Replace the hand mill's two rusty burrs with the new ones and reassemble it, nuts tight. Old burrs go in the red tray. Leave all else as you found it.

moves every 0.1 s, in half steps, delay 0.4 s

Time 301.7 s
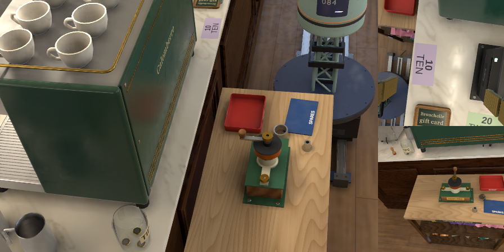C546 R473802696500600500402500521176e536621725

hold
R513496490500510500500
R532490473500524500500
R551486453500532500500
R565484439500534500460
R571486427500534500460
R569488424499534498460
R565496419498534496460
R561498416497534497460
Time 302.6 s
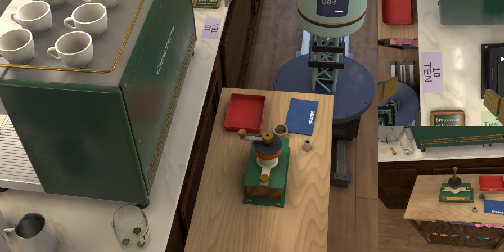C546 R483799687499600500409499542167e543618720

R560500412497534497460
R555502412497534497460
R552506409497534497460
R549508408497534497460
R544510406497534497467
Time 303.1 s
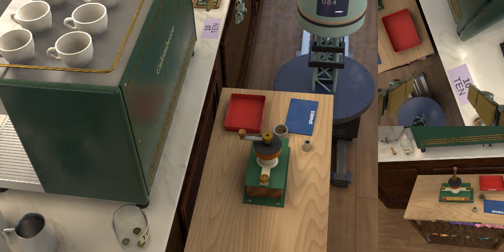C546 R501798665499600501428498570106e554617709

R543512404497534497500
R540512403495534498500
R538514402495534498500
R535514401495534498500
R532514400497534497500
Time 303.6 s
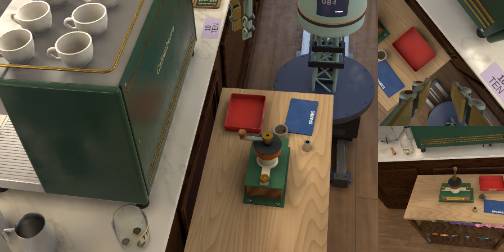C546 R514800640499600502455498589044e560621694

R532512400497534497500
R530512399496534500500
R530510399496534500500
R527510398496534500500
R525508404496534500500
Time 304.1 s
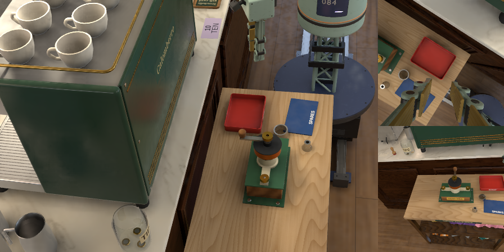C546 R523803614500600502487498599044e564629677

R522506411496534500500
R519504428496534500500
R511504447495536498500
R506502469495526498500
R500500489496510500500
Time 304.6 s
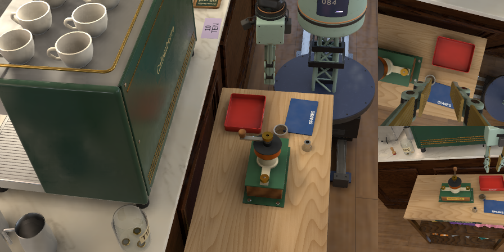C546 R531805588499600502519498598044e568638662

hold
hold
hold
hold
B501500500
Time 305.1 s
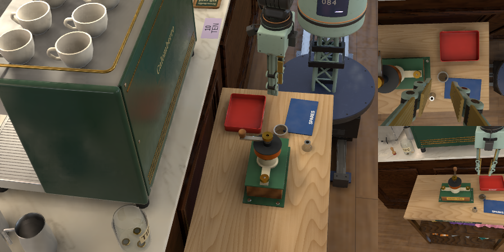C546 R533805580500600501537499593044e569641659

B508500500
B521500500
B535500500
B546500500
B553500500
B556500500
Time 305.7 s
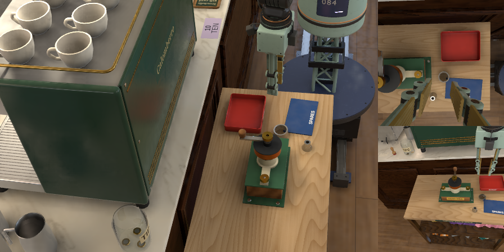C546 R532805578500600499537501593044e568640656

B554500500
B549500500
B541500500
B529500500
B515500500
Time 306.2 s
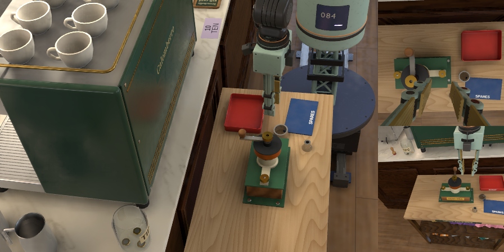C546 R526805552500600500537500593044e562640628

R501498502
hold
hold
hold
hold
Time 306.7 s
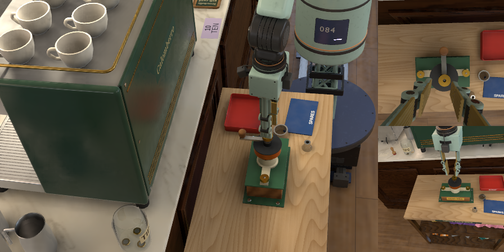C546 R523805535500600501537499593044e559641614

R499522507500514500500
R495542513500526500500
R494548511500530500500
R497536508500526500500
R500526504500516500500
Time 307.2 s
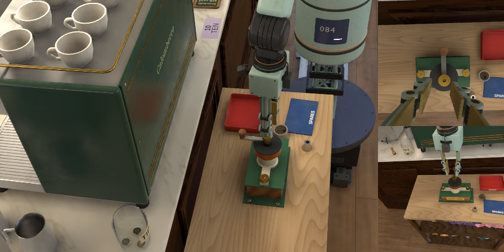C546 R523806536500600500538500592044e559641614

R500518500
R500508500
hold
hold
R500500500500500500460
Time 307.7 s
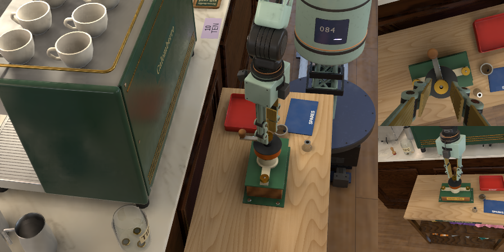C546 R522816538500600500557500582044e556645611

R500502500500500500460
R500500500500500500460
R500500500500500500467
hold
hold
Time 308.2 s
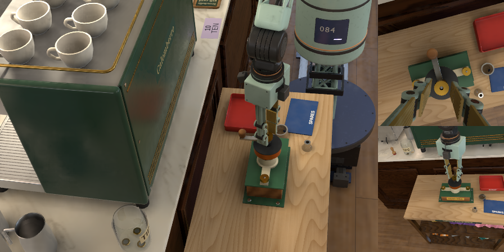C546 R522817538500600500557500582032e556645611

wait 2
R499500498498464501500
R499500498498430501500
R499500498500420500500
R499500498498418501500
R499498498498418501500
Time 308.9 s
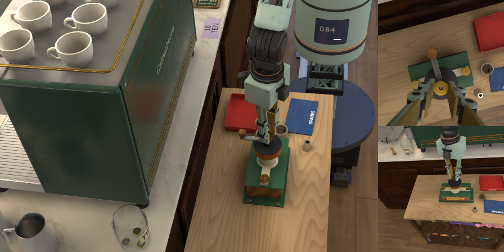C546 R522817539500600500554500584028e556645611

R499500498500420500500
R500500500500420500500
R500500500500418500500
R500500500500418500500
R500500500500420500500
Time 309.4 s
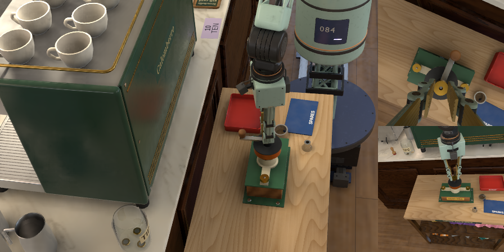C546 R522817538500600500480500598028e556645611

R500500500500420500500
R500500500500418500500
R500500500500418500500
R500500500500420500500
R500498500500420500500
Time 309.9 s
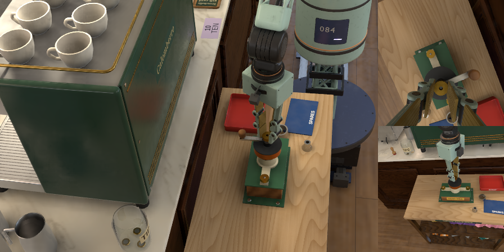C546 R522817538500600500417500556028e556645611

R498500501500420500500
R498500501500418500500
R498500501500418500500
R498500501500420500500
R497500499500420500500
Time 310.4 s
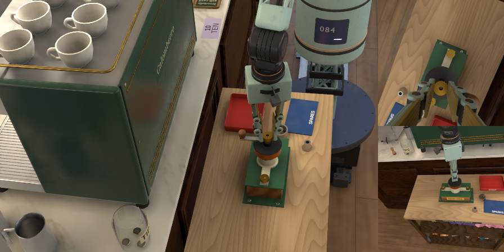C546 R522817538500600500402500481028e556645611

R497500499500418500500
R497500499500418500500
R497500499500420500500
R497500499500420500500
R497500499500420500500
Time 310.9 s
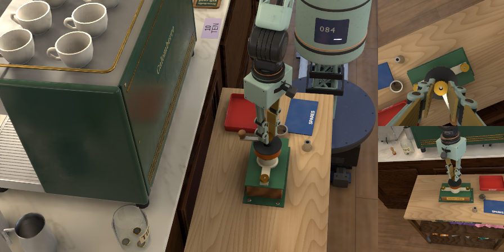C546 R522817538500600500443500418028e556645611

R497498499500420500500
R497498499500418500500
R497498499500418500500
R497500499500420500500
R497500499500426500515
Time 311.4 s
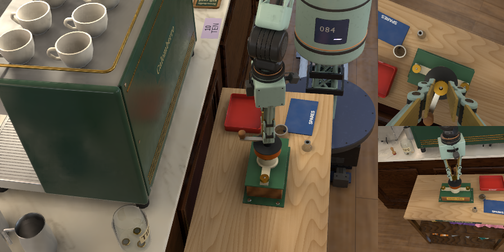C546 R522817539500600500517500401028e556645611

R497500499500454500500
R499500498500484500500
R499500498
hold
hold
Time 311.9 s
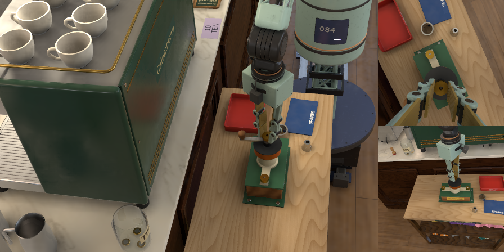C546 R522817539500600500578500438028e556645611

R500500500500506500500
R500500500500534500500
R500500500500564500500
R500500500500576500500
R500500500500578500500
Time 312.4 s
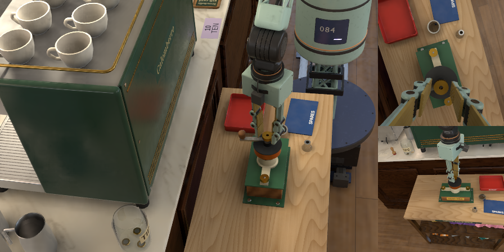C546 R522817538500600500580500440044e556645611

R500500500500578500500
R500500500500580500500
R500500500500580500500
R500500500500578500500
R500500500500578500500
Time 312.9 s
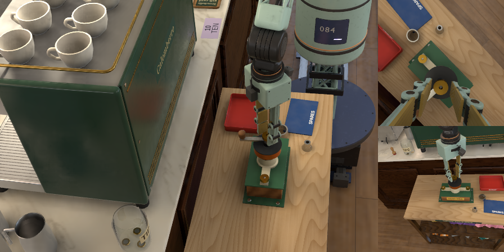C546 R522817538500600500530500404044e556645611

R500500500500578500500
R500500500500578500500
R500500500500578500500
R500500500500578500500
R500498500500580500500
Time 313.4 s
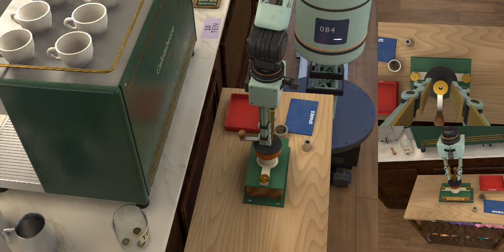C546 R522817538500600500455500410044e556645611

R500498500502580499500
R500500500502580499500
R500502500500580500500
R500500500500578500500
R500500500500578500500
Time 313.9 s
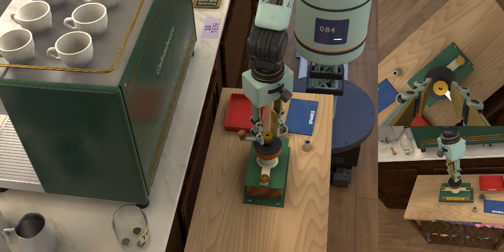C546 R522816538500600500406500466044e556645611

R500500500500578500500
R500500500500578500500
R500500500500578500500
R500502500500578500500
R500500500500578500500
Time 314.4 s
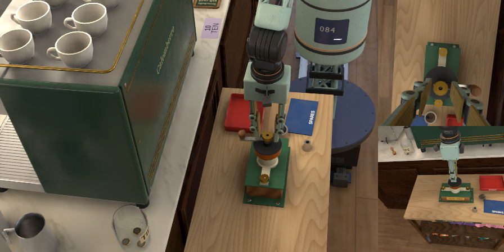C546 R522817538500600500408500540044e556645611

R500500500500578500500
R500500500500578500500
R500500500500578500500
R500500500500578500500
R500500500500578500500
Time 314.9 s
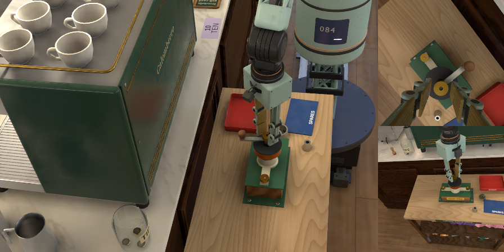C546 R522817538500600500461500592044e556645611

R500500500500578500500
R500500500500576500500
R500500500500548500500
R500500500500516500500
hold
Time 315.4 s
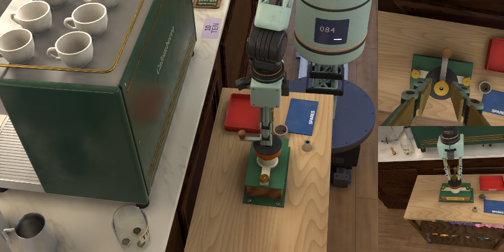C546 R522817538500600500534500594044e556645611

R500500500500500500460
R500500500500500500460
R500500500500500500460
R500500500500500500468
hold
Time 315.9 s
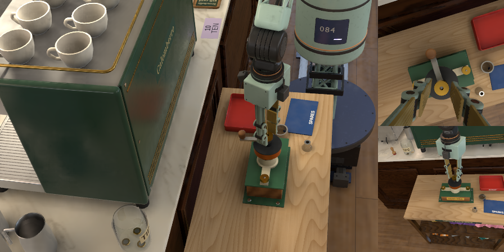C546 R522817538500600500560500580044e556645611

hold
hold
hold
R499498498498466501500
R499498498498432501500
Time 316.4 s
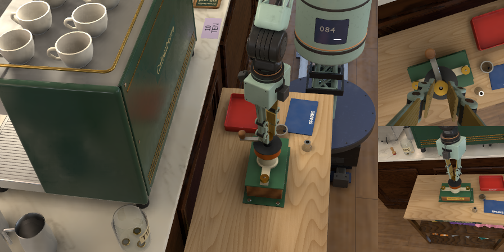C546 R522817539500600500560500580028e556645611

R499498498498420501500
R499498498498420501500
R499498498498420501500
R499498498500422500500
R499498498500422500500
R500498500498422501500
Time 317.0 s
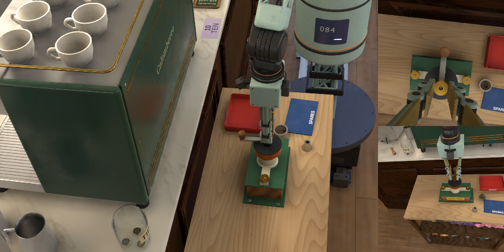C546 R522817538500600500509500600028e556645611

R500498500500422500500
R500498500500422500500
R500498500500422500500
R500498500500420500500
R500498500500420500500
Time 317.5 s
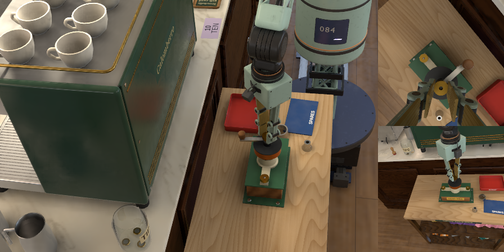C546 R522817538500600500438500579028e556645611

R500498500500422500500
R500498500500422500500
R500498500500422500500
R498498501500420500500
R498498501500418500500
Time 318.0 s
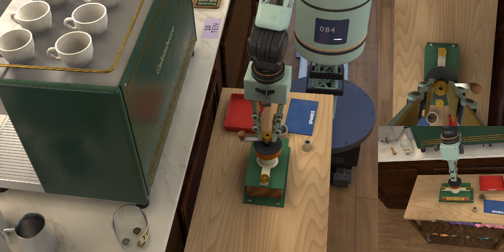C546 R522817538500600500401500515028e556645611

R498498501500418500500
R499498498500420500500
R497498499500422500500
R497498499500422500500
R497498499500422500500
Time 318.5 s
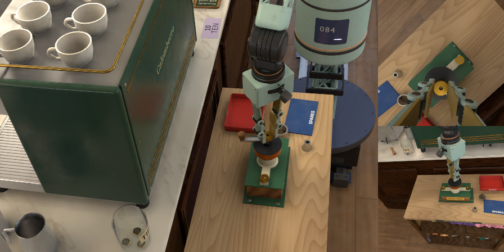C546 R522816538500600500419500442028e556645611

R497498499500422500500
R497498499500422500500
R497498499500422500500
R497498499500422500500
R497498499500422500500
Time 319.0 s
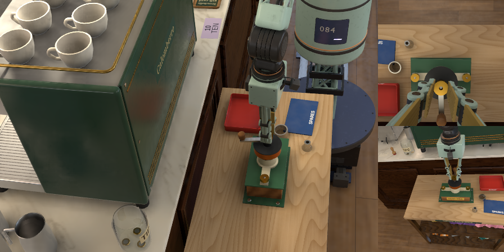C546 R522816538500600500481500402028e556645611

R497498499501422502500
R497498499501420502500
R497498499498424501515
R497498499498452501500
hold
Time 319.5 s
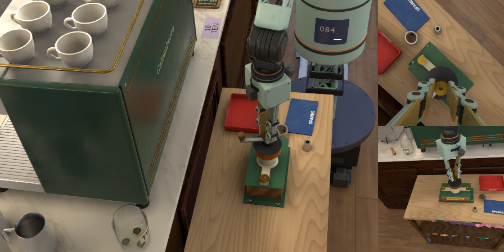C546 R522816539500600500553500415028e556645611

R499500498501498502500
hold
hold
R500500500500504500500
R500500500500530500500
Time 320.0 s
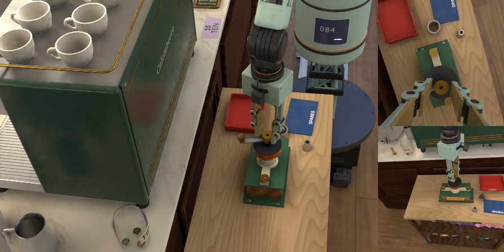C546 R522816538500600500580500440044e556645611

R500500500500562500500
R500500500500578500500
R500500500500580500500
R501500502500578500500
R501500502500578500500
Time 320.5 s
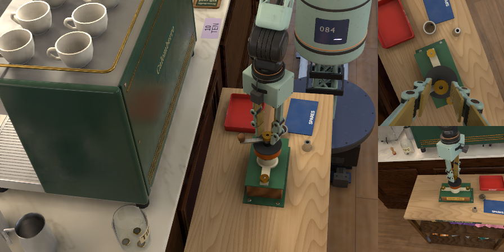C546 R522816538499600500564500423044e556645611

R500500500500578500500
R500500500500578500500
R500500500500578500500
R500500500500578500500
R500500500500578500500
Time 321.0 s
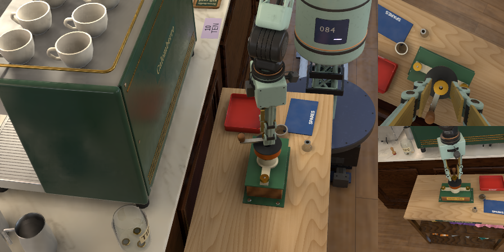C546 R522816538500600500493500400044e556645611

R500500500500578500500
R500500500500578500500
R500500500500580500500
R500500500500580500500
R500500500500580500500
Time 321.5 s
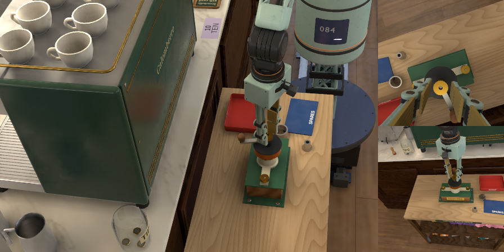C546 R522816538500600500427500432044e556645611

R500500500500580500500
R500500500500580500500
R500500500500578500500
R500500500500578500500
R500500500500578500500
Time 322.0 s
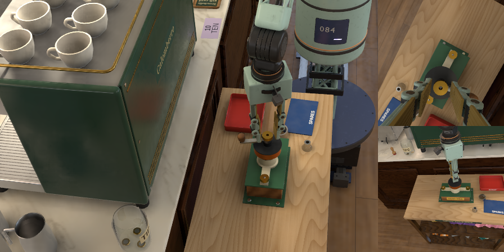C546 R522816538500600500400500502044e556645611

R500500500500578500500
R500500500500578500500
R500500500500578500500
R500500500500578500500
R500500500500578500500
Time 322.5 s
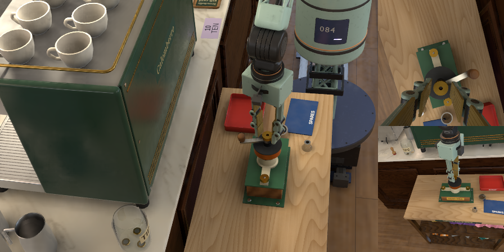C546 R522816538500600500429500570044e556645611

R500500500500578500500
R500500500500578500500
R500500500500578500500
R500500500500578500500
R500500500500578500500
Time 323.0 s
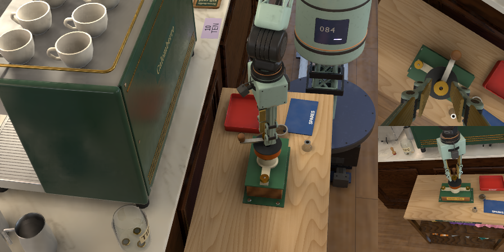C546 R522816538500600500496500600044e556645611

R500500500500578500500
R500500500500578500500
R500500500500578500500
R500500500500578500500
R500500500500578500500
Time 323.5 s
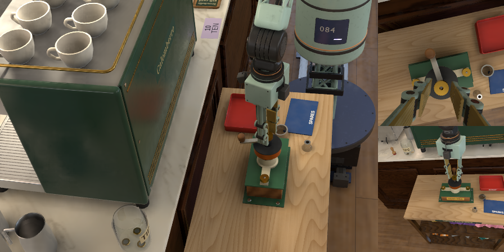C546 R522816538500600500566500575044e556645611

R500500500500558500500
R500498500500524500500
hold
R500500500500500500460
R500502500500500500460
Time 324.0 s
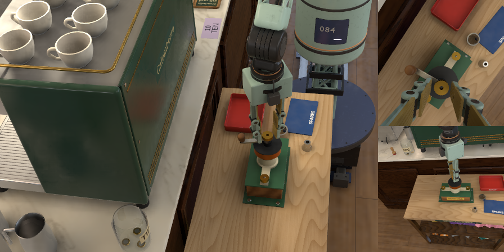C546 R522816538500600500599500516044e556645611

R500500500500500500460
hold
R500500500500500500468
hold
hold
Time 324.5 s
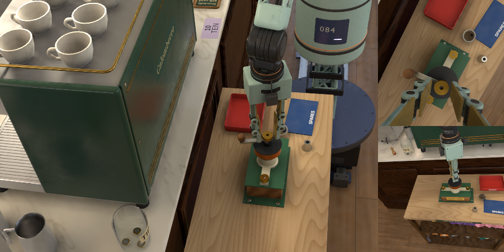C546 R522816538500600500599500514032e556645611

hold
R499500498501466502500
R499500498499432503500
R499500498498420501500
R497500499500420500500
R497500499500420500500
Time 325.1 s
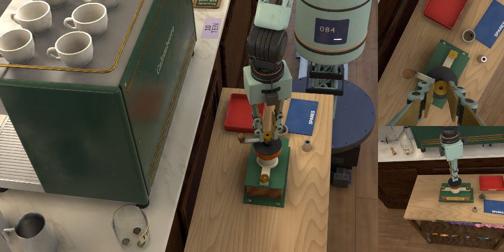C546 R522816538500600500599500517028e556645611

R499500498500420500500
R499500498500420500500
R499500498498420501500
R497500499498420501500
R497500499500420500500
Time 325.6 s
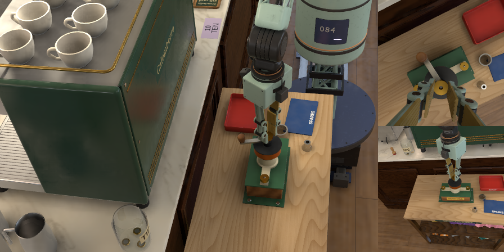C546 R522816538501600500561500579028e556645611

R499500498498420501500
R499500498498420501500
R499500498498420501500
R497500499500422500500
R499500498500422500500
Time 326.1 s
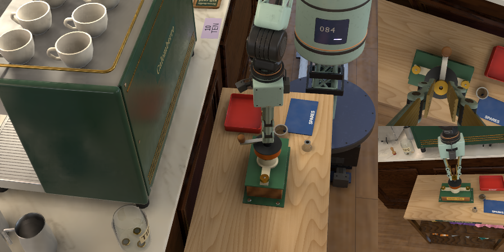C546 R522816538501600500490500599028e556645611

R499500498498420501500
R499500498498420501500
R499500498498420501500
R499500498500422500500
R499500498500422500500
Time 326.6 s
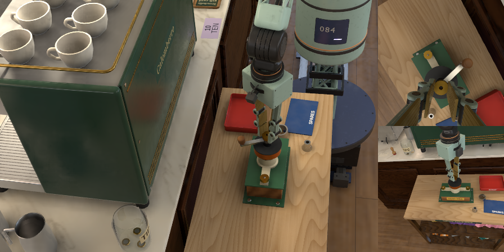C546 R522816539501600501425500566028e556645611

R499500498498420501500
R499500498498418501500
R499500498500418500500
R499500498500420500500
R499500498500420500500
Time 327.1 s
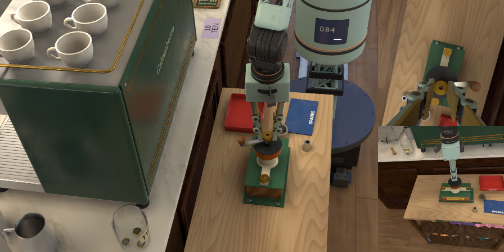C546 R522816539500600501400500496028e556645611

R499500498500420500500
R499500498500422500500
R499500498500422500500
R499500498500422500500
R499500498500422500500
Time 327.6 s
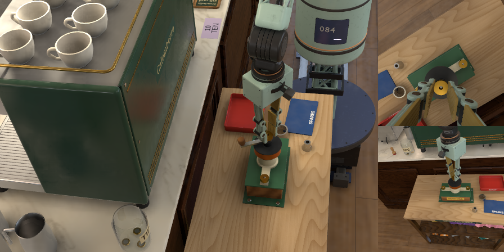C546 R522816538500600501432500427028e556645611

R499500498500420500500
R499500498500420500500
R499500498500422500500
R499500498500422500500
R499500498500420500500
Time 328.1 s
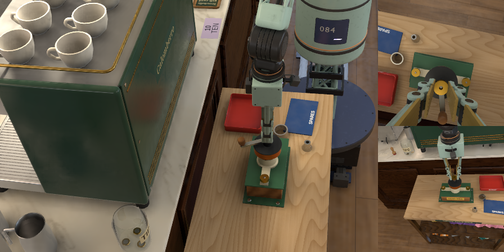C546 R522816538500600500500500400028e556645611

R499500498500422500515
R499500498500446500500
R499500498500478500500
hold
hold
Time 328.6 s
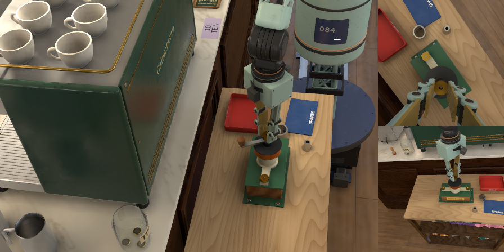C546 R522816538500600500569500427028e556645611

hold
hold
R501500502500524500500
R500500500500556500500
R500500500500574500500
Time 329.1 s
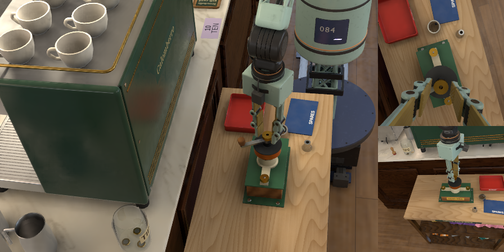C546 R522816538500600500580500440044e556645611

R500500500500578500500
R500500500500580500500
R500500500500580500500
R500500500500578500500
R500500500500578500500
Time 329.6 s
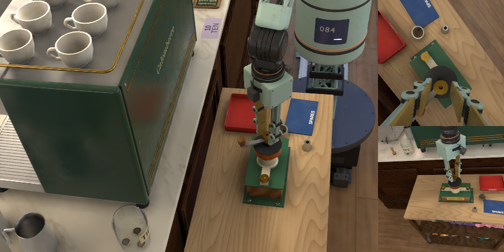C546 R522816538500600500541500409044e556645611

R500500500500578500500
R500500500500578500500
R500500500500578500500
R500500500500578500500
R500500500500578500500
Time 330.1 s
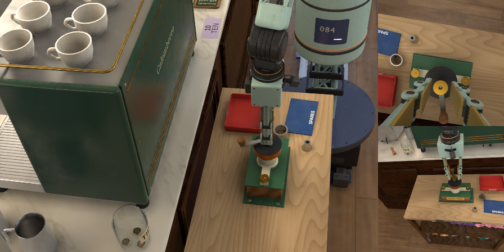C546 R522816538500600500467500406044e556645611

R500500500500580500500
R500500500500580500500
R500500500500580500500
R500500500500580500500
R500500500500578500500
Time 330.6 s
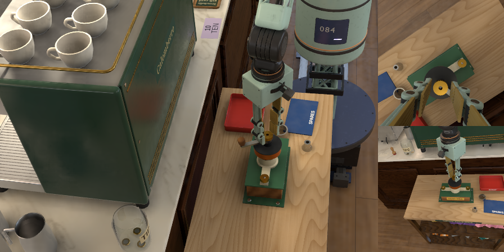C546 R522816538500600500411500455044e556645611

R500500500500578500500
R500500500500578500500
R500500500500578500500
R500500500500578500500
R500500500500578500500
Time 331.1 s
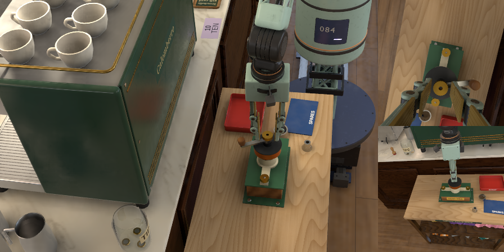C546 R522816538500600500404500529044e556645611

R500500500500578500500
R500500500500580500500
R500500500500580500500
R500500500500578500500
R500500500500578500500
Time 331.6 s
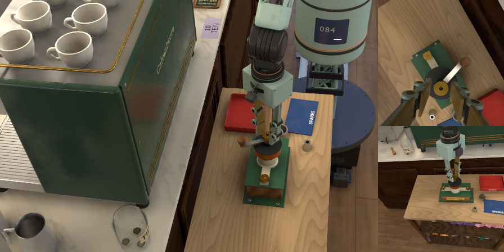C546 R522816538500600500450500586044e556645611

R500500500500578500500
R500500500500578500500
R500500500500578500500
R500500500500578500500
R500500500498578501500
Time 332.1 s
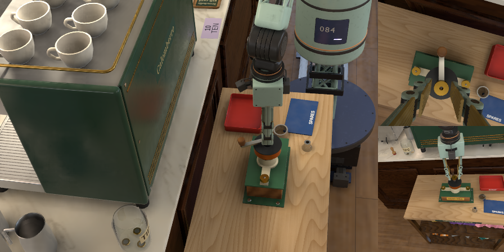C546 R522816538500600500523500597044e556645611

R500500500498578501500
R501498502500578500500
R500500500500578500500
R500500500500562500500
R500500500500532500500
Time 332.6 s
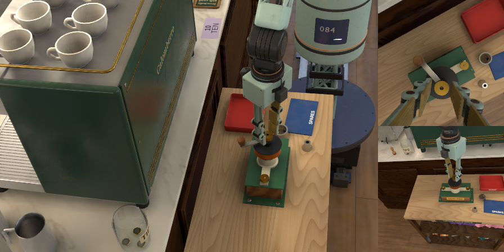C546 R522816538500600500584500555044e556645611

hold
hold
R500500500500498500460
R500500500500498500460
R500500500500500500460
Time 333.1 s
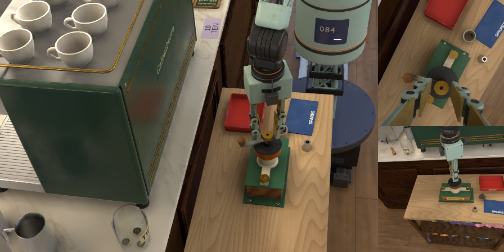C546 R522816538500600500599500513044e556645611

R500500500500500500460
R499500498
hold
hold
hold
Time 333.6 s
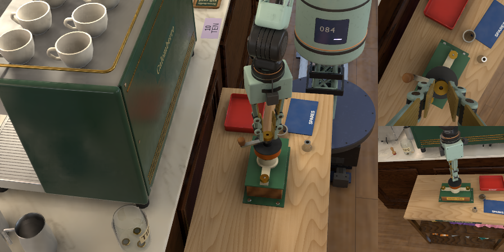C546 R522816538500600500599500514029e556645611

R499500498500466500500
R499500498500432500500
R499500498500422500500
R499500498500422500500
R499500498500420500500
R499500498500420500500
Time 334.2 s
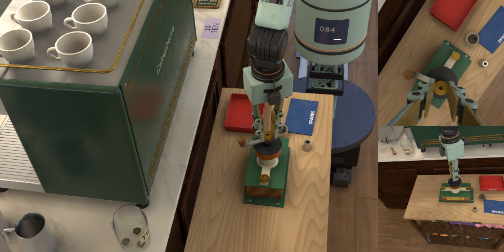C546 R522816538500600500592500538028e556645611

R499500498500420500500
R499500498500420500500
R499500498500420500500
R499500498500420500500
R499500498500420500500
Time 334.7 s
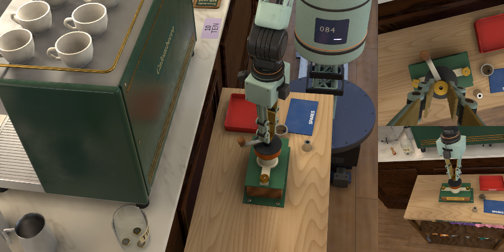C546 R522816538500600500542500591028e556645611

R499500498500420500500
R499500498500420500500
R499500498500420500500
R499500498500420500500
R499500498500420500500
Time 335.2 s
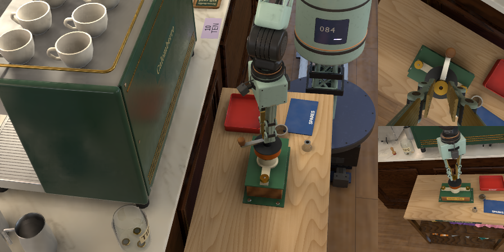C546 R522816538500600500468500595028e556645611

R499500498500420500500
R499500498500420500500
R499500498500420500500
R499500498500420500500
R499500498500420500500
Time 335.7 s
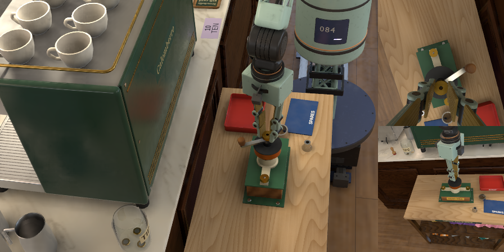C546 R522816538500600500412500547028e556645611

R499500498500418500500
R499500498500416500500
R499500498500418500500
R499500498500420500500
R499500498500420500500
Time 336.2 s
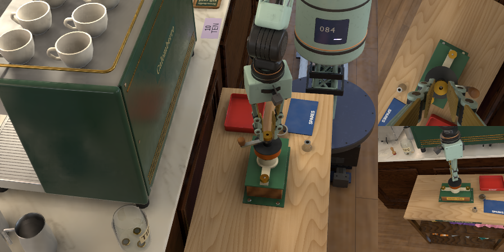C546 R522816538500600500404500473028e556645611

R499500498500420500500
R499500498500420500500
R499500498500420500500
R499500498500420500500
R499500498500420500500
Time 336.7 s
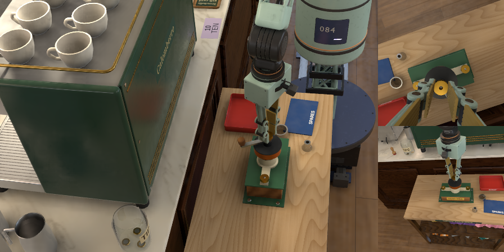C546 R522816538500600500449500414028e556645611

R499500498500420500500
R499500498500420500500
R499500498500420500500
R499500498500420500500
R499500498500420500515
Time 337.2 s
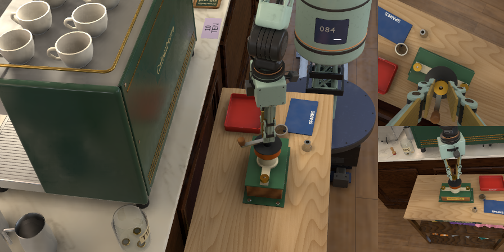C546 R522816538500600500522500402028e556645611

R499500498500444500500
R499500498500476500500
hold
R500500500500502500500
R500500500500526500500
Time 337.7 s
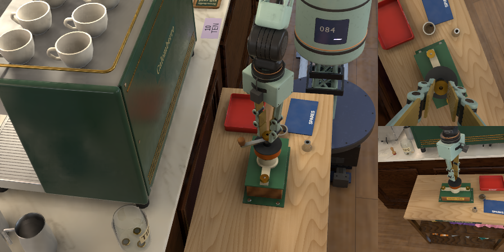C546 R522816538500600500579500438039e556645611

R500500500500556500500
R500500500500574500500
R500500500500578500500
R501500502500578500500
R501500502500580500500
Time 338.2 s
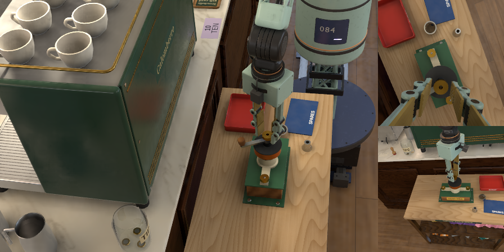C546 R522816538500600500566500425044e556645611

R500500500500580500500
R499500498500578500500
R500500500500578500500
R500500500500578500500
R500500500500578500500
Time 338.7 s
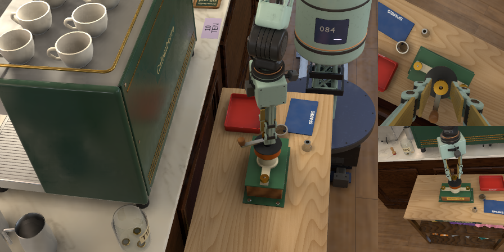C546 R522816538500600500496500400044e556645611

R500500500500578500500
R500500500500578500500
R500500500500578500500
R500500500500580500500
R500500500500582500500
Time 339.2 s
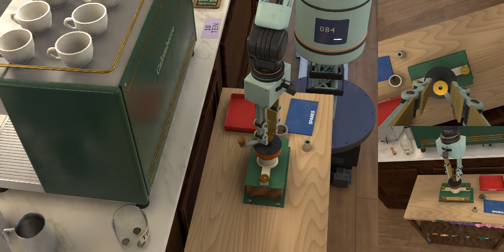C546 R522816538500600500429500430044e556645611

R500500500500580500500
R500500500500578500500
R500500500500578500500
R500500500500578500500
R500500500500578500500
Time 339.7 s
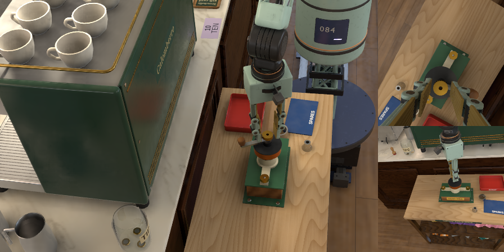C546 R522816538500600500400500499044e556645611

R500500500500578500500
R500500500500578500500
R500500500500578500500
R500500500500578500500
R500500500500578500500
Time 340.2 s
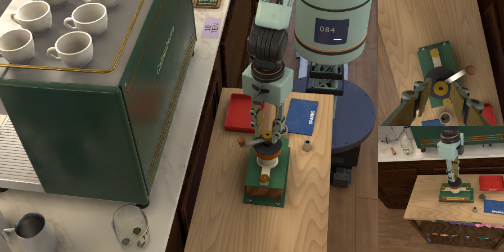C546 R522816538500600500427500568044e556645611

R500500500500578500500
R500500500500578500500
R500500500500578500500
R500500500500580500500
R500500500498580501500
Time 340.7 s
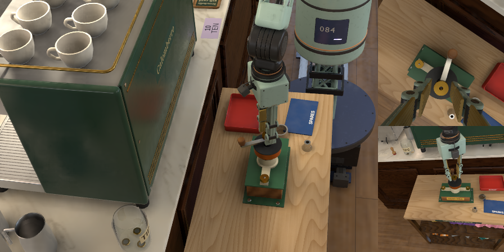C546 R522816538500600500493500600044e556645611

R500500500498578501500
R500500500500578500500
R500500500500578500500
R500500500500578500500
R500498500500578500500
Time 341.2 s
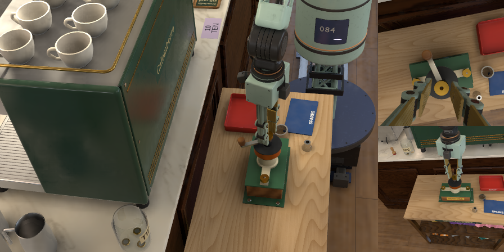C546 R522816538500600500564500577044e556645611

R500500500500562500500
R500500500500532500500
hold
R500500500
R501500502500498500460
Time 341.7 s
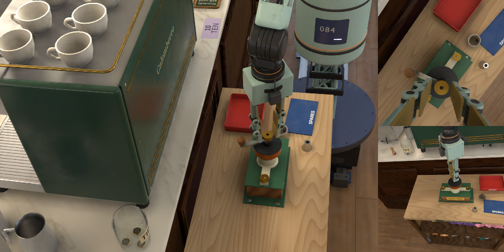C546 R522816538500600500598500517044e556645611

R500500500500498500460
R500500500500500500460
R500502500500500500462
hold
hold
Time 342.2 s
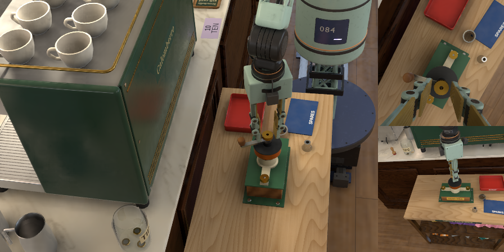C546 R522816538500600500599500514037e556645611

hold
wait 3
R499500498500466500500
R499500498500432500500
R497500499500420500500
R497500499500418500500
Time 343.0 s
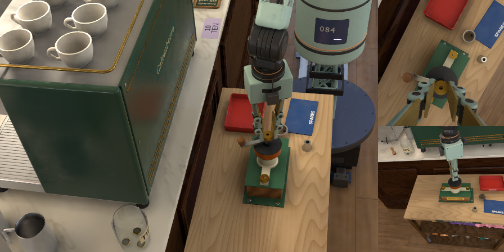C546 R522816538500600500599500514028e556645611

R497500499500418500500
R497500499500418500500
R497500499500420500500
R497500499500420500500
R497500499500418500500
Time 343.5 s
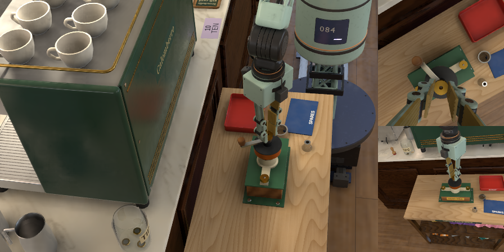C546 R522816538500600500566500575028e556645611

R497500499500418500500
R497500499500418500500
R497500499500418500500
R497500499500420500500
R499500498500420500500
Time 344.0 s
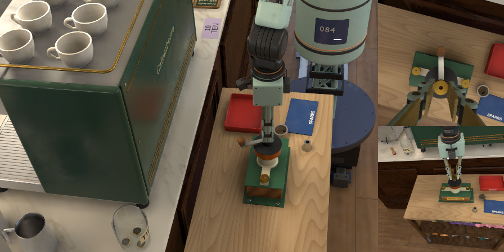C546 R522816538500600500495500600028e556644612

R499500498500418500500
R499500498500418500500
R497500499500418500500
R497500499498418501500
R499500498498418501500
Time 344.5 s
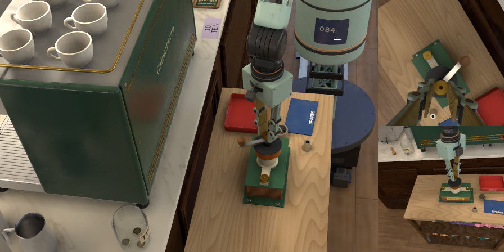C546 R522815539501600500427500568028e556645611

R499500498500418500500
R499500498500418500500
R499500498498420501500
R499500498498420501500
R499500498500420500500
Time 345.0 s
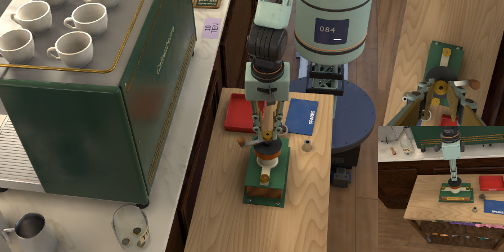C546 R522815539501600500400501497028e556645611

R499500498500420500500
R499500498498420501500
R499500498498420501500
R499500498500420500500
R499500498500420500500
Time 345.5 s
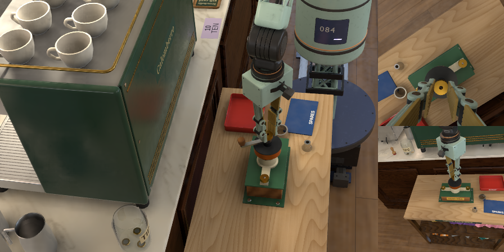C546 R522815539500600501430501429028e556645611

R499500498498420501500
R499500498500420500500
R499500498500420500500
R500500500500420500500
R500500500498430501500
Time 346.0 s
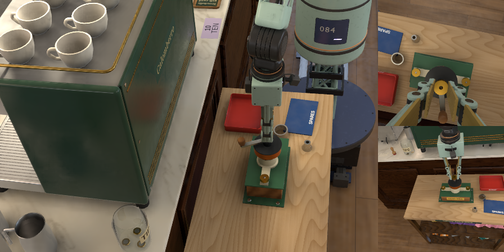C546 R522815538500600500499500400028e556645611

R500498500498460501500
R500496500500488500500
R500496500
hold
hold
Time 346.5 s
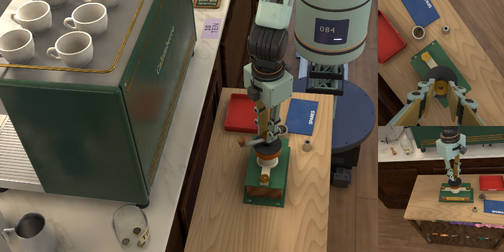C546 R522815538500600500559500419028e557644612

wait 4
R500474500500502500500
R497450497
R486446489500504500500
R473464473500508500500
R453488453502510499500
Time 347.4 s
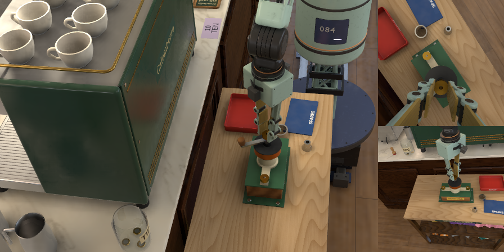C546 R522814538500600500559500419028e557643613

R438512438500508500500
R430536430498508501500
R431546432496510502500
R434554435496510502500
R437562436495508504500
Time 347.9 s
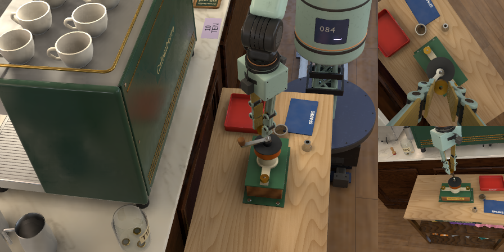C546 R515805531500600501554501416028e553647610

R438570440495508504500
R442574443495508504500
R445578445495508502500
R451582449495508502500
R455588457495510504500
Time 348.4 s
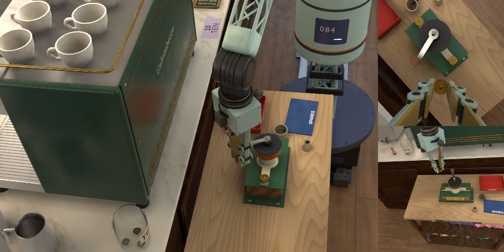C546 R497818513501600502547501412028e541670596

R461594462495510504500
R472594471495508504500
R480590480495508502500
R490570491
R497550497
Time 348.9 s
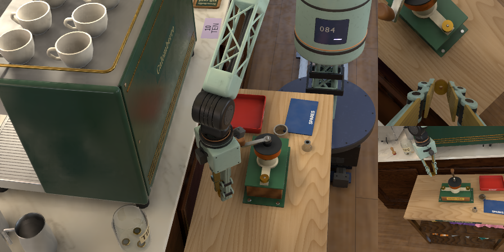C546 R484840500501600502539502408028e531697585

R500530500497502503500
R500520500
R500508500500500500500
hold
hold
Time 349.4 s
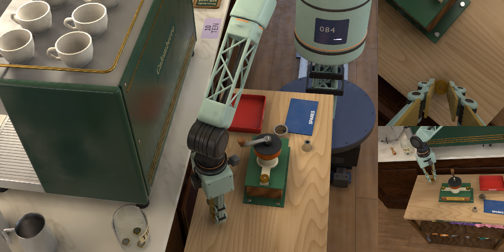C546 R480859496500600500535500406028e529709582

R500500500500500500515
hold
hold
hold
hold
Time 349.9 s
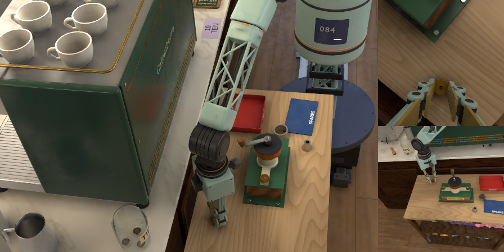C546 R480861496500600500535500406028e528710581

hold
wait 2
R501474502
R502446504500502500494
R509418511500506500500
R519412518500508500500
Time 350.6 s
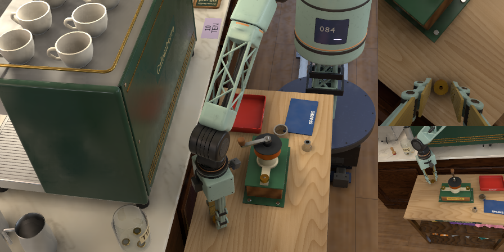C546 R480861496500600500535500406044e528710581

R529406526502508499500
R535410535502508499500
R541418543504508498500
R547420547504508498500
R550424548504508498500
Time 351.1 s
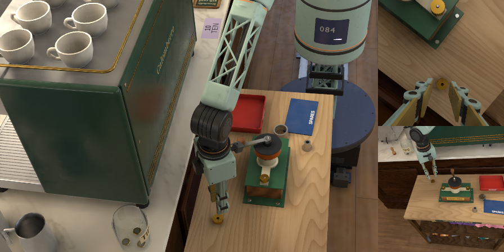C546 R484840500499600499530499405038e533691587

R553428551504508498500
R557432556505508496500
R558440557505508496500
R560448561505508498500
R566454565505506498500
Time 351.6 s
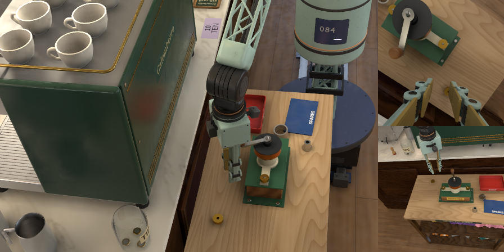C546 R496819513498600498522498403038e543665599

R566468565503506497500
R563488564503508497500
R553514551505508498500
R539536538505508498500
R522548521505508496500
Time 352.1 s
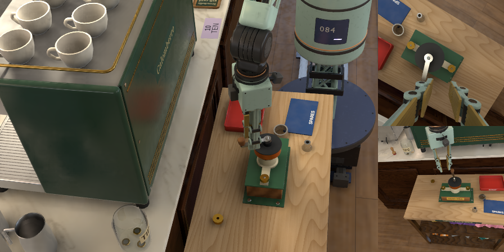C546 R513805530499600498516498401038e554645612

R511546510503506497500
R503530503
R501510502502502499500
hold
hold
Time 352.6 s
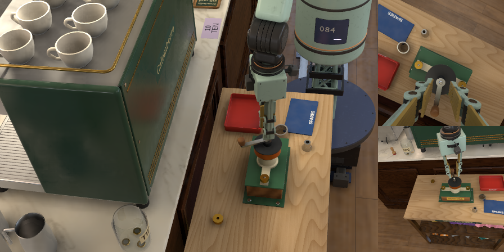C546 R522813538499600499508499400038e557643613

R496508500501502488500
R491516500500504476500
R488520499500504471500
R497516499500504471500
R501514497501504482500
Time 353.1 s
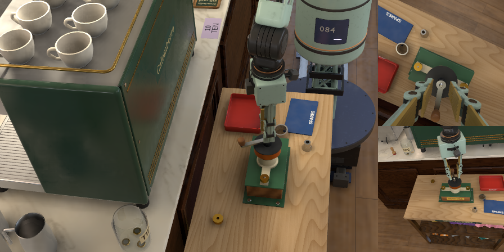C546 R522815539502600501507500400038e555645612

R500512500500502491500
R503506501
hold
hold
R500500500498500501462
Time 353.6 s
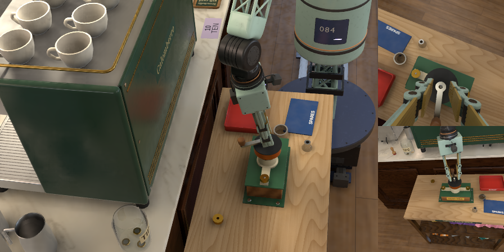C546 R521819538521598502504501400038e544653609

hold
hold
hold
hold
hold
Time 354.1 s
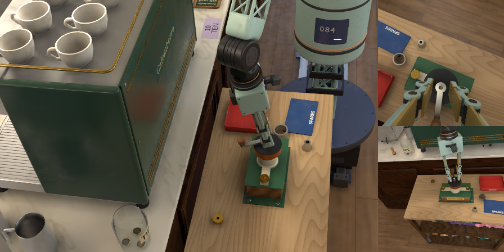C546 R521820538521598501504500400032e544652610

hold
hold
R500472500
R503444501500498500500
R512426501498488505500
R529426502496478511500
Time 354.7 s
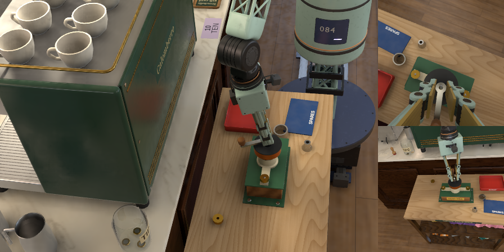C546 R521820538521598501504500400022e544652610

R556430508497472512500
R579444511497472512500
R590478511497470512500
R588510511499470512500
R579548511500470511500
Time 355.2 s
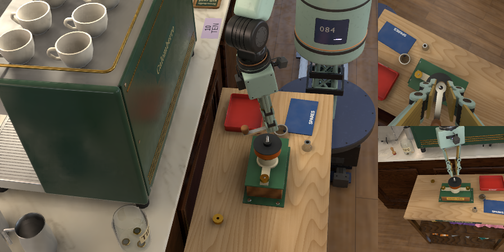C546 R528802539515599500518497402022e555640618

R569574509500470511500
R553592505500470509500
R540598506498472505500
R528604505496472502500
R523606503498470501500
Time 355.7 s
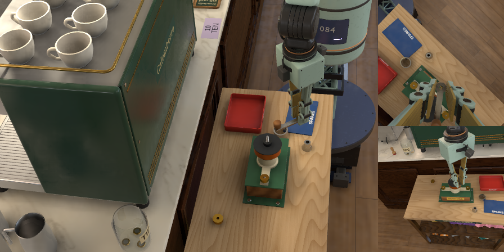C546 R550808542503600501545499411022e572635616

R516606502498470501500
R509606500497472499500
R505598502497472499500
R503590501498472501500
R501572502498480501500
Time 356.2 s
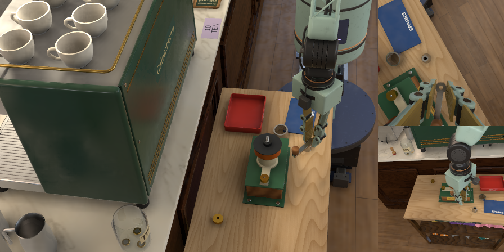C546 R558837543500600501569501427022e574650600

R500552500498490501500
R500530500
R500518500
hold
R500504500
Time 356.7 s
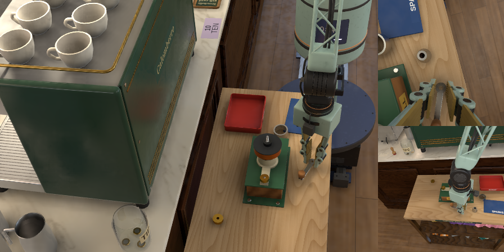C546 R559859544500600501582500443022e571666587

hold
hold
R500500500
hold
hold
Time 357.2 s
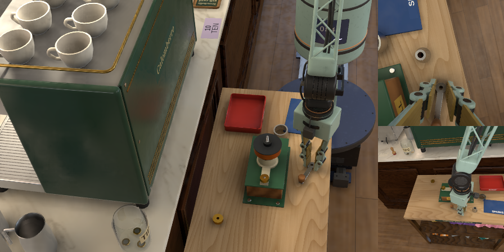C546 R559861543500600500582500443022e571667586

hold
R500500500500500500515
hold
hold
hold
hold
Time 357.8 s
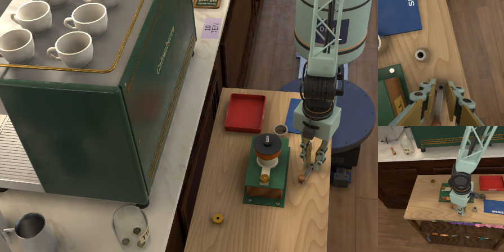C546 R559861544500600500582500443022e571667586

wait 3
R499500498
hold
hold
R498476501500506500500
R496450502500516500503
R492430501500526500503
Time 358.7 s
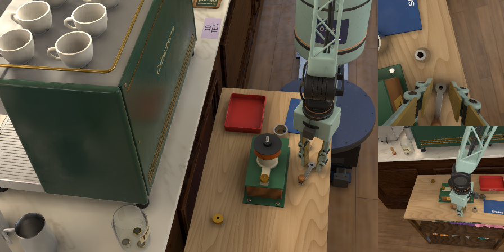C546 R559861543500600500582500443038e571667586

R484424498500534500503
R474418496502536499500
R468418497502536499500
R461424495502538499500
R455426492502538499500
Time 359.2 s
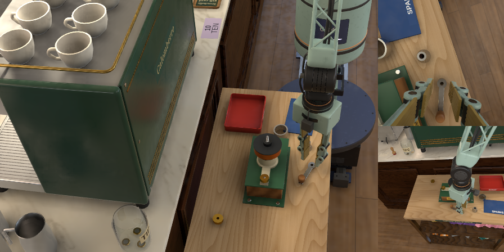C546 R558850543499600500573500432041e572657594

R448430490502536499500
R444434492500536500500
R439440492500538500500
R437444491501536502500
R432454491503536501500
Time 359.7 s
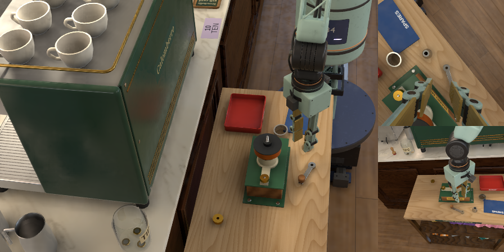C546 R547828542500600500545500410041e568645606

R434466490501536502500
R441486491501536502500
R458506494501536502500
R476526495501528502500
R491536500499516503500
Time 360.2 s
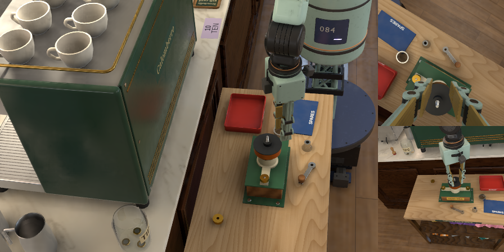C546 R530813540501600500511500401041e560641613

R499526498499508503500
hold
hold
R501516502
R501530502
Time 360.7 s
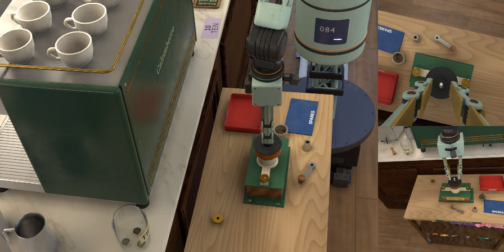C546 R522817538500600500486501401041e556646610

R500530500
R500518500
R500508500
hold
hold
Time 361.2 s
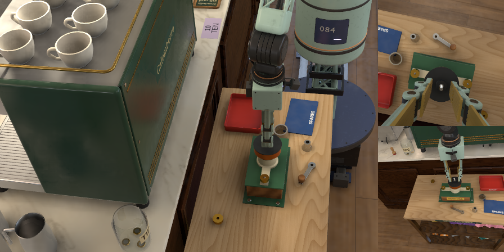C546 R523822539500600501485501401041e555648608

R499500498500500500460
hold
R500500500
hold
hold
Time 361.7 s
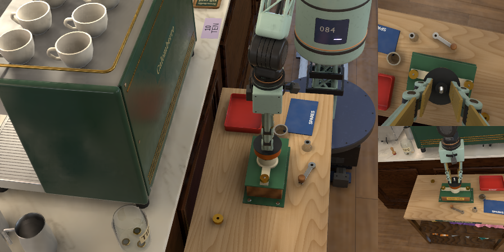C546 R523823539500600500485500401041e555649608

hold
hold
hold
hold
hold
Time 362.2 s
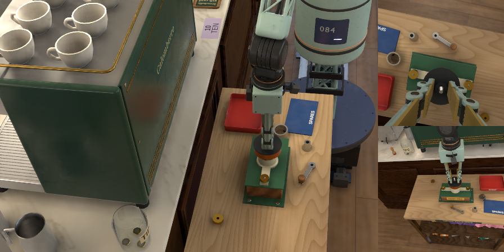C546 R523823539500600500485500401025e555649608

R500474500
R500446500
R501430502
R498434501500504500500
R489444500502518499500
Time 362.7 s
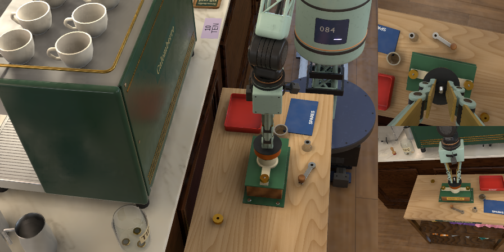C546 R522822538500600500485500401024e555648609

R473458503502530499500
R448486506499534498500
R426508511499536498500
R415536511500536500500
R417556510501536502500
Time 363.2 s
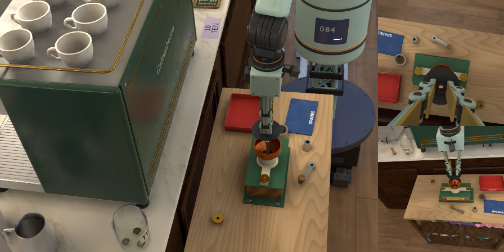C546 R520805539499600500473500404024e557640616

R426574511499536503500
R436582509497536503500
R446590506498534505500
R459596505500534504500
R469600505500536504500
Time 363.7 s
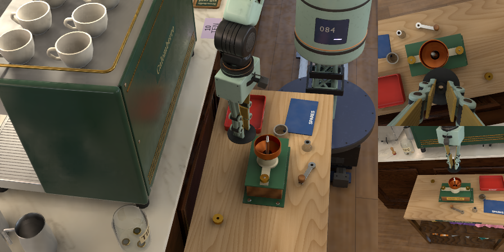C546 R499816542502600501442502419024e542649614

R477600503499536503500
R489596500499532503500
R496588502499526503500
R500568500497516503500
R500548500
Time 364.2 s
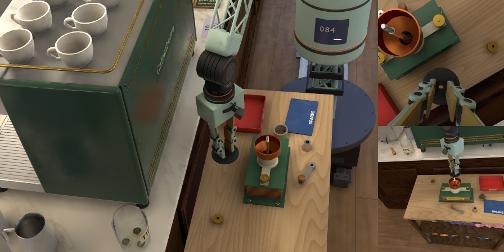C546 R488842543501600501418501443024e530667605

R503530501
R503518501
R502508499
hold
R500502500
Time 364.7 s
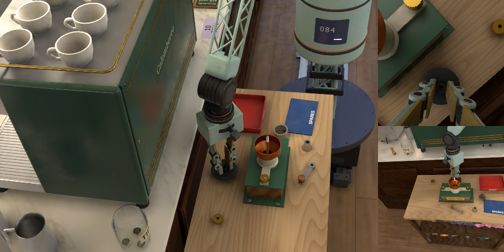C546 R487859543500600500411500454024e526678600

hold
R500502500500500500515
hold
hold
hold
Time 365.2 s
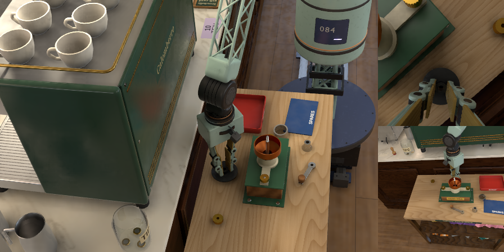C546 R488859543500600500411500454024e526678600

hold
hold
R500474500500506500500
R502446499500514500500
R504422500500522500500
R511418500500530500500
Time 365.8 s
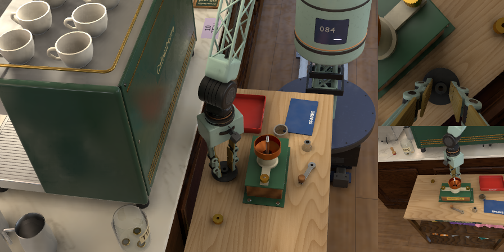C546 R488860543500600500411500454039e526678599

R516412497502534499500
R524410496502536499500
R531416495502536499500
R540418496502534499500
R547422492502534499500
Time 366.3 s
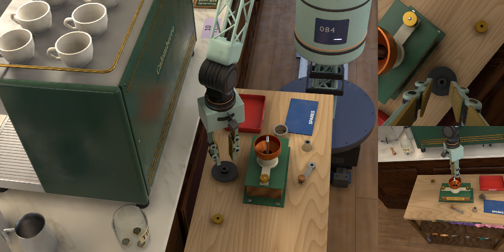C546 R490840543500600499403499475039e532664606

R553426492501534497500
R561434490501534497500
R568444492503534497500
R574456489503534497500
R571470488501534497540
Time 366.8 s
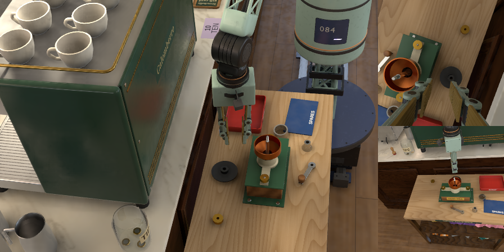C546 R501818541499600499400499509039e544649613

R560492491501534497540
R543512494501532497540
R520538496501522497540
R506556499501510497540
R500562500499502498527
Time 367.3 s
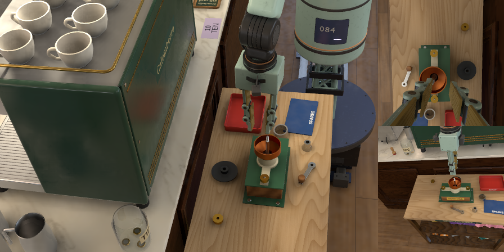C546 R520807539499600500409499541043e557641616

R498552501
R501528502
R500510500500500500500
hold
hold
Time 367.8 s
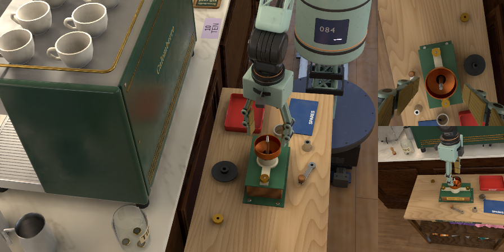C546 R522820538500600500414500550098e555647609

R500516500
R500530500
R500534500
R500526500
R500520500
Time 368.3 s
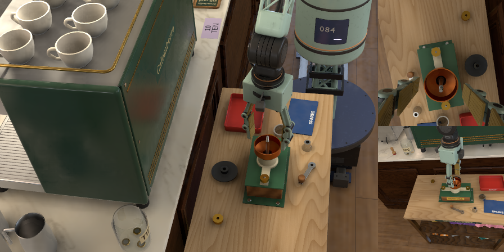C546 R522823538500600500414500550098e555649608

R500514500
R500506500
hold
hold
R500500500500500500460
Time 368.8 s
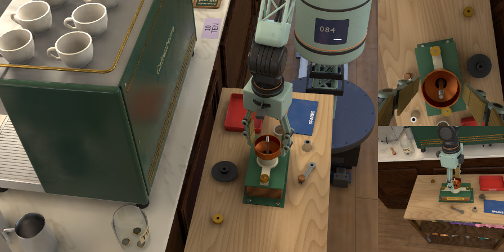C546 R522830538500600501414500550098e553653605

R500500500500500500460
R500500500500500500460
R500498500500500500460
R500500500500500500460
R500500500500500500490
R500500500500500500490
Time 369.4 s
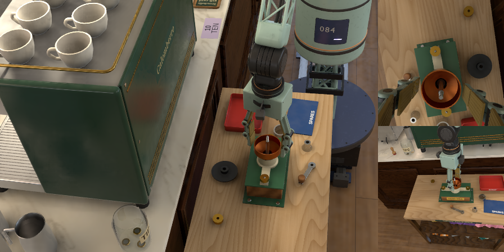C546 R522830538500600500414500550086e553653605

R500500500500500500490
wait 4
R500474500
R500446500
R500428500
R500428500500500500500
R500428500
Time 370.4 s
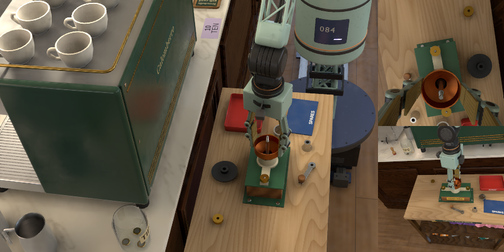C546 R522830538500600501414500550081e554652606

R499428498500502500500
R498442490502510499500
R496460480502520499500
R487498456502528499500
R479532437500532500500
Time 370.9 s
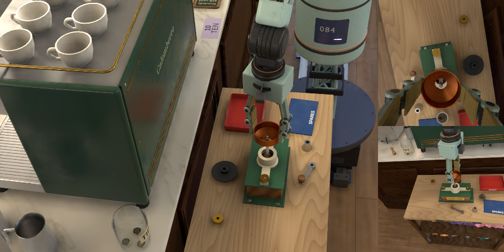C546 R522810538499600499414500551081e558641615

R475558424498536501500
R474568422496536502500
R474574422495536502500
R475576424495536502500
R476576425495536502500
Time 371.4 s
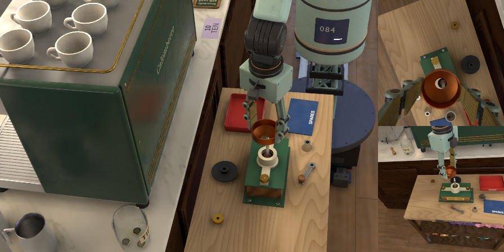C546 R519808528500600502428499569081e555650606

R476580425495536502500
R477582429495536502500
R476582432495536502500
R479580437495536502500
R482578445495536502500
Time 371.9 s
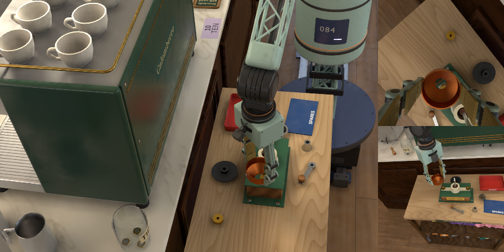C546 R512828507501600502456498590081e549674589

R487562460495534502500
R492544477495530502500
R498528490495518502500
R499518498496506502500
hold
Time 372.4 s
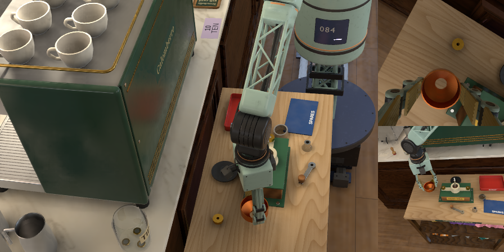C546 R507849490501600502489498599081e545699577

R500502500
hold
hold
R500500500500500500517
hold
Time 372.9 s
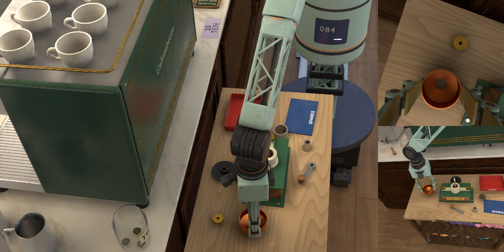C546 R506855488500600500501500600081e545702577

hold
hold
hold
hold
R500474500500502500500
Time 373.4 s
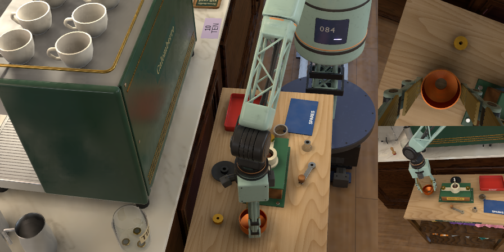C546 R506855488500600500501500600098e545702576

R502444504500508500500
R504414514500520500500
R508406527500530500460
R513404544502534499460
R517408558502534499460
R519418568504536498500
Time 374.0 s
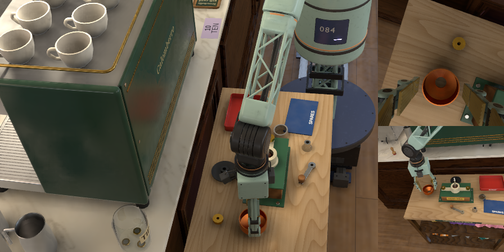C546 R507847489500600499505501600098e546694580

R521424576504536498460
R521430582504536498464
R524436588505536496500
R525446592505536496500
R527456595505534498500
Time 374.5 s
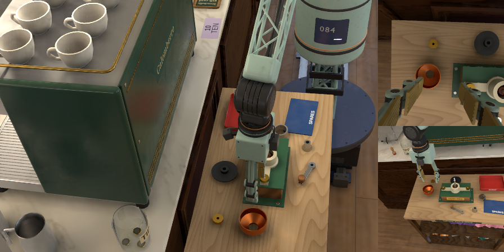C546 R511823503499600498537502593067e551666594

R529466601505534498500
R530480603505536498500
R528504603505536498500
R528526599505536498500
R524554588505536498500
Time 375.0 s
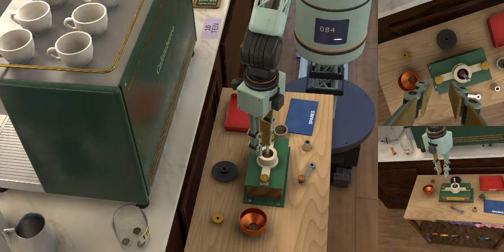C546 R518808528499600497566503575038e557644612

R521576572505536498500
R515592548505536498500
R508594529504534498500
R505582515502534499500
R501562506502532499500
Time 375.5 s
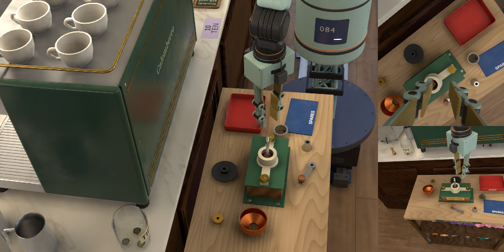C546 R525814553499600498587502549038e557637619

R502534504500520500500
hold
R501498502500500500500
hold
hold
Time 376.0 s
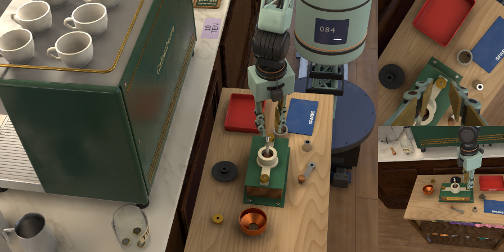C546 R527835559500600500598500519038e552648610

R500516500
R500532500
R499534498
R500520500
R500508500
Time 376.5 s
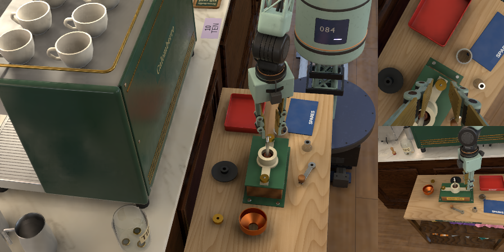C546 R527836559500600500598500518038e552648609

hold
hold
R500500500500500500462
hold
hold
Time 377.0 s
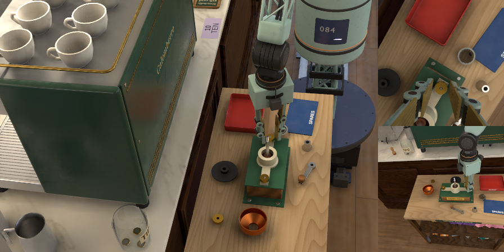C546 R527842559500600500598500518038e550652607

hold
hold
hold
hold
hold
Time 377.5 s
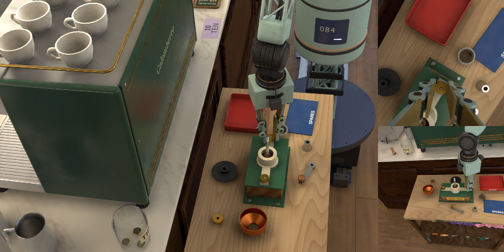C546 R527842559500600500598500518024e550652607

R500500500500466500500
R500500500500432500500
R500500500500420500500
R500500500500420500500
R500500500500420500500
R500500500500418500500
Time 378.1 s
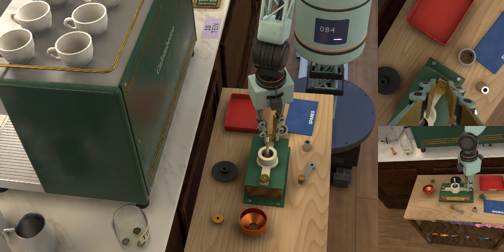C546 R527842559500600500593500535024e550652607

R500500500500418500500
R500500500500420500500
R500500500500420500500
R500500500500420500500
R501500502500420500500
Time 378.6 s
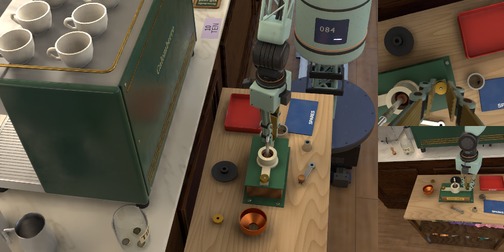C546 R527842559500600500542500591024e551652607

R501500502500420500500
R501500502500420500500
R501500502500420500500
R501500502500420500500
R501500502500420500500
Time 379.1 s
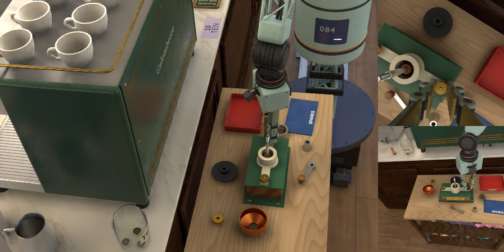C546 R527842559500600500467500594024e551652607

R501500502500420500500
R501500502500420500500
R501500502500420500500
R501500502500418500500
R501500502500418500500
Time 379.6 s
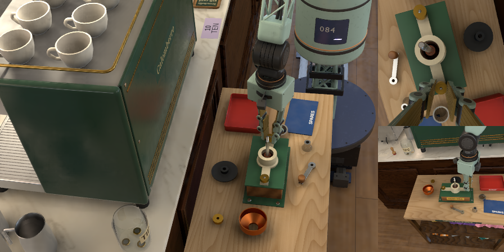C546 R527842559500600500410500544024e551652607

R501500502500420500500
R501500502500420500500
R501500502500420500500
R499500503500420500500
R498500501500420500500
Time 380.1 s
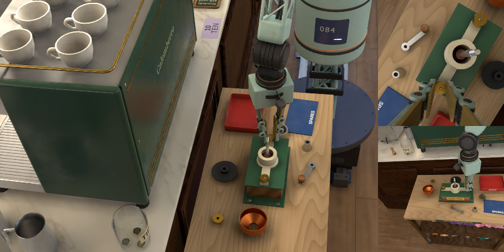C546 R527842559500600500405500469024e551652607

R500500500500420500500
R500500500500420500500
R500500500500420500500
R498500501500420500500
R498500501500420500500
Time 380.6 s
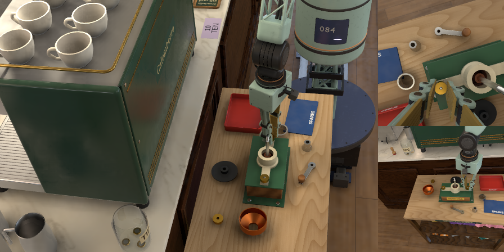C546 R527842559500600500454500411024e550652607

R500500500500418500500
R500500500500418500500
R500500500500420500500
R500500500500424500514
R500500500498450501500
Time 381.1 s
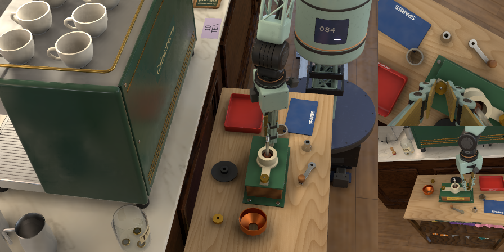C546 R527842559500600500529500404024e550652607

hold
hold
R500500500500504500500
R500500500502530499500
R500500500500562500500
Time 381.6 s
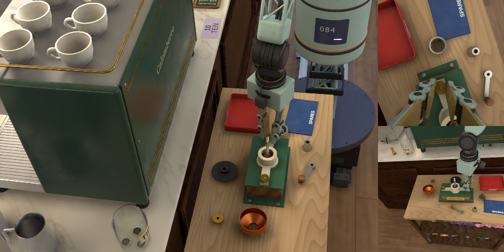C546 R527842559500600500579500438035e551652607

R500500500500578500500
R500500500500580500500
R499500498500578500500
R500500500500578500500
R501500502500578500500
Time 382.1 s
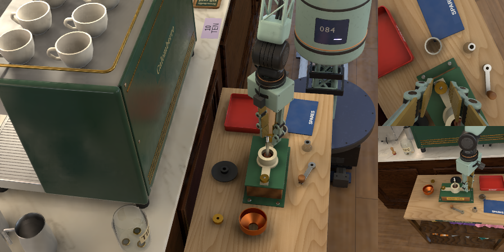C546 R527842559500600500556500417038e551652607

R500500500500578500500
R500500500500578500500
R500500500500578500500
R500500500500580500500
R500500500500580500500
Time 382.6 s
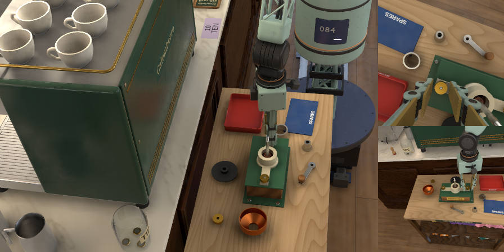C546 R527842559500600500484500401038e551652607

R500500500500578500500
R500500500500578500500
R500500500500578500500
R500500500500578500500
R500500500500578500500
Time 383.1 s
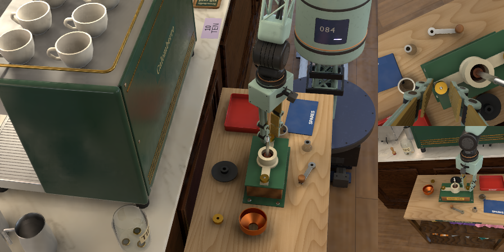C546 R527842559500600500420500440038e551652607

R500500500500578500500
R500500500500578500500
R500500500499578498500
R500500500499578498500
R500500500500578500500
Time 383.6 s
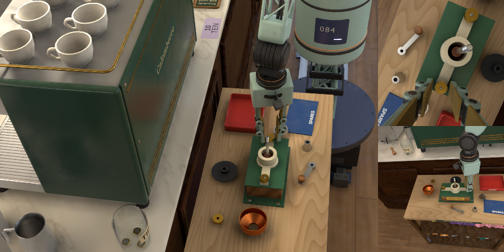C546 R527842559500600500401500511038e551652607

R500500500500578500500
R500500500500578500500
R500500500500578500500
R500500500500578500500
R500500500500578500500
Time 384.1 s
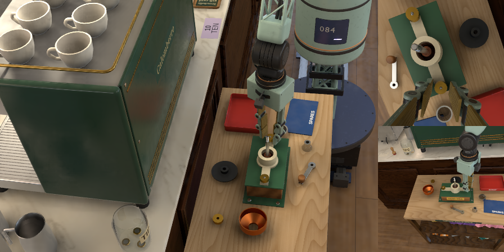C546 R527842559500600500435500576038e551652607

R500500500500578500500
R500500500500578500500
R500500500500578500500
R500500500500580500500
R500500500500578500500
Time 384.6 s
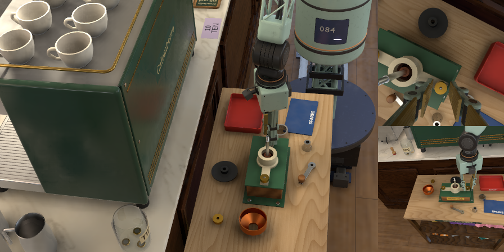C546 R527842559500600500505500600038e551652607

R500500500500578500500
R500500500500578500500
R500500500500578500500
R500500500500578500500
R500500500500560500500
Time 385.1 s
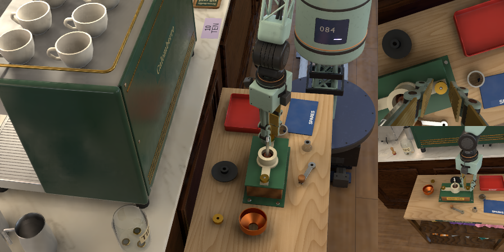C546 R527842559500600500572500570038e551652607

R500500500500528500500
hold
hold
R500500500500500500462
hold
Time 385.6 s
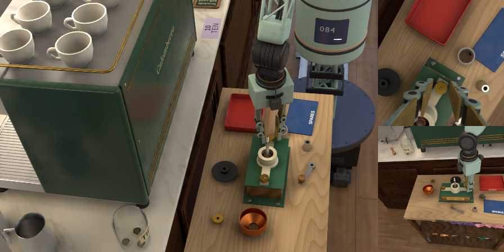C546 R527842559500600500599500512038e551652607

hold
hold
hold
hold
hold
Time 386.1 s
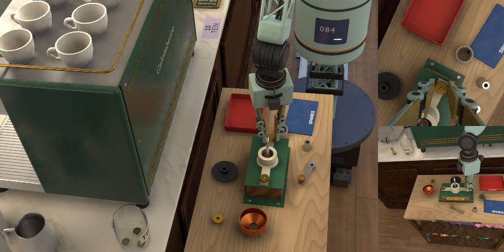C546 R527842559500600500599500511024e550652607

hold
R500500500500466500500
R500500500500432500500
R500500500500422500500
R500500500500422500500
R500500500500422500500
R500500500500422500500
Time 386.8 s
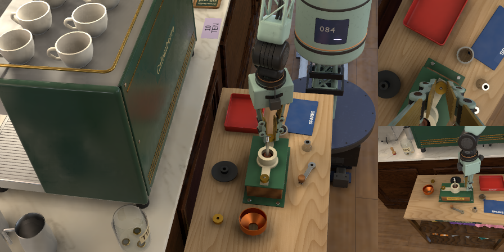C546 R527842559500600500596500529024e551652607

R500500500500422500500
R500500500500422500500
R500500500500420500500
R500500500500420500500
R500500500500422500500
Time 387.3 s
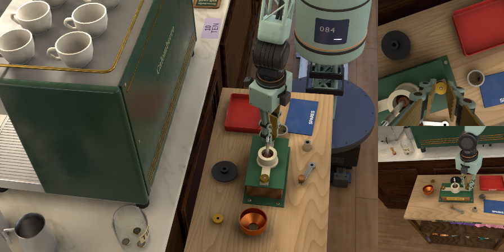C546 R527842559500600500550500586024e551652607

R500500500500422500500
R501500502500422500500
R501500502500422500500
R501500502500422500500
R501500502500422500500
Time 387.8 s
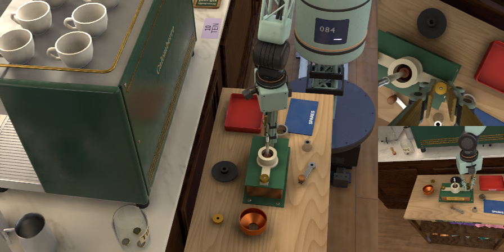C546 R527842559500600500477500597024e551652607

R501500502500422500500
R501500502500422500500
R501500502500420500500
R501500502500420500500
R501500502500422500500
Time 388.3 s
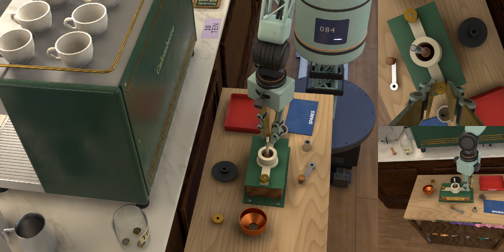C546 R527842559500600500417500555024e551652607

R501500502500422500500
R501500502500422500500
R501500502500422500500
R500500500500422500500
R500500500500422500500
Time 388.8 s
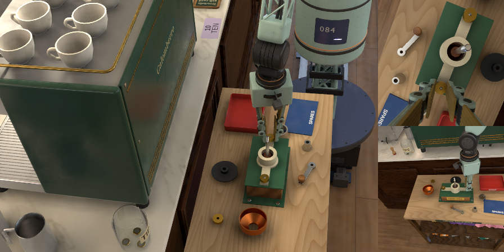C546 R527842559500600500401500483024e551652607

R500500500500422500500
R500500500501422502500
R500500500501422502500
R500500500500420500500
R498500501499422498500
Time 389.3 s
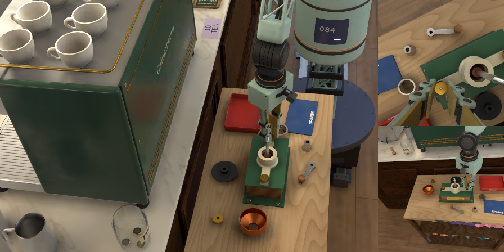C546 R527842559500600500440500420024e550652607

R498500501500422500500
R500500500501422502500
R500500500501422502500
R500500500500422500500
R500500500500422500514
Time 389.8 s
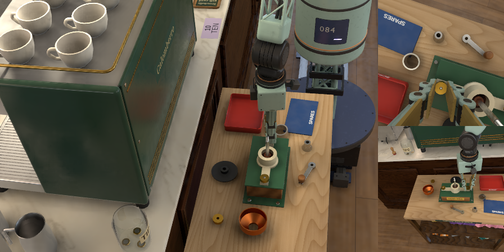C546 R527842559501600500511500401024e550652607

R500500500500442500500
hold
R500500500500496500500
hold
R500500500500522500500
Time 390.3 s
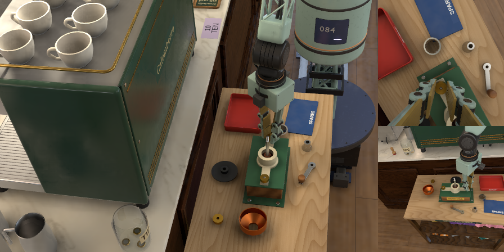C546 R527842559500600500575500434024e551652607

R500500500500554500500
R500500500500574500500
R500500500500580500500
R500500500500578500500
R500500500500578500500
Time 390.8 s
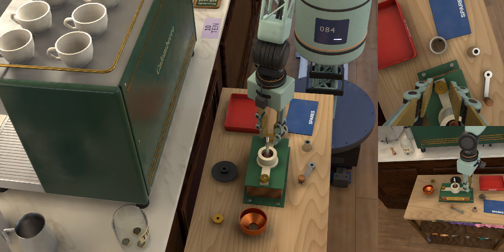C546 R527842559500600500570500429038e551652607

R500500500500578500500
R500500500500578500500
R500500500500578500500
R500500500500578500500
R500500500500578500500
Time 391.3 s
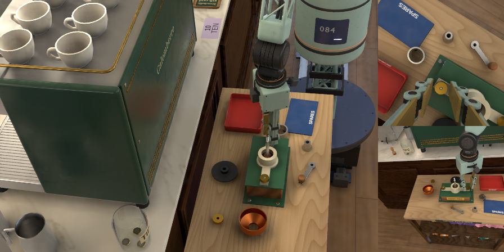C546 R527842559500600500503500400038e551652607

R500500500500580500500
R500500500500580500500
R500500500500578500500
R500500500500578500500
R500500500500578500500
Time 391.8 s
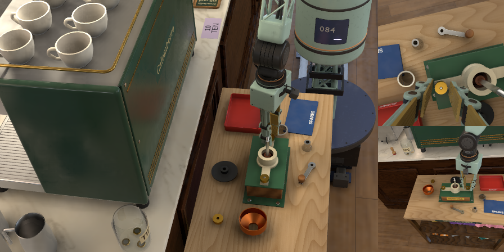C546 R527842559500600500434500425038e551652607

R500500500500578500500
R500500500500578500500
R500500500500578500500
R500500500500578500500
R500500500500578500500
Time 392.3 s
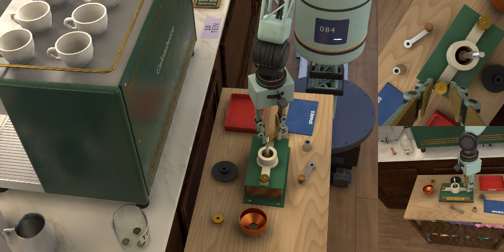C546 R527842559500600500400500491038e551652607

R500500500500578500500
R500500500500578500500
R500500500500578500500
R500500500500578500500
R500500500500578500500
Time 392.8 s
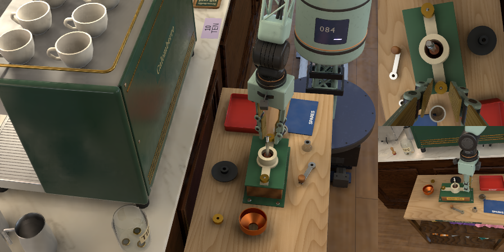C546 R527842559500600500421500562038e551652607

R500500500500578500500
R500500500500578500500
R500500500500578500500
R500500500500578500500
R500500500498578501500
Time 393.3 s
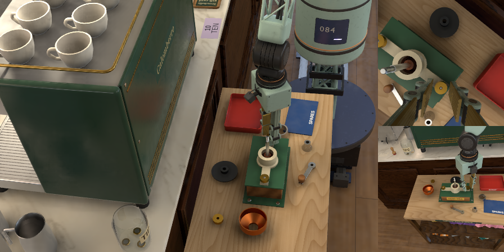C546 R527842559500600500485500599038e551652607

R500500500498578501500
R500500500500578500500
R500500500500578500500
R500500500500578500500
R500500500500578500500
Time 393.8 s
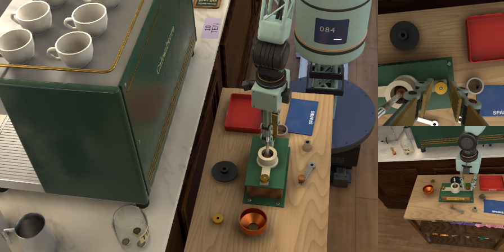C546 R527842559500600500557500582038e551652607

R500500500500570500500
R500500500500540500500
hold
hold
R500500500500498500462
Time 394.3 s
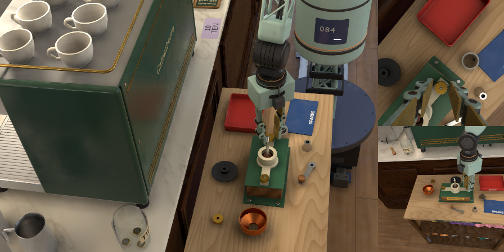C546 R527842559500600500598500522038e551652607

hold
hold
hold
hold
R500500500
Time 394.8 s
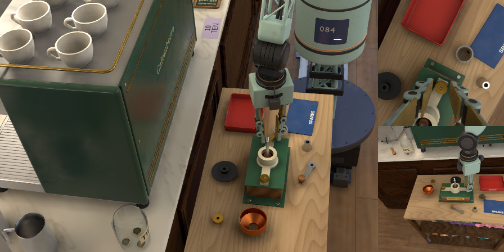C546 R527842559500600500599500511038e551652607

hold
hold
R500500500500466500500
R500500500500432500500
R500500500500422500500
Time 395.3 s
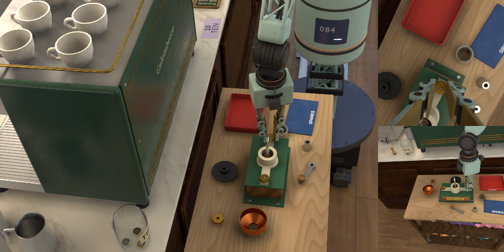C546 R527842559500600500599500511024e551652607

R500500500500422500500
R500500500500422500500
R500500500500422500500
R500500500500422500500
R500500500500422500500
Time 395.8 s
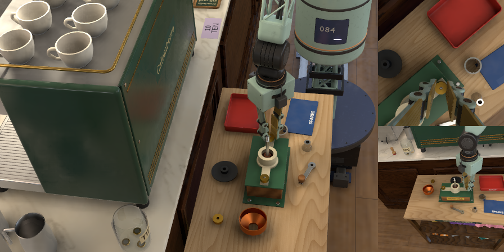C546 R527842559500600500578500562024e551652607

R500500500500422500500
R500500500500422500500
R500500500500422500500
R500500500500420500500
R500500500500420500500
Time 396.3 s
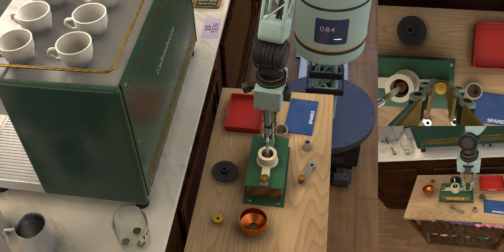C546 R527842559500600500515500599024e551652607

R500500500500422500500
R500500500500422500500
R500500500500422500500
R500500500500422500500
R500500500500422500500
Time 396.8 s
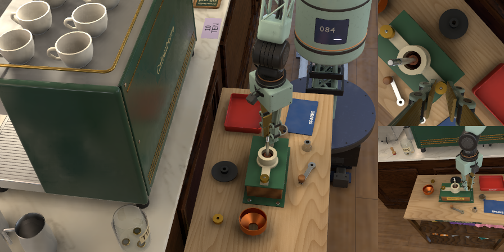C546 R527841559500600500443500582024e551652607

R500500500500422500500
R500500500501420502500
R500500500500420500500
R500500500500422500500
R500500500500422500500
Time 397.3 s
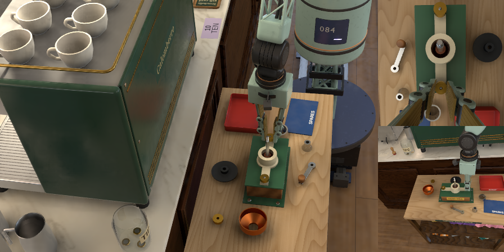C546 R527841559500600500402500521024e550652607

R500500500501422502500
R501500502500422500500
R500500500500422500500
R500500500500422500500
R500500500501422502500
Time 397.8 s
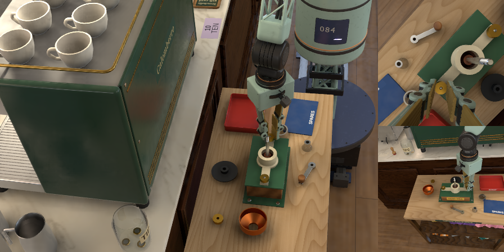C546 R527841559500600500415500448024e551652607

R500500500500422500500
R500500500499420498500
R500500500500420500500
R500500500501422502500
R500500500500422500500
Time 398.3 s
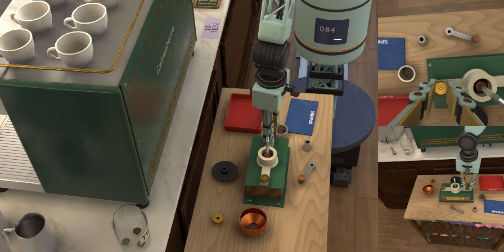C546 R527841559500600500473500404024e551652607

R500500500499422498500
R500500500500422500500
R500500500498422501514
R500500500500442500500
R500500500500474500500
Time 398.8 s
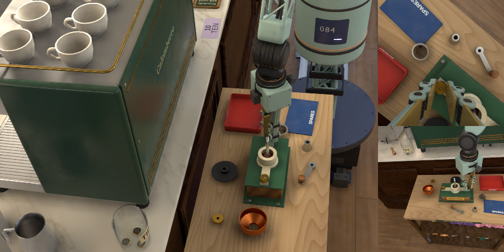C546 R527841559501600500547500412024e550652607

hold
hold
R500500500500522500500
R500500500500554500500
R500500500500574500500
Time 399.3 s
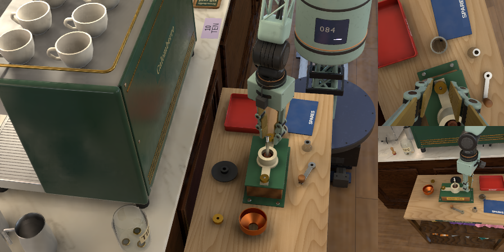C546 R527841559500600500579500438038e551651607

R500500500500580500500
R500500500500580500500
R500500500500578500500
R500500500500578500500
R500500500500578500500
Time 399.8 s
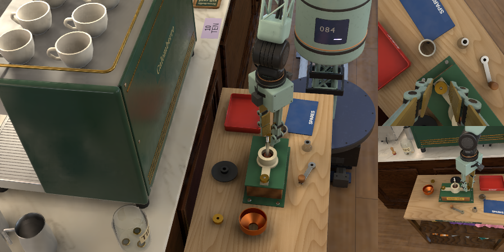C546 R527841559500600500540500408038e551651607

R500500500500578500500
R500500500500578500500
R500500500500578500500
R500500500500578500500
R500500500500578500500
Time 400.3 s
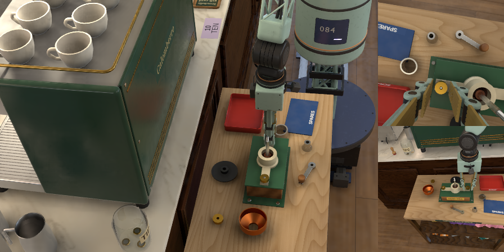C546 R527841559500600500466500406038e551651607

R500500500500578500500
R500500500500578500500
R500500500500580500500
R500500500500580500500
R500500500500578500500
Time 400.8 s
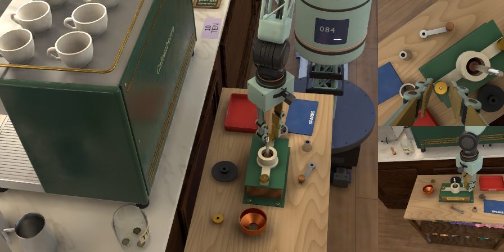C546 R527841559500600500411500455038e551651607

R500500500500578500500
R500500500500578500500
R500500500500578500500
R500500500499578498500
R500500500499578498500
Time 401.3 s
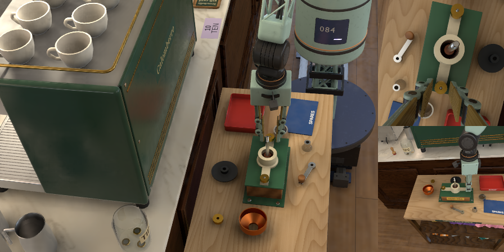C546 R527841559500600500404500529038e551651607

R500500500500578500500
R502500499500578500500
R500500500500578500500
R500500500500578500500
R500500500500578500500
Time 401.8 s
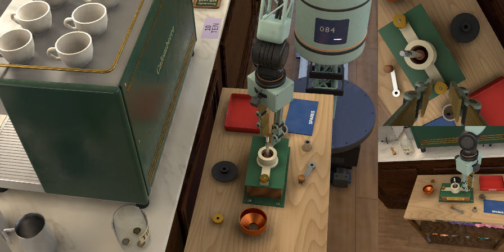C546 R527841559500600500450500586038e551652607

R500500500500578500500
R500500500500578500500
R500500500500578500500
R500500500500578500500
R500500500500578500500
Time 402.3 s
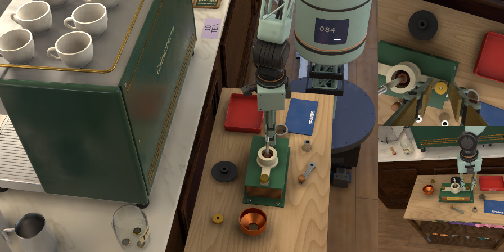C546 R527841559500600500522500597038e551652607

R500500500500578500500
R500500500500580500500
R500500500500580500500
R500500500500568500500
R500500500500538500500
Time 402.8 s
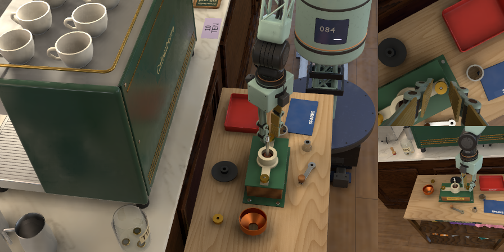C546 R527841559500600500583500556038e551652607

hold
hold
R500500500500498500462
hold
hold
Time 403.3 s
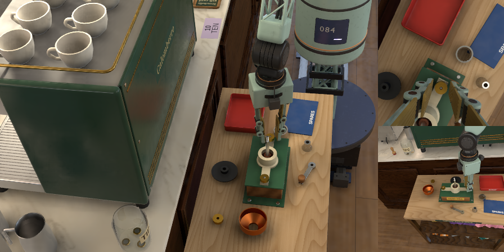C546 R527841559500600500599500511038e551652607

hold
hold
hold
hold
hold
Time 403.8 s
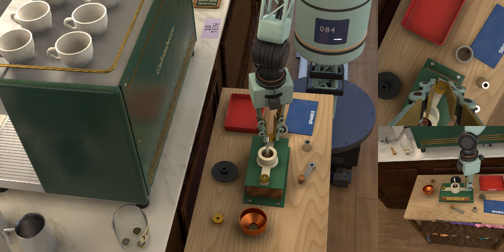C546 R527841559500600500599500512024e551652607

R500500500500466500500
R500500500500434500500
R500500500500422500500
R500500500500422500500
R500500500500422500500
R500500500500422500500
R500500500500422500500
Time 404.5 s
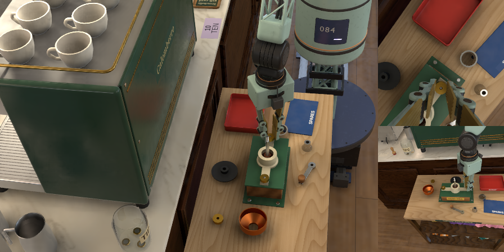C546 R527841559500600500590500543024e551652607

R500500500500422500500
R500500500500420500500
R500500500500420500500
R500500500500422500500
R500500500500422500500
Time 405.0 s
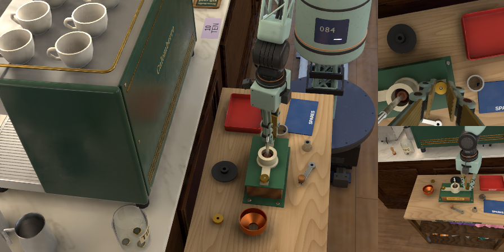C546 R527841559500600500537500593024e551652607

R500500500500422500500
R500500500500422500500
R500500500500422500500
R500500500500422500500
R500500500500422500500
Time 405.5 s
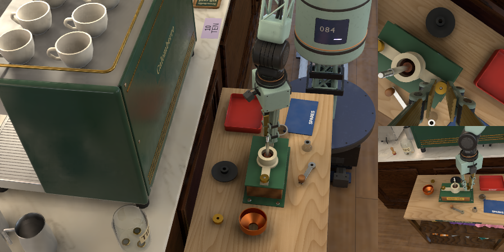C546 R527841559500600500463500593024e551651607

R500500500500422500500
R500500500500420500500
R500500500500420500500
R500500500500422500500
R500500500500422500500
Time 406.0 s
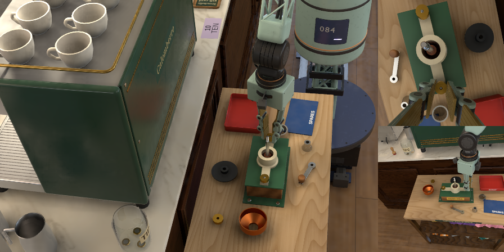C546 R527841559500600500409500542024e551651607

R500500500500422500500
R500500500500422500500
R500500500500422500500
R500500500500422500500
R500500500500422500500
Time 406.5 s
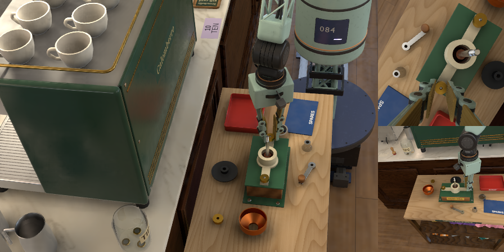C546 R527841559500600500405500468024e551651607

R500500500500420500500
R500500500500420500500
R500500500500422500500
R500500500500422500500
R500500500500422500500
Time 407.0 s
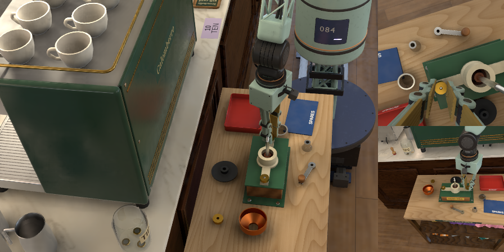C546 R527841559500600500452500412024e551651607

R500500500500422500500
R500500500500422500500
R500500500500422500500
R500500500500422500514
R500500500500442500500
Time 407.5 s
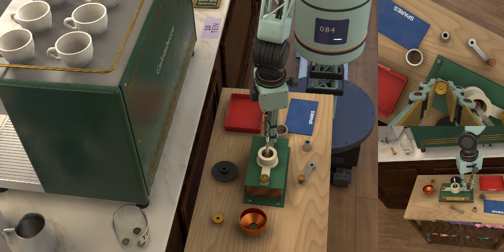C546 R527841559500600500526500403024e551651607

R500500500500474500500
hold
hold
R500500500500522500500
R500500500500554500500
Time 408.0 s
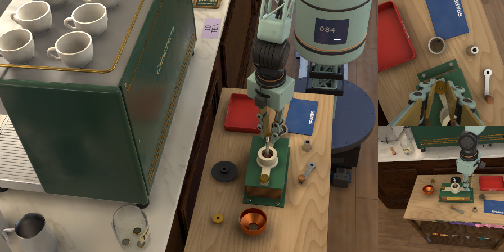C546 R527841559500600500578500438034e551651607

R500500500500574500500
R500500500500580500500
R500500500500578500500
R500500500500578500500
R500500500500578500500
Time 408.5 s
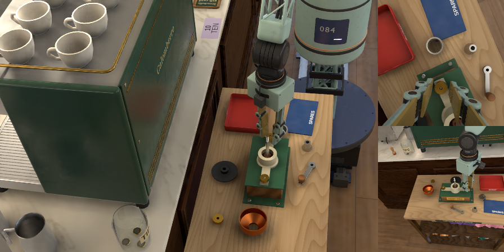C546 R527841559500600500559500420038e551651607

R500500500500578500500
R500500500500578500500
R500500500500578500500
R500500500500578500500
R500500500500578500500
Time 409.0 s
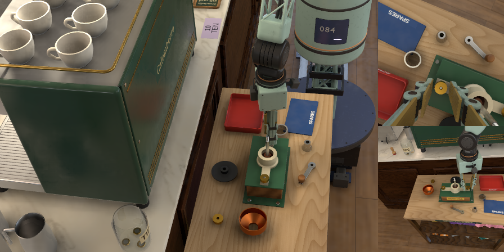C546 R527841559500600500488500401038e551651607

R500500500500580500500
R500500500500580500500
R501500502500578500500
R501500502500578500500
R500500500500578500500
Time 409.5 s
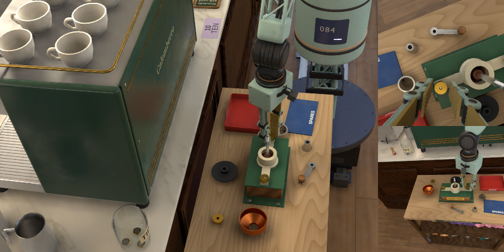C546 R527841559500600500423500436038e551651607

R499500498500578500500
R500500500500578500500
R500500500500578500500
R500500500500578500500
R500500500500578500500
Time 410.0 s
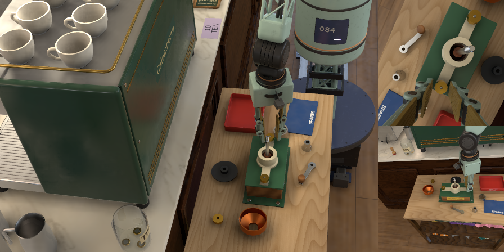C546 R527841559500600500400500506038e551651607

R500500500500578500500
R500500500499578498500
R500500500499578498500
R500500500500578500500
R500500500500578500500
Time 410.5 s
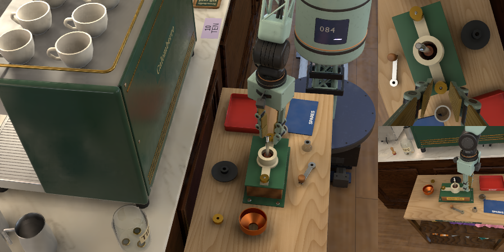C546 R527841559500600500432500573038e551651607

R500500500500580500500
R500500500500578500500
R502500499500578500500
R500500500500578500500
R500500500500578500500
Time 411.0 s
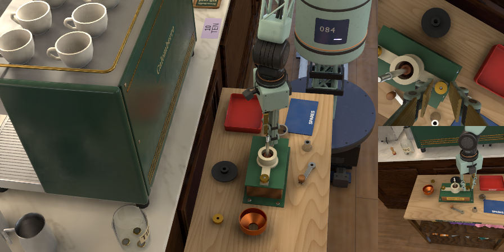C546 R527841559500600500500500600038e551651607

R500500500500578500500
R500500500500578500500
R500500500500578500500
R500500500500578500500
R500500500500568500500
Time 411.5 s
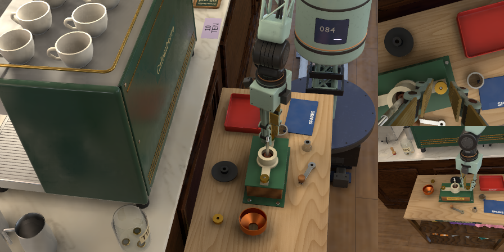C546 R527841559500600500569500573038e551651607

R500500500500538500500
R500500500500512500500
hold
R500500500500498500462
hold
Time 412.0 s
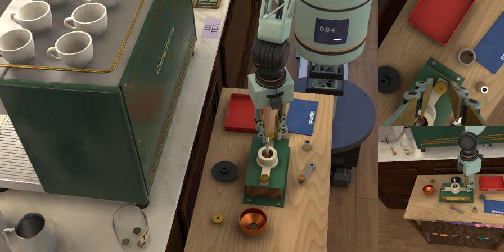C546 R527841559500600500599500513038e551651607

hold
hold
hold
hold
hold
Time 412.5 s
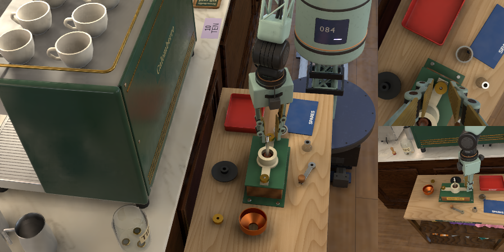C546 R527841559500600500599500512025e551651607

hold
R500500500500466500500
R500500500500432500500
R500500500500420500500
R500500500500420500500
R500500500500420500500
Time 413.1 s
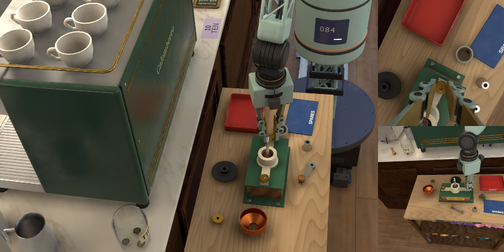C546 R527841559500600500598500522024e551651607

R500500500500420500500
R500500500500420500500
R500500500500420500500
R500500500500420500500
R500500500500420500500
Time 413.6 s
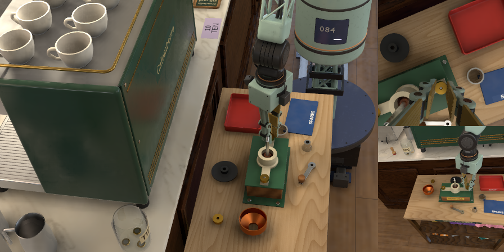C546 R527841559500600500555500584024e551651607

R500500500500420500500
R500500500500420500500
R500500500500420500500
R500500500500420500500
R500500500500420500500
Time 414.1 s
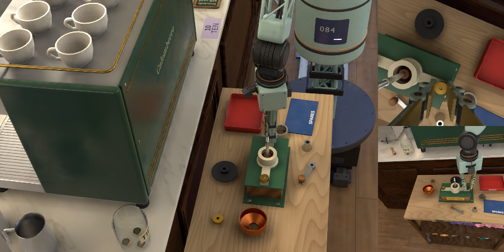C546 R527841559500600500481500598024e551651607

R500500500500420500500
R501500502500420500500
R501500502500420500500
R500500500500420500500
R500500500500420500500
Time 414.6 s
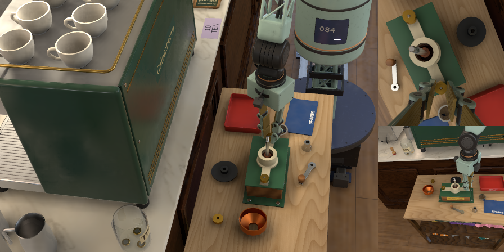C546 R527841559500600500418500557024e551651607

R500500500500420500500
R500500500500420500500
R500500500500420500500
R500500500500422500500
R500498500500444500500
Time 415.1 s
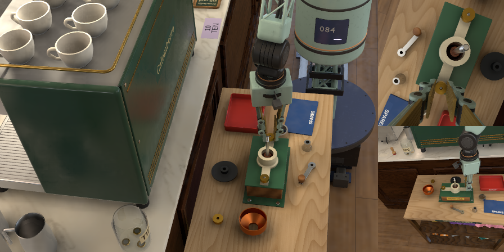C546 R527841559500600500401500484024e551651607

R500496500
R500494500500496500500
hold
hold
hold
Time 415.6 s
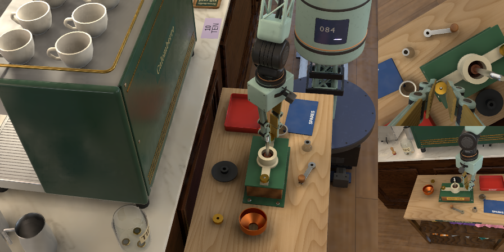C546 R527841559500600500425500434024e551651607

R500476500500502500500
R498454501500506500500
R489454505500518500500
R473474508500530500500
R453496512502536499500
R438510514502536499500
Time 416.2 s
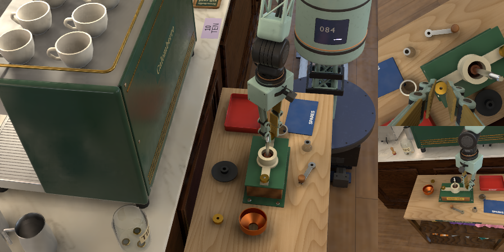C546 R527837559500600500424500435024e552647610

R430524516500536500500
R427534519499536503500
R429542518499536503500
R433548517499536503500
R439556516500536504500
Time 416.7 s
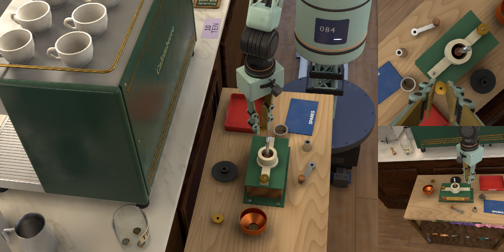C546 R516834562501600500408501460024e544648614

R449562514500536504500
R462562508500536504500
R476556506501534502500
R488544503499532503500
R494534501499530503500
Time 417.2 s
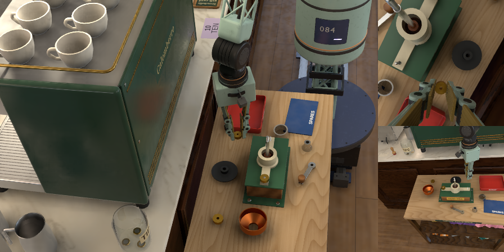C546 R498847567501600500400501494024e529660612

R500524500499518503500
R500516500
R500506500500500500500
R500502500
hold
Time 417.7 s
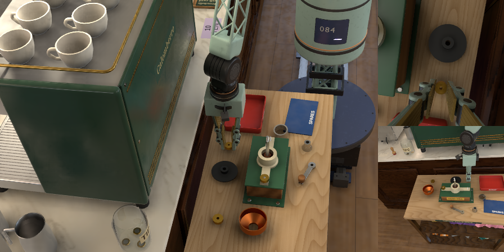C546 R493860568500600500403500524024e523669608

hold
R500502500500500500514
hold
hold
hold
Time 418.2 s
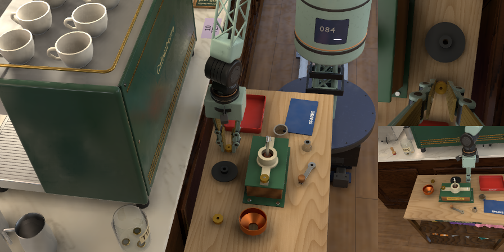C546 R493861568500600500403500525024e523670608

hold
hold
R502474499500506500500
R503446497500514500500
R506424489500522500500
R512420477500530500500
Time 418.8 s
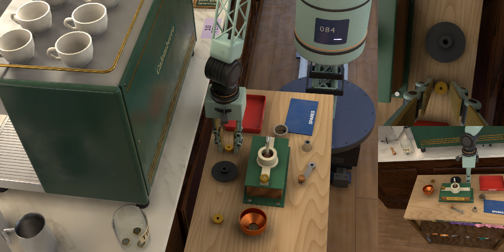C546 R493861568500600500403500525038e523670608

R520422461502536499500
R526428449502536499500
R530440439502534499500
R534446434499534498500
R538458428499536498500
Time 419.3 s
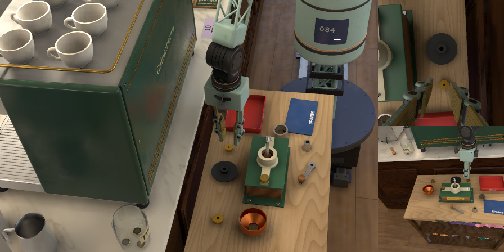C546 R495842563499600499412500547038e532657613

R539466424499536498500
R539474419500534500500
R541482419499534498500
R542496418499534498500
R541508420497534499500
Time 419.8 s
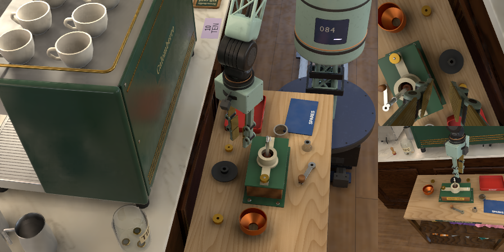C546 R505828544500600500432500574038e543653610

R535524430497534499500
R526536445496536500500
R517542464496536500500
R511540484496532500500
R500524496496518500500
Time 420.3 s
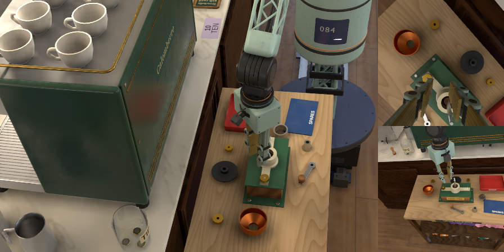C546 R515828523500600502460498592038e551661598

R500510500497506499500
hold
hold
R498516501
R498532501
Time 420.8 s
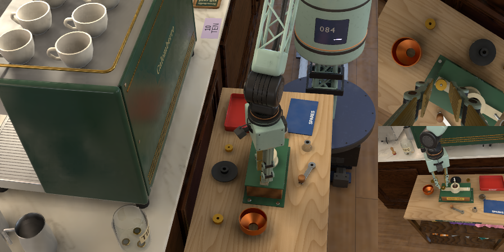C546 R518836518500600500482500598038e551667593

R500534500
R500520500
hold
R500504500
hold
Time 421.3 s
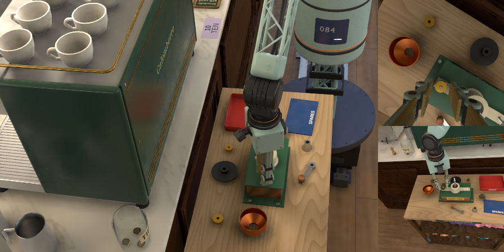C546 R518841518501600500482500598038e550670592

R500500500500500500462
hold
hold
hold
hold
hold
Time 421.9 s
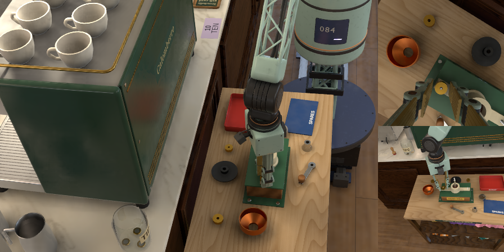C546 R518842518500600500482500598035e550671591

hold
hold
R500500500500466500500
R500500500500430500500
R500500500500418500500
R500500500500418500500
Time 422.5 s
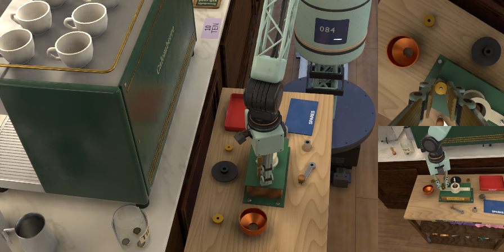C546 R518842518500600500482500598024e550671591

R500500500498420501500
R500500500498420501500
R500500500500418500500
R500500500500418500500
R500500500500418500500
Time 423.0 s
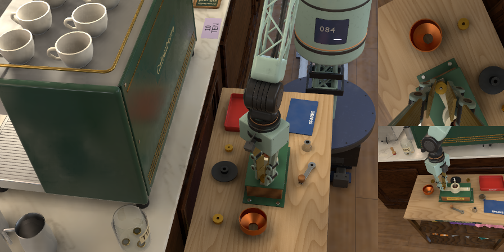C546 R518842518500600500421500561024e550671591

R500500500500418500500
R500500500500420500500
R500500500500420500500
R500500500500418500500
R500500500500418500500
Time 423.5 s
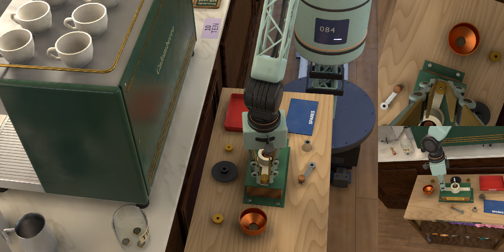C546 R518842518500600500401500487024e550671591

R500500500500418500500
R500500500500420500500
R500500500500420500500
R500500500500418500500
R500500500500418500500
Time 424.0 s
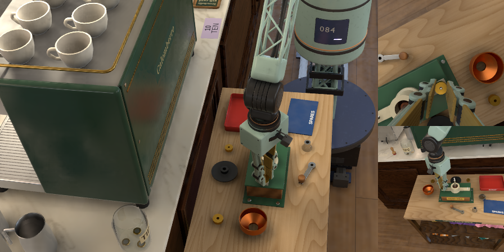C546 R518842518500600500439500421024e550671591

R500500500500420500500
R500500500500420500500
R500500500500418500500
R500500500500418500500
R500500500500418500500
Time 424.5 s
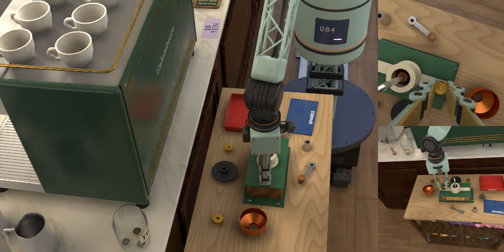C546 R518842518500600500511500401024e550671591

R500500500500424500514
R500500500500454500500
hold
hold
R500500500500500500500
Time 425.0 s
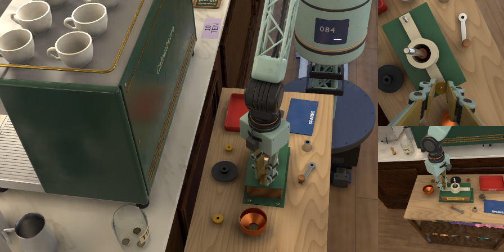C546 R518842518500600500577500437024e550671591

hold
R500500500500506500500
R500500500500534500500
R500500500500564500500
R500500500500578500500
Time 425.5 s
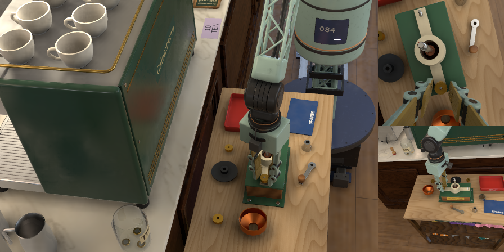C546 R518842518500600500582500442038e550671591

R500500500500578500500
R500500500500578500500
R500500500500578500500
R500500500500578500500
R500500500500578500500
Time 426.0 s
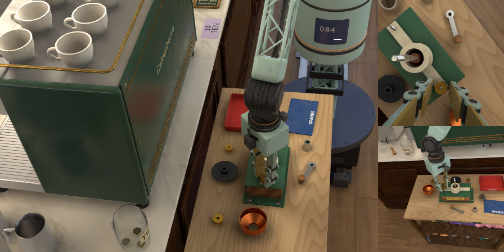C546 R518842518500600500539500408038e550671591

R500500500500578500500
R500500500500580500500
R500500500500580500500
R498500501500578500500
R498500501500578500500
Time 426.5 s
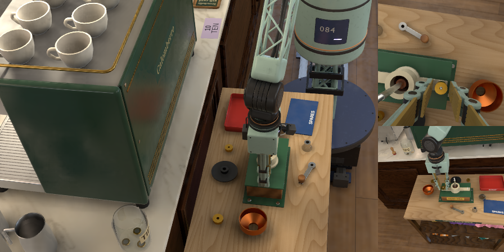C546 R518842518500600500465500406038e550671591

R500500500500578500500
R502500499500578500500
R500500500500578500500
R500500500500578500500
R500500500500578500500
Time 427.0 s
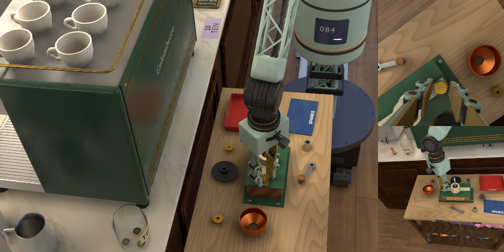C546 R518842518500600500410500456038e550670591

R500500500500578500500
R500500500500578500500
R500500500500578500500
R500500500500578500500
R500500500500578500500
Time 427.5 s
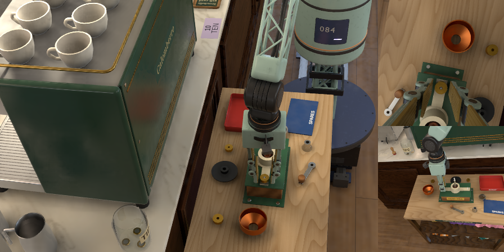C546 R518842518500600500404500530038e550670591

R500500500500578500500
R500500500500578500500
R500500500500578500500
R500500500500578500500
R500500500500578500500
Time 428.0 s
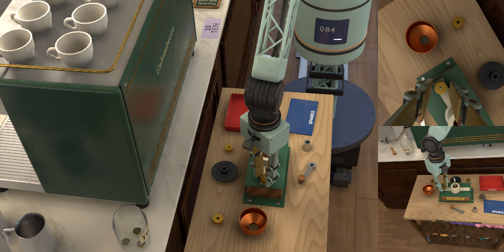C546 R518842518500600500451500587038e550670591

R500500500500578500500
R500500500500578500500
R500500500500578500500
R500500500500578500500
R500500500500578500500
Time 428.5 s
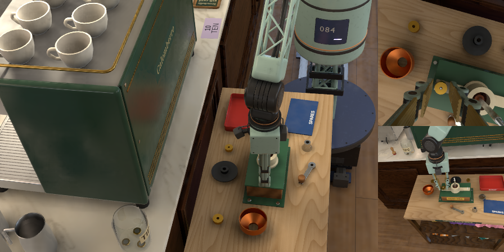C546 R518842518500600500523500597038e550670591

R500500500500580500500
R500500500500578500500
R500500500500578500500
R500500500498558501500
R500500500498524501500
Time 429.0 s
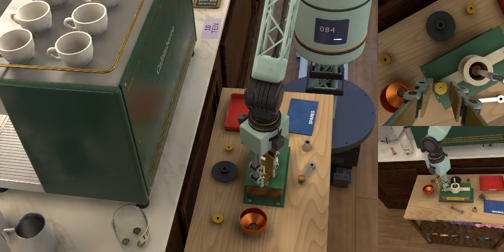C546 R518842518500600500584500554038e550671591

R500500500500504500500
R500500500500500500462
hold
R500500500
hold
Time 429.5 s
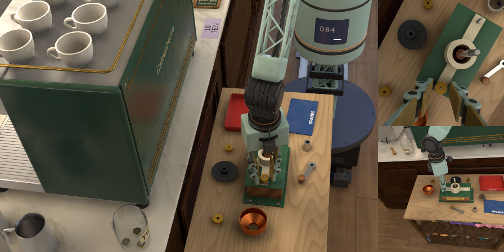C546 R518842518500600500599500516038e550670591

hold
hold
hold
hold
R500500500500466500500
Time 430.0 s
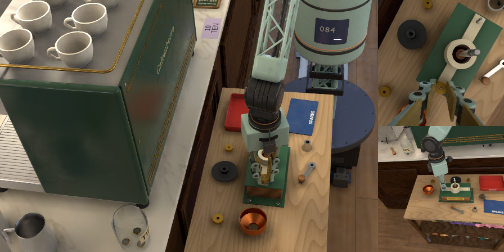C546 R518842518500600500599500516024e550670591

R500500500500432500500
R500500500500422500500
R500500500500422500500
R500500500500422500500
R500500500500422500500
R500500500500422500500
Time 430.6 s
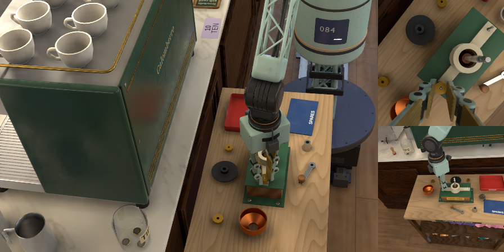C546 R518842518500600500588500547024e550670591

R500500500500422500500
R500500500500420500500
R500500500500420500500
R500500500500422500500
R500500500500422500500
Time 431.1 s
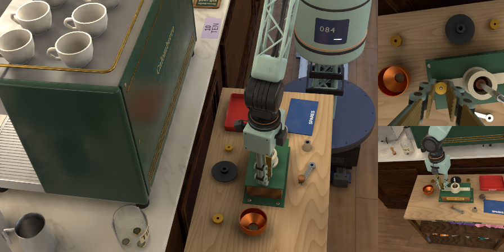C546 R518842518500600500532500595024e550670592

R500500500501422502500
R500500500501422502500
R500500500500422500500
R500500500500422500500
R500500500500422500500
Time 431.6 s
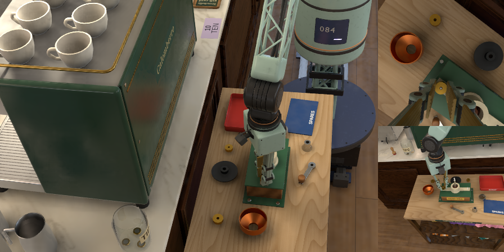C546 R518842518500600500458500591024e550670591

R500500500500422500500
R500500500500420500500
R500500500500420500500
R500500500500422500500
R500500500500422500500
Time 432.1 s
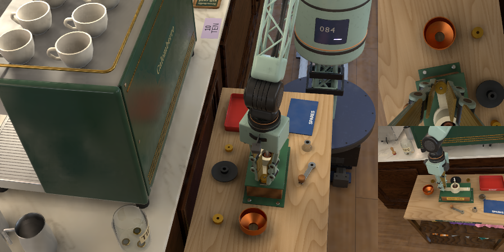C546 R518842518500600500407500538024e550670591

R500500500500422500500
R500500500500422500500
R500500500500422500500
R500500500500422500500
R500500500500422500500
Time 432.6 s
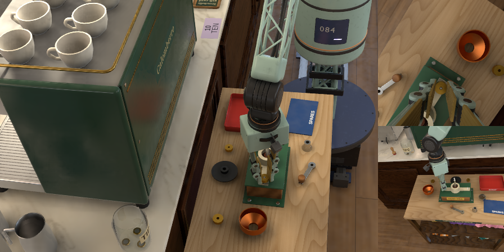C546 R518842518500600500407500464024e550670591

R500500500500422500500
R500500500500422500500
R500500500500420500500
R500500500500420500500
R500500500500422500500
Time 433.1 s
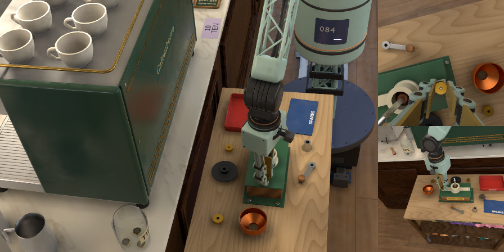C546 R518842518500600500457500410024e550670591

R500500500500422500500
R500500500500422500500
R500500500500422500500
R500500500500422500514
R500500500500442500500
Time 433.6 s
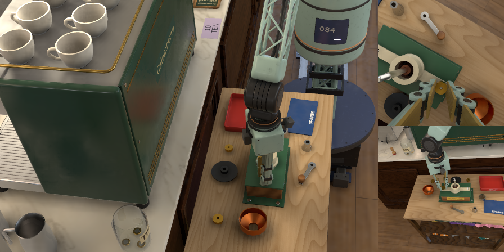C546 R518842518500600500531500405024e550670591

R500500500500474500500
hold
hold
hold
hold
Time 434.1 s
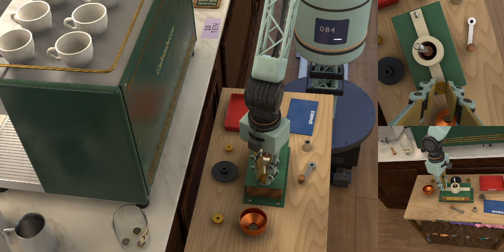C546 R518842518500600500581500442024e550670591

R500500500500522500500
R500500500500554500500
R500500500500574500500
R500500500500580500500
R500500500500578500500
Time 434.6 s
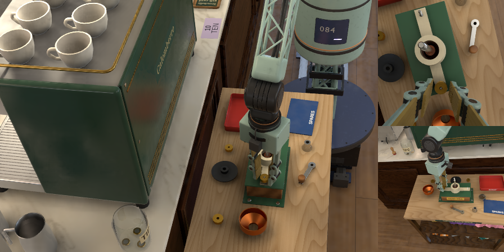C546 R518842518500600500580500440038e550670591

R500500500500578500500
R500500500500578500500
R500500500500578500500
R500500500500578500500
R500500500500578500500
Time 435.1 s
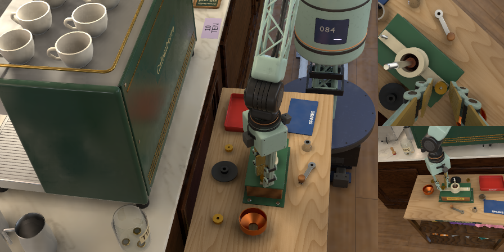C546 R518842518500600500523500403038e550670591

R500500500500578500500
R500500500500580500500
R500500500500580500500
R500500500500578500500
R500500500500578500500
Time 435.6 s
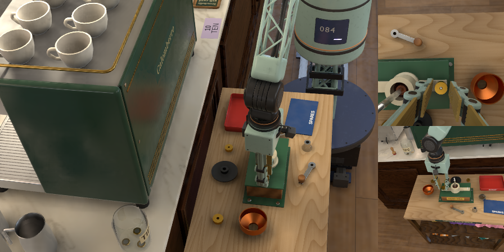C546 R518842518500600500450500413038e550670591

R500500500500578500500
R500500500500578500500
R500500500500578500500
R500500500500578500500
R500500500500578500500
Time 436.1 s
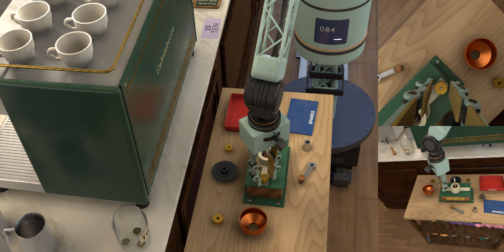C546 R518842518500600500404500472038e550670591

R500500500500578500500
R500500500500578500500
R500500500500578500500
R500500500500578500500
R500500500500578500500
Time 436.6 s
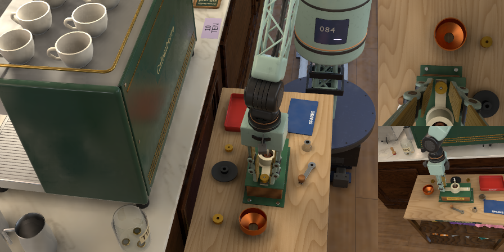C546 R518842518500600500411500545038e550670591

R500502500500578500500
R500502500500578500500
R500500500500578500500
R500498500500578500500
R500500500500578500500
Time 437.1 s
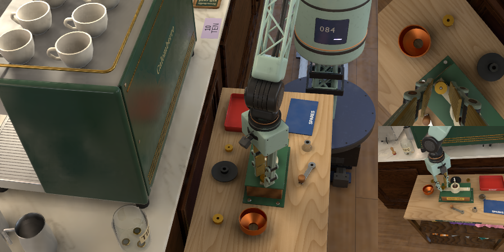C546 R518842518500600500466500594038e550670591

R500500500500578500500
R500500500500578500500
R500500500500578500500
R500500500500580500500
R500500500500580500500
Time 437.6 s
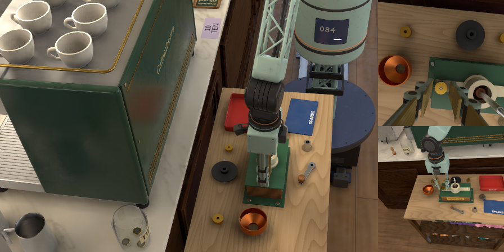C546 R518842518500600500539500592038e550670591

R500500500498578501500
R500500500498568501500
R500500500500538500500
hold
hold
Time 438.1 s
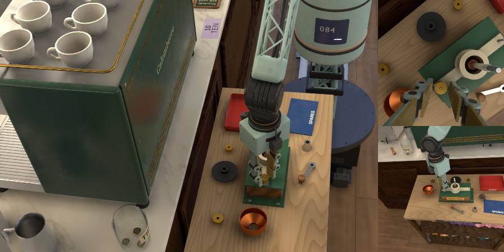C546 R518842518500600500592500540038e550670591

R500500500500498500462
hold
R500500500500500500500
hold
hold
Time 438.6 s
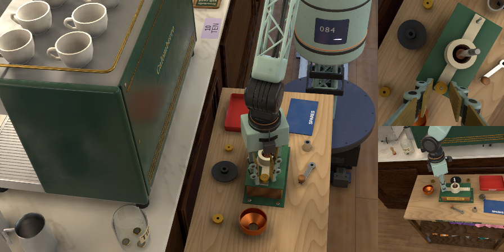C546 R518842518500600500599500516038e550670591

hold
hold
hold
R500498500500466500500
R500498500500434500500
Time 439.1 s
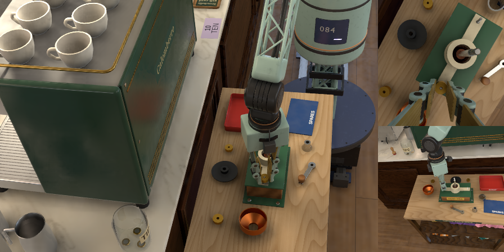C546 R518842518500600500599500516024e550671591

R500498500500422500500
R500498500500422500500
R500498500500422500500
R500498500500422500500
R500498500500422500500
R500498500500420500500
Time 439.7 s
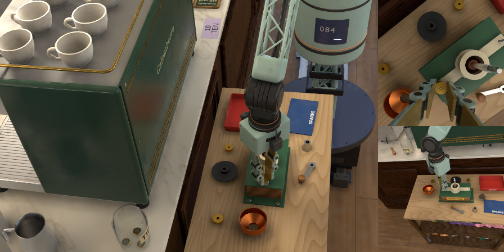C546 R518842518500600500575500566024e550670591

R500498500500420500500
R500498500500422500500
R500498500500422500500
R500498500500422500500
R500498500500422500500
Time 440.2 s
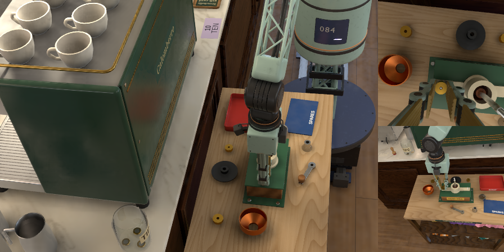C546 R518842518500600500509500600024e550670591

R500498500500422500500
R500498500500422500500
R500498500500422500500
R500498500500422500500
R500498500500420500500
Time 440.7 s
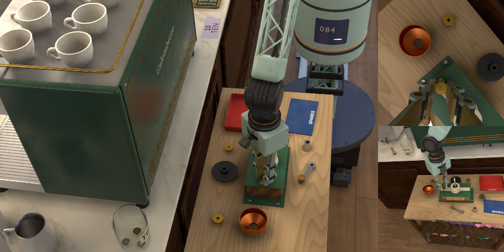C546 R518842518500600500439500579024e550670591

R500498500500420500500
R500498500500422500500
R500498500500422500500
R500498500500422500500
R500498500500422500500
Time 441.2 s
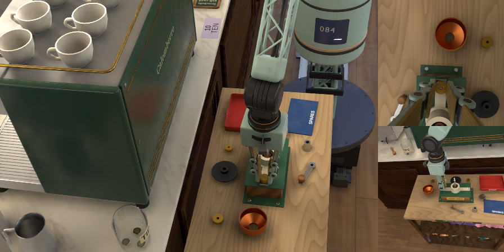C546 R518842518500600500401500515024e550670591

R500498500500422500500
R500498500500422500500
R500498500500422500500
R500498500500422500500
R500498500500422500500
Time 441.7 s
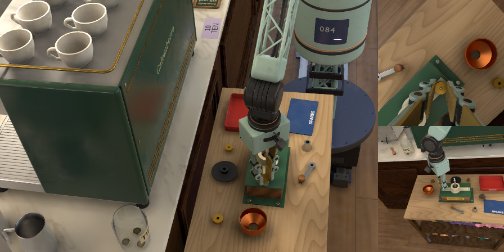C546 R518842518500600500417500444024e550670591

R500498500500422500500
R500498500500420500500
R500498500500420500500
R500498500500422500500
R500498500500422500500
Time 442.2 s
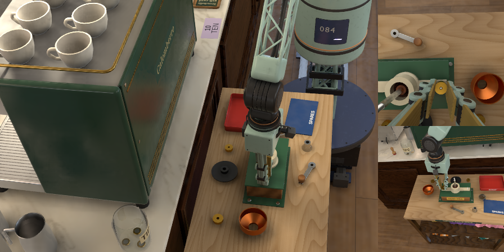C546 R518842518500600500478500402024e550670591

R500498500500422500500
R500498500500422500500
R500498500500422500514
R500498500500442500500
R500498500500474500500
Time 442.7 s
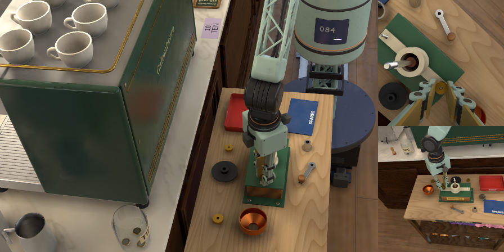C546 R518842518500600500551500414024e550670591

R500500500
hold
R500500500500522500500
R500500500500554500500
R500500500500574500500
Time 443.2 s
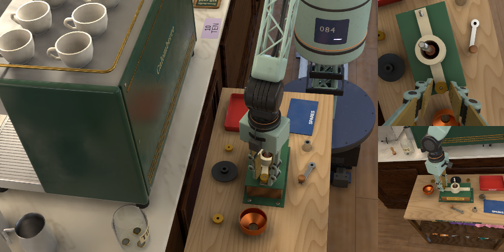C546 R518841518500600500582500442038e550670591

R500500500500580500500
R500500500500580500500
R500500500500578500500
R500500500500578500500
R500500500500578500500
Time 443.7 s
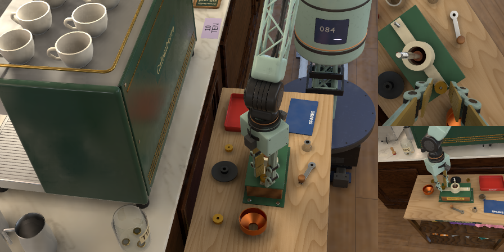C546 R518841518500600500544500410038e550670591

R500500500500578500500
R500500500500578500500
R500500500500578500500
R500500500500578500500
R500500500500578500500
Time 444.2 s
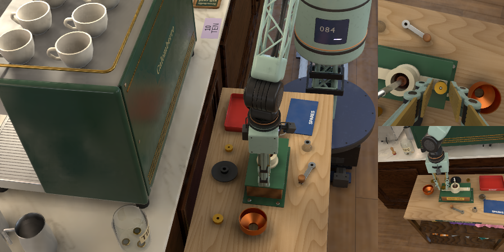C546 R518841518500600500471500404038e550670591

R500500500500578500500
R500500500500578500500
R500500500500578500500
R500500500500580500500
R500500500500580500500
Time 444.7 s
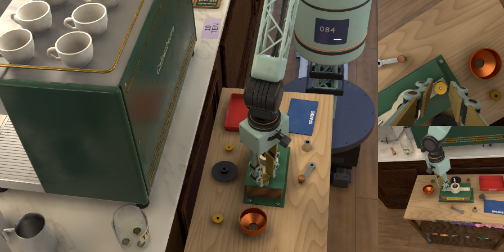C546 R518841518500600500413500450038e550670592

R500500500500578500500
R500500500500578500500
R500500500500578500500
R500500500500578500500
R500500500500578500500
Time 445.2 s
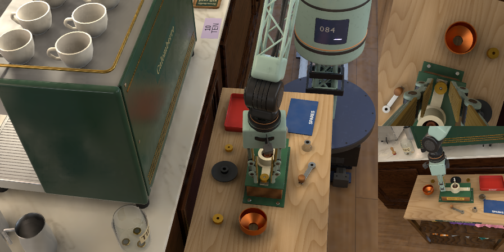C546 R518841518500600500403500524038e550670592

R500500500500578500500
R500500500500578500500
R500500500500578500500
R500500500500578500500
R500500500500578500500
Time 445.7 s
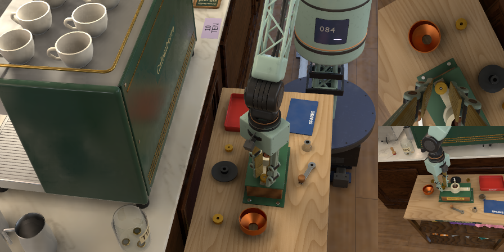C546 R518841518500600500446500584038e550670591

R500500500500578500500
R500500500500578500500
R500500500500578500500
R500500500500578500500
R500500500500578500500
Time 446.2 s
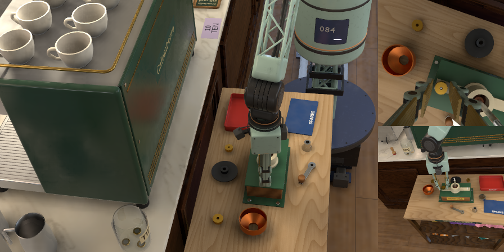C546 R518841518500600500518500598038e550670591

R500500500498578501500
R500500500498578501500
R500500500500578500500
R500500500500568500500
R500500500500538500500
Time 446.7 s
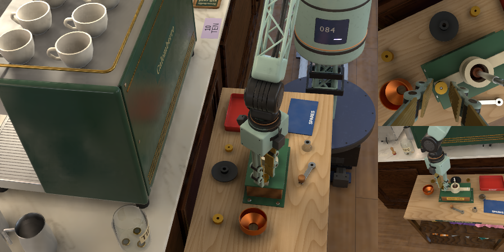C546 R518841518500600500580500560038e550670591

R501500502500512500500
hold
R500500500500498500462
hold
hold
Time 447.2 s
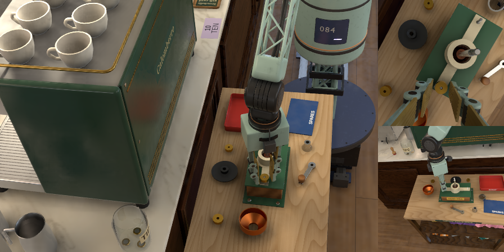C546 R518841518500600500599500516038e550670591

hold
hold
hold
hold
hold
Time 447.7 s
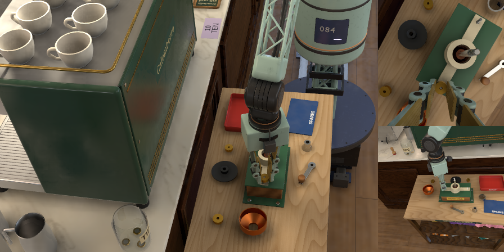C546 R518841518500600500599500517024e550670591

R500500500500468500500
R500500500500434500500
R500500500500422500500
R500500500500422500500
R500500500500422500500
R500500500500422500500
R500500500500420500500
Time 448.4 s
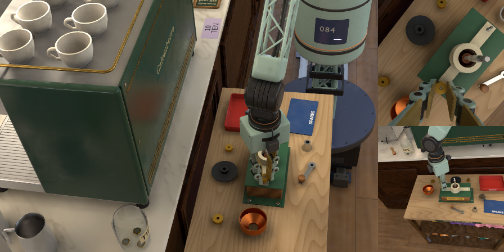C546 R518841518500600500588500547024e550670591

R500500500500420500500
R500500500500422500500
R500500500500422500500
R500500500500422500500
R500500500500422500500
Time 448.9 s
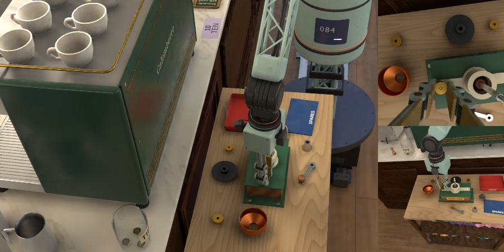C546 R518841518500600500531500595024e550670592

R500500500500422500500
R500500500500422500500
R500500500500422500500
R500500500500420500500
R500500500500420500500
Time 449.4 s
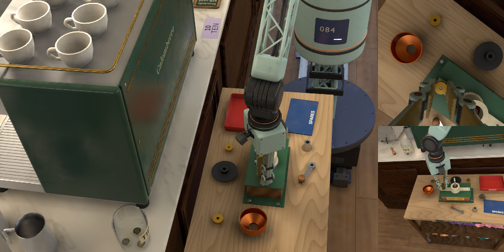C546 R518841518500600500458500591024e550670592

R500500500500422500500
R500500500501422502500
R500500500500422500500
R500500500500422500500
R500500500501422502500
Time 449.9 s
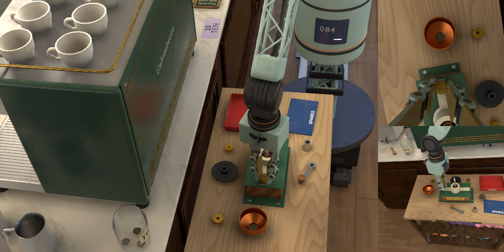C546 R518841518500600500407500537024e550670592

R500500500500422500500
R500500500500422500500
R500500500500422500500
R500500500500422500500
R500500500498420501500
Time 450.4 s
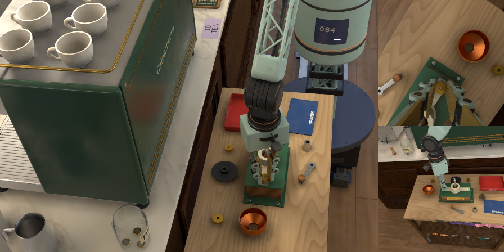C546 R518841518500600500407500464024e550670592

R500500500500420500500
R500500500500422500500
R500500500498422501500
R500500500500422500500
R500500500500422500500
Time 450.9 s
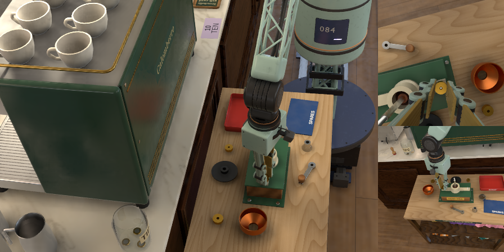C546 R518841518500600500457500410024e550670591

R500500500498422501500
R500500500500422500500
R500500500500422500500
R500500500500422500514
R500500500500442500500
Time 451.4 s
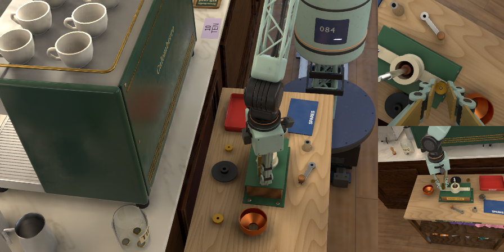C546 R518841518500600500531500405024e550670592

R500500500500474500500
hold
hold
R500500500500522500500
R500500500500554500500
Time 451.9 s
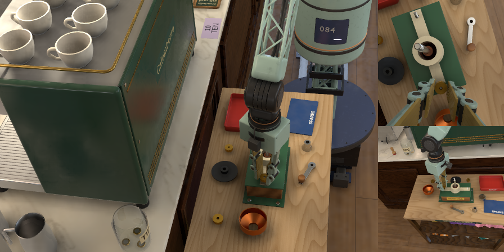C546 R518841518500600500581500442038e550670591

R500500500500574500500
R500500500500580500500
R500500500500580500500
R500500500500578500500
R500500500500578500500
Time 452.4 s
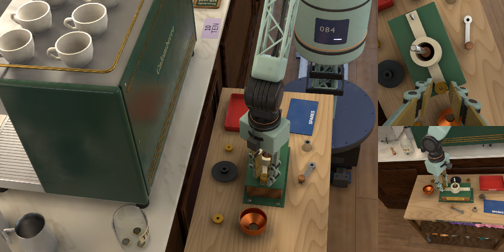C546 R518841518500600500563500423038e550670591

R500500500500578500500
R500500500500578500500
R500500500500578500500
R500500500500578500500
R500500500500578500500
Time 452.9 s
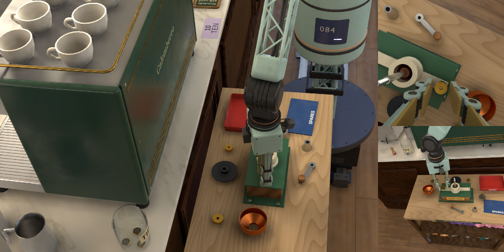C546 R518841518500600500493500400038e550670592

R500500500500578500500
R500500500500578500500
R500500500500578500500
R500500500500578500500
R500500500500578500500
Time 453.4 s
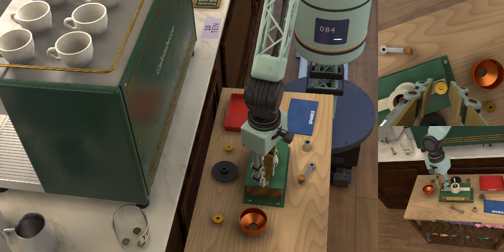C546 R518841518500600500426500432038e550670592

R500500500500580500500
R500500500500580500500
R500500500500578500500
R500500500500578500500
R500500500500578500500
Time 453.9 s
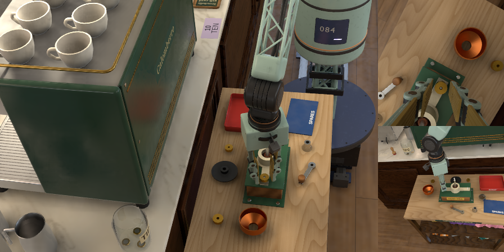C546 R518841518500600500400500501038e550670592

R500500500500578500500
R500500500500578500500
R500500500500578500500
R500500500500578500500
R500500500500578500500
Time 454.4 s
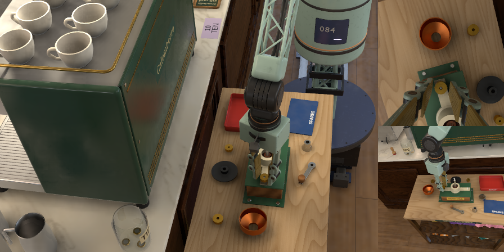C546 R518841518500600500428500570038e550670592

R500500500500578500500
R500500500500578500500
R500500500500578500500
R500500500500578500500
R500500500500578500500
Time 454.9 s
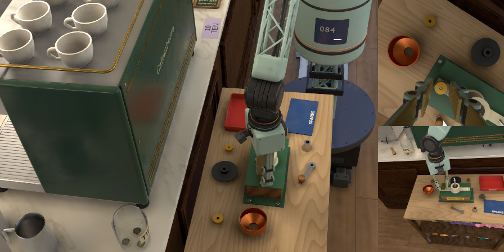C546 R518841518500600500495500600038e550670591

R500500500500578500500
R500500500498578501500
R500500500498578501500
R500500500500578500500
R500500500500568500500
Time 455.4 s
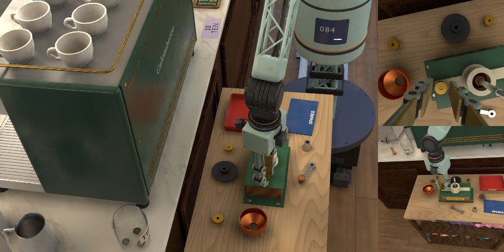C546 R518841518500600501565500576038e550670591

R500500500500538500500
R500500500500512500500
hold
R500500500500498500462
hold
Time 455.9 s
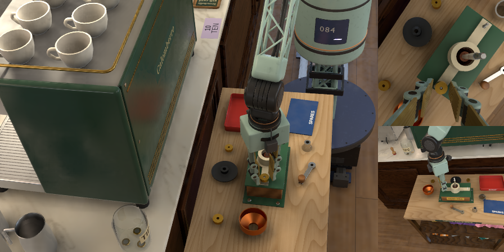C546 R518841518500600500598500518038e550670592

hold
hold
hold
hold
hold
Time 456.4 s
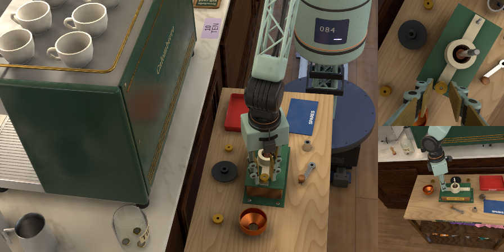C546 R518841518500600500599500516029e550670592

hold
R500500500500466500500
R500500500500432500500
R500500500500420500500
R500500500500420500500
R500500500500420500500
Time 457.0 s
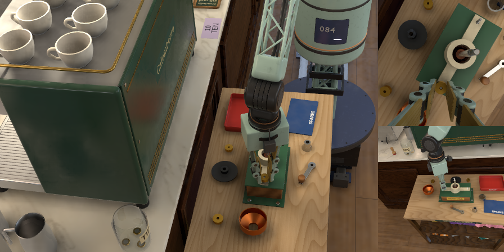C546 R518841518500600500598500520024e550670592

R500500500500420500500
R500500500500420500500
R500500500500420500500
R500500500500420500500
R500500500500420500500
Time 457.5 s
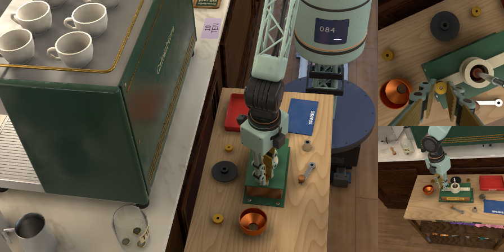C546 R518841518500600500557500582024e550670592

R500500500500420500500
R500500500500420500500
R500500500500420500500
R500500500500420500500
R500500500500420500500
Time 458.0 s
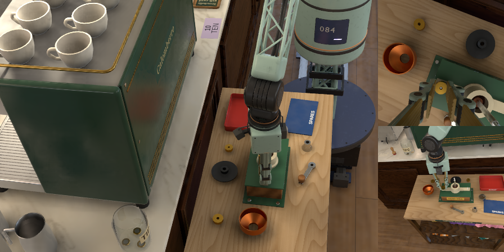C546 R518841518500600500484500599024e550670592

R500500500501420502500
R500500500501420502500
R500500500500420500500
R500500500500422500500
R500500500500420500500
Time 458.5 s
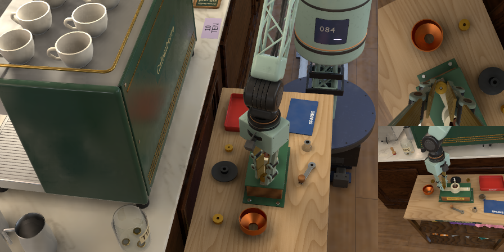C546 R518841518500600500420500560024e550670592

R500500500500420500500
R500500500500420500500
R500500500500420500500
R500500500500420500500
R500500500500420500500
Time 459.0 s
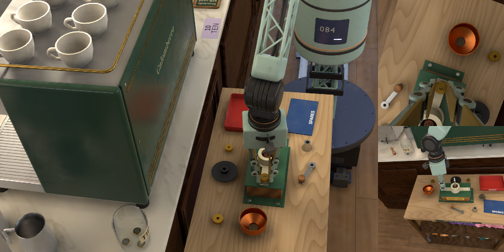C546 R518841518500600500401500487024e550670592

R500500500500420500500
R500500500500420500500
R500500500500420500500
R500500500500420500500
R500500500500420500500
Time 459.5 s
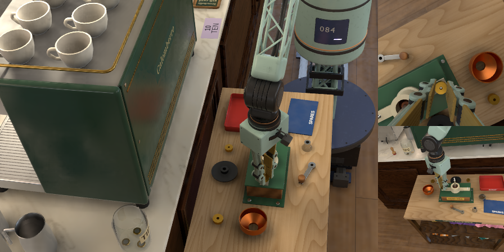C546 R518841518500600500438500422024e550670592

R500500500500420500500
R500500500500420500500
R500500500500420500500
R500500500500430500500
R500496500500462500500
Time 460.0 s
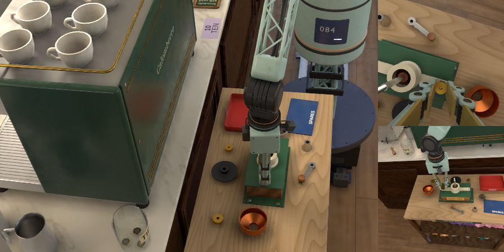C546 R518841518500600500510500400024e550670592

hold
R500496500
R500498500500500500500
hold
hold
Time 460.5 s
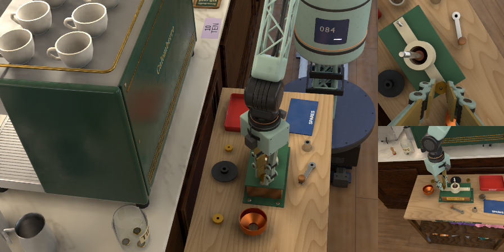C546 R518841518500600500561500421024e550670592

R499482498500506500500
R497464499500514500500
R491460500500524500500
R482474499500532500500
R473490499500534500500
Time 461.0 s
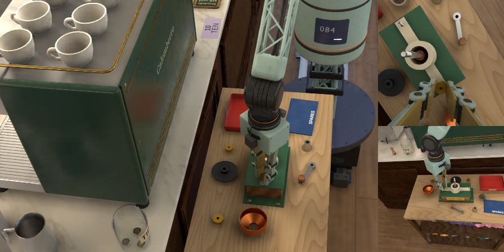C546 R518840518500600500561500420024e551669592

R464498498500536500500
R455508498500536500500
R448514497500536500500
R446522496500536500500
R446526496498534501500
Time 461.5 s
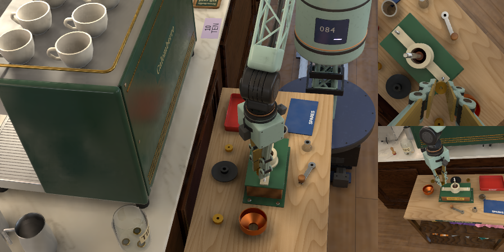C546 R513833518500600500537500407024e548667595

R449532498499534503500
R451532498499536503500
R453538497499536503500
R455542498499536503500
R460544498497536503500
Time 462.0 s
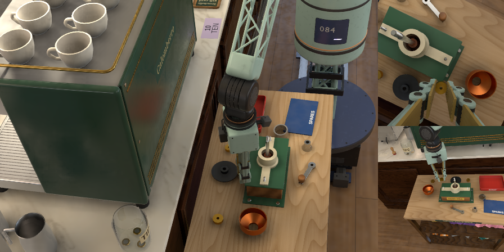C546 R499838517501600501504501400024e539676593

R466544498497534503500
R477542497498534501500
R486540498498534501500
R494536501499526503500
R496532502499514503500
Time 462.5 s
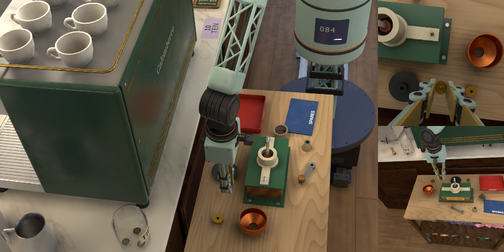C546 R487849516501600501469501405024e531687591

R498524501
R500518500500502500500
R502508499
hold
hold
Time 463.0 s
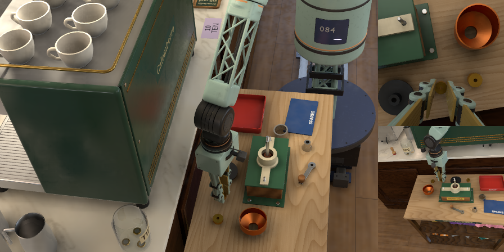C546 R484859516500600500449500414024e528693589

R500502500500500500514
hold
hold
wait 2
R500500500
hold
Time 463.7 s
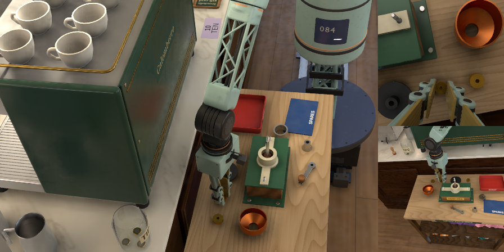C546 R484861516500600500448500415024e528694588

hold
hold
R500476500500506500500
R503452501500512500500
R510432507500520500500
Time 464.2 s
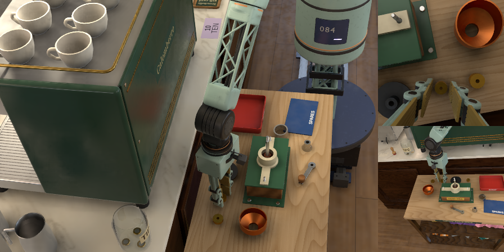C546 R484861516500600500448500415038e528694588

R518430512500530500500
R526426515502534499500
R532426519502534499500
R536432521502534499500
R538432522501534497500
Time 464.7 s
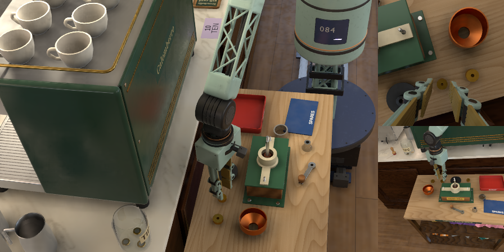C546 R486848517499600499435499424038e531684592

R541434523503534497500
R544436526503534497500
R547438527504534498500
R547440527504534498500
R550444528503534497500
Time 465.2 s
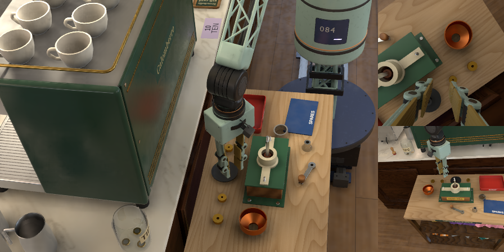C546 R496829523499600499414499449038e540665600

R552446529503532497500
R553452531503532497500
R556460532504534498535
R550476528504534498500
R541492523503534497500
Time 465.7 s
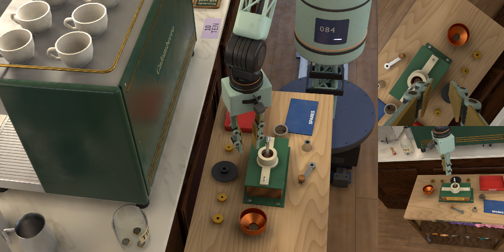C546 R509813531499600499402499479038e550649610

R526516515503534497500
R517534510501532497500
R508552503502520499500
R501562502
R502570499
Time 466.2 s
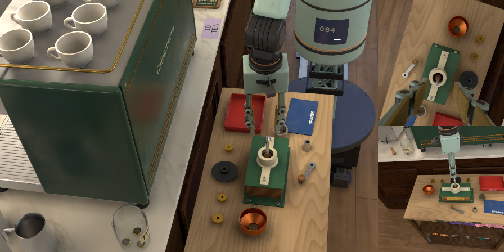C546 R521808538499600499401499512072e558641615

R500568500
R500558500
R500548500
R501526502
R500508500
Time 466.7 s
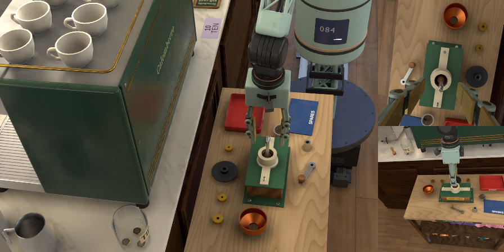C546 R522825538500600501402500521073e554650607

hold
hold
R500518500
R500534500
R500538500
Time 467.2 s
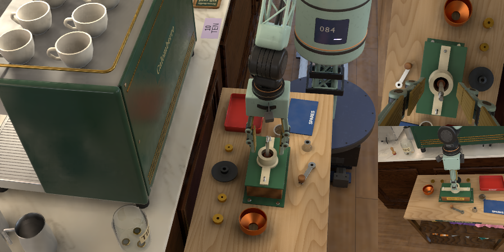C546 R522832538500600500402500520073e553654604

R500528500
R500518500
R500516500
hold
hold
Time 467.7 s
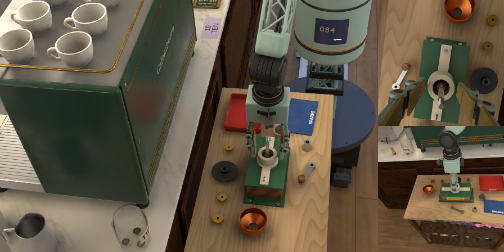C546 R522838538500600500402500520073e552658601

hold
R500500500499502498460
R500500500499502498460
R500500500500500500460
hold
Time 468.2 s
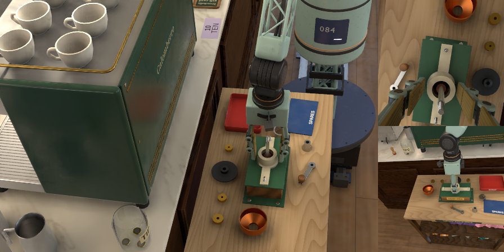C546 R522840538500600500402500520073e551659600

R500500500500500500460
R500500500500500500490
R500500500500500500490
R500500500500500500490
hold
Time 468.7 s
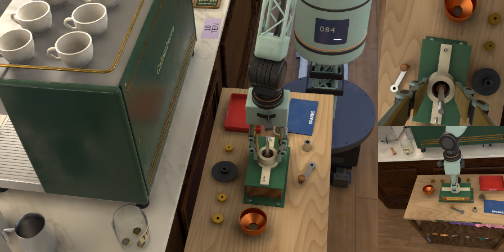C546 R522840538500600500402500521058e551659600

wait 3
R500476500
R500450500
R500432500
R499428498
R500428500
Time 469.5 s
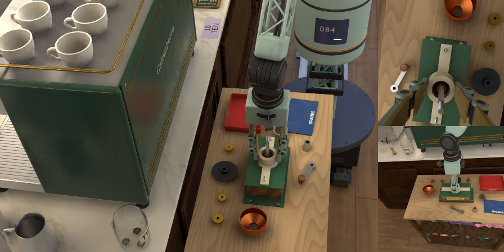C546 R522840539500600500402500521058e551658601

R500428500
R500430500
R499430498
R503436492
R508446483
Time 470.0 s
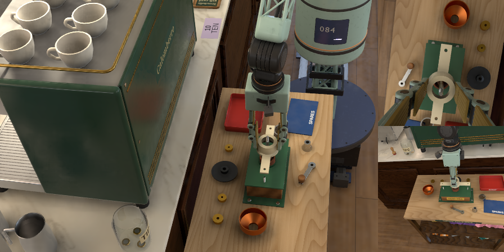C546 R522822538500600500402500521058e555647609

R517466464
R523488444
R529518426
R534538419
R533552417
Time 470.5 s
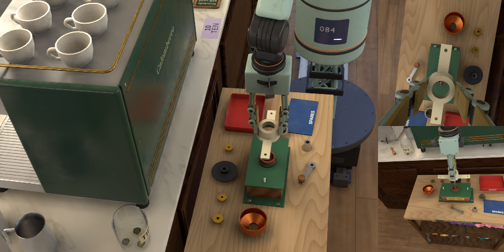C546 R524806536500600500402500521058e560641614

R533558422
R531564427
R529570432
R527574438
R524578441
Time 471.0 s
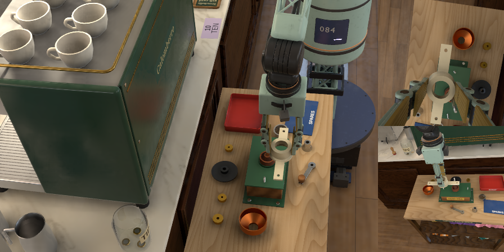C546 R532814515500600502402500521058e563656598

R522584446
R519588454
R513586466
R509578476
R506560489
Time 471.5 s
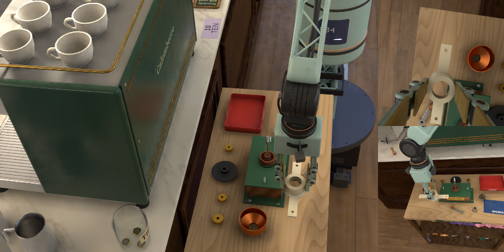C546 R540834498500600502402500521058e566676582

R502542495
R500524500
R498514501
R499504503
hold
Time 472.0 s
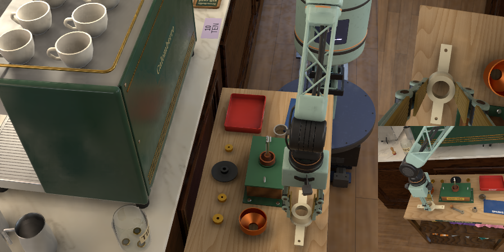C546 R543855490500600501402500521058e566691574

R500500500
hold
R500498500
hold
hold
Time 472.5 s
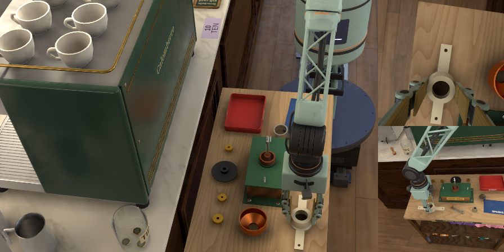C546 R543858491500600500402500521058e565692573

hold
R500500500500500500515
hold
hold
hold
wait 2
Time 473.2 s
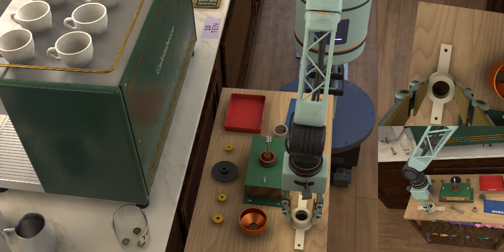C546 R543858491500600500402500521067e565692573

R500476500
R499452503
R495436518
R486436532
R477430552
R472422565502502499500
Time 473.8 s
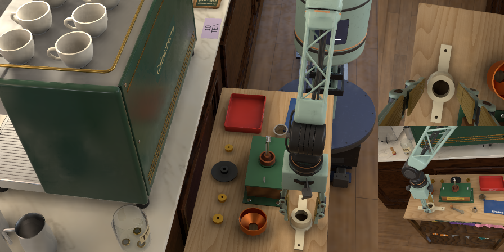C546 R543853491500600500402500521073e566689575

R471422572
R469426573
R468430575
R467430578504502500500
R466432581
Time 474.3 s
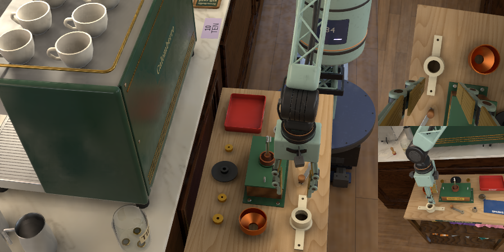C546 R537833505500600498402500522073e563668588

R464438582
R465450579
R468464571504502498490
R479496551
R485528531
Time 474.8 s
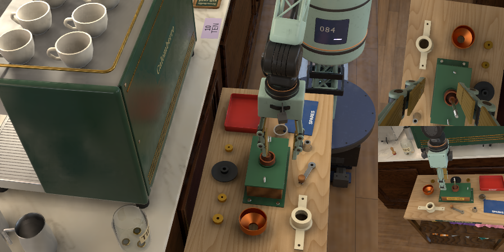C546 R528815526499600498403500522073e560648606

R494558511
R497568503504500500500
R500572500
R502572499
R500564500
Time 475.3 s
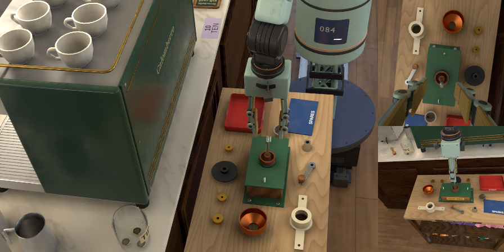C546 R522816538501600499403501523063e556645612

R500552500
R500528500
hold
R500498500
hold
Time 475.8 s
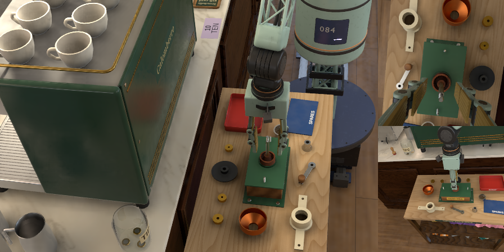C546 R522834538501600500403501523063e552656603

R500504500
R500518500
R500534500
R500534500
R500522500
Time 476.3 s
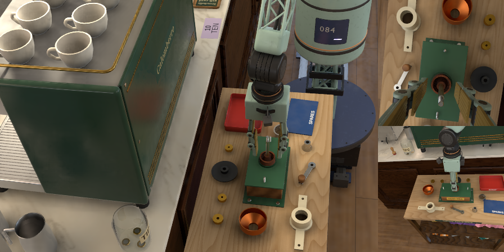C546 R522836538500600500403500523063e552656602

R500510500
hold
hold
R500498500500500500460
R500500500500500500460
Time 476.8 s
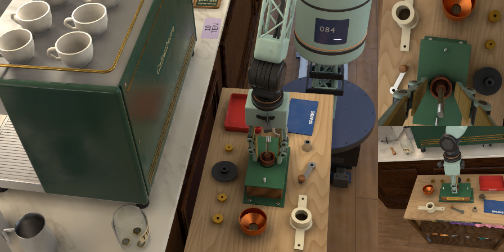C546 R522843538500600500403500523063e550661599

R500500500500500500460
hold
R500500500500500500460
R500500500500500500490
R500500500500500500490
R500500500500500500490
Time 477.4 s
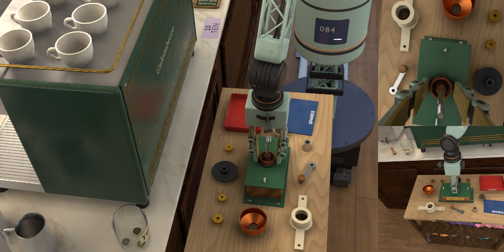C546 R522843538500600500403500523048e550660599

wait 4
R500474500
R500446500
R500424500
R500424500
R500428500
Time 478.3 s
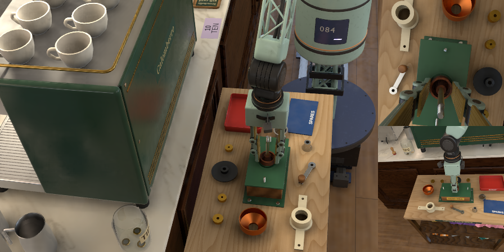C546 R522842538500600500403500523047e551660600

R500428500
R500428500
R499432503
R498444514
R494462531
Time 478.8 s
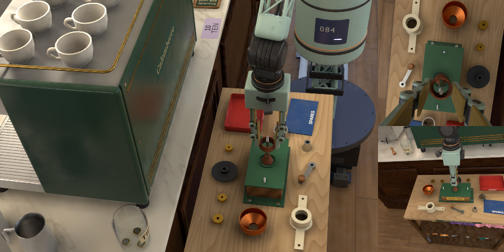C546 R522821539500600499403500523047e555647609

R488488556
R483512580500498500500
R480536592
R480544594
R481552591
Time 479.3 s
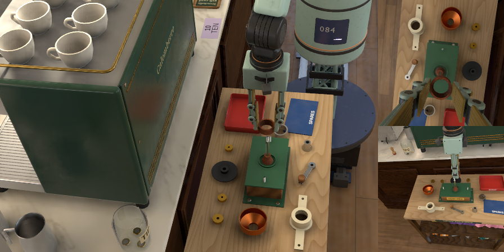C546 R521808545500600499403500523047e557638619

R481558590504498500500
R482560589
R483562586
R483564584
R484566582
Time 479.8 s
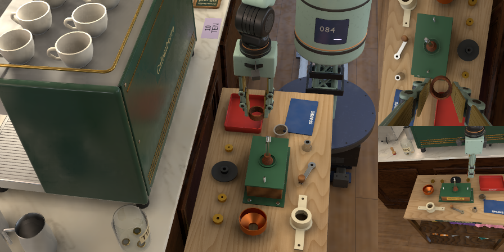C546 R516821570500600498402501522047e548637625

R485568579503498501500
R486566572
R489558555
R493546534
R498524514
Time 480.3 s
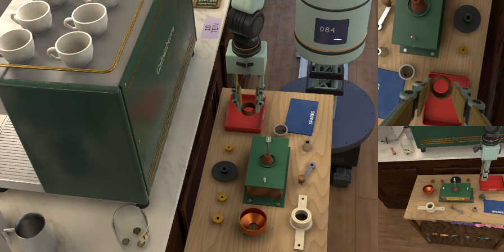C546 R511839593500600499402501521047e535644626

R500506504
hold
hold
R500520500
R498538501
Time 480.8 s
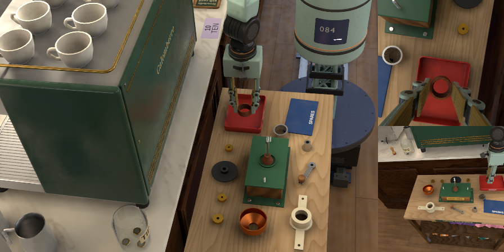C546 R509850602500600500402500521047e527650624

R496542502
R499530503
R498520501
R498512501
R500504500
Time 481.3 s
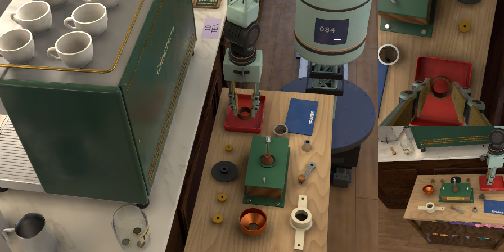C546 R509856602500600500402500521047e524656620

R500502500
hold
hold
R500500500
hold
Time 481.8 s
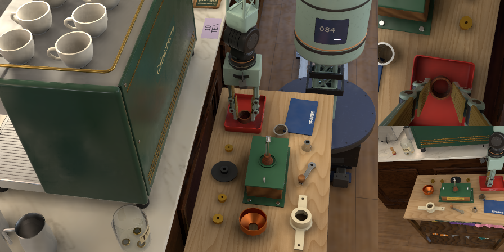C546 R509859602500600500402500521047e523658619

hold
hold
R500500500500500500515
hold
hold
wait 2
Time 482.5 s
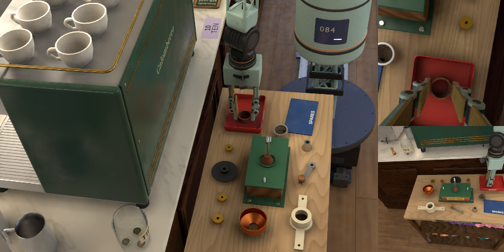C546 R509859602500600500402500521047e523658619

hold
R500480500
R502458495
R506442478
R509440457502500499473
R515436439502500499500
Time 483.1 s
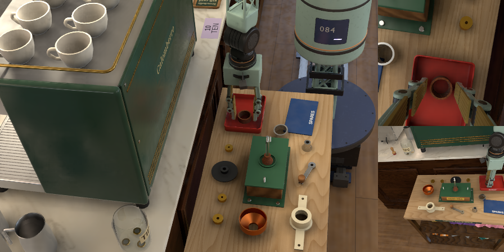C546 R509859602500600500402500521063e523657620

R516434427
R515434421500502500500
R516436418
R518436418
R520440417
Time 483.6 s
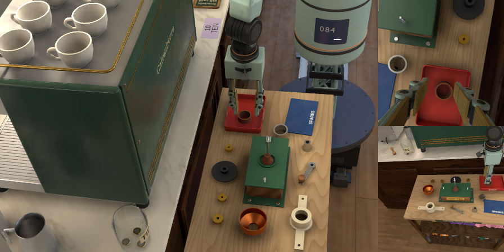C546 R511842592500600500402500521046e536645623

R518442413
R518444413497502499500
R518446411
R519450410
R520458412
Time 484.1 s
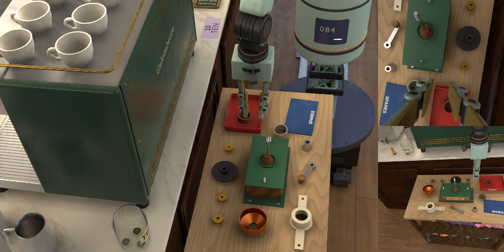C546 R516825569499600501402499522036e549639621

R517470420
R512498438497502499500
R507526462
R503550481
R502564495
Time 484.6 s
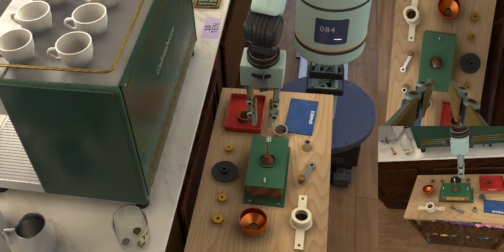C546 R521811546499600501403499523036e557640616

R500572500
R501570502
R500562500
R500552500
R500528500
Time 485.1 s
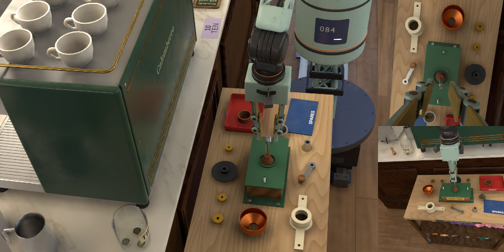C546 R522821538500600501403500524036e555649607

hold
R500498500
hold
R500504500
R500516500
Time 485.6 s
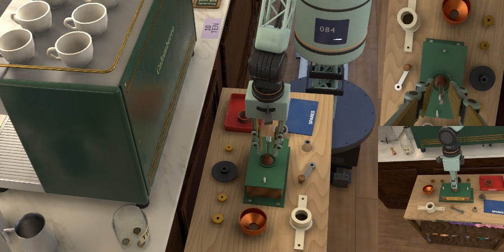C546 R522834538500600500403500524036e552655603

R500528500
R500528500
R500518500
R500510500
hold
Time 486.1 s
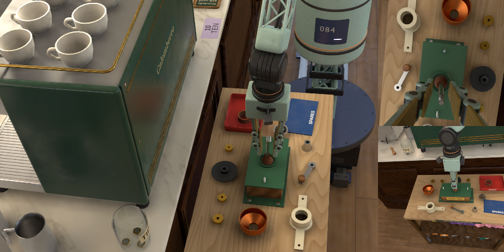C546 R522836538500600500403500524036e552657601

hold
R500498500500500500464
R500500500
hold
hold
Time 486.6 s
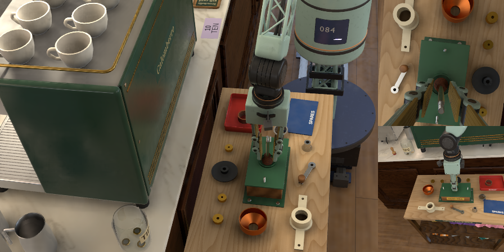C546 R522840538500600500403500524036e551659600

hold
hold
hold
hold
R500476500
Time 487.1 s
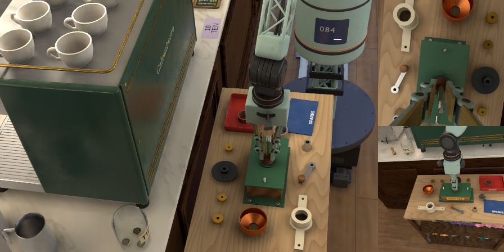C546 R522840538500600500403500524019e551659600

R500448500
R500426500
R500424500
R500416500
R500416500
R500420500
R500426500
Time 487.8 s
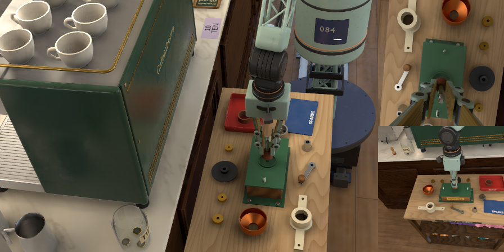C546 R522830538499600499403500524019e554651606

R500424500
R500432504
R498462525
R493504549
R489530575
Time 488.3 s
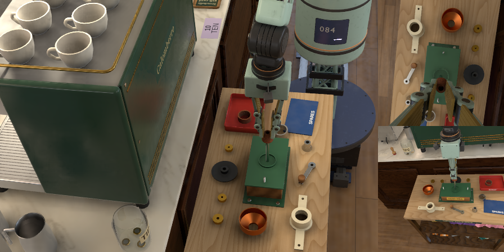C546 R522809538500600500403500524019e558640616

R487538589
R487540595502502499500
R487542595
R488546593
R488548591
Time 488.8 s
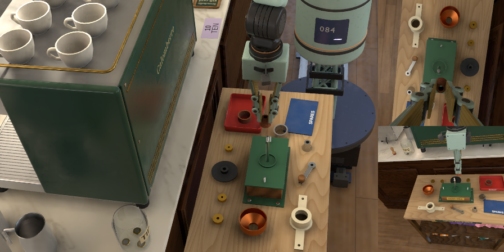C546 R521806551500600499403500523019e557634624

R488550591
R488550591
R489552590
R489552588503502501500
R488554586
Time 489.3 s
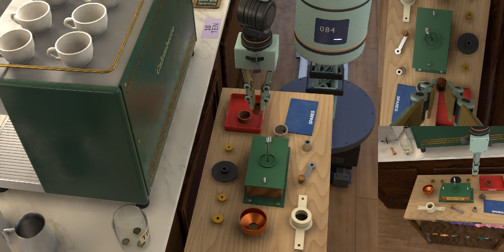C546 R517819576500600499403500524019e549633629

R488554586
R489556584
R492554576
R495550557
R496540537
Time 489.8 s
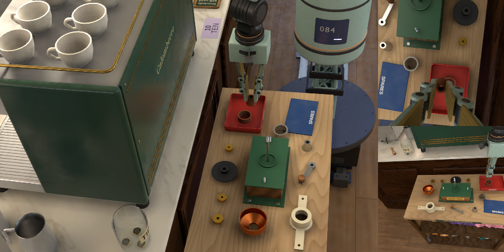C546 R514834601500600499403500525019e536638632

R499522518
hold
hold
hold
R500520500
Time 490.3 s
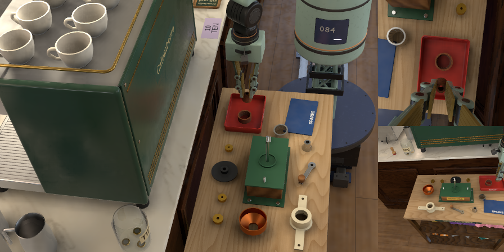C546 R512847617500600499403500525019e525646631

R500538500
R500540500
R500528500
R501520502
R501514502
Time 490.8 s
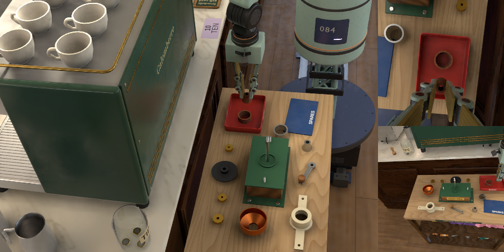C546 R512850617500600500403500525019e523650628

R500506500500502500500
hold
hold
R500502500500500500516
hold
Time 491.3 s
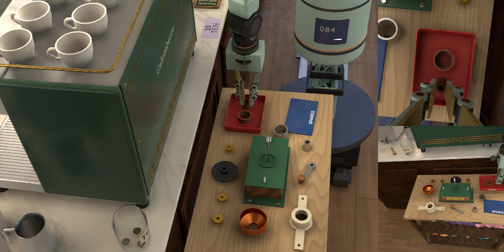C546 R512856617500600500403500525019e520654625

hold
hold
hold
hold
R502478499
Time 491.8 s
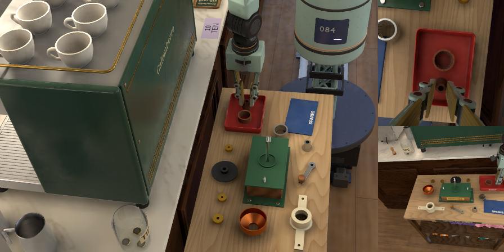C546 R512857617500600500403500526036e520654625

R508458492500502500500
R524452474500506500500
R540462452500508500500
R556470434500508500500
R566478427500508500500
R568488422499508498500
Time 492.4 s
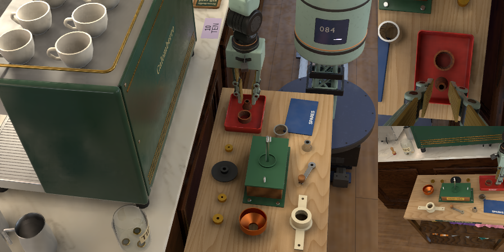C546 R513850616500600500404500527036e526648627

R569492419499508498500
R571496418499508498500
R573500417499508498500
R571504418497508497500
R571508418497508497500
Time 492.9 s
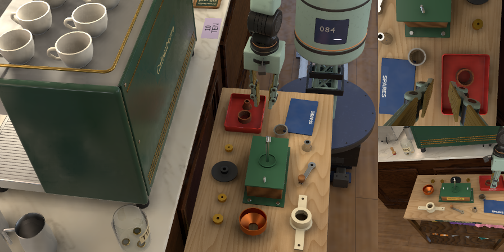C546 R529844597499600500406499535036e546644617

R569512424497508497500
R563518426497508497500
R549522443497508497500
R534524463497506497500
R516518482497504497500
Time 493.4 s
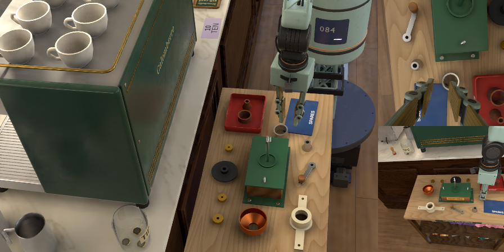C546 R549845575499600501409498542036e564648605

hold
R500500500
hold
R500504500
R500520500
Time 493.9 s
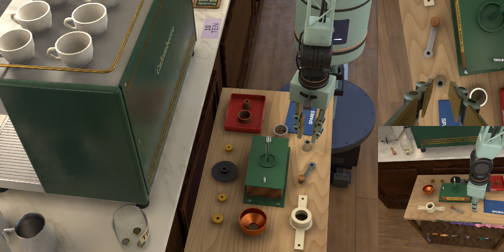C546 R558850564499600501412499547036e570653598

R500538500
R500538500
R500524500
R500510500
hold
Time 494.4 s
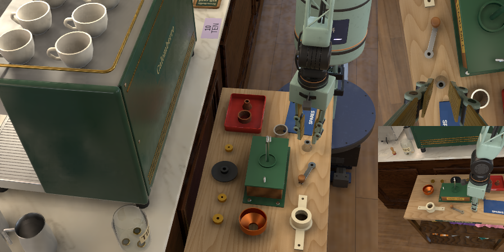C546 R558852564500600500412500547036e568656596

hold
R500500500500500500464
R500500500
hold
hold
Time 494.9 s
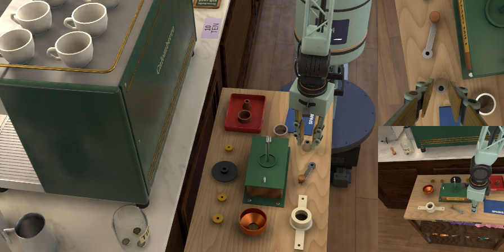C546 R558857564500600500412500547036e568659594

hold
hold
hold
hold
R494474496500502500500
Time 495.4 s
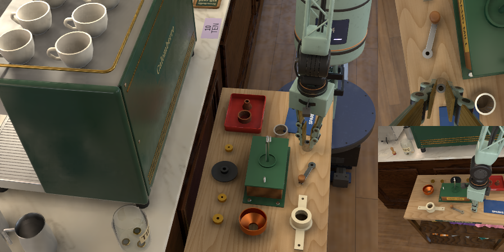C546 R558857564500600500412500547019e568659594

R488444492
R476420486500504500500
R465414474500504500500
R457412467502504499500
R452414466502506499500
R449418464
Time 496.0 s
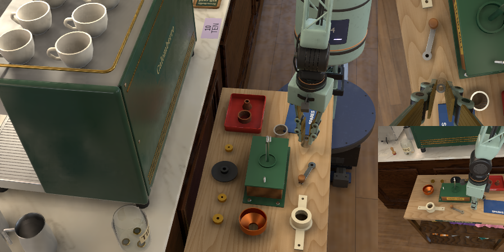C546 R556847562500600499413500549019e568651600

R446418463500504500500
R444422462501506502500
R443424460
R441430456498504501500
R437438456498506501500
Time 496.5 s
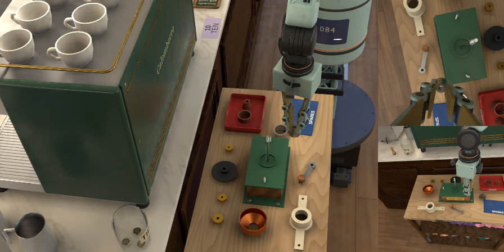C546 R543823553501600500415501553019e565640613

R443462460
R452488466499504503500
R469512479499506503500
R486524489499504503500
R496522495
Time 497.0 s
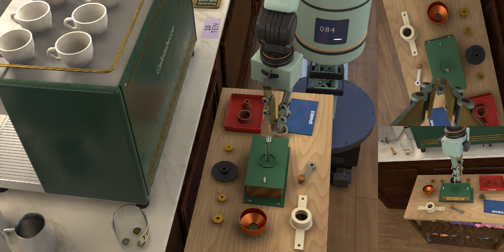C546 R527806542501600500417501556019e560638617

hold
hold
hold
hold
R500502500
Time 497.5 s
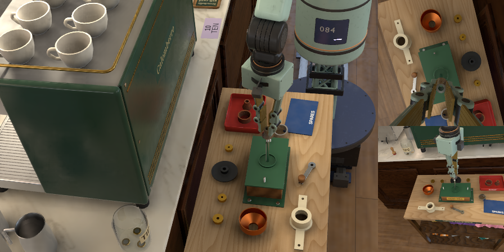C546 R522809538500600500419500559019e558641614

R500504500
R500506500
R500508500
R500510500
R500510500
R500510500
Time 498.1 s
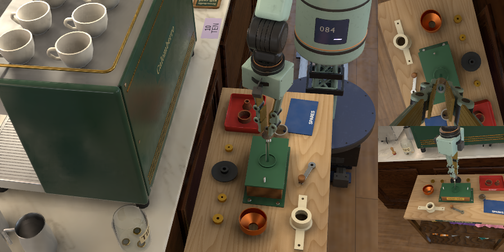C546 R522810538500600500419500558019e557642614

R500510500
R500510500
R500510500
R500510500
R500510500
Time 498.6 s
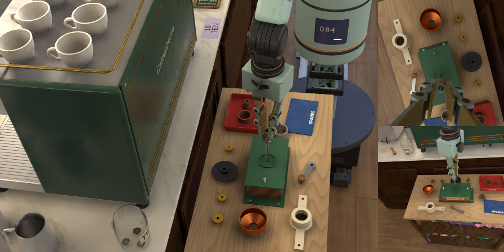C546 R522812538500600500419500558019e557643613

R500508500
R500508500
R501508502
R500508500
R500506500
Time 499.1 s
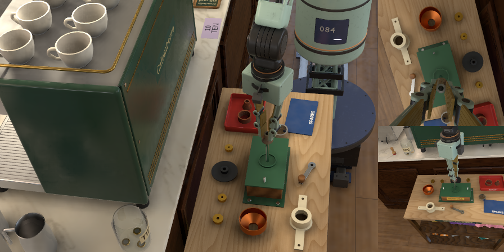C546 R522815538500600500419500558019e556645611

hold
hold
hold
R500526500
R500556500
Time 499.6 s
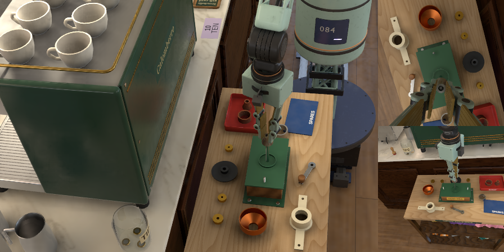C546 R522817538500600500419500559019e556646611

R499578498
R500578500
R500564500
R500546500
R502526499
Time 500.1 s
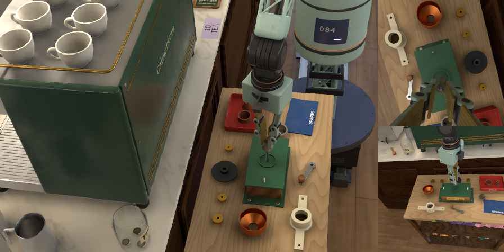C546 R522828538500600501419500558019e553652605

R502516499
R501508502
hold
hold
hold
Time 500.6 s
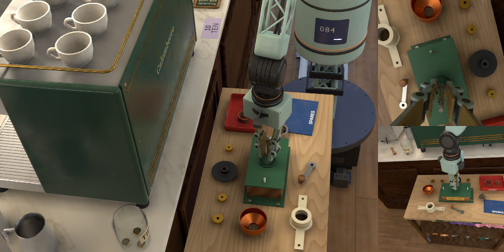C546 R522840538500600500419500559019e551659600

R500500500500500500516
hold
hold
hold
hold
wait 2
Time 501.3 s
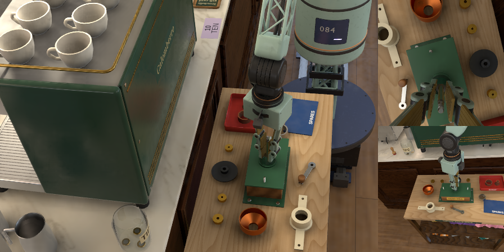C546 R522840538500600500419500558027e551659600

hold
R500474500
R500446500
R500428500
R499428498
R500428500
R501428502
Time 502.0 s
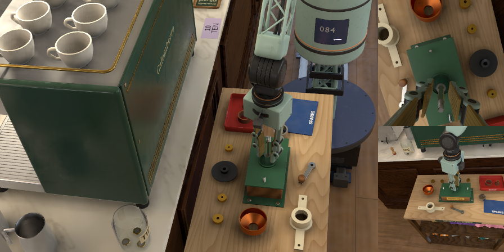C546 R522836538500600500419500559035e552655603

R502434505502504499500
R506444513502506499527
R512470532502506499500
R520502555502508499500
R525532572500508500500
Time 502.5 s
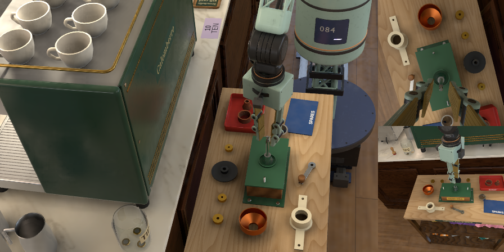C546 R522816539500600499419500559036e557644612

R529554581500508500500
R529568581502508499500
R528572577502506499500
R527574576502506499500
R526578574504508498500
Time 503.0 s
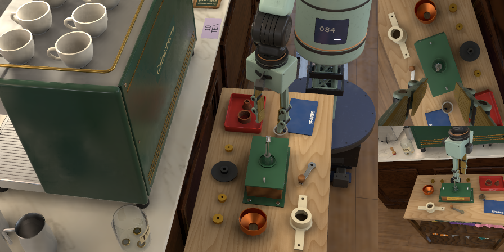C546 R527815552499600499423500564062e559638619

R525582566504508498500
R521578558502508499500
R516566546502508499500
R511550530502508499500
R506528515
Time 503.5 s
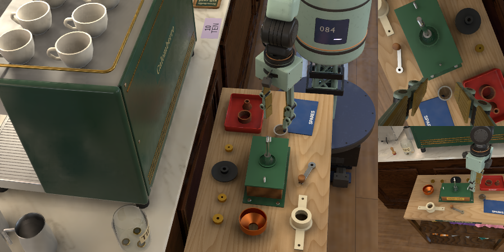C546 R535836573500600499428500570062e555644613

hold
hold
hold
R502518499500498500500
R502534499500496500500
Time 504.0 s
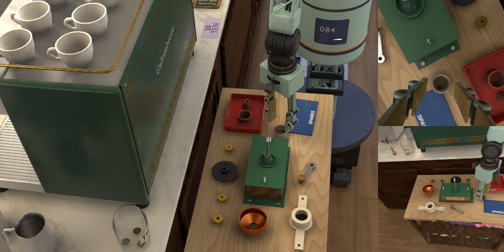C546 R538850582500600500432500574063e551651608

R500536500500496500500
R500526500500496500500
R500520500
R500514500
R501506502
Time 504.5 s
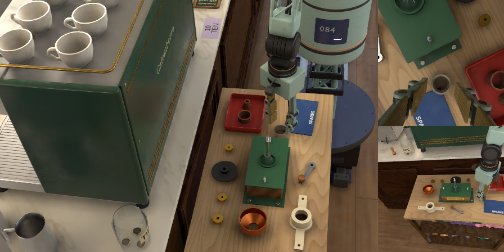C546 R538854581500600500431500572062e549655604

R500502500
hold
R500500500500500500460
R500500500500500500460
R500500500500500500460
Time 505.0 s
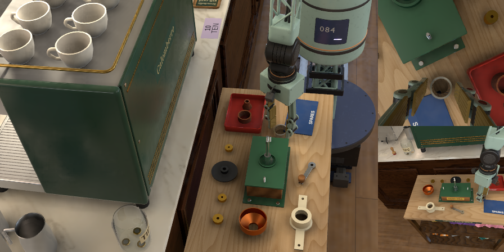C546 R538858581500600500430500571062e548658602

hold
R500500500500500500460
R500500500500500500490
R500500500500500500490
R500500500498500501490
hold
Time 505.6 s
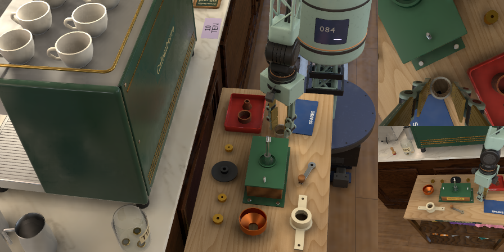C546 R538858581500600500430500571048e548658602

R500500500500500500500
hold
hold
hold
R500476500
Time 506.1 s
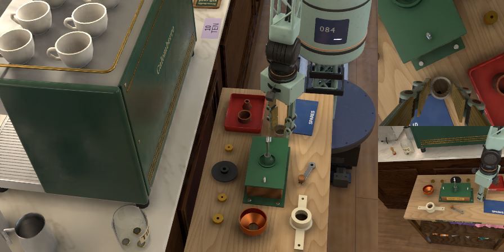C546 R538858581500600499430500571047e548658602

R498448496500496500500
R494426481502494499500
R486418464502492499500
R483416451502490499500
R479416442500490500500
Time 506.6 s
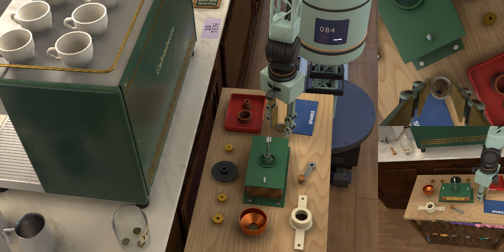C546 R538853581500600499429500571047e550653605

R476420436498490501500
R475422434496490502500
R475426433495490502500
R474430431493490503500
R474432426492490506500
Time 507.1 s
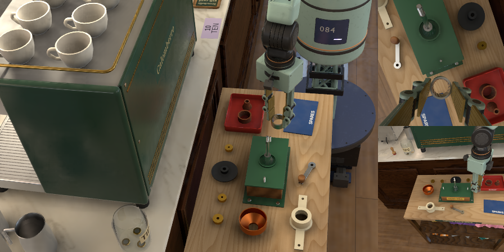C546 R533830568500600501423500564047e557641616

R474434426490490507500
R476450430490490507500
R478470440492490506500
R484504459491492504500
R491534480493494503500
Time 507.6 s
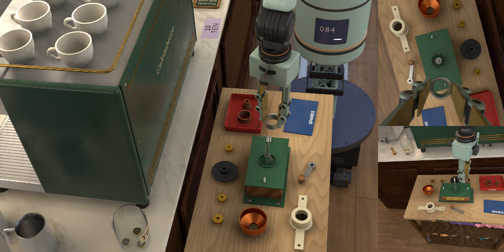C546 R526811549497600495417500556047e561635621

R497558493
R501566497
R501570502
R501568502498500501500
R500568500
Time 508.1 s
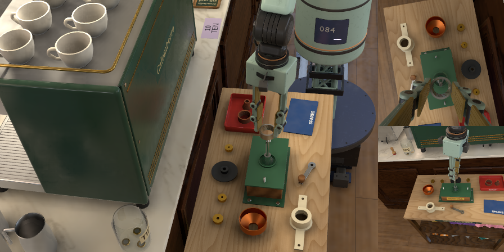C546 R523814539495599490414500551047e559639616

R500564500
R501554502
R501538502
R500518500
R500504500
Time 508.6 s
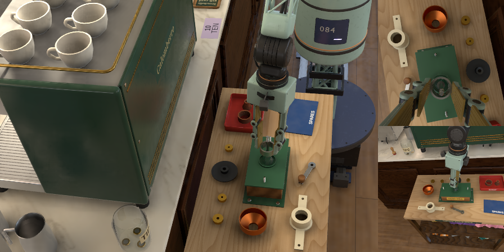C546 R523833539494599489414500551047e555650607

hold
hold
hold
R500502500503500501500
R500504500504500500500
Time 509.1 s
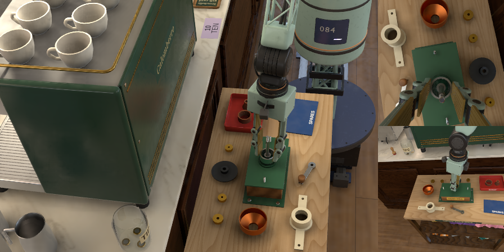C546 R523838539494599489414500551047e553653604

R500506500
R500508500
R500510500
R500510500
R500508500
R500508500
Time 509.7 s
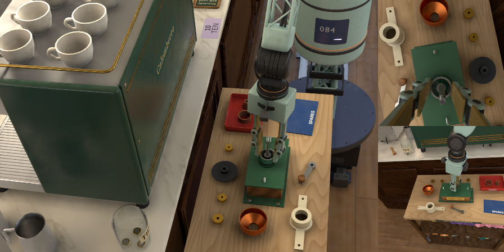C546 R523839539494599491414499551047e553655603

hold
R500500500
hold
hold
hold
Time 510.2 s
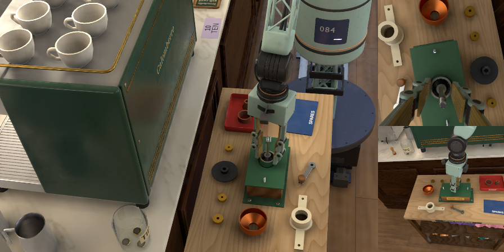C546 R523842539494599491414499551047e553656601

hold
hold
R500500500500500500515
hold
hold
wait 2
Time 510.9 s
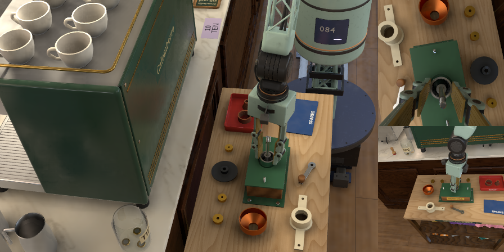C546 R523842539494599491414499551047e553656602

hold
R500474500
R500448500
R500432500
R499434498
R500430500
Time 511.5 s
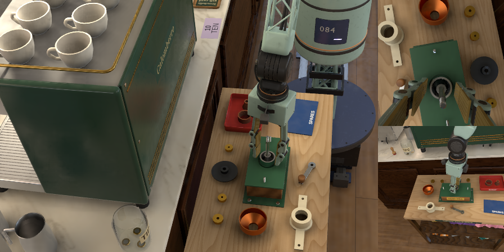C546 R523841539494599491414499551063e553655603

R500428500
R499432498502498499500
R502436495502496499500
R509450481503492501500
R516470462501490502510
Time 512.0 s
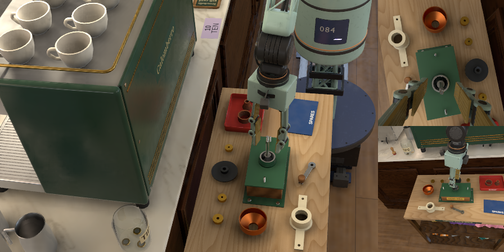C546 R523822539494599490414499551063e558643612

R524502437501490502500
R533526422503488501500
R537544411500488500500
R534552415500488500500
R532558420500488500500
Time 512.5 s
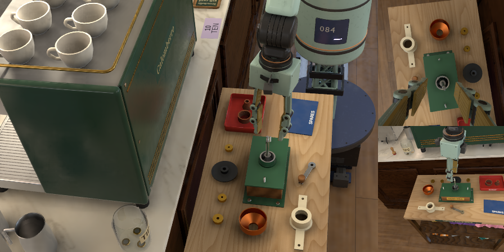C546 R525809533493599491411498545063e563640613

R534566419501488497500
R532570425503490497500
R529574428503490497500
R527578433501488497500
R522576442500488496500
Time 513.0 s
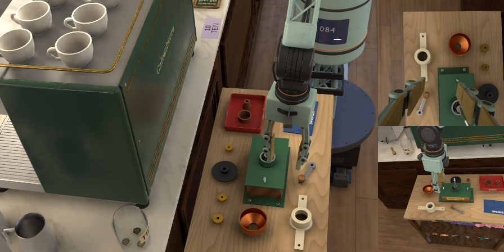C546 R535822510495600494406497535073e566659594

R517568460500488496500
R510554478500490496500
R504528489
R501510497497498499500
hold
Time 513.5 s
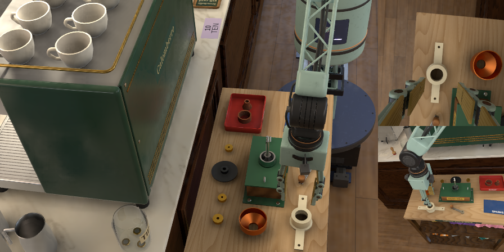C546 R542842492499600500403499525073e567682578

hold
R498520501
R497538499
R499546498
R500536500
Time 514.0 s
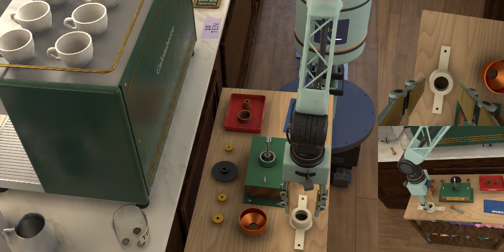C546 R543847491500600501402500521073e567686576

R500524500
R500516500
hold
R500504500
hold
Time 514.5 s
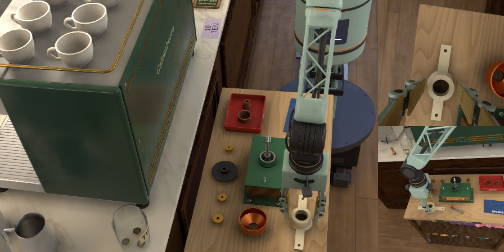C546 R543856490500600501402500521073e566692573

R500500500500500500460
R500500500500500500460
R500500500500500500460
R500500500500500500460
R500500500500500500490
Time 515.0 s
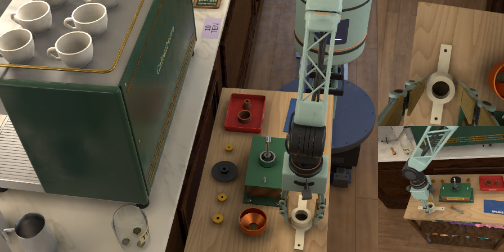C546 R543858490500600500402500521072e566692573

R500500500500500500490
R500500500500500500490
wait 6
R499474507
R496444515
R487416530
R480408544
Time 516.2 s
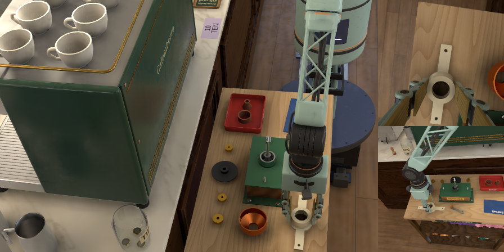C546 R543858490500600500402500521058e566692573

R476408554
R476410559
R473416562
R472418565
R473420567
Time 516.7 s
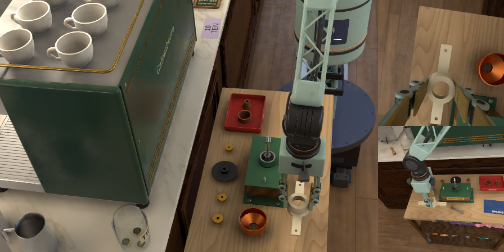C546 R539841498500600499402500521058e565673584

R472422569
R469424573
R467428574
R469440573
R470456570
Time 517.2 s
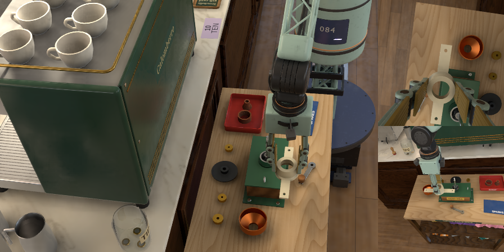C546 R532819515500600498402500521058e562653601

R474486555
R482516539
R491546519
R498562505
R499568498
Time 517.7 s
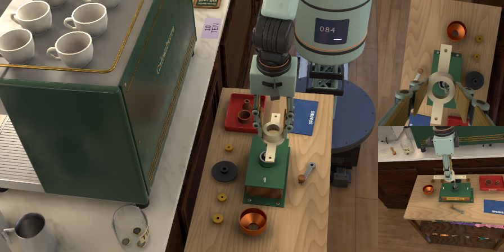C546 R524803535500600498402500521058e559639616

R500568500
R500566500
R501564502
R501552502
R500536500
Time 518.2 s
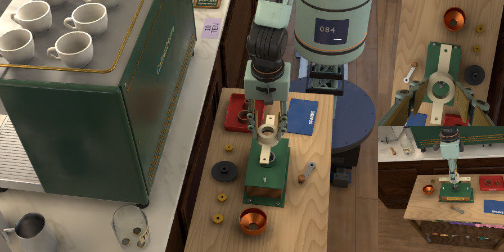C546 R522818538500600501402500521058e555648609

R500516500
hold
hold
hold
hold
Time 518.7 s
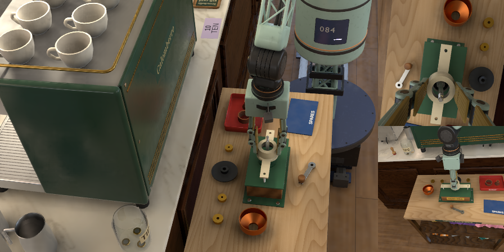C546 R522833538500600500402500521058e552655603

R500498500
R500502500
R500504500
R500506500
R500508500
R500508500
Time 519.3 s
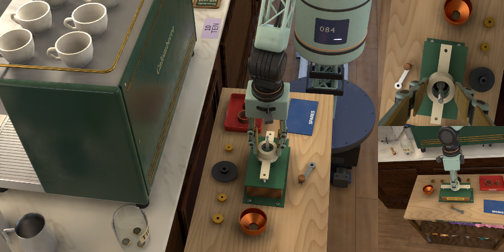C546 R522833538500600500402500521058e552655603

R500508500
R500506500
R500508500
R500508500
R500508500
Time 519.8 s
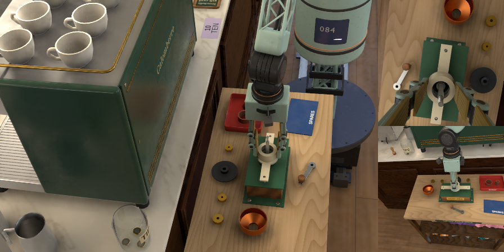C546 R522836538500600500402500521058e552657602

R500508500
R500508500
R500506500
R500502500
hold
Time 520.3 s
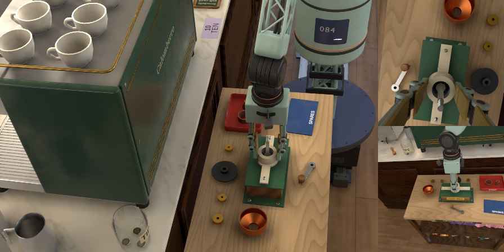C546 R522839538500600500402500521058e551659600

hold
R502502499500500500515
hold
hold
hold
hold
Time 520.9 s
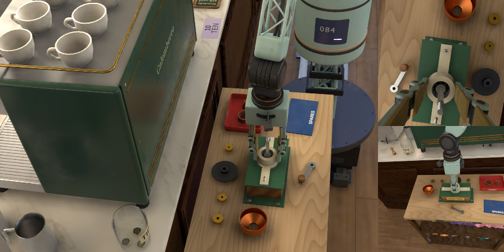C546 R522840538500600500402500521058e551659600

hold
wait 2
R500474500
R500446500
R501430502
R500432500
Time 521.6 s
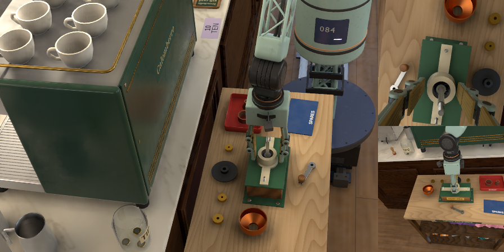C546 R522841538500600500402500521073e551659600

R500432500
R500428500
R498430501500498500500
R497432503500494500500
R489446509502484499500
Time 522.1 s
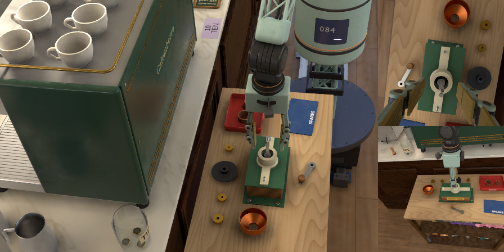C546 R522823538500600500402500521073e555649608

R480468520502476499465
R464502533502474499500
R452530550502474499500
R445556553502474499500
R445568553500474500500
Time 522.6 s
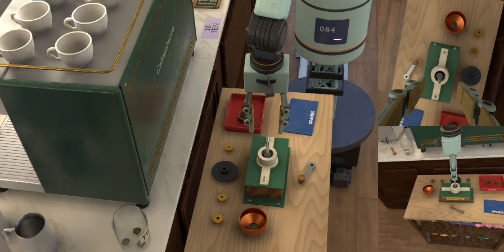C546 R520808540500600499400500510073e557640617

R448576551500474500500
R450580550501474502500
R453582547501474502500
R456584544501474502500
R459586540499474503500
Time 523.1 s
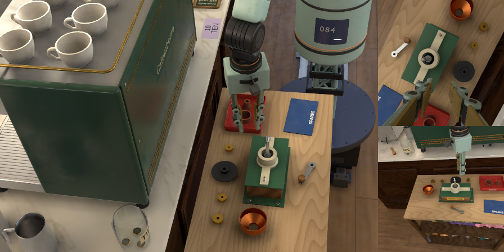C546 R506822554501600500401501485038e544646617

R465584535499474503500
R476570526499474503500
R486554513499476503500
R495526504500484504500
hold
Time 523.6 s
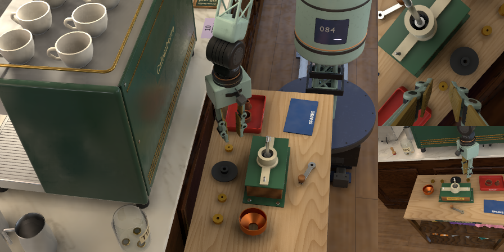C546 R494846566501600500408501460038e529659613

R500498500501500502500
hold
hold
R502520499
R500542500
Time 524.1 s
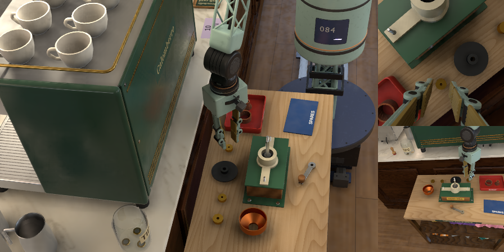C546 R493853568500600500414500449038e525664611

R500544500
R500526500
R500510500
hold
hold
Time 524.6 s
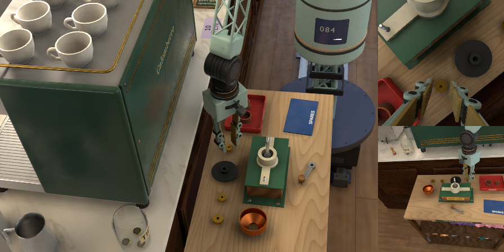C546 R493860568500600500414501449038e523669608

R500500500500500500462
R500500500
hold
hold
hold
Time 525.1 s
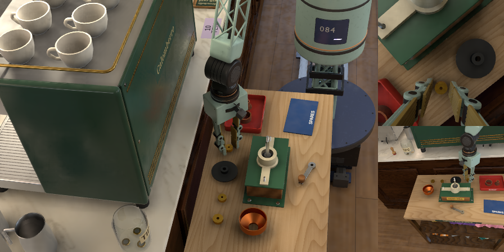C546 R493861568500600500414500449038e523670608

hold
hold
hold
R500476500
R500452500500498500500
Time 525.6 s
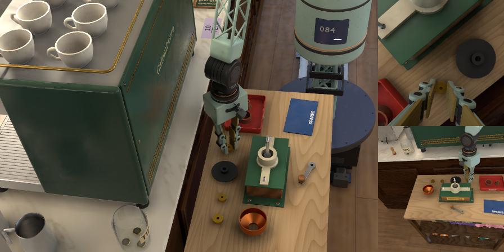C546 R493861568500600500414500449024e523670608

R504442498500488500500
R512448497500478500500
R528448494502472499500
R542448490502468499500
R553454485502466499500
R561460484502466499500
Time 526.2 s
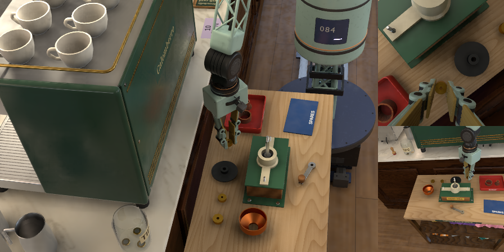C546 R493852567500600499417499444024e527661612

R565464484501468497500
R567470483501468497500
R566476482501468497500
R565484484501468497500
R557492486499468498500
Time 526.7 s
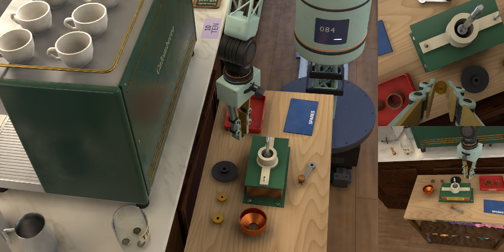C546 R507839564499600500438499421024e540651613

R547500488499468498500
R531510491501468497500
R515514495501470497500
R506510499499480498500
hold
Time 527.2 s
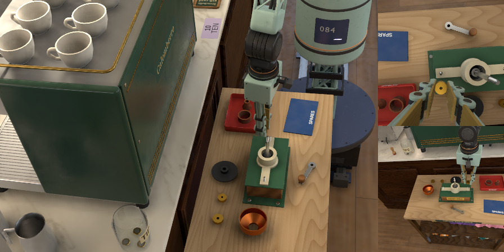C546 R524834560499600500465500406024e552647611

hold
hold
R500500500
R500502500
R499504498
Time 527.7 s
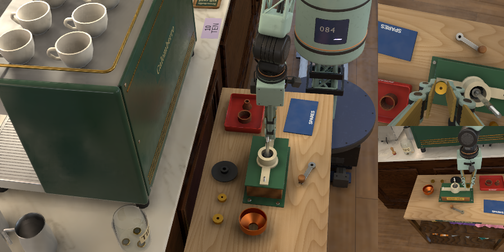C546 R527836559500600500483500401024e552648610

R499506498
R500510500
R500510500
R500510500
R500510500
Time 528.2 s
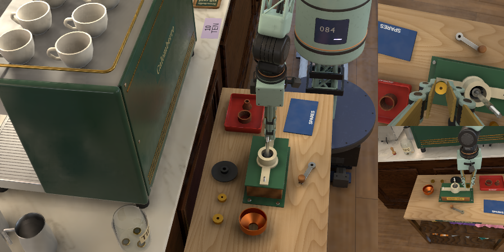C546 R527837559500600500483500401024e552649609

R500510500
R500510500
R500510500
hold
R500500500
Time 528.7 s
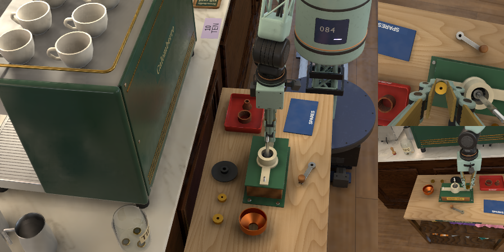C546 R527840559500600500483500401024e551651608

hold
hold
hold
hold
hold
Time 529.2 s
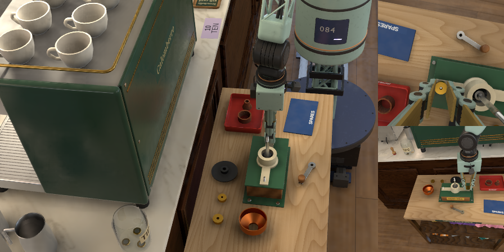C546 R527841559500600500483500401024e551651607

R500500500500534500500
R500500500499568498500
R500500500500580500500
R500500500500580500500
R500500500500580500500
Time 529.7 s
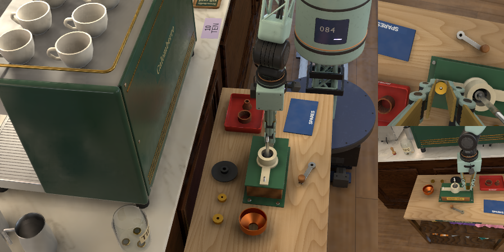C546 R527841559500600500473500404024e551651607

R500500500499580498500
R500500500500578500500
R500500500500578500500
R500500500500580500500
R500500500499580498500
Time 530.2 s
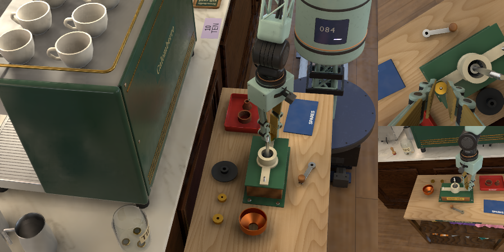C546 R527841559500600500413500450024e551651607

R500500500500580500500
R500500500500580500500
R500500500500580500500
R500500500500580500500
R500500500500578500500
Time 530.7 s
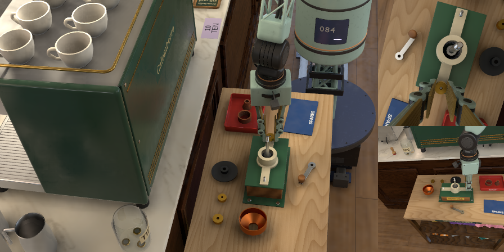C546 R527841559500600500403500523024e551651607

R500500500500580500500
R500500500500580500500
R500500500499580498500
R500500500500580500500
R500500500500580500500
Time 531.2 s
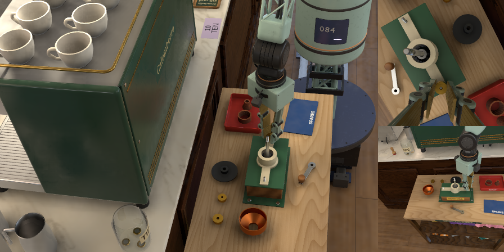C546 R527841559500600500446500584024e551651607

R500500500500580500500
R500500500500580500500
R500500500500578500500
R500500500500578500500
R500500500500580500500
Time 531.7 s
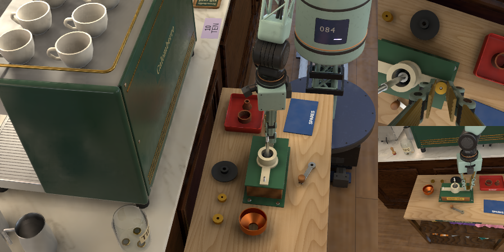C546 R527841559500600500520500598024e551651607

R500500500500580500500
R500500500500580500500
R500500500500580500500
R500500500500580500500
R500500500500580500500
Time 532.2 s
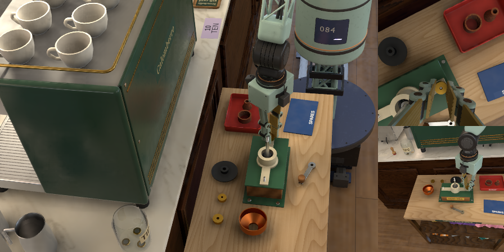C546 R527841559500600500582500557024e551652607

R500500500500578500514
R500500500498554501500
hold
R500500500500502500500
hold
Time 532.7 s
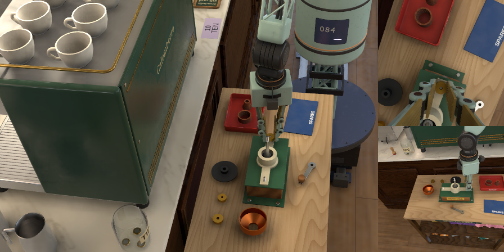C546 R527841559500600500599500484024e551652607

hold
R500500500500498500500
R500500500500474500500
R500500500500442500500
R500500500500424500500
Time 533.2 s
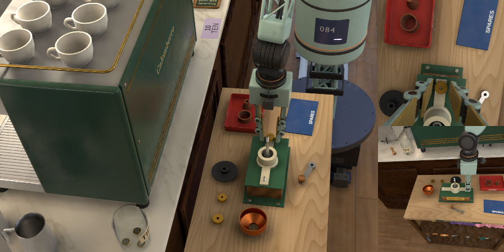C546 R527841559500600500597500476038e551651607

R500500500500420500500
R500500500500420500500
R500500500500422500500
R500500500500422500500
R500500500500422500500
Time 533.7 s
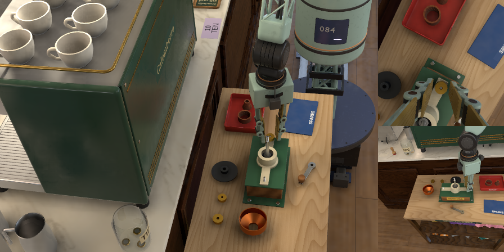C546 R527841559500600500596500527038e551651607

R500500500500422500500
R500500500500422500500
R500500500500422500500
R500500500500422500500
R500500500500422500500
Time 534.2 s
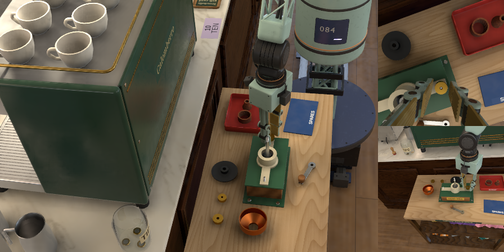C546 R527841559500600500551500586038e551651607

R500500500500422500500
R500500500500422500500
R500500500500422500500
R500500500501422502500
R500500500501422502500
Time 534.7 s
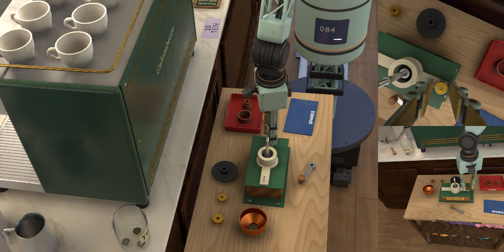C546 R527841559500600500479500598038e551651607

R500500500500422500500
R500500500500420500500
R500500500500422500500
R500500500500422500500
R500500500500422500500
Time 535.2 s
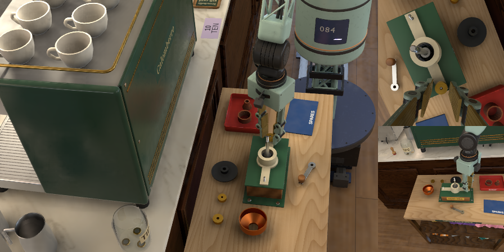C546 R527841559500600500418500557038e551651607

R500500500500422500500
R500500500500422500500
R500500500500422500500
R500500500500422500500
R500500500500422500500
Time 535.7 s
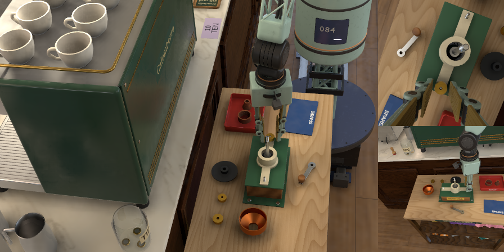C546 R527841559500600500401500485038e551651607

R500500500500422500500
R500500500500422500500
R500500500500420500500
R500500500500420500500
R500500500500420500500
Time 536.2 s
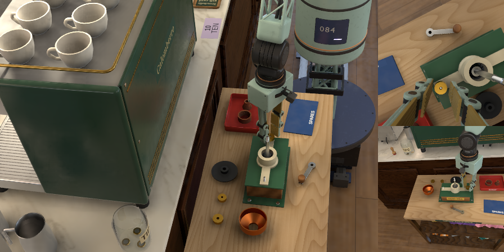C546 R527841559500600500438500421038e550652607

R500500500500420500500
R500500500500418500500
R500500500500418500500
R500500500500440500500
R500500500500474500500
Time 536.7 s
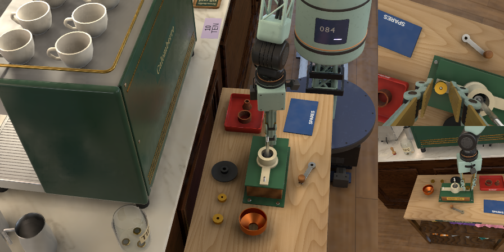C546 R527841559500600500511500401038e550652607

hold
R500500500498502501462
hold
hold
hold
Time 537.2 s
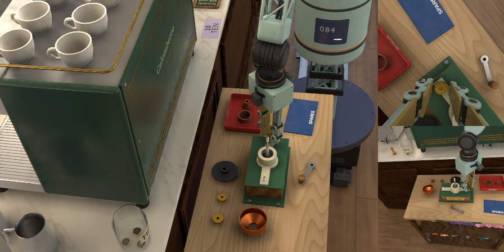C546 R527841559500600501552500414038e551652607

hold
hold
hold
hold
R500500500502534499500
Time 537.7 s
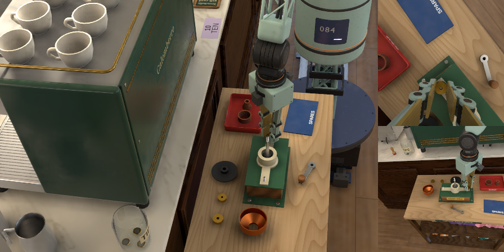C546 R527841559500600500551500414024e551651607

R500500500500570500500
R500500500500582500500
R500500500500582500500
R500500500500582500500
R500500500500580500500
R500500500500578500500
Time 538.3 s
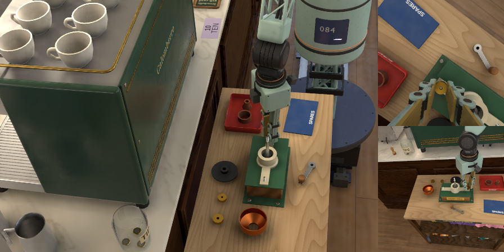C546 R527841559500600500512500401024e551651607

R500500500500578500500
R500500500500578500500
R500500500499578498500
R500500500500578500500
R500500500500580500500
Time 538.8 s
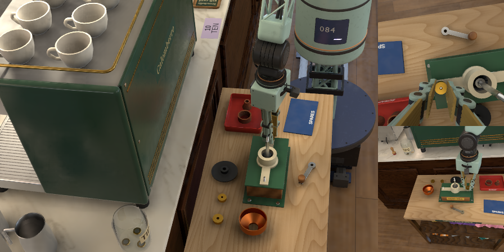C546 R527841559500600500439500420024e551652607

R500500500500580500500
R500500500500578500500
R500500500500578500500
R500500500499578498500
R500500500500578500500
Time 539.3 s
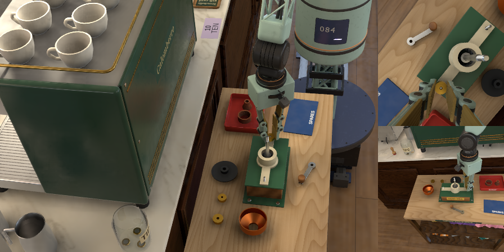C546 R527841559500600500401500484024e551652607

R500500500500578500500
R500500500500580500500
R500500500500580500500
R500500500500578500500
R500500500498578501500
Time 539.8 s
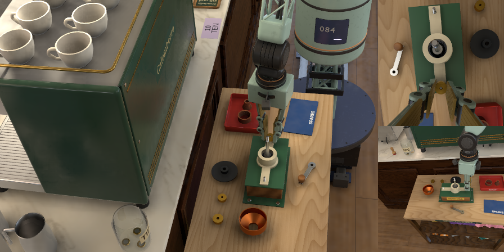C546 R527841559500600500417500555024e551652607

R500500500500578500500
R500500500500578500500
R500500500499578498500
R500500500500578500500
R500500500500578500500
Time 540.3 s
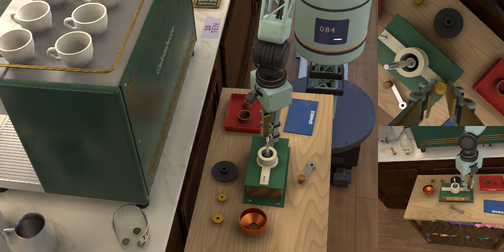C546 R527841559500600500478500597024e551652607

R500500500500580500500
R500500500500580500500
R500500500500578500500
R500500500500578500500
R500500500500578500500
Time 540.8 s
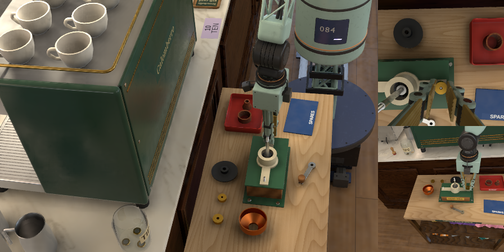C546 R527841559500600500551500586024e551652607

R500500500500578500500
R500500500500578500500
R500500500500578500500
R500500500500578500514
R500500500500552500500
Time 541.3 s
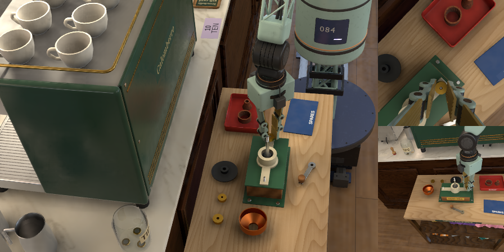C546 R527841559500600500596500528024e551652607

hold
R500500500500502500500
R500500500500498500500
R500500500500472500500
R500500500500440500500
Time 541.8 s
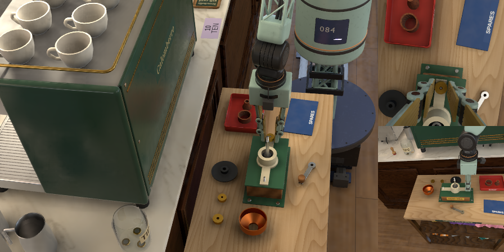C546 R527842559500600500597500475038e550652607

R500500500500424500500
R500500500500422500500
R500500500500422500500
R500500500500422500500
R500500500500422500500
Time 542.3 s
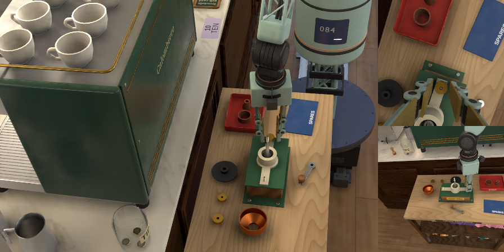C546 R527842559500600500599500512038e551652607

R500500500500422500500
R500500500500422500500
R500500500500420500500
R500500500500420500500
R500500500500422500500
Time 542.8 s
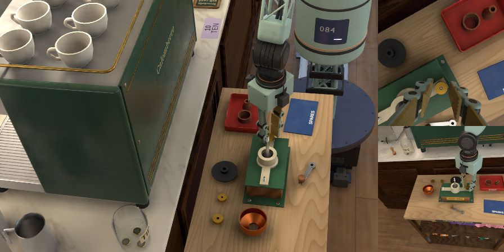C546 R527842559500600500564500577038e551652607

R500500500500422500500
R500500500500422500500
R500500500500422500500
R500500500500422500500
R500500500500422500500
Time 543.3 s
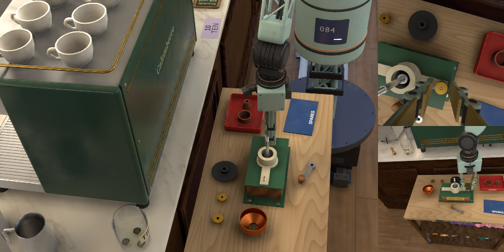C546 R527842559500600500493500600038e551652607

R500500500500422500500
R500500500500422500500
R500500500500422500500
R500500500500422500500
R500500500500422500500
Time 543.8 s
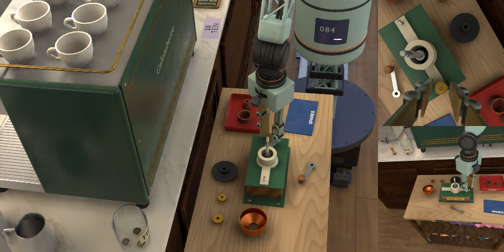C546 R527842559500600500427500568038e551652607

R500500500500422500500
R500500500500422500500
R500500500500422500500
R500500500500422500500
R500500500500422500500
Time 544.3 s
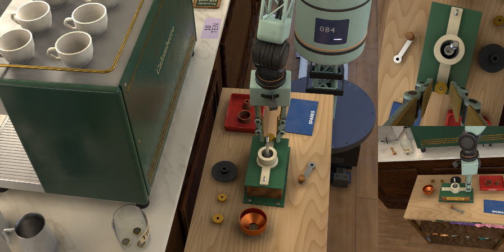C546 R527842559500600500400500500038e550652607

R500500500500422500500
R500500500500422500500
R500500500500422500500
R500500500500420500500
R500500500500420500500
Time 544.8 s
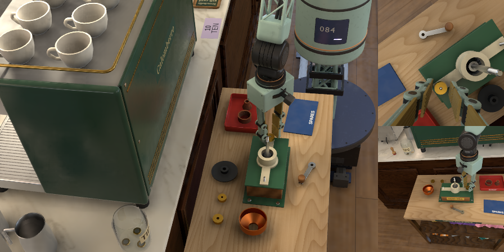C546 R527842559501600500427500431038e550652607

R500500500500420500500
R500500500498420501500
R500500500498418501500
R500500500500418500500
R500500500500440500500
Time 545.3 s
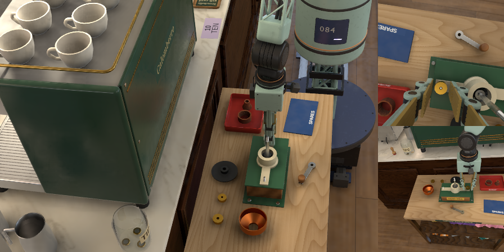C546 R527842559501600500495500400038e550652607

R500500500500474500500
hold
R500500500500502500462
hold
hold
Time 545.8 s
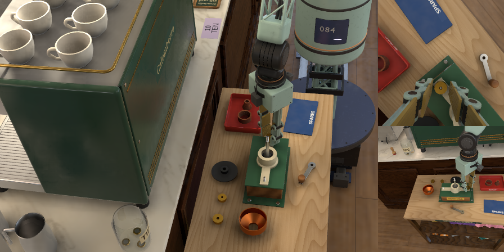C546 R527842559500600500552500414038e550652607

hold
hold
hold
R500500500500534500500
R500500500500570500500
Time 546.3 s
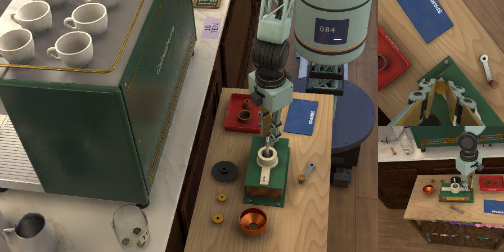C546 R527842559500600500551500414024e550652607

R500500500500582500500
R500500500500582500500
R500500500500580500500
R500500500500580500500
R500500500500580500500
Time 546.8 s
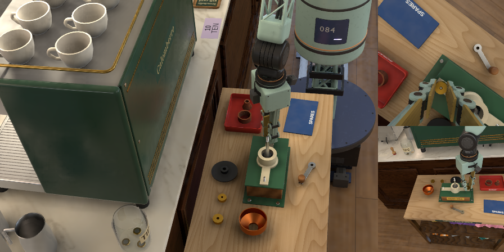C546 R527842559500600500512500401024e551652607

R500500500500578500500
R500500500500578500500
R500500500500578500500
R500500500500578500500
R500500500500578500500
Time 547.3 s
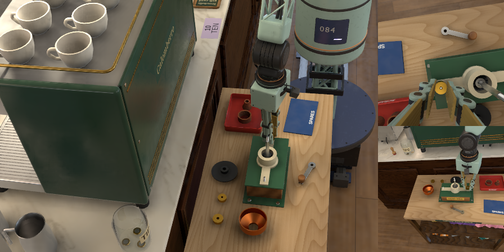C546 R527842559500600500439500420024e551652607

R500500500500578500500
R500500500500580500500
R500500500500580500500
R500500500500578500500
R499500498500578500500
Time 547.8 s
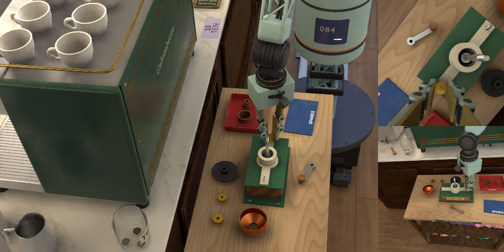C546 R527842559500600500401500483024e551652607

R499500498500578500500
R500500500500578500500
R500500500500578500500
R500500500500578500500
R500500500500578500500
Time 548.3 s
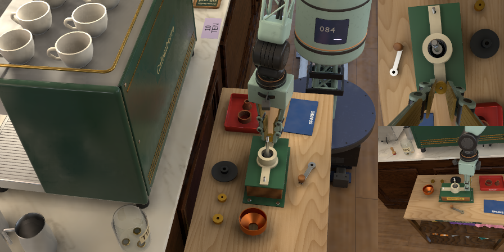C546 R527842559500600500417500556024e551652607

R500500500500580500500
R500500500500578500500
R500500500500578500500
R500500500500578500500
R500500500500578500500
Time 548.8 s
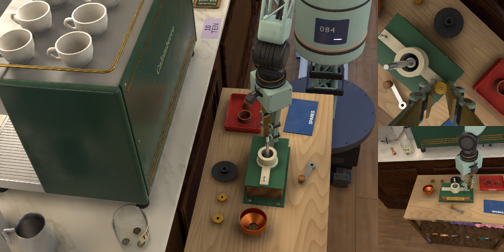C546 R527842559500600500478500598024e551652607

R500500500500578500500
R500500500500578500500
R500500500500580500500
R500500500500580500500
R500500500500578500500
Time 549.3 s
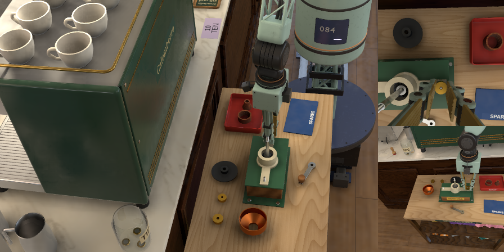C546 R527842559500600500550500586024e551652607

R500500500500578500500
R500500500500578500500
R500500500500578500500
R500500500500576500514
R500500500500552500500
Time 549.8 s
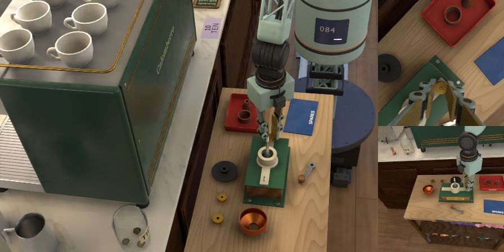C546 R527842559500600500596500528024e550652607

hold
hold
hold
R500500500500472500500
R500500500500440500500
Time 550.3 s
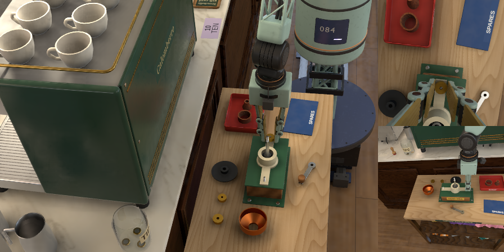C546 R527842559500600500597500475038e550652607

R500500500500424500500
R500500500500422500500
R500500500500422500500
R500500500500422500500
R500500500500422500500
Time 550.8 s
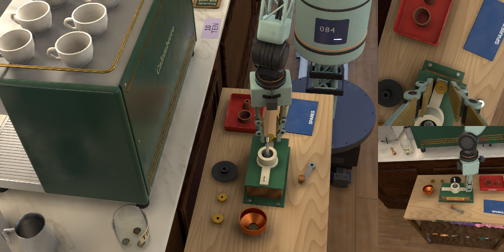C546 R527842559500600500599500512038e550652607

R500500500500420500500
R500500500500420500500
R500500500500422500500
R500500500500422500500
R500500500500422500500
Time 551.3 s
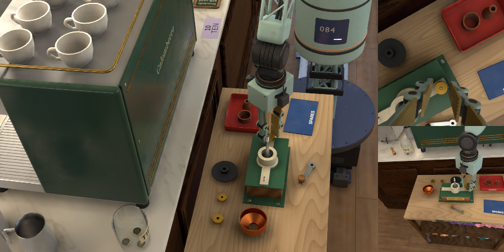C546 R527842559500600500564500577038e550652607

R500500500500422500500
R500500500500422500500
R500500500500422500500
R500500500500422500500
R500500500500422500500
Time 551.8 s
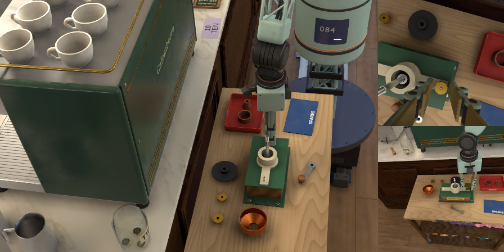C546 R527842559500600500493500600038e551652607

R500500500500422500500
R500500500500422500500
R500500500500422500500
R500500500500422500500
R500500500500422500500
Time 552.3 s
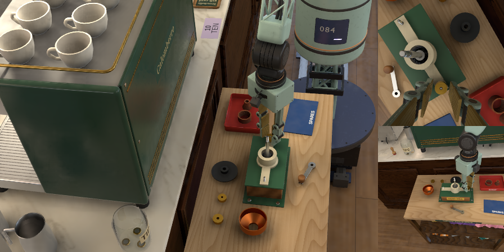C546 R527842559500600500427500568038e551652607

R500500500500422500500
R500500500500422500500
R500500500500422500500
R500500500500422500500
R500500500500422500500
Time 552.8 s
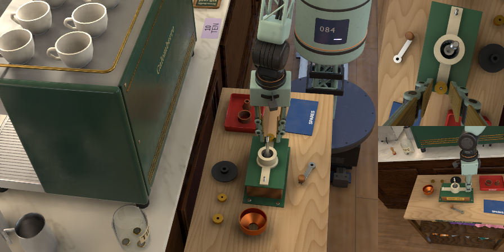C546 R527842559500600500400500500038e550652607

R500500500500422500500
R500500500500422500500
R500500500500420500500
R500500500500422500500
R500500500500422500500
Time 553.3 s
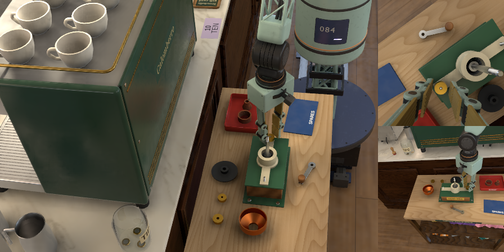C546 R527842559500600500427500431038e550652607

R500500500500420500500
R500500500500418500500
R500500500500418500500
R500500500500418500500
R500500500500440500500
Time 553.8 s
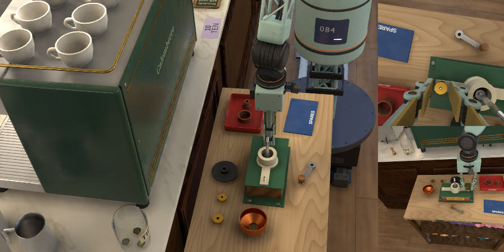C546 R527842559500600500495500400038e551652607

R500500500500474500500
hold
R500500500500502500462
hold
hold
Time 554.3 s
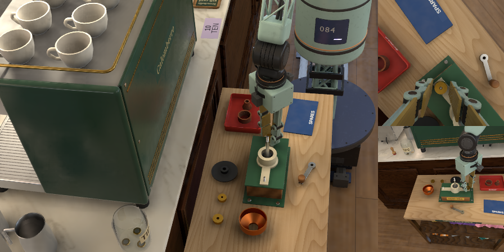C546 R527842559500600500552500414038e551652607

hold
hold
hold
R500500500500534500500
R500500500500570500500
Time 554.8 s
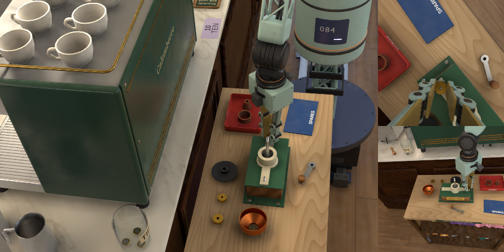C546 R527842559500600500551500414024e551652607

R500500500500582500500
R500500500500582500500
R500500500500582500500
R500500500500580500500
R500500500500578500500
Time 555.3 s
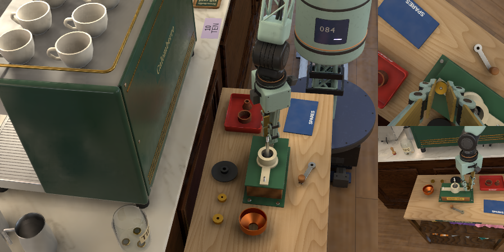C546 R527842559500600500512500401024e551652607

R500500500500578500500
R500500500500578500500
R500500500500578500500
R500500500500578500500
R500500500500578500500
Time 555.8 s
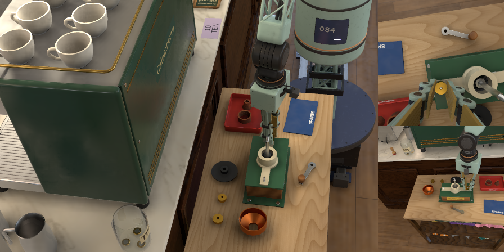C546 R527842559500600500439500420024e550652607

R500500500500580500500
R500500500500580500500
R500500500500578500500
R500500500500578500500
R500500500500578500500
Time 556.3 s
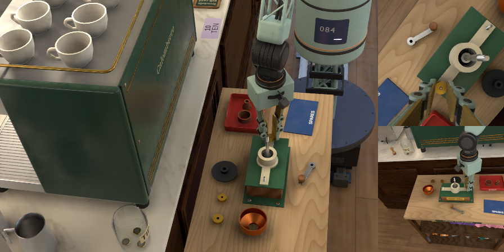C546 R527842559500600500401500484024e550652607

R500500500500578500500
R500500500500578500500
R500500500500578500500
R500500500500578500500
R500500500500578500500
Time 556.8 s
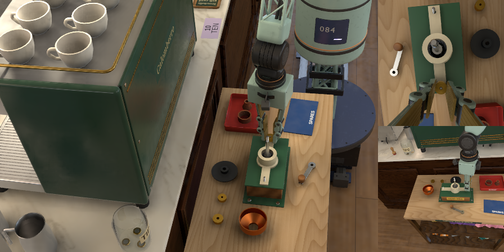C546 R527842559500600500417500556024e550652607

R500500500500578500500
R500500500500580500500
R500500500500580500500
R500500500500578500500
R500500500500578500500
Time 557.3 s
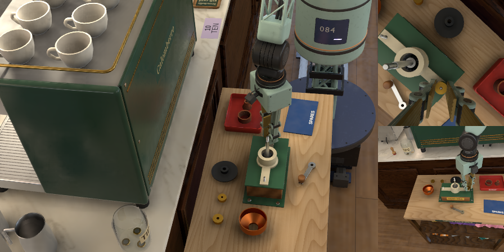C546 R527842559500600500477500597024e550652607

R500500500500578500500
R500500500500578500500
R500500500500578500500
R500500500500578500500
R500500500500580500500
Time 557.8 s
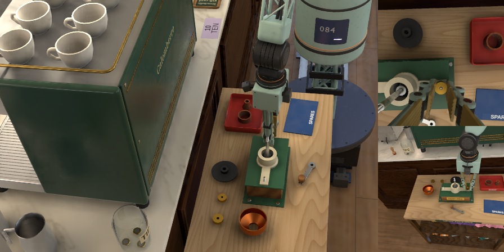C546 R527842559500600500550500586024e551652607

R500500500500580500500
R500500500500578500500
R500500500500578500500
R500500500500576500514
R500500500500550500500
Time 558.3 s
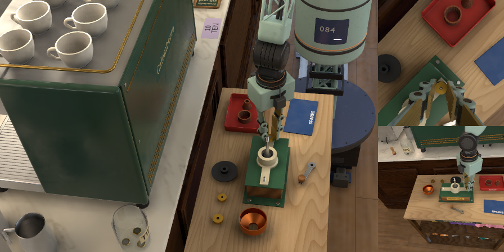C546 R527842559500600500596500528024e551652607

R500500500500520500500
hold
R500500500500496500500
R500500500500472500500
R500500500500440500500
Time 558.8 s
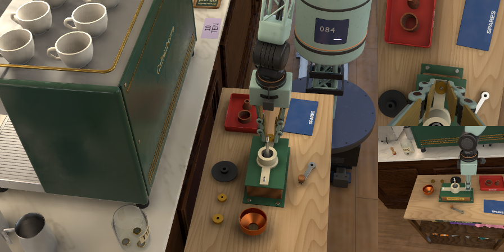C546 R527842559500600500597500475038e551652607

R500500500500424500500
R500500500500420500500
R500500500500422500500
R500500500500422500500
R500500500500422500500
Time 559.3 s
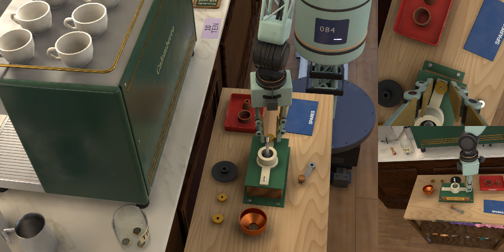C546 R527842559500600500599500512038e551652607

R500500500500422500500
R500500500500422500500
R500500500500422500500
R500500500500422500500
R500500500500422500500
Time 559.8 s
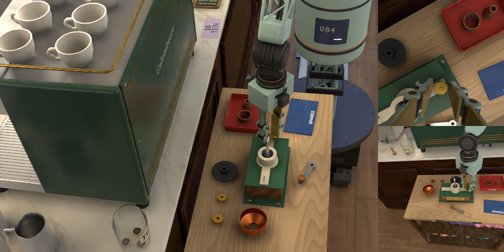C546 R527842559500600500564500577038e551652607

R500500500500422500500
R500500500500422500500
R500500500500420500500
R500500500500420500500
R500500500500422500500
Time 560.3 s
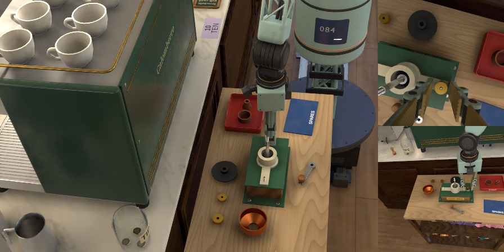C546 R527842559500600500494500600038e550652607

R500500500500422500500
R500500500500422500500
R500500500501422502500
R500500500501422502500
R500500500500422500500
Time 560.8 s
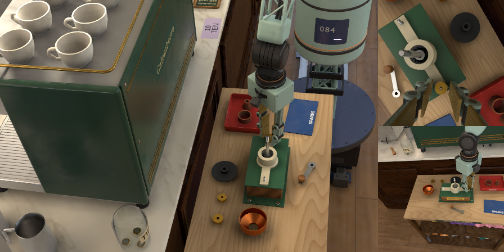C546 R527842559500600500427501568038e550652607

R500500500500422500500
R500500500500422500500
R500500500500422500500
R500500500500422500500
R500500500500422500500
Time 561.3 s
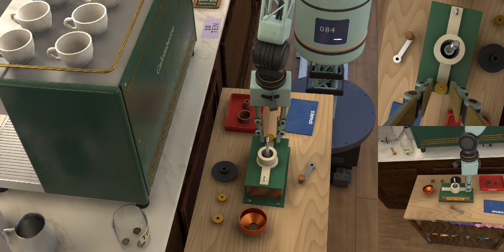C546 R527842559500600500400500500038e550652607

R500500500500422500500
R500500500500422500500
R500500500500422500500
R500500500500422500500
R500500500500420500500
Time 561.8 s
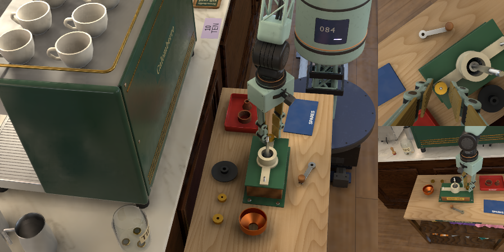C546 R527842559500600500427500431038e550652607

R500500500500418500500
R500500500500418500500
R500500500500420500500
R500500500500420500500
R500500500500440500500
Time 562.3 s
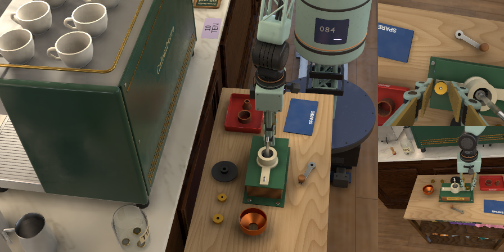C546 R527842559500600500496500400038e550652607

R500500500500474500500
hold
R500500500500500500462
hold
hold
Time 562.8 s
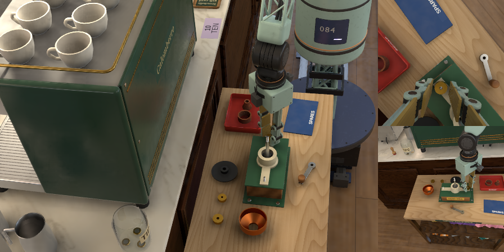C546 R527842559500600500552500414038e550652607

hold
hold
hold
hold
hold
R500500500500536500500
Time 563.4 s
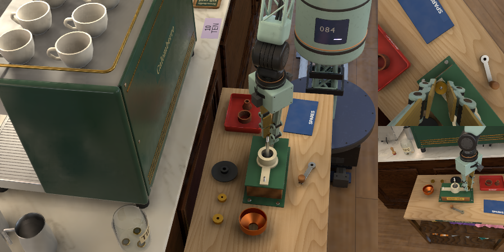C546 R527842559500600500552500414024e550652607

R500500500500570500500
R500500500500580500500
R500500500500580500500
R500500500500580500500
R500500500500580500500
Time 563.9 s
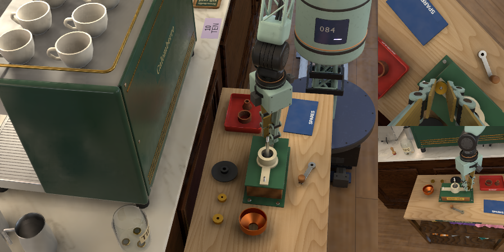C546 R527842559500600500527500404024e550652607

R500500500500580500500
R500500500500580500500
R500500500500580500500
R500500500500580500500
R500500500500580500500
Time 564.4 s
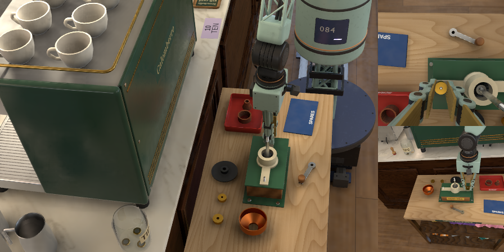C546 R527842559500600500453500412024e550652607

R500500500500580500500
R500500500500580500500
R500500500500580500500
R500500500500580500500
R500500500500580500500
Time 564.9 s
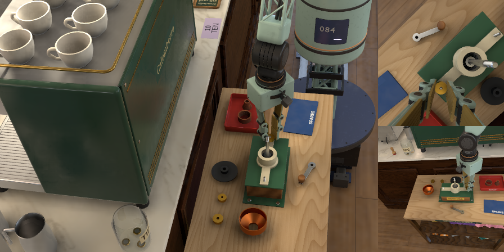C546 R527842559500600500405500470024e550652607

R500500500500580500500
R500500500500580500500
R500500500500580500500
R500500500500580500500
R500500500500580500500
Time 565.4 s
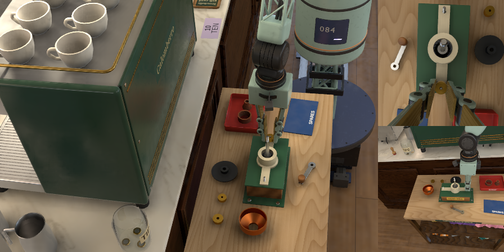C546 R527842559500600500411500545024e550652607

R500500500500580500500
R500500500500582500500
R500500500500582500500
R500500500500580500500
R500500500500580500500
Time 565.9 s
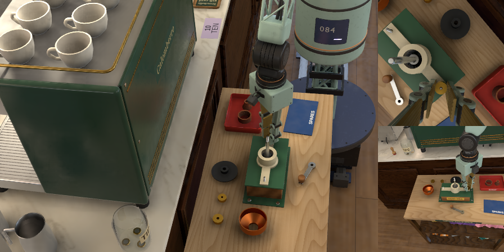C546 R527842559500600500467500594024e551652607

R500500500500580500500
R500500500500582500500
R500500500500572500500
R500500500500470500500
R500500500500442500500
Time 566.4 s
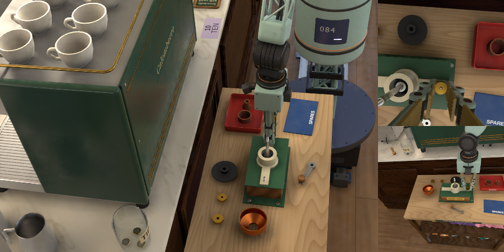C546 R527842559500600500541500591024e551652606

hold
hold
hold
R500500500500526500500
R500500500500552500500
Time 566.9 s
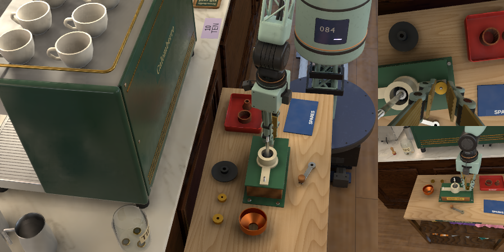C546 R527842559500600500543500590024e551652606

R500500500500564500500
R500500500500564500500
R500500500498540501500
R500500500498514501500
R500500500500504500500
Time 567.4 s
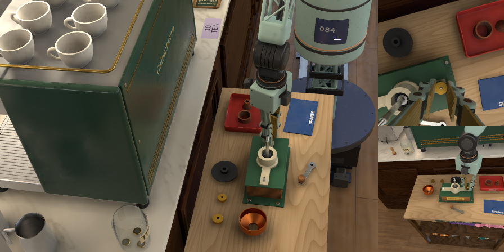C546 R527842559500600501567500574025e551652606

hold
R500500500500502500512
hold
hold
hold
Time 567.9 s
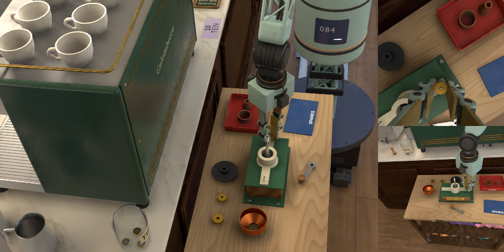C546 R527842559499600500579500561025e551652606

hold
hold
R500474500
R500448500500496500500
R500434500500484500500
R497440497502472499500
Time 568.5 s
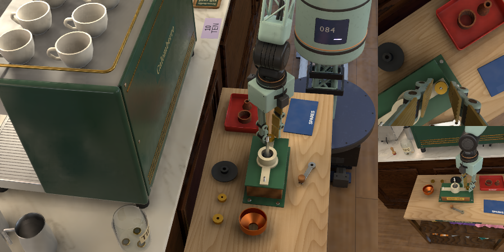C546 R527842559499600500580500560038e551652606

R496438495502464499500
R492434492502464499500
R488436488502464499500
R480442480502464499500
R476456476502464499500
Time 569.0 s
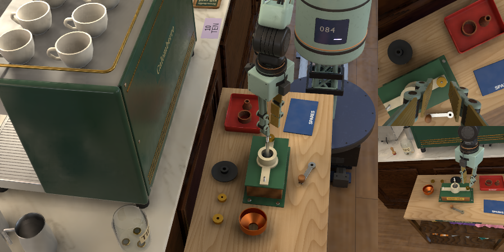C546 R526826558499600500567501574038e555642615

R471468469500464500500
R465484465500464500500
R461496461500464500500
R456512456500464500500
R456522454498466501500
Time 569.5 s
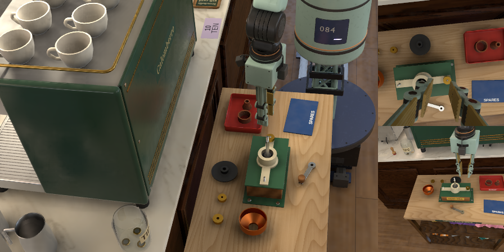C546 R521812553500600500537500593038e556637621

R456532454498466501500
R457536458498464501500
R459542457497464503500
R461544461497464503500
R463546462496464502500
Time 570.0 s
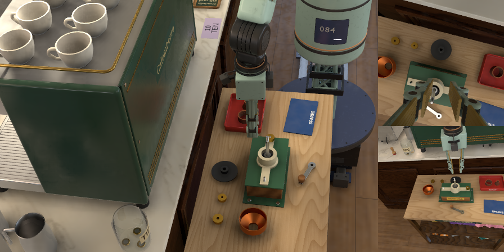C546 R509815541501600501504499600038e549647613

R462548464496466502500
R465548465496466502500
R467550464496464502500
R467554464496464502500
R468554466496464502500
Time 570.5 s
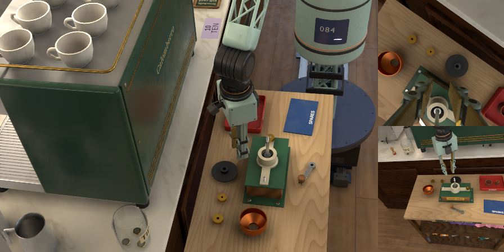C546 R498827530501600501469499595038e540661604

R468554468497464503500
R471554469497464503500
R475552474496466502500
R480546478496466502500
R485536485496464502500
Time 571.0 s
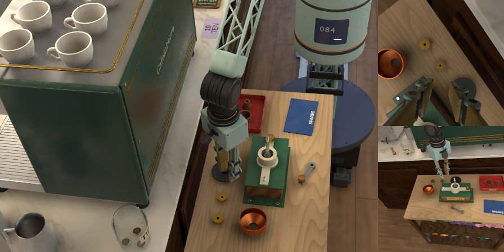C546 R489841521501600501439500579038e533677595

R491530491496466502500
R497516497496480502500
hold
hold
hold
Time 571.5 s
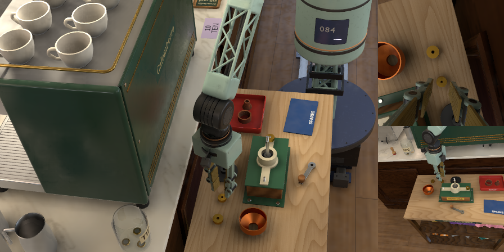C546 R484852516501600501416500554038e529689591

R498518501
R498532501
R499536498
R500524500501500502500
R500516500
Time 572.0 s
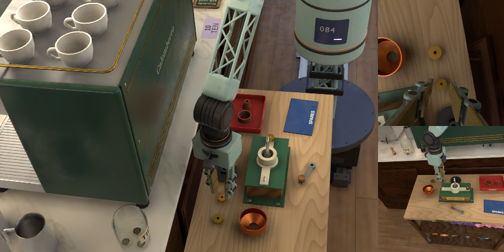C546 R484854516500600500414500552038e529689590

R500514500
hold
R500502500
hold
R500500500500500500462
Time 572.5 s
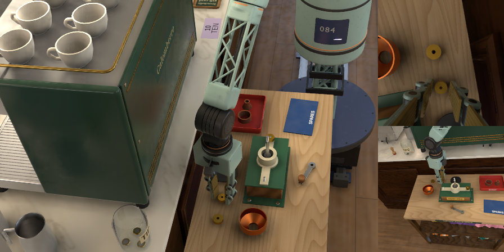C546 R484861516500600500415500552038e528694588

hold
hold
hold
hold
hold
hold
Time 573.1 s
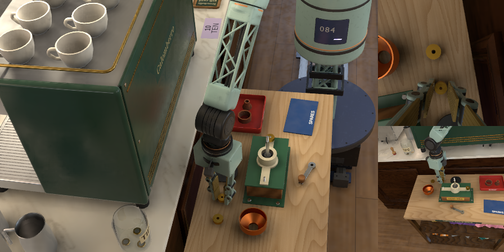C546 R484861516500600500415500552024e528694588

hold
R500474500
R500450500500498500500
R503442501500486500500
R506456499502474499500
R518460501502466499500
R527460501502464499500
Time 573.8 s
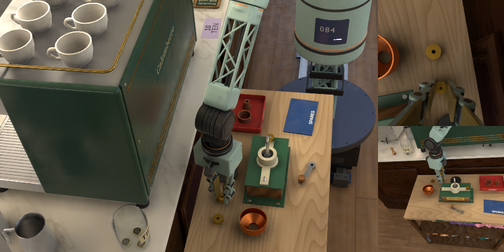C546 R484858516499600500414500552024e529690590

R536460502502466499500
R542464501502466499500
R547468503502464499500
R548472505501466497500
R549476502501466497500
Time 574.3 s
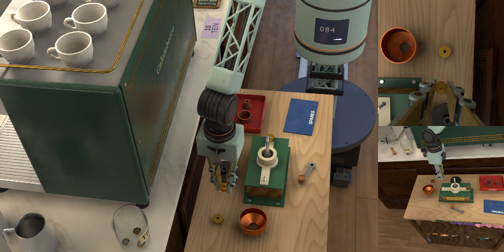C546 R489845516499600500404499527024e534681593

R552476503501464497500
R552480503502466499500
R552484503502466499500
R549490502502464499500
R543496503501466497500
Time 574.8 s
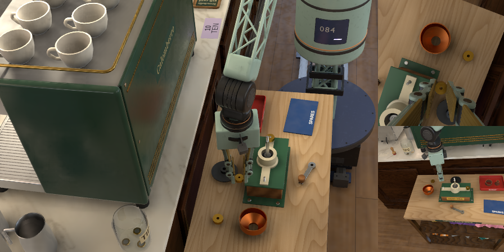C546 R502837517500600500400500493024e543671594

R534500502501466497500
R527506501501464497500
R518510501500466500500
R509512500499468498500
R503508501499480498500
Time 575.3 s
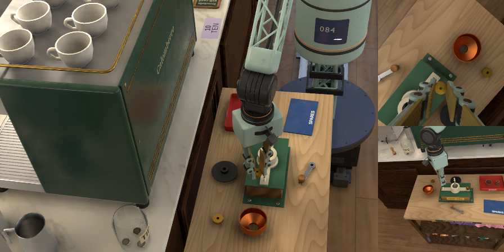C546 R515834518499600500408499461024e550666594

hold
hold
hold
hold
R500502500
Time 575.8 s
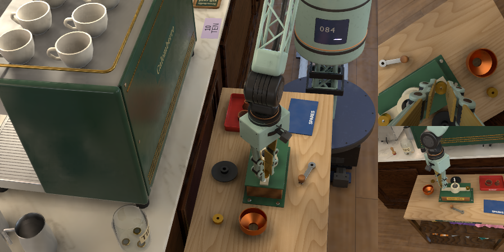C546 R518837518500600500421500438024e551667593

R500504500
R500508500
R500508500
R499510498
R500510500
R500510500
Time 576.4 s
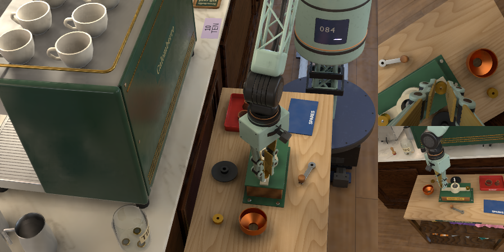C546 R518837518500600500421500438024e551668593

R500508500
R500510500
R500510500
hold
R500500500
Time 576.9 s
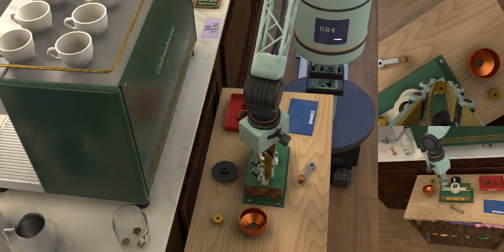C546 R518840518500600500421500438024e550669592

hold
hold
hold
hold
hold
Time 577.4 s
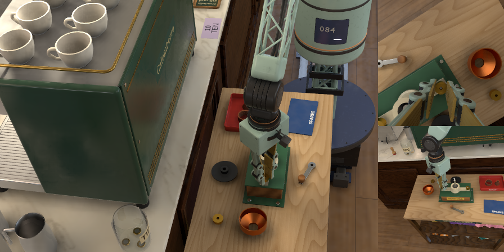C546 R518841518500600500421500438024e550670592

R500500500500534500500
R500500500500568500500
R500500500500580500500
R500500500500580500500
R500500500500578500500
R500500500500578500500
R500500500500580500500
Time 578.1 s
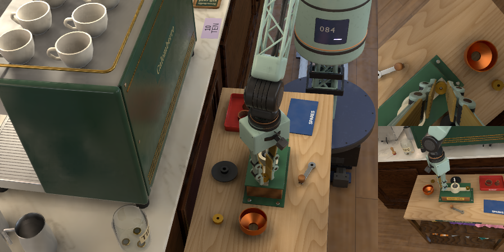C546 R518841518500600500405500468024e550670592

R500500500500580500500
R500500500500580500500
R500500500500580500500
R500500500500580500500
R500500500500580500500
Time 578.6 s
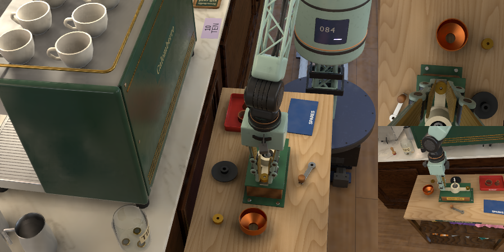C546 R518841518500600500409500542024e550670592

R500500500500580500500
R500500500500580500500
R500500500500580500500
R500500500499580498500
R500500500500580500500
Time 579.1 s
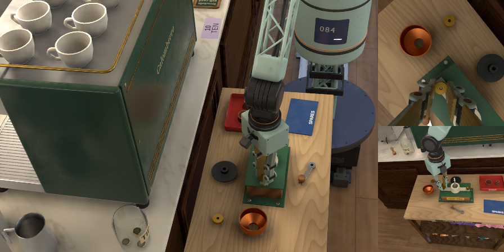C546 R518841518500600500464500593024e550670592

R500500500500580500500
R502500499499580498500
R500500500499580498500
R500500500500580500500
R500500500500580500500
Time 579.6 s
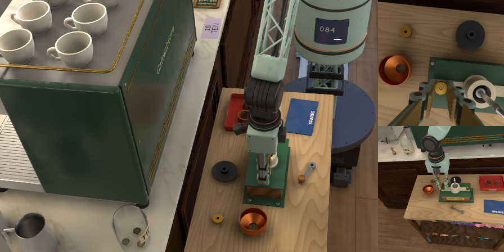C546 R518841518500600500539500592024e550670591

R502500499500580500500
R500500500500580500500
R500500500500580500500
R500500500500576500514
R502500499500546500500
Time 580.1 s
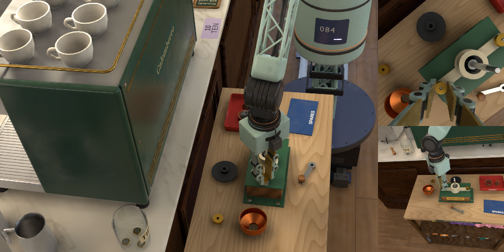C546 R518841518500600500592500539024e550670592

R500500500500516500500
hold
hold
hold
R500500500500494500500
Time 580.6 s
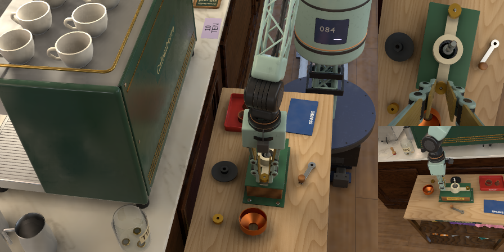C546 R518841518500600500598500480029e550670592

R500500500500466500500
R500500500500436500500
R500500500500422500500
R500500500500420500500
R500500500500422500500
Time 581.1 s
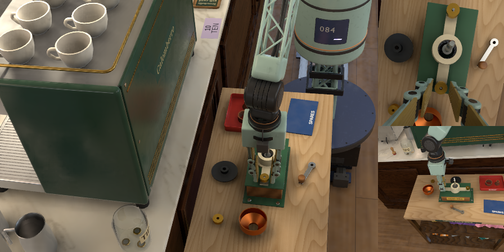C546 R518841518500600500599500485038e550670591

R500500500500422500500
R500500500500422500500
R500500500500422500500
R500500500500422500500
R500500500500422500500
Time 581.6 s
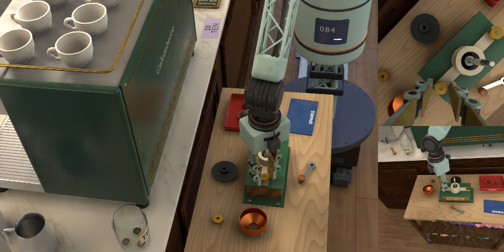C546 R518841518500600500584500555038e550670592

R500500500500422500500
R500500500500422500500
R500500500500422500500
R500500500500422500500
R500500500500420500500
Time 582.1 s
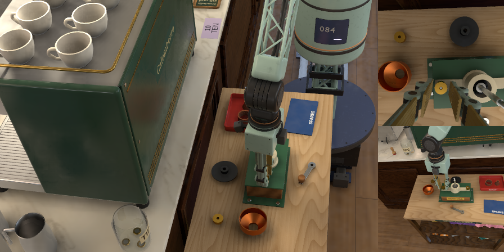C546 R518841518500600500523500597038e550670592

R500500500500420500500
R500500500500422500500
R500500500500422500500
R500500500500422500500
R500500500501422502500
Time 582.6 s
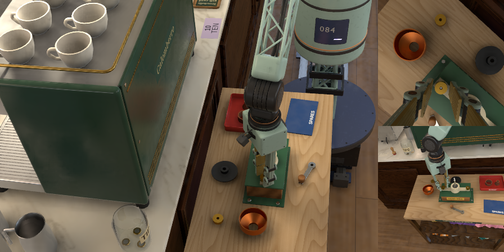C546 R518841518500600500450500586038e550670592

R500500500501422502500
R500500500500422500500
R500500500500422500500
R500500500500422500500
R500500500500422500500
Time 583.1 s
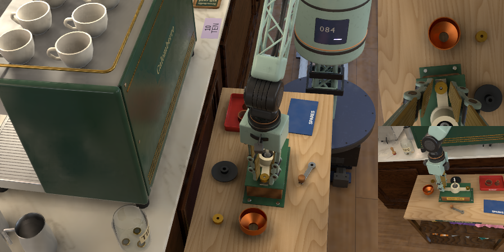C546 R518841518500600500404500529038e551670592

R500500500500422500500
R500500500500422500500
R500500500500422500500
R500500500500422500500
R500500500500422500500
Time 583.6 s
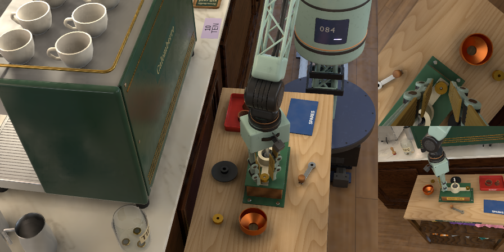C546 R518841518500600500411500455038e550670592

R500500500500422500500
R500500500500422500500
R500500500500422500500
R500500500500422500500
R500502500500422500500
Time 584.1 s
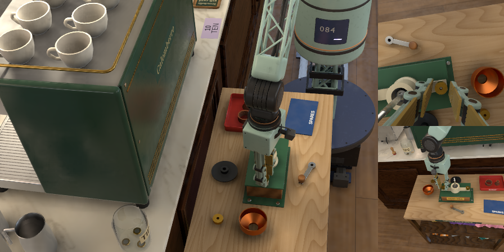C546 R518841518500600500465500406038e550670592

R500500500500422500500
R500500500500442500500
R500500500500476500500
R500500500500496500500
R500500500500500500462
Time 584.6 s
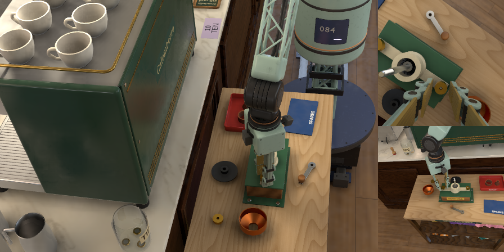C546 R518841518500600500539500408038e550670591

hold
hold
hold
hold
hold
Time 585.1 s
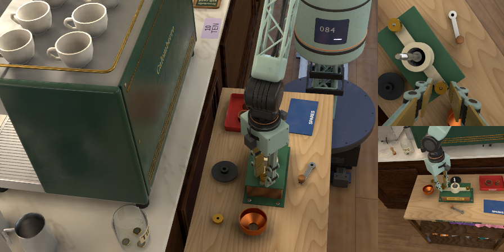C546 R518841518500600500556500417038e550670591

hold
hold
R500500500500534500500
R500500500500568500500
R500500500500578500500
R500500500500578500500
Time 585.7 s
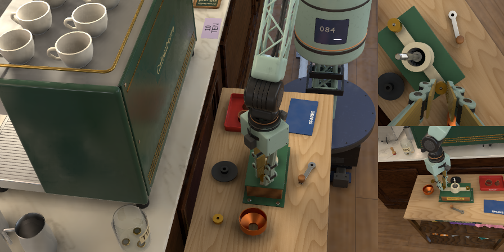C546 R518841518500600500556500417024e550670591

R500500500500578500500
R500500500500578500500
R500500500500578500500
R500500500500578500500
R500500500500578500500
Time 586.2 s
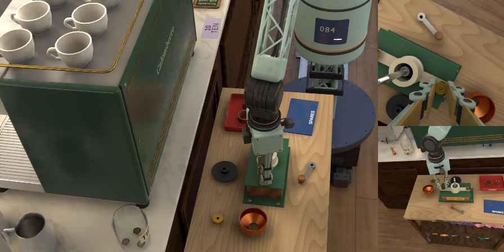C546 R518841518500600500496500400024e550670591

R500500500500580500500
R500500500500580500500
R500500500500578500500
R500500500500578500500
R500500500500578500500
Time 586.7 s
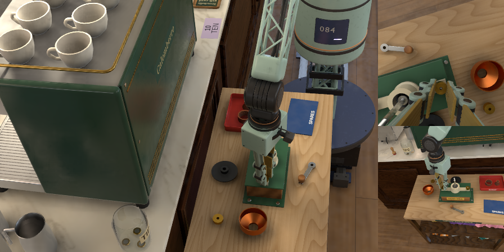C546 R518841518500600500429500430024e550670591

R500500500500578500500
R500500500500578500500
R500500500500578500500
R500500500500578500500
R500500500500578500500
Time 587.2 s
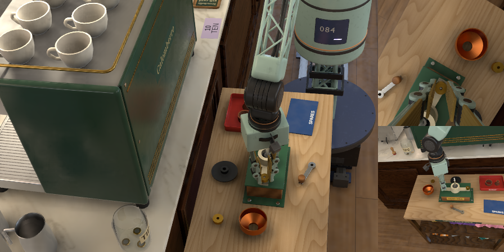C546 R518841518500600500400500498024e550670591

R500500500500578500500
R500500500500580500500
R500500500500580500500
R500500500500578500500
R500500500500578500500
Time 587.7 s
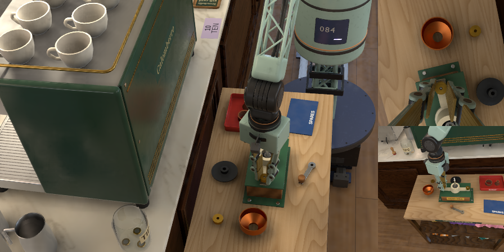C546 R518842518500600500426500567024e550670591

R500500500500578500500
R500500500500578500500
R500500500500578500500
R500500500500578500500
R500500500500578500500
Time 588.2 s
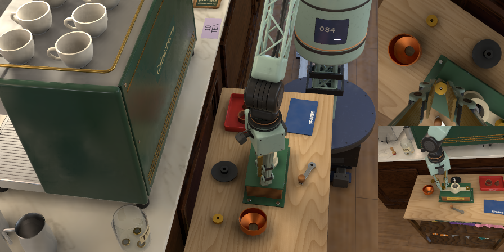C546 R518842518500600500492500600024e550670591

R500500500500580500500
R500500500500580500500
R500500500500578500500
R500500500500578500500
R500500500500578500500
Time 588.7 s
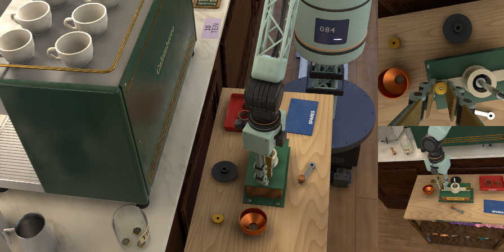C546 R518842518500600500562500578024e550670591

R500500500500578500500
R500500500500578500514
R500500500500558500500
R500500500500526500500
hold
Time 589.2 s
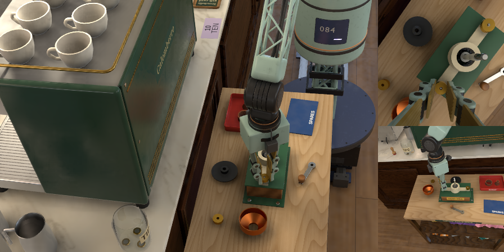C546 R518842518500600500599500514024e550670591

hold
R500500500500478500500
R500500500500446500500
R500500500500426500500
R500500500500420500500
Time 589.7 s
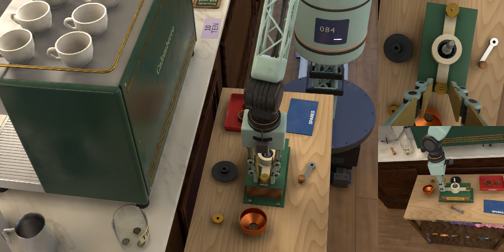C546 R518842518500600500598500480038e550670591

R500500500500420500500
R500500500500422500500
R500500500500422500500
R500500500500422500500
R500500500500422500500
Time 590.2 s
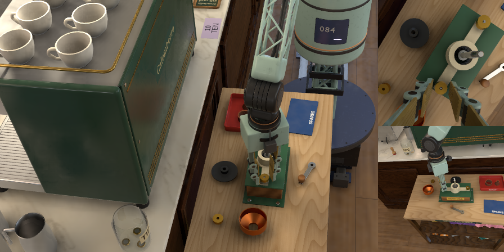C546 R518842518500600500593500536038e550670591

R500500500500422500500
R500500500500422500500
R500500500500422500500
R500500500500422500500
R500500500500422500500
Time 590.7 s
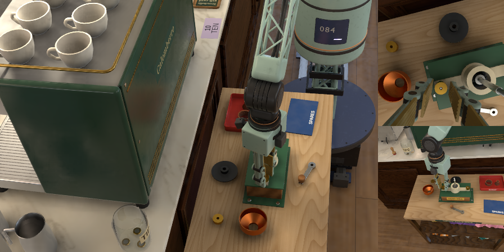C546 R518842518500600500543500590038e550670591

R500500500500422500500
R500500500500420500500
R500500500500420500500
R500500500500422500500
R500500500500422500500
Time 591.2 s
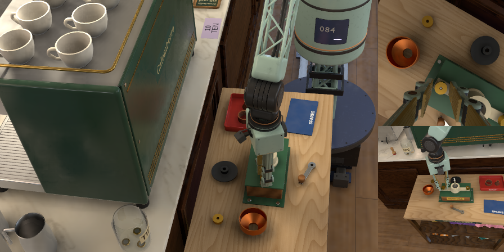C546 R518842518500600500470500595038e550670591

R500500500500422500500
R500500500500422500500
R500500500500422500500
R500500500500422500500
R500500500500422500500
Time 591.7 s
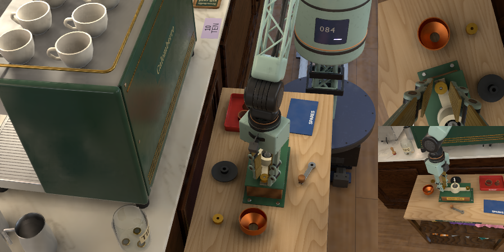C546 R518842518500600500412500548038e550670592

R500500500501422502500
R500500500501422502500
R502500499500422500500
R500500500500422500500
R500500500500422500500
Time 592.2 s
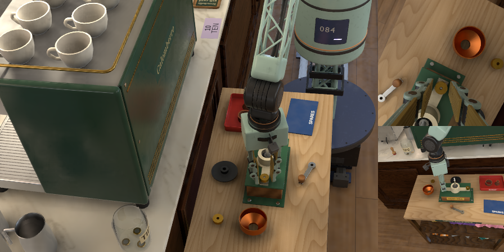C546 R518842518500600500403500475038e550670591

R500500500500422500500
R500500500500422500500
R500500500500422500500
R500500500500422500500
R500500500500422500500
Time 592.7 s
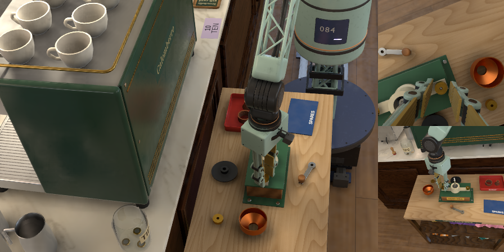C546 R518842518500600500446500416038e550670591

R500500500500422500500
R500500500500422500500
R500500500500432500500
R500500500500462500500
R500500500500488500500
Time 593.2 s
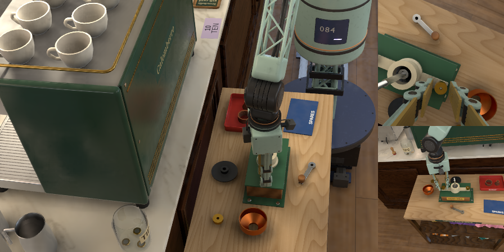C546 R518842518500600500519500402038e550670591

hold
R500500500500502500462
hold
hold
hold
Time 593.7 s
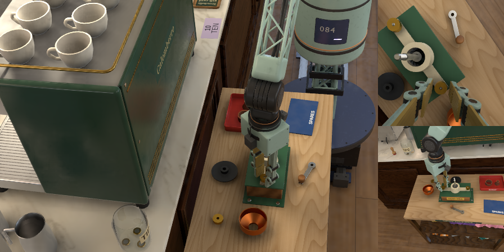C546 R518842518500600500556500417038e550670591

hold
hold
hold
hold
R499500498500532500500
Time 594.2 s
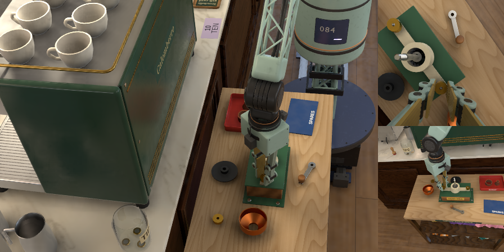C546 R518842518500600500555500417024e550670591

R499500498500566500500
R500500500500578500500
R500500500500580500500
R500500500500580500500
R500500500500578500500
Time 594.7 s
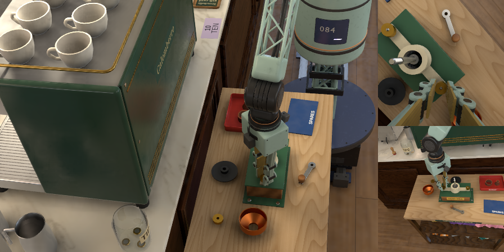C546 R518842518500600500534500406024e550670591

R500500500500578500500
R500500500500578500500
R500500500500578500500
R500500500500578500500
R500500500500580500500
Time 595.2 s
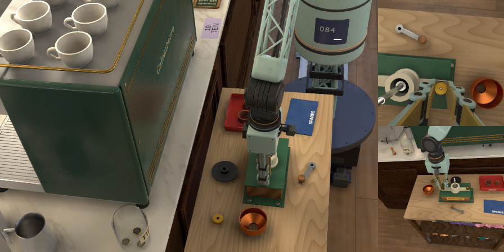C546 R518842518500600500459500409024e550670591

R500500500500580500500
R500500500500578500500
R500500500500578500500
R500500500500578500500
R500500500500578500500
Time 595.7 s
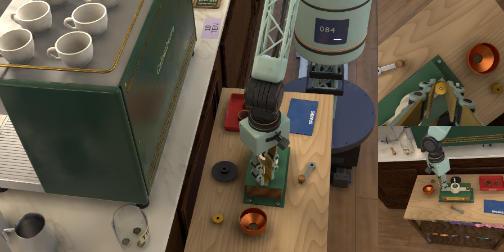C546 R518842518500600500408500462024e550670591

R500500500500578500500
R500500500500578500500
R500500500500580500500
R500500500500580500500
R500500500500578500500
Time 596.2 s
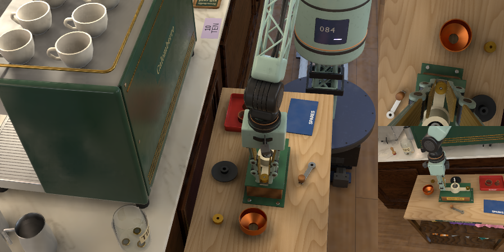C546 R518842518500600500406500535024e550671591

R500500500500578500500
R500500500500578500500
R500500500500578500500
R500500500500578500500
R500500500500578500500
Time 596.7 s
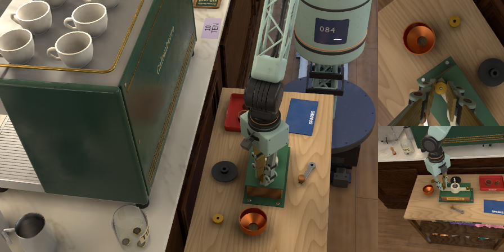C546 R518842518500600500456500590024e550671591

R502500499500578500500
R502500499500578500500
R500500500500580500500
R500500500500580500500
R500500500500578500500
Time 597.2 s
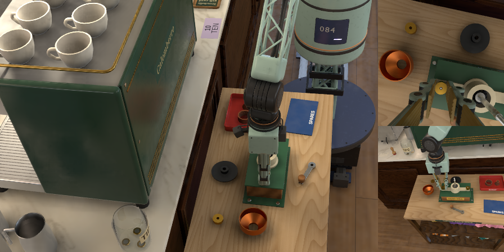C546 R518842518500600500529500596024e550670591

R502500499500578500500
R502500499500578500500
R500500500500578500500
R500500500500578500500
R500500500500578500514
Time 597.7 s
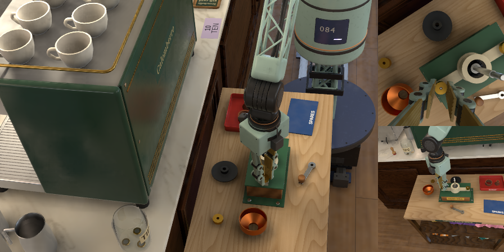C546 R518842518500600500587500549024e550670591

R499500498500558500500
R499500498500526500500
hold
hold
R500500500500478500500
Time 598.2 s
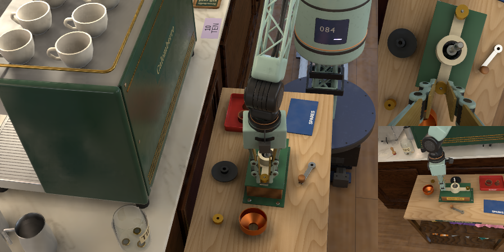C546 R518842518500600500598500482033e550670591

R501500502500446500500
R500500500500426500500
R500500500500420500500
R500500500500422500500
R500500500500422500500
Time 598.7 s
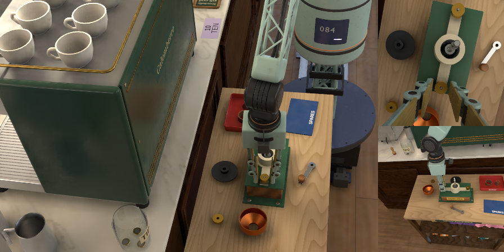C546 R518842518500600500600500499038e550670591

R500500500500422500500
R500500500500422500500
R500500500500422500500
R500500500500422500500
R500500500500422500500
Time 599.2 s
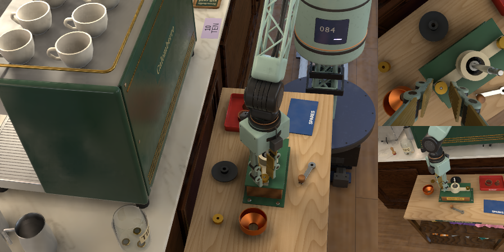C546 R518842518500600500573500568038e550670591

R500500500500420500500
R500500500500420500500
R500500500500422500500
R500500500500422500500
R500500500500422500500
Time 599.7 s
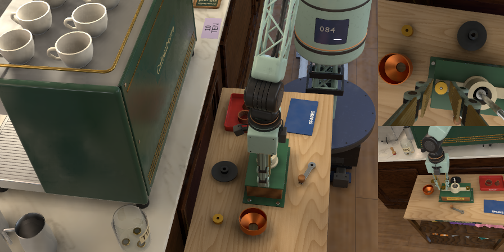C546 R518842518500600500506500600038e550670591

R500500500500422500500
R500500500500422500500
R500500500501422502500
R500500500501422502500
R500500500500422500500
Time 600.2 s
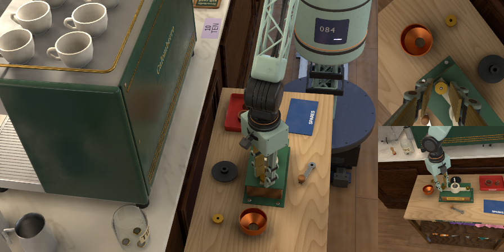C546 R518842518500600500436500577038e550670591

R500500500500422500500
R500500500500422500500
R500500500500422500500
R500500500500422500500
R500500500500422500500
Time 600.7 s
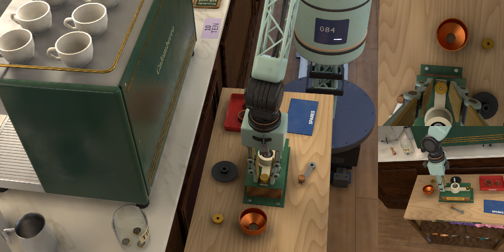C546 R518842518500600500401500513038e550670591

R500500500500422500500
R500500500500422500500
R500500500500422500500
R500500500500422500500
R500500500500422500500
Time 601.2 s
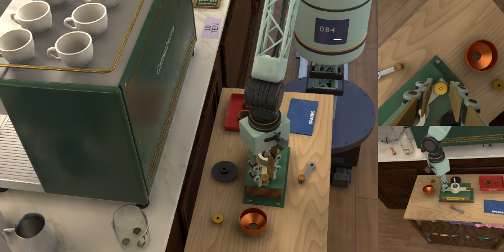C546 R518842518500600500419500441038e550670591

R500500500500422500500
R500500500500422500500
R500500500500422500500
R500500500500422500500
R500500500500420500500
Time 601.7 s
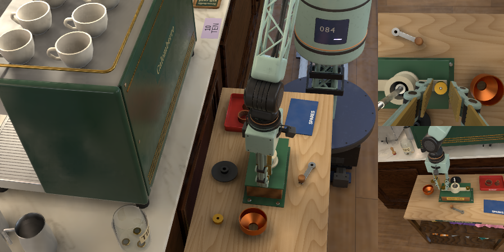C546 R518842518500600500481500402038e550670591

R500500500500430500500
R500500500500462500500
hold
hold
R500500500500500500462
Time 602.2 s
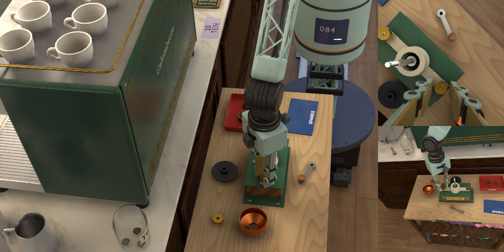C546 R518842518500600500552500414038e550671591

hold
hold
hold
hold
hold
hold
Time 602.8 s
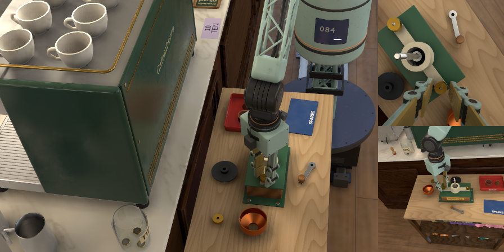C546 R518842518500600500556500417029e550671591

hold
R500500500500534500500
R500500500500568500500
R500500500500580500500
R500500500500578500500
R500500500500578500500
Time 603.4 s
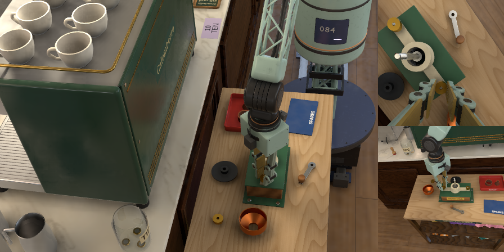C546 R518842518500600500553500415024e550671591

R500500500500578500500
R502500499500578500500
R502500499500578500500
R500500500500578500500
R500500500500578500500
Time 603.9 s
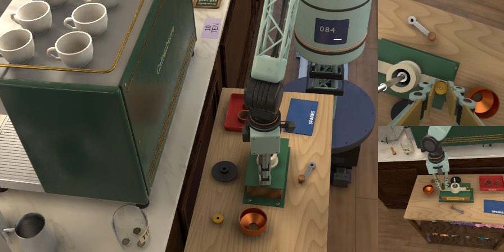C546 R518842518500600500481500402024e550670591

R500500500500580500500
R502500499500580500500
R502500499500578500500
R500500500500578500500
R500500500500578500500
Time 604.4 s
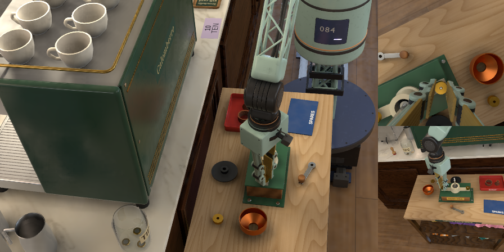C546 R518842518500600500419500442024e550670591

R500500500500578500500
R500500500500578500500
R500500500500578500500
R500500500500578500500
R500500500500578500500
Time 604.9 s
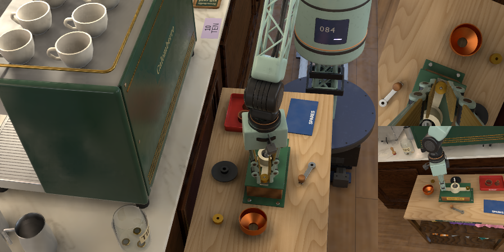C546 R518842518500600500401500513024e550670591

R500500500500580500500
R500500500500580500500
R500500500500578500500
R500500500500578500500
R500500500500578500500
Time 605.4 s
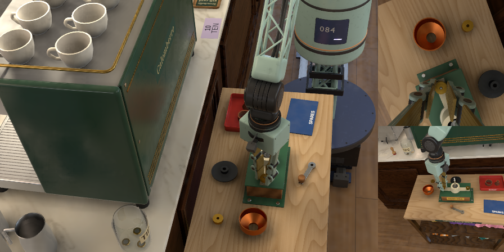C546 R518842518500600500437500577024e550670591

R500500500500578500500
R500500500500578500500
R500500500500578500500
R500500500500578500500
R500500500500578500500
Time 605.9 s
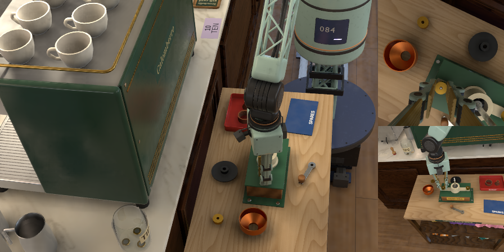C546 R518842518500600500507500600024e550671591

R500500500500578500500
R500500500500580500500
R500500500500580500500
R500500500500578500500
R500500500500578500500
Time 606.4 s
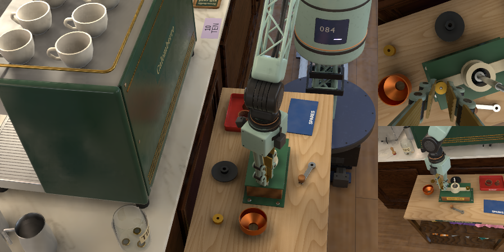C546 R518842518500600500573500568024e550671591

R500500500500578500514
R500500500500558500500
hold
R500500500500504500500
hold
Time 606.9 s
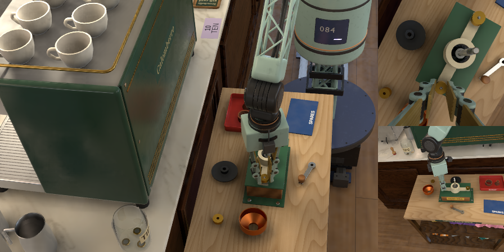C546 R518842518500600500600500499024e550671591

hold
hold
R500500500500478500500
R500500500500446500500
R500500500500426500500
R500500500500422500500
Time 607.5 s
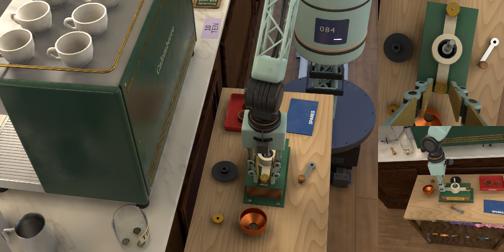C546 R518842518500600500598500480038e550671591

R500500500500422500500
R500500500500422500500
R500500500500422500500
R500500500500422500500
R500500500500420500500
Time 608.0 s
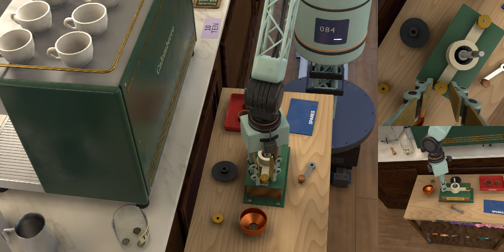C546 R518842518500600500593500536038e550671591

R500500500500422500500
R500500500500422500500
R500500500500422500500
R500500500500422500500
R500500500500422500500
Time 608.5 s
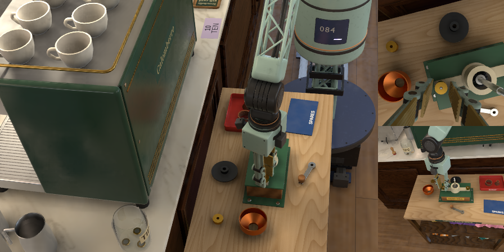C546 R518842518500600500543500590038e550670591

R500500500500422500500
R500500500500422500500
R500500500500422500500
R500500500500422500500
R500500500500422500500
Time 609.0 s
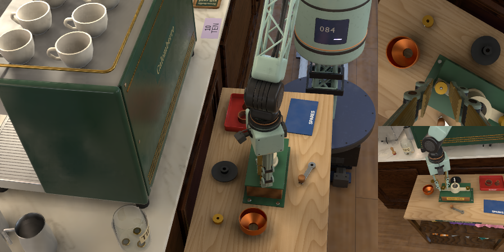C546 R518842518500600500469500595038e550670591

R500500500500422500500
R500500500501422502500
R500500500501422502500
R500500500500422500500
R500500500500420500500
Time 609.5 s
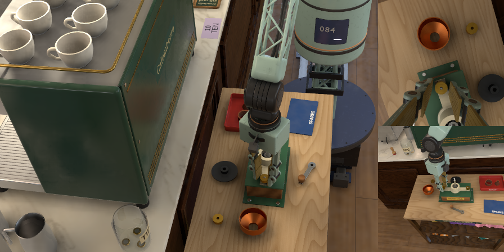C546 R518842518500600500413500549038e550670591

R500500500500422500500
R500500500500422500500
R500500500500422500500
R500500500500422500500
R500500500500422500500
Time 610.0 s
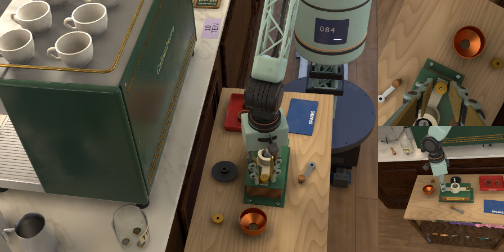C546 R518842518500600500403500475038e550670591

R500500500500422500500
R500500500500422500500
R500500500500422500500
R500500500500422500500
R500500500500422500500
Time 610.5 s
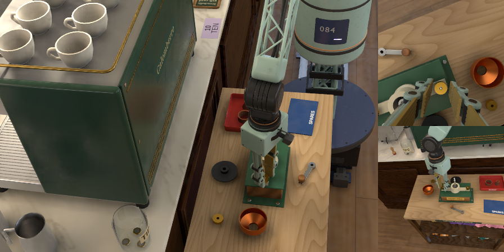C546 R518842518500600500446500416038e550670591

R500500500500422500500
R500502500500422500500
R500500500500432500500
R500500500500462500500
R500500500500488500500
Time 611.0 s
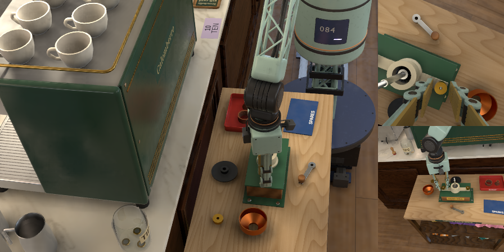C546 R518842518500600500519500402038e550671591

hold
R500500500500502500462
hold
hold
hold
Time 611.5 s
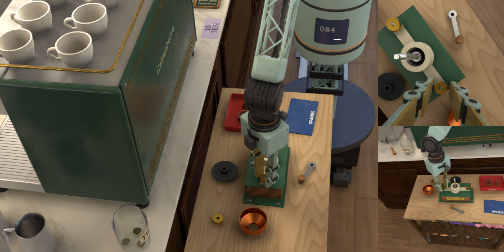C546 R518842518500600500556500417038e550671591

hold
hold
hold
hold
R500500500500534500500
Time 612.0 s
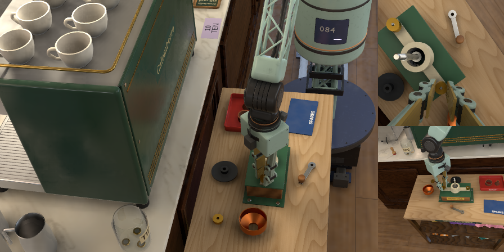C546 R518842518500600500555500417024e550671591

R500500500500568500500
R500500500500580500500
R500500500500580500500
R500500500500580500500
R500500500500580500500
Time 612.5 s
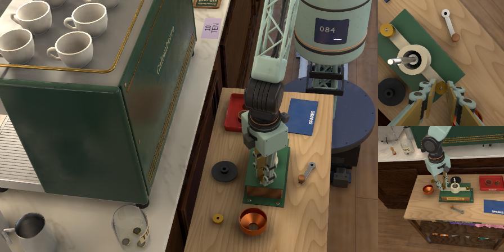C546 R518842518500600500532500405024e550671591

R500500500500580500500
R500500500500580500500
R500500500500580500500
R500500500500580500500
R500500500500580500500
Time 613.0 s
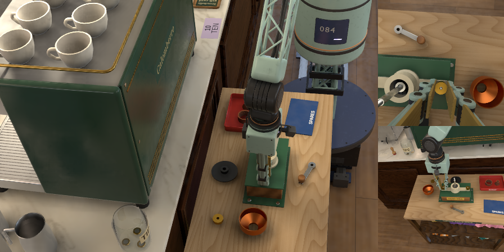C546 R518842518500600500457500410024e550671591

R500500500500580500500
R500500500500580500500
R500500500500580500500
R500500500500580500500
R500500500500580500500
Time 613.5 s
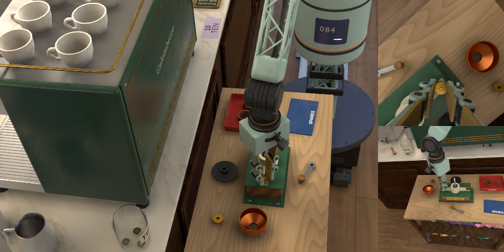C546 R518842518500600500406500465024e550671591

R500500500500580500500
R500500500500580500500
R500500500500580500500
R500500500500580500500
R500500500500580500500
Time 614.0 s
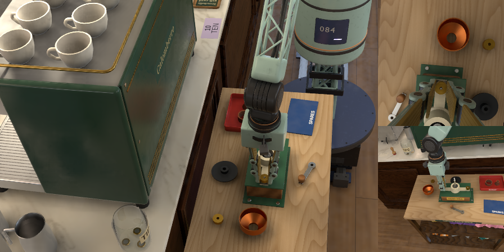C546 R518842518500600500408500540024e550671591

R500500500500580500500
R500500500500582500500
R500500500500580500500
R500500500500580500500
R500500500500580500500
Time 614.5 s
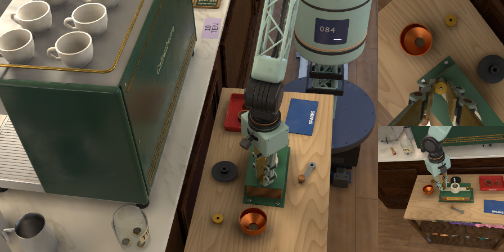C546 R518842518500600500462500593024e550671591

R500500500500580500500
R500500500500580500500
R500500500500580500500
R500500500500580500500
R500500500500580500500
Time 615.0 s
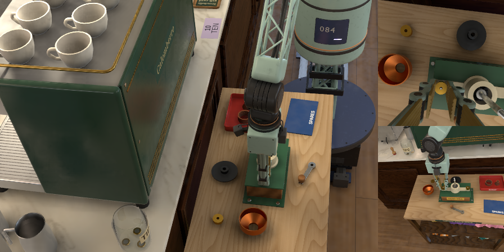C546 R518842518500600500538500593024e550671591

R500500500500580500500
R500500500500582500500
R500500500500572500500
R500500500500542500500
R500500500500490500500
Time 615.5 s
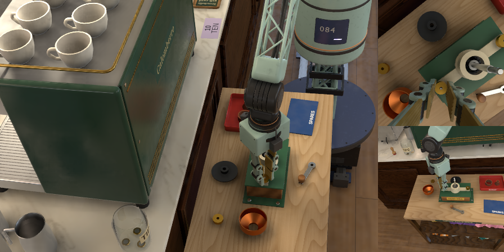C546 R518842518500600500591500541024e550671591

hold
hold
hold
hold
R500500500500532500500
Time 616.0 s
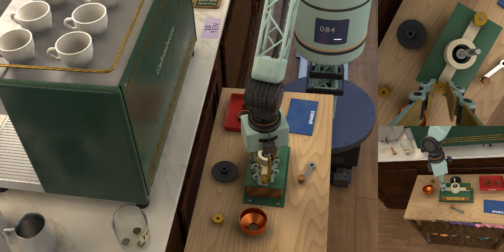C546 R518842518500600500598500518024e550671591

R500500500500560500500
R500500500500548500500
hold
hold
hold
R500500500500502500513
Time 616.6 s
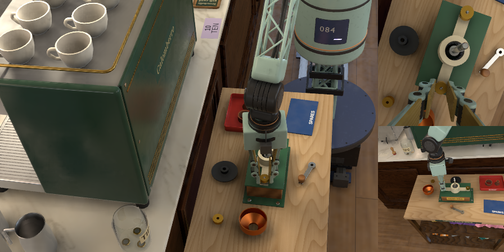C546 R518842518500600500600500492025e550671591

hold
hold
hold
R500500500500502500500
hold
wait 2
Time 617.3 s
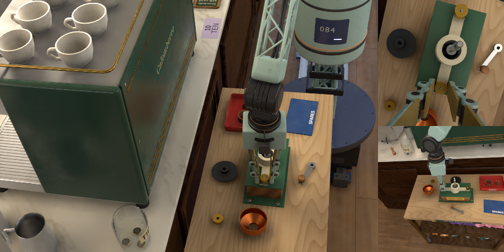C546 R518842518500600500600500490038e550671591

R499474498500496500500
R498452495500490500500
R492448477500482500500
R481468452500474500540
R472496427502470499540
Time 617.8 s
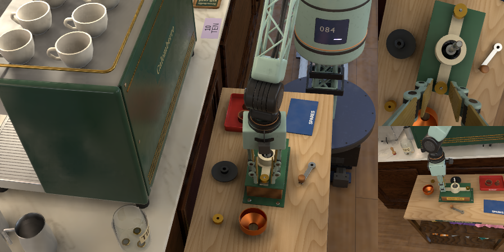C546 R518841518500600500600500490038e550670592

R465516411500468500540
R462538405500468500540
R466546412498470501534
R475552434496470502500
R487546460495470502500
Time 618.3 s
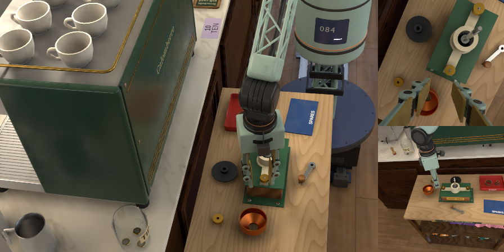C546 R512834503500600501599499514064e549677588

R494528481495482502500
hold
hold
hold
R500522500498500501500
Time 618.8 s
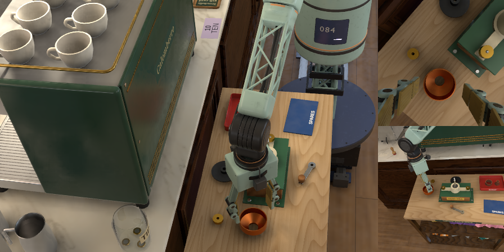C546 R506845488501600502592499539098e545697578

R499540498
R499544498
R500534500
R500524500
R500518500
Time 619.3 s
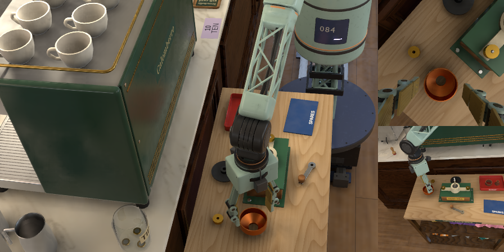C546 R506849488500600500592500539098e545698578

hold
hold
R500500500
R500500500498500501460
R500500500498500501460
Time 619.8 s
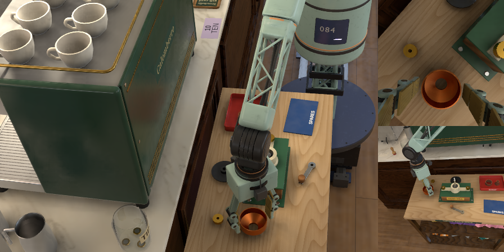C546 R506855488500600500592500539098e545702576

R500500500500500500460
R500500500500500500460
R500500500500500500490
R500500500500500500490
R500500500500500500490
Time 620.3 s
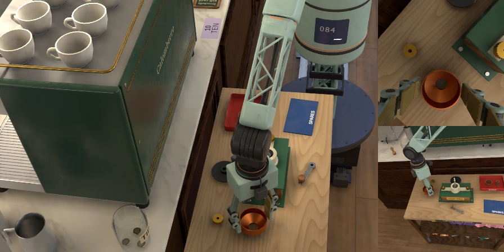C546 R506855488500600499592501539083e545701577

hold
hold
hold
hold
R502480505500494500500
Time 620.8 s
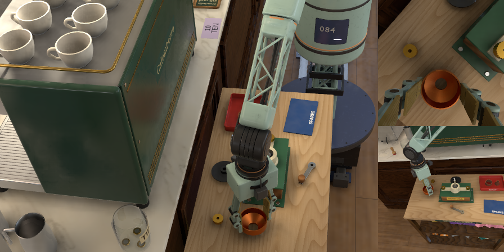C546 R506855488499600499592501539082e545701577

R505456515500488500500
R511430535500484500500
R516424550502482499500
R520420559504482498500
R519422564505482498500
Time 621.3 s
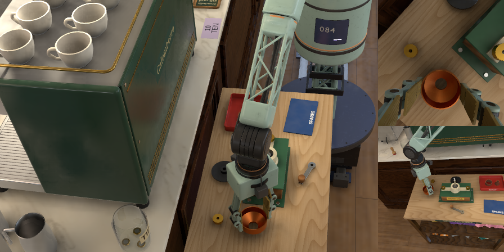C546 R507851490499600499590501543082e545697578

R521424567505482498500
R521424567505482498500
R521424567504482498500
R519426568505482498500
R520430570505482498500
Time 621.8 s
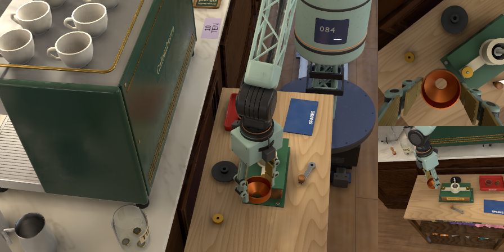C546 R512830506499600498581502558082e550671591

R521432572505482498500
R523432573505482498500
R523438571504482498500
R518460560504480498500
R514486546505482498500
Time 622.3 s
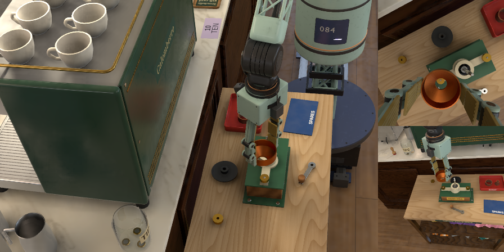C546 R518811524499600498570502571082e556649607

R508522523505490498500
R502552505504496498500
R499568498
R499568498
R500564500
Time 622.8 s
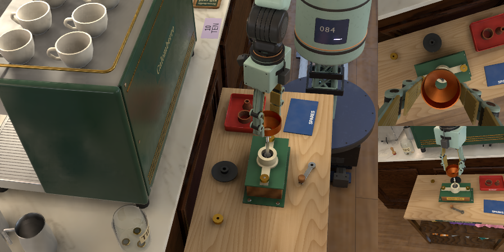C546 R522803539500600499558501581082e559638618

R500562500
R501552502
R501536502
R500518500
R500504500
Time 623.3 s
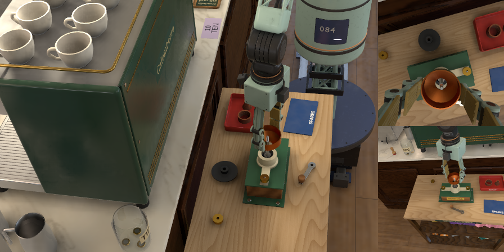C546 R522822538501600500558500582082e555648608

hold
hold
hold
R500500500
R500502500
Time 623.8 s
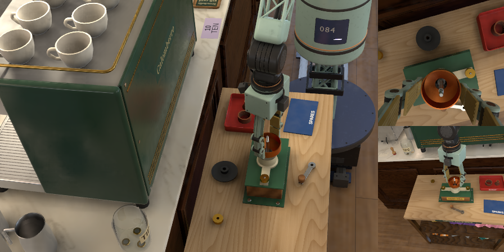C546 R522827538500600500558500582082e554651606

R500506500
R500508500
R500508500
R500506500
R500506500
R500506500
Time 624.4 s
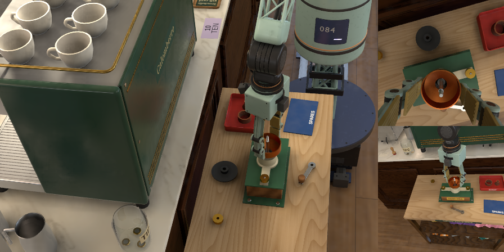C546 R522828538500600500558500582082e553652606

hold
hold
R500502500500500500515
hold
hold
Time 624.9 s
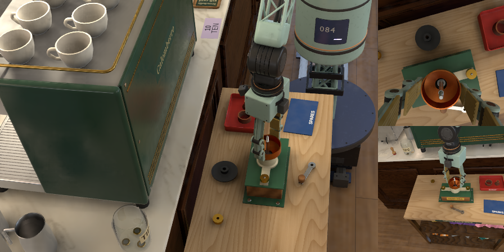C546 R522830538500600499558500582082e553652605

hold
hold
hold
hold
hold
R500476500
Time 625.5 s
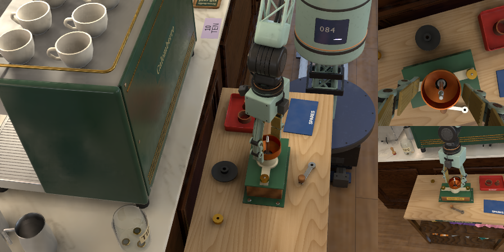C546 R522830538500600499558500582097e553653605

R500452500
R500436500
R500438500
R496440500502496499500
R488450503502490499500
R469484503502484499500
R449518507502482499500
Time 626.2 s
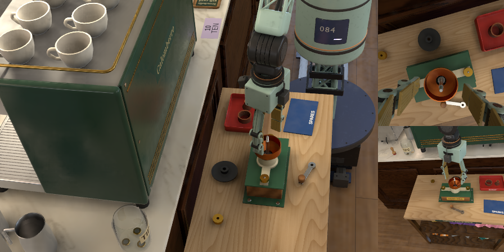C546 R522818538500600499558501582097e556645611

R430546509502480499500
R424556512500480500500
R426566511498480501500
R430572509499478503460
R436578509499478503460
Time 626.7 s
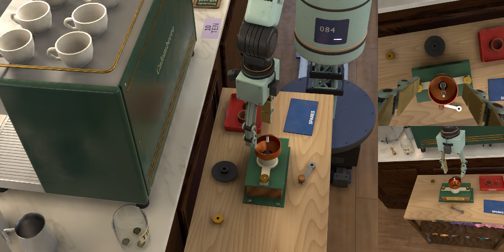C546 R512816540501600500545499589097e550647612

R440580509499480503460
R449582507497480503500
R460582504497480503460
R477570503499480503468
R489554500499480503500
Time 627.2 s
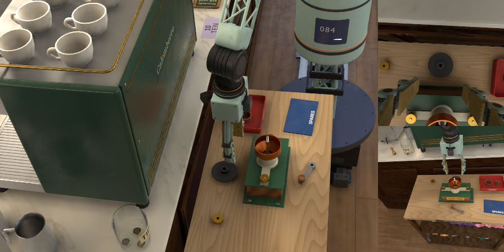C546 R493836542502600501526499596086e534662607

R496528502497488503500
R498508501497496503500
hold
hold
hold
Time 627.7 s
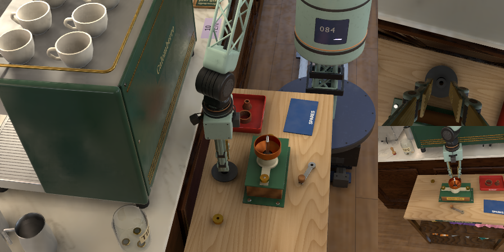C546 R487852543501600500510500600040e527673602

hold
R500520500
R500538500
R500540500
R501524502
R500510500
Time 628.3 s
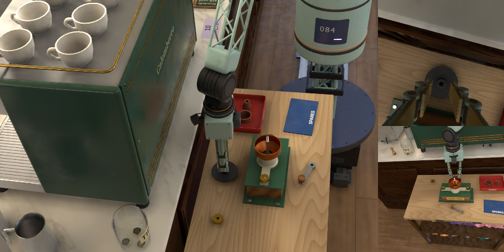C546 R487852543500600499509501600040e527674602

hold
hold
R500500500500500500460
R500500500
hold
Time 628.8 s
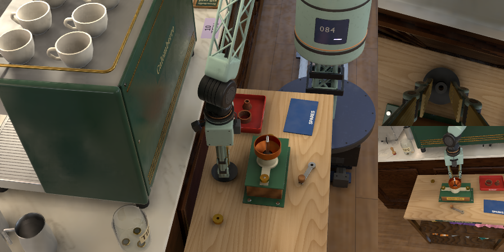C546 R487859543500600500509500600040e526678600

hold
hold
hold
hold
hold
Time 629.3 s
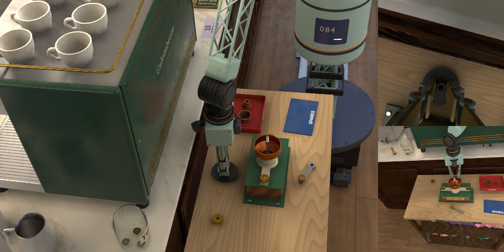C546 R487859543500600500509500600024e526678600

R500472500500496500500
R500442500500494500500
R504414500500488500500
R506406499502482499500
R511398500504480498500
R516396497504480498500
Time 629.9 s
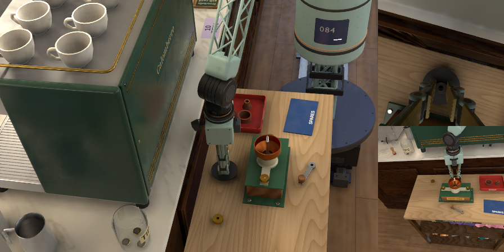C546 R487853543500600499507501600024e527674602

R526400495502480499500
R537402495502482499500
R550410493502482499500
R561420490502480499500
R578438488504480498500
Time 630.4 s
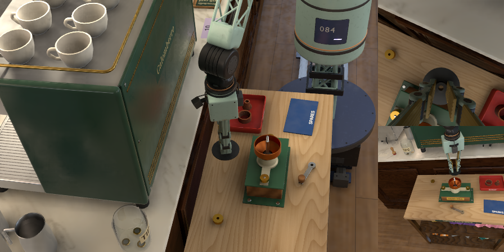C546 R491826543500600499489501599024e536656611

R587458488503480497500
R588488487501480497500
R580510489501480497500
R555524491501482497500
R529526496501482497500
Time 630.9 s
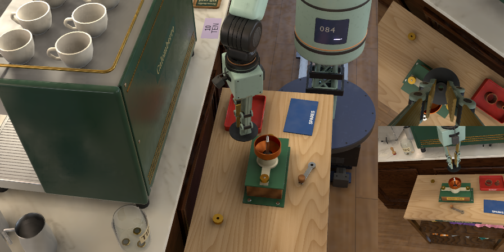C546 R509807540499600500471500596024e552642617

R511518500
hold
hold
hold
hold
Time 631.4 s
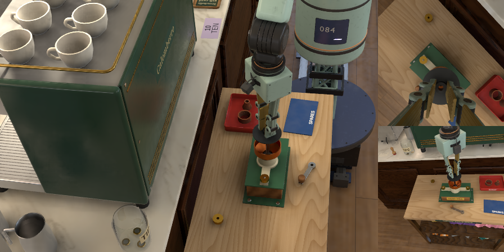C546 R522811538499600501456499590024e558642613

R500502500500498500500
R500504500
R500508500
R500510500
R500510500
R500510500
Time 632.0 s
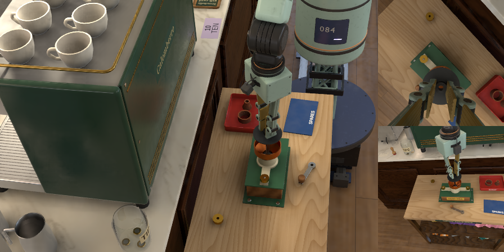C546 R522811538500600500456500590024e557643613

R500510500
R499510498
R500510500
R500510500
R500510500
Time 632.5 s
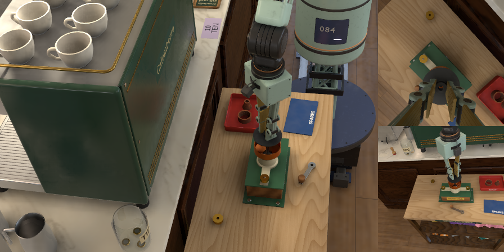C546 R522814539500600500456500590024e557644612

R500510500
R500510500
R500510500
R500510500
R500512500
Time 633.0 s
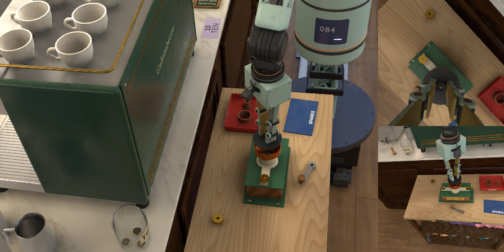C546 R522817538500600500456500590024e556646610

R500512500
R500510500
R500510500
R500510500
R500510500
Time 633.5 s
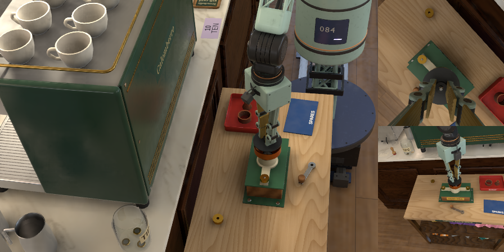C546 R522820538500600500456500590024e555647609

R500508500
hold
R500502500
hold
hold
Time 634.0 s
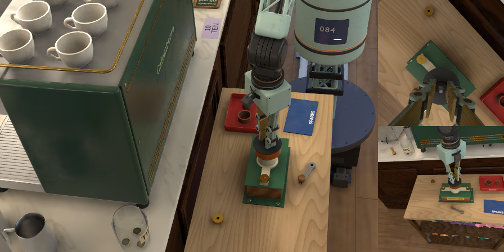C546 R522823538500600500456500590024e555649608

R500500500500500500516
hold
hold
hold
hold
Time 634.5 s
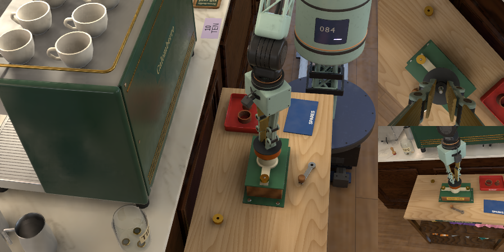C546 R522823538500600500456500590024e555649608

hold
R502476499
R502452499
R505436502500496500500
R510442502500490500497
R524456505502486499500
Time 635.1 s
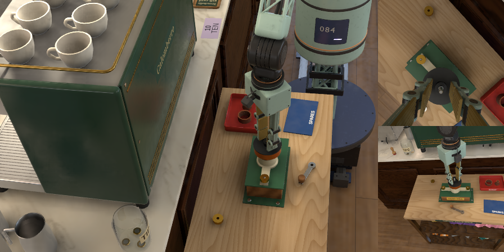C546 R522823538500600500456500590040e555648609

R542478506502484499500
R560510506502482499500
R574534509500482500500
R577554510500482500500
R572564510502482499500
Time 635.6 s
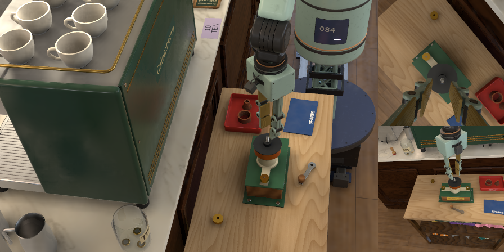C546 R526809539500600500449500586037e561640615

R565574508501482497500
R560580506499484498500
R552584508499484498500
R544588505499482498500
R533590505499482498500
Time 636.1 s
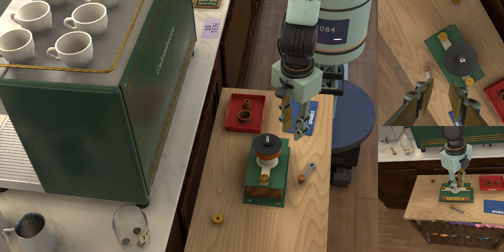C546 R545821541499600500434499576037e570643607

R526586504499482498500
R516570502499482498500
R507552501497484499500
R501526502497490499500
R500508500
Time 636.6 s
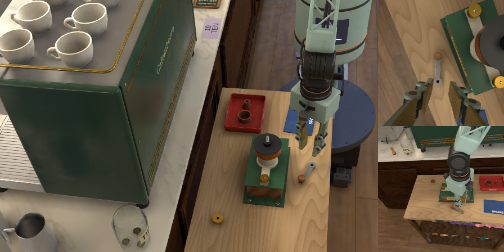C546 R558845543499600501423499564037e572657594

hold
R500500500
R500502500
R500518500
R500534500
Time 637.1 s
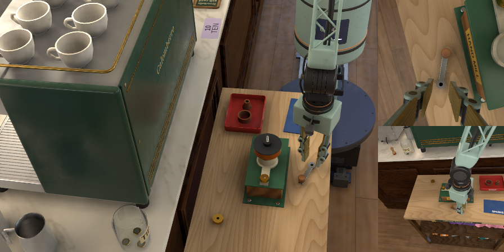C546 R559855543500600500417500556037e572662590

R500534500
R500522500
R500510500
R500504500
hold
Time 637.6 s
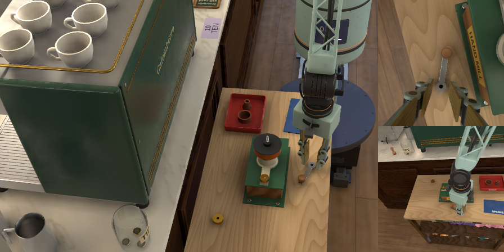C546 R559860543500600500417500556037e571667587

R500500500500500500463
hold
hold
hold
hold
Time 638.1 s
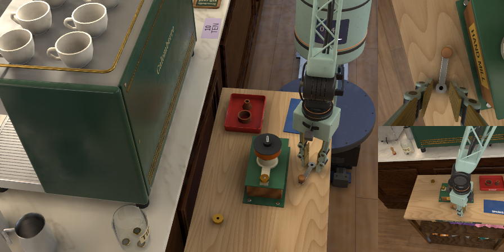C546 R559862543500600500417500556037e571668586

hold
hold
hold
R500470500500506500500
R500438500500512500500
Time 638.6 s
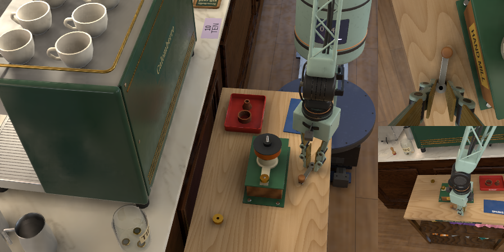C546 R559862543500600500417500556022e571668586

R498412501500520500500
R496404500500526500500
R494394501502530499500
R488390499502530499500
R483394497502530499500
R477394497502530499500
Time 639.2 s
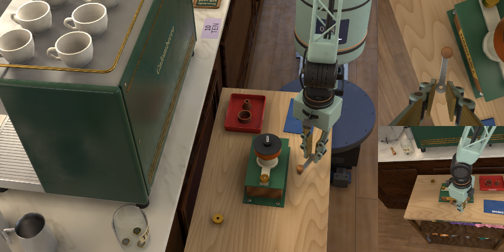C546 R559845543500600499426501567022e573655596

R469398494502530499500
R457402493502530499500
R441420491503530501500
R428440490503530501500
R416474487500530500500
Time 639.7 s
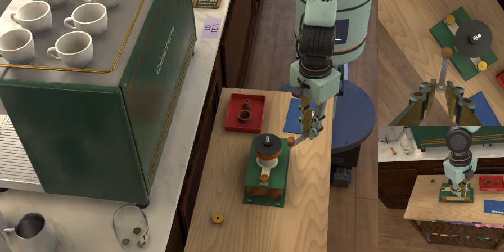C546 R553815543500600499448501586022e574637613

R407504488500530500500
R414536488499530503500
R428550490500530504500
R453550492498530505500
R475540498498528505500
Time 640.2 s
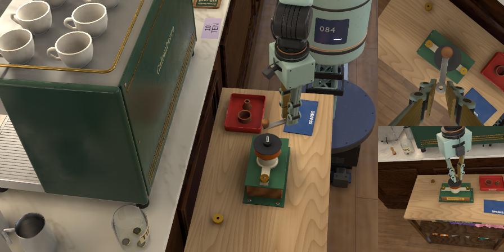C546 R534803540502600500475500597022e565636618

R491520500497518503500
R500506500499506503500
hold
hold
hold
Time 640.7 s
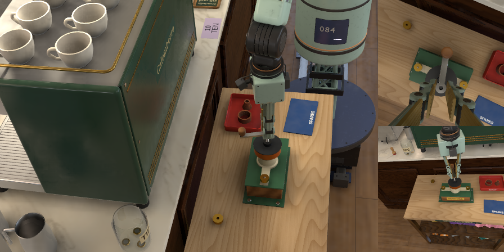C546 R522813538501600500500500600022e556643613

R500500500
R500502500
R500504500500498500500
R500506500
R500506500
R500508500
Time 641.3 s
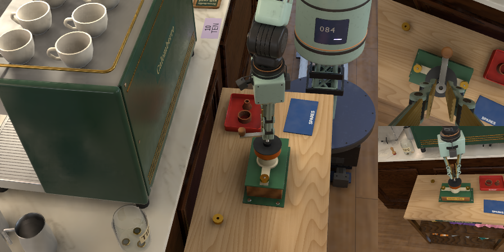C546 R522813538500600500500500600022e557643612

R500508500
R500510500
R500508500
R500508500
R500508500
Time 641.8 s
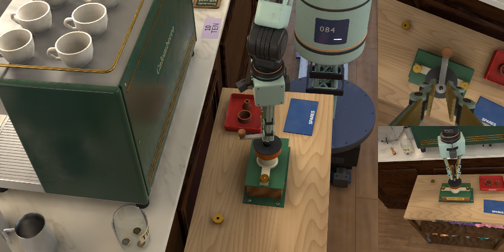C546 R522816538500600500499500600022e556645611

R500510500
R500510500
R500508500
R500508500
R500508500
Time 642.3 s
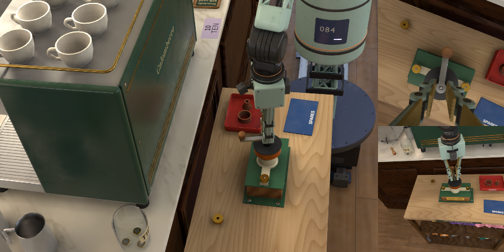C546 R522818538500600500499500600022e556646610

hold
hold
hold
hold
hold
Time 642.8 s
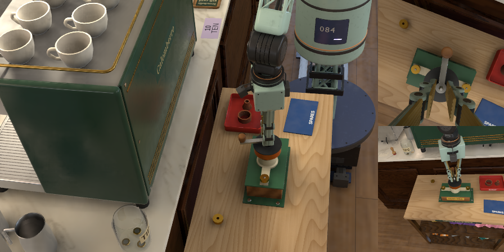C546 R522820538500600500499500600022e555647609

hold
hold
R500500500500500500515
hold
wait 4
R500476500
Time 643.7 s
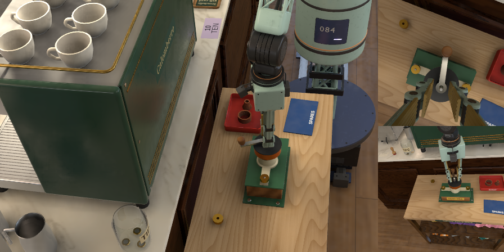C546 R522820538500600500499500600038e555647609

R497450499500496500500
R493434494500484500500
R484440483500472500500
R468458468502468499500
R454482455502468499500
R442512443500468500500
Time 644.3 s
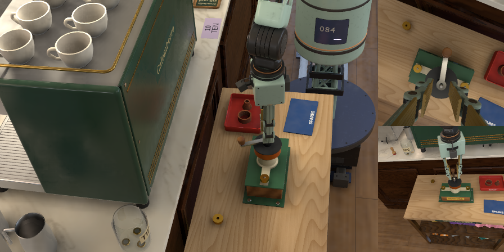C546 R522811538500600499494501600038e557643613

R437532436500466500500
R434546435498466501500
R437556436498468501506
R441562441497468503500
R442568443495468504500
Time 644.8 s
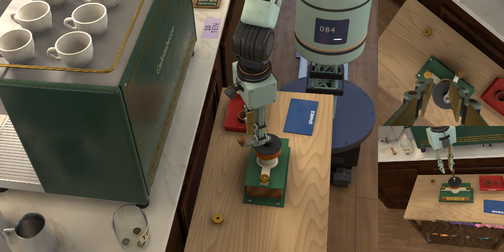C546 R509808525501600501463499593038e550651608

R445570445495468502500
R446572447495468502500
R450578450496466502500
R453582453495466504500
R458586460495468504500
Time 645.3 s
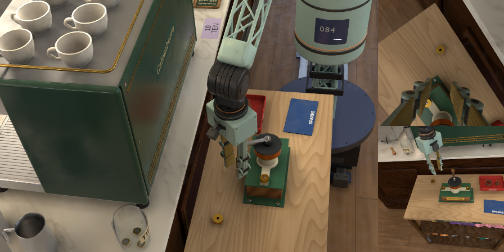C546 R493824509501600502437499578044e539674594

R468584466495468502500
R477572477495468502500
R488554488495470502500
R496528495495480504500
R497510499497494503500
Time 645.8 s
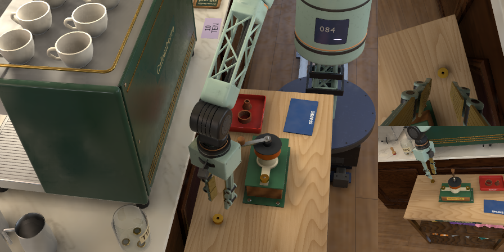C546 R482845498501600502416500554044e530700584

hold
hold
R498524501
R498542501
R500544500
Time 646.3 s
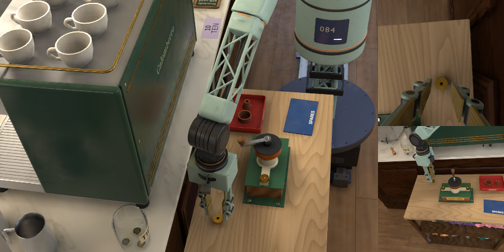C546 R480853496500600500409500541044e529705583

R500526500
R499510498
hold
R500500500
R500500500500500500460
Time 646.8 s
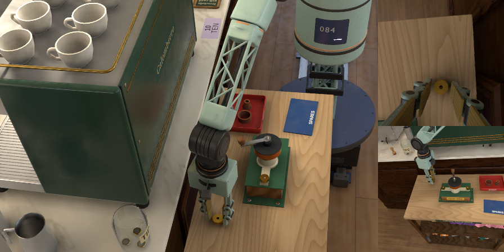C546 R480860496500600500409500542044e529710581

R500500500500500500460
R500500500500500500460
R500500500500500500460
hold
hold
hold
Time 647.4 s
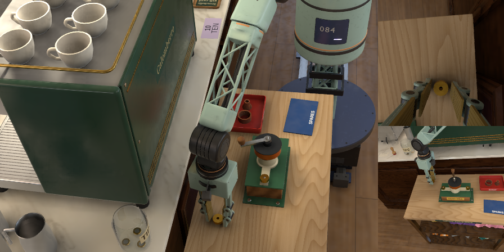C546 R480861496500600500409500542035e528710581

hold
R504476505500490500500
R512448512500480500500
R527422525500474500500
R539420538502470499500
R547418547504468498500
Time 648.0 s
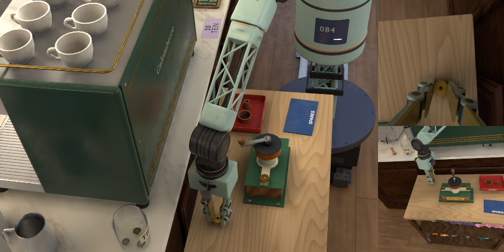C546 R480861496500600500409500541028e529709582

R548420549504468498500
R551426552505468498500
R554428553505468498500
R557430554505468498500
R557430554505468496500
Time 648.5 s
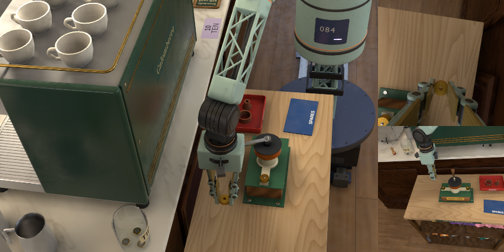C546 R489840505498600498401499515028e537682591

R558434557505468496500
R559438559505468498500
R562444560505468498500
R562452560505468498500
R555472555505468498500
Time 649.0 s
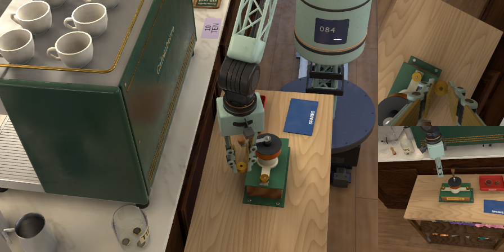C546 R504821520499600498401498484028e547658603

R546492545505468498500
R529514526505468496500
R515526513503470497500
R503520503502482499500
hold
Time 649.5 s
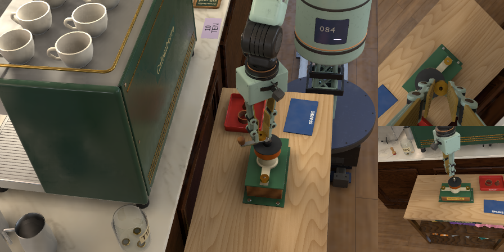C546 R520809536498600498411498455028e557642614

R500498500500500500500
hold
hold
hold
R502502499
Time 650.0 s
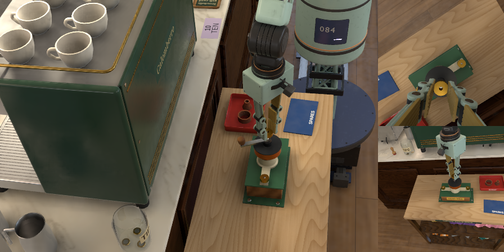C546 R522813538500600500420500440028e557643613

R502504499
R500506500
R500508500
R500508500
R500508500
R501506502
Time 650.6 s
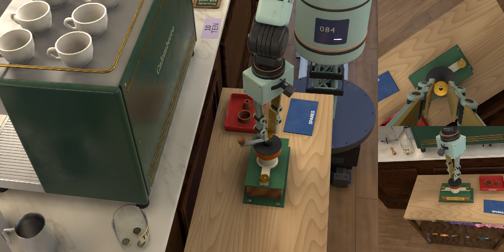C546 R523813538500600500420500440028e557644612

R500506500
hold
hold
R500504500500534500500
R500504500500568500500
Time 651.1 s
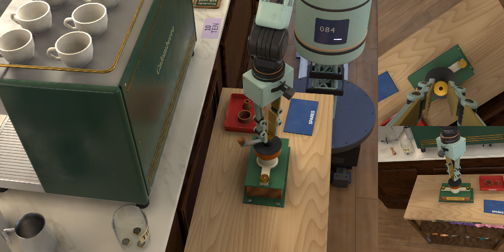C546 R523816538500600500420500440028e556645611

R500504500500580500500
R500504500500580500500
R500504500500582500500
R500504500500582500500
R503504501500582500500
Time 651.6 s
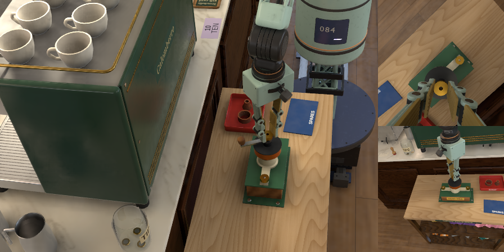C546 R522816538500600500405500469028e556645611

R503504501500582500500
R503504501500580500500
R503504501500580500500
R503504501500582500500
R502504499500582500500
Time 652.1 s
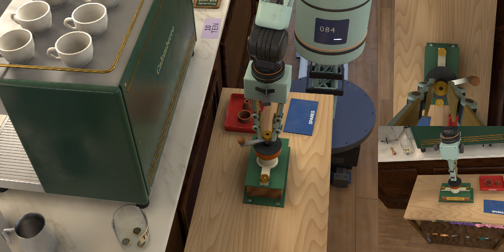C546 R522816538500600500410500544028e556645611

R502504499500580500500
R502504499500580500500
R504504498500582500500
R504504498500582500500
R504504498498582501500
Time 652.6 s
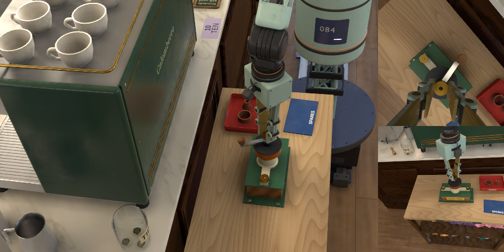C546 R522816538500600500466500594028e556645611

R504504498497580499500
R504504498499580498500
R503504497499582498500
R503502497497582499500
R503502497497580499500
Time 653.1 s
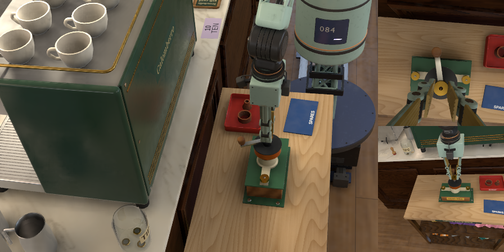C546 R522816539499600500542500591028e556645611

R503504497499580498500
R503504497500582500500
R503504497498582501500
R503504497497576499515
R501504497497546499500
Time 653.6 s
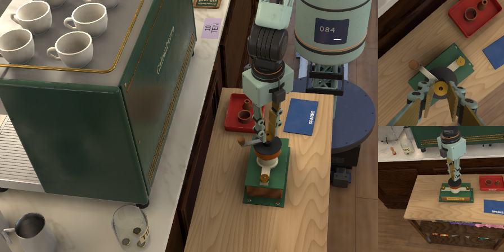C546 R522816539500600500593500537028e556645611

R501504497500516500500
hold
hold
R500498500
R500500500500494500500
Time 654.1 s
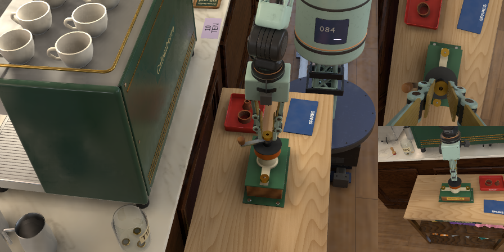C546 R523816538500600500598500479035e556645611

R500500500500466500500
R500500500500438500500
R500500500500424500500
R500500500500420500500
R500500500500422500500
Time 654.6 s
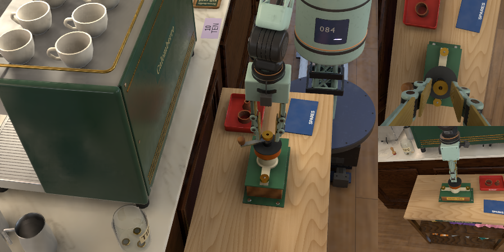C546 R523816538500600501599500483044e556645611

R500498500500422500500
R500500500500422500500
R500500500500422500500
R500500500500422500500
R500500500500422500500
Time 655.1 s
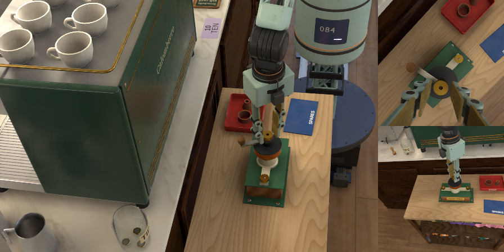C546 R523816538500600500585500553044e557645611

R500500500500422500500
R500500500500422500500
R500500500500422500500
R500500500500422500500
R499500498502420499500
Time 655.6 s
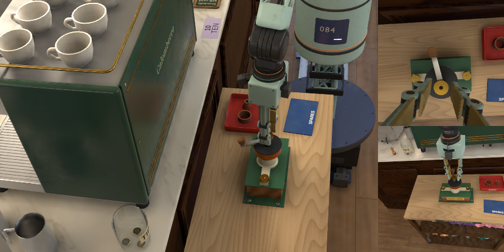C546 R523816538500600500525500597044e557645611

R500498500500420500500
R500500500500422500500
R501500502500422500500
R499502498500422500500
R500500500500422500500
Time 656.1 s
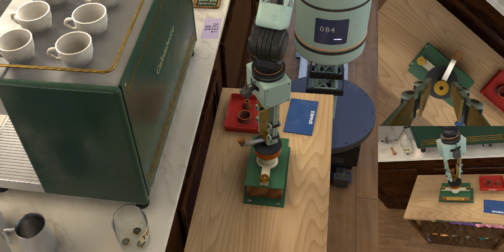C546 R522816538500600500452500588044e556645611

R500498500500422500500
R500500500500422500500
R500500500500422500500
R500500500500422500500
R500500500500422500500
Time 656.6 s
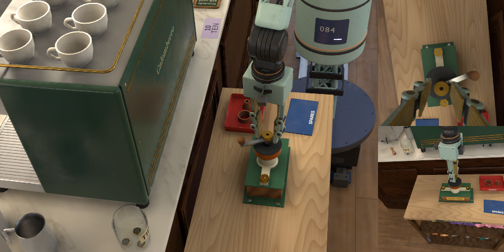C546 R523816538500600500405500531044e556645611

R500500500500422500500
R500500500500422500500
R500500500500422500500
R500500500500422500500
R500500500500422500500
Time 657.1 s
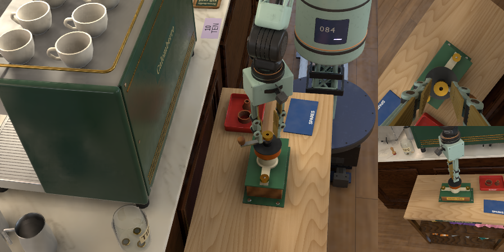C546 R522816538500600500410500457044e556645611

R500500500500422500500
R500500500500422500500
R500500500498422501500
R500500500498422501500
R501500502500422500500
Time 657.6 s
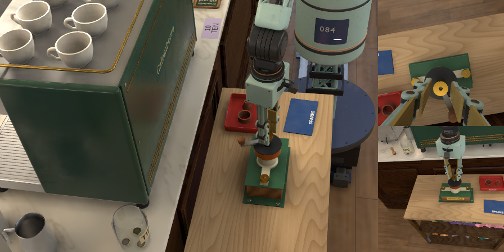C546 R522816538500600500463500407044e556645611

R500500500500422500500
R500500500500442500500
R500500500500474500500
hold
R500500500500502500460
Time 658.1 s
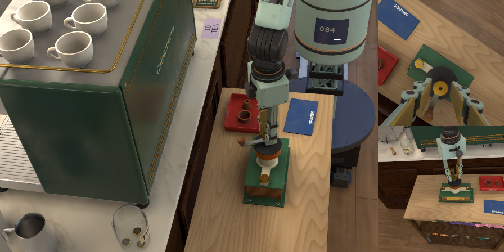C546 R523816538500600500537500407044e556645611

R500500500500502500460
R500500500500500500460
R500500500500500500464
hold
hold
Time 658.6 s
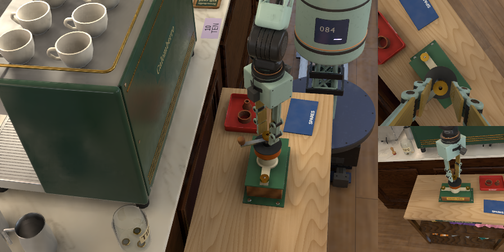C546 R523816538500600500554500416042e556645611

hold
hold
R500500500500536500500
R500500500500570500500
R500500500500580500500
R500500500500580500500
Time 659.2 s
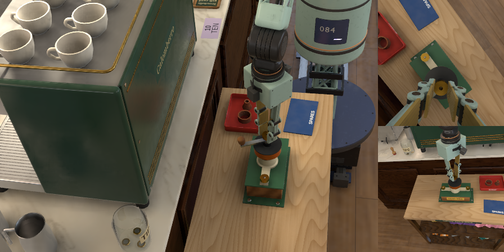C546 R522816539500600500554500416028e556645611

R500500500500580500500
R500500500500578500500
R500500500500578500500
R500500500500578500500
R500500500500578500500
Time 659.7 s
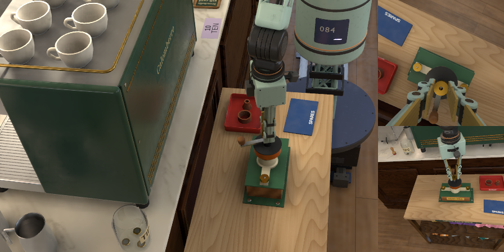C546 R522816538500600500492500400028e556645611

R500500500500578500500
R500500500500578500500
R500500500500580500500
R500500500500578500500
R500500500500578500500
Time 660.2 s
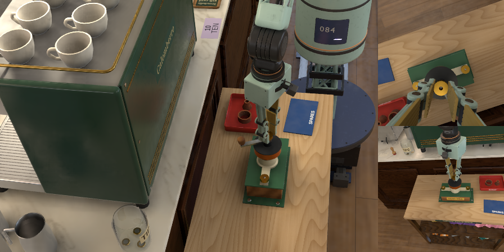C546 R522816538500600500426500433028e556645611

R500500500500578500500
R500500500500578500500
R500500500500578500500
R500500500500580500500
R500500500500580500500
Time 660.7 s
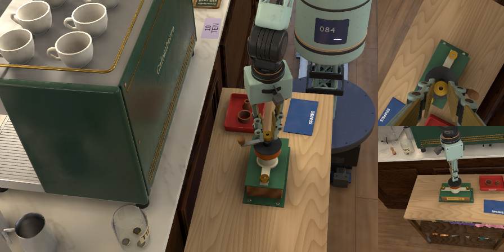C546 R522816538500600500400500502028e556645611

R500500500500578500500
R500500500500578500500
R500500500500578500500
R500500500500578500500
R502500499500578500500
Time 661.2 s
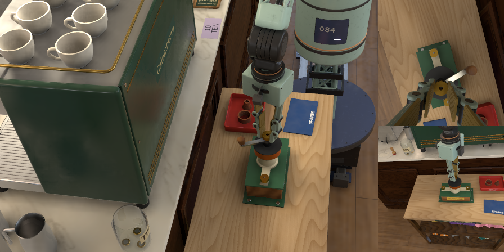C546 R522816538500600500429500570028e556645611

R502500499500580500500
R500500500500580500500
R500500500500578500500
R502500499500578500500
R502500499500578500500
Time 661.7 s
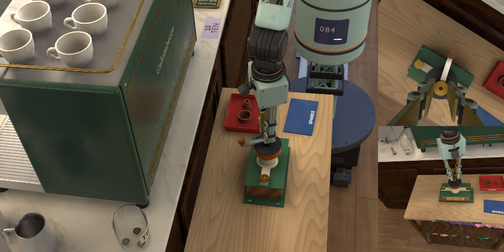C546 R522816538500600500496500600028e556645611

R502500499500578500500
R500500500500578500500
R500500500500578500500
R502500499500578500500
R502500499500578500500
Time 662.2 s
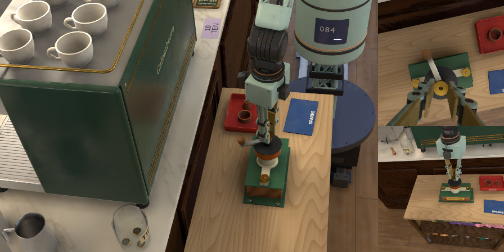C546 R522816539500600500565500576028e556645611

R502500499500578500500
R500500500500578500515
R500500500500556500500
hold
hold
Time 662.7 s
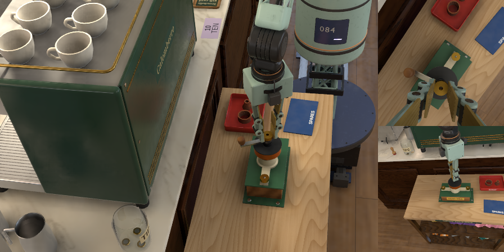C546 R522816539500600500599500510028e556645611

hold
R500500500500476500500
R500500500500444500500
R500500500500426500500
R500500500500420500500
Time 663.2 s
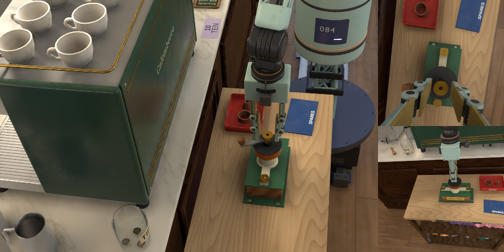C546 R522816539500600500598500478044e556645611

R500500500500420500500
R500500500500422500500
R500500500500422500500
R500500500500422500500
R500500500500422500500
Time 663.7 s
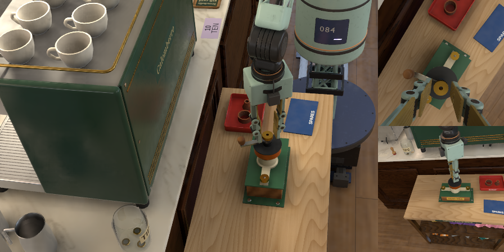C546 R522816539500600500593500536044e556645611

R500500500500422500500
R500500500500422500500
R500500500500422500500
R500500500500422500500
R500498500500422500500
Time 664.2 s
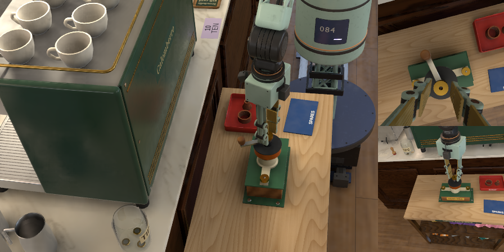C546 R522816539500600500544500590044e556645611

R500498500500422500500
R500500500500422500500
R500502500500422500500
R500500500500422500500
R500500500500422500500
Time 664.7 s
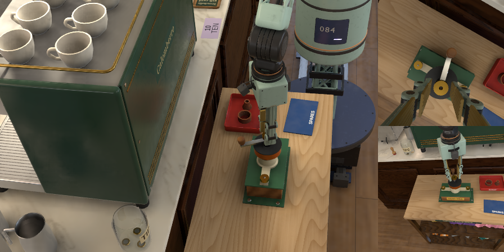C546 R522816539500600500470500595044e556645611

R500500500500422500500
R500500500500422500500
R500500500500422500500
R500500500500422500500
R500500500500420500500
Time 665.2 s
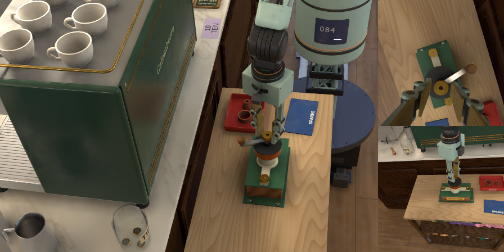C546 R522816539500600500413500549044e556645611

R500500500500420500500
R500500500500422500500
R500500500500422500500
R500500500500422500500
R500500500500422500500
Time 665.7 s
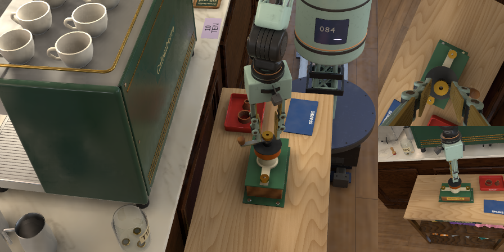C546 R522816539500600500403500475044e556645611

R500500500500422500500
R500500500500422500500
R500500500500422500500
R500500500500422500500
R500500500498422501500
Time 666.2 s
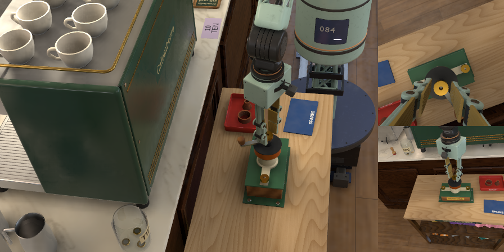C546 R522816538500600500446500416044e556645611

R500500500498422501500
R500500500500422500500
R500500500500434500500
R500500500500466500500
R500498500500492500500
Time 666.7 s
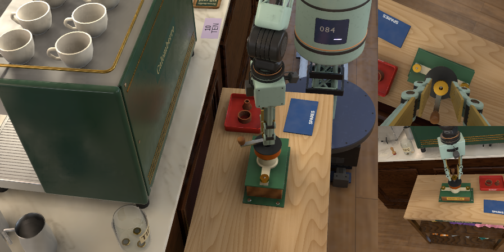C546 R522816539500600500518500402044e556645611

hold
R500500500500500500460
R500500500500500500460
R500500500500502500460
R500500500500502500464
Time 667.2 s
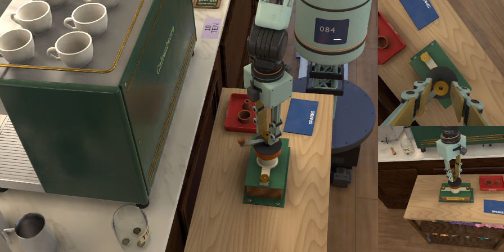C546 R522816538500600500554500416044e556645611

R500500500500500500500
hold
hold
hold
R500500500500534500500
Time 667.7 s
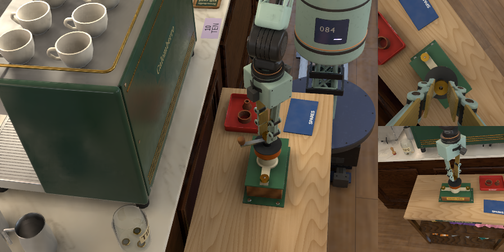C546 R522816538500600500553500415029e556645611

R500500500500566500500
R500500500500578500500
R502500499500578500500
R502500499500578500500
R500500500500578500500
R500500500500580500500
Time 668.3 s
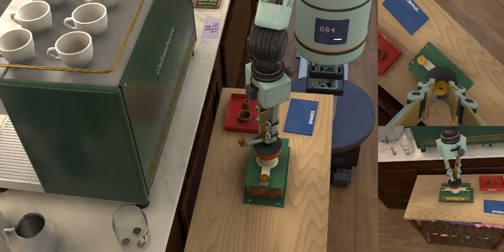C546 R522816538500600500524500403028e556645611

R500500500500580500500
R502500499500578500500
R500500500500578500500
R500500500500578500500
R500500500500578500500
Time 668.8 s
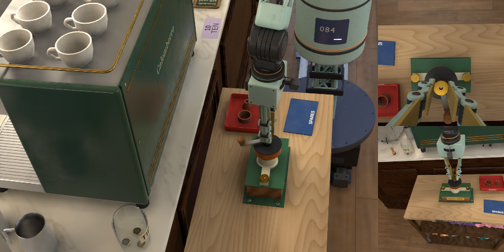C546 R522816539500600500450500413028e556645611

R502500499500578500500
R500500500500578500500
R500500500500578500500
R500500500500578500500
R500500500500580500500
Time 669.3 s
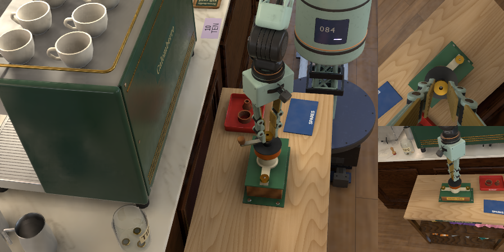C546 R522816539500600500404500471028e556645611

R500500500500578500500
R500500500500578500500
R500500500500578500500
R500500500500580500500
R500500500500580500500
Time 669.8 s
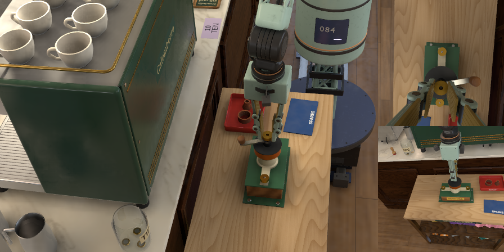C546 R522816539500600500410500544028e556645611

R500500500500578500500
R500500500500578500500
R500500500500578500500
R500500500500578500500
R500500500500578500500
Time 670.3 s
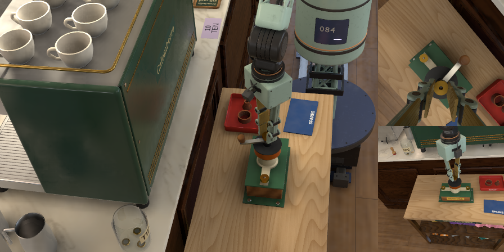C546 R522816538500600500465500594028e556645611

R500500500500578500500
R500500500500580500500
R500500500500578500500
R500500500500578500500
R500500500500578500500
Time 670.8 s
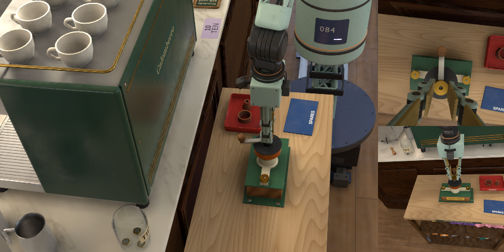C546 R522816538500600500538500592028e556645611

R500500500500578500500
R500500500500580500500
R500500500500580500500
R500500500500578500515
R500500500500556500500
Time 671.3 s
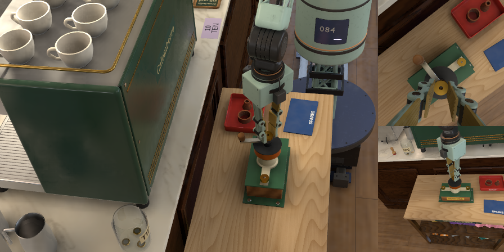C546 R522816538500600500591500541028e556645611

R500500500500524500500
R500500500500506500500
hold
hold
hold
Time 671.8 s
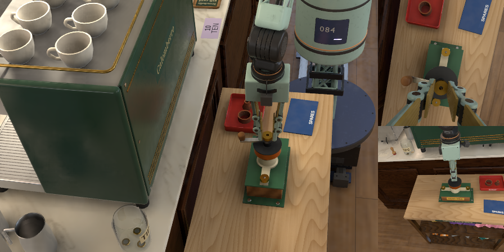C546 R522816538500600500598500479028e556645611

R500500500500478500500
R500500500500446500500
R500500500500426500500
R500500500500422500500
R500500500500422500500
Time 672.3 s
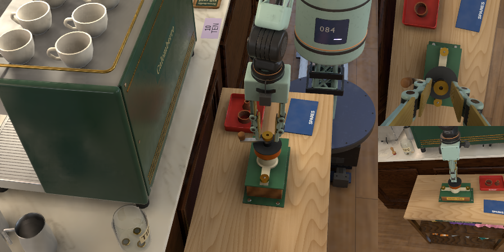C546 R522816538500600500598500480044e556645611

R500500500500422500500
R500500500500420500500
R500500500500422500500
R500500500500422500500
R500500500500422500500
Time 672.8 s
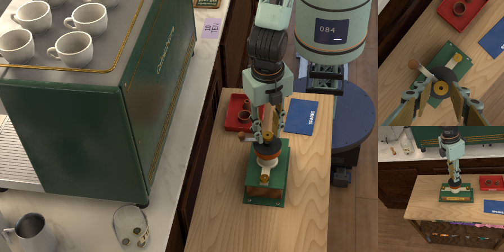C546 R522816538500600500588500548044e556645611

R500500500500422500500
R500500500500422500500
R500500500500422500500
R500500500500422500500
R500500500500422500500
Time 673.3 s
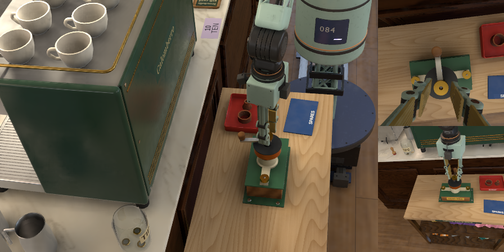C546 R522816538500600500531500595044e556645611

R500500500500420500500
R500500500500422500500
R500500500500422500500
R500500500500422500500
R500500500500422500500
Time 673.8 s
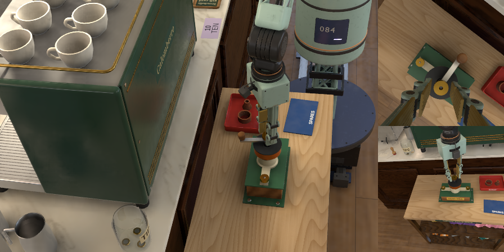C546 R522816538500600500457500591044e556645611

R500500500500422500500
R500500500500422500500
R500500500500422500500
R500500500500422500500
R500500500500422500500
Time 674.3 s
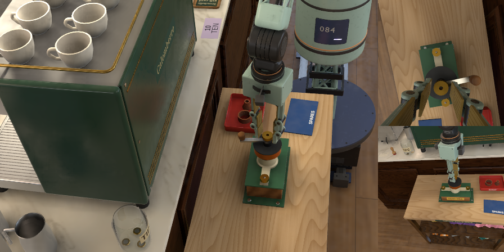C546 R522816538500600500407500537044e556645611

R500500500500422500500
R500500500500422500500
R500500500500422500500
R500500500500422500500
R500500500500422500500
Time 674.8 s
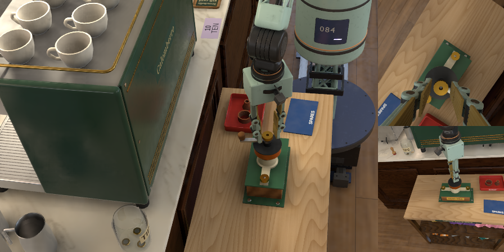C546 R522816538500600500407500463044e556645611

R500500500500422500500
R500500500500422500500
R500500500500422500500
R500500500500420500500
R500500500500422500500
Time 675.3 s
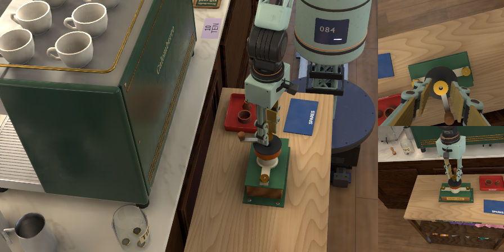C546 R522816538500600500458500409044e556645611

R500500500500422500500
R500500500500432500500
R501500502500462500500
hold
R500500500
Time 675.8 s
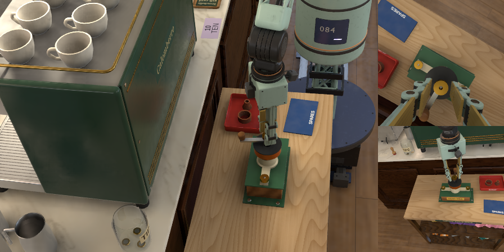C546 R522816538500600500531500405044e556645611

R499500498500500500460
R500500500500500500460
R500500500500500500460
hold
R500500500500500500465
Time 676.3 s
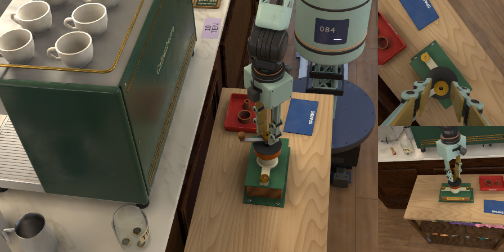C546 R522816538500600500554500416044e556645611

hold
hold
hold
hold
hold
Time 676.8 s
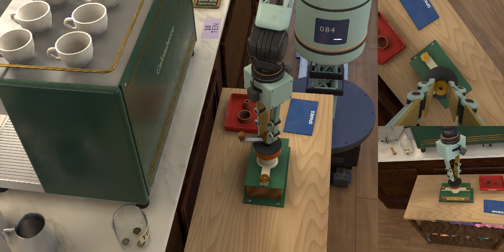C546 R522816538500600500554500416028e556645611

R500500500500534500500
R500500500500568500500
R500500500500578500500
R500500500500578500500
R500500500500578500500
R500500500500578500500
R500500500500578500500
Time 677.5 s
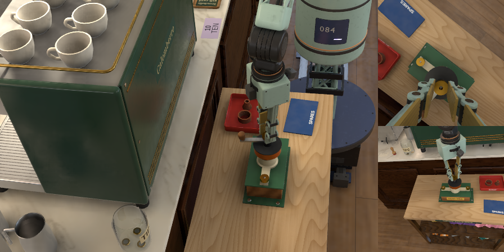C546 R522816538500600500516500401028e556645611

R500500500500580500500
R500500500498580501500
R500500500500578500500
R500500500500578500500
R500500500500578500500
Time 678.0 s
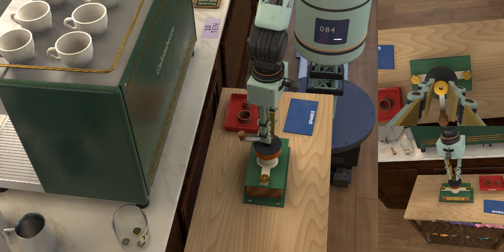C546 R522816538500600500444500417028e556645611

R500500500500578500500
R500500500500578500500
R500500500500578500500
R500500500500580500500
R500500500500580500500
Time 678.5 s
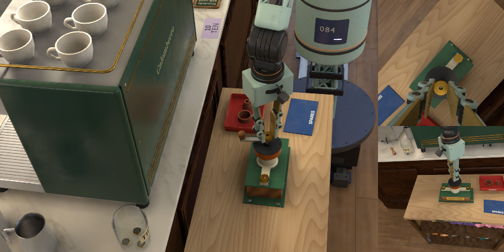C546 R522817539500600500403500478028e556645611

R500500500500578500500
R500500500500578500500
R500500500500578500500
R500500500500578500500
R500500500500578500500
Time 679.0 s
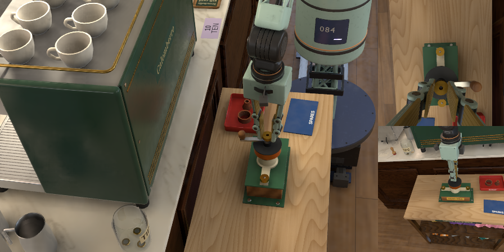C546 R522817539500600500414500551028e556645611

R500500500500578500500
R500500500500578500500
R500500500500578500500
R500500500500580500500
R500500500500580500500
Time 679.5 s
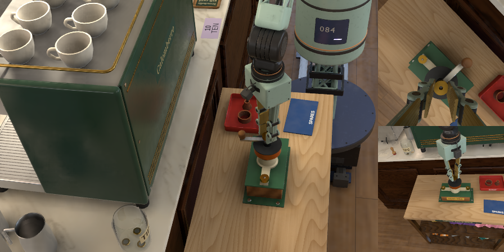C546 R522817539500600500472500596028e556645611

R500500500500578500500
R500500500500578500500
R500500500500578500500
R500500500500578500500
R500500500500578500500
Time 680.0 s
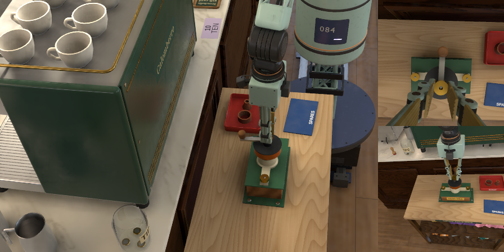C546 R522817538500600500545500589028e556645611

R500500500500578500500
R500500500500578500500
R500500500500580500500
R500500500500578500515
R500500500500558500500
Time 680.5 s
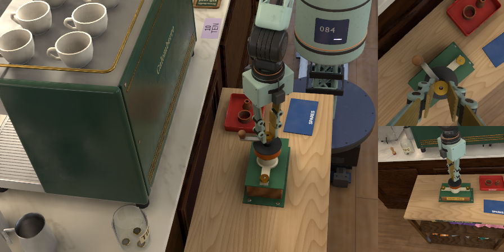C546 R522817538500600500594500534028e556645611

R500500500500526500500
hold
hold
R500500500500478500500
R500500500500446500500
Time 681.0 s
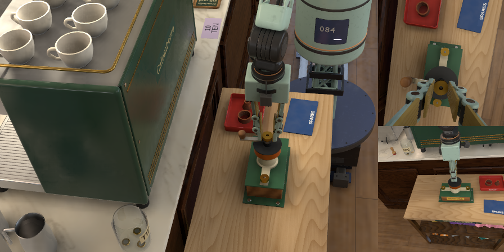C546 R522817538500600500597500478044e556645611

R500500500500426500500
R500500500500420500500
R500500500500422500500
R500500500500422500500
R500500500500422500500
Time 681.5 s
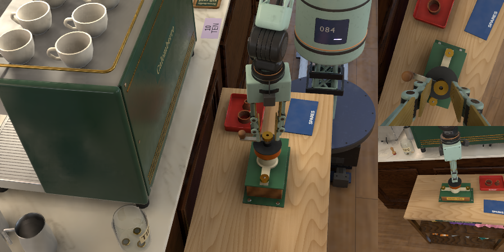C546 R522817538500600500599500512044e556645611

R500500500500422500500
R500500500500422500500
R500500500500422500500
R500500500500422500500
R500500500500422500500
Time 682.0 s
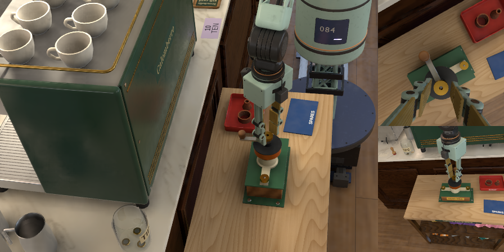C546 R522817538500600500564500577044e556645611

R500500500500422500500
R500500500500420500500
R500500500500420500500
R500500500500422500500
R500500500500422500500
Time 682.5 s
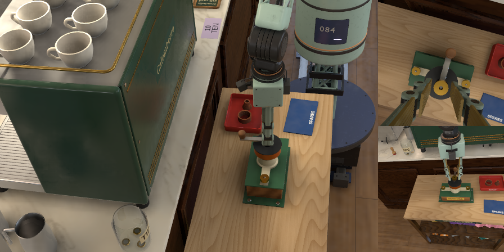C546 R522817538500600500494500600044e556645611

R500500500501422502500
R500500500501422502500
R502500499500422500500
R500500500500422500500
R500500500500422500500
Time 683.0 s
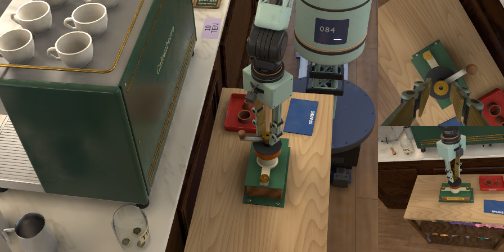C546 R522817539500600500427500568044e556645611

R500500500500422500500
R500500500500422500500
R500500500500422500500
R500500500500422500500
R500500500500422500500
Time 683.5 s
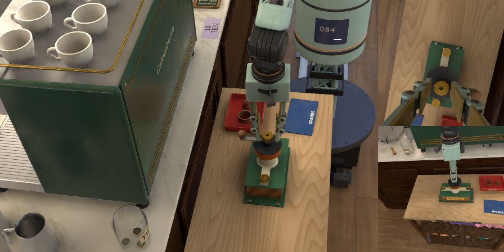C546 R522817538500600500400500500044e556645611

R500500500500422500500
R500500500500422500500
R500500500500422500500
R500500500500422500500
R500500500500422500500
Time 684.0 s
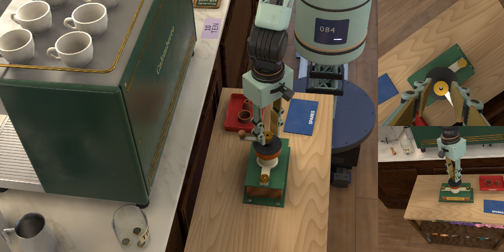C546 R522817538500600500427500431044e556645611

R500500500500422500500
R500500500500422500500
R500500500500422500500
R500500500500422500500
R500500500500432500500
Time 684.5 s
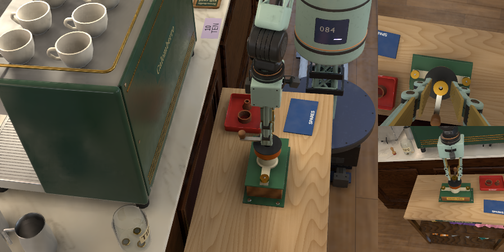C546 R522817538500600500494500400044e556645611

R500500500500462500500
R500500500500488500500
hold
R500500500500502500460
R501500502500502500460
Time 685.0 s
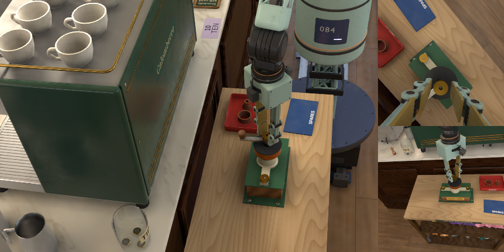C546 R522817538500600500553500415044e556645611

R501500502500500500460
R500500500500500500460
R499500498500500500469
hold
hold
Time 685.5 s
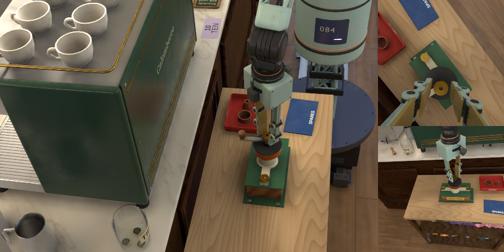C546 R523817539500600500554500416031e556645611

hold
R500500500500534500500
R499500498500570500500
R500500500500582500500
R500500500500580500500
R500500500500580500500
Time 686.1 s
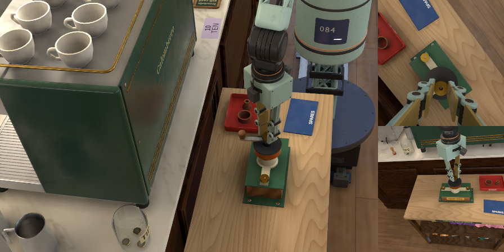C546 R523817539500600500551500414028e556645611

R500500500500580500500
R500500500500580500500
R500500500500580500500
R500500500500580500500
R500500500500580500500
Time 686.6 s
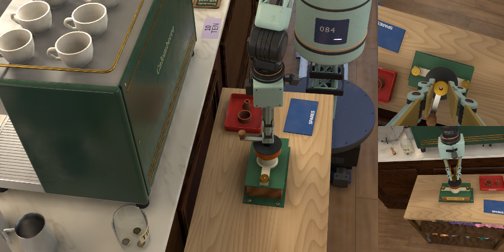C546 R523817538500600500477500403028e556645611

R500500500500580500500
R500500500500580500500
R501500502500580500500
R501500502500580500500
R501500502500580500500
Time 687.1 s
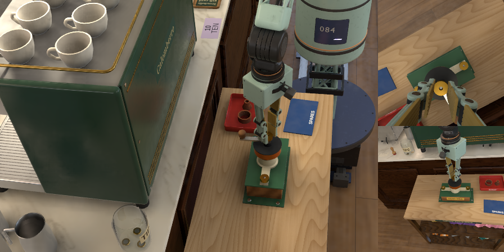C546 R522817538500600500416500446028e556645611

R501500502500580500500
R501500502500580500500
R501500502500580500500
R501500502500580500500
R501500502500580500500
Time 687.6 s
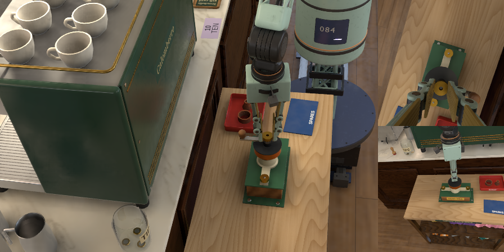C546 R522817538500600500402500520028e556645611

R503500501500580500500
R503500501500580500500
R503500501500582500500
R503500501500582500500
R503500501500580500500
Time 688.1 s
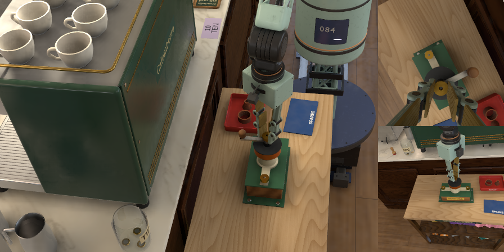C546 R522817538500600500444500583028e556645611

R502500499499578498500
R502500499499580498500
R502500499499580498500
R502500499500580500500
R502500499500580500500
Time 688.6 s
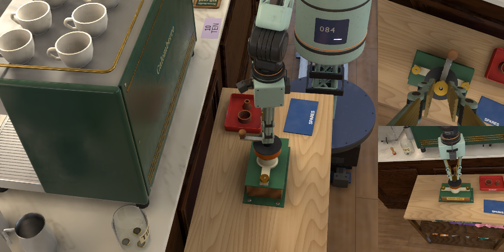C546 R522817539499600500518500598028e556645611

R502500499499580498500
R502500499499580498500
R502500499500582500500
R502500499500572500500
R502500499500542500500
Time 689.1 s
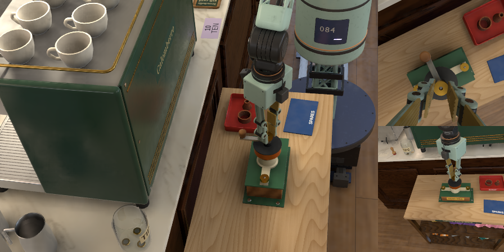C546 R522817539500600500581500558028e556645611

R500500500500478500500
hold
hold
hold
hold
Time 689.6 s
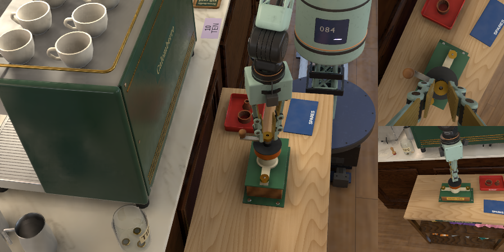C546 R522817538500600500599500512029e556645611

R500500500500530500500
R500500500500562500500
R500500500500554500500
hold
hold
hold
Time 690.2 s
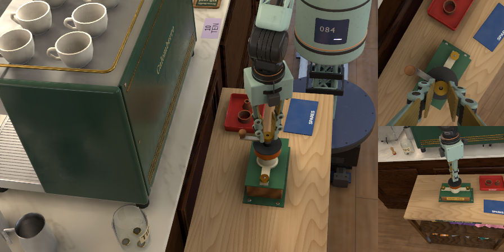C546 R522817538500600501600500508029e556645611

R500500500500504500514
hold
hold
hold
hold
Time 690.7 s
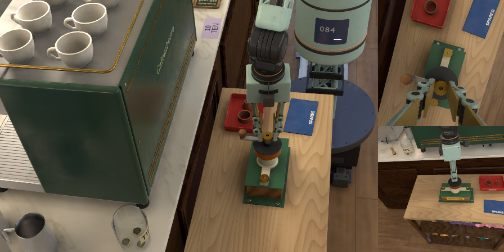C546 R522817538500600501600500492032e556645611

hold
R501468502
R500436500
R500408500
R500406500
R500418500
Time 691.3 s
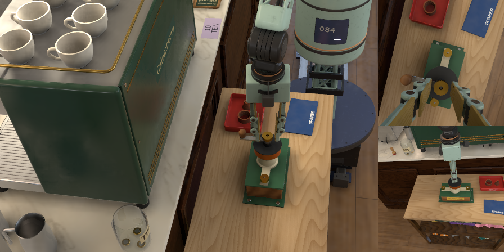C546 R522817539500600501600500491044e557644612

R500442500
R499476498
R500492500
hold
hold
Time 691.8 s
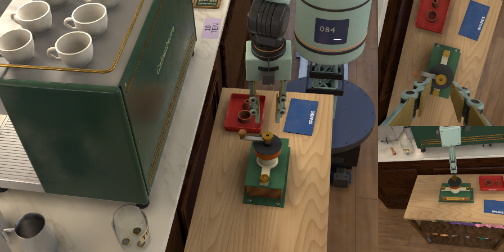C546 R522794539499600500600501491044e561634622

hold
hold
hold
hold
hold
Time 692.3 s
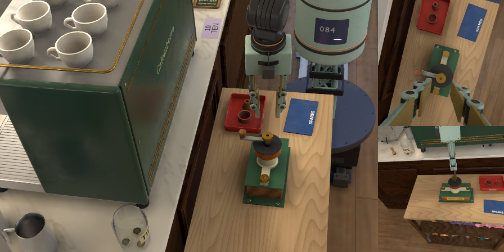C546 R522792539500600501600500491044e561634622

hold
hold
hold
hold
hold
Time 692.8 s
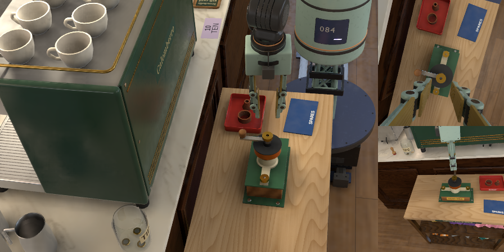C546 R522792539500600501600500491044e561634622

done
